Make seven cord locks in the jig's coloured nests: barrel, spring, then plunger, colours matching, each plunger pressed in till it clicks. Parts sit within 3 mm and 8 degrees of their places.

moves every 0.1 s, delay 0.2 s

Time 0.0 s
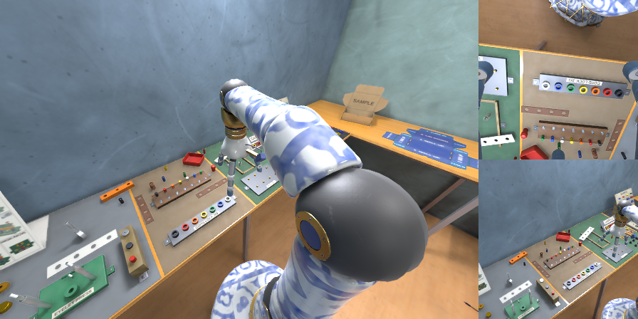C539 R498595348500600500404500472142t500418647i571541647m429541647e525536271

hold
R500498500
R500492500e500492500
R500484500e500483500
R500477500e500478500
R500473500e500479500
R500476500e500480500
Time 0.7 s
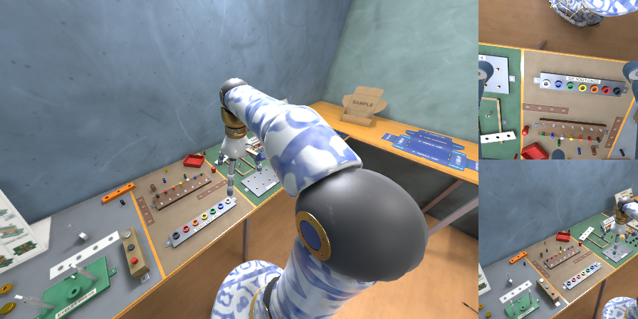C539 R498594348500600500404500472142t500418647i571541647m429541647e525537271

R500480500e500480500
R500481500e500480500
R500480500e500480500
R500481500e500480500
R500481500e500480500
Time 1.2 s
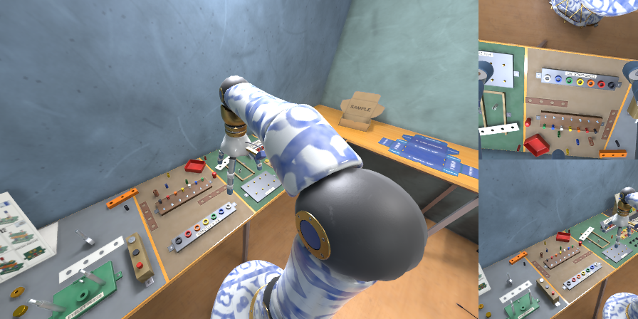C539 R498593348500600500404500472142t500418647i571541647m429541647e525537271

R500485500e500480500
R500492500e500486500
hold
hold
hold
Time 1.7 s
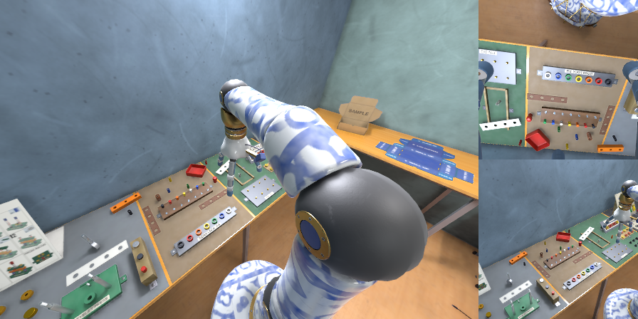C539 R497595348500600500404500472142t500418647i571541647m429541647e525536271

hold
hold
B504502500
B512507500
B521513500
B530518500
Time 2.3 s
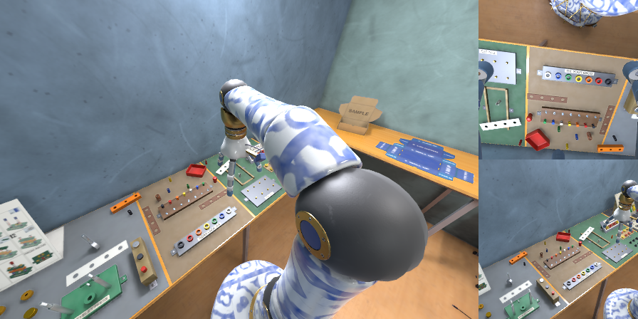C539 R497595348500600500404500472142t500418647i571541647m429541647e524536271

B536521500
R500500501 B539522500
B538522500
B535521500
B529517500
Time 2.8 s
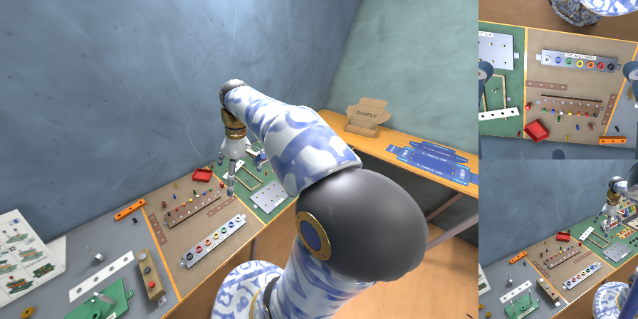C539 R498595348500600500404500472142t500418647i571541647m429541647e523536272

B521512500
B511506500
hold
hold
hold
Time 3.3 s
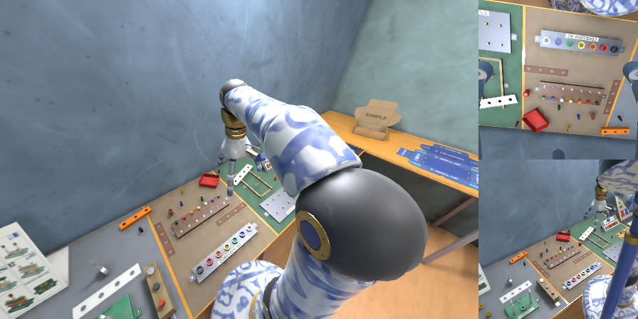C539 R498595348500600499404500472142t500418647i571541647m429541647e525536270

hold
hold
hold
R492505500500501500500t500503500i497499500m503498500
R482511500500502500500t500509500i493496500m507496500
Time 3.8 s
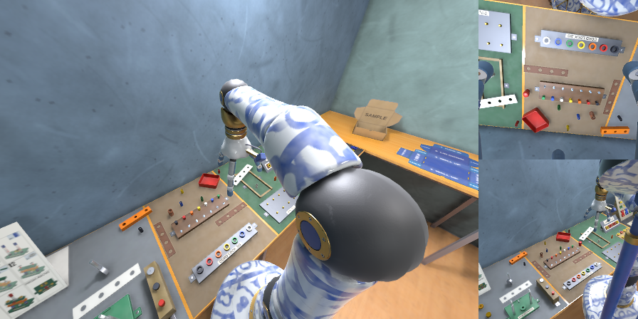C539 R498595348500600500404500472142t500418647i571541647m429541647e525536271

R475516501500503501500t500512500i490494500m510494500
R471518501500504501500t500510500i491494500m509495500
R470519501500504501500t500508500i491495500m509495500
R470520500501503501500t500506500i491495500m509495500
R470520500501504501500t500505500i491495500m509495500
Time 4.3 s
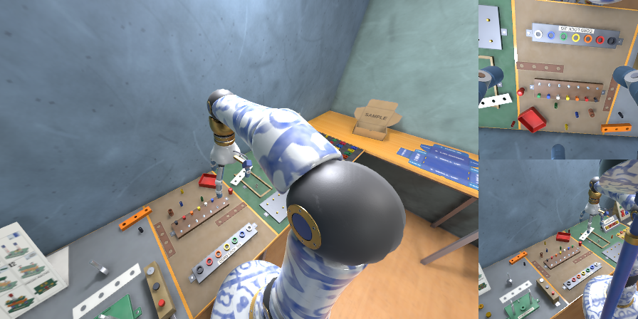C539 R486602348500600499403499478122t500431647i560534647m440534647e522536276

R470519501500504501500t500506500i491495500m509495500
R470519501500504501500t500507500i491495500m509495500
R469519501501504501500t500508500i491494500m509494500
R470519500501503502500t500508500i490494500m510494500
R470519500500503502500t500508500i490494500m510494500
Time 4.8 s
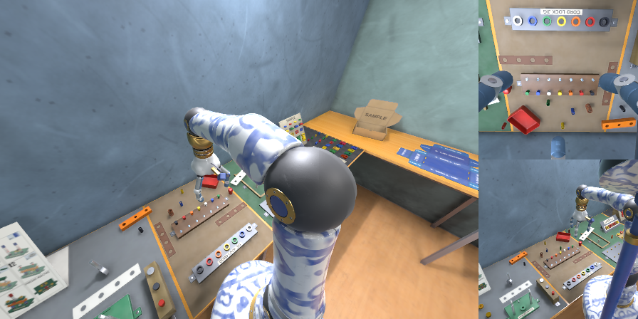C539 R467615349499600500401499486092t500442647i545526647m455526647e517538284

R470519501500504501500t500508500i490494500m510494500
R469519501501504501500t500508500i489494500m511494500
R469519500501504501500t500510500i489494500m511494500
R471519500500504501500t500512499i489494499m511494499
R470519501500504502500t500512499i489494499m511494499
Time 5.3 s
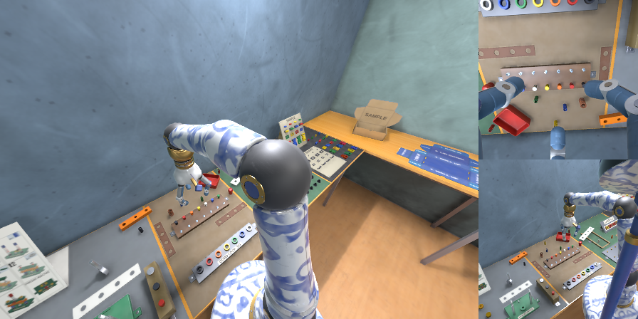C539 R450626349498600501400498493060t500455647i530517647m470517647e508541293

R470519501501503502500t500513500i495497500m505497500
R470518501501503501500t500512500i496497500m504498500
R470519501500504501500t500511500i498499500m502499500
R470520500500504501500t500505498i490494496m510494496
R470519500501504501500t500501500i499499500m501499500
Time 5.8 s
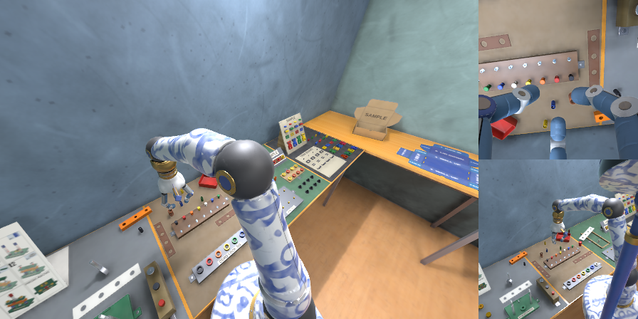C539 R435635350496600501400496499035t500473647i521512647m479512647e498548301

R470519501501504502500t500502499i497499499m502499499
R470519501500504502500t500509497i492496496m508496496
R470519500500503501500t500502501i502502501m498501501
R469519500501503501500t500502500i497498499m504498499
R470519501501504501500t500496502i507503503m494503503
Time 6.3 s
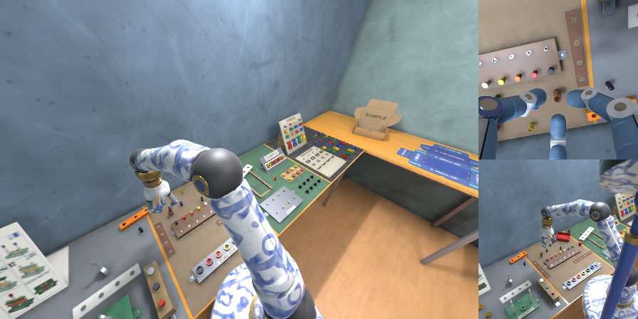C539 R419646350495600502400495507017t500481644i513508644m487508644e485557307

R470519501500504502500t500498501
R470520500500504502500
R470519500501504501500
R470519500501504501500
R470519500501504501500i500501500
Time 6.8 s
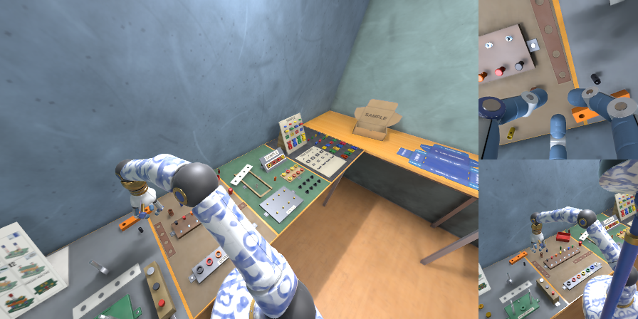C539 R402657350494600503401494514027t500478647i519510646m482510646e472571310

R474517501500503501500
R478515501500502502500
R483512501501502502500
R488510500501502501500
R490509500
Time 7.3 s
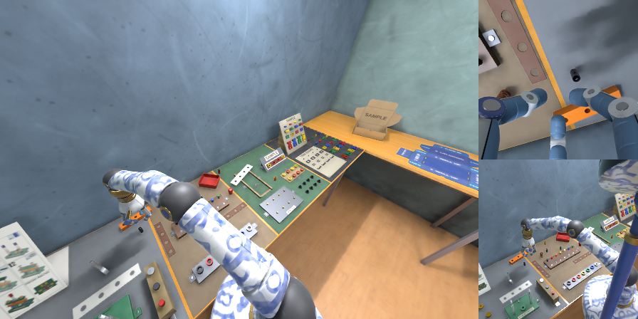C539 R388667351493600503402493520028t500478647i519511646m481511646e462587311

R491509500500501501500
R492510500500502501500
R493511500
R495512501500501500500
R497511501500501500500
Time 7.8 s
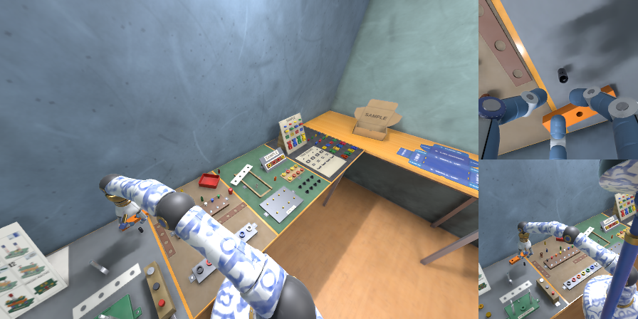C539 R382672351493600504403492523028t500478647i519511646m481511646e458595311

R498506500
hold
R500500500
hold
R500501499
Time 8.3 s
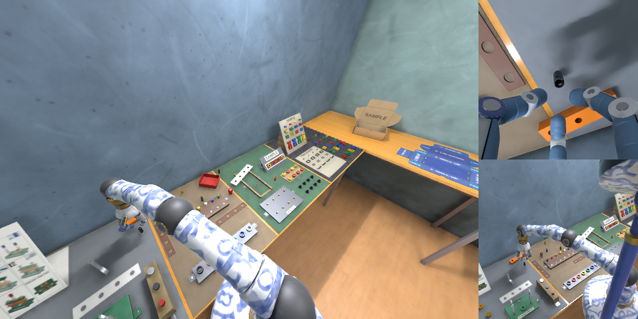C539 R381676351493600504403492524028t500478647i519511646m481511646e457598311

R500504497501494500500
R499509495501488499500
R499512495501485499500
R499514497501484499500
R500515499501484499500
R500514500500485499500
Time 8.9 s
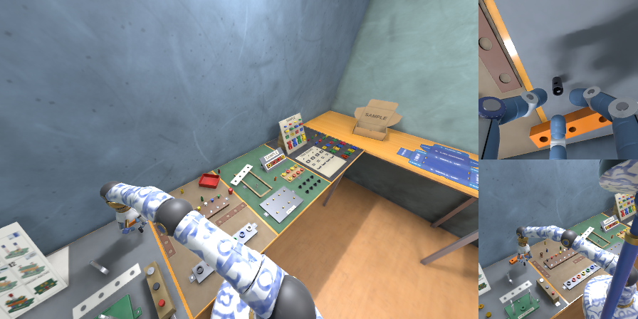C539 R381681349493600504400493506028t500478647i519511646m481511646e456600311

R500511500500488499500
R501509500501492499500
R500505500
R500501500500499500500
hold
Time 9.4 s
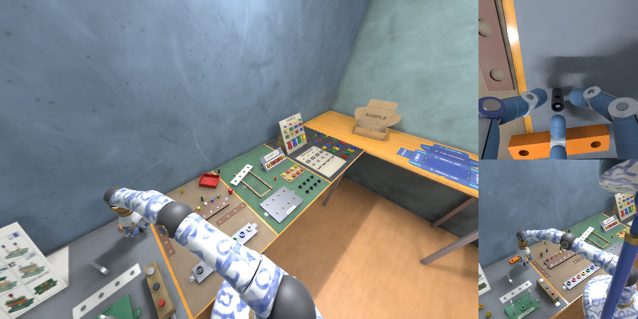C539 R381687349494600504401495484028t500478647i519511646m481511646e455604312

hold
Rt500503500i498499500m502499500
Rt500505500i496498500m504498500
Rt500505500
Rt500505500i496497500m504498500
Rt500505500i496497500m504498500
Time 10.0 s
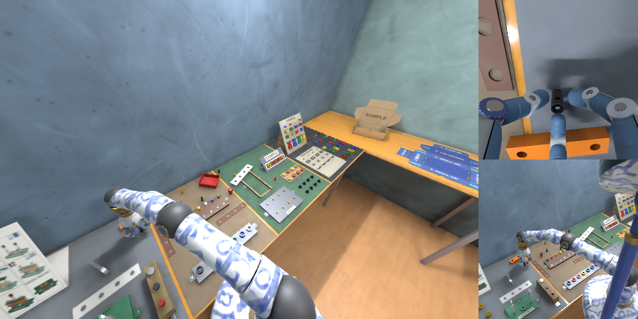C539 R381687349494600503402495483021t500482647i516510646m484509646e455604312

Rt500505500i496497500m504498500
Rt500505500i496498500m504498500
Rt500501500i496498500m502499500
Rt500503498i496498498m504498498
Rt500505496i493496495m508495495
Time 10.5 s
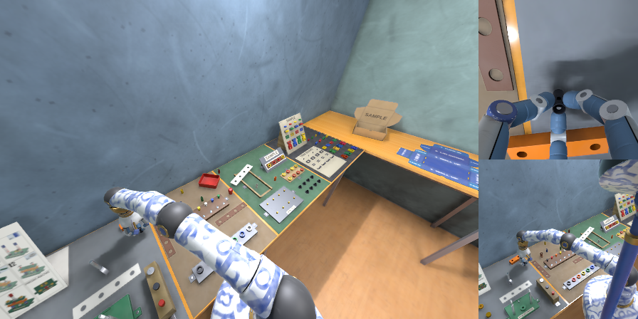C539 R381687349494600504402495483012t500487647i513507647m487508647e455604312

R500499500t500506497
R500491500i494496496m507496496
R501482500m506496497
R505472498i494497497
R511466495
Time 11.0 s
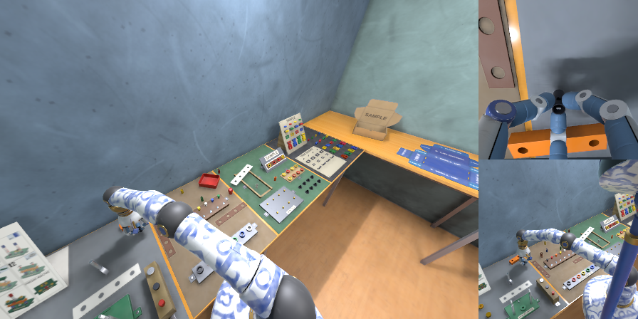C539 R381683349494600504402495483010t500487646i512506646m488507646e456602311

R522471489
R533482483499500499500
R543491478
R549497475
R551500474499500498500
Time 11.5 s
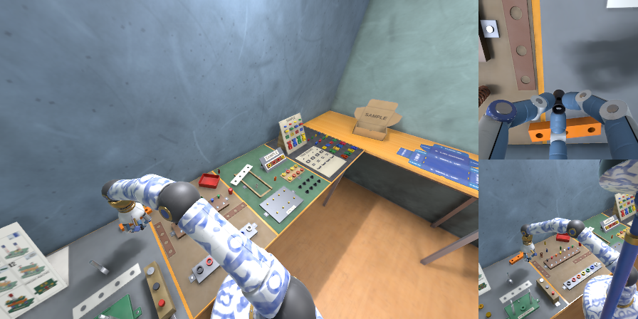C539 R395671342494600503402495484010t500488646i512507646m488507646e467576309

R550500474
R550500474
R550500475
R550501475499501498500
R550501474
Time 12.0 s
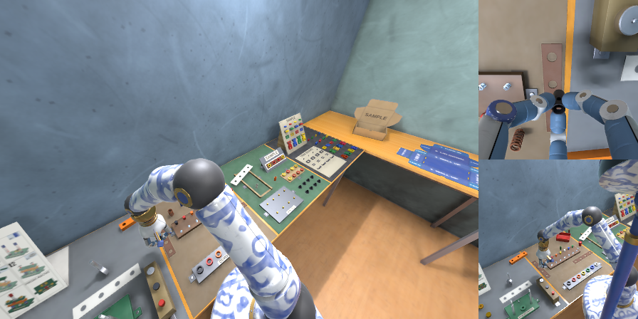C539 R425671326495600503401495484010t500488646i512507646m488507646e483555301

R550501474499500498500
R550501475
R549503476499500498500
R546506477
R533511483
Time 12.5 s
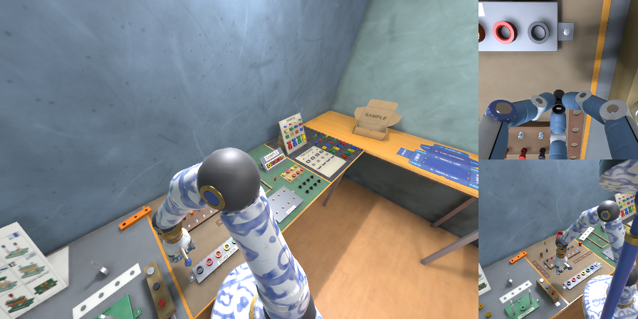C539 R450671313496600503401497484010t500488646i512507646m488507646e498544292

R518514490499500499500
R507510496
R502504499499500499500
hold
hold
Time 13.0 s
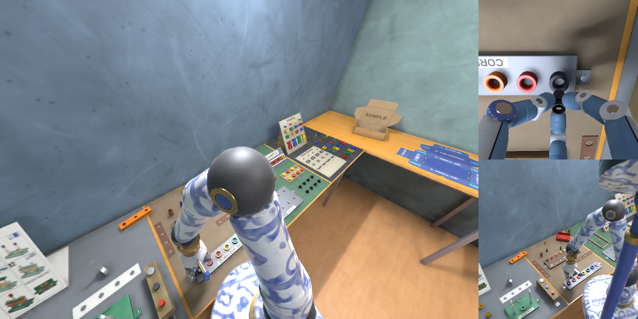C539 R459676308498600501401498485010t500488646i512507646m488507646e500543291

R501504498
R502509495
R502512496i495496498
R501512498
R500511500
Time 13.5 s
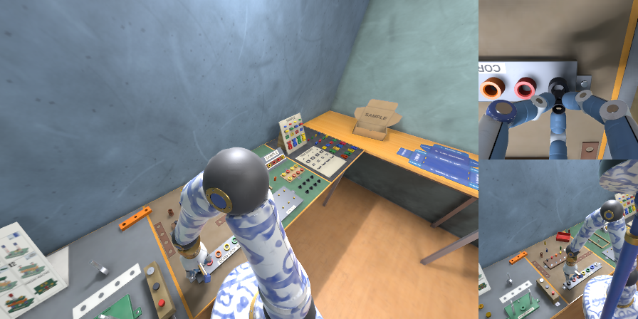C539 R460680306498600501401498485010t500488646i512507646m488507646e497544292

R500509500
R500505500
hold
hold
R500500500t500503499i497499499m503498499
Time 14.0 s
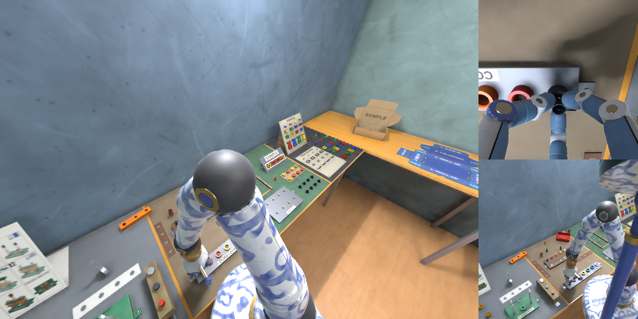C539 R460683306498600501401498485010t500488646i512506646m488507646e494546293

R500499500t500499500i499500500m501500500
R500499500i501500500m499500500
R500499500t500498500i502501500m499501500
R500498500t500498500i502501500m498501500
Rt500497500i503502500m497502500
Rt500495500i504503500m496502500
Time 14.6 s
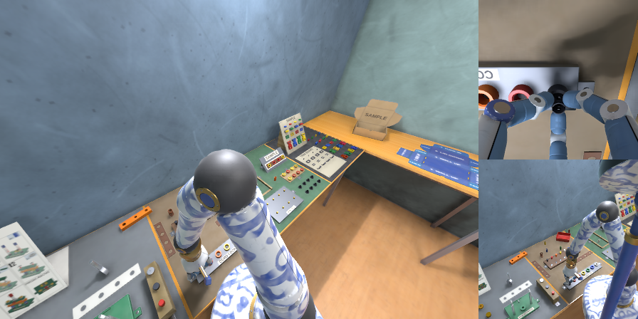C539 R460683306498600501401498485015t500485647i514507647m487508647e494546293

R500497500t500495500m496502500
R501490500
R500482501500501500500
R496477508500503500500
R491475517500505500500
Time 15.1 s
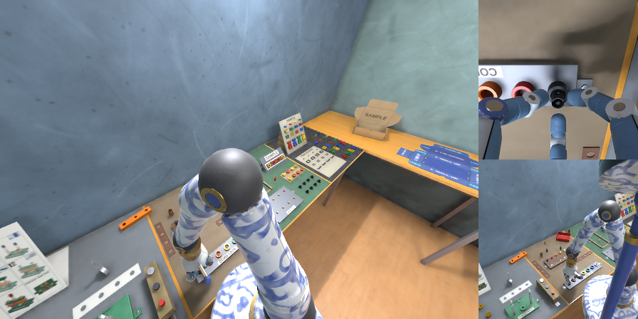C539 R460678306498600501401498485025t500479647i518510647m482510647e498544291

R485481530500507500500
R479490541499508500500
R476497548499508499500
R475499549500508499500
R475499549501509500500
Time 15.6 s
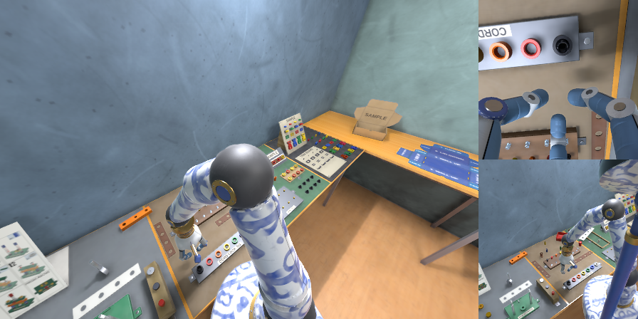C539 R451670324499600500400499498025t500479647i518510647m482510647e498546297

R474500549501509501500
R475500550500509500500
R475500549500508500500
R474500549501508501500
R475500549501509500500
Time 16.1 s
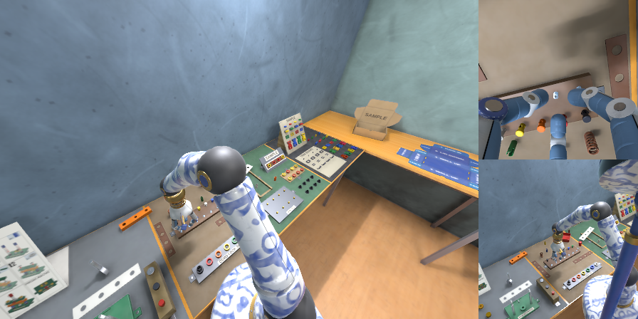C539 R436670354500600499401500516025t500479647i518510647m482510647e489558311

R475499549501509500500
R474500549501508501500
R476504547501508501500
R478509542501508500500
R485515529501506500500
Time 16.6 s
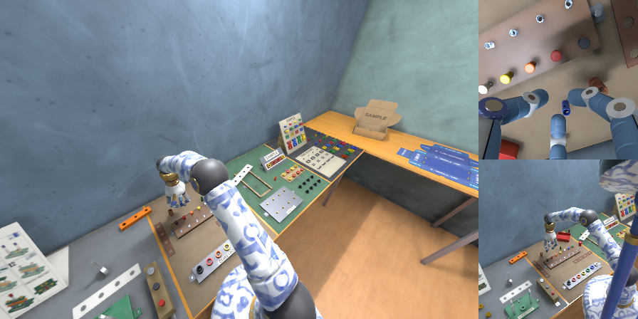C539 R423671381500600499405501531025t500479647i518510647m482510647e479579325

R492518515501504501500
R497511505501502501500
hold
R499500500
hold
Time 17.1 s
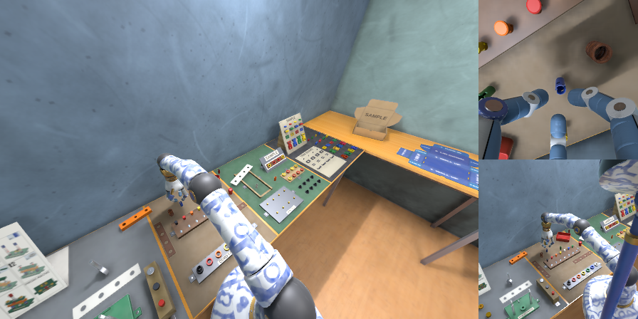C539 R420677387500600500407500536025t500479647i518510647m482510647e475593330

R500500500
R500500500500501500500
R499503499500507500500
R499507498500512500500
R499509499500515500500
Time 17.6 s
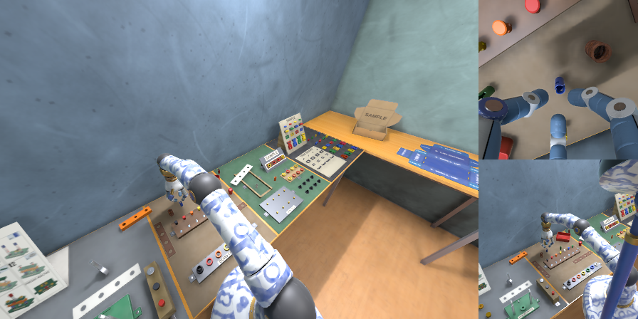C539 R420678387500600500410500543025t500479647i518510647m482510647e474594329

R499509499500516500500
R499509499500516500500
R500509500500515500500
R500509500500515500500
R500509500500515500500
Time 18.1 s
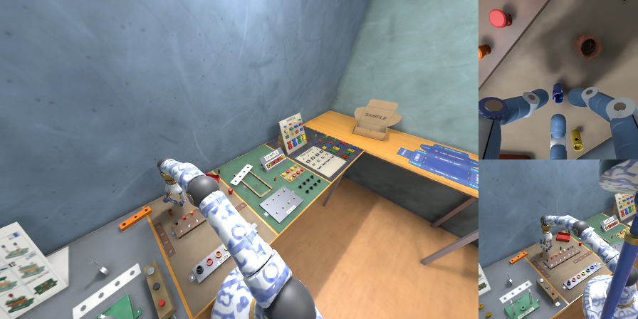C539 R420683386500600500426500567025t500479647i518510647m482510647e473596329

R500508500500513500500
R500507500500509500500
R500504500500505500500
hold
hold
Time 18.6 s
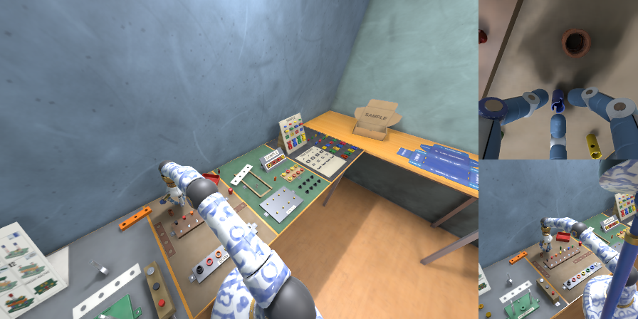C539 R419687386501600500439501579025t500479647i518510647m482510647e472598329

Rt500503500i497499500m503498500
Rt500505500i495497500m505497500
Rt500505500
Rt500505500i495497500m505497500
Rt500505500i495497500m505497500
Rt500505500i495497500m505497500
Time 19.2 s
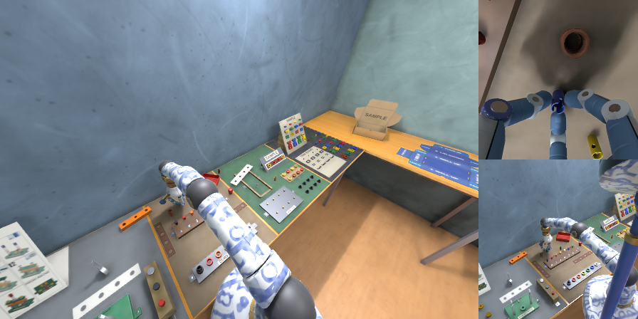C539 R419687386501600500439501579013t500485647i513507647m487507647e472598329

Rt500502499i497499498m503498498
Rt500505497i493496496m507496496
R500499500i492495495m508495495
R500492500t500506497i493496496
R501483499m507496496
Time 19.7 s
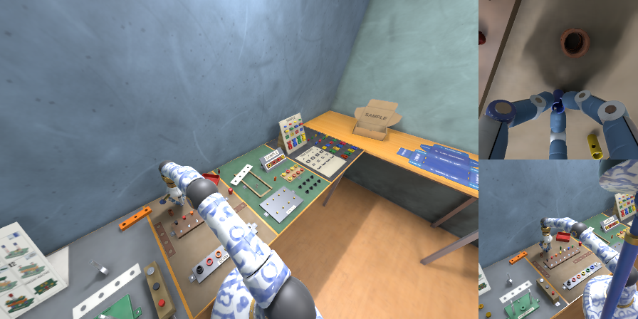C539 R420687386501600500439501579011t500487647i511507647m489507647e472598329

R504472498
R509466495
R519471490
R529481485
R539490480500499500500e521453483
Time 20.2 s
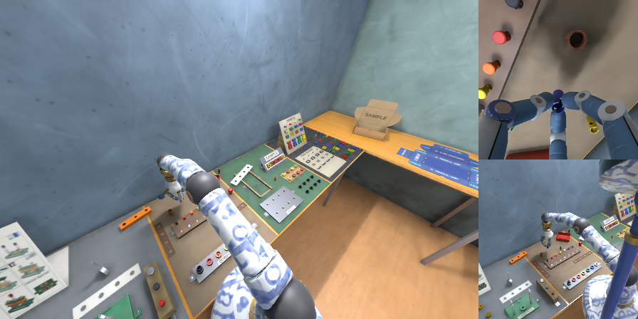C539 R424673384500600500439500579010t500487647i511506647m489506647e476585326

R546496477
R548499475
R548500475
R549500475
R549501475
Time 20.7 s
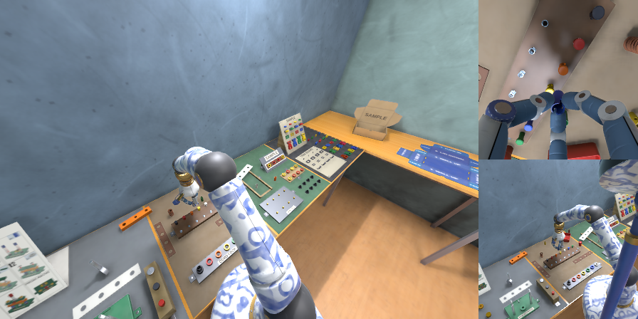C539 R450670370499600501438499579010t500487647i511507647m489506647e489562316

R549501475
R548500475
R548500475
R549501475
R549500476499499499500
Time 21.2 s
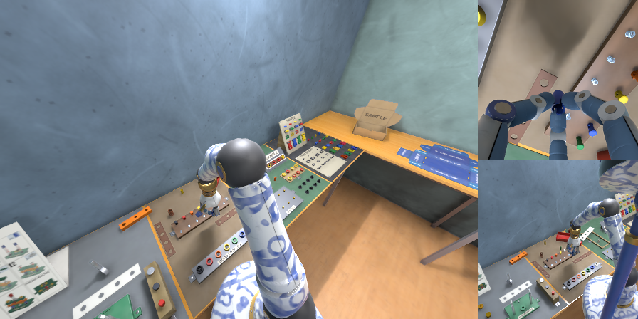C539 R474670357499600501438499579010t500487647i511507647m489506647e503549307

R548501476
R546503476
R543506478
R530511485
R516514492
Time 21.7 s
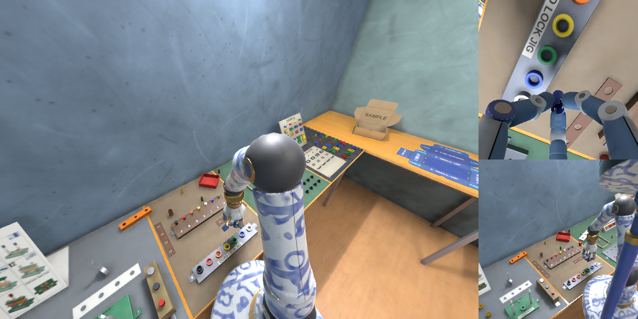C539 R501672343500600500438499578010t500487647i511507647m489506647e515542299

R507510497
hold
hold
hold
R499506502
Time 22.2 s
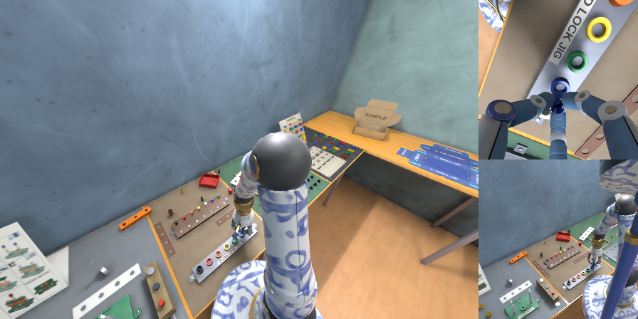C539 R504676341500600500438500578010t500487647i511507647m489506647e516543300

R498511503
R498513502
R499512500
R500510500
R500508500
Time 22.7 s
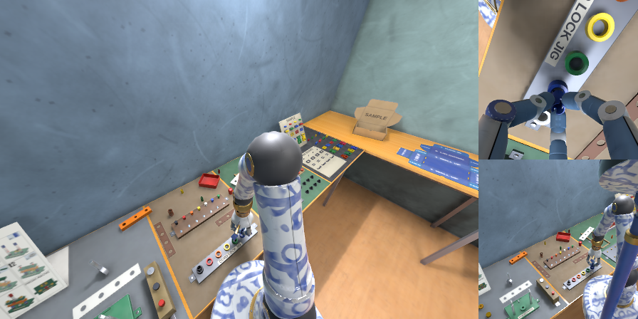C539 R503681342500600500438500578010t500487647i511507647m489506647e514546306

R500505500i494495496
hold
hold
Rt500504498i495497498m505497498
Rt500501499i498499499m502499499
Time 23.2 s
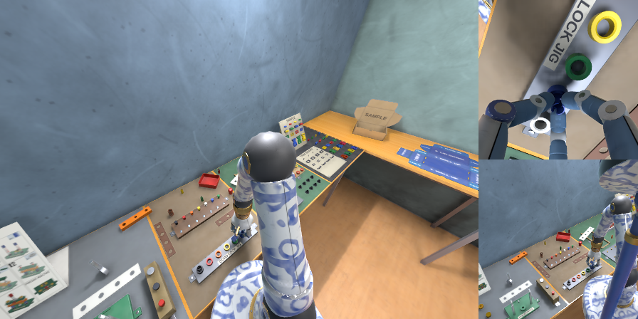C539 R503683342500600500438500578010t500487647i512506646m489506647e513547308

Rt500499500i500501500m499500500
Rt500499500i501501500m499501500
Rt500498500i502501500m498501500
Rt500498500i502501500m498501500
Rt500495500i505503500m495503500
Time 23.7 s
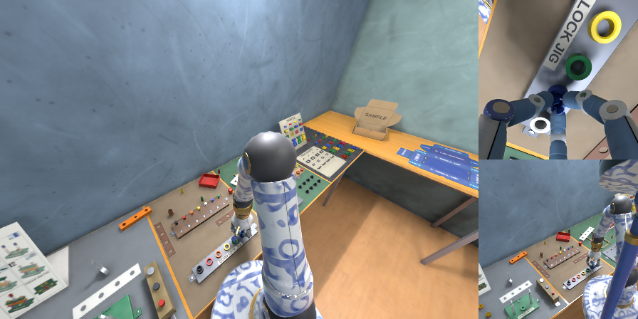C539 R503683342500600500438500578014t500485647i513507647m487507647e513547308

hold
hold
hold
R500499500
R500492500
R499484501
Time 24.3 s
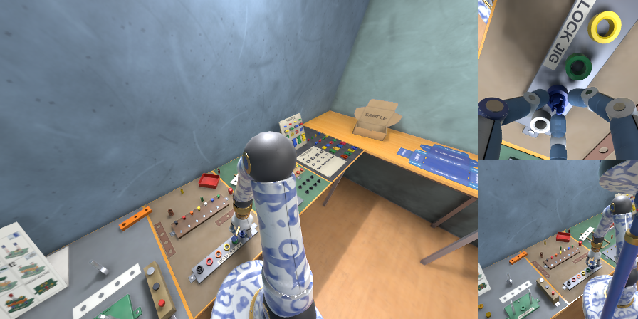C539 R503683342500600500438500578025t500480647i518510647m482510647e513547308

R495476504501500501500
R488472509502499501500
R477478517502498501500
R467487524502498502500
R461495529503498502500
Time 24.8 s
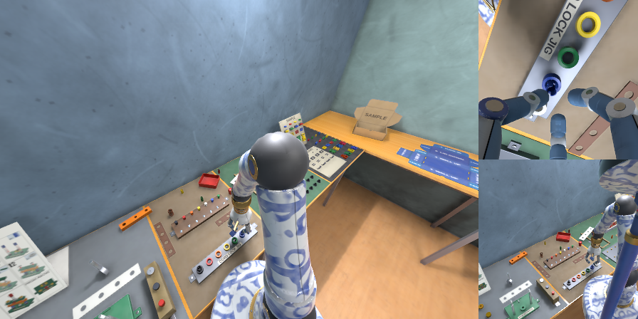C539 R499672345499600502437498578025t500480647i518510647m482510647e514543300

R458498531504498502500
R457500530503497503500
R457500531503497503500
R458500532504498503500
R457500531504498503500
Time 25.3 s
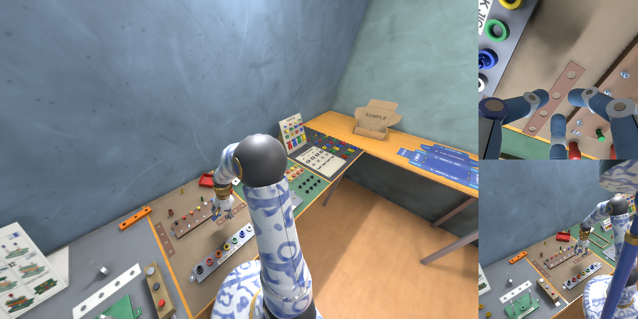C539 R478670361495600506433492574025t500480647i518510647m482510647e505549308

R457500531504498503500
R458500532504498503500
R458500532504498503500
R458500532504498503500
R458500531504497502500
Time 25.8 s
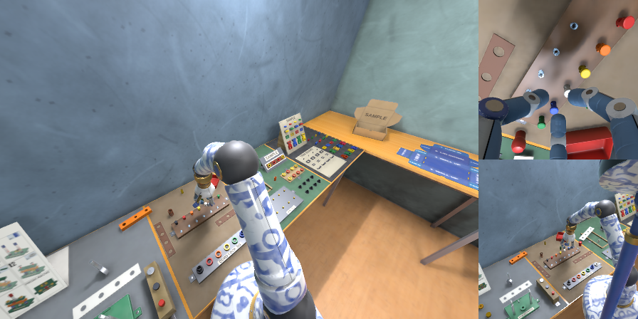C539 R452670381491599513431484571025t500480647i518510647m482510647e494560318

R457499532504497502500
R457500532504498503500
R458501531504498503500
R460504530504498503500
R464508528504498503500
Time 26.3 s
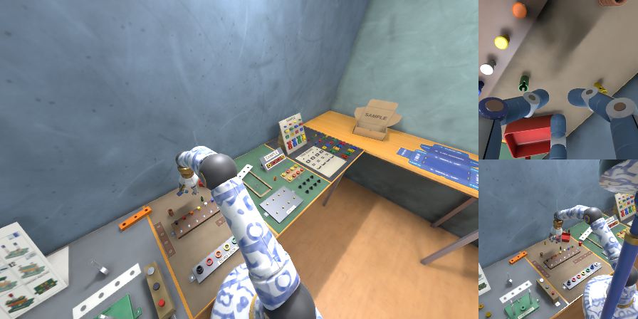C539 R431670397487598517429479567025t500480647i518510647m482510647e483578327

R476514520
R487517510502499502500
R495511504
hold
hold
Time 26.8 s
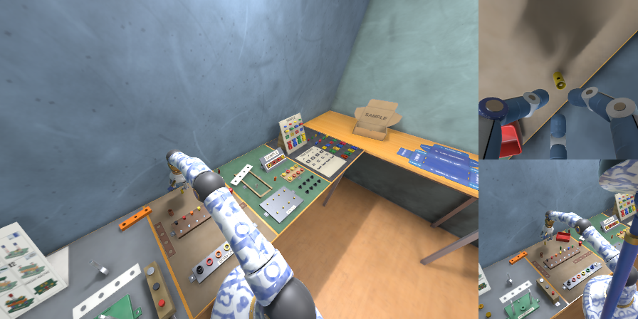C539 R417677407484596521427474564025t500480647i518510647m482510647e477595332

R500499500501500500500
hold
hold
R497506502501494499500
R494513504502488498500
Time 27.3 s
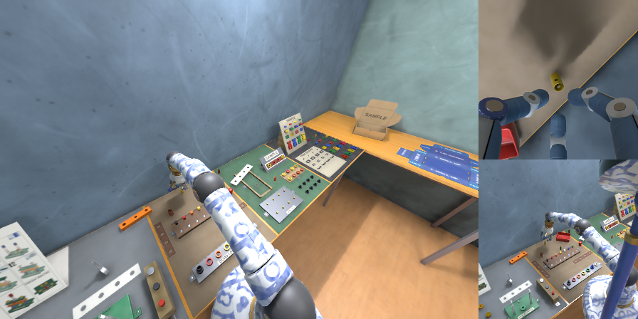C539 R417676407483596522428473563025t500480647i518510647m482510647e477595332

R495519503503485497500
R497519501503484497500
R499516500502488497500
R500512500502492498500
R500506500
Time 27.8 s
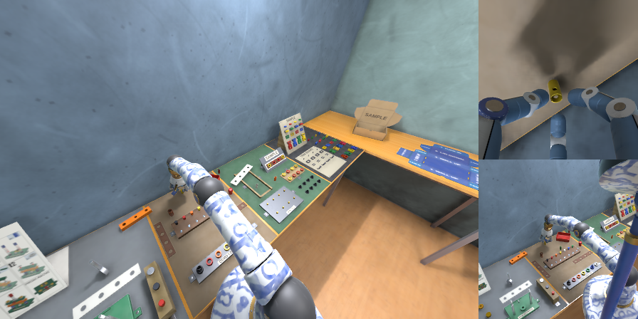C539 R415685408483596521413475542025t500480647i518510647m482510647e475604334

R501502500500499500500
hold
hold
R500499500t500503500i497498500m503498500
Rt500506500i495497500m505497500
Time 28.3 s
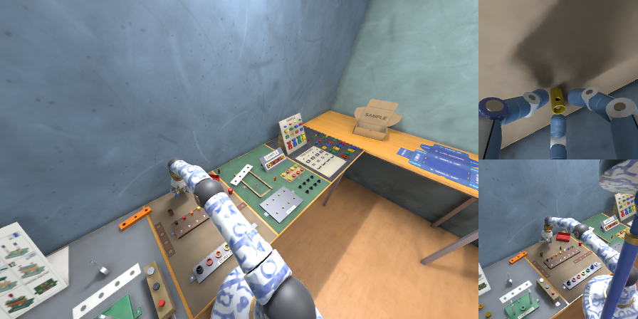C539 R415687408483596522411476539025t500480647i518510647m482510647e476604334

hold
Rt500506500i495497500m505497500
Rt500505500i495497500m505497500
Ri495497500m503498500
Rt500503498i496498497m505497497
Rt500506496i492496494m509495494
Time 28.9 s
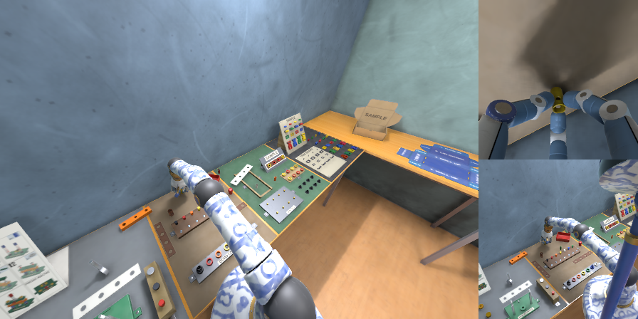C539 R415687408483596522411476539012t500487648i513507648m487507648e476604334

R500499500
R500492500i493496496
R501483499m507496496
R503472497500498499500
R507465493499496499500
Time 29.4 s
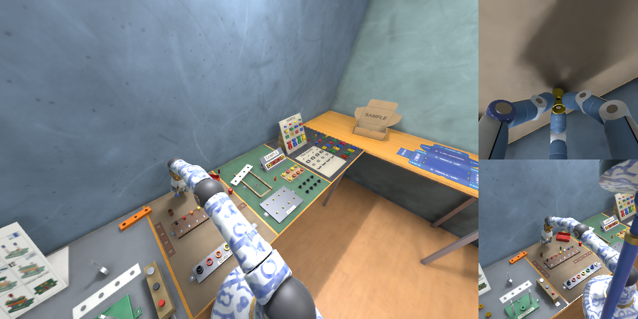C539 R415685408483596522411476539010t500487646i512507646m489507646e476602334

R514470485499495499500
R522480476499494498500
R529489468498493498500
R534496463498492498500
R537499460498492497500
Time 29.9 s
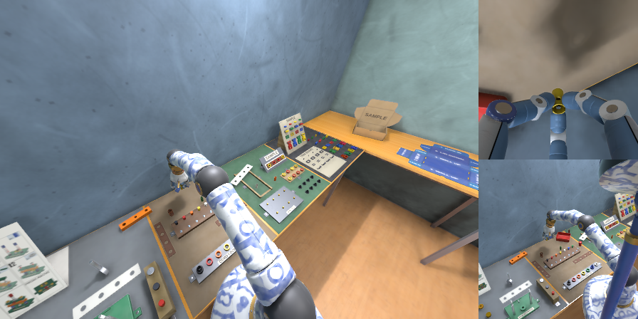C539 R424671398483597519407478530010t500487646i512507646m489507646e484579328

R537500459498492497500
R536501459498492497500
R537501460497493497500
R536500460497493497500
R536500461498492497500
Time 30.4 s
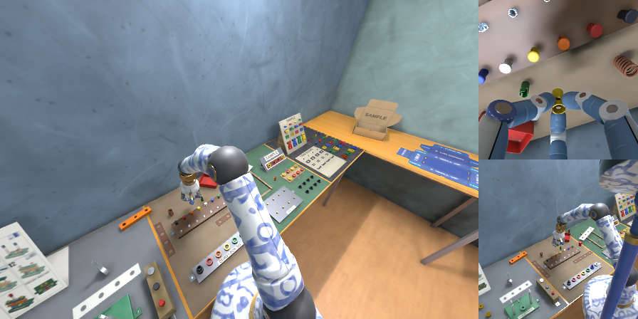C539 R442670378484598515403482518010t500487646i512507646m489507646e497559318

R537501460498492497500
R537501460497492497500
R536501461497492497500
R536500460498492497500
R536500460498492497500
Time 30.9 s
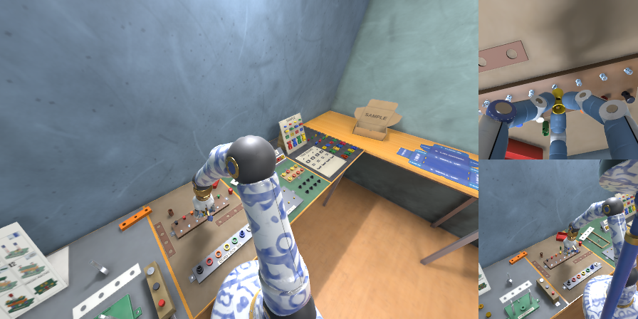C539 R462670355487599510401486504010t500487646i512507646m489507646e508547307

R537501460497492497500
R536504462497493498500
R532507465498493498500
R522512475498494498500
R512515486498496498500
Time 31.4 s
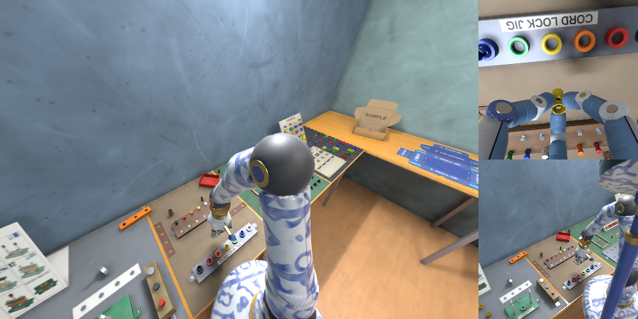C539 R481671333489599505401490490010t500487646i512507646m489507646e517540294

R505510495
hold
R500500500
hold
hold
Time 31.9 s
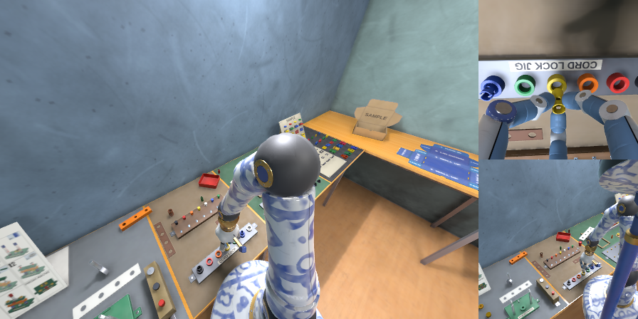C539 R486676328491600503401492485010t500487646i512507646m489507646e517541297

hold
R500506500
R500511500
R500513500
R500512500
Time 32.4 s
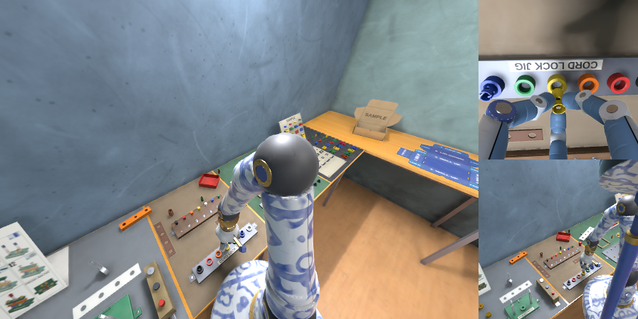C539 R486678328491600503401492485010t500487646i512507646m489507646e516542299

R500510500
R500508500
R500505500
Rt500506497i494496497m506496497
hold
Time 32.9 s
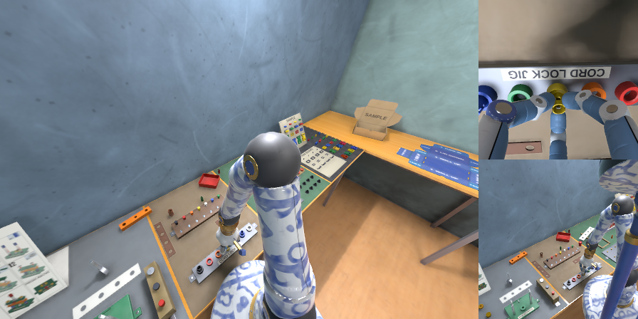C539 R486683328491600503401492485010t500487646i512507646m489507646e513545304

hold
R500500500t500503499i497498499m503498499
R500499500t500500501i499500500m501500500
Rt500499500i501501500m499500500
R500499500t500499500i501501500m499501500
Rt500498499i502501499m498501499
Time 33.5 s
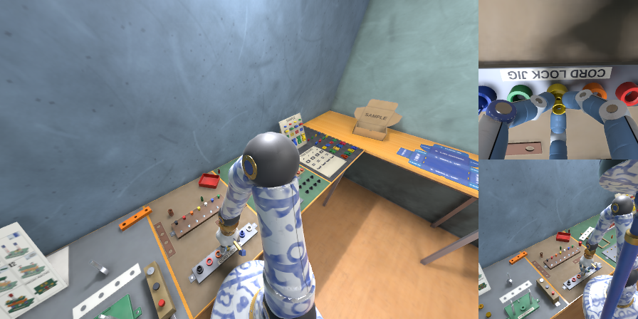C539 R486683328491600503401492485012t500486647i513507647m488507647e513545304

R500498500t500497499i502501499m497501499
Rt500494500i504503500m495503500
R500497500
R500490501m497502501
R500482502
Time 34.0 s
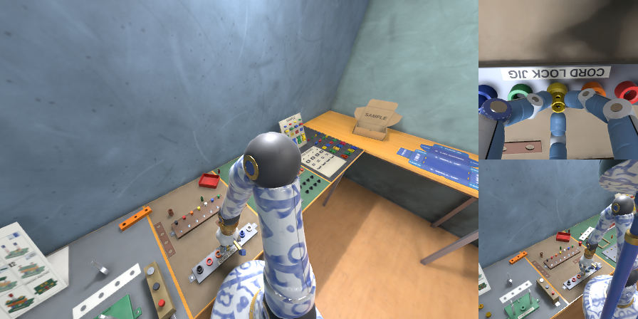C539 R486682328491600503401492485021t500481646i516509646m484509646e513544303

R496476508500503500500
R490474517499506499500
R482481529499508498500
R475490540499509499500
R473497546499509499500e482514527
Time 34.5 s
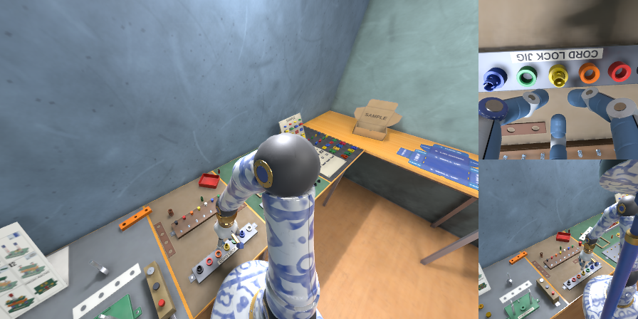C539 R483671333492600503401493491025t500479647i518510646m482510647e516541297

R472499548499510499500
R471500547500510499500
R472500548500510499500
R472500548500509499500
R471500548500509499500
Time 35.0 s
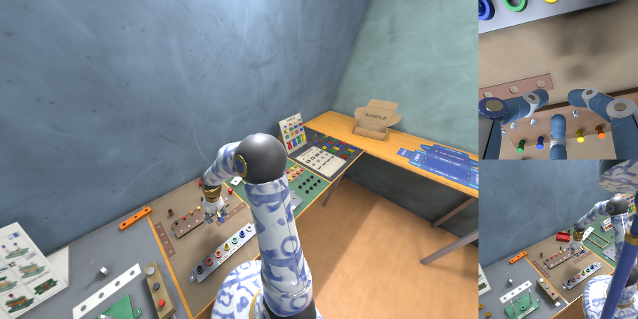C539 R467670361496600501401496512025t500479647i518510646m482510647e506551313

R471500547500510499500
R472500547500510499500
R473504545500509499500
R477509540500509499500
R484514527501507499500
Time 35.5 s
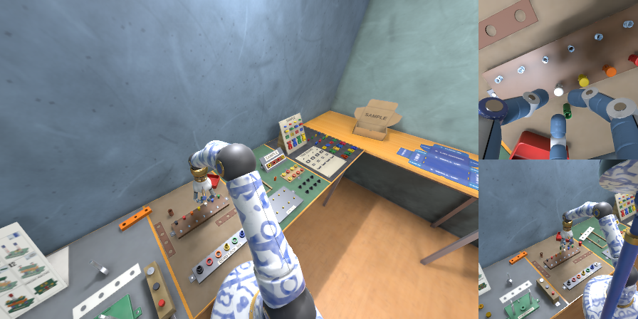C539 R452671387499600500404499529025t500479647i518510646m482510647e494570328

R491517515501504500500
R497512506501502500500
hold
hold
hold
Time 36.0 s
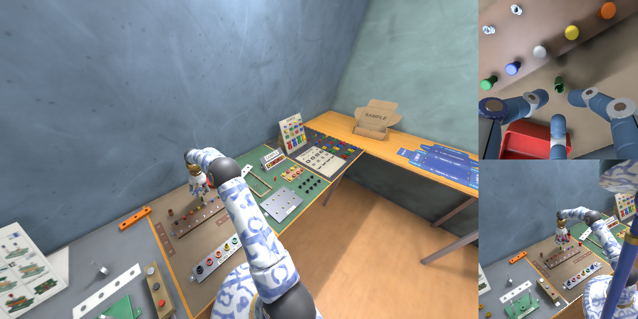C539 R447677395501600500407501537025t500479647i518510646m482510647e489581333

R499506498500503501500
R499513497500506501500
R499517498500508500500
R500518499500508500500
R500515500500506500500
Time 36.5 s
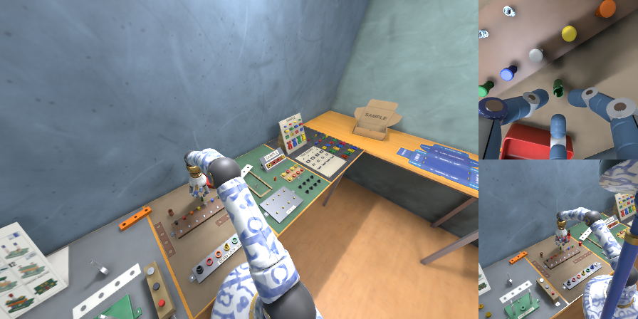C539 R447682394500600500410500544025t500479647i518510646m482510647e488583334

R501510500500504500500
R500505500
hold
hold
Rt500503500i498499500m503498500
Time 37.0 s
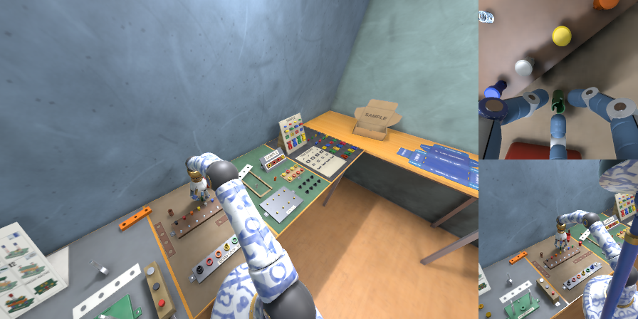C539 R447687394500600500413500549025t500479647i518510646m482510647e487585335

Rt500506500i496497500m505497500
hold
Rt500506500i496497500m505497500
Rt500506500i496498500m505497500
Rt500506500i496498500m505497500
Rt500502499i499499499m502498499
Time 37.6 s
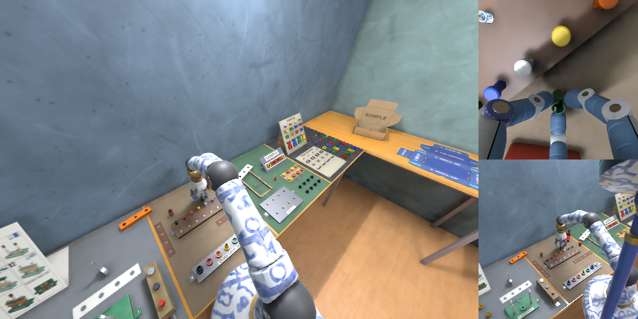C539 R447687394500600500413500549013t500486647i513508647m487508647e487585335

Rt500504497i495497497m506496496
R500499500t500506496i492495495m509494494
R500491500m508495495
R501482499
R504472496500502500500i493497497
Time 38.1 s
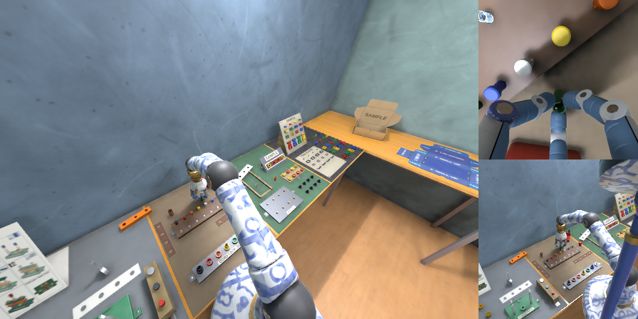C539 R447686394500600500413500549010t500488647i512507646m489507647e487584334

R508466491500504500500
R515471481500505500500
R523481472500506500500
R530491464499507500500
R534497458499507500500
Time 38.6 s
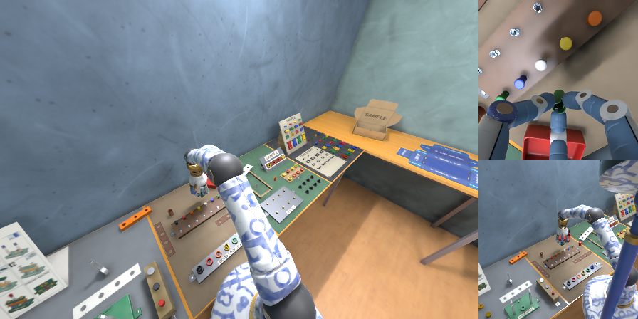C539 R453671387500600501417499556010t500488647i512507646m489507647e493568326

R536500456499507499500
R536500456499507499500
R536501456499507499500
R536501456499508500500i493495496m506496497
R536500456499508500500
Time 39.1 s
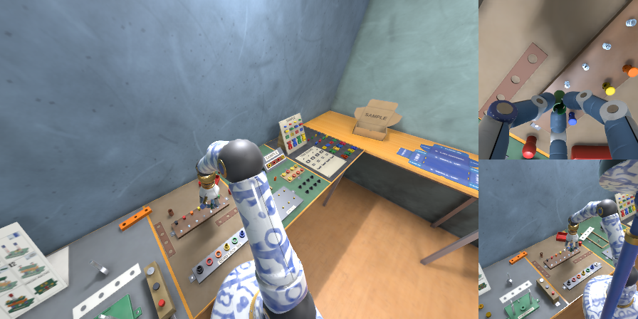C539 R470670365500600501424499565010t500488647i512508647m489507646e503551311

R536500456499507499500
R535503457499507499500
R533507461499507499500
R524512472499505500500
R513514484499504500500
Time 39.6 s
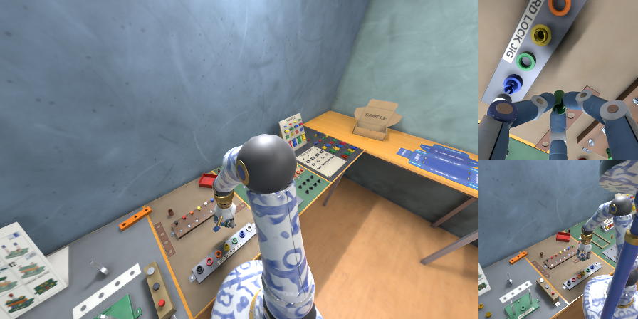C539 R489671341500600501434499575010t500488647i512507646m489506647e512542297

R505510493t500505498i495495497m506497497
Rt500504498i496496498m505498498
R500500500
hold
R500501501i495496497
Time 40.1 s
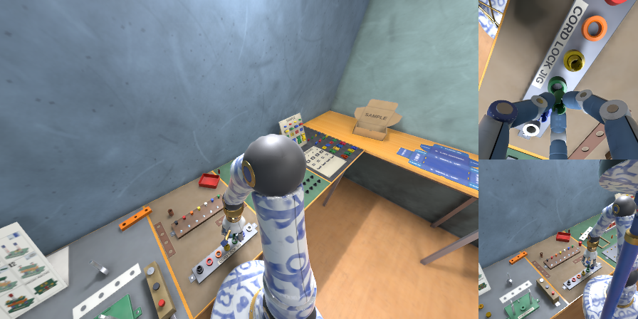C539 R494676335500600500438500578011t500488647i513507647m489507647e512542297

R501505500
R503511500
R502513500
R500513500
R500511500
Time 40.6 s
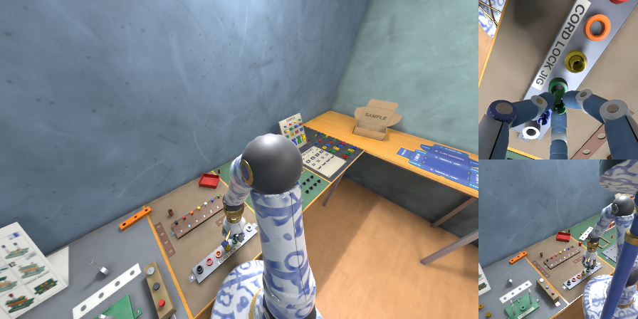C539 R495679335500600500438500578011t500487647i513507646m489507647e511544301

R500508500
R500505500
hold
hold
Rt500503499i496497498m503498499
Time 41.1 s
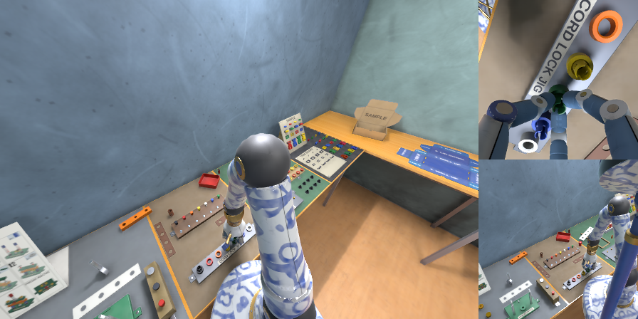C539 R495684335500600500438500578011t500488647i513507646m489507647e509546305

Rt500501499i498499499m501499499
Rt500499500i501500500m499500500
Rt500499500i501501500m499501500
Rt500498500i502501500m498501500
Rt500497500i502501500m498502500
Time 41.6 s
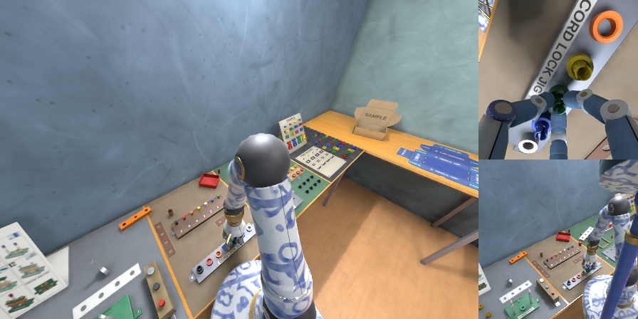C539 R495684335500600500438500578014t500486647i514508647m488508647e509546305

Rt500494500i505503500m495503500
Ri503502500
Rt500496500m496502500
hold
R500499500m499500500
R500494500
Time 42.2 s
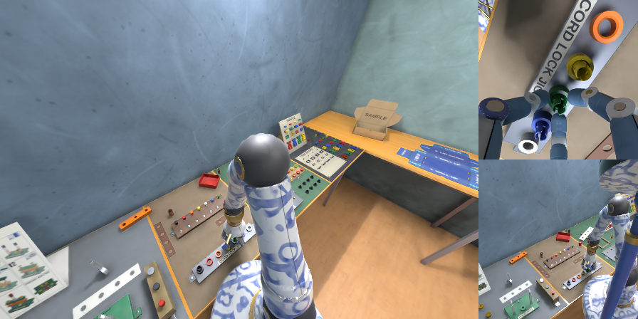C539 R495684335500600500438500578025t500480647i518510647m483511647e509546305

R500488500
R501479500
R501474500
R500476500
R500483500
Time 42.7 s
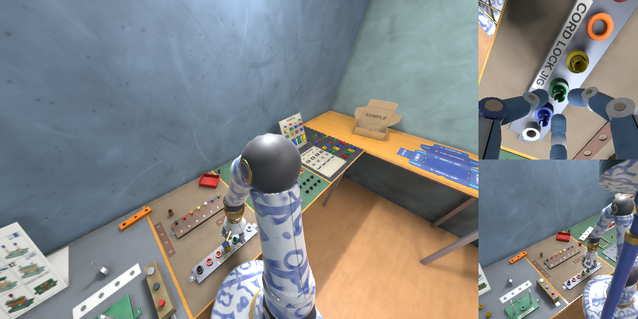C539 R495674335500600500438500578025t500479647i518510647m482511647e513542297

R500491500
R500497500
hold
hold
B500499500
B503492500
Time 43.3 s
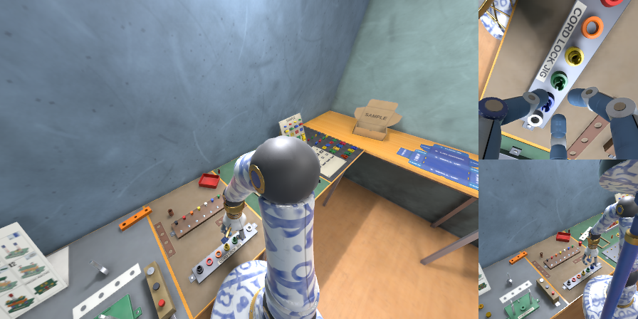C539 R495670335500600500438500578025t500479647i518510647m482511647e515540293

B509479500
B515465500
B518455500
B520451500
B520452500
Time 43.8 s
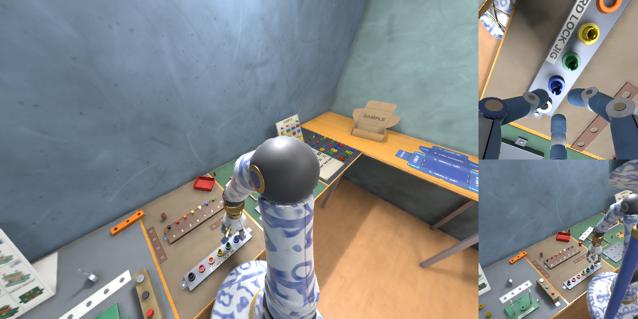C539 R495671335500600500438500578025t500479647i518510647m482511647e515540293

B517458500
B513468500
B507483500
hold
hold
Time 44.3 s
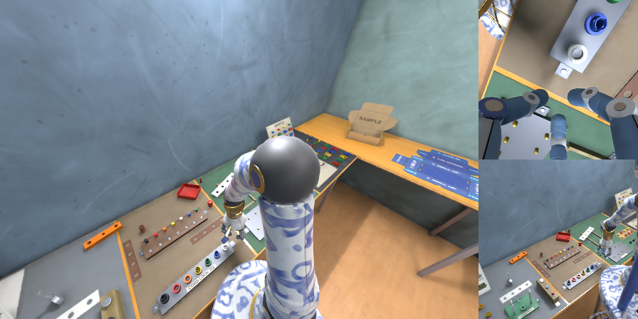C539 R495671335500600500438500578025t500479647i518510647m482511647e514540292

hold
hold
hold
hold
R501500509500498500500
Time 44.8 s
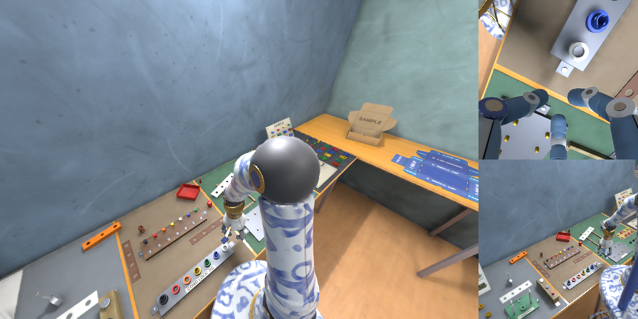C539 R495670335500600500438500578025t500479647i518510647m482511647e515540293

R502500521500495500500
R503500534500492500500
R503499544500490500500
R504499550500489500500
R504500551501488500500
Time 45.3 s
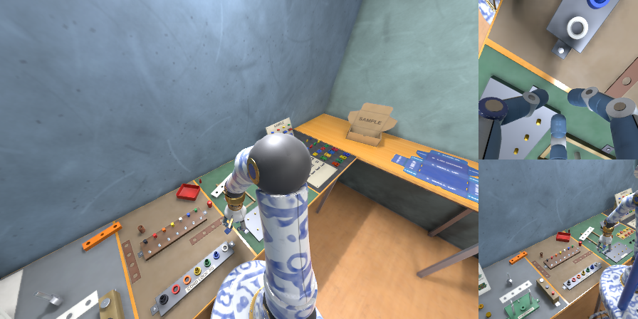C539 R496670349500600499430500571025t500479647i518510647m482511647e514543301

R505500551501488500500
R505499551501488500500
R504499551501488500500
R504500551501488500500
R504505548501488500500
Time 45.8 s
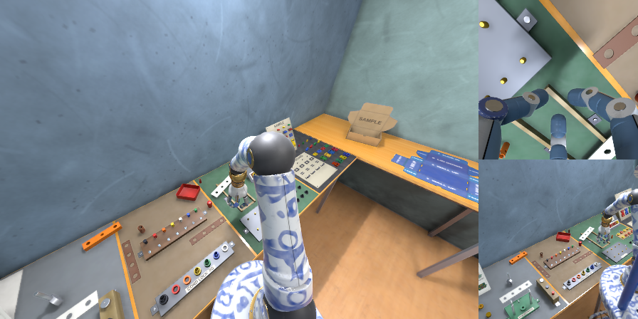C539 R499670377500600499415500553025t500479647i518510647m482511647e516553318

R503510541501489500500
R502514527501492500500
R501516514501495500500
R500510505
R500503501501499500500
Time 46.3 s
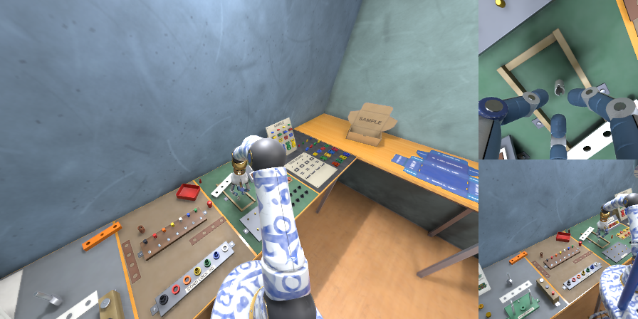C539 R501676395500600499407500538025t500479647i518510647m482511647e517565331

hold
hold
R498506500500505500500
R496513500500510500500
R497517500500513500500
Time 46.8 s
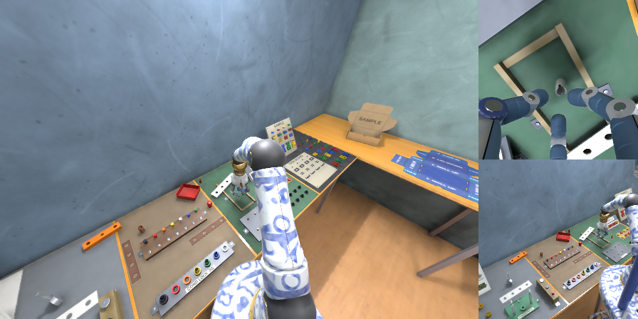C539 R500679395500600500409500541025t500479647i518510647m482511647e516566332

R499518500500514500500
R500514500501510500500
R501510500501506500500
R500504500500503500500
R500501499
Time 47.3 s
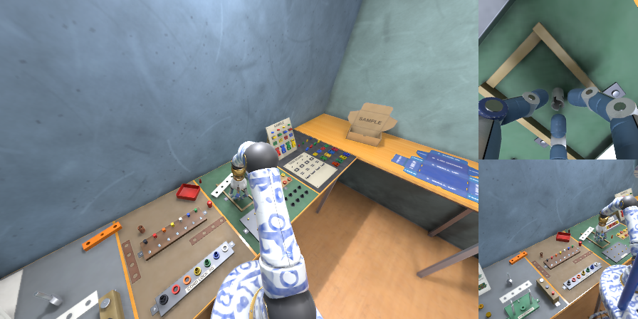C539 R500686395500600500418500557025t500479647i518510647m482511647e514570335

hold
hold
Rt500503500i497499500m503498500
Rt500505500i495498500m504497500
Rt500505500m505497500
Rt500505500i495497500m505497500
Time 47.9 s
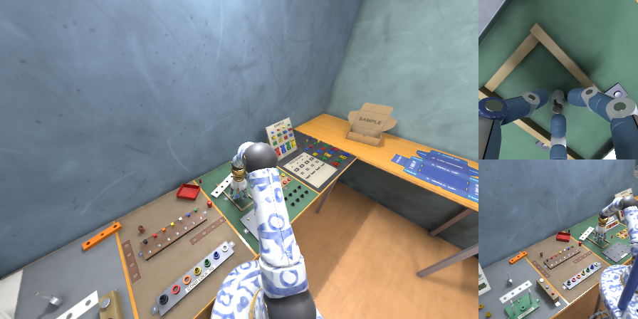C539 R500687395500600500418500558021t500482647i516509647m484509647e514570335

Rt500505500i495497500m505497500
Rt500505500i495497500m505497500
Rt500502499i498498499m503498499
Rt500505497i494496496m507496496
R500499500t500506496i492495494m508495494
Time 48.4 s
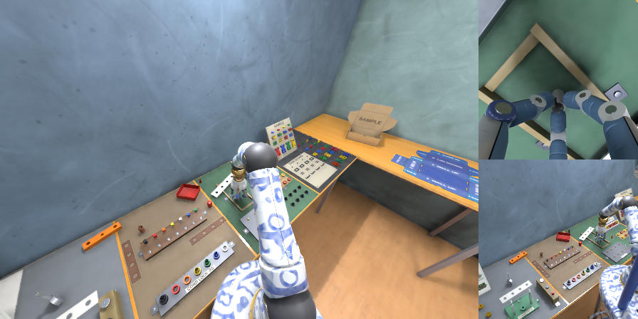C539 R500686395500600500418500558011t500486648i512507648m488507648e514570335

R500492500i492496495m507496495
R500483499500501500500
R499473496500507500500i493497497
R498468491500513500500t500505498
R496473482500516500500
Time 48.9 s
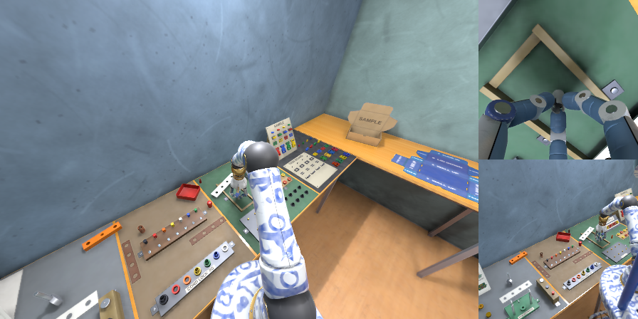C539 R500681395500600500419500559010t500487646i511507646m489507646e514566332

R495481472500517500500
R493490466499518500500
R492496464499519500500
R492499463499519500500
R492500463500518500500
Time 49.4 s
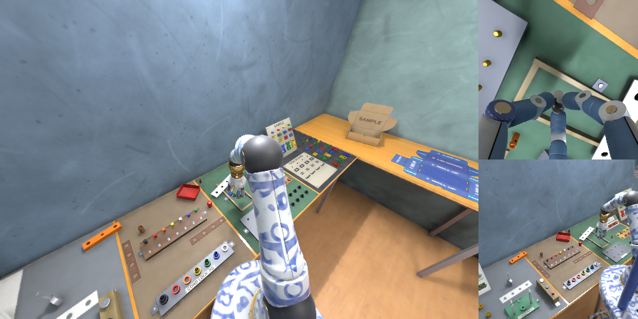C539 R497671382500600500442500582010t500487646i511507647m489506646e511554319

R492500463500518500500
R492500463499518500500
R493500462499518500500i494495496m506496497
R493500462499518500500
R492500463499518500500
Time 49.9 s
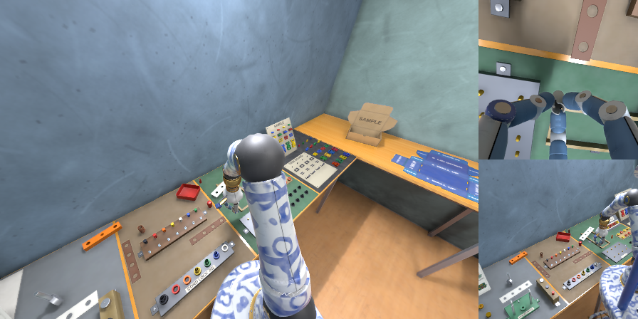C539 R492670361500600501474499597010t500487647i511507647m489506646e508547306

R492500463499519500500
R492500463499519500500
R492501463499518500500
R492503463500518500500
R493506465500518500500
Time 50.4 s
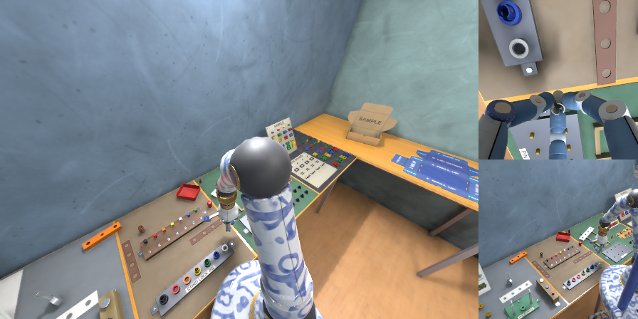C539 R488670341500600500509500600010t500486647i512506646m489506646e507542294

R495511474499515501500
R497514484499512501500
R498509493
R499503498500502500500
hold
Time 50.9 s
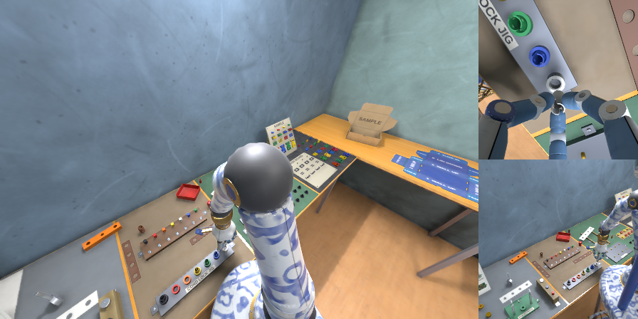C539 R485676326500600500536500593010t500486647i512506646m489506646e505542291

hold
R500505501t500506497i494497497m507497497
R499511501
R499513501
R500512500
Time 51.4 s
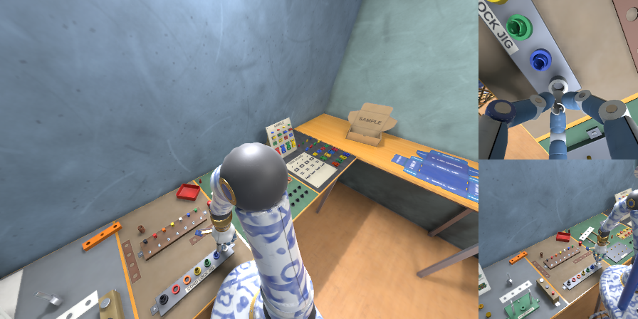C539 R485678327500600500537500593010t500487646i512506646m489506646e503543293

R500511500
R500509500
hold
hold
R500500500
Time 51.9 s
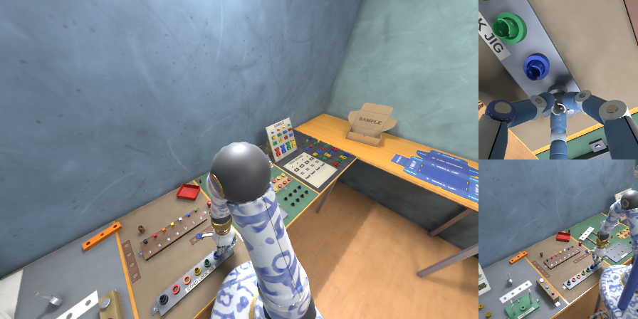C539 R484684327500600500537500593010t500487646i512506646m489507646e500546297

hold
Rt500504498i495498498m505497497
Rt500501499i498499499m502499499
Rt500499500i501500500m499500500
Rt500499500i501501500m499501500
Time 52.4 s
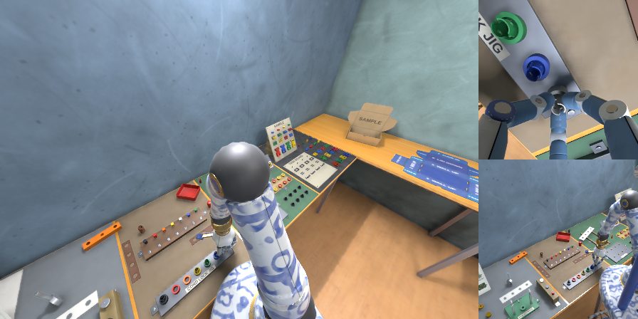C539 R484683327500600500537500593010t500487646i512507646m489507646e499546298

Rt500498500i502501500m498501500
Rt500498500i502501500m498501500
Rt500495500i505503500m495503500
Ri504502500
Rt500496500i503502500
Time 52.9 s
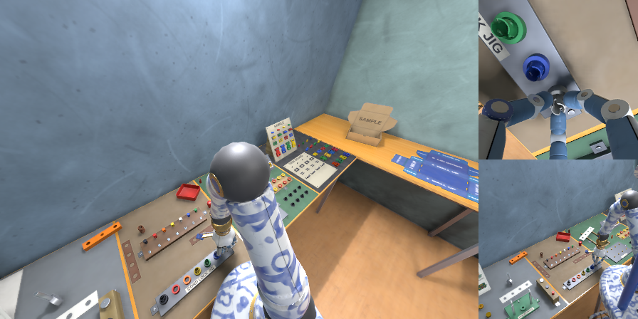C539 R484684327500600500537500593016t500484646i514508646m486508647e499546297

hold
R500498500
R500491500500499500500
R501484501
R504476506500497500500
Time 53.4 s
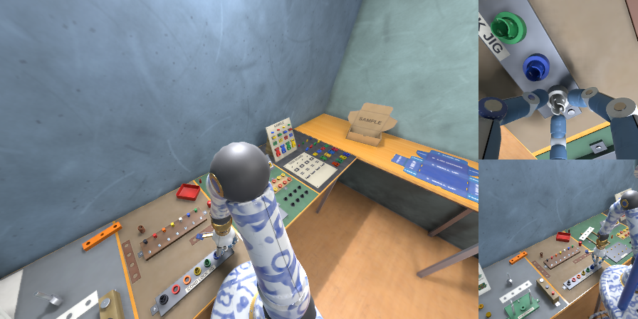C539 R484682327500600500536500593025t500479646i518510646m482510647e501545296

R508472514499494500500
R515479526499492500500
R521488536500491499500
R524495543500491499500
R526498546500490500500
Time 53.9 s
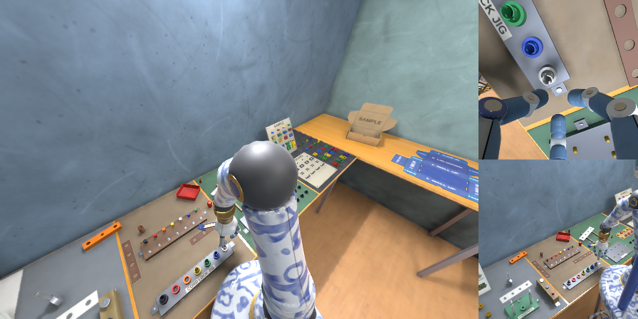C539 R489671335499600500527500596025t500479646i518510646m482510647e509541293

R526500547501490500500
R526500547501490499500
R526500547501490499500
R527500547501490500500
R527499547501490500500
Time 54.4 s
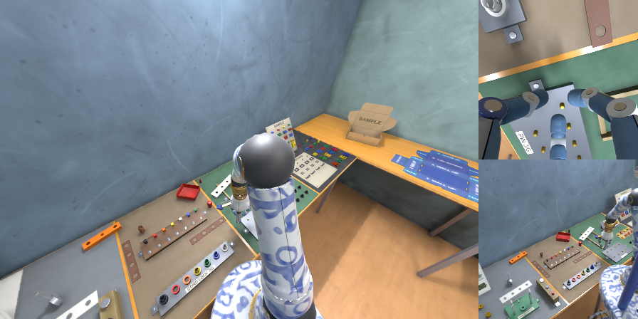C539 R505670363500600499507501600025t500479646i518510646m482510647e512547308

R526499546501490500500
R526500546501490500500
R526500547501490499500
R526500547501490499500
R526500546501490500500
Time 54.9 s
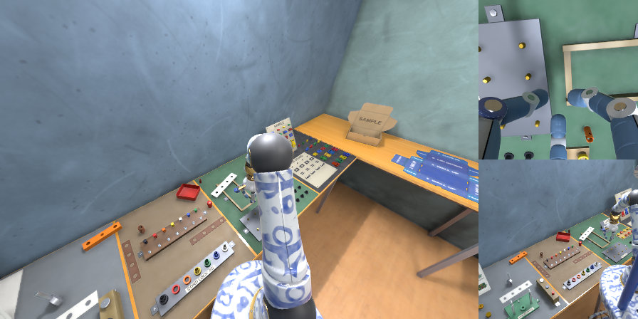C539 R519670386500600499489501599025t500479646i518510646m482510647e518557324

R525504544501490500500
R522509539501491500500
R514514526501493500500
R507516513501495500500
R502511505
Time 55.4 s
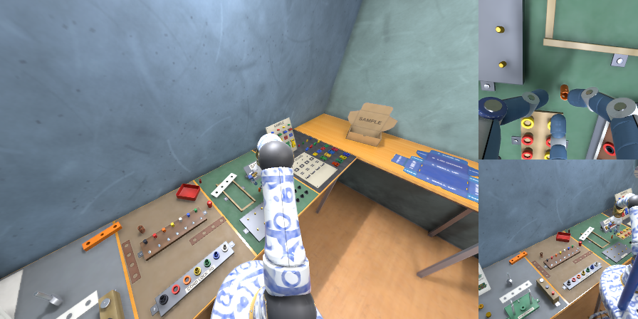C539 R533674409500600499470501595025t500479646i518510646m482510647e526573338

hold
hold
hold
R498503500500494500500
R497506500500487500500
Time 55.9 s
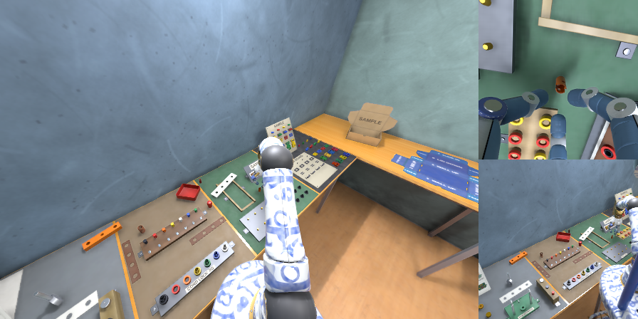C539 R533677411500600500468500595025t500479646i518510646m482510647e526575340

R497508500500484500500
R497509499501484500500
R498509499501484500500
R499509499500484499500
R501509500500484499500
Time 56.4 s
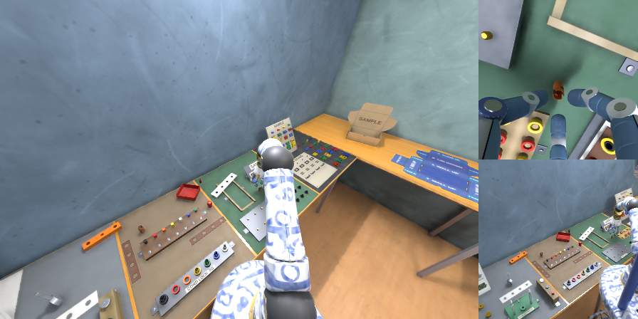C539 R532682411500600500443500582025t500479646i518510646m482510647e528576340

R500509500500485500500
R500508500500487500500
R500507500500490500500
R500504500
R500501500500499500500
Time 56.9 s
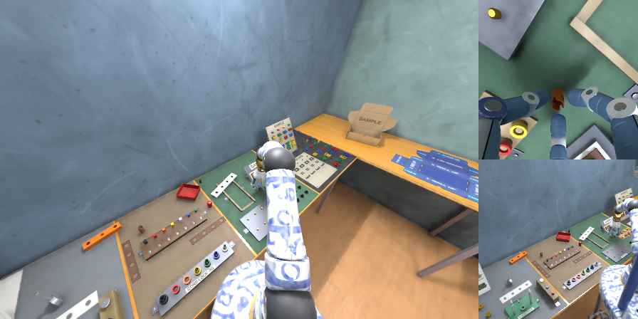C539 R532686411500600500424500565025t500479646i518510646m482510647e530579342

hold
hold
Rt500505500i496498500m504497500
hold
Rm504497500
Rt500505500i496498500m505498500
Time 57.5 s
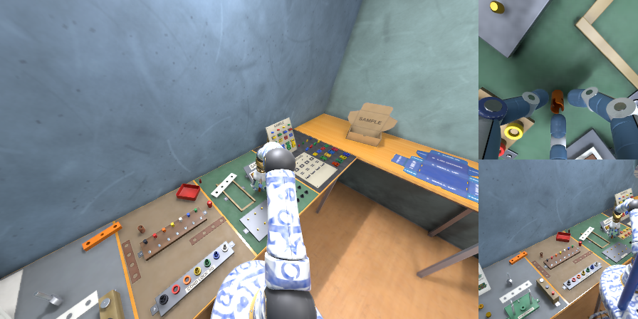C539 R532687411500600500423500564019t500483646i515509646m485509647e530579342

Ri496498500m505498500
Rt500505500i496498500m505497500
Rt500501500i500499500m501499499
Rt500504498i496497498m505496497
Rt500506497i493496496m508495495
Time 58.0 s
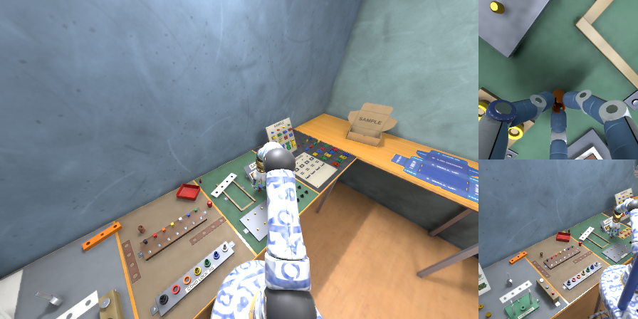C539 R532687411500600500423500564012t500486647i513507647m488507647e530579342

hold
R500496500
R500488500
R499478498500502500500t500503498i496498498m505497498
R497469495500505500500
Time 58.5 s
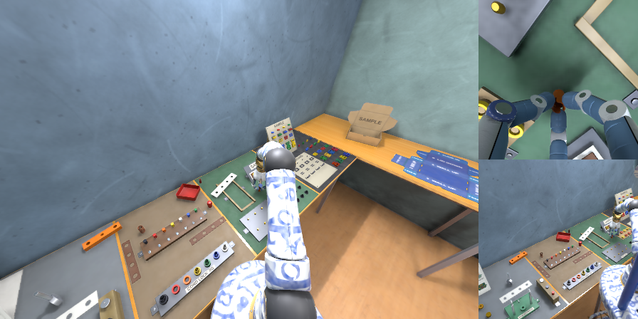C539 R532684411500600500423500564010t500487647i512507646m489507647e530578341

R492469488500508500500
R485476478500509500500
R478485469500510500500
R473493463499512500500t500505498i494497497m506496496e481474477
R470498459499513500500t500504499i496498498m505497497e479477476
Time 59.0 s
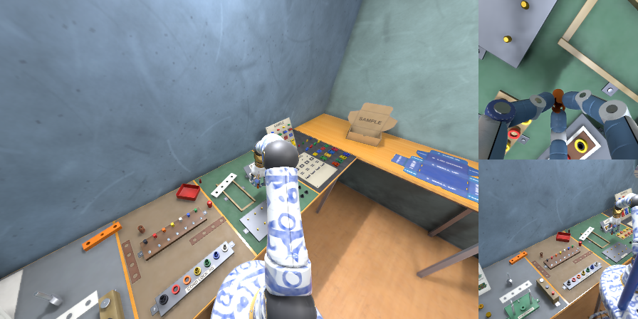C539 R525671402500600501433499574011t500487646i512507646m489507647e525564332

R469500457499513500500t500504498i495498497m505496497
R469500457499513501500t500505498i494497497m506496497
R469500458499512501500
R469500458499512500500m507496496
R469500457499513500500
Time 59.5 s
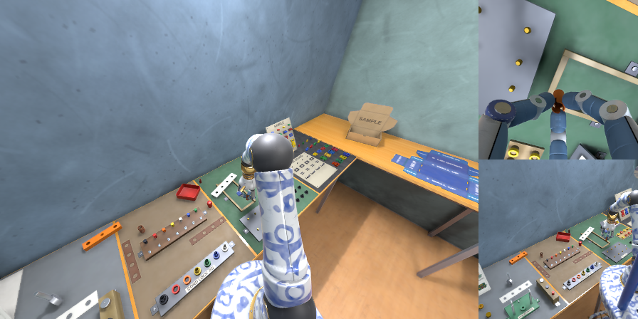C539 R506671377500600501455500589011t500487646i512507646m489507647e515553318

R469500457499513500500
R470500457499513500500
R470500457499513501500
R469500458500513501500
R469500458500513500500
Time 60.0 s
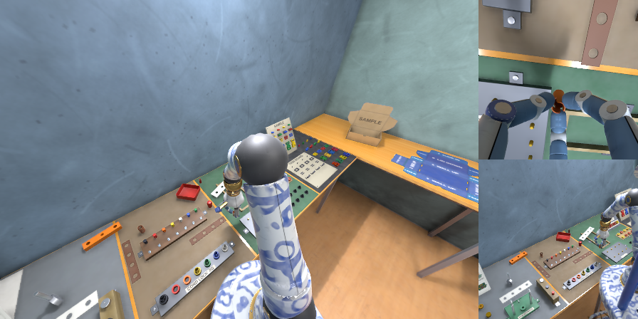C539 R489670353500600501479500598010t500487647i512507646m489507646e508546304

R469500457499513500500
R470500457499513501500
R470500458499513501500
R469500458499513500500
R469500457499513500500
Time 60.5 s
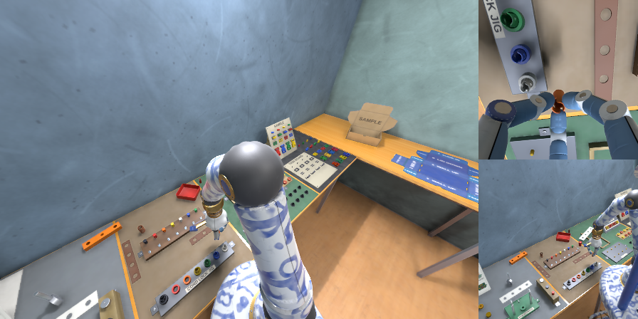C539 R472670330500600501504499600010t500487647i512507646m489507646e503542292

R469499457499513501500
R470499457499513501500
R470501458499513500500
R471504460499512500500
R477509467500510501500
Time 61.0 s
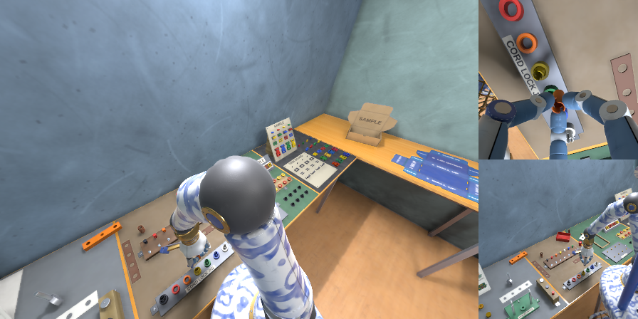C539 R455671307501600500528500596010t500487647i512507646m489507646e497542282

R485513479500508501500
R492512490499505500500t500506497m506496497
R498506497499502500500
hold
hold
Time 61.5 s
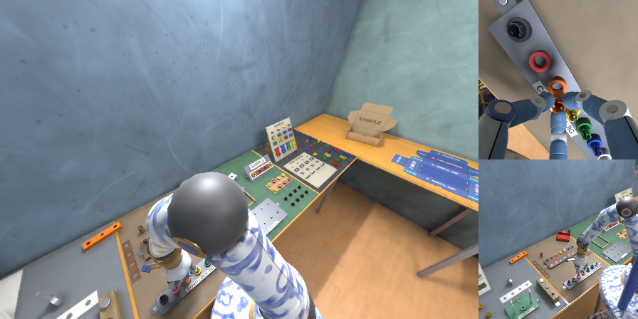C539 R449676298501600500538500593010t500487646i512507646m489507647e490545279

hold
R501506500t500503498i496497498m504497498
R502511499
R501513499
R500512499i496498498
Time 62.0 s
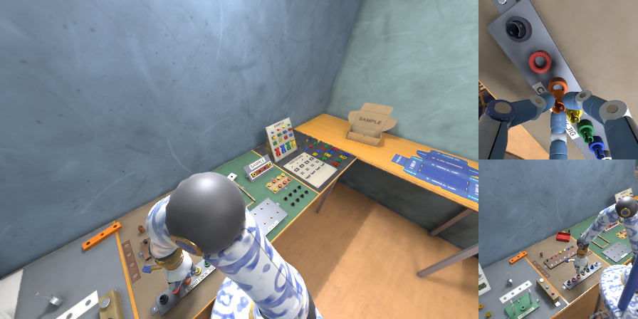C539 R450678298501600500538500593011t500487646i512507646m489507647e488546280

R500511500
R500508500
R500505500
hold
hold
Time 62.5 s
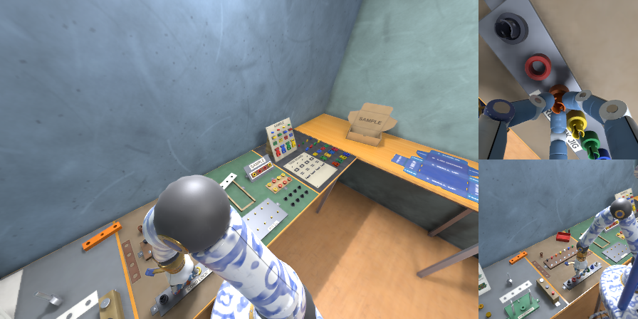C539 R449683298501600500537500593011t500487646i512507646m489507647e484548281

R500500500t500503499
R500499500t500501500i499499500m501499500
Rt500499500i501500500m499500500
R500499500t500499500i501501500m499501500
R500498500t500498500i502501500m498501500
Rt500497500i502501500m498501500
R501498500t500495500i504502500m495503500
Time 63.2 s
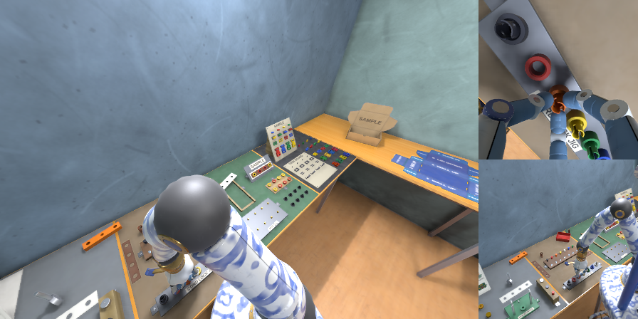C539 R449683298500600500537500593014t500485646i513507646m487508647e484548281

R501497500
R500490500i503502500
R500482502501499500500
R500476510502496500500t500499500
R499476521502494500500
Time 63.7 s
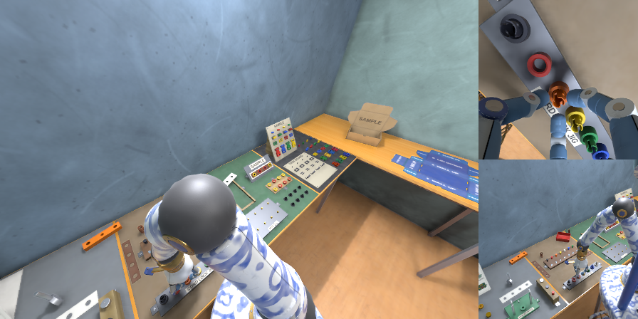C539 R449678298500600500537500593024t500480646i517510646m482510647e488546279

R497483536503492500500
R497491547504491500500
R496497553505490500500
R496499555505490500500
R496500556505490500500
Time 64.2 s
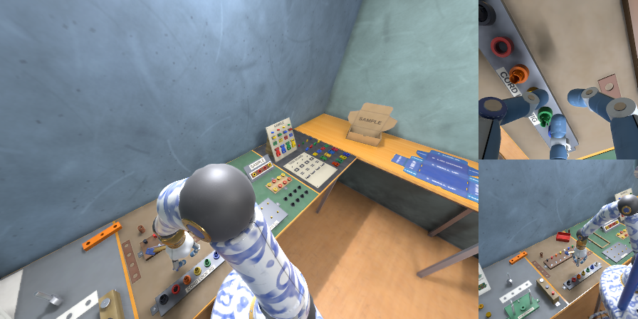C539 R448670322499600507520493598025t500479646i518510646m482510647e491545285

R496500556505490501500
R496500556505490501500
R496499555505490501500
R496499555505490500500
R496500555505490500500
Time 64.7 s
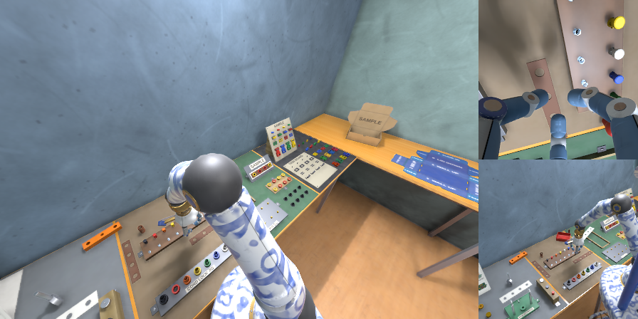C539 R446670350497599514503487599025t500479646i518510646m482511647e488551298

R496500555505490501500
R496500555505490501500
R496499556505490501500
R495500555505489501500
R496500555506489501500
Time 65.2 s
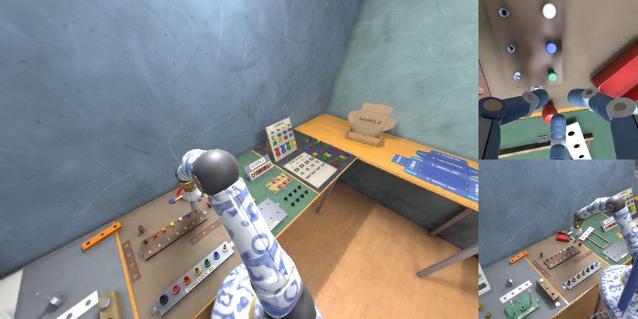C539 R445670381494598520484479597025t500479646i518510646m482511647e488561314

R496500555506490501500
R495499556505490501500
R495500555505490501500
R496504553505490501500
R496508548505491501500
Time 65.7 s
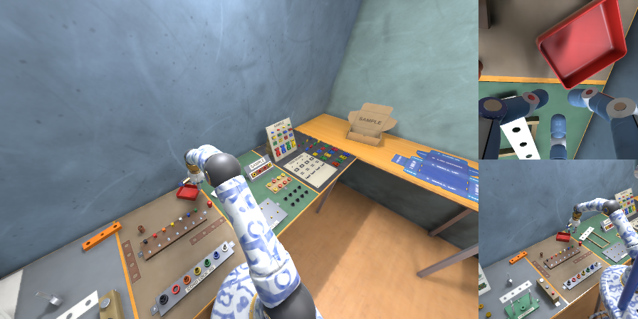C539 R443671414488596527464470589025t500479646i518510646m482511647e489577331

R496513534504493501500
R497516518503495501500
R498511507502497501500
hold
hold
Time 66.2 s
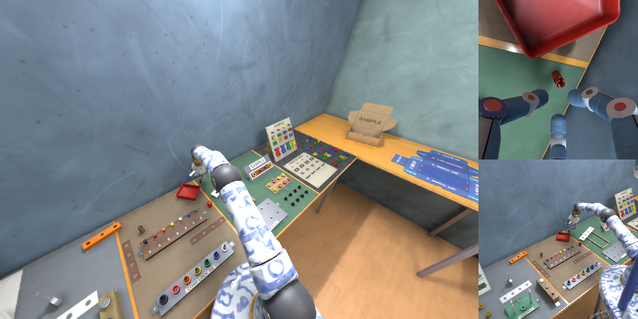C539 R442677427484594530456466583025t500479646i518510646m482511647e490594340

hold
hold
R496504502501495498500
R493508504502489497500
R492512505502486496500
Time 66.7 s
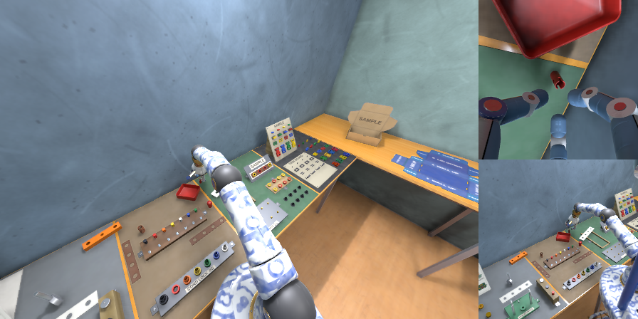C539 R440678428484594530451466580025t500479646i518510646m482511647e489595340

R495513504502486495500
R497515501502486495500
R499515500502486496500
R500512500502489497500
R500508500501493498500
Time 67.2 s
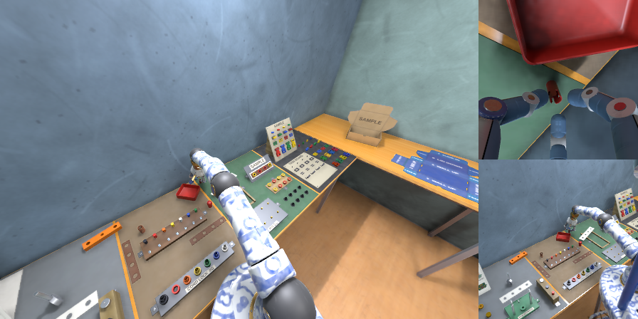C539 R439685429484594529431469565025t500479646i518510646m482511647e488605342

R500504500
hold
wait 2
Rt500504500i496498500m505497499
hold
Rt500504500i496498500m505497500
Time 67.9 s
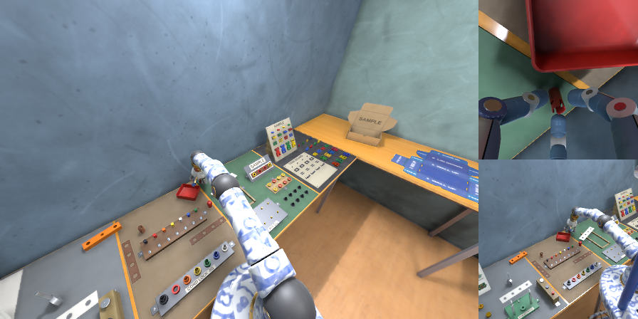C539 R439687429484594529426469560024t500480646i517510646m483510647e488607343

Rt500504500i496498500m504498500
Rt500504500i496498500m504498500
Rt500504500i496498500m504497500
Rt500501500i498499499m502498499
Rt500504498i494496496m506496496
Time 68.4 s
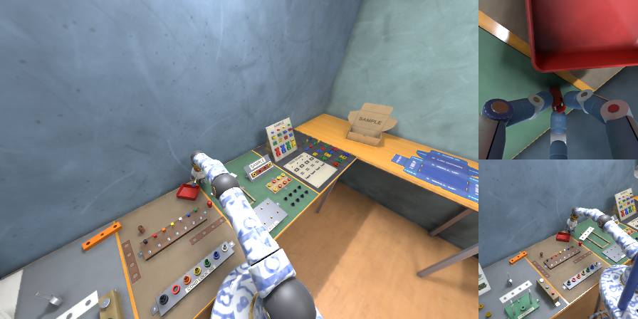C539 R439687429484594529426469560013t500485647i513508647m488507647e488607343

R500495500t500505497i493496495m507496495
R500487500i494496496
R500476497m506498497
R500466492499501499500
R501466482498501499500m505498498
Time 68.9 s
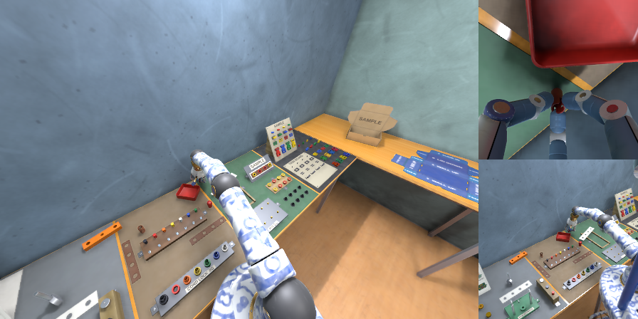C539 R439683429484594529426469560011t500486646i512507646m489506646e488602342

R501475470498502499500
R501486458498502499500
R501494449497502499500
R502499445497502499500
R502501443497502498500
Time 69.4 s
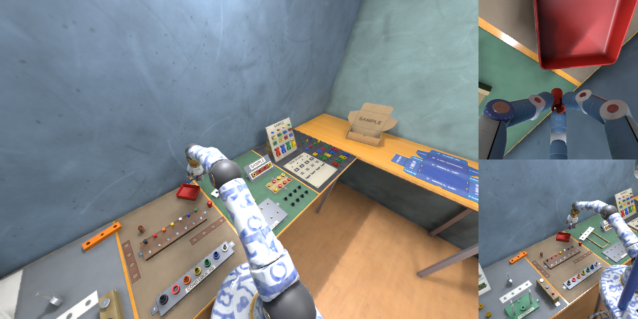C539 R439670410486595526428472564011t500486646i512507646m489506646e490578332

R502501443497502498500
R502500444497502499500
R501500444497502499500
R501500444497502498500
R501501444496503498500
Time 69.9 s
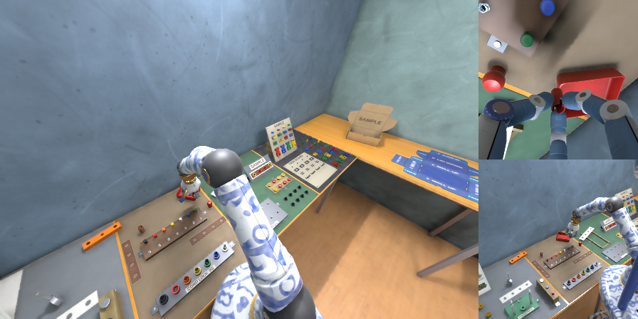C539 R439670379489597523430476567011t500486646i512507646m489506646e489560315

R501501443
R501501444497502499500
R501500444497502498500
R501500444497502498500
R501500444497502499500
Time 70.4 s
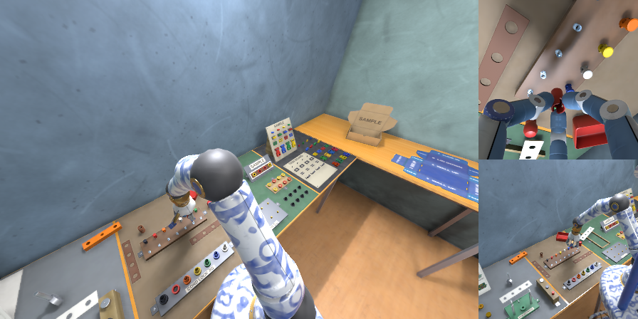C539 R440670351491598520432480571011t500486646i512507646m489506646e489551299

R501500444496502499500
R501500444496502498500
R501501444497503498500
R501501444497503499500i494498498m505497498
R501501445497502499500
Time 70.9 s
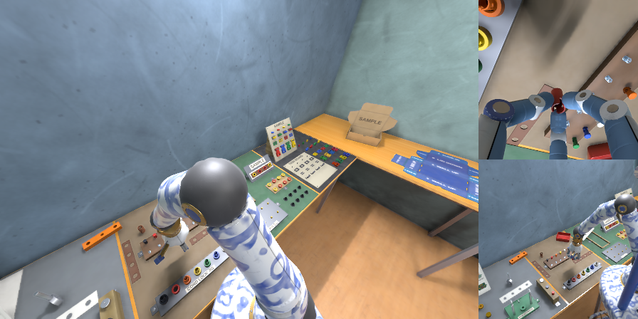C539 R440670320495599515435485574011t500486646i512507646m489506646e490545284

R501504446497502499500
R501509456
R500514472498501499500
R500513487
R500507496i495496497
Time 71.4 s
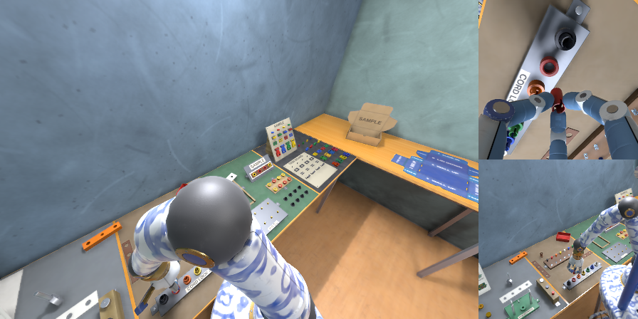C539 R441673293496599512438488577011t500486646i512507646m489506646e489545275

hold
hold
hold
R500505501
R500511501
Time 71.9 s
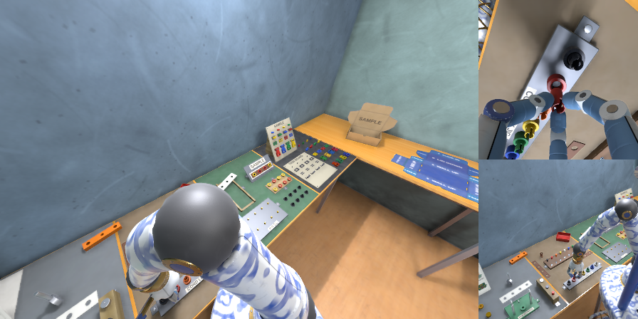C539 R441676291497599511438489578011t500486646i512507646m489506646e487545275

R500513500
R500512500
R500510500
R500508500
R500505500
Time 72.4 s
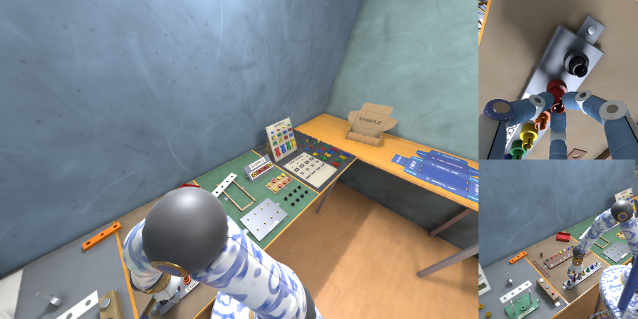C539 R441682291497599511438489578011t500486646i512507646m489506646e482549275

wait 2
Rt500504498i496498498m504498498
R500499500t500501499i499499499m501499499
R500498500t500499500i501500500m499500500
Rt500499500i501500500m499501500
R500498500t500498500i501501500m498501500
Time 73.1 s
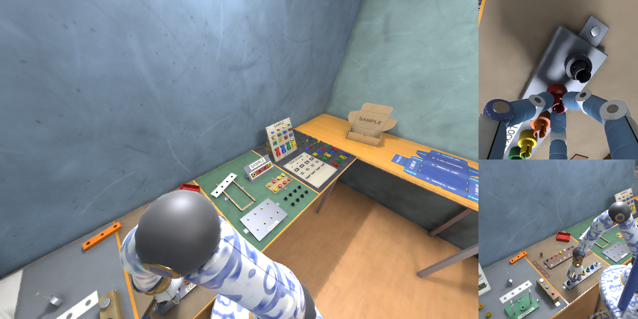C539 R441683291497599511438489578012t500485646i513507646m488506646e481549275

Ri501501500
R500498500
R500497500m498501500
R500491500
R499485502i501501500
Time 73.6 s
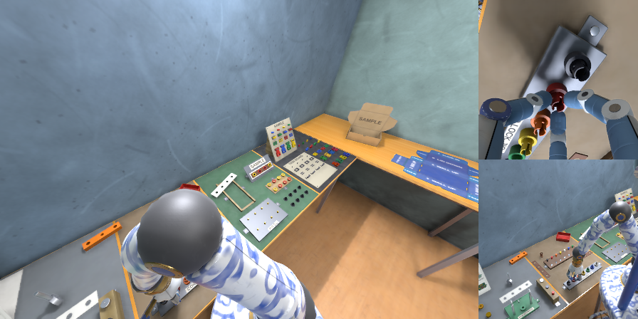C539 R441682291497599511438489578016t500483646i514508646m487507646e482548275

R493480507499500500500
R485479514498500499500
R474485523497500499500
R465493530497500499500
R461497534497500499500
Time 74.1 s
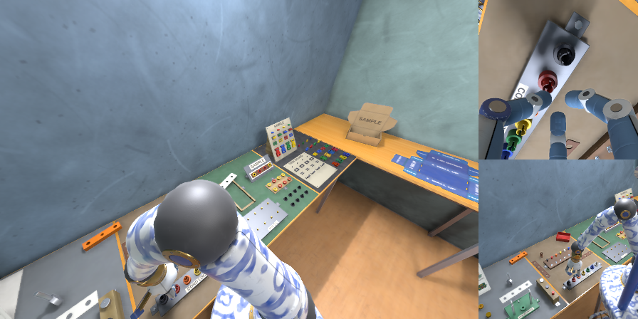C539 R436673296497600509438491578018t500483646i515509646m485508646e486547280

R460499534
R461500534498500500500
R460501533497500500500
R463505532497500500500
R468509528498500500500
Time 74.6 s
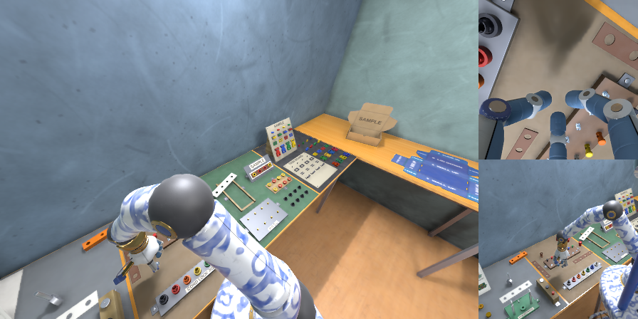C539 R412673316500600503438498578018t500483646i515509646m485508646e473559292

R478514519499500500500
R489516509
R496511503500500501500
hold
hold
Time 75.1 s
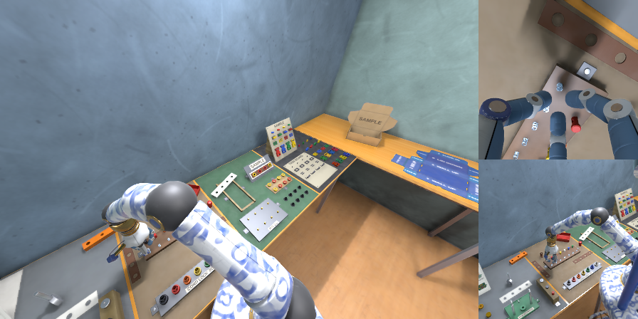C539 R402679325501600500438501578018t500483646i515509646m485508646e465571299

hold
R500505499
R500510498
R500513499
R500514500
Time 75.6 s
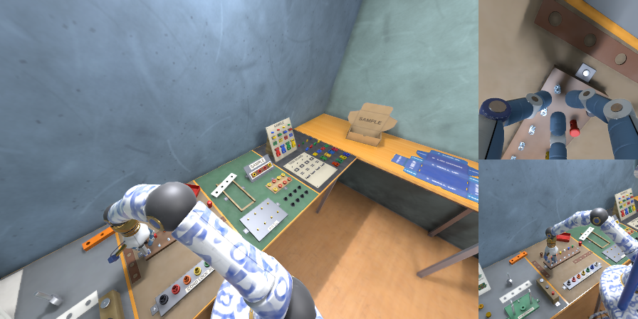C539 R402681324500600500438500578018t500483646i515509646m485508646e465572299

R500512500
R500508500
hold
hold
hold
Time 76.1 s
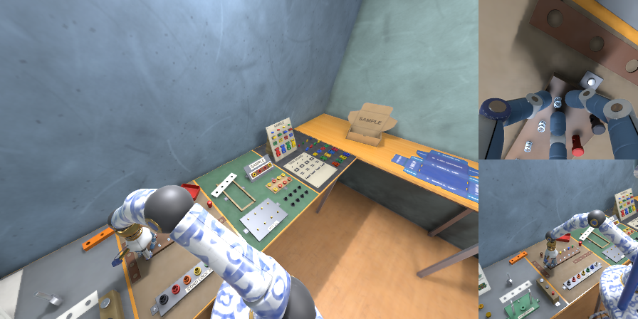C539 R402687324500600500438500578018t500483646i515509646m485508646e463574300

R500501500
R500503500
R501504500
R500500500t500499501
Rm499501501
hold
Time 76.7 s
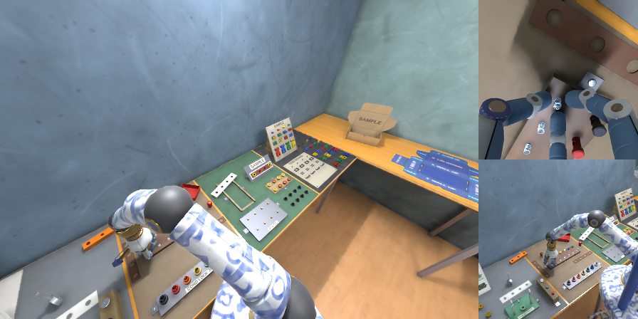C539 R402687324500600500438500578018t500483646i515509646m485508646e463574300

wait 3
R501500500
hold
hold
Rt500498500
R500499500
hold
Rt500501500
hold
hold
Rt500505500i497498501m505497500
Rt500505500
Rt500505500i496497500m505497500
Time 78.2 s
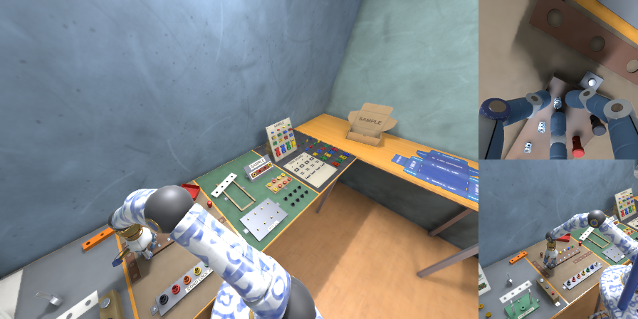C539 R402687324500600500438500578019t500483647i515509646m485509647e463574300

Rt500505500i495497500m505497500
Rt500505500i495497500m505497500
Rt500505500i495497500m505497500
Rt500502499i497498498m504498498
Rt500504497i494497496m506496496
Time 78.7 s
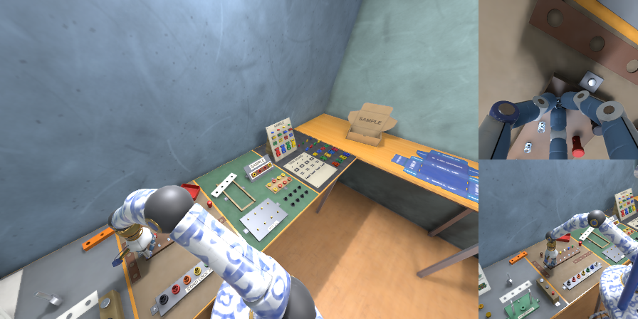C539 R402687324500600500438500578006t500490647i510506648m491506648e463574300

R500497500
R500489500500499500500i495497497m505497497
R502480498500495500500t500503498
R504473495500489500500
R509474489500484500500
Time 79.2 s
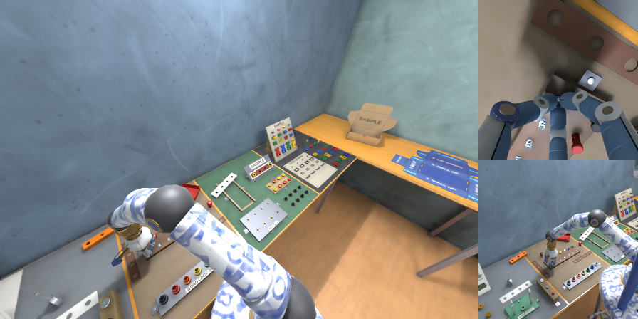C539 R402684324500600500437500577005t500490647i510505647m491505647e465571300

R513479483500482500500
R517487478500482499500
R519493475500482499500
R519498474500482499500
R519499474500482500500
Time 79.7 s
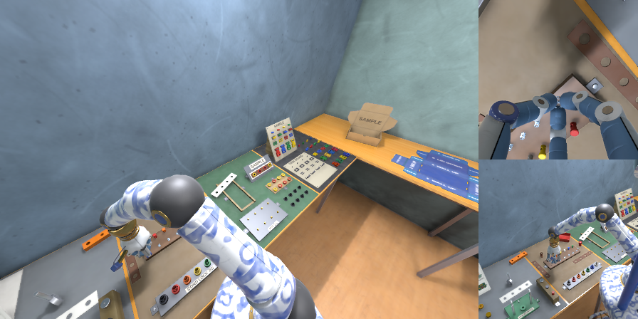C539 R410673314500600500414500552005t500489646i510505647m492505647e473561296

R519500474500483500500
R520500474500483499500
R520500473500482499500
R520500474499483499500
R520500474499483499500
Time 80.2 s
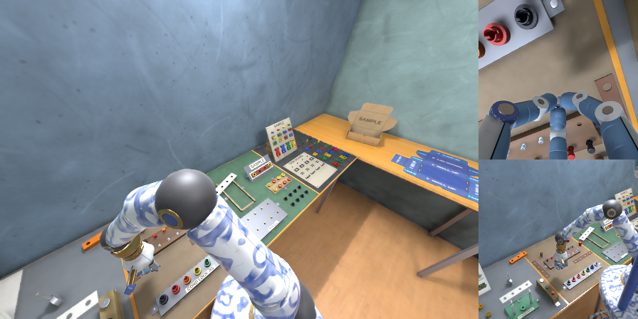C539 R419673301500600501403500523005t500489646i510505647m492505647e480553291

R519501475500482500500
R518503477500484500500
R515505480500486499500
R510505487499491499500
R504502495499496500500
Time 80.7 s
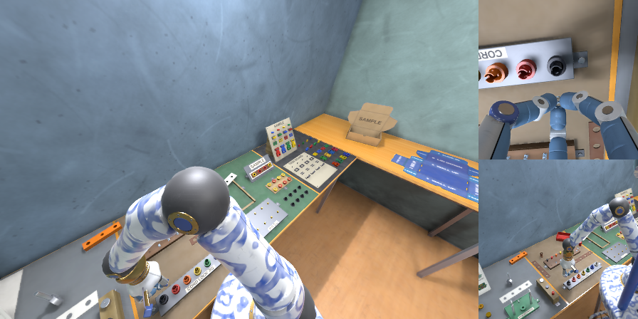C539 R429673287500600501400500492005t500489646i510505647m492505647e484549287

R501500499500499500500
hold
hold
R500506500
R501512499
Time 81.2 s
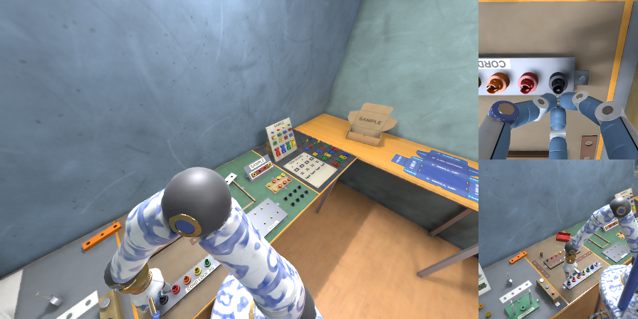C539 R431674285500600500401500485005t500489646i510505647m492505647e484549286

R501512499
R501510499
hold
hold
R500500500
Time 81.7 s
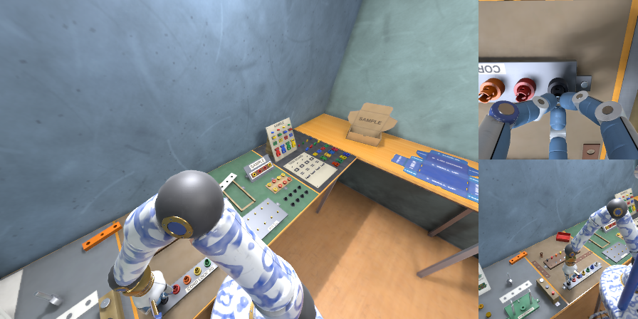C539 R432680284500600500401500485005t500489646i510505647m492505647e481551287

hold
Rt500502499i497498498m504498498
Rt500501499i499499499m501499499
Rt500499500i501500500m499500500
Rt500499500i501501500m499501500
Rt500498500i502501500m498501500
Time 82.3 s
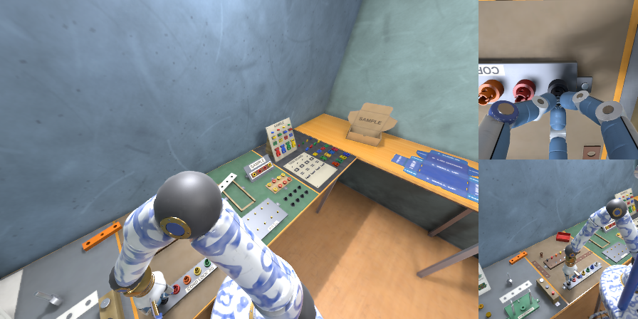C539 R432680284500600500401500485007t500488646i511505647m491505647e481551287

Rt500497500i502502500m498502500
Rt500495500i504503500m494504500
hold
hold
hold
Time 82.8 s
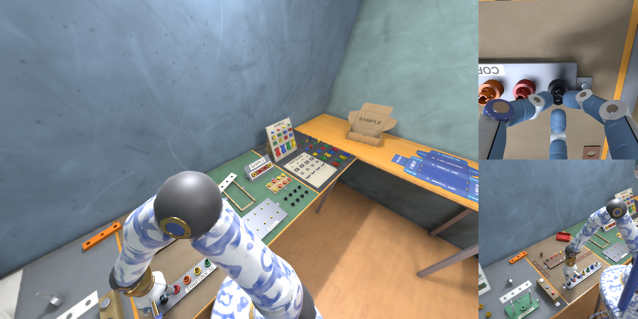C539 R432680284500600500401500485016t500484647i514508647m486508647e481551287

R500499501m500500499
R500492501
R499485502500498500500
R496484510500492500500
R491487519500487500500
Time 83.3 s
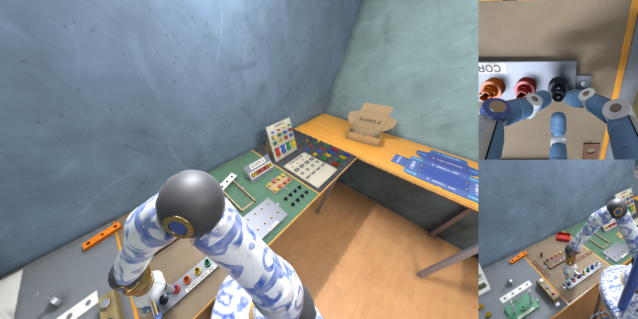C539 R431676285500600500402500482019t500483647i515509647m485509646e483550287

R488492526500484500500
R486496529500482500500
R486499531500482499500
R486500531500483500500
R485500531500482500500
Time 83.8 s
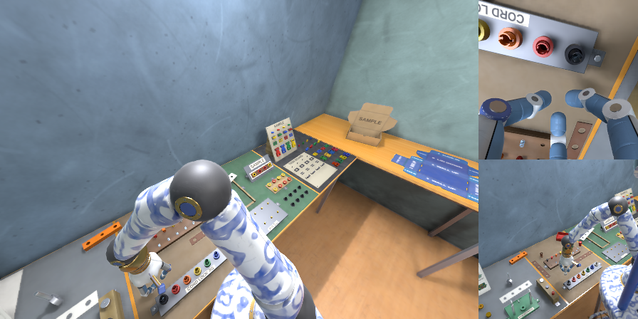C539 R425673299500600500410500455019t500483647i515509647m485509646e483553296

R485499531501482500500
R486500531501482500500
R486500531500482500500
R485501532500482501500
R486503531500482501500
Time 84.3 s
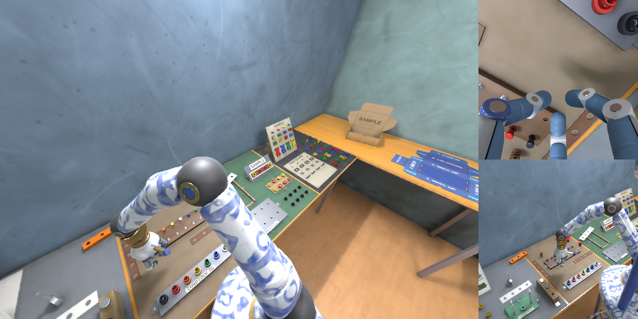C539 R417673316501600500431500428019t500483647i515509647m485509646e481560307

R487510527501482500500
R489518524501483500500
R493524516501485501500
R497527507500488501500
R499522501500493500500
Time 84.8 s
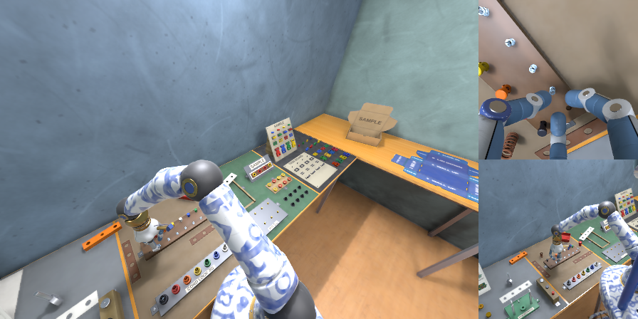C539 R411680330500600500458500409019t500483647i515509647m485509646e477571317

R500514500
R500506500
R500501500
hold
hold
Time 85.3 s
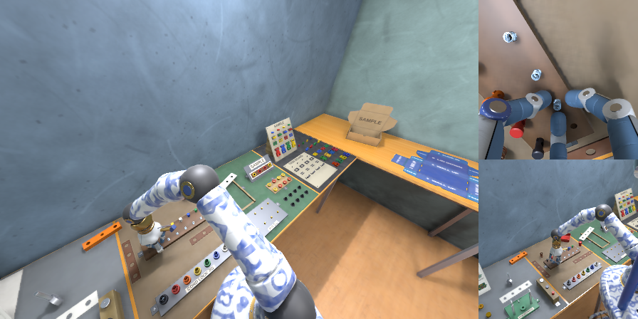C539 R411687330500600500463500407019t500483647i515509647m485509646e475575319

Rt500505500i495497500m504498500
hold
Rt500505500i495497500m504498500
Rt500505500i495497499m504497500
Rt500505500i495497499m504497500
Rt500503500i495497500m504497500
Ri498500499m502499499
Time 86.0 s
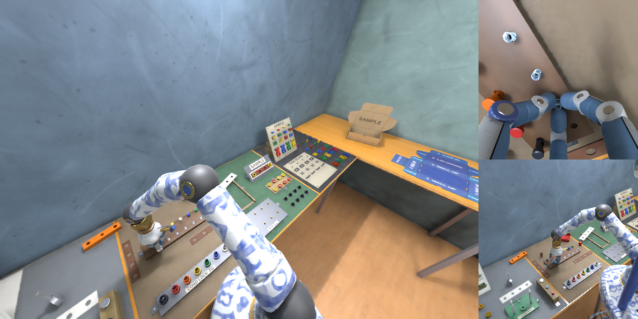C539 R411687330500600500463500407006t500490647i509505647m490506647e475575318

Rt500504498i496498497m505497497
R500497500
R500489500500501500500
R502480498500505500500
R504474495500512500500
R508474489500516500500
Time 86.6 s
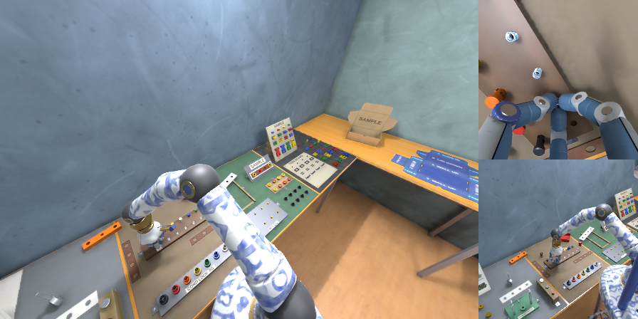C539 R411684330500600500462500408005t500490647i508505646m490506647e477572317

R513479483500517500500
R517486479500518500500
R519493476500518500500
R519498475499517500500
R519500474499517500500
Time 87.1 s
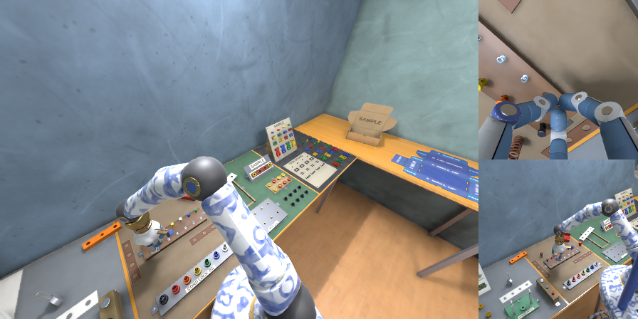C539 R418673320500600501433500426005t500490647i508505646m490506647e482560308

R520500475500518500500
R520499475500518499500
R520500474499517499500
R520500475499517500500
R520500475500518500500
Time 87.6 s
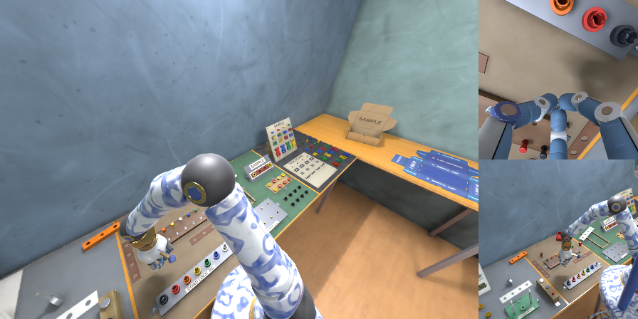C539 R429673306500600500412500452005t500490647i508505646m490506647e487552299

R520501474500518500500
R518503477499516500500
R514505482499513500500
R509504488500509499500
R504502494500504499500
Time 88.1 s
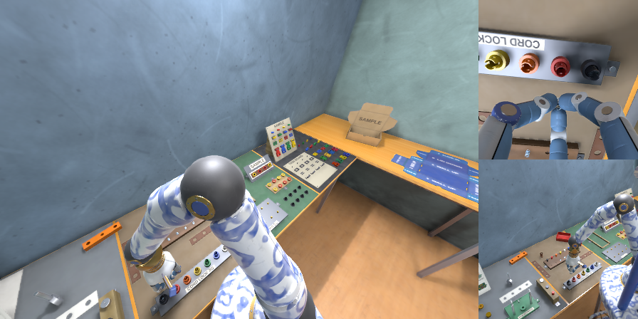C539 R439674293499600500402499482005t500490647i508505646m490506647e490547290

hold
hold
hold
R501505497
R503511495m504496497
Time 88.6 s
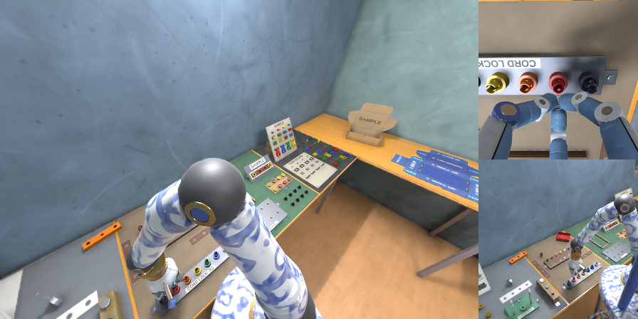C539 R440674292500600500401500485005t500490647i508505646m490506647e490547289

R502512496
R501510499
R500506500
hold
hold
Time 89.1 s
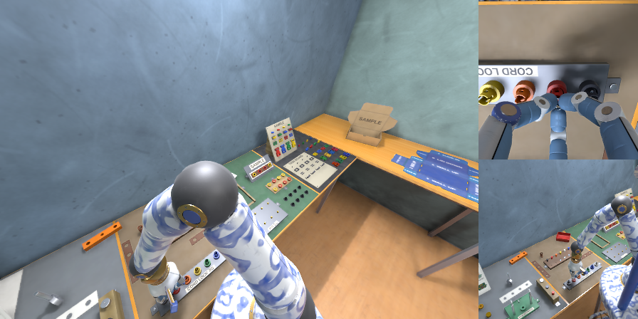C539 R440679290500600500401500485005t500490647i508505646m490506647e486549289

hold
Rt500502499i499499500m502498499
Rt500501500i499500500m501500500
Rt500499500i501500500m499500500
Rt500498500i501501500m498501500
Rt500497499i502501499
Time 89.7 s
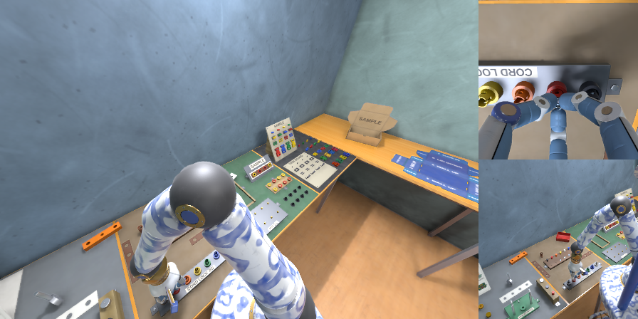C539 R440680290500600500401500485006t500490647i509505647m489507647e486549289

Rt500497500i503502500m497501500
Rt500494500i505503500m496502500
Rm497501500
hold
hold
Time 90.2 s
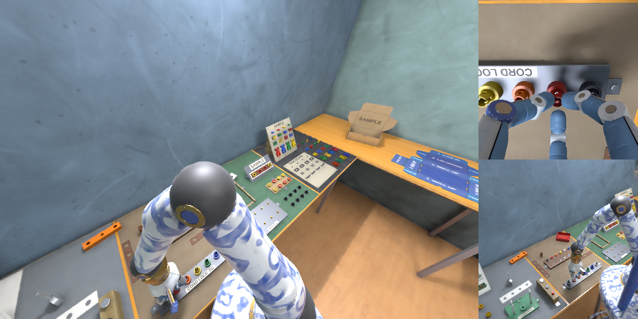C539 R440680290500600500401500485015t500484647i513507646m486508647e486549289

R500496500
R500489500
R498484505500496500500
R493485515500489500500
R489489524500485500500
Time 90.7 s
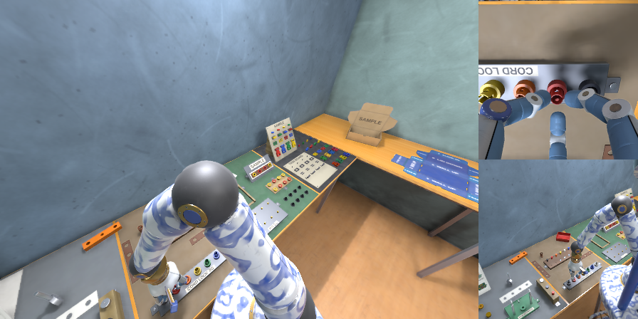C539 R440677291500600500401500484019t500482647i515508647m485508647e489547289

R486494529500483500500
R485498531500482500500
R485500531500482500500
R485499531500482500500
R485499531501482500500
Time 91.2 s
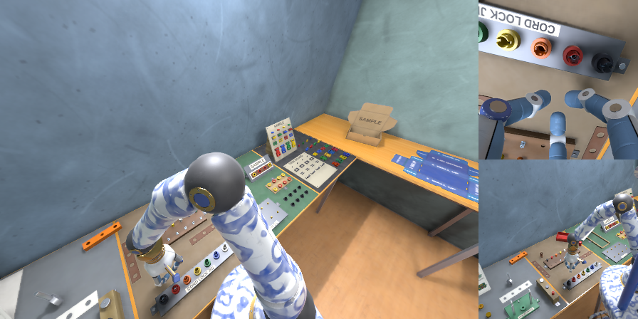C539 R433673307500600500412500453019t500482647i515508647m485508647e489551299

R485500532501482500500
R484500532500482500500
R485500532500482500500
R485502531501482500500
R486506529501483501500
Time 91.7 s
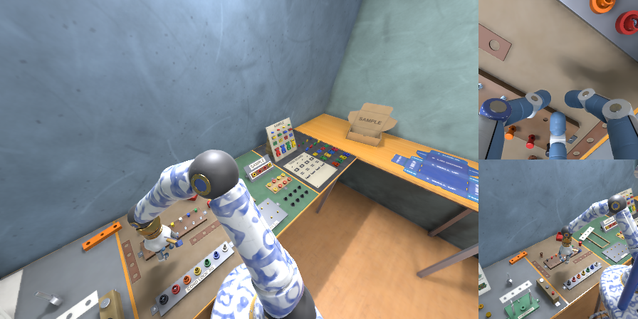C539 R424673324501600500434500425019t500482647i515508647m485508647e487559310

R487514527500482501500
R490521520500483500500
R494527512501486500500
R498525504501491501500
R500518501
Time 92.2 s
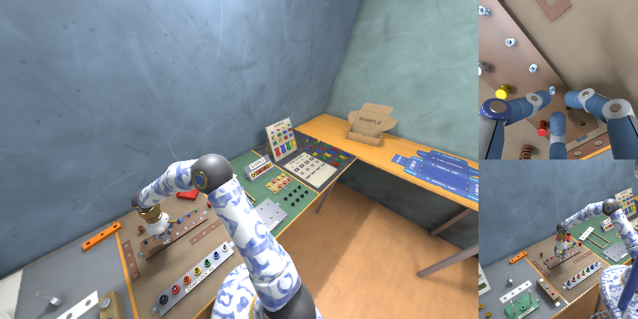C539 R419680336501600500458500409019t500482647i515508647m485508647e482570320

R500510500
R500504499500500500500
hold
hold
Rt500501499m500501500
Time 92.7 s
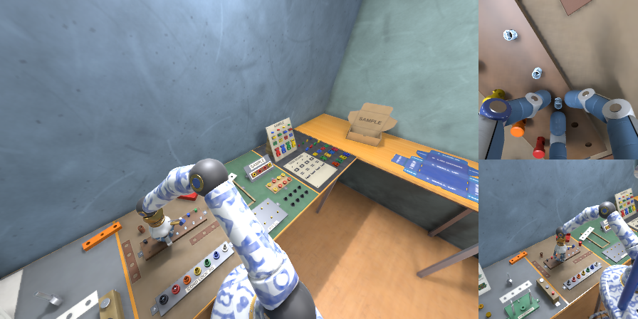C539 R418687337500600500463500407019t500482647i515508647m485508647e481573322

Rt500506500i496498500m505498500
hold
Rt500505500i496498500
Rt500506500i495497500m505497500
Rt500506500m505497500
Rt500501500i495497500m505497500
Rt500503498i496498498m504498498
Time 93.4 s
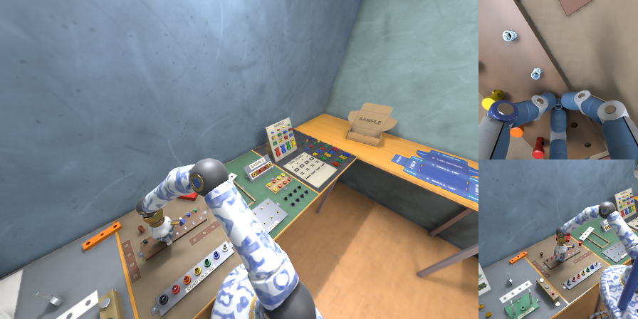C539 R418687337500600500463500407006t500490647i510506647m490506647e481573322

Rt500504497i495497496m505497496
R500497501t500505497
R500489501i496498497
R501480498500505500500t500504498
R504474494500512500500
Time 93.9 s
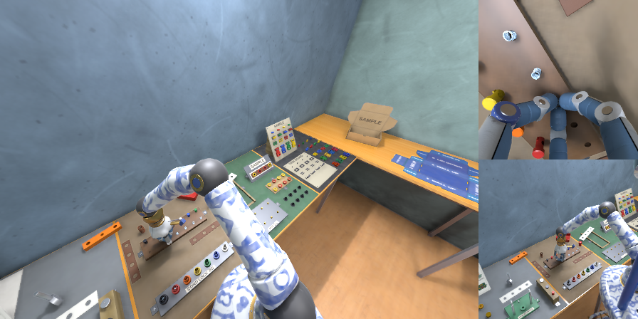C539 R419685337500600500463500407005t500490647i509505646m491506647e482572321

R509474489500516500500
R513479483500518500500
R517486479500518500500
R519493477500517500500
R521498475499517500500
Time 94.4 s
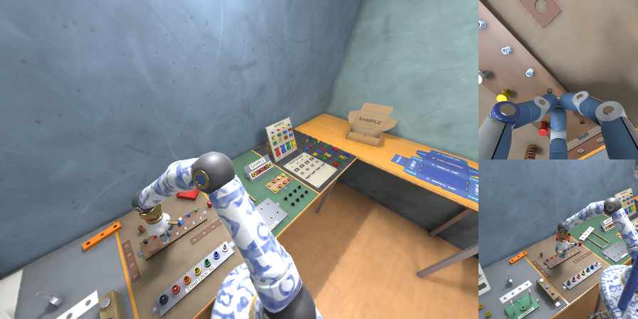C539 R424673330500600501438500422005t500490647i509505646m491506647e487560313

R521500475499518500500
R520500475500518499500
R520500475500517499500
R520500475499517500500
R521500475499518500500
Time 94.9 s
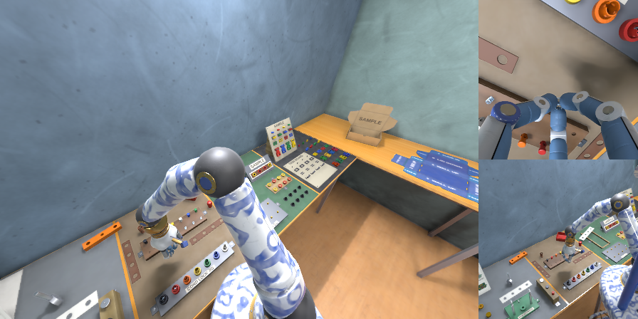C539 R435673316500600501416500446005t500490647i509505646m491506647e491551303

R520500475500518500500
R520500475500517500500
R519502478499516500500
R515505481499514499500
R510505488499509499500
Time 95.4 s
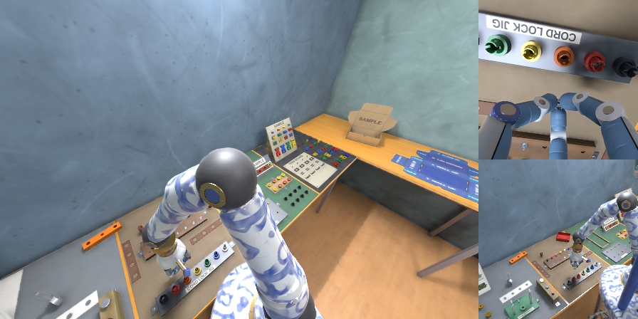C539 R446673302499600500403499477005t500490647i509505646m491506647e495545293

R504502495500504500500
R501500499
hold
hold
R501506498
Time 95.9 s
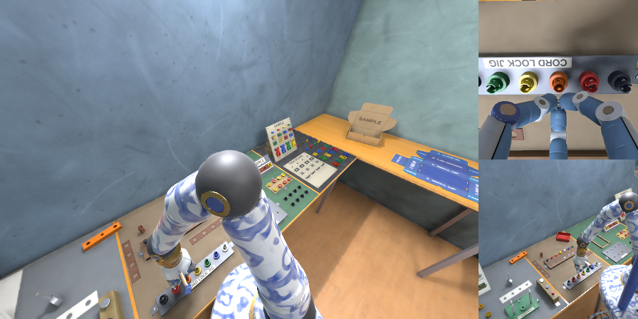C539 R448674299500600500401500486005t500490647i509505646m491506647e495545291

R502512497
R501512498
R500510499
R500506500
hold
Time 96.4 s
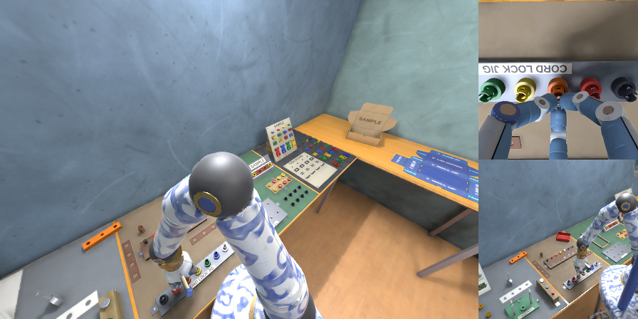C539 R449679298500600500401500485005t500490647i509505646m491506647e492547292

hold
Rt500503499i496499499m503497499
Rt500501500i499499500m501499500
Rt500499500i501500500m499500500
Rt500499500i501500500m499501500
Rt500498499i502501499m499501499
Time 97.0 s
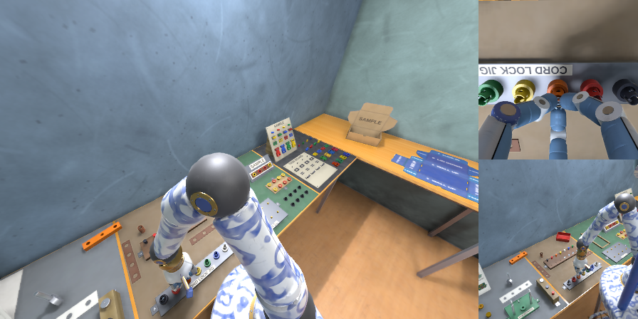C539 R449680298500600500401500485006t500490647i510506647m490506647e491547292

Rt500497499i502501499m498501499
Rt500494500i505503500m495503500
Ri504502500m496502500
hold
Ri501501500
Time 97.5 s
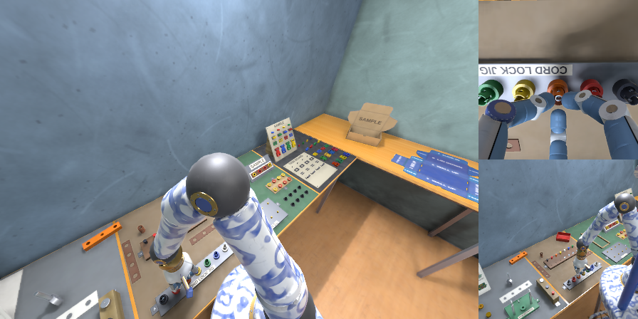C539 R449680298500600500401500485016t500484647i514508646m486508647e491547292

R500499500
R500492500
R499485501500502500500
R496484509500507500500
R491487519500513500500
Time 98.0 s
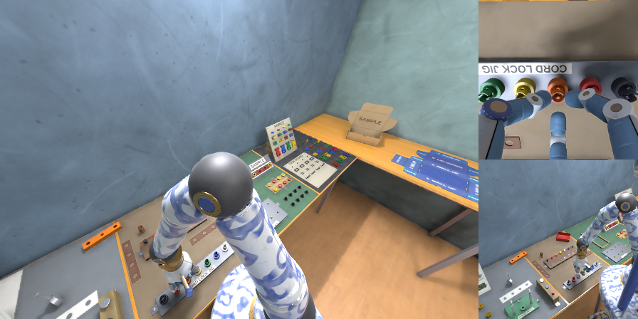C539 R449676298500600500401500487018t500483647i515509646m485509647e494546291

R487492527499516500500
R485496529499517500500
R484499531500518500500
R484499531501518500500
R485499530501518500500
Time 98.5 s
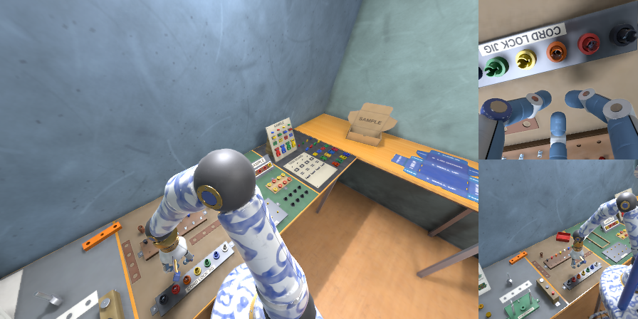C539 R441673314500600499402500520018t500483647i515509646m485509647e493548296

R485500530500518500500
R484500531500518500500
R484500532501518501500
R484501531501518501500
R485503530500518500500
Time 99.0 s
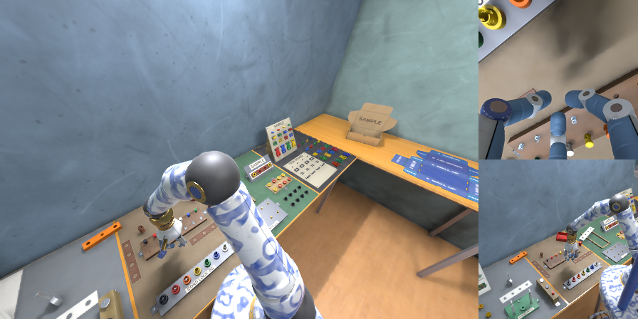C539 R433673331500600500415501552018t500483647i515509646m485509647e487554302

R486509527500518500500
R488517524501517501500
R492524516501515501500
R496527507500512501500
R499522502501507501500
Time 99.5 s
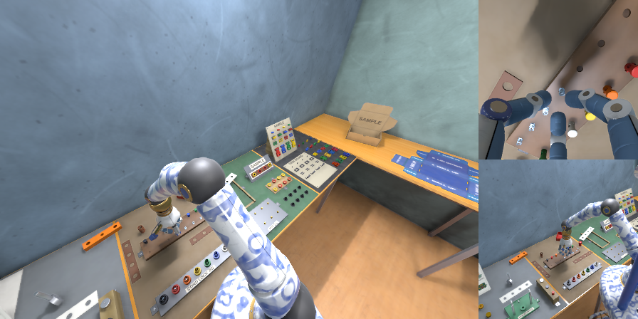C539 R427680343500600499433501574018t500483647i515509646m485509647e479564309

R500513500501502500500
R500506500
hold
R501500500
hold
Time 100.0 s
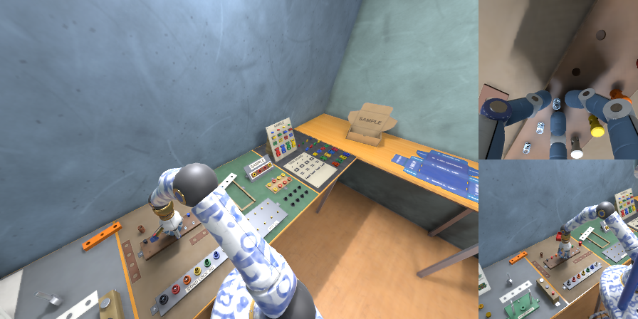C539 R426687344500600500438500578018t500483647i515509646m485509647e476568311

Rt500503500i498499500m502499500
Rt500506500i496498500m504498500
hold
Rt500506500i496498500m504497500
Rt500506500i496498500m504497500
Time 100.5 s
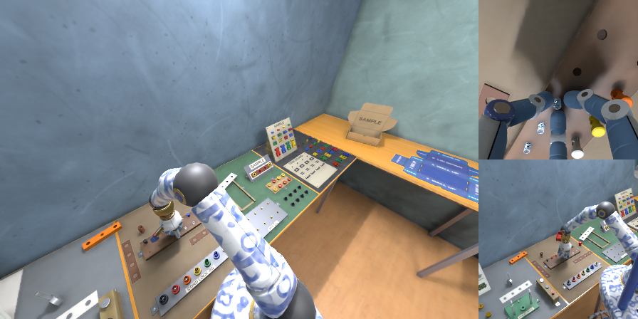C539 R426687344500600500438500578010t500488647i512507646m488507647e476567311

Rt500506500i496498500m504497500
Rt500500499i496497500m501500500
Rt500504497i497498498m504497497
R500499500t500505497i496497497m506497496
R500492500i497498497
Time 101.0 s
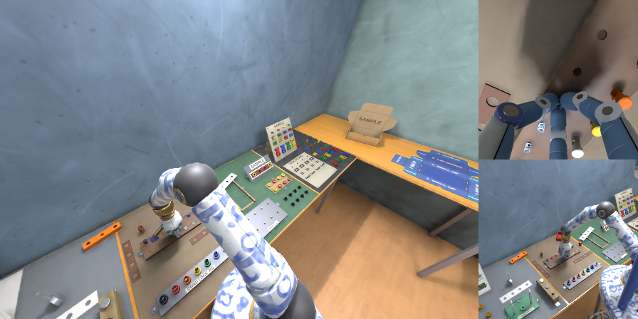C539 R426687344500600500438500578005t500490647i509505647m490506647e476567311

R500484499500498500500m505497498
R503477496500492500500i496498498m504497498
R506473493500485500500
R512477486500482500500
R516484481500483500500
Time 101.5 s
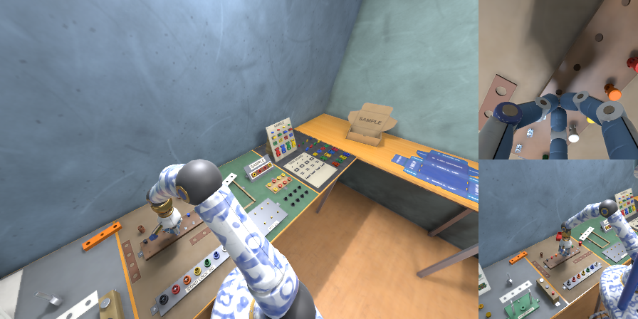C539 R428677342500600500429500570005t500491647i510506646m490506647e480561308

R519490477500483499500
R521496475499482499500
R521499476499482500500
R521500476500482500500
R521500475500483499500
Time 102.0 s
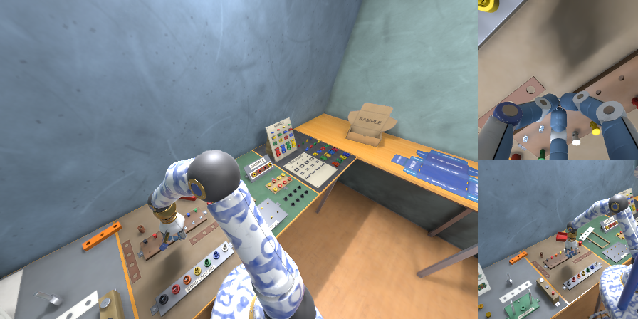C539 R438673330499600500409500542005t500491647i510506646m490506647e490552302

R521500475499483499500
R521500475499482499500
R521500475500482499500
R521501475500483500500
R520502476500483500500
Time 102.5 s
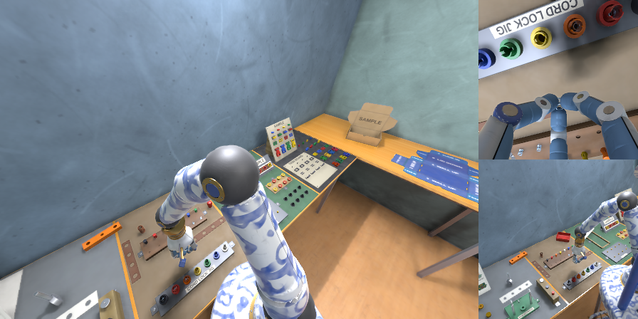C539 R449673316500600500400500510005t500491647i510506646m490506647e497546296

R518503480499485499500
R513505484499488499500
R507504491500493500500t500504498i495498497m504496497
R502501497500498500500
hold
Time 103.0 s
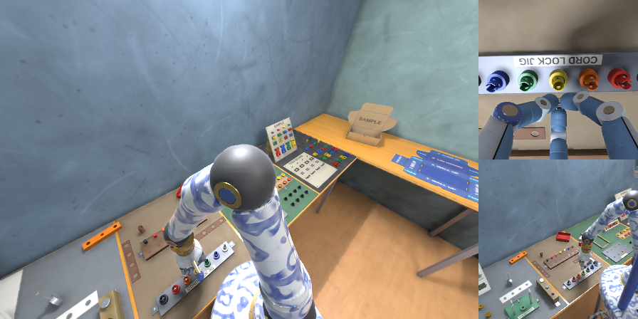C539 R457674306500600500401500485005t500491647i510506646m490506647e501543292

hold
R502506499
R504511497
R503512498
R501510500
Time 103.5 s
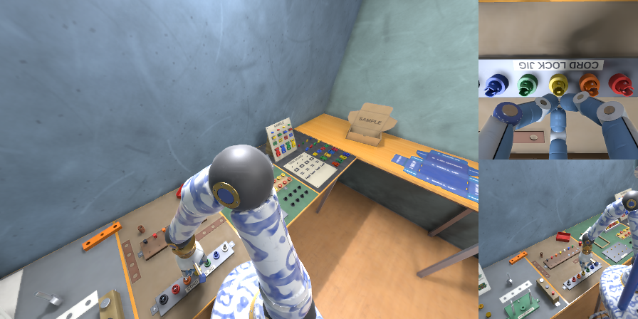C539 R458677305500600500401500485005t500491647i509506646m490506646e499544293

R500506500
R500502500
hold
hold
Rt500503499i497499499m503497498
Rt500501500i499500500m501499500
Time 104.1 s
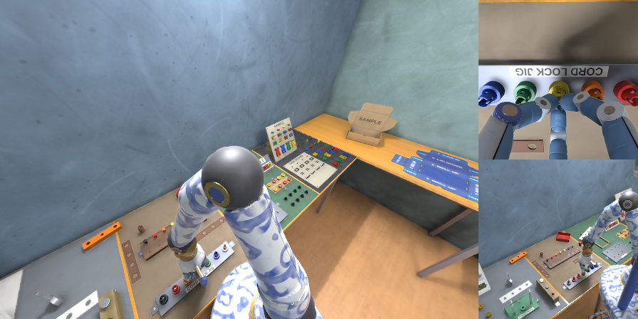C539 R458680305500600500401500485005t500491647i509506646m490506646e497545294

Rt500499500i501500500m499500500
Rt500499500i501500500m499501500
Rt500498499i502501499m498501499
Rt500497500i502501500m498501500
Rt500493500i505503500m495503500
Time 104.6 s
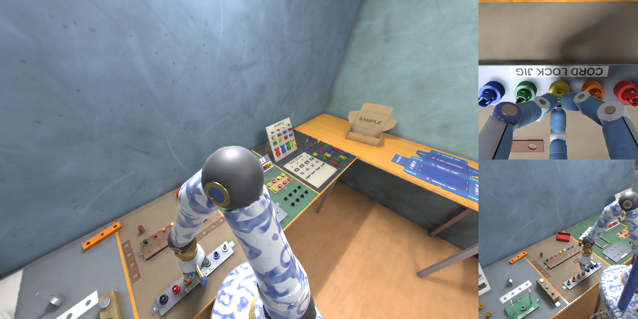C539 R458680305500600500401500485008t500490647i511507646m488507647e497545294

Rm497502500
Ri503501500
hold
R500498500
R500492500
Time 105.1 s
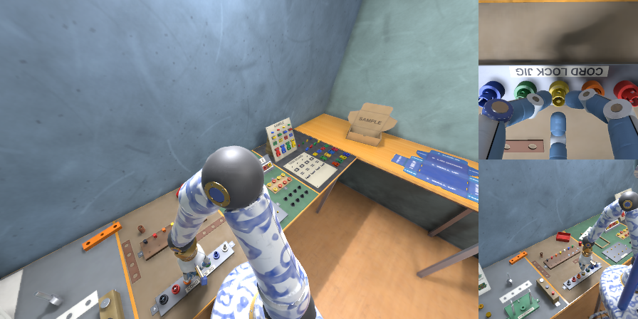C539 R458680305500600500401500485018t500483647i515509646m485509646e497545294

R499486501500502500500
R495485509500507500500t500500499
R490487519500513500500
R486491526499517500500
R485496529500518500500
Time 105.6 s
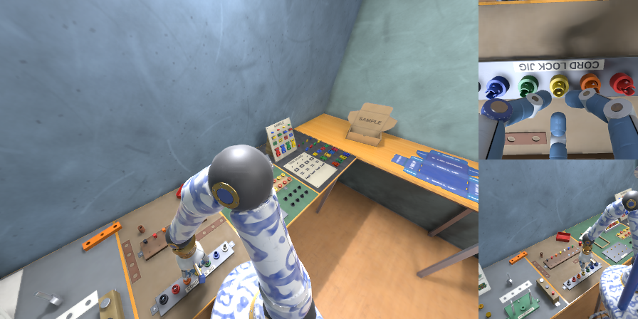C539 R457674308500600500400500493019t500483647i515509646m485509646e500544293

R484499531500518500500
R483499530500518500500
R484499530500518500500
R484500530501518501500
R484500531501518501500
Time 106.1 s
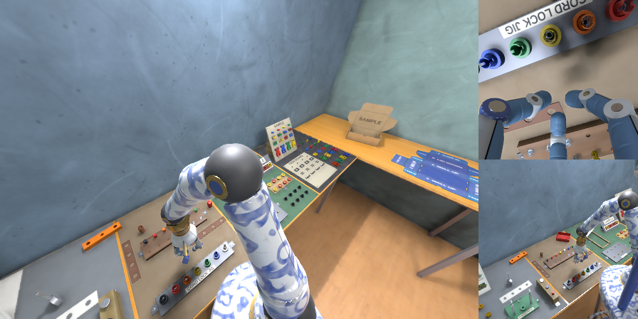C539 R448672324501600499404501527019t500483646i515509646m485509646e495549300

R484500530500517500500
R483501530500517500500
R484503530501518500500
R485509527501518501500
R488517523501518501500
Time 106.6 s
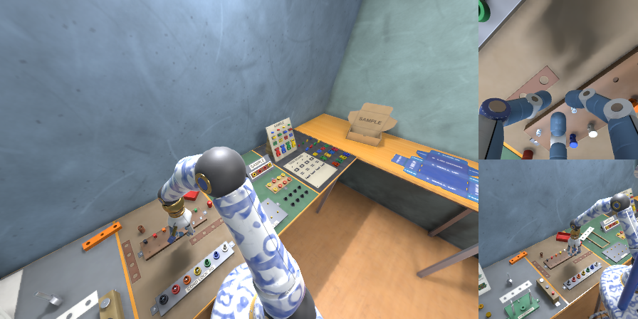C539 R439673341501600499418501558019t500483646i515509646m485509646e488556308

R492524516501515501500
R496527508500512500500
R499521502500507500500
R499513500
R500506500
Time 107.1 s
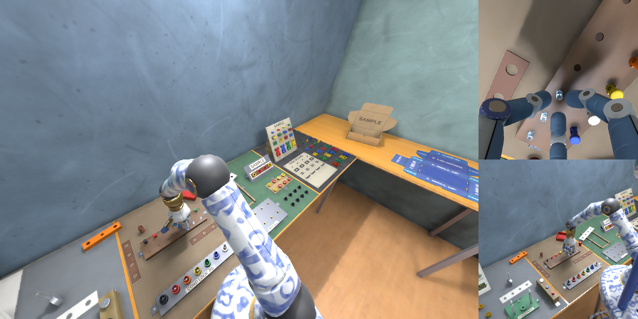C539 R435684350501600499438501578019t500483646i515509646m485509646e481565314

hold
hold
hold
Rt500504500i497498500m504498500
hold
Rt500504500i497498500m504498500
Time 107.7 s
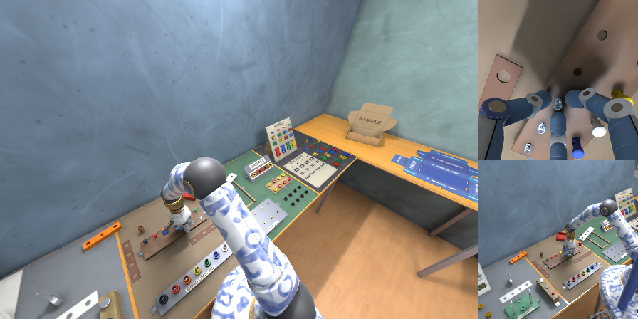C539 R435687350500600499438501578018t500483646i515509646m485509646e480566314

Rt500504500i496498500m504497500
Rt500504500m504497500
Rt500504500i496498500m504497500
Rt500499500i496498500m501500500
Rt500501499i499499499m503498498
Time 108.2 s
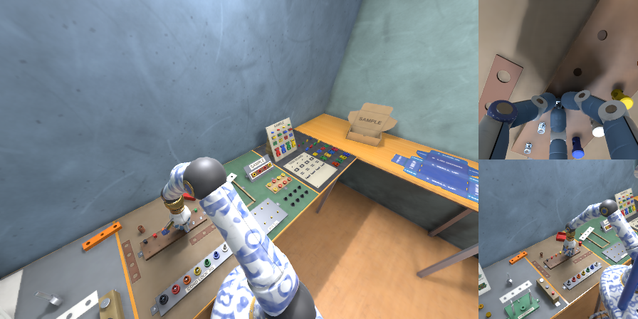C539 R435687350500600499438501578007t500489647i510506646m490506647e480566314

Rt500504498i497498498m505497497
hold
R500496500
R500489500500499500500t500503499
R502481498500495500500
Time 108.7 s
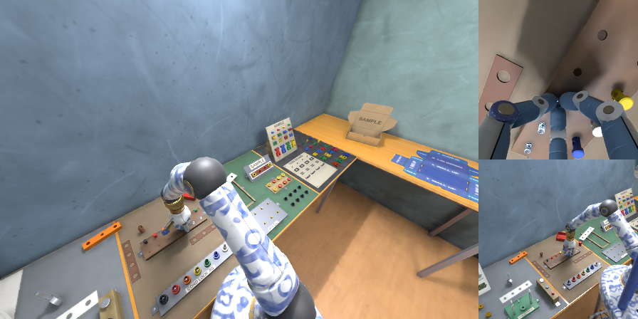C539 R435687350500600499438501578005t500490646i510505646m491505647e480566314

R505474495500488500500i496499498
R509474489500484500500
R514479484500483500500
R518487479500482500500
R520494477500482500500
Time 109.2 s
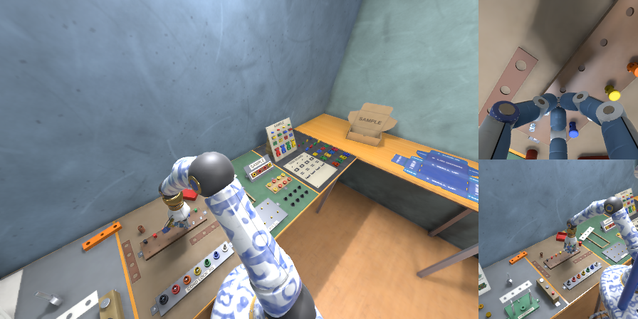C539 R438674346500600500422500563005t500490646i510506646m491505647e488557309

R521498476500482499500
R521499475500482499500
R521500475500483499500
R521500476499483499500
R521500476499482499500
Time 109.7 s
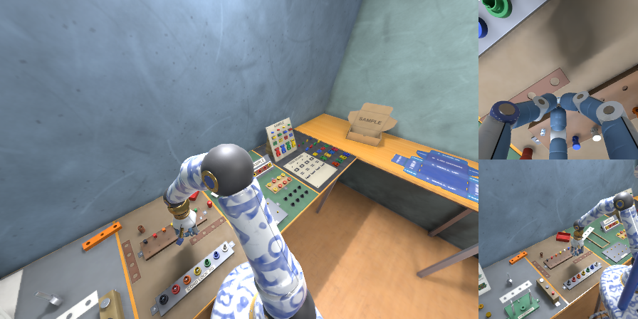C539 R450673332500600501406500533005t500490646i510506646m491505647e496549303

R521500476499482500500
R522500475500483500500
R522501475500483499500
R519503478499484499500
R515505483499486500500
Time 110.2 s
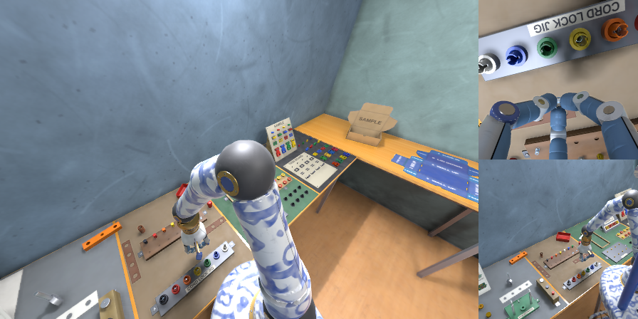C539 R461673319500600501400500500005t500490646i510506646m491505647e504543296

R510505488500490500500
hold
R501500499i497497498m504497498
hold
hold
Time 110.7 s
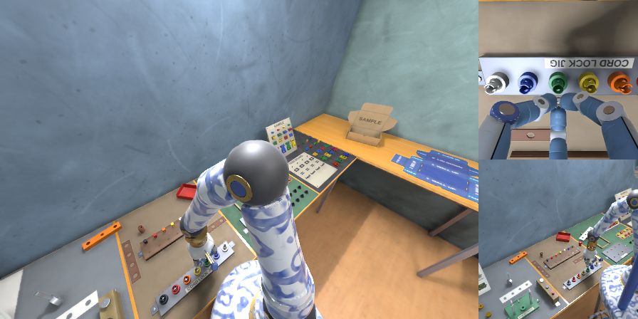C539 R466674313500600500401500485005t500490646i510505646m491505647e505542294

R502506498
R503511497
R502512498
R501510499
R500506499
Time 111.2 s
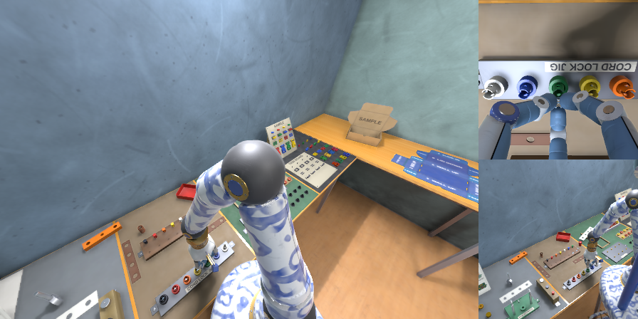C539 R467677312500600500401500485005t500490647i510505646m491505647e503544296

hold
hold
hold
Rt500502499i498499499m502498499
Rt500501500i499500500m501500500
Rt500499500i501500500m499501500
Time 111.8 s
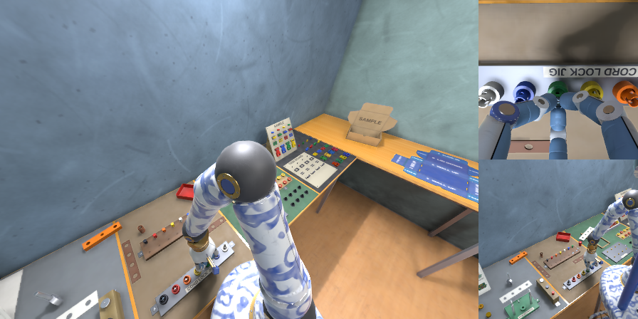C539 R467680312500600500401500485005t500490647i510505646m491505647e502544297

Rt500498500i502501500m498501500
Rt500497500i502501500
Rt500497500i503502500m497501500
Rt500495500i504502500m495503500
Ri503502500
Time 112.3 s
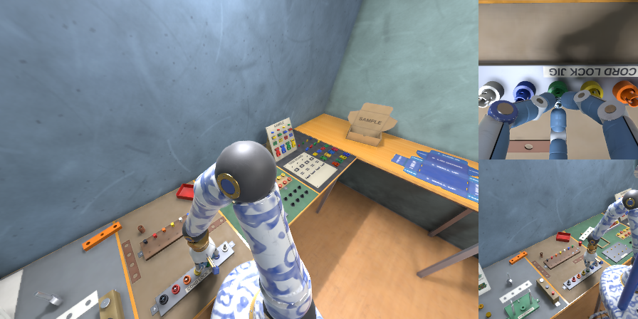C539 R467680312500600500401500485010t500487647i512506646m489506647e502544297

hold
hold
R501496501
R501488501
R497484505500504500500
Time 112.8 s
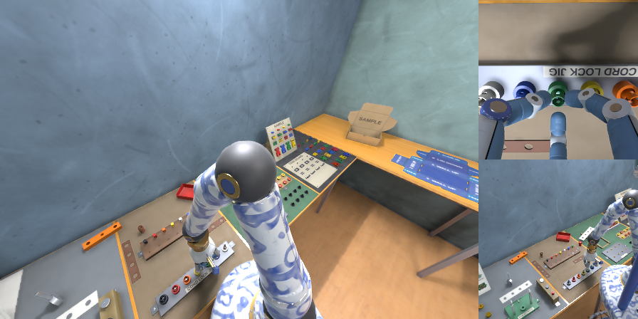C539 R467679312500600500401500485019t500483647i515508647m485509647e502544296

R492485514500511500500
R488489522499516500500
R485494527499517500500
R484498530500518500500
R483500531501518500500
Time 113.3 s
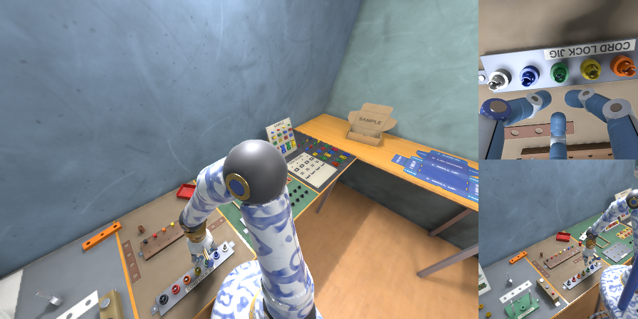C539 R463673319500600499400500503019t500483647i515508647m484509647e504544297

R483500530501518500500
R483499530500518500500
R484499530500518501500
R484500530501518501500
R484500530501518500500
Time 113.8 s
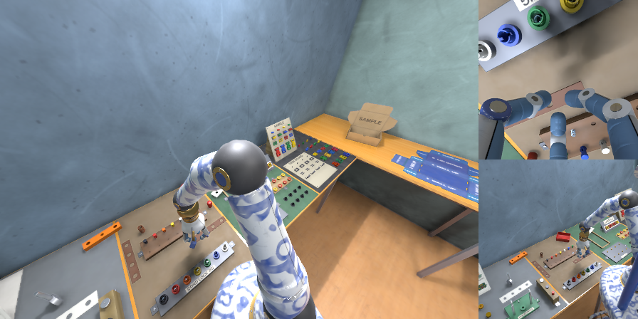C539 R454672336501600499407501537019t500483647i515508647m484509647e498550305

R483501530500517500500
R484506528500517501500
R486514526501518501500
R489521519501517500500
R494526511501514500500
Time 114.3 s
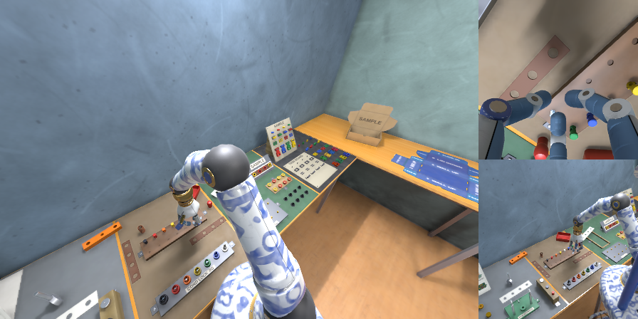C539 R445675352500600499425501566019t500483647i515508647m484509647e490559313

R498525504501509501500
R500518501501504501500
R500510500
hold
hold
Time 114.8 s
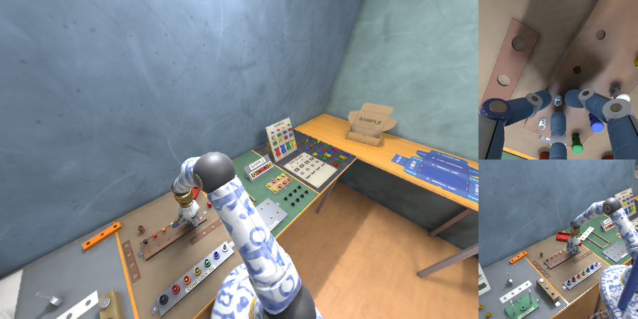C539 R443687357500600500438500579019t500483647i515508647m484509647e485565317

hold
Rt500505500i496498500m505497500
hold
Rt500505500i495498500m505497500
Rt500505500i495498500m506497499
Rt500505500i495498500m505497500
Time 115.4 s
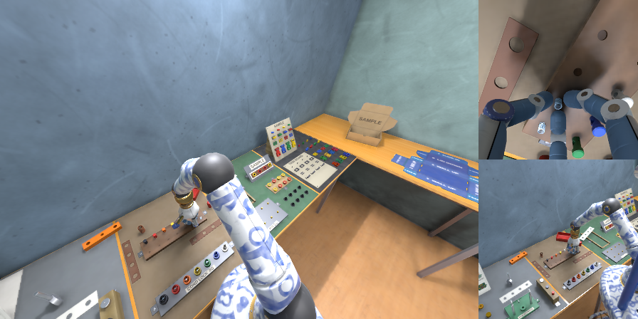C539 R443687357500600500438500578010t500487647i512507647m489507647e485565317

Rt500505500i495497500m505497500
Rt500503499i497498498m504498498
Rt500503497i495497496m505497496
R500497500
R500489500i496497497
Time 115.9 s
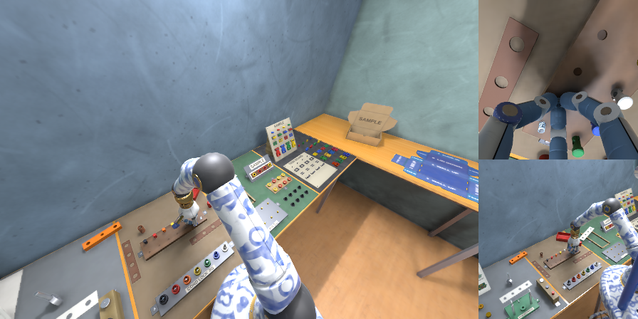C539 R443687357500600500438500578005t500490647i509506647m491505648e485565317

R502480498500495500500i496498498
R505474495500488500500
R509474490500484500500
R515479484499482499500
R518487479499482499500
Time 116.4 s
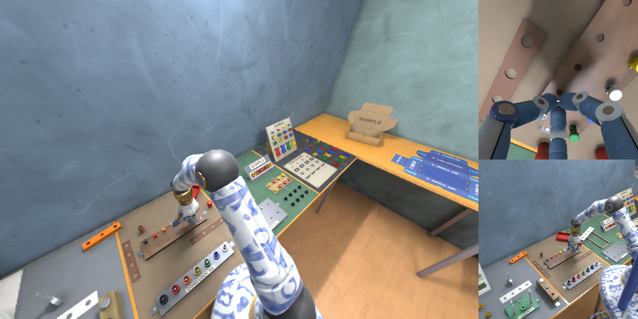C539 R445676355500600500427499568005t500490646i509505646m491505647e490558313

R520494477500483500500
R521498476500483500500
R522499476500482499500
R522500476499482499500
R522500476499483499500
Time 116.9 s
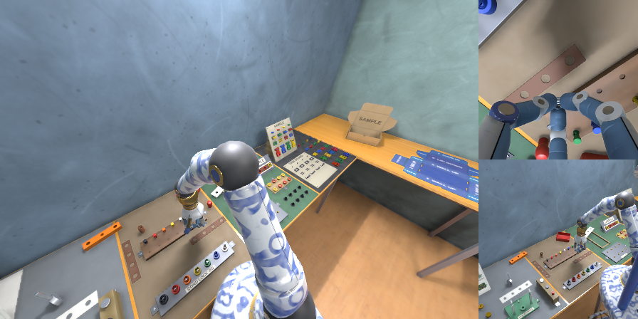C539 R454672343500600500410499543005t500490646i509505646m491505647e499550306

R522501476500483499500
R521500476500482500500
R521500476499482500500
R522501476499483499500
R520503478500484499500
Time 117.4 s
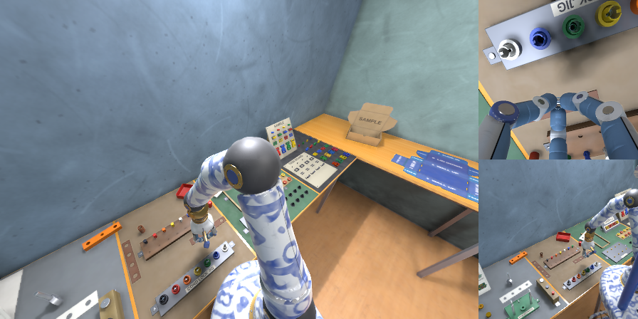C539 R467672328500600500400500506005t500490646i509505646m491505647e507544299

R516505482500486500500
R510505488499491500500
R504502495499496499500
hold
R500500500500500500500
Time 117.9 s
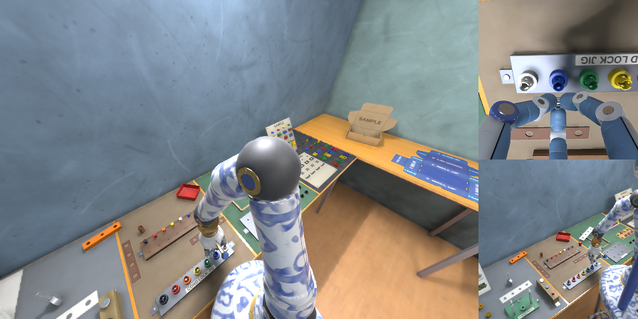C539 R474674320500600500401500486005t500490646i509505646m491505647e510542295

hold
hold
R500505499
R501511498
R501513498
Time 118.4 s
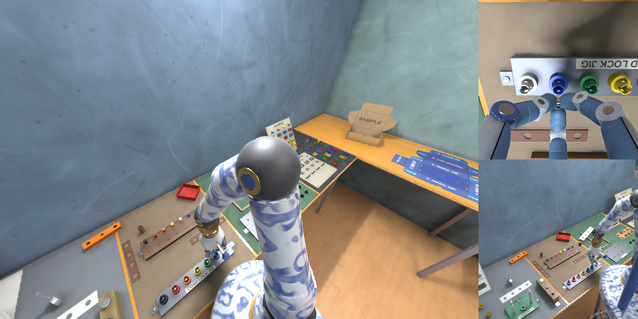C539 R475675320500600500401500485005t500490646i509505646m491505647e509542296

R500510499
R500505500
hold
R501500500
hold
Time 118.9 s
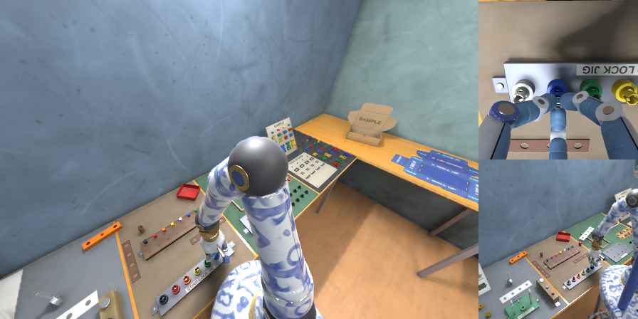C539 R475679319500600500401500485005t500490646i509505646m491505647e507544299

R500500500t500502499i497498498m503498498
Rt500501500i499499500m501499500
Rt500499500i501500500m499500500
Rt500499500i501501500m499501500
Rt500498500i502501500m498501500
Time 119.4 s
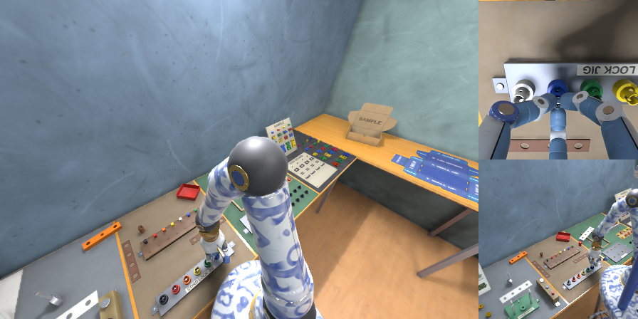C539 R475680319500600500401500485006t500489647i510505647m490505647e506544299

Rt500497500i502502500m498501500
Rt500495500i504503500m495503500
hold
hold
hold
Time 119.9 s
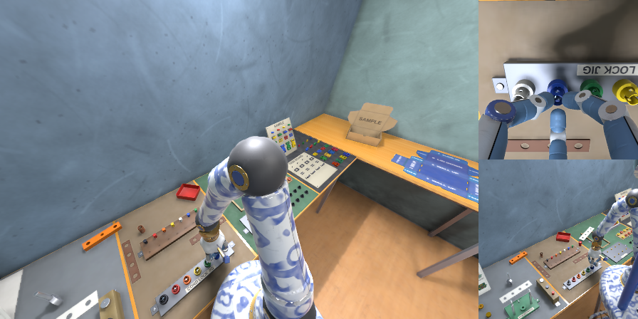C539 R475680319500600500401500485016t500484647i514508647m486508647e506544299

R500498500
R500492500
R499486502500502500500
R495485509500508500500
R490487518500513500500
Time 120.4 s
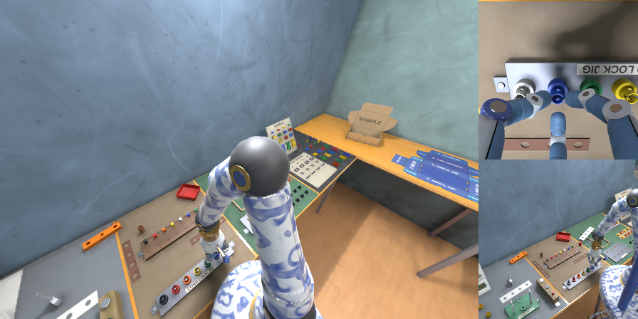C539 R475676320500600500401500486019t500483647i515509647m485509647e509543297

R486491525500516500500
R484496529500518500500
R483499530500518500500
R483499530500518501500
R484499530500518501500
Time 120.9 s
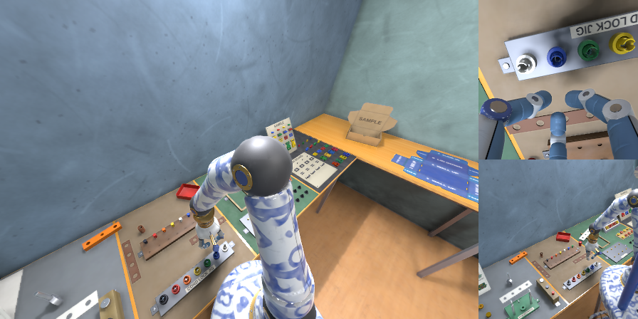C539 R467672333501600499401501516019t500483647i515509647m485509647e506545301

R484500529501518500500
R483500529501518500500
R483500529501518501500
R484501530500518501500
R484503529500518500500
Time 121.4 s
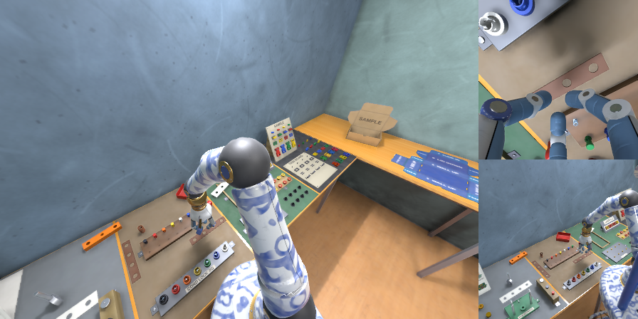C539 R458672350500600499413500549019t500483647i515509647m485509647e500551310

R485510527501517500500
R487517523501517500500
R492524515501515501500
R496527507501512501500
R499521502501507500500
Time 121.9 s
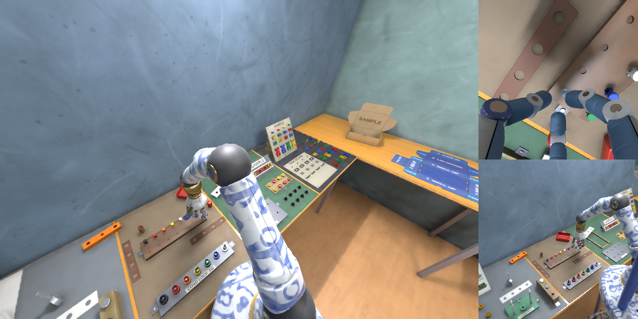C539 R451678362501600499431501573019t500483647i515509647m485509647e492562318

R500513500
R500507500
hold
hold
hold
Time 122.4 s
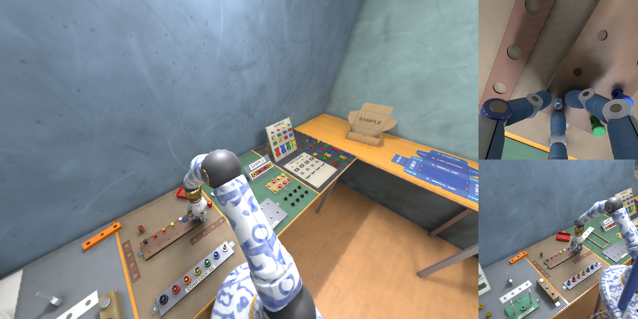C539 R451687363501600500438501578018t500483647i515509647m485509647e489565321

Rt500505500i496497500m505497500
hold
Rt500505500i495497500m505497500
Rt500505500i495497500m506497500
Rt500505500i495497500m505497500
Rt500501500i495497500m502499500
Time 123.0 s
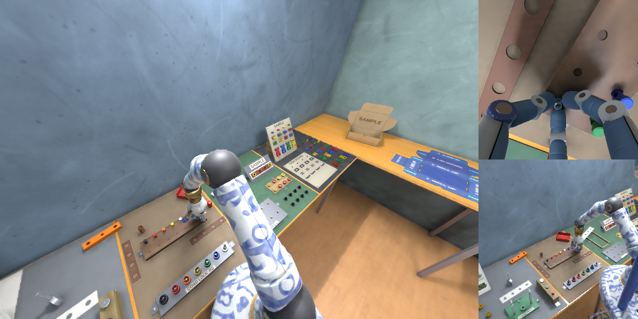C539 R451687363500600500438500578007t500489647i510506647m490506647e489565321

Rt500503498i495497497m505497497
Rt500504497i495497496m506497496
R501496500
R500488500i496498497
R502480498500495500500m505497497
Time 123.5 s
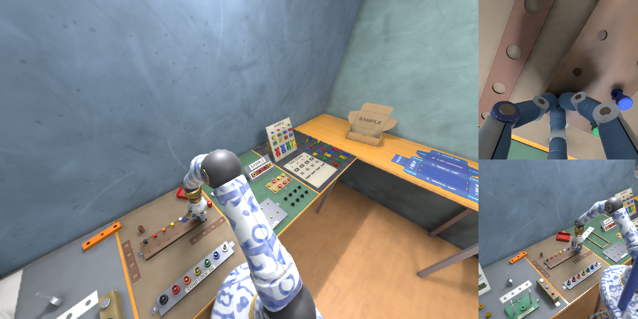C539 R451687363501600500438500578005t500490647i509505647m491505647e489565320

R505475495500488500500
R509474490499484500500
R514479484499482500500
R518487479500482500500
R521494477500482500500
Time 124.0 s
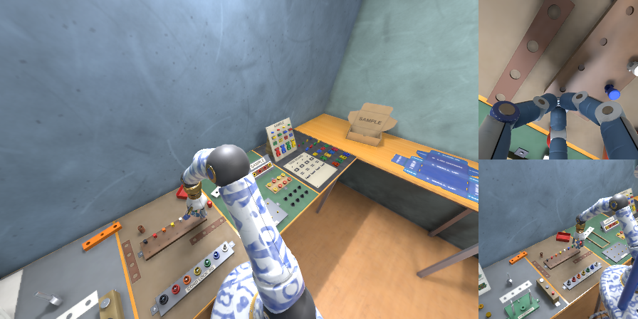C539 R454675360500600500425500566005t500490646i509505647m491505647e496556315

R522498476499482499500
R522499476499483499500
R522500476500483500500
R522500476500482500500
R522500476499482499500
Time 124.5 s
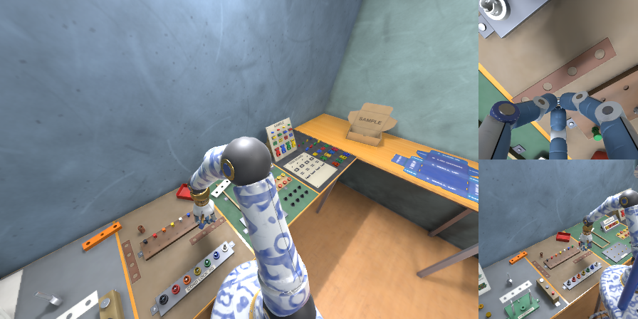C539 R466672346500600500406499533005t500490646i509505647m491505647e505548307

R522500476499483499500
R522501476500483500500
R523501476500482499500
R520502479499484499500
R516505483499487500500
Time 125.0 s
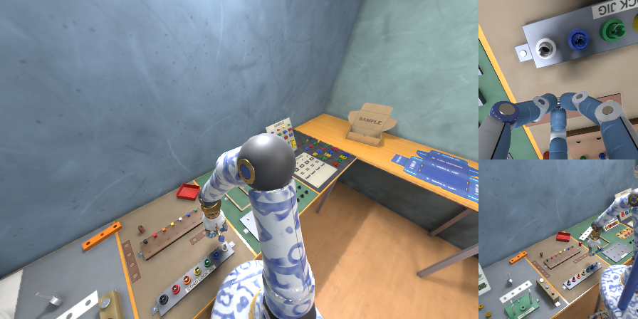C539 R478672332500600501400500500005t500490646i509505647m491505647e512543299

R511505488499490500500
hold
hold
hold
R500500500
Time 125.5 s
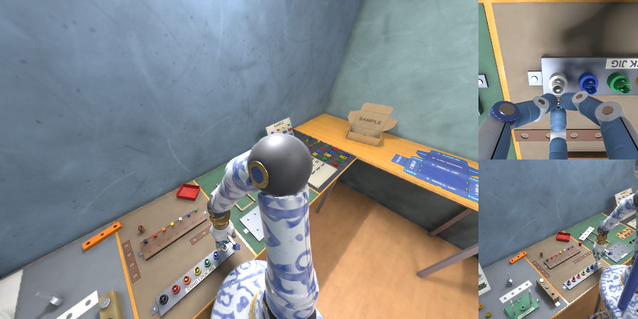C539 R483674327500600500401500485005t500490646i509505647m491505647e514542297

R500501500
R501506499
R502511498
R502512498
R501510499
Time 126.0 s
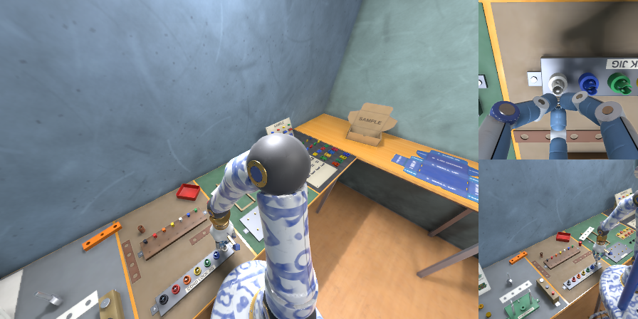C539 R484677327500600499401500485005t500490646i509505647m491505647e513543299

R500506500t500503499i495498498m504496498
R500502500
hold
hold
Rt500503499i496499498m504497498
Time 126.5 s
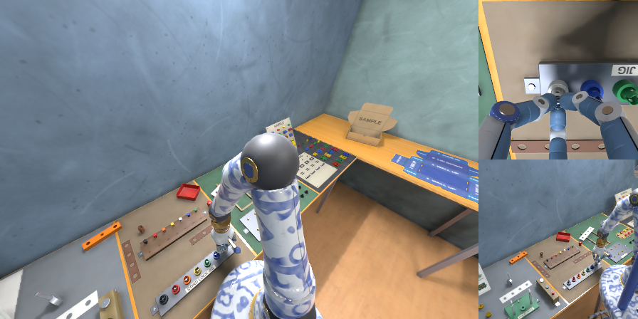C539 R484680326500600499401500485005t500490647i509505647m491505647e512544302

Rt500501499i499500499m501499499
Rt500499500i501500500m499500500
Rt500498500i501500500m499501500
Rt500498500i502501500m498501500
Rt500497500i502502500m498501500
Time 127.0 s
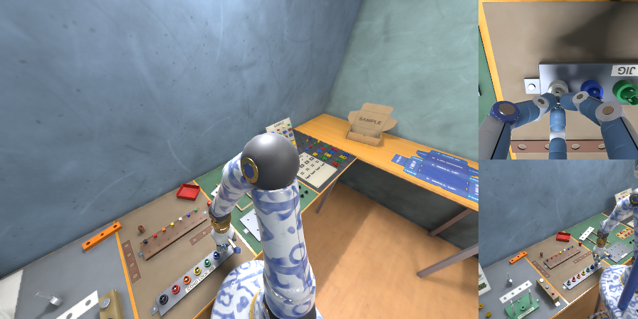C539 R484680326500600499401500485007t500488647i510506647m489505648e512544302

Rt500495500i505503500m495503500
Rt500493500i507504500m493504500
Rm494504499
Rm497502499
hold
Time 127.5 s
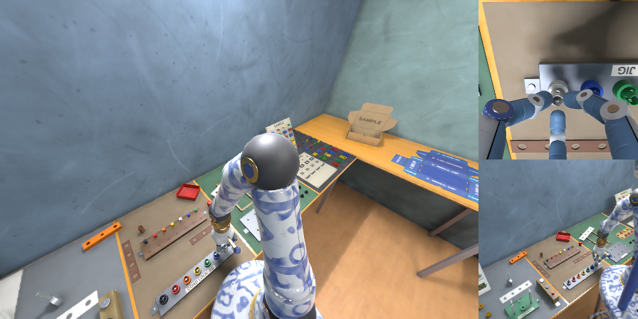C539 R484680326500600499401500485022t500481647i516509647m483509647e512544302

hold
R500498500
R500492500
R499486501
R490485506
R479486512
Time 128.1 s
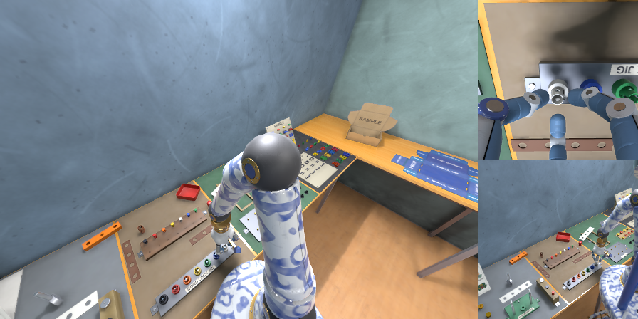C539 R484677326500600499401500485024t500480647i518510647m482510646e514543299

R467491519
R459496524
R455499526
R454500526
R455500526
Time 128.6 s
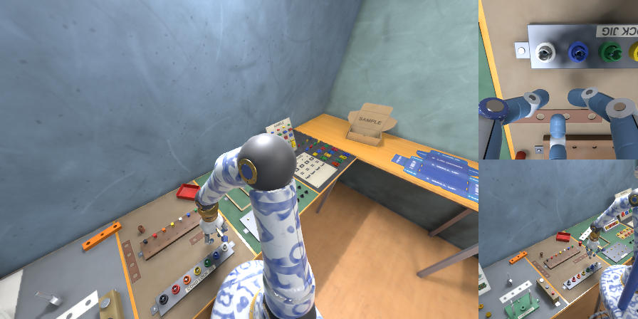C539 R468672336501600499401500485024t500480647i518510647m482510646e507547306

R455499526
R455499526
R455500526
R456502526
R459504524
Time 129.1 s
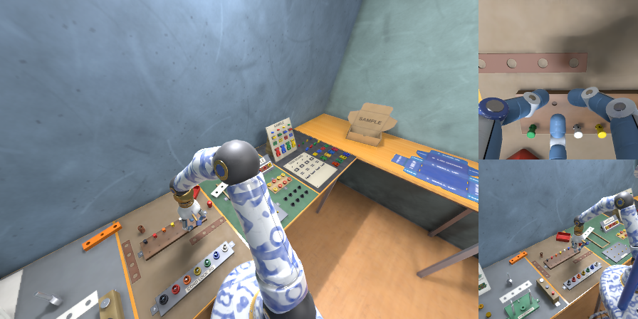C539 R443672351501600499401501485024t500480647i518510647m482510646e494559317

R470509518
R482512511
R492508505
hold
hold
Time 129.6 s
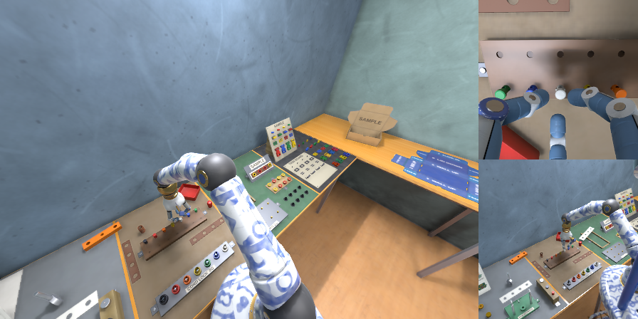C539 R427676360501600499401501485024t500480647i518510647m482510646e485571323

hold
R500505500
R499510499
R499513500
R500514500
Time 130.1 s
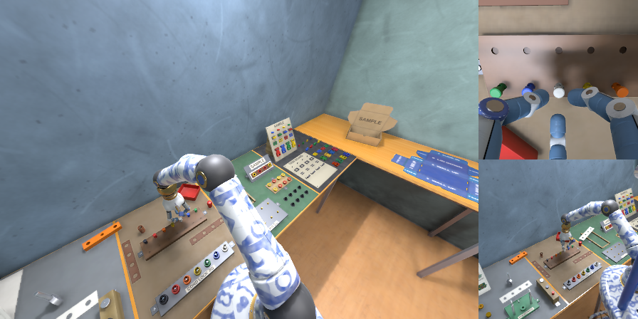C539 R427678360500600499401500485024t500480647i518510647m482510646e484572323

R501511500
R500507500
R500504500
hold
hold
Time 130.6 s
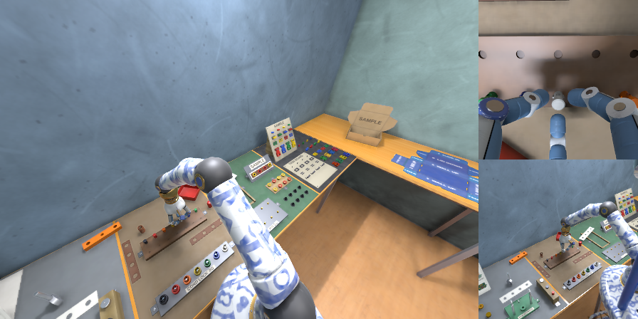C539 R426684360500600499401500485024t500480647i518510647m482510646e483574324

hold
Rt500506500i495497500m504498500
hold
Rt500506500i495497500m504498500
Rt500506500i495497500m504498500
Rt500506500i495497500m504498500
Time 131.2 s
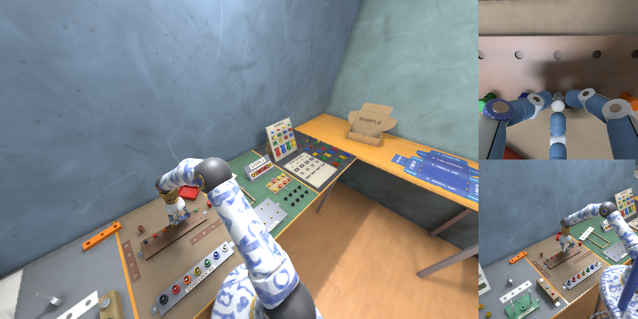C539 R426684360500600499401500485014t500486647i513508647m486508647e483574324

Rt500501499i499499499m504498500
Rt500504498i495497497m504498498
Rt500506496i491495494m507496495
R500495500t500506497i492496496m506497496
R501487500t500504498i494497497m504498497
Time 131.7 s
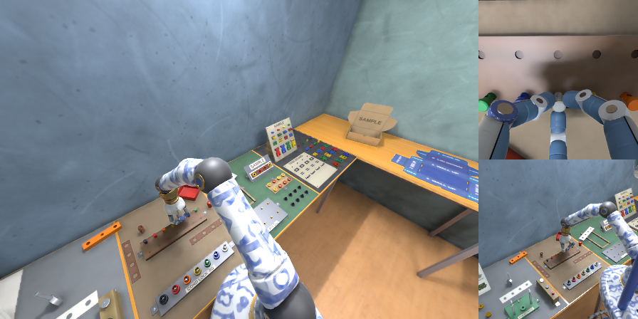C539 R426684360500600499401500485011t500488647i512507647m488507647e483574324

R504479498
R509472494
R520474488m505497498
R532483482t500504498i494496497
R541491477500500500500m506497498
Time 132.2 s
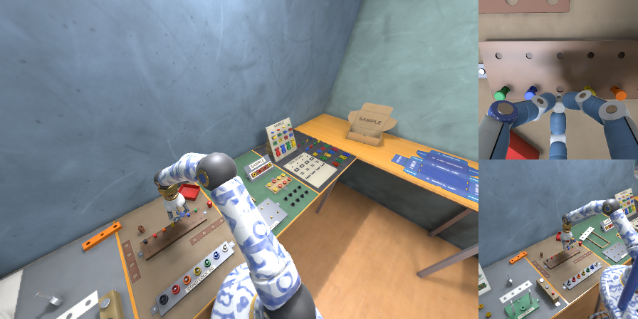C539 R431673358500600500401500485011t500488647i512507647m487507646e488565320

R545497473t500505498i493495497m507497497
R547500472i493495496
R548500473
R548500473t500506497
R548500473
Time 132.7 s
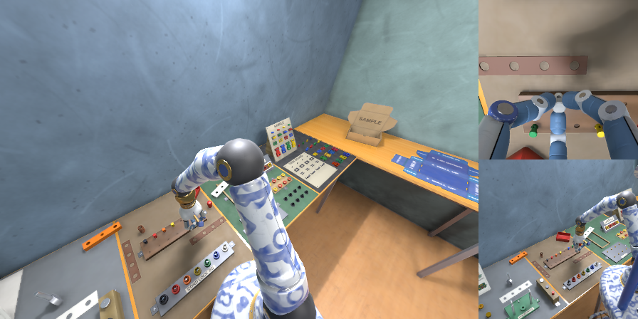C539 R455671343499600500401499485011t500488647i512507647m487507646e503550309

R547501473500499499500
R546501473
R540503477
R530505483
R517505491
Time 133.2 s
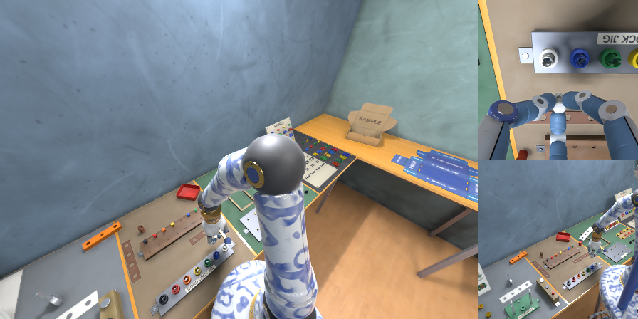C539 R481672328499600501401499484010t500489646i512507647m487507646e514541296

R506502497
R501500499
hold
hold
R501507501i492496496m507496496
R501513501
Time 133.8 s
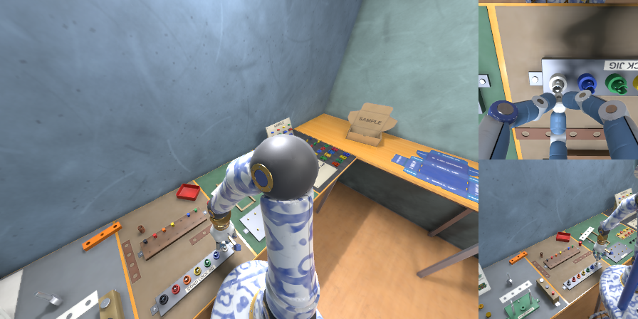C539 R484672326500600501401500484010t500489646i512507647m487507646e515541295

R500513501500501500500
R500511500
R500510499
R500509500500500500500
hold
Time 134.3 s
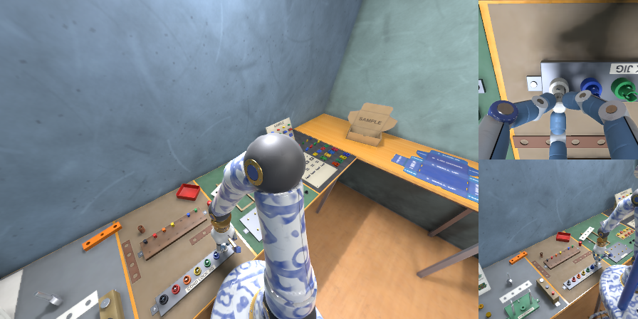C539 R484679326500600500401500485010t500489646i512507647m487507646e512544301

R500502500
hold
hold
R500501501t500504498i494497497m505498498
Rt500501499i498499499m502499499
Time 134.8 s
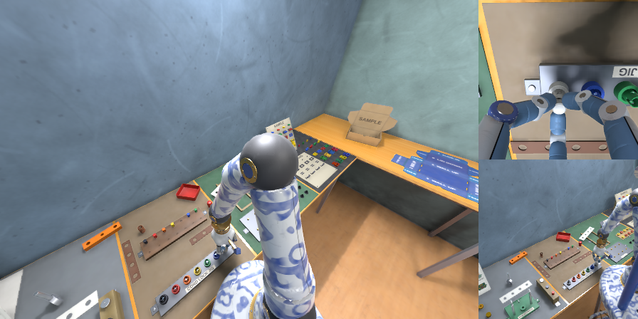C539 R484680326500600500401500485010t500489646i511507646m487507646e511544302

R500500500t500499500i501500500m499500500
R500499500t500499500i501501500m499501500
R500499500t500498500i502501500m498501500
R500499500t500498500i502501500m498501500
R500498500t500493500i505503500m495503500
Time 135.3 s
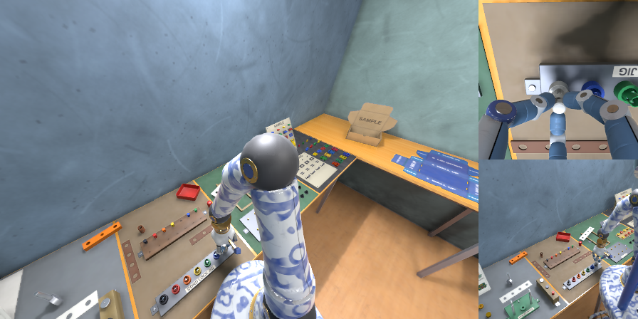C539 R484680326500600500401500485014t500487646i513508647m486508646e512544302

R500497500i504502500
R500492500m498502501
R499486501m500500501
R491484508
R481486516
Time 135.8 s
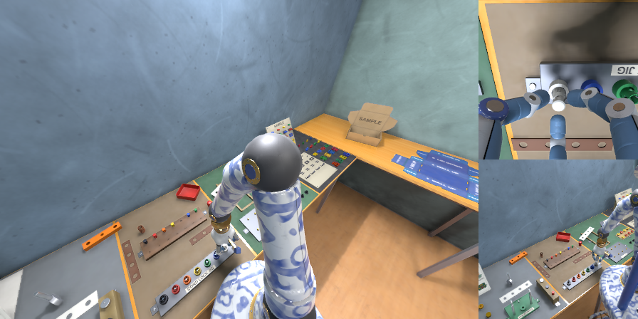C539 R484676327500600500401500485025t500480646i517510646m482510647e514542298

R470492524
R462497530
R458499533
R458499533
R459499533
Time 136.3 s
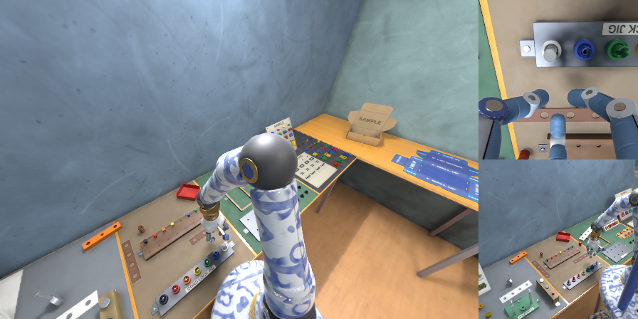C539 R469672338501600500401500485024t500480646i518510647m482510647e508547307

R459500533
R459500533
R459501533
R463505530
R468512526
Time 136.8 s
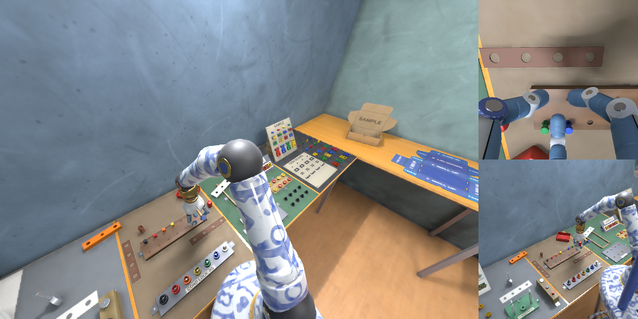C539 R445672359501600499401501485024t500480646i518510647m482510647e496560319

R479520517
R489525508
R497520503
R499513501
R500507500
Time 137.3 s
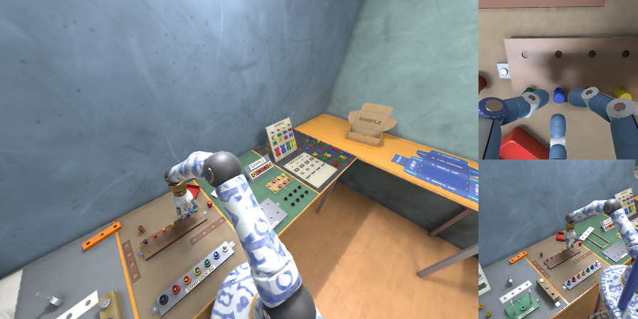C539 R435682367501600500401501485024t500480646i518510647m482510647e488572326

hold
hold
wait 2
Rt500503500i498499500m503499500
Rt500505500i496498500m505498500
Rm505497500
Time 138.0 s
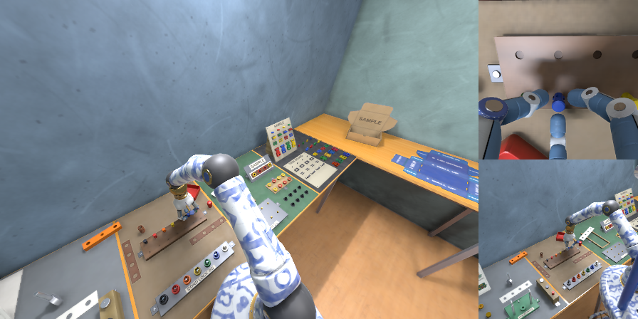C539 R435684367500600500401500485024t500480646i518510647m482510647e488573327

Rt500505500i496497500m505497500
Rt500505500i496497500m505497500
Rt500505500i496497500m505497500
Rt500501499i498499499m503498498
Rt500504497i494497496m507496495
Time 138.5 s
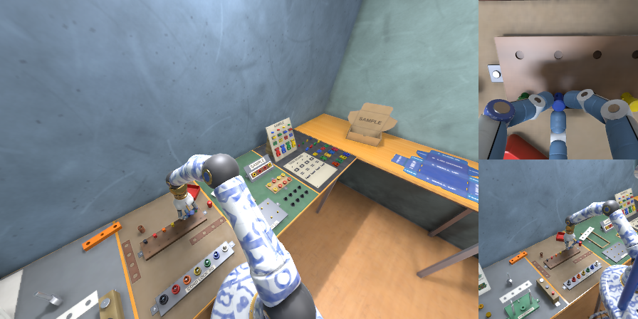C539 R435684367500600500401500485012t500486647i513507647m488507648e488573327

R500499499t500505497i492496496m508495495
R500492500i493496496m507496496
R501484499
R504477495
R509472490
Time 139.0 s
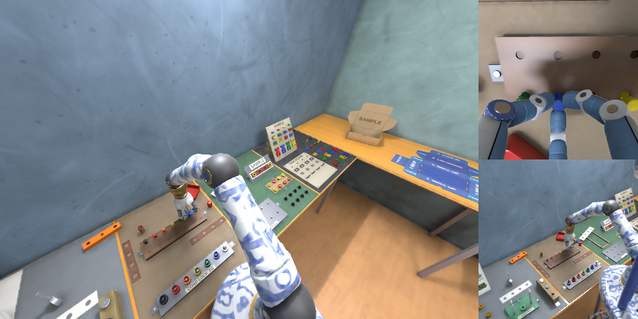C539 R435682367500600500401500485011t500487646i512507646m489506646e489571326

R518477480
R526486471
R531493465
R533498462
R534500461
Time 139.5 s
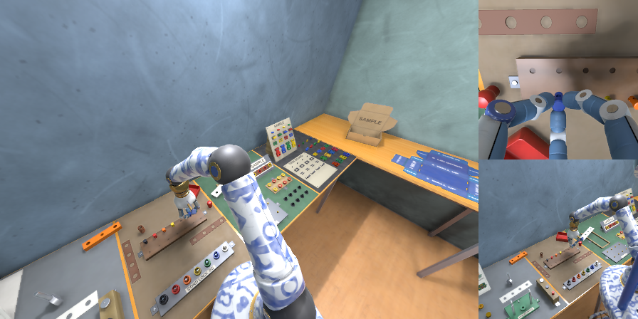C539 R445671354500600501401500485011t500487646i512507646m489506646e497557316

R535501460
R535501461
R534500461
R533500461
R532502463
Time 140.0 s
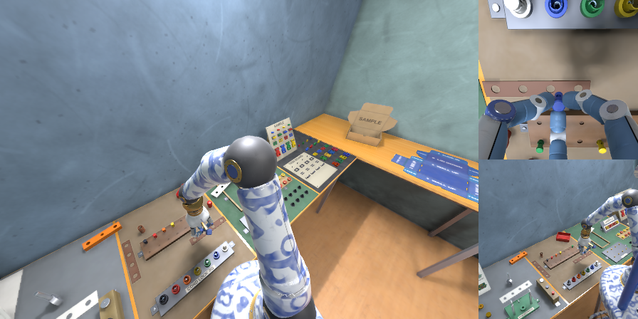C539 R464671333500600501401500485011t500487646i512507646m489506646e507545302

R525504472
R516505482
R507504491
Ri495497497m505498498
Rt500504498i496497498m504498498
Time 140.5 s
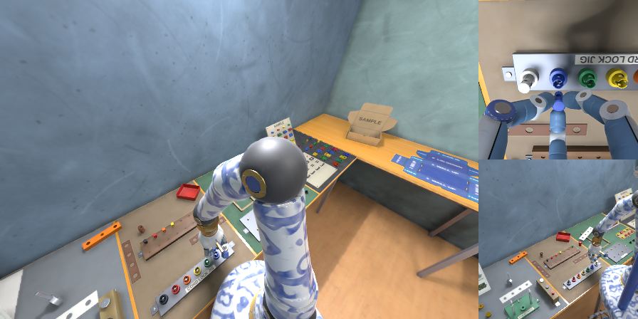C539 R475672319500600501401500485011t500487646i512507646m489506646e511541293

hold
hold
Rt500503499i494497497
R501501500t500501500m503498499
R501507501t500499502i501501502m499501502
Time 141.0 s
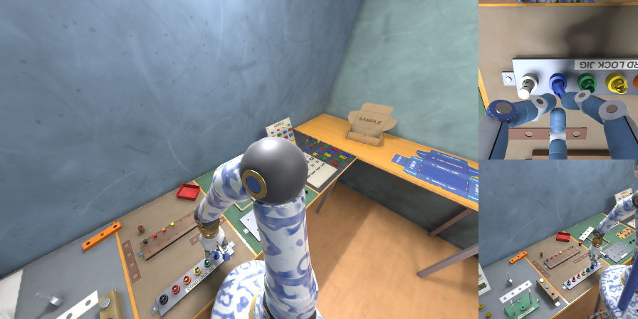C539 R475672319500600500401500485003t500490645i509504645m492504645e511541293

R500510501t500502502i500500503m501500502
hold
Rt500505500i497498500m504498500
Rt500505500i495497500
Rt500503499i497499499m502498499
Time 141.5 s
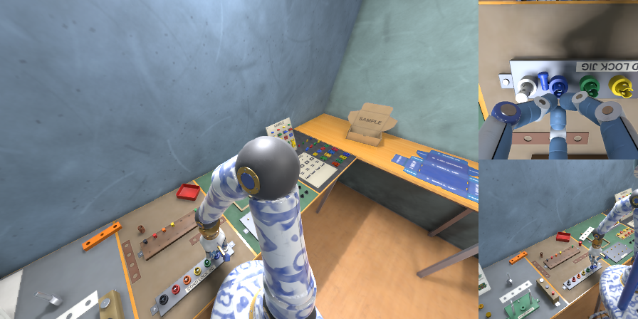C539 R475675319500600500401500485001t500492647i508504647m493504647e510542296

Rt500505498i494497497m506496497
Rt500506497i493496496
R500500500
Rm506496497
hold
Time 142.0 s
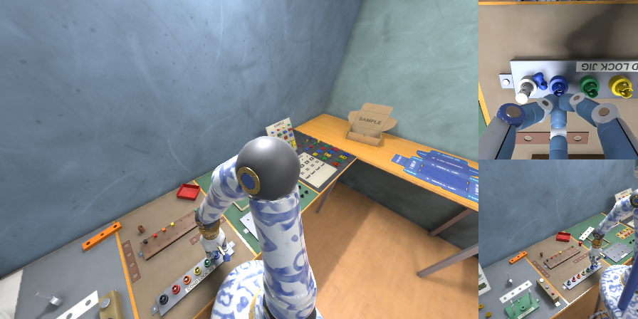C539 R475675319500600500401500485000t500493647i507504647m494504647e510542296

hold
R501500500500501500500t500502498i496498497m504497497
R503501500500503500500t500492499i506503499m494503499
R503502500500503500500t500484500i516510500m483510500
R503501500500503500500t500481500i519511500m480511500
R503501501500504500500t500483500
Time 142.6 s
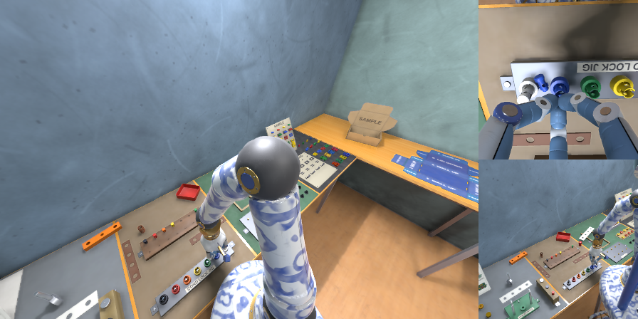C539 R476676319500600500401500489018t500483647i515509646m485509647e510542296

R503501501500504500500
R502501500500503500500
R503501500500503500500t500498500
R503501500500503500500
R503502500500503500500
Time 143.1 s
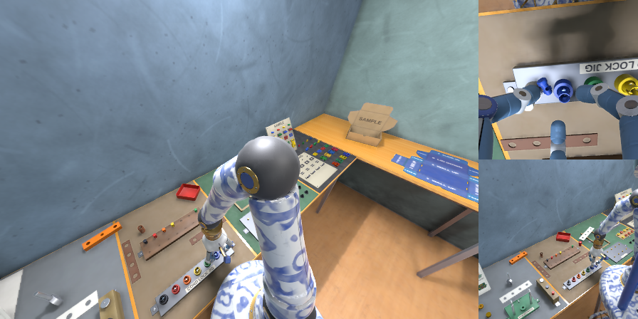C539 R478676319500600500400500495045t500469647i526515647m474515647e510542296

R503502500500503500500
R503501500500503500500
R503501500500503500500
R503501500500503500500
R501501500500502500500
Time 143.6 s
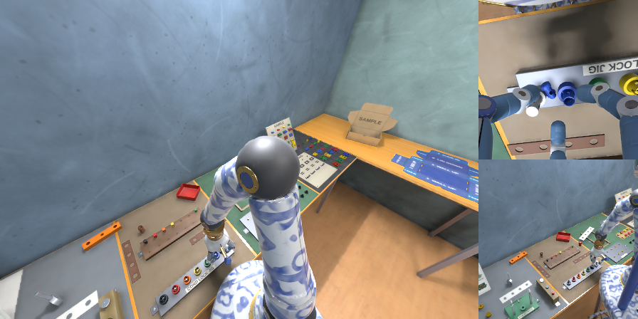C539 R479677319500600500400500501045t500469647i527515647m473515647e510542296

R500500500
hold
hold
R500506500
R501512500
R501516501500499500500
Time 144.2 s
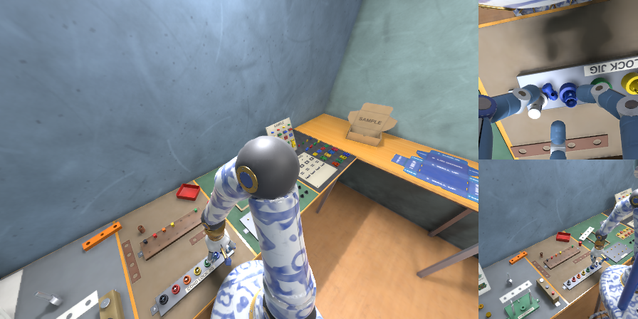C539 R479678320500600500400500503045t500469647i527515647m473515647e509543297

R500516500
R499513500
R500508500
R501504500
R500501500
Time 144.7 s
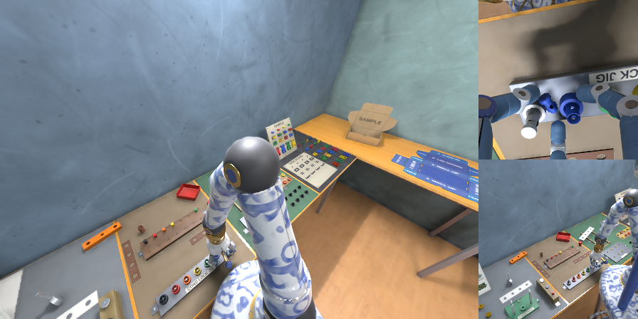C539 R480686319500600500400500502045t500469647i527515647m473515647e504547303

hold
hold
R500500500
R500502500
R500504500
R500505500
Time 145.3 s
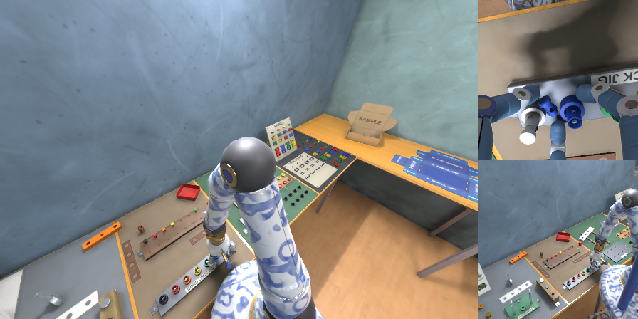C539 R480687319500600500400500502045t500469647i527515647m473515647e503547303

R500500500
hold
hold
hold
hold
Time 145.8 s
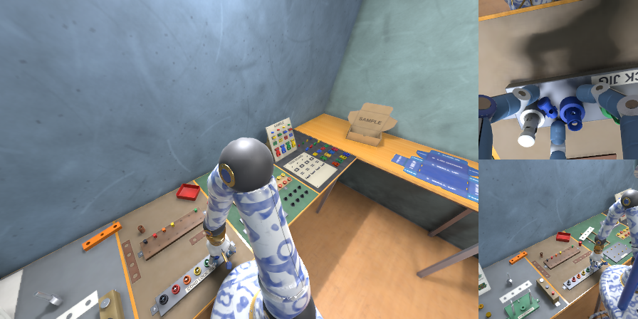C539 R479687319500600500400500502044t500470647i527515646m474515647e502547304

hold
Rt500503500m502499500
Rt500502501
Rt500502501
Rt500502501
R500500500t500502501
Rt500503501m500500501
hold
Rt500503500
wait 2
Rt500505498i495497500m506497499
Rt500505498i492495500
R500500500i496498500m506497499
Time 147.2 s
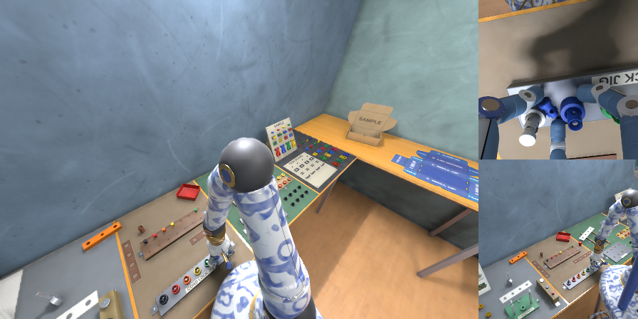C539 R480687319501600500400501502039t500475648i526515646m476514647e502547303

Ri496498500
Rt500503499i497499499m503498499
Rt500505498i495497498m504497498
Rm504496498
hold
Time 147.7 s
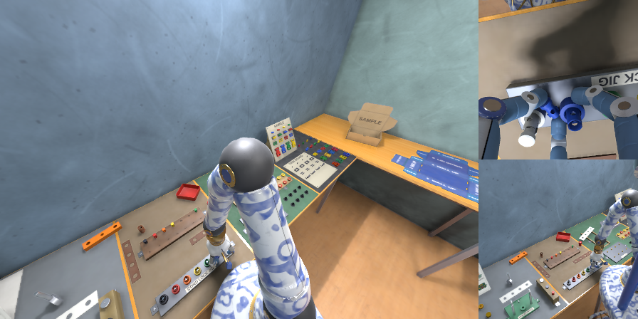C539 R480687319500600500400500502029t500479646i521512646m481512647e502547303

Rt500504499m504495498
R501500499
R502500498
R502499498m505494498
R502499498i499500500
Rt500503499i499500500m504495498
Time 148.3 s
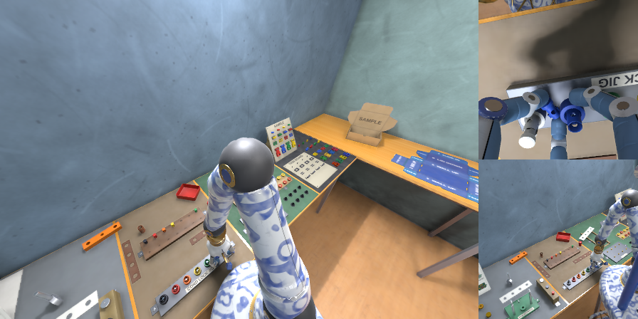C539 R480687319500600500400500502027t500480646i519510645m480512647e503547303

Rt500502499
hold
hold
R500495500
R500490500
R501484500
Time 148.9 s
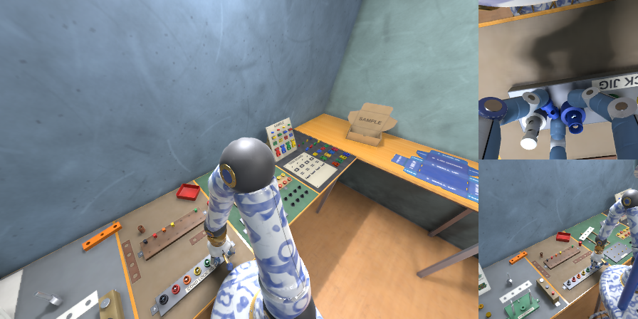C539 R480686319500600500400500502027t500479646i517510645m479511647e504546302

R499479501500499500500
R494478504500496500500
R487481509499492500500
R482487513499488500500
R481494515500484500500
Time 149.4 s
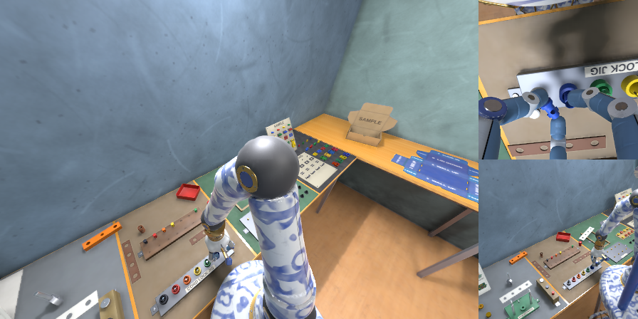C539 R478676321500600500400500496027t500479646i517510645m480511647e510542297

R480499515500481500500
R479502515500481500500
R481506514500482500500
R483511512500482500500
R487517509501482501500
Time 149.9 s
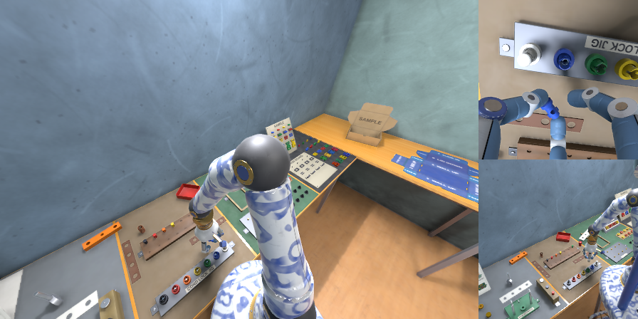C539 R467676329501600499407500463027t500479646i517510645m480511647e507546304

R491522506501482501500
R496524503500486500500
R499522502500492500500t500504499m505496498
R499516501501496501500i498499499m506496497
R500510500i499500500m505496498
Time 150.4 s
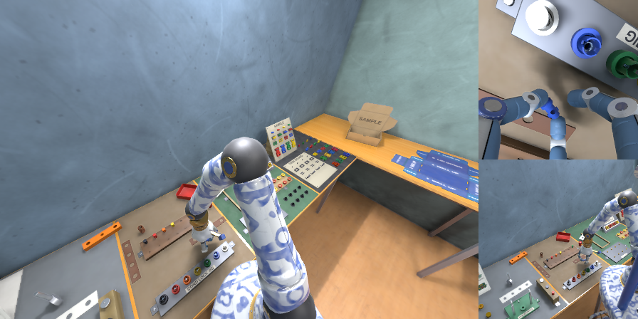C539 R463687332500600499421500439027t500479646i517510645m480512647e501554314

R501505499500500500500t500503499i500500499m503496498
Ri501500500
hold
hold
Rt500502499m501498499
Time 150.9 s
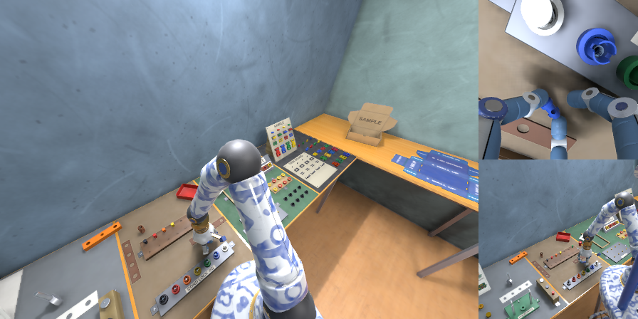C539 R463690332500600500422500438026t500479647i517510645m481512646e499556316

Rt500499500m501500500
Ri501501500m499500500
Rt500498500m499501500
Rt500498500i502502500m498501500
Rt500497500i503502500m497501500
Rt500495500i505503501m496502500
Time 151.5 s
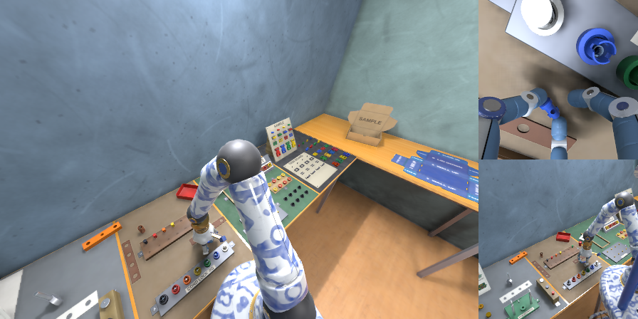C539 R463690332500600500422500438030t500477647i518510645m480513646e499556316

Rm497501500
Ri504502501
hold
Ri502501501
hold
R500497500
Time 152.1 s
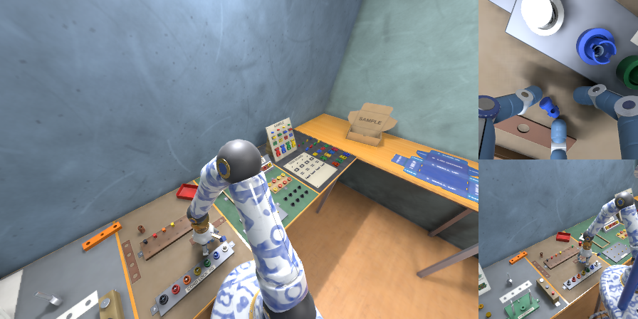C539 R463690332500600500422500438040t500472647i524514646m476515646e499556316

R500491500
R500488500500504500500
R500490500500510500500
R500492501500514500500
R501493502500516500500
R502494503500517500500m499500500
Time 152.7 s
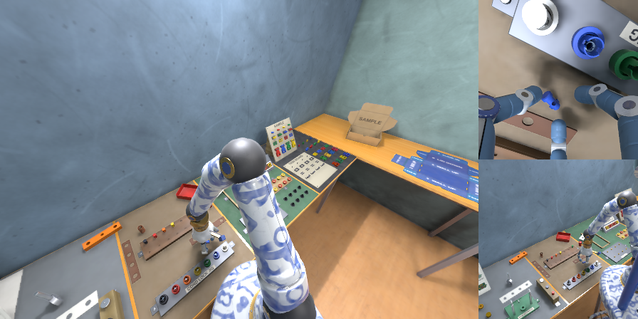C539 R463685332500600500416500446040t500472647i525514647m476515646e501553313

R503495504500517500500
R503497505500517500500
R503498506500517500500
R503499504500513500500
hold
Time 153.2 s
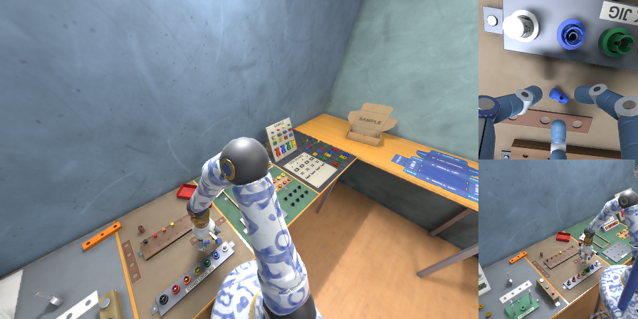C539 R464683334500600500403500475041t500472647i525514647m475515646e502551310

R500500500
hold
hold
R500508500500499500500t500506500i496498500m504497500
R500515500500498500500
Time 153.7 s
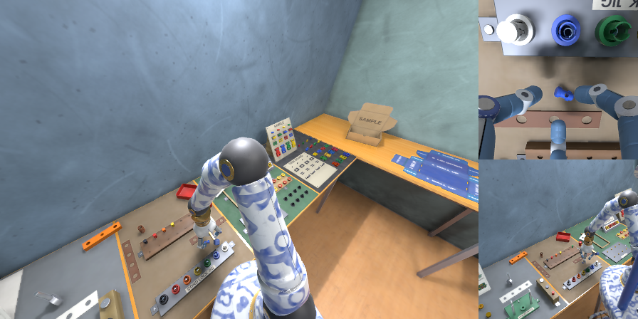C539 R465683335500600500401500484041t500472647i525514647m475515646e502551310

R500516500t500506500i496497500
R501512500500499500500t500501500i499499500
R500506500t500504498i495497498m505498498
R500502500t500501500i498499500m502499500
Rt500503499i498499499m502499499
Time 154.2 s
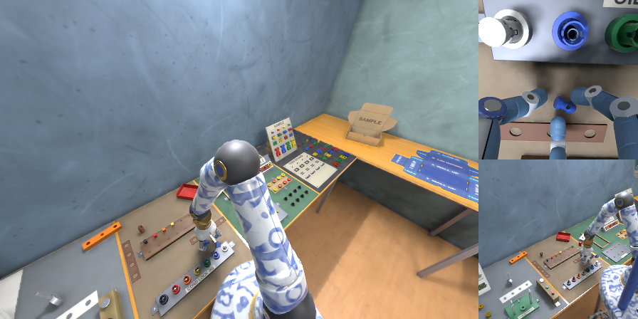C539 R465690335500600500402500481029t500478647i520511646m480512646e498555314

Rt500504498i495497498m505497498
Rt500499501i500500501m500500501
R500502500t500497501
R500504500
R500505500
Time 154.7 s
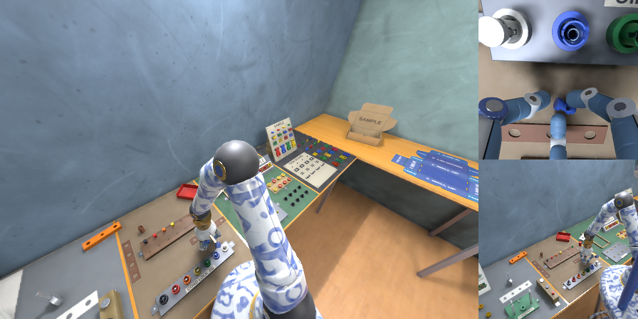C539 R465690335500600500402500481024t500480646i518510646m482510646e498555314

R500500500
hold
Ri501501500
hold
hold
hold
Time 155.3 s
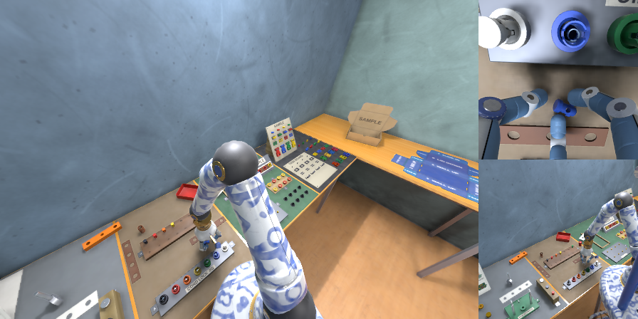C539 R465690335500600500402500481027t500478646i519511646m481511647e497555314

R500499500
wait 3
Rt500505500i496498500m505497500
hold
Rt500505500i496498500
Rt500505500i496497500m505497500
Rt500505500i496497500m505497500
Rt500505500i496497500m505497500
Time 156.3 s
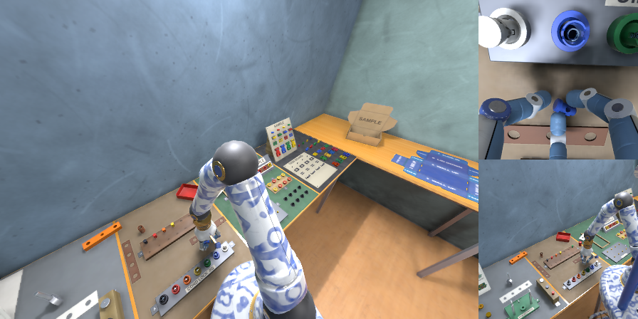C539 R465690335500600500402500481017t500484647i515509646m486508647e497555314

Rt500505500i496498500m505497500
Rt500505500i500501500m501500499
Rt500501499i496499498m504498498
Rt500504497i492496496m508495495
R500499500t500504497i491494495m510494495
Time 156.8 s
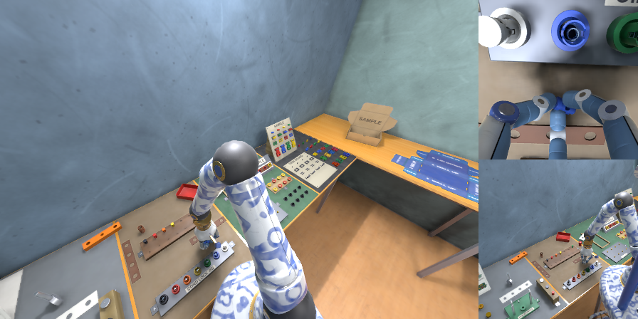C539 R465690335500600500402500481009t500490647i513507647m489506648e497555314

R500496500i492495496m509495495
R500493500i492496496m509496496
R501491500
R501487500
R500481500
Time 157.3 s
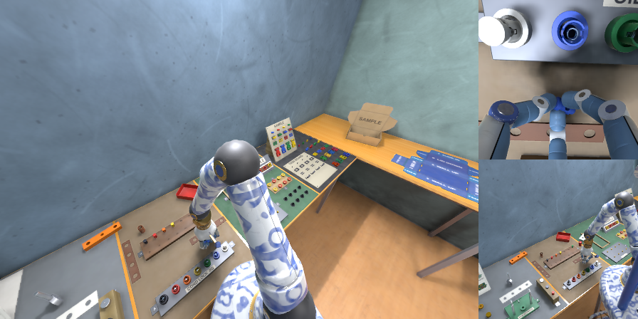C539 R465688335500600500402500481008t500489646i512506647m490505647e499554313

R500476500
R500473500
R500479500
R500490500
hold
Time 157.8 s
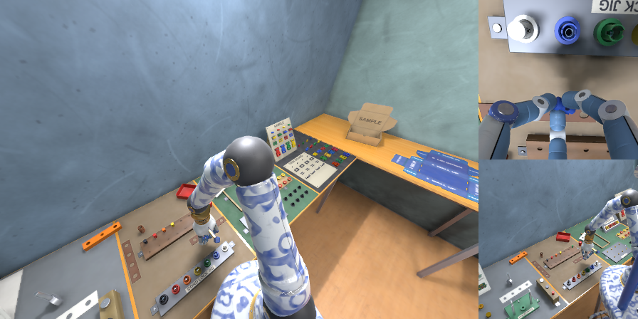C539 R465676335500600500402500481008t500489646i512506647m490505647e505548307

hold
hold
R497495500502497497500
R495490500505495495500
R491489501508493492500
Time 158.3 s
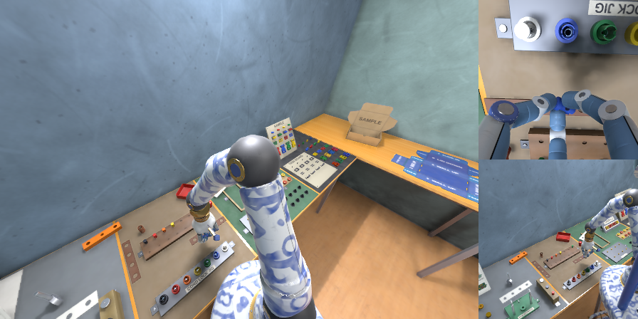C539 R464674335502600501402502480008t500489646i512506647m490505647e505547305

R489491502509491490500
R487494502510490490500
R486496502511490490500
R486497502511490489500
R485497502511490489500
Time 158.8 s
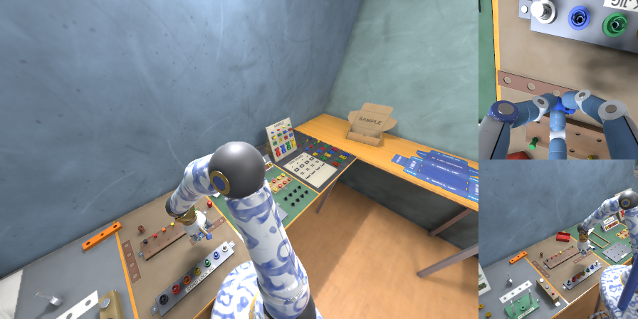C539 R459670337517597519409523466008t500489646i512506647m490505647e496548300

R485498502511490490500
R485499502510490490500
R485500503510490489500
R485500503511490489500
R486501502511490490500
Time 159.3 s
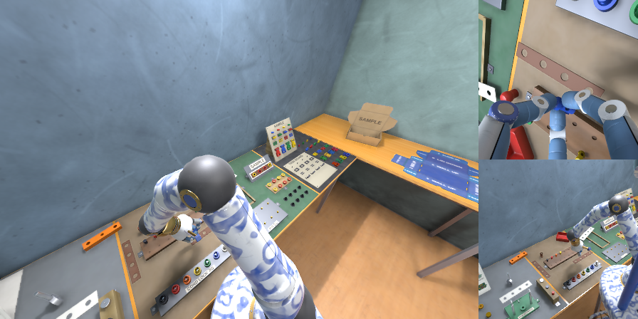C539 R451669339530586541424548456008t500489646i512506647m490505647e483553297

R486501502511490490500
R485501502511489490500
R486501502511490490500
R487502502510490490500
R486504502510490489500
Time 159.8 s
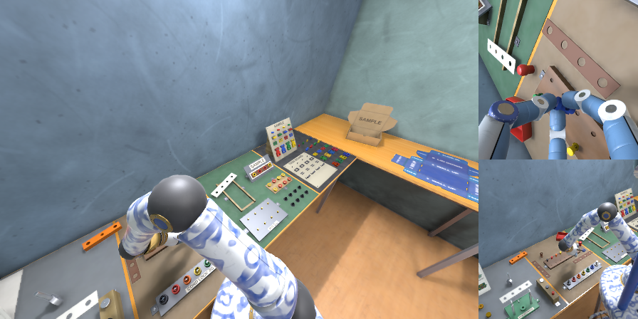C539 R443669341535569563445570455008t500489646i512506647m490505647e471561292

R486504502511490489500
R487505502511490490500
R488506502510489490500
R488508502510489490500
R489510502511490490500
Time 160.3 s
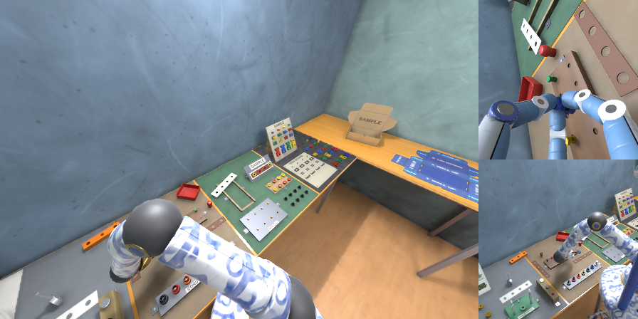C539 R436671343533548581469587462008t500489646i512506647m490505647e459572287

R491511502511490490500
R494513501510490490500
R497515500509491491500
R498518500
R499518501502498499500
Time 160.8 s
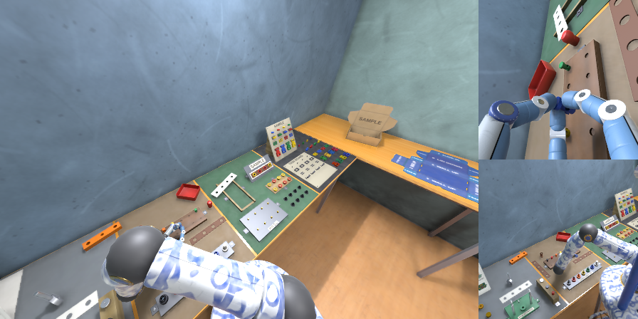C539 R431679344524525594494597476008t500489646i512506647m490505647e450586281

R500511500
hold
R501500500i492497496m509497495
hold
hold
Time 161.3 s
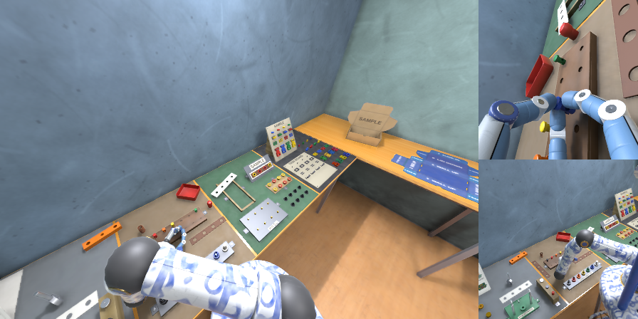C539 R431683344523524594494597477008t500489646i512506647m490505647e448592280

hold
R500501499
R500503498
R501504498
R501505499
R500505500
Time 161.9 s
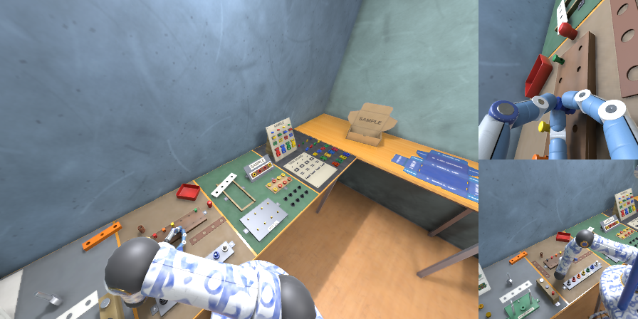C539 R431683344523524594494597477008t500489646i512506647m490505647e447592280

R500505500
R500505500
R500499500
hold
hold
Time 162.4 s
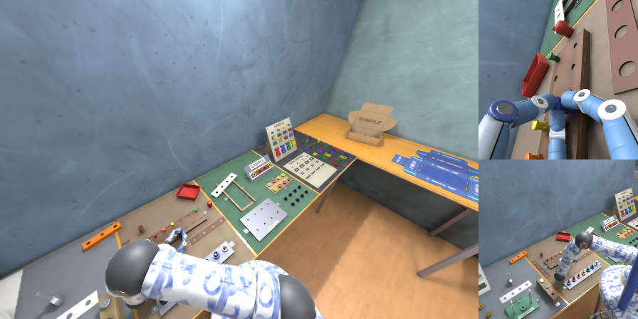C539 R431685344523524594494597477008t500489646i512505646m490505647e447594280

hold
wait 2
Rt500504498i494498498m506498497
Rt500501499i498499499m502499499
Rt500499500i501500500m499500500
Rt500498500i501501500m499501500
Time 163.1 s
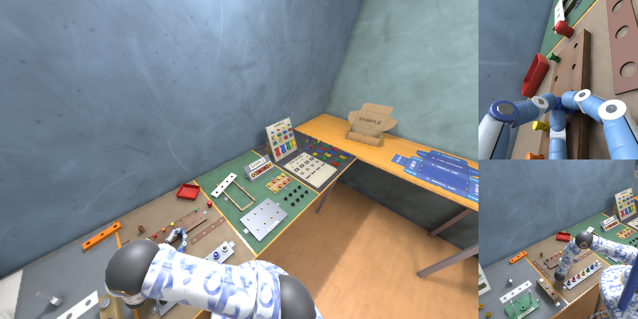C539 R431685344523524594494597477008t500489646i512506647m490505647e447594280

Rt500498500i502501500m499501500
Rt500497500m498501500
Rt500494500i505503500m494504500
Rt500493500i505504500m493504500
Ri503503500
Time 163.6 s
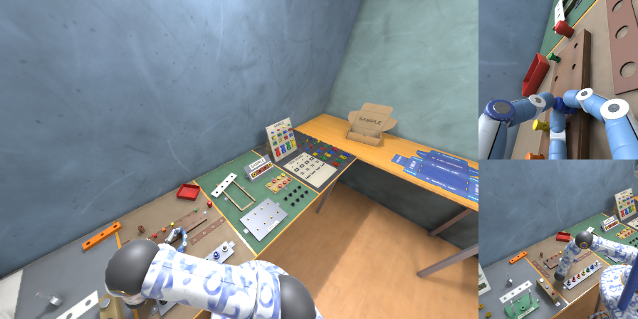C539 R431685344523524594494597477015t500485646i515508647m487507647e447594280

Rm497502500
R500500499
R499499495m499502500
R498497491499501500500m499503500
R498495490496503502500
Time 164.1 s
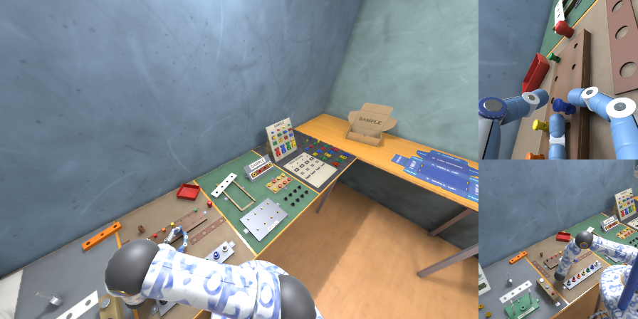C539 R431685342523524594494597477025t500480646i518510647m482510647e447593280

R498493492492504505500m500501500
R499493496489506508500m500499500
R499493498487508509500
R500492499486508510500
R500492500486508510500
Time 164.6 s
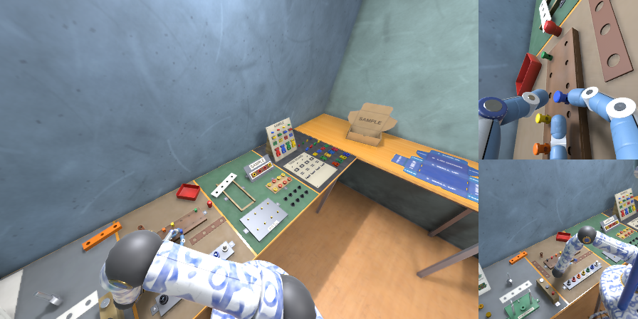C539 R430682339528544585479590461026t500479646i518510647m481511647e451584283

R500492500486508509500
R500493501486509509500
R501493502486509510500
R501492502486508510500
R501492503486508510500
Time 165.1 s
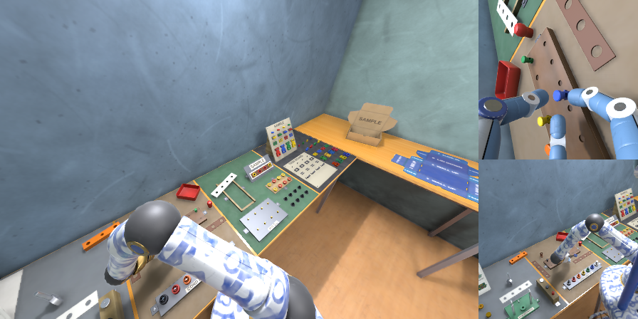C539 R430679338530567568458573447026t500479646i518510647m481510647e461572292

R501494504486508509500
R501495506486508509500
R502494507487508510500
R502495506487508510500
R502496506486508509500
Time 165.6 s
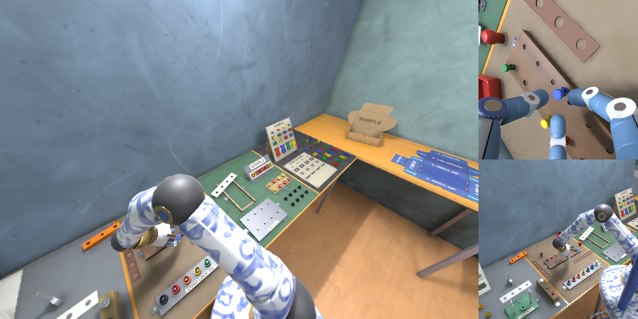C539 R430676340524586544437549439026t500479646i518510647m481510647e472564301

R502497507486508509500
R503497508486508510500
R503498508486508510500
R503499507486508510500
R503500507486507510500
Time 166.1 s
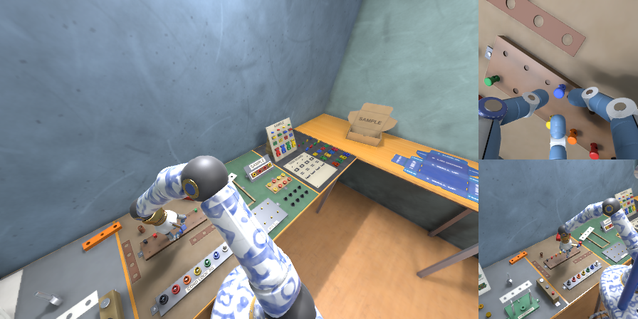C539 R431675343512598518421520441026t500479646i518510647m481510647e484561312

R502499507487507509500
R502499504492504505500
R501500501
hold
hold
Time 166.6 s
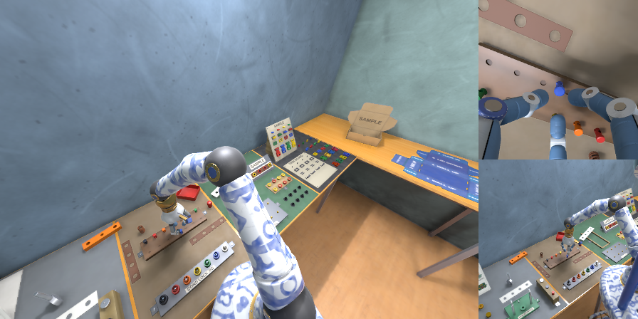C539 R432674345500600500415500447026t500479646i518510647m481510647e492562320

R500506500500497500500
R499512500500493500500
R499515500500490500500
R500516500500490500500
R500513500500493500500
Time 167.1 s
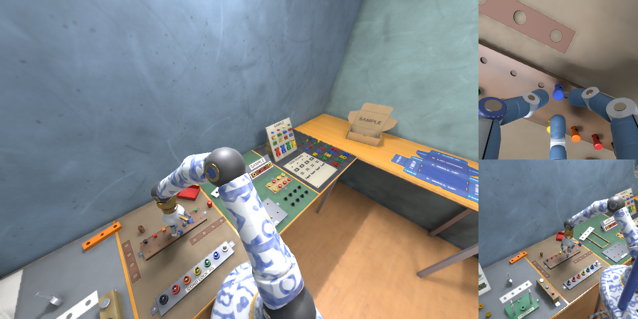C539 R431679345500600500420500440026t500479646i518510647m481510647e491565321

R500509500500495500500
R500504500
hold
hold
Rt500502500i497498500m503499500
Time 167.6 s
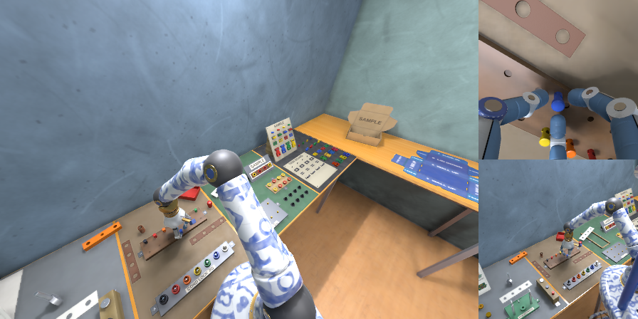C539 R431683345500600500425500434026t500479646i518510647m481510647e490567323

Rt500504500i495497500m504498500
Rt500504500m504498500
Rt500504500i495497500m504497500
Rt500504500i495497500m504497500
Rt500504500i495497500m505497500
Rt500504501i497498500m505498500
Rt500502499i496498498m504498498
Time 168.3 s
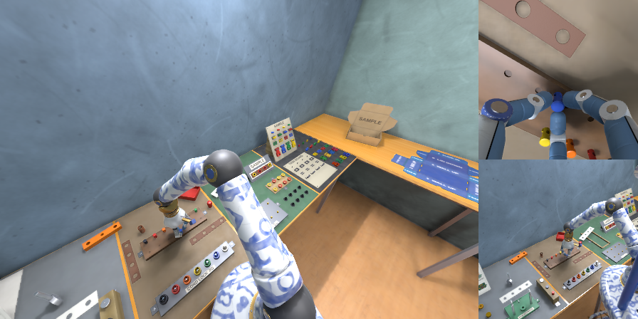C539 R431683345500600500425500434013t500485646i512507647m487507647e490567323

Rt500505497i492495495m508496495
hold
R500499500m507496496
R500493500i493496496m506496497
R501485499
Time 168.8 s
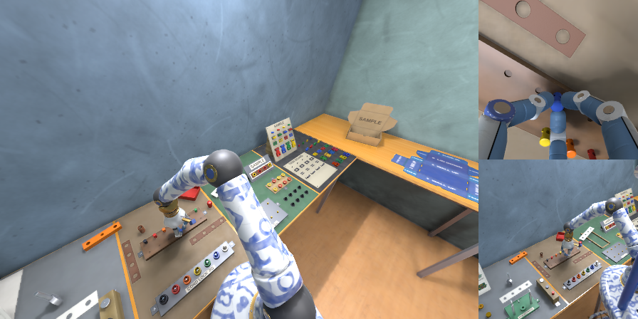C539 R431683345500600500425500434010t500486647i511506647m488507647e490567323

R506477496500497500500
R513474493500493500500
R524479487500490500500
R534488480500489500500
R542495476500489499500
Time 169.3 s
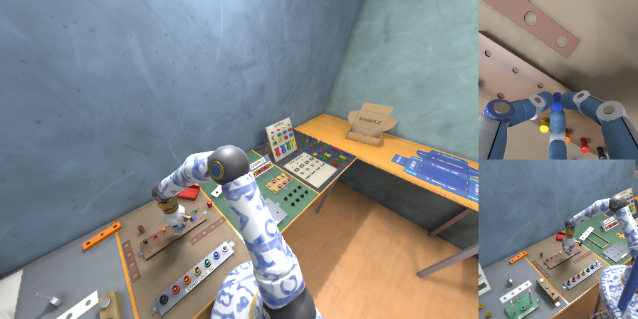C539 R435673342500600500430500429011t500486647i510506647m488506647e497559318

R544498475499488499500
R545500475499488499500
R545501475499488499500
R544501475499488499500
R541502477499488499500
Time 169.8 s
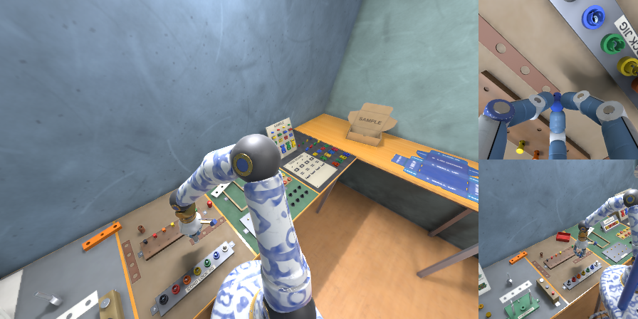C539 R458671329500600501448500415011t500486647i510506647m488506647e511547307

R532504482500491500500
R521505489500494500500
R510503495
R503501499499499499500
hold
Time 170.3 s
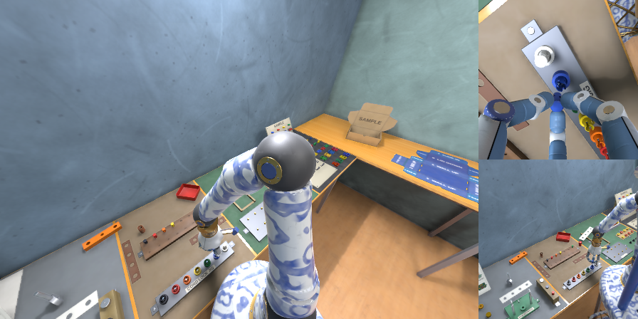C539 R475672319499600501463500407011t500486647i510506647m488506647e517542300

hold
R499506499
R498513499
R498513500500501500500
R499511500
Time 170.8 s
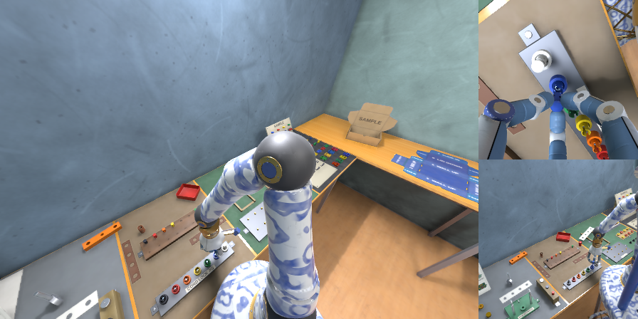C539 R475675319500600500463500407011t500486647i510506647m488506647e516544303

R500510500
R500509500
R500505500
hold
R500502500
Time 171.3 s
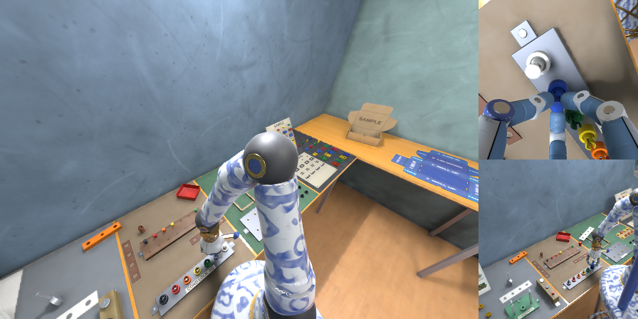C539 R475680319500600500462500407010t500486646i510506646m488506646e513546306

hold
Rt500504498i496497498m504497498
Rt500501499i498499499m501499499
R500501500t500499500i501500500m499500500
R500500500t500499500i501501500m499501500
Rt500498500i502501500m498501500
R500499501t500497500i502501500m498501500
Rt500495500i506504500m496503500
R500498500
R500497500t500498500
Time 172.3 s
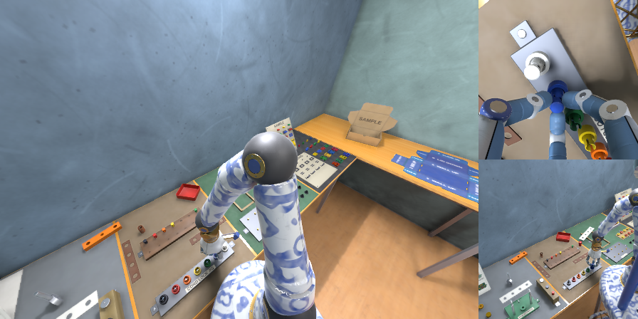C539 R475680319500600500462500407018t500482646i514507646m485508646e513546306

R500491500500501500500
R499486501500502500500
R494485510500507500500
R488487520500512500500
R483492528500515500500
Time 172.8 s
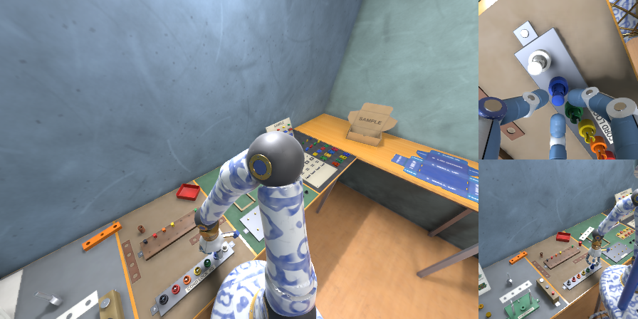C539 R474675320500600500459500409025t500480646i518510646m483510646e515544303

R480496532500517500500
R479498535500518500500
R479499535500518501500
R479500535501518501500
R480500535501519500500
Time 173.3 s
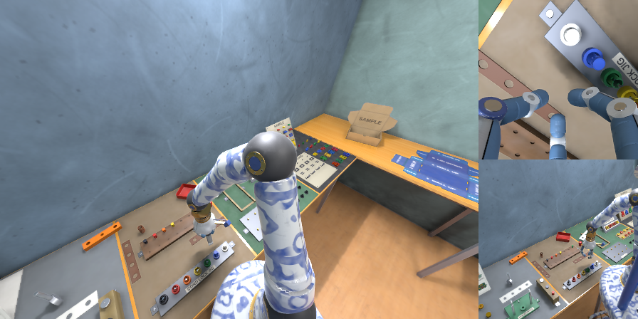C539 R465672336501600499434500425025t500480646i518510646m483510646e512549312

R479499534501518500500
R479499534501518501500
R479500534501518501500
R479500534501518500500
R479501535501518500500
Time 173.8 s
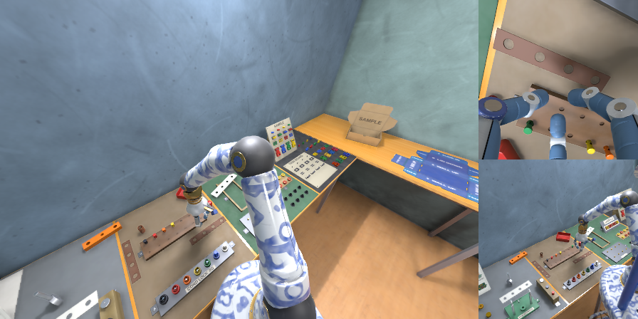C539 R452672358500600499410500456025t500480646i518510646m483510646e504558321

R481504533500517501500
R485509525500515501500
R490511516501511500500
R495508508501506500500
R499502502501502501500
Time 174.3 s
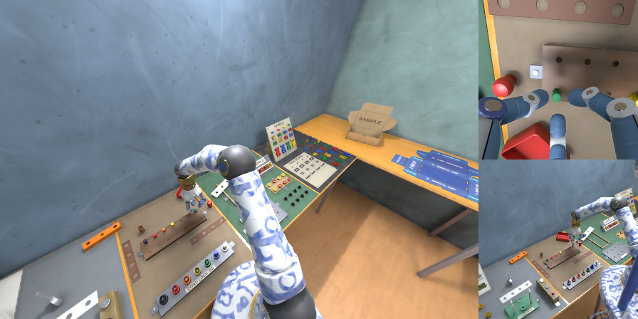C539 R444675372501600499402500482025t500480646i518510646m483510646e496570329

hold
hold
R499506500
R499511500
R500514500
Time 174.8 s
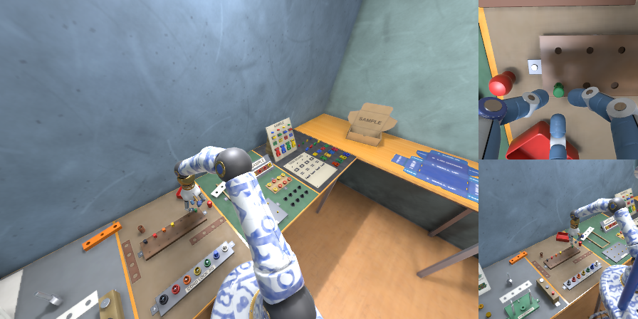C539 R443677374500600500401500486025t500480646i518510646m483510646e496570329

R500513500
R500511500
R500508500
hold
hold
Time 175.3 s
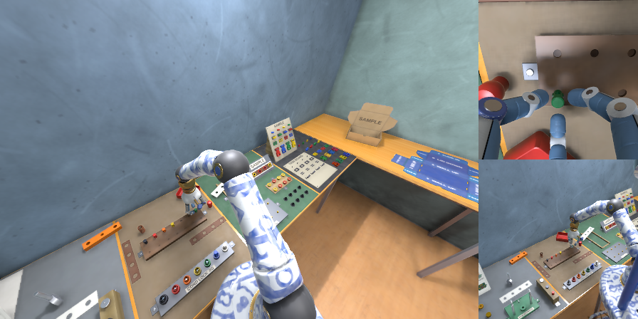C539 R443684373500600500401500486025t500480646i518510646m483510646e494574331

hold
Rt500504500i496498500m504498500
hold
Rt500504500i496498500m504498500
Rt500504500i496497500m504498500
Rt500504500i496497500m504498500
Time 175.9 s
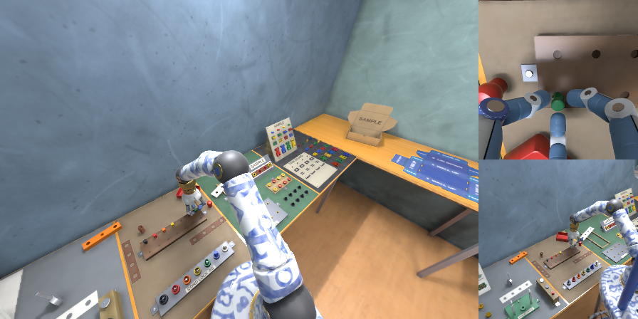C539 R443684373500600500401500485018t500483646i515509647m485508646e494574331

Rt500504500i496497500m504498500
Rt500499500i499500499m501499499
Rt500503498i495497497m505497497
Rt500505497i493496495m507496495
Ri493496497m507496497
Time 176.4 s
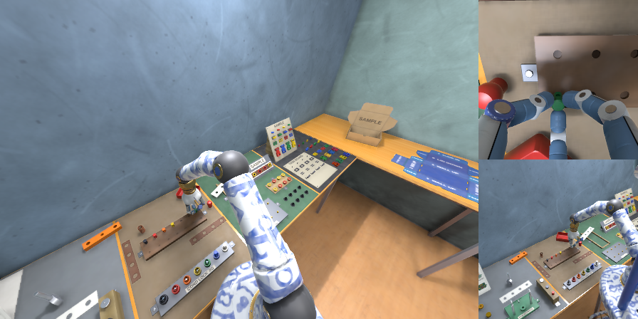C539 R443684373500600500401500485013t500485647i512507647m488507647e494574331

R501496500e504499501
R500488500
R502479496
R504472490
R508474480
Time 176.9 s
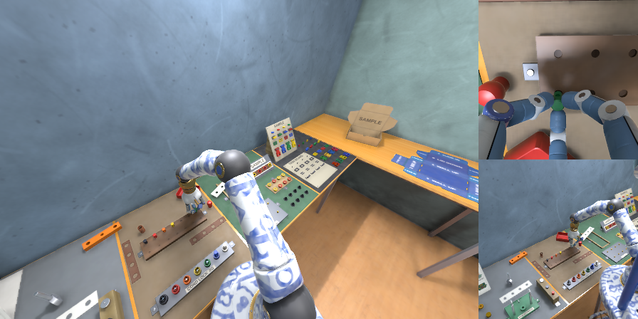C539 R443679373500600500401500485011t500486646i512506647m489506647e496571330

R513483467
R517491458
R519497452
R520500450499499499500
R520500449
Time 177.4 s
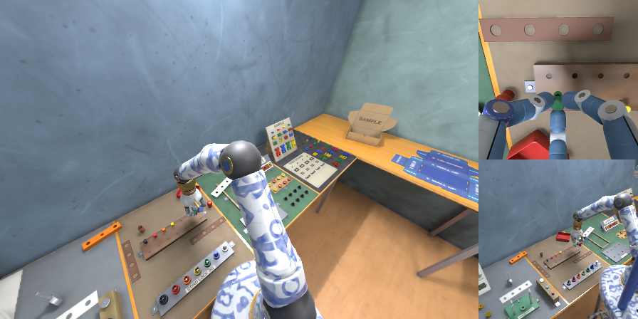C539 R450671354500600501401500486011t500486646i512506647m489506647e502556318

R520500449
R520500450
R520501450
R519501450
R516503458499499500500
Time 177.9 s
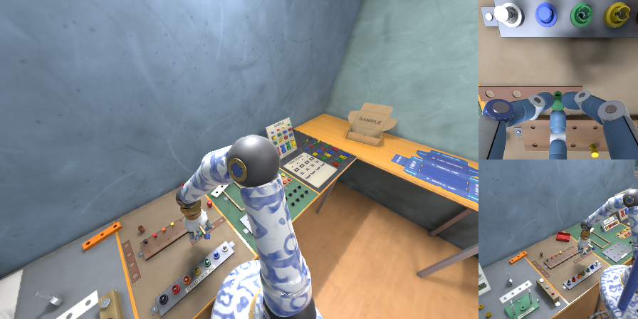C539 R460671329500600501401500485011t500486646i512506647m489506647e507545302

R512505470
R507505482
hold
R501500499
hold
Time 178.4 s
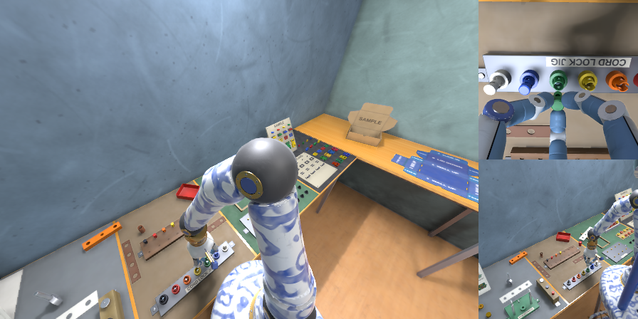C539 R466672312500600500401500484011t500486646i512506647m489506647e508542294

R500500500
R500504500
R501510500
R501514500500501500500
R500513500
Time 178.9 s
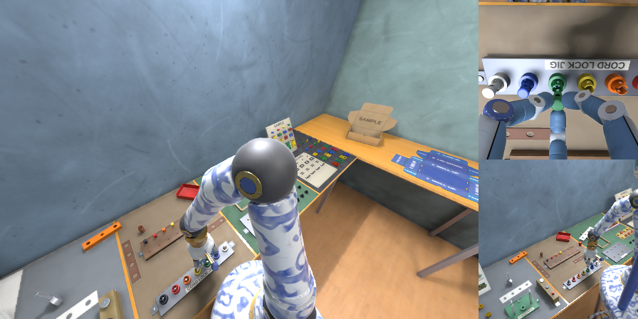C539 R466674312500600500401500484011t500486646i512506647m489506647e507543296

R500510500
R500509500i495496496m506496496
R500507500
R500504500
hold
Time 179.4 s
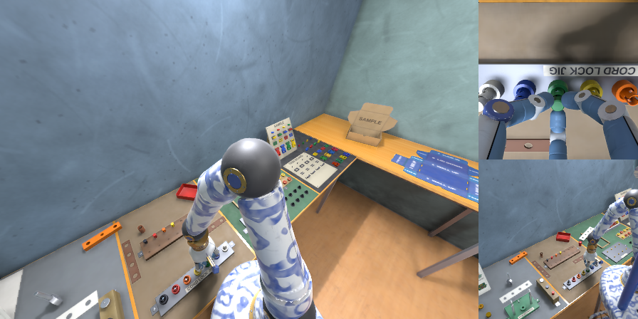C539 R466680312500600500401500485010t500486646i512506646m489506646e503545299

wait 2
Rt500502499i497498499m503498499
R500501500t500499500i499500500m501500500
R500500500i501500500m499500500
Rt500499500i502501500m498501500
R500500500t500498500i502501500m498501500
R500499500t500497500i503502500m497502500
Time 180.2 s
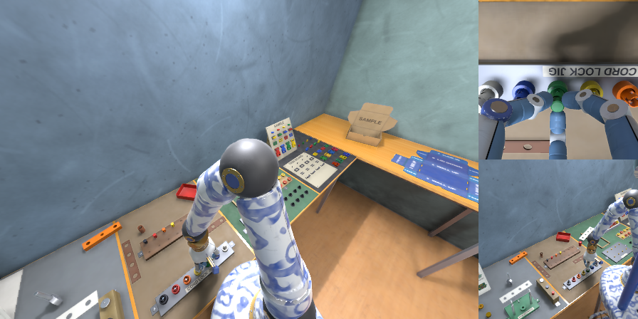C539 R466680312500600500401500485014t500484646i513507645m488507646e503545299

R500498500t500497500
R500497500i502502500m497502500
R500491500t500498501i502502501m497502501
R499486501
R492485508
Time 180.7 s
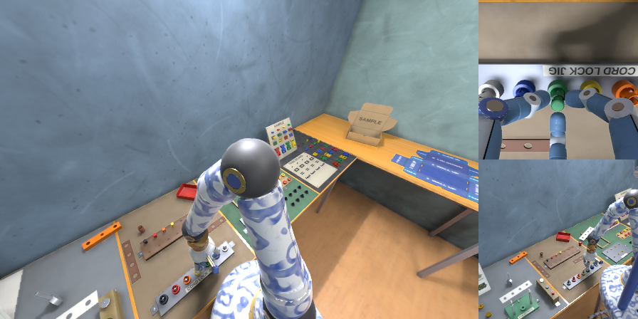C539 R466678312500600500401500485021t500481646i516509646m484509646e505544298

R481487516
R470491525i501501500m499501500
R463496531
R460499534
R460500535
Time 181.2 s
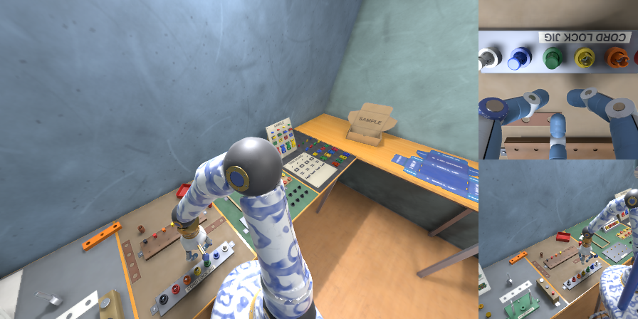C539 R452672324500600499401500485024t500480647i518510646m482510646e503547303

R460500534
R460499534
R460499534501501501500
R460501534
R463506531
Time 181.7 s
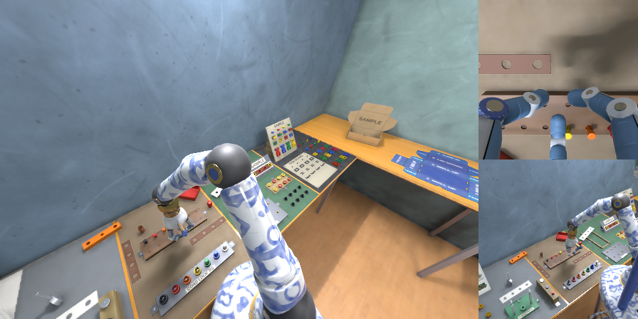C539 R430672344501600499401501486025t500480647i518510646m482510646e491559315

R468512526
R479519517
R490525509
R496521503
R499513501
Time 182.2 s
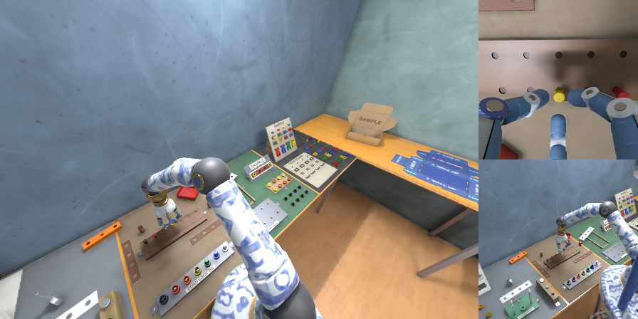C539 R419682354501600499401501486025t500480647i518510646m482510646e481575323

R500506500
hold
hold
hold
Rt500506500i496498500m504498500
hold
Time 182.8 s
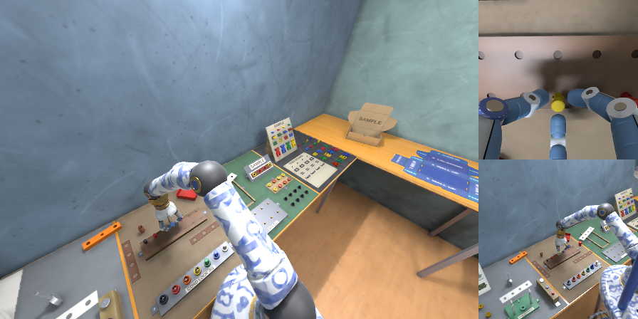C539 R418684354500600500401500486025t500480647i518510646m482510646e480576324

Rt500506500i496498500m504498500
Rt500506500i496498500m504497500
Rt500506500i496498500m504497500
Rt500506500i496497500m504497500
Rt500503498i497498498m503498498
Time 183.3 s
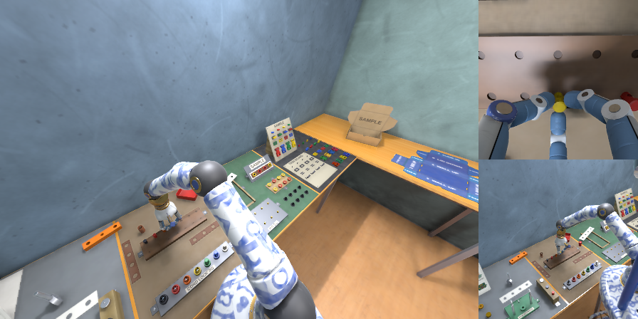C539 R418684354500600500401500486012t500488648i513508647m487507647e480576324

Rt500506496i493495495m508496495
R500496500
R500489500i493496496m507496496
R502480497t500505497
R506472493
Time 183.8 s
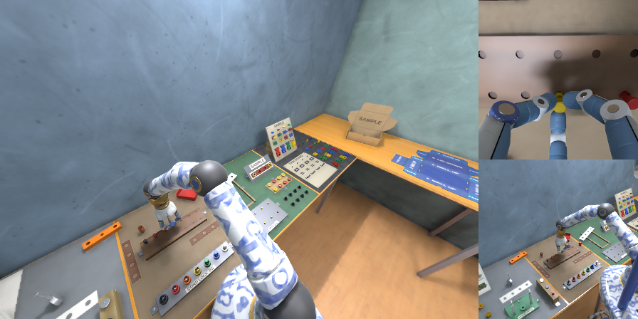C539 R418682354500600500401500486010t500489647i513507646m488507646e480575323

R513474485
R521482475
R528490467
R532496462
R533499460
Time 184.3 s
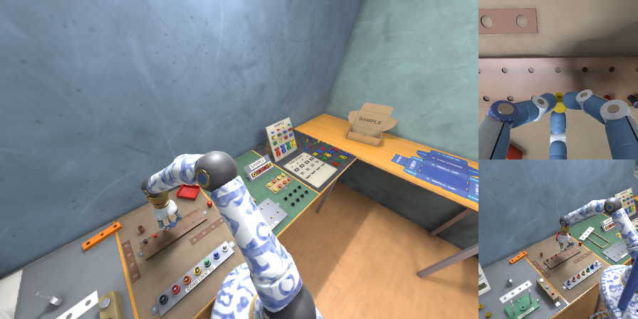C539 R429671341499600501401500486010t500489646i512507646m488507646e489561316

R533500459
R534500459
R534501460
R533501460
R532501460
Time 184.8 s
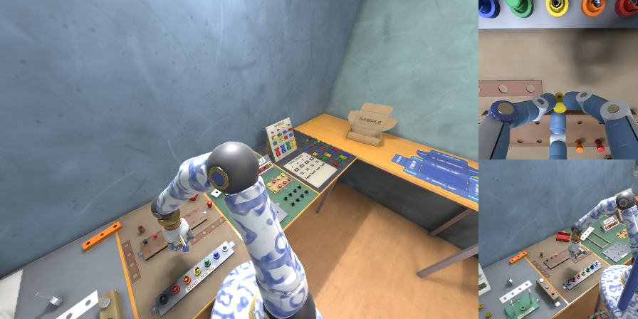C539 R447671319499600501401499486010t500489646i512507646m488507646e498548302

R528503466
R520505476
R511505487
R504502495
hold
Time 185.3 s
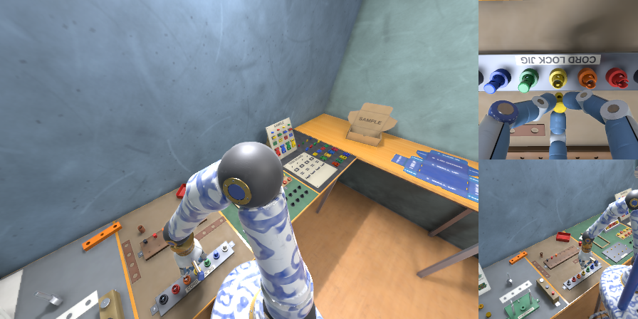C539 R458672305500600500401500486010t500489646i512507646m488507646e503543293

hold
hold
R501507500
R502514500
R501514501
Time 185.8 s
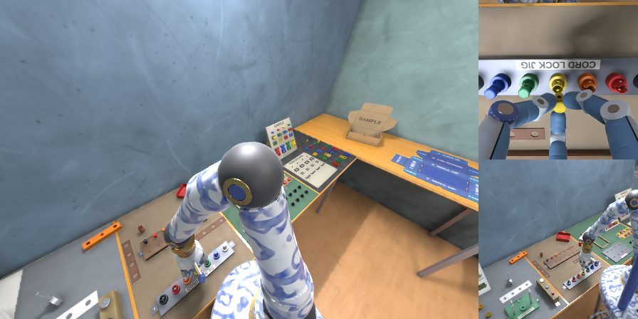C539 R458674305500600500401500486010t500489646i512507646m488507646e502543294

R500511500
R500510500500501500500
R500509500t500505498i493497497m507497497
hold
hold
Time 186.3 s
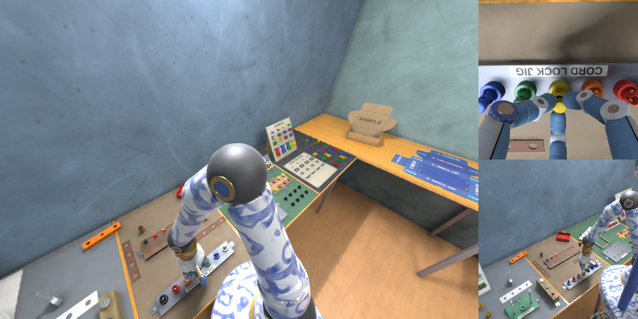C539 R458680305500600500401500486010t500489646i512507646m488507646e498546297

R500502500
hold
Rt500504499i495498498m505498498
Rt500501499i498499499m502499499
R500501500t500499500i501500500m499500500
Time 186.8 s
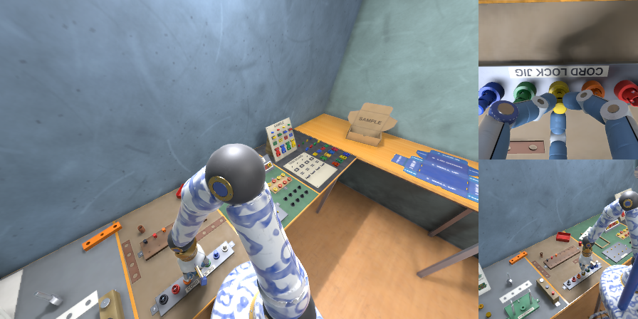C539 R458680305500600500401500486010t500489647i512507646m488507646e498546297

Rt500499500i501501500m499501500
R500500500t500498500i502501500m498501500
Rt500498500i502502500m498502500
R500499500t500492500i505503500m495503500
R500498500t500493500
R500497500i502501501m498501501
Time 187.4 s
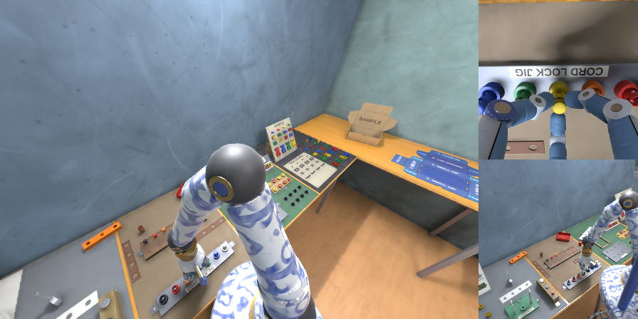C539 R458680305500600500401500486018t500485647i515509646m485509646e498546297

R500492500
R499486502
R492484508
R482486516
R471492525
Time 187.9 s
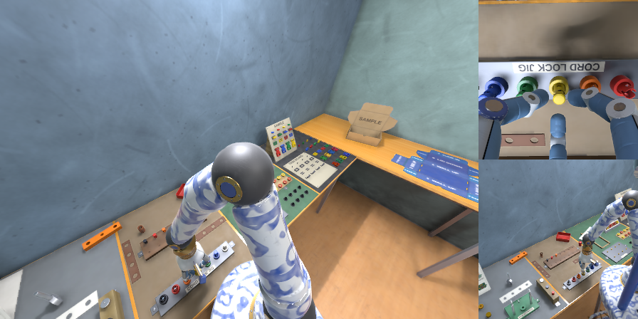C539 R455674308500600500401500486025t500479647i517510647m483510647e501544295

R463496531
R460499534e482519526
R460499534e481521526
R460499534
R459500534501499501500
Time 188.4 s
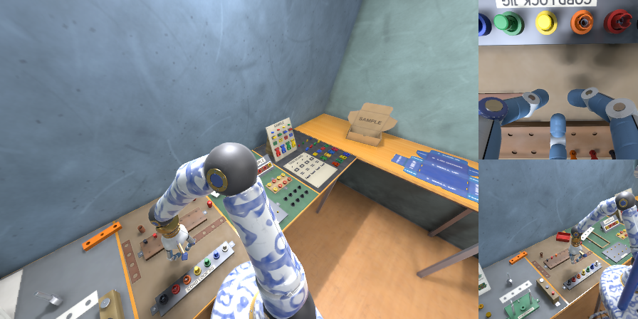C539 R435672325501600499401501486024t500479647i517510647m483510647e494553307

R460500535
R460501534
R463506531
R468512526
R479519518
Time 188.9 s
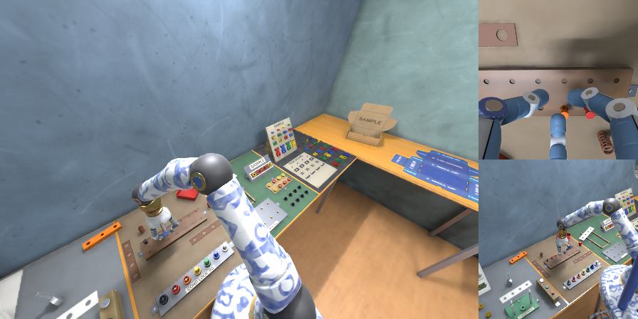C539 R415674343501600499401501486024t500479647i517510647m483510647e481568318

R490524509
R496521503
R499514500
R500506500
hold
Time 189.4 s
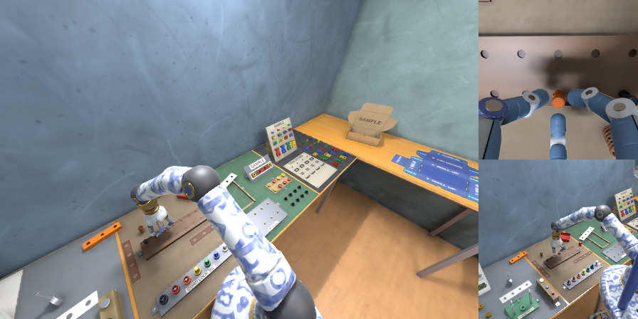C539 R410684347500600500401500485024t500479647i517510647m483510647e475579321

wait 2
Rt500505500i495497500m505497500
hold
Rt500505500i495497500m505497500
Rt500505500i495497500m506497500
Rt500505500i495497500m506497500
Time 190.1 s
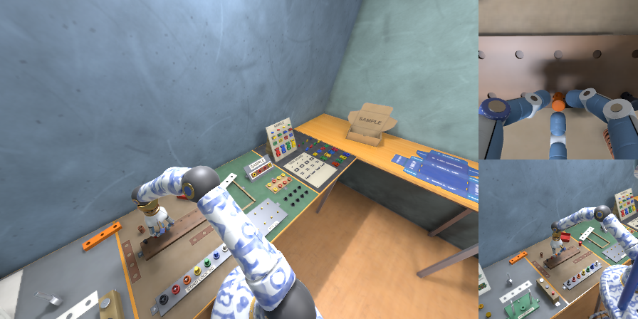C539 R410684347500600500401500485015t500484647i513508647m487507647e475578321

Rt500501500i498499499m502499499
Rt500503498i494496496m506497496
Rt500506496i492495494m509495494
R500496500i492495496m508495495
R500489500i493496496
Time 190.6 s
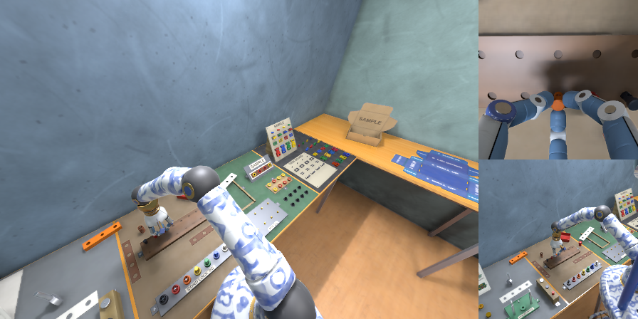C539 R410684347500600500401500485011t500486647i512506647m489506647e475578321

R503480497m507496496
R506473493t500505498
R513474485
R521481475
R527490466
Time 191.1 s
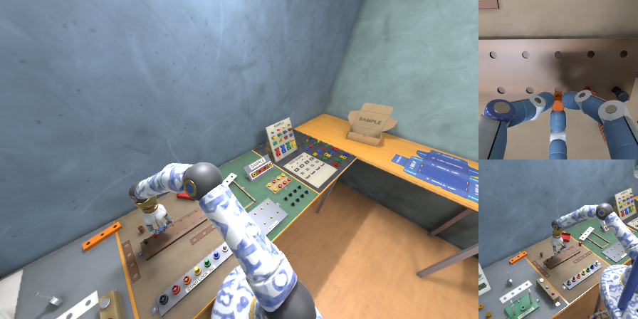C539 R413674344500600500401500485010t500486646i512506646m489506647e480570318

R531496461
R532499460
R533500460
R533501459
R533500459
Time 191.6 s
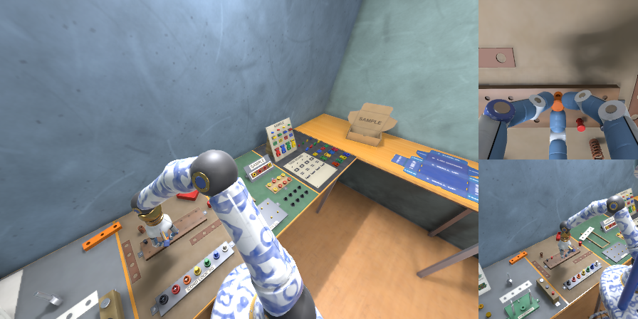C539 R429671323499600501401499486010t500486646i511506646m489506647e490554307

R533500459499499499500
R532501460
R527503466
R519505476
R511505486
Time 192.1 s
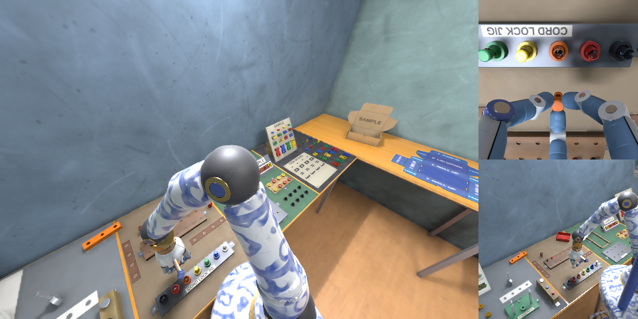C539 R445671303499600500401500485010t500486646i511506646m489506647e497545294

R505502495
hold
hold
hold
R499507500
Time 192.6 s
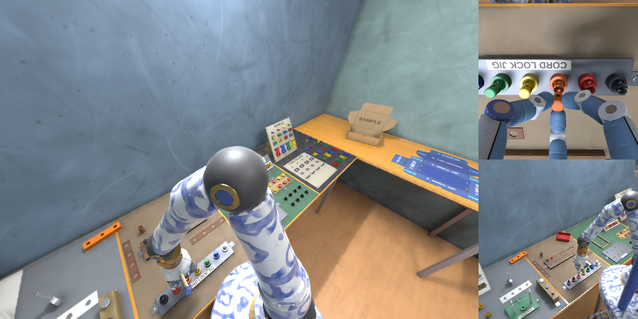C539 R449673298500600500401500485010t500486646i511506646m489506647e498544293

R499514500500501500500
R499514500
R500511500
R501509500
R500509500
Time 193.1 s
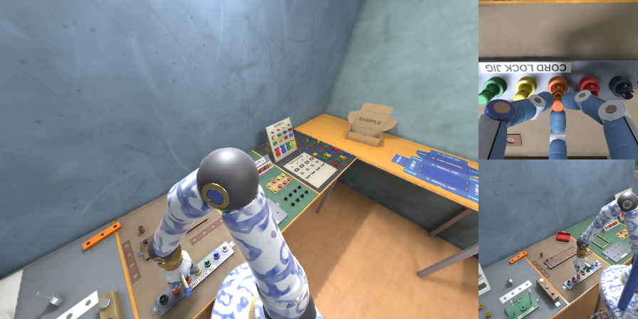C539 R449678298500600500401500485010t500486646i511506646m489506647e494547295

R500505500
hold
hold
Rt500504498i495497498m505497498
R500501500t500501499i498499499m502499499
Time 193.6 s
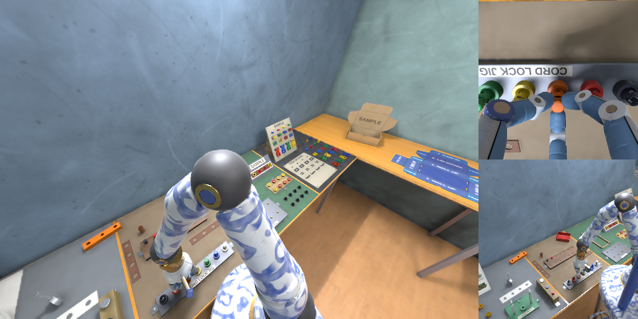C539 R449680298500600500401500485010t500486646i511506646m489506646e492548296

Rt500499500i501500500m499500500
R500501500t500499500i501501500m499501500
R500500500t500498500i502501500m498501500
R500499500t500497500i502501500m498501500
R500498500t500496500i503502500m497502500
Rt500498500m497502500
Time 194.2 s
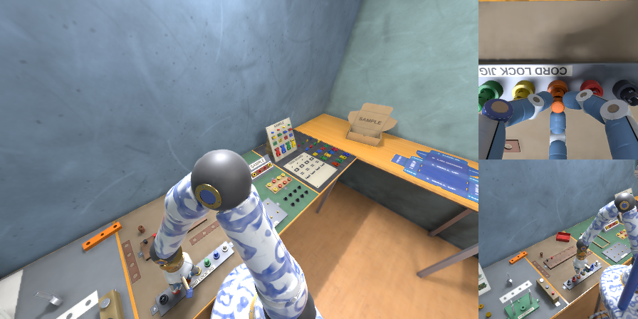C539 R449680298500600500401500485014t500484646i513507646m487507646e492548295

R500496500t500499500m497502500
R500493500i501501500
R501491500i501501500
R501492500
R500495500
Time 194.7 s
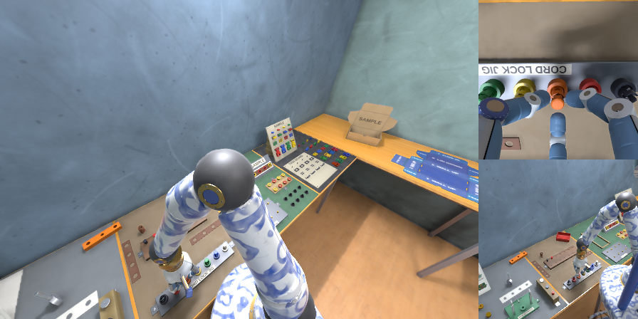C539 R449678298500600500401500486021t500481646i516509646m484509646e495546294

hold
hold
hold
Rt500504500i497498500m504498500
R500501500
Rt500504500i497498500m504498500
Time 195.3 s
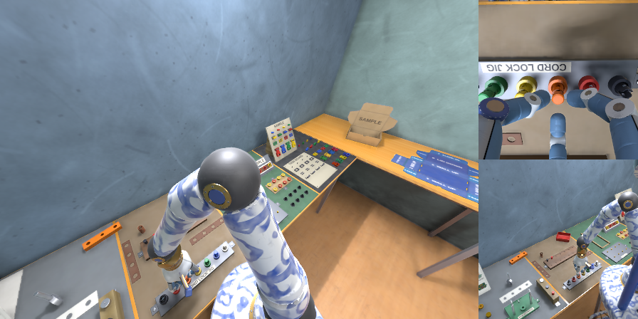C539 R449676298500600500401500486021t500482646i516510646m484509646e495546294

R500501500t500504500i496498500m504498500
Rt500504500i496498500m504498500
R500501500t500504500i496498500m504498500
R500504500t500501500i498499500m501499500
R500507500t500504498i495497497m506497497
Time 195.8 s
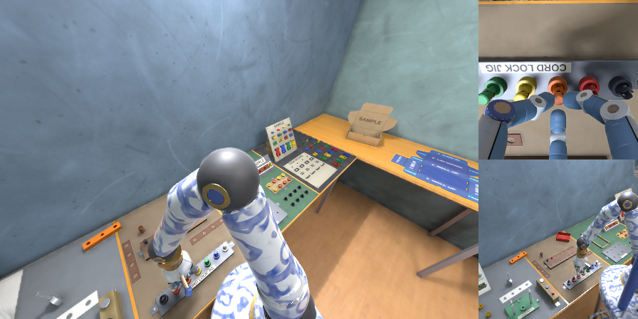C539 R449677298500600500401500486008t500489646i511507646m490506647e495546294

R500508500t500501500i499499500m501499500
R500508500t500503499i496497498m505497498
R500510500t500504499i494496498m506496497
R500512500i494496497
Rm506496497
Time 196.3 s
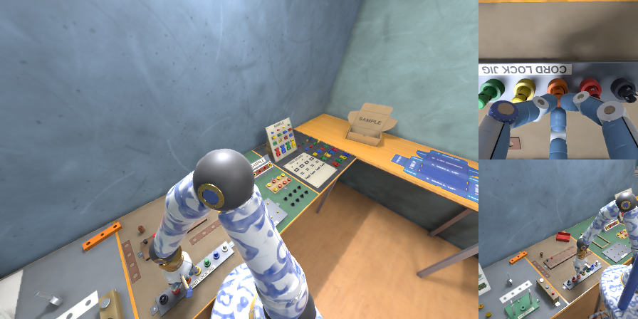C539 R448679298500600500401500486004t500490645i509506646m491505646e493547295

hold
hold
R501507500t500502500i497498499m503498499
R501503500t500499500i499500500m501500500
R500500500i501500500m499500500
R500496500t500498500i502501500m498501500
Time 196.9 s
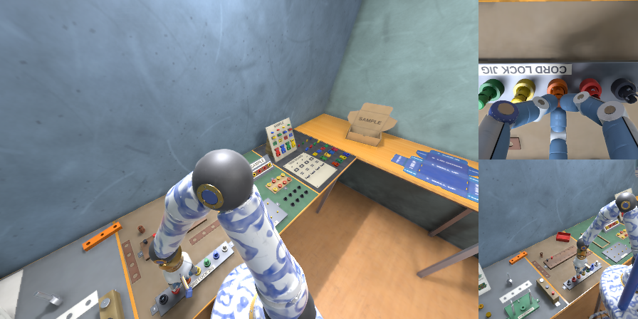C539 R449678298500600500401500486005t500490646i509506646m491505646e493547295

R498490502t500498500i502501500m498501500
R493485506t500497500i503502500m497502500
R480487517t500492501i506503501m494504501
R468492529m494504501
R461496535t500494501i504502501
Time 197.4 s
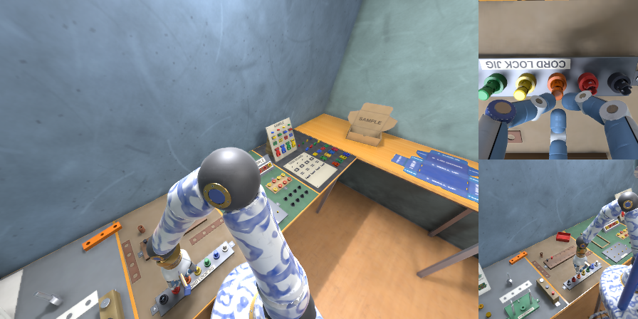C539 R446674300500600500401500485011t500487645i512507646m488507646e495546296

R459499537i503501500m497501500
R458500537
R458500537
R458500537
R458500538
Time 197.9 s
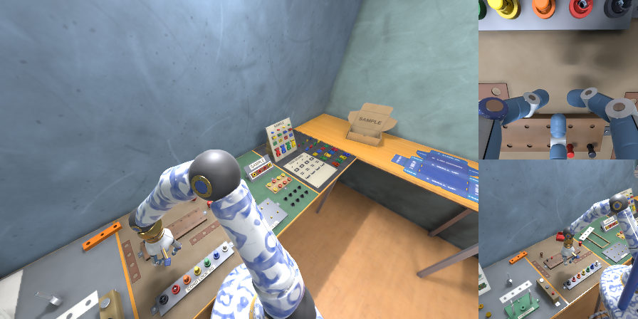C539 R425672320501600499401501486024t500480647i517510646m483510646e484558308

R460504536
R464510531
R475519522
R486526511
R494522504
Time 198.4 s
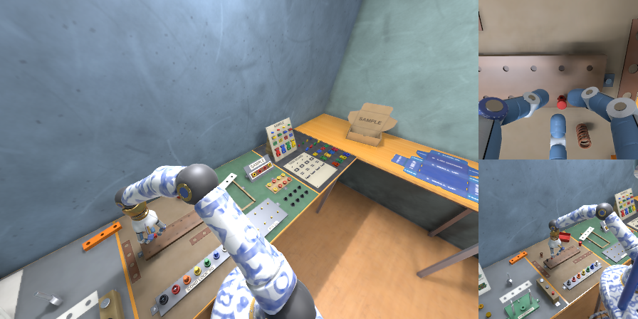C539 R404676339501600499401501486025t500480647i518510646m482510646e472577316

R499515501
R500507500
hold
hold
hold
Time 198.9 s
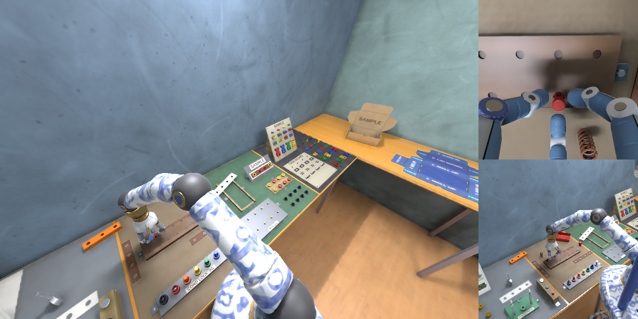C539 R402684341500600500401500485025t500480647i518510646m482510646e469581317

Rt500505500i496498500m504498500
hold
Rt500505500m504498500
Rt500505500i496498500m504498500
Rt500505500i496498500m504498500
Rt500505500i496498500m504498500
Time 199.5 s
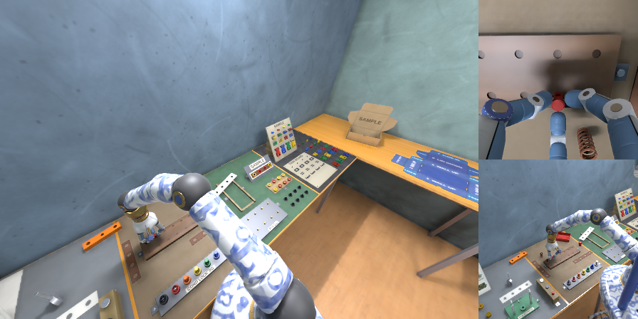C539 R402684341500600500401500485016t500485647i514508646m486508647e469581317

Rt500502499i498499499m502499499
Rt500504497i494496496m506496496
Rt500505496i493495495m507495495
Ri493496496m507496496
R501496500m506497497
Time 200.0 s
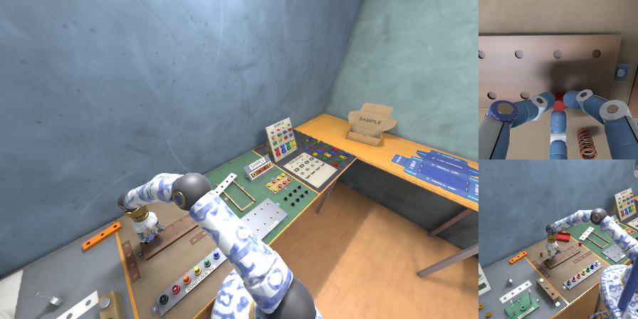C539 R402684341500600500401500485011t500487647i512507646m488507646e469581317

R501489500i494497497
R502480497t500505498
R505473493e511483497
R512474485
R521482475
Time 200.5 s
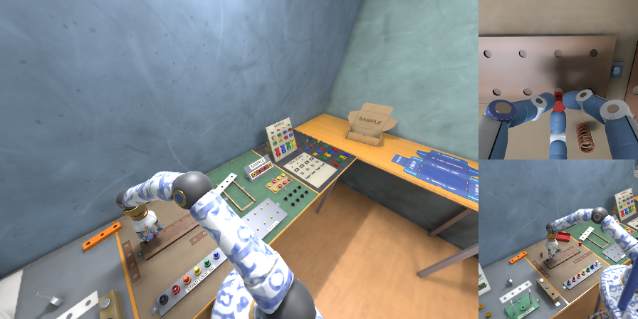C539 R403676339500600500401500485011t500487646i512507646m488507646e473576316

R527490466
R531496462
R532499460
R532500459
R533500459
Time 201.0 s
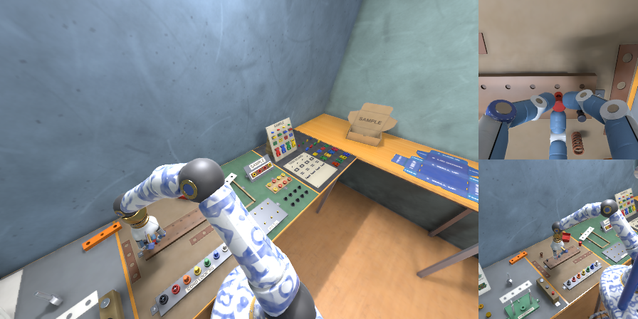C539 R417671321499600500401500485011t500488646i512507646m488507646e482560308

R533500459
R532501459
R532501459
R527502466
R519504476
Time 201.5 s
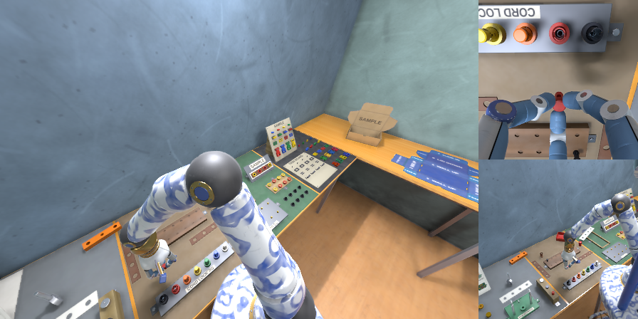C539 R433671300500600500401500486011t500488646i512507646m488506646e491548295

R511505486
hold
R501500499
hold
hold
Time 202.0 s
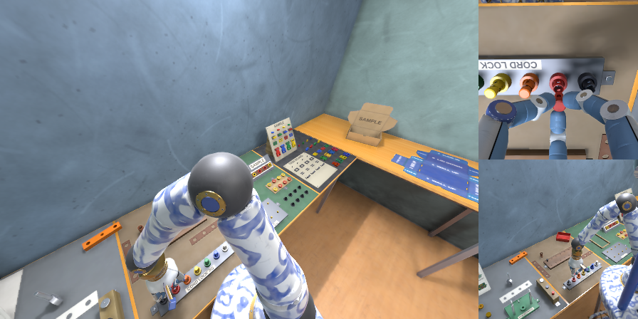C539 R440672291500600500401500486011t500488646i512507646m488506646e492546292

R500506500
R500512500
R500512500
R500510500500501500500
R500509500
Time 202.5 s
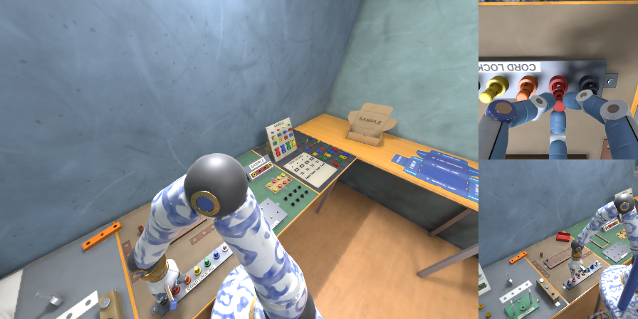C539 R441676291500600500401500486011t500488646i512507646m488506646e490548293

R500508500
hold
hold
hold
Rt500504499i495496498m505498498
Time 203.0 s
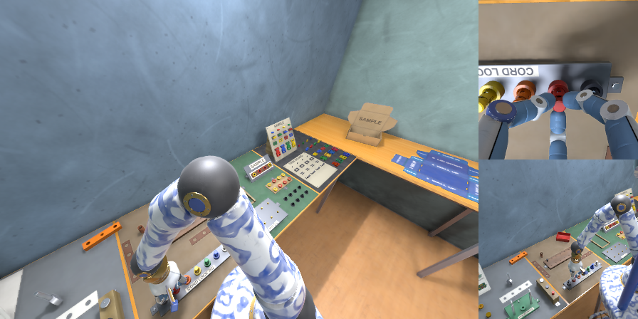C539 R441679291500600500401500486010t500488646i512507646m488506646e487550294

Rt500501499i498499499m502499499
Rt500499500i501500500m499500500
Rt500499500i501501500m499501500
Rt500498500i502501500m498501500
Rt500497500i502501500m498501500
Rt500496500i503502500m497502500
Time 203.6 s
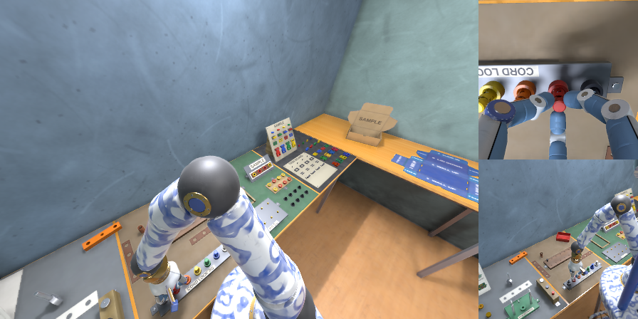C539 R441679291500600500401500486014t500486646i514508646m487507646e487549294

Rt500496500i502501500
hold
Rm499501500
hold
R500497500
R500493500
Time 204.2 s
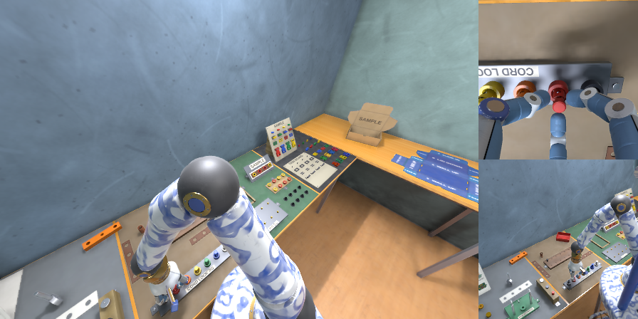C539 R441679291500600500401500486021t500481646i516509646m484509646e487550294

R500491500
R499491500
hold
hold
hold
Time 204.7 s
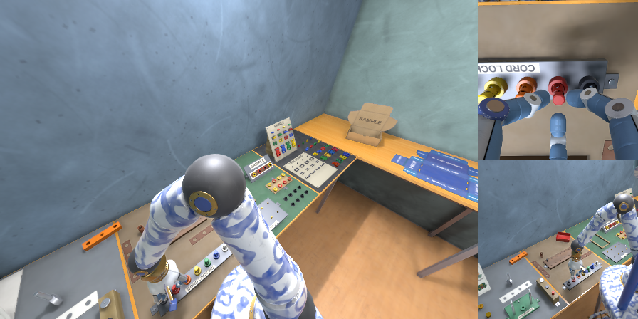C539 R440676291500600500401500486021t500481646i516509646m484509646e490548293

Rt500504500i496498500m503498500
hold
R500501500t500504500m503498500
Rt500504500i496498500m504498500
R500501500t500504500i496498500
R500502500t500504500i496498500m504498500
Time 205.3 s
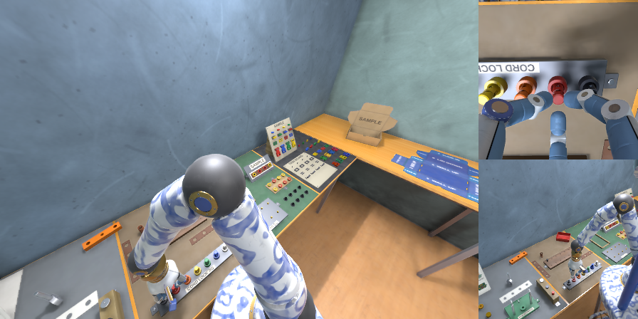C539 R440676291500600500401500486014t500485646i513507646m487508646e490548293

R500504500t500501500i499499500m501499500
R500506500t500505498i494496497m506496497
R500507500t500501500i499499500m501499500
R500508500t500503499i496498498m504498498
R500510500t500504498i494496497m506497497
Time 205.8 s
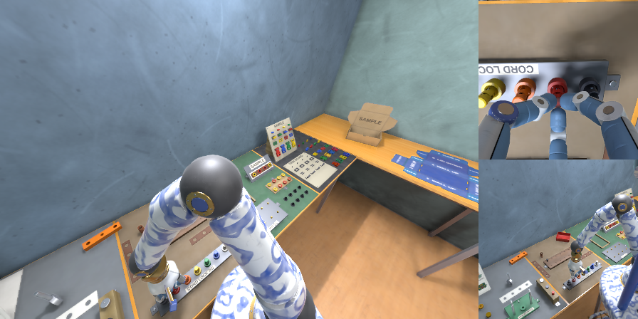C539 R440678291500600500401500486004t500490646i509505646m491505646e488549293

R500512500
R500512500
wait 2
R500508500t500502500i497498499m503498499
R500504500t500501500i499500500m501500500
R501500500t500499500i501501500m499501500
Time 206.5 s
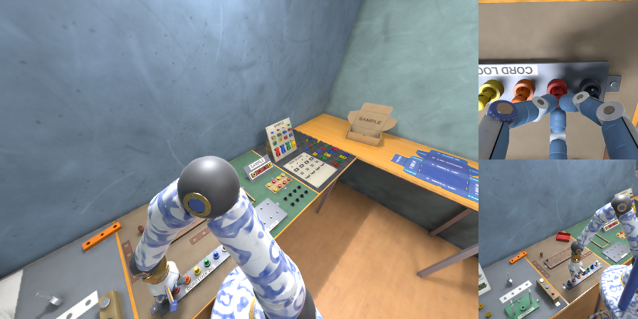C539 R440679291500600500401500486004t500490645i509505645m491505645e487549294

R500496501t500498500i501501500m498501500
R497490503t500497500i502501500m498501500
R493485506t500497500i503501500m497502500
R481488517t500493501i506503501m494503501
R469492529i506503501m494503501
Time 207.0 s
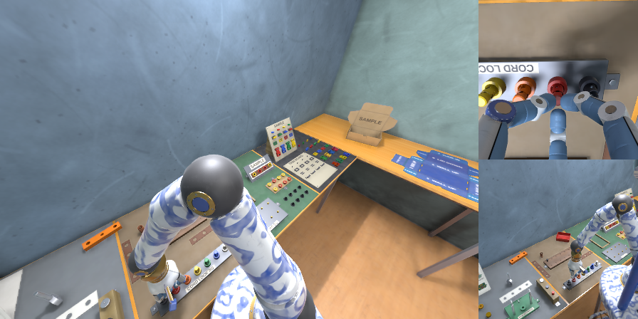C539 R439675292500600500401500486009t500488645i510506645m489506645e490548293

R462496535t500495501i505503501
R459499537m498502501
R458500538t500498500m499501500
R458500539t500499500
R458499538i501500500
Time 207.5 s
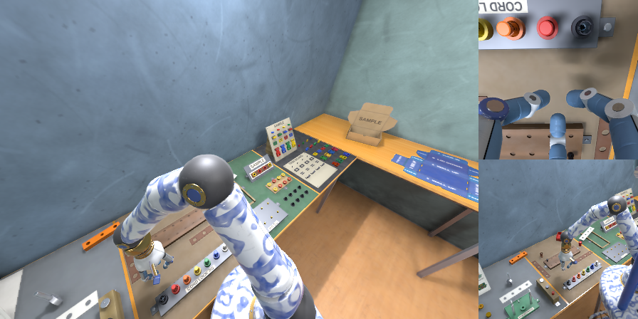C539 R421672309501600499401501486023t500481646i517510646m483510647e481558304

R459500537501499501500
R461505535
R465510532
R475519522
R486525512
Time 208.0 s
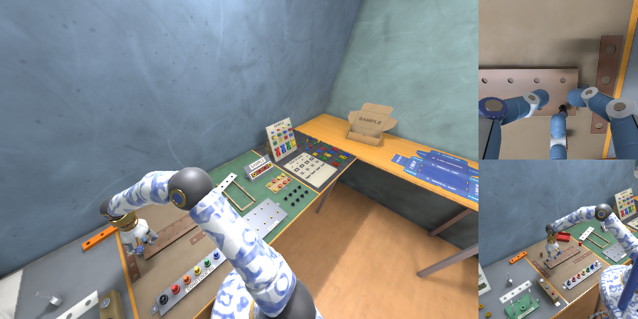C539 R399674329501600499401501485024t500480646i518510646m483510646e469577312

R495522504
R499515500
R500507500
R500502500
hold
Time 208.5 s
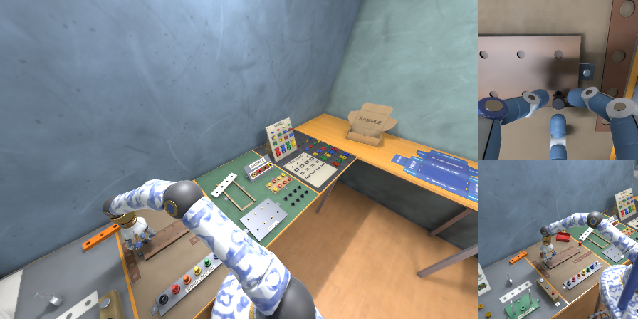C539 R394684334500600500401500485024t500480646i518510646m483510646e464585314

hold
Rt500502500i498499500m502499500
Rt500505500i496498500m504498500
Ri496498500
Rt500505500i496498500m504498500
Rt500505500i496498500m504498500
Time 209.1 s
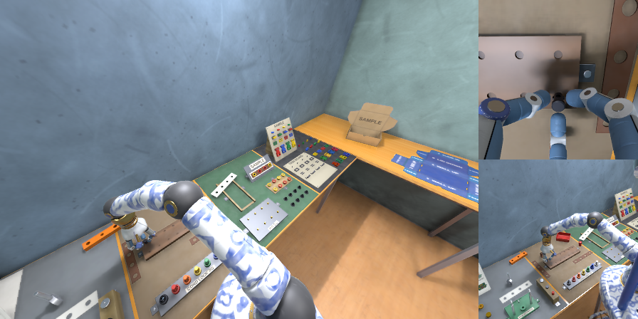C539 R394684334500600500401500485018t500484646i515508647m485509646e464585314

Ri496498500m504498500
Rt500501500i499500500m500499500
Rt500503498i495497497m504497497
R500499500t500505497i493496496m507496496
R500492500
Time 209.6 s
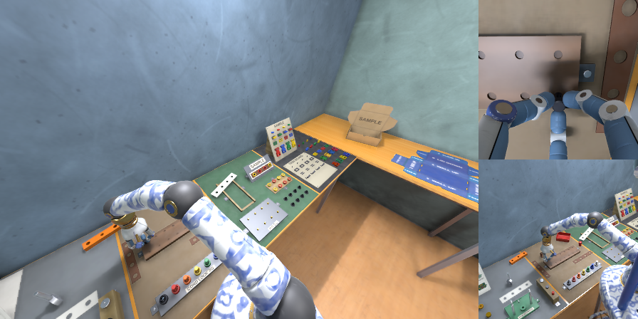C539 R394684334500600500401500485012t500487647i512507647m487507647e464585314

R501484499
R504476495
R509473489
R516477479
R523486470
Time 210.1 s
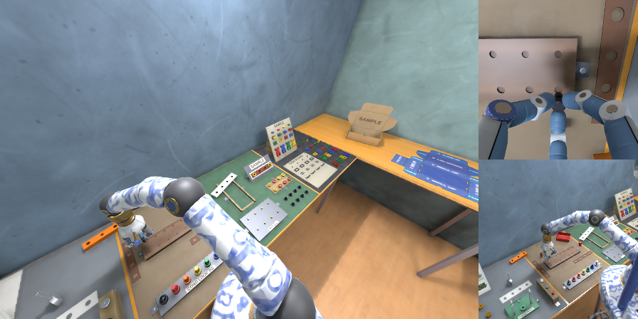C539 R397674330500600500401500485011t500487646i512507646m488507646e468578312

R528494464
R532498460e519472487
R532500459
R532500459
R532500458
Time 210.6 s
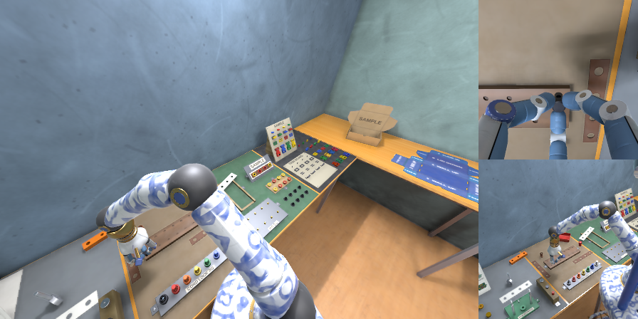C539 R411671312499600501401500485011t500487646i512507646m488507646e478561304

R532500459
R532501460
R530502462
R523504470
R515505480
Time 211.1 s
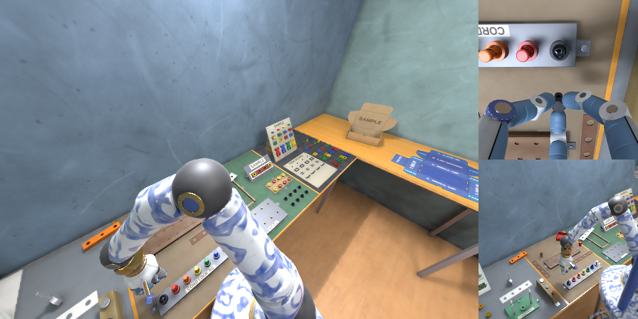C539 R429671288500600501401500485011t500487646i512507646m488507646e485550293

R507504490
hold
hold
hold
hold
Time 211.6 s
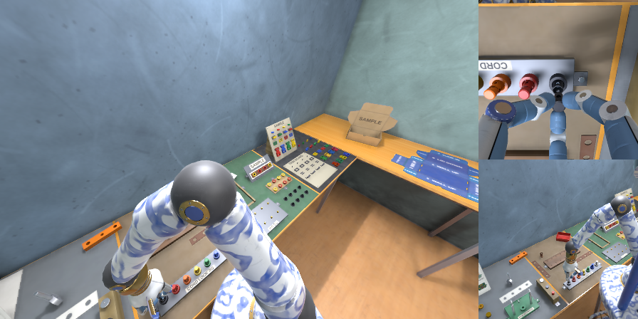C539 R432673284500600500401500485011t500487646i512507646m488507646e486549290

hold
R500505501
R501511501
R501512500i494495496m506498497
R500510500
R500509501
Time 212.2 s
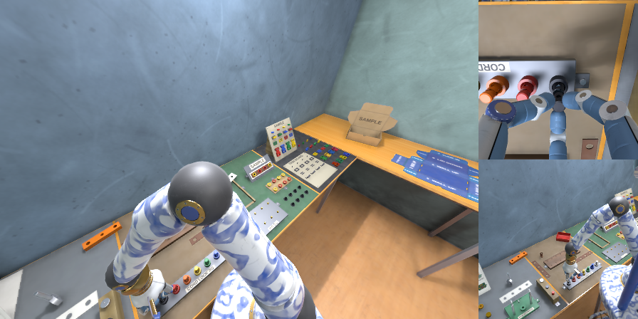C539 R432676284500600500401500485011t500487646i512507646m488507646e484551291

R500508500500501500500
R500504500i494498497
R500501500
hold
hold
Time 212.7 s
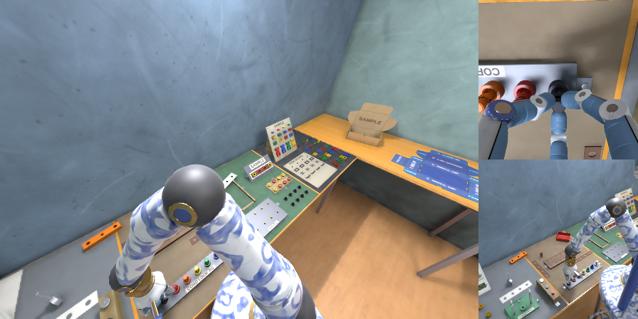C539 R432680284500600500401500486010t500488646i512506646m488508646e482552291

R500500500t500503499i495498498m504497498
Rt500501499i498499499m502499499
R500499500t500499500i501500500m499500500
Rt500499500i501501500m499501500
R500498500t500498500i502501500m498501500
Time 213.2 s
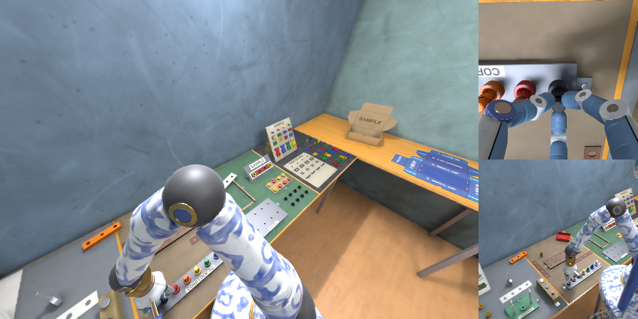C539 R432679284500600500401500486012t500487646i513506646m488508646e482552291

Rt500497500i502501500m498501500
R500498500t500497500i502501500m498501500
R500498500t500497500i502501500m498501500
R500497500t500497500i501502500
R500497500
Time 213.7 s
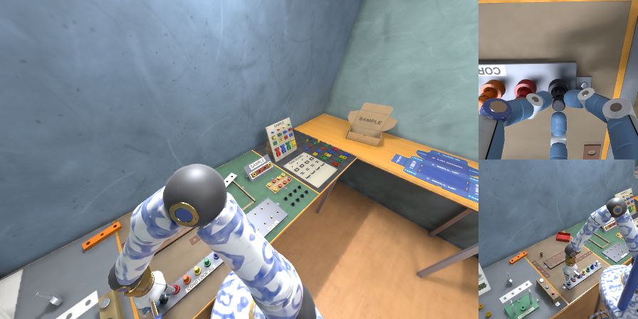C539 R432678284500600500401500486019t500483646i516508646m485509646e482552291

R500494500m499500500
R500492500i501501501
R500495500
hold
hold
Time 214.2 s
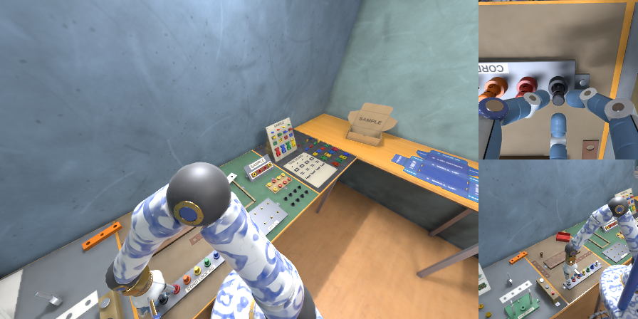C539 R432676284500600500401500486022t500481646i517510647m484510646e484551291

R500500500t500504501i495497500m503498501
hold
R500501500t500504500m504498500
Rt500506500i495497500m505497500
R500501500t500506500i496497500m505497500
R500502500t500501499i498499499m501499499
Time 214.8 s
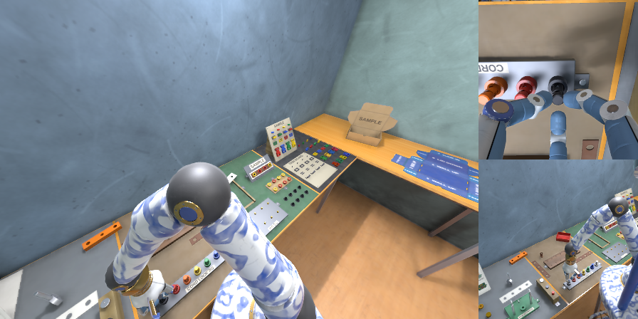C539 R432676284500600500401500486014t500485647i512507647m487508647e484551291

R500504500t500505497i492496496m507496496
R500506500t500501500i499500500m502499500
R500508500i500500501
R501510500t500502499i496498498m504498498
R501512500t500504498i493496497m506496497
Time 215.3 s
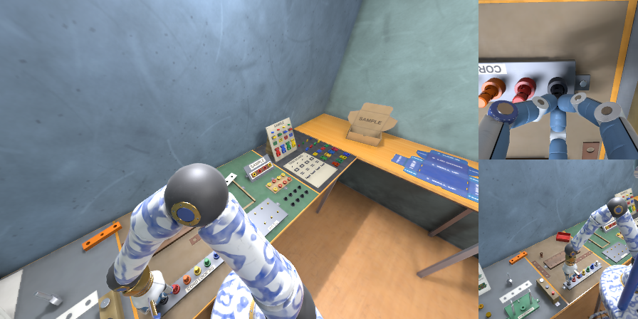C539 R431678284500600500401500486002t500490646i507504646m492505646e482552291

R501514500
Rm506497498
hold
hold
R501510500t500502499i496498498m504498498
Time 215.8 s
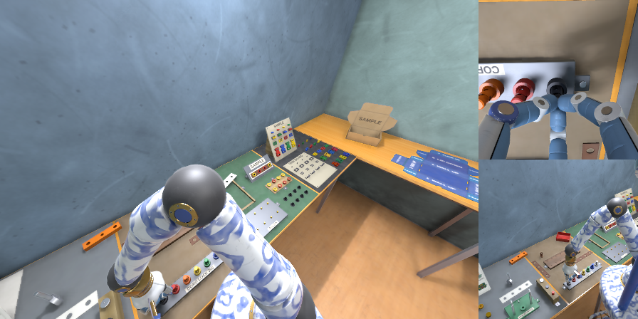C539 R431678284500600500401500486002t500491645i507504645m492505645e481552291

R501506500t500495501i503502500m497502500
R501502500t500487501i511507501m489506501
R501496500t500485502i514508502m487508502
R501486500t500485502i513508502m488507502
R503477502i507504501
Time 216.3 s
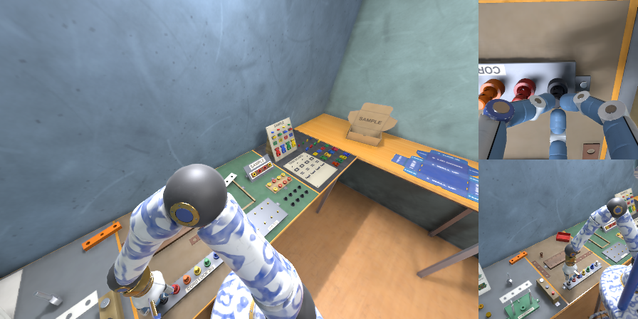C539 R432677284500600500401500486020t500481646i515509646m484509646e483551291

R508471507t500498500
R516470513t500501500m499500500
R526478521
R534489528
R540497533500499499500
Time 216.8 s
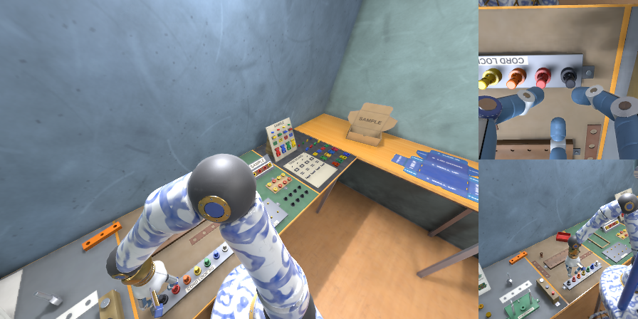C539 R440663291500600500401500486034t500475647i522513647m478512647e497544289

R541500533
R533500527
R522500518
R511500509
R504500503
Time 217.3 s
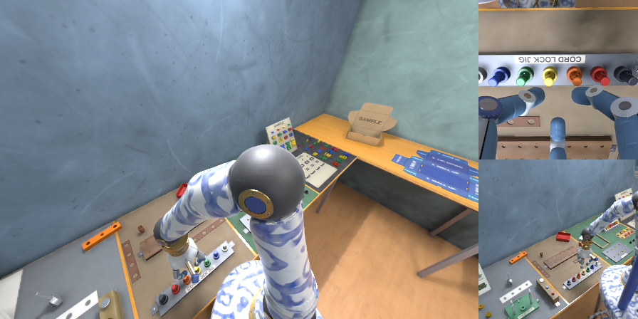C539 R457663305500600500401500485034t500475647i522513647m478512647e509540286

hold
hold
R491503494t500503500i497498500m503499500
R482506486t500502499i497498499m503499499
R471510477t500508497i490494496m510495496
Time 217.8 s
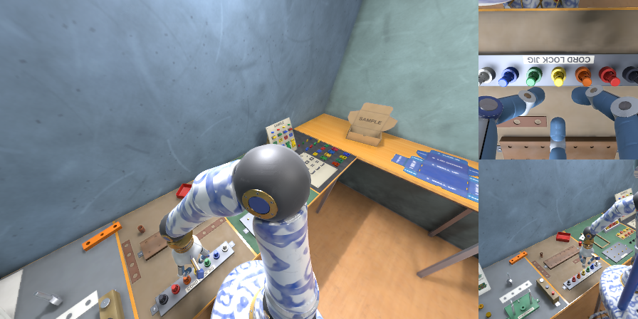C539 R456664304500600500401500485033t500475647i521512647m478512647e508540287

R463512470t500503500i498499500m503499500
R459514467t500505499i494497498m506497498
R460514468t500498502i502502502m498501502
R468511474t500502499i496498499m503498499
R478507482t500498501i503502502m497501502
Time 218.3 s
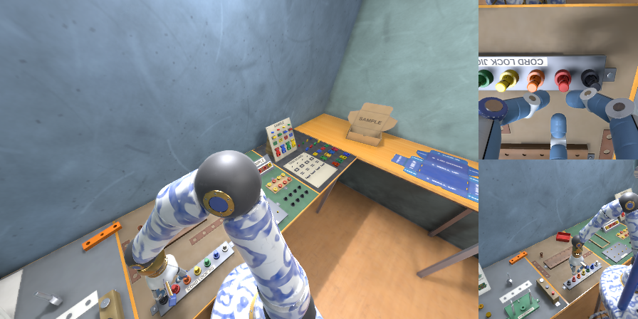C539 R437670289501600500401501485019t500481646i515509645m485509645e491547291

R489503491
hold
hold
hold
R501505500
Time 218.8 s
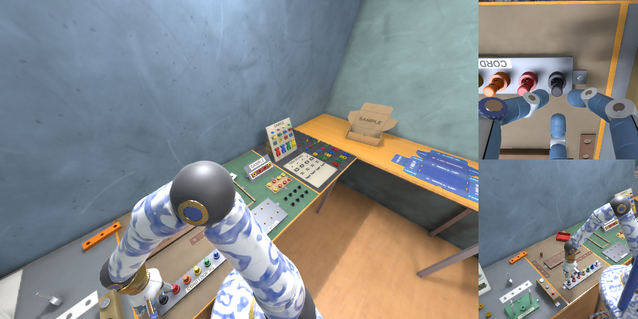C539 R431672284501600500401501485024t500480646i517510647m483510647e486549290

R502510500
R502513500
R501514500
R500511500
R500507500
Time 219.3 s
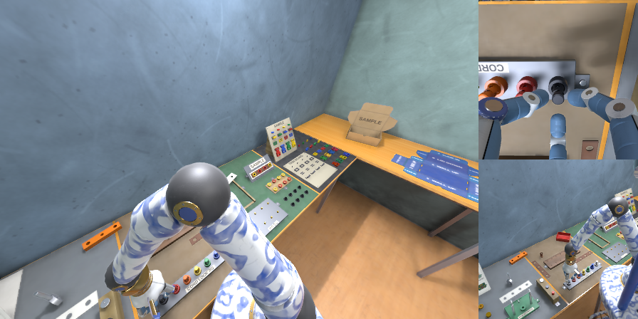C539 R432678284501600500401501485024t500480646i517510647m482510647e483551291

R500503500
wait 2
Rt500502500i497498500m503499500
Rt500505500i495497500m505498500
Rm505497500
Rt500505500i495497500m505497500
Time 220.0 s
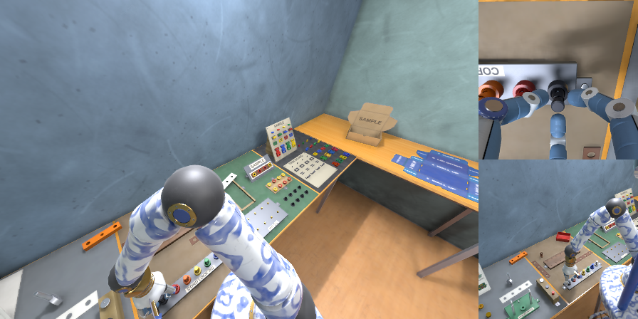C539 R432680284501600500401501485022t500481646i516510647m483510647e481552291

Rt500505500i495497500m505497500
Rt500505500i495497499m505497499
Rt500502499i496497498m504498498
Rt500502498i495497497m505497497
R500500500500501500500
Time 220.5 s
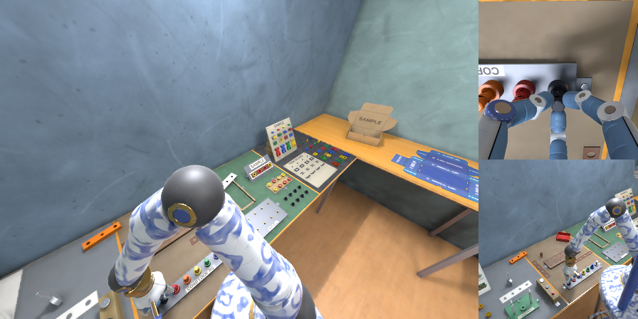C539 R432680284501600500401501485011t500486647i512507648m488507648e481552291

R500500500500507501500t500503498
R500500500500513501500
R501500500500510500500
hold
hold
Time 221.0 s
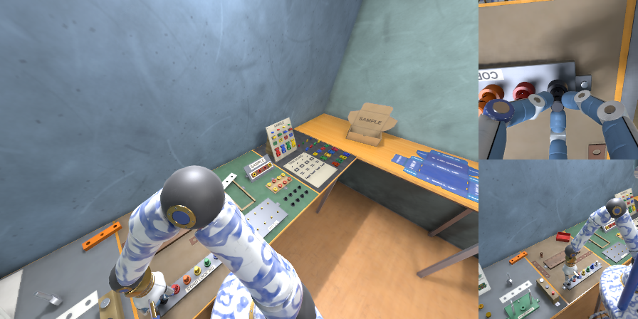C539 R432680284500600500400500498011t500485646i511507647m489506647e481552290

Ri497498498m503498498
Rt500501499i499499499m501499499
Rt500499500i501500500m499500500
Rt500498500i501501500m499501500
Rt500498500i502501500m498501500
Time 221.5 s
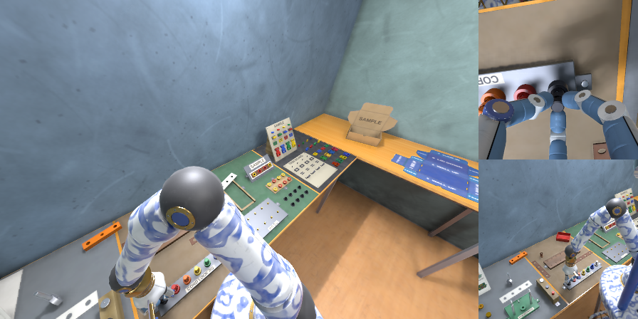C539 R432680284500600500400500499013t500485646i512507647m488507647e481552290

Rt500497500i502502500m498501500
Rt500495500i506504500m494504500
Rt500491500i509505500m491505500
Rt500494500i507504500
Rm496503500
hold
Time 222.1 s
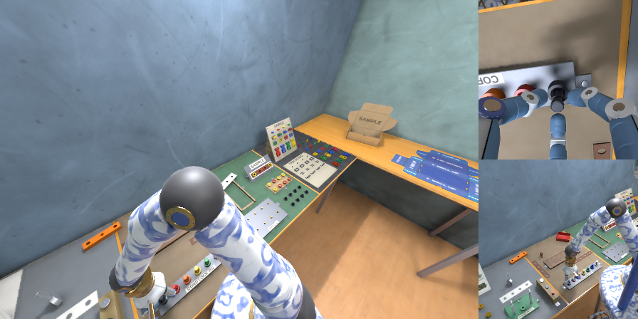C539 R432680284500600500400500499031t500476646i520512647m480511647e481552290

hold
R500498500i500500499
R500492500
R500485501
R503476502500498500500
R507469505500497500500
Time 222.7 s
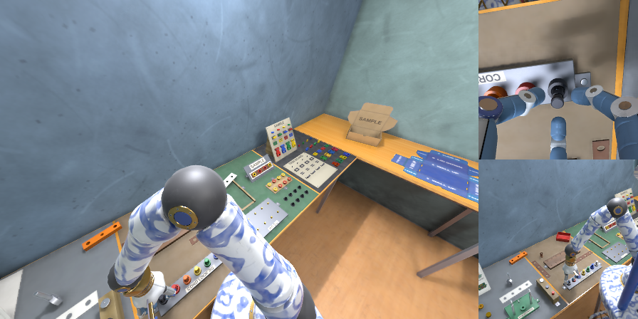C539 R432676284500600500400500498033t500475646i521512646m479513647e484550290

R514471510500497500500
R520478517500497499500
R528487524500496499500
R534495528500496499500
R536499530500496500500
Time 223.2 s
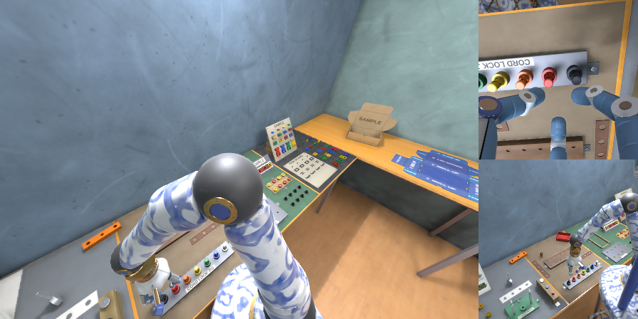C539 R441663291500600500400500492034t500475646i522512646m479513647e499543287

R535500529500496500500
R528500523500497499500
R519500515500498499500
R510500508
hold
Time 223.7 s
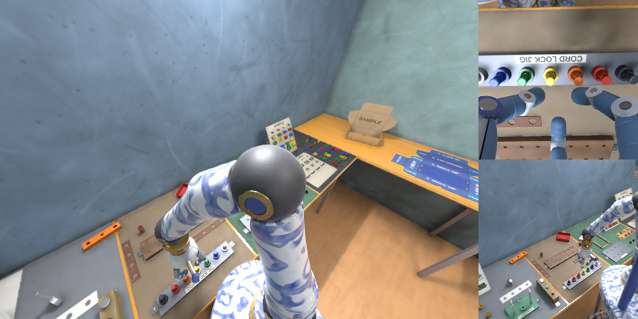C539 R457663304500600500401500486034t500475646i522512646m479513647e509539286

hold
hold
hold
hold
hold
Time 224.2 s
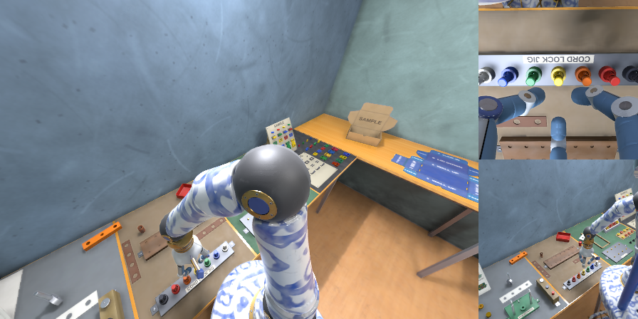C539 R458663305500600500401500486034t500475646i522512646m479513647e509539286

hold
hold
hold
hold
hold
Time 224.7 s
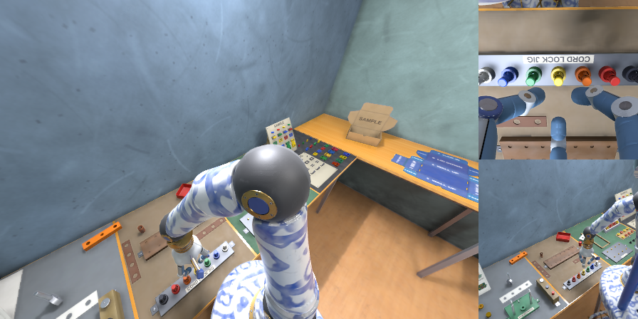C539 R458663305500600500401500486034t500475646i522512646m479513647e509539286

done
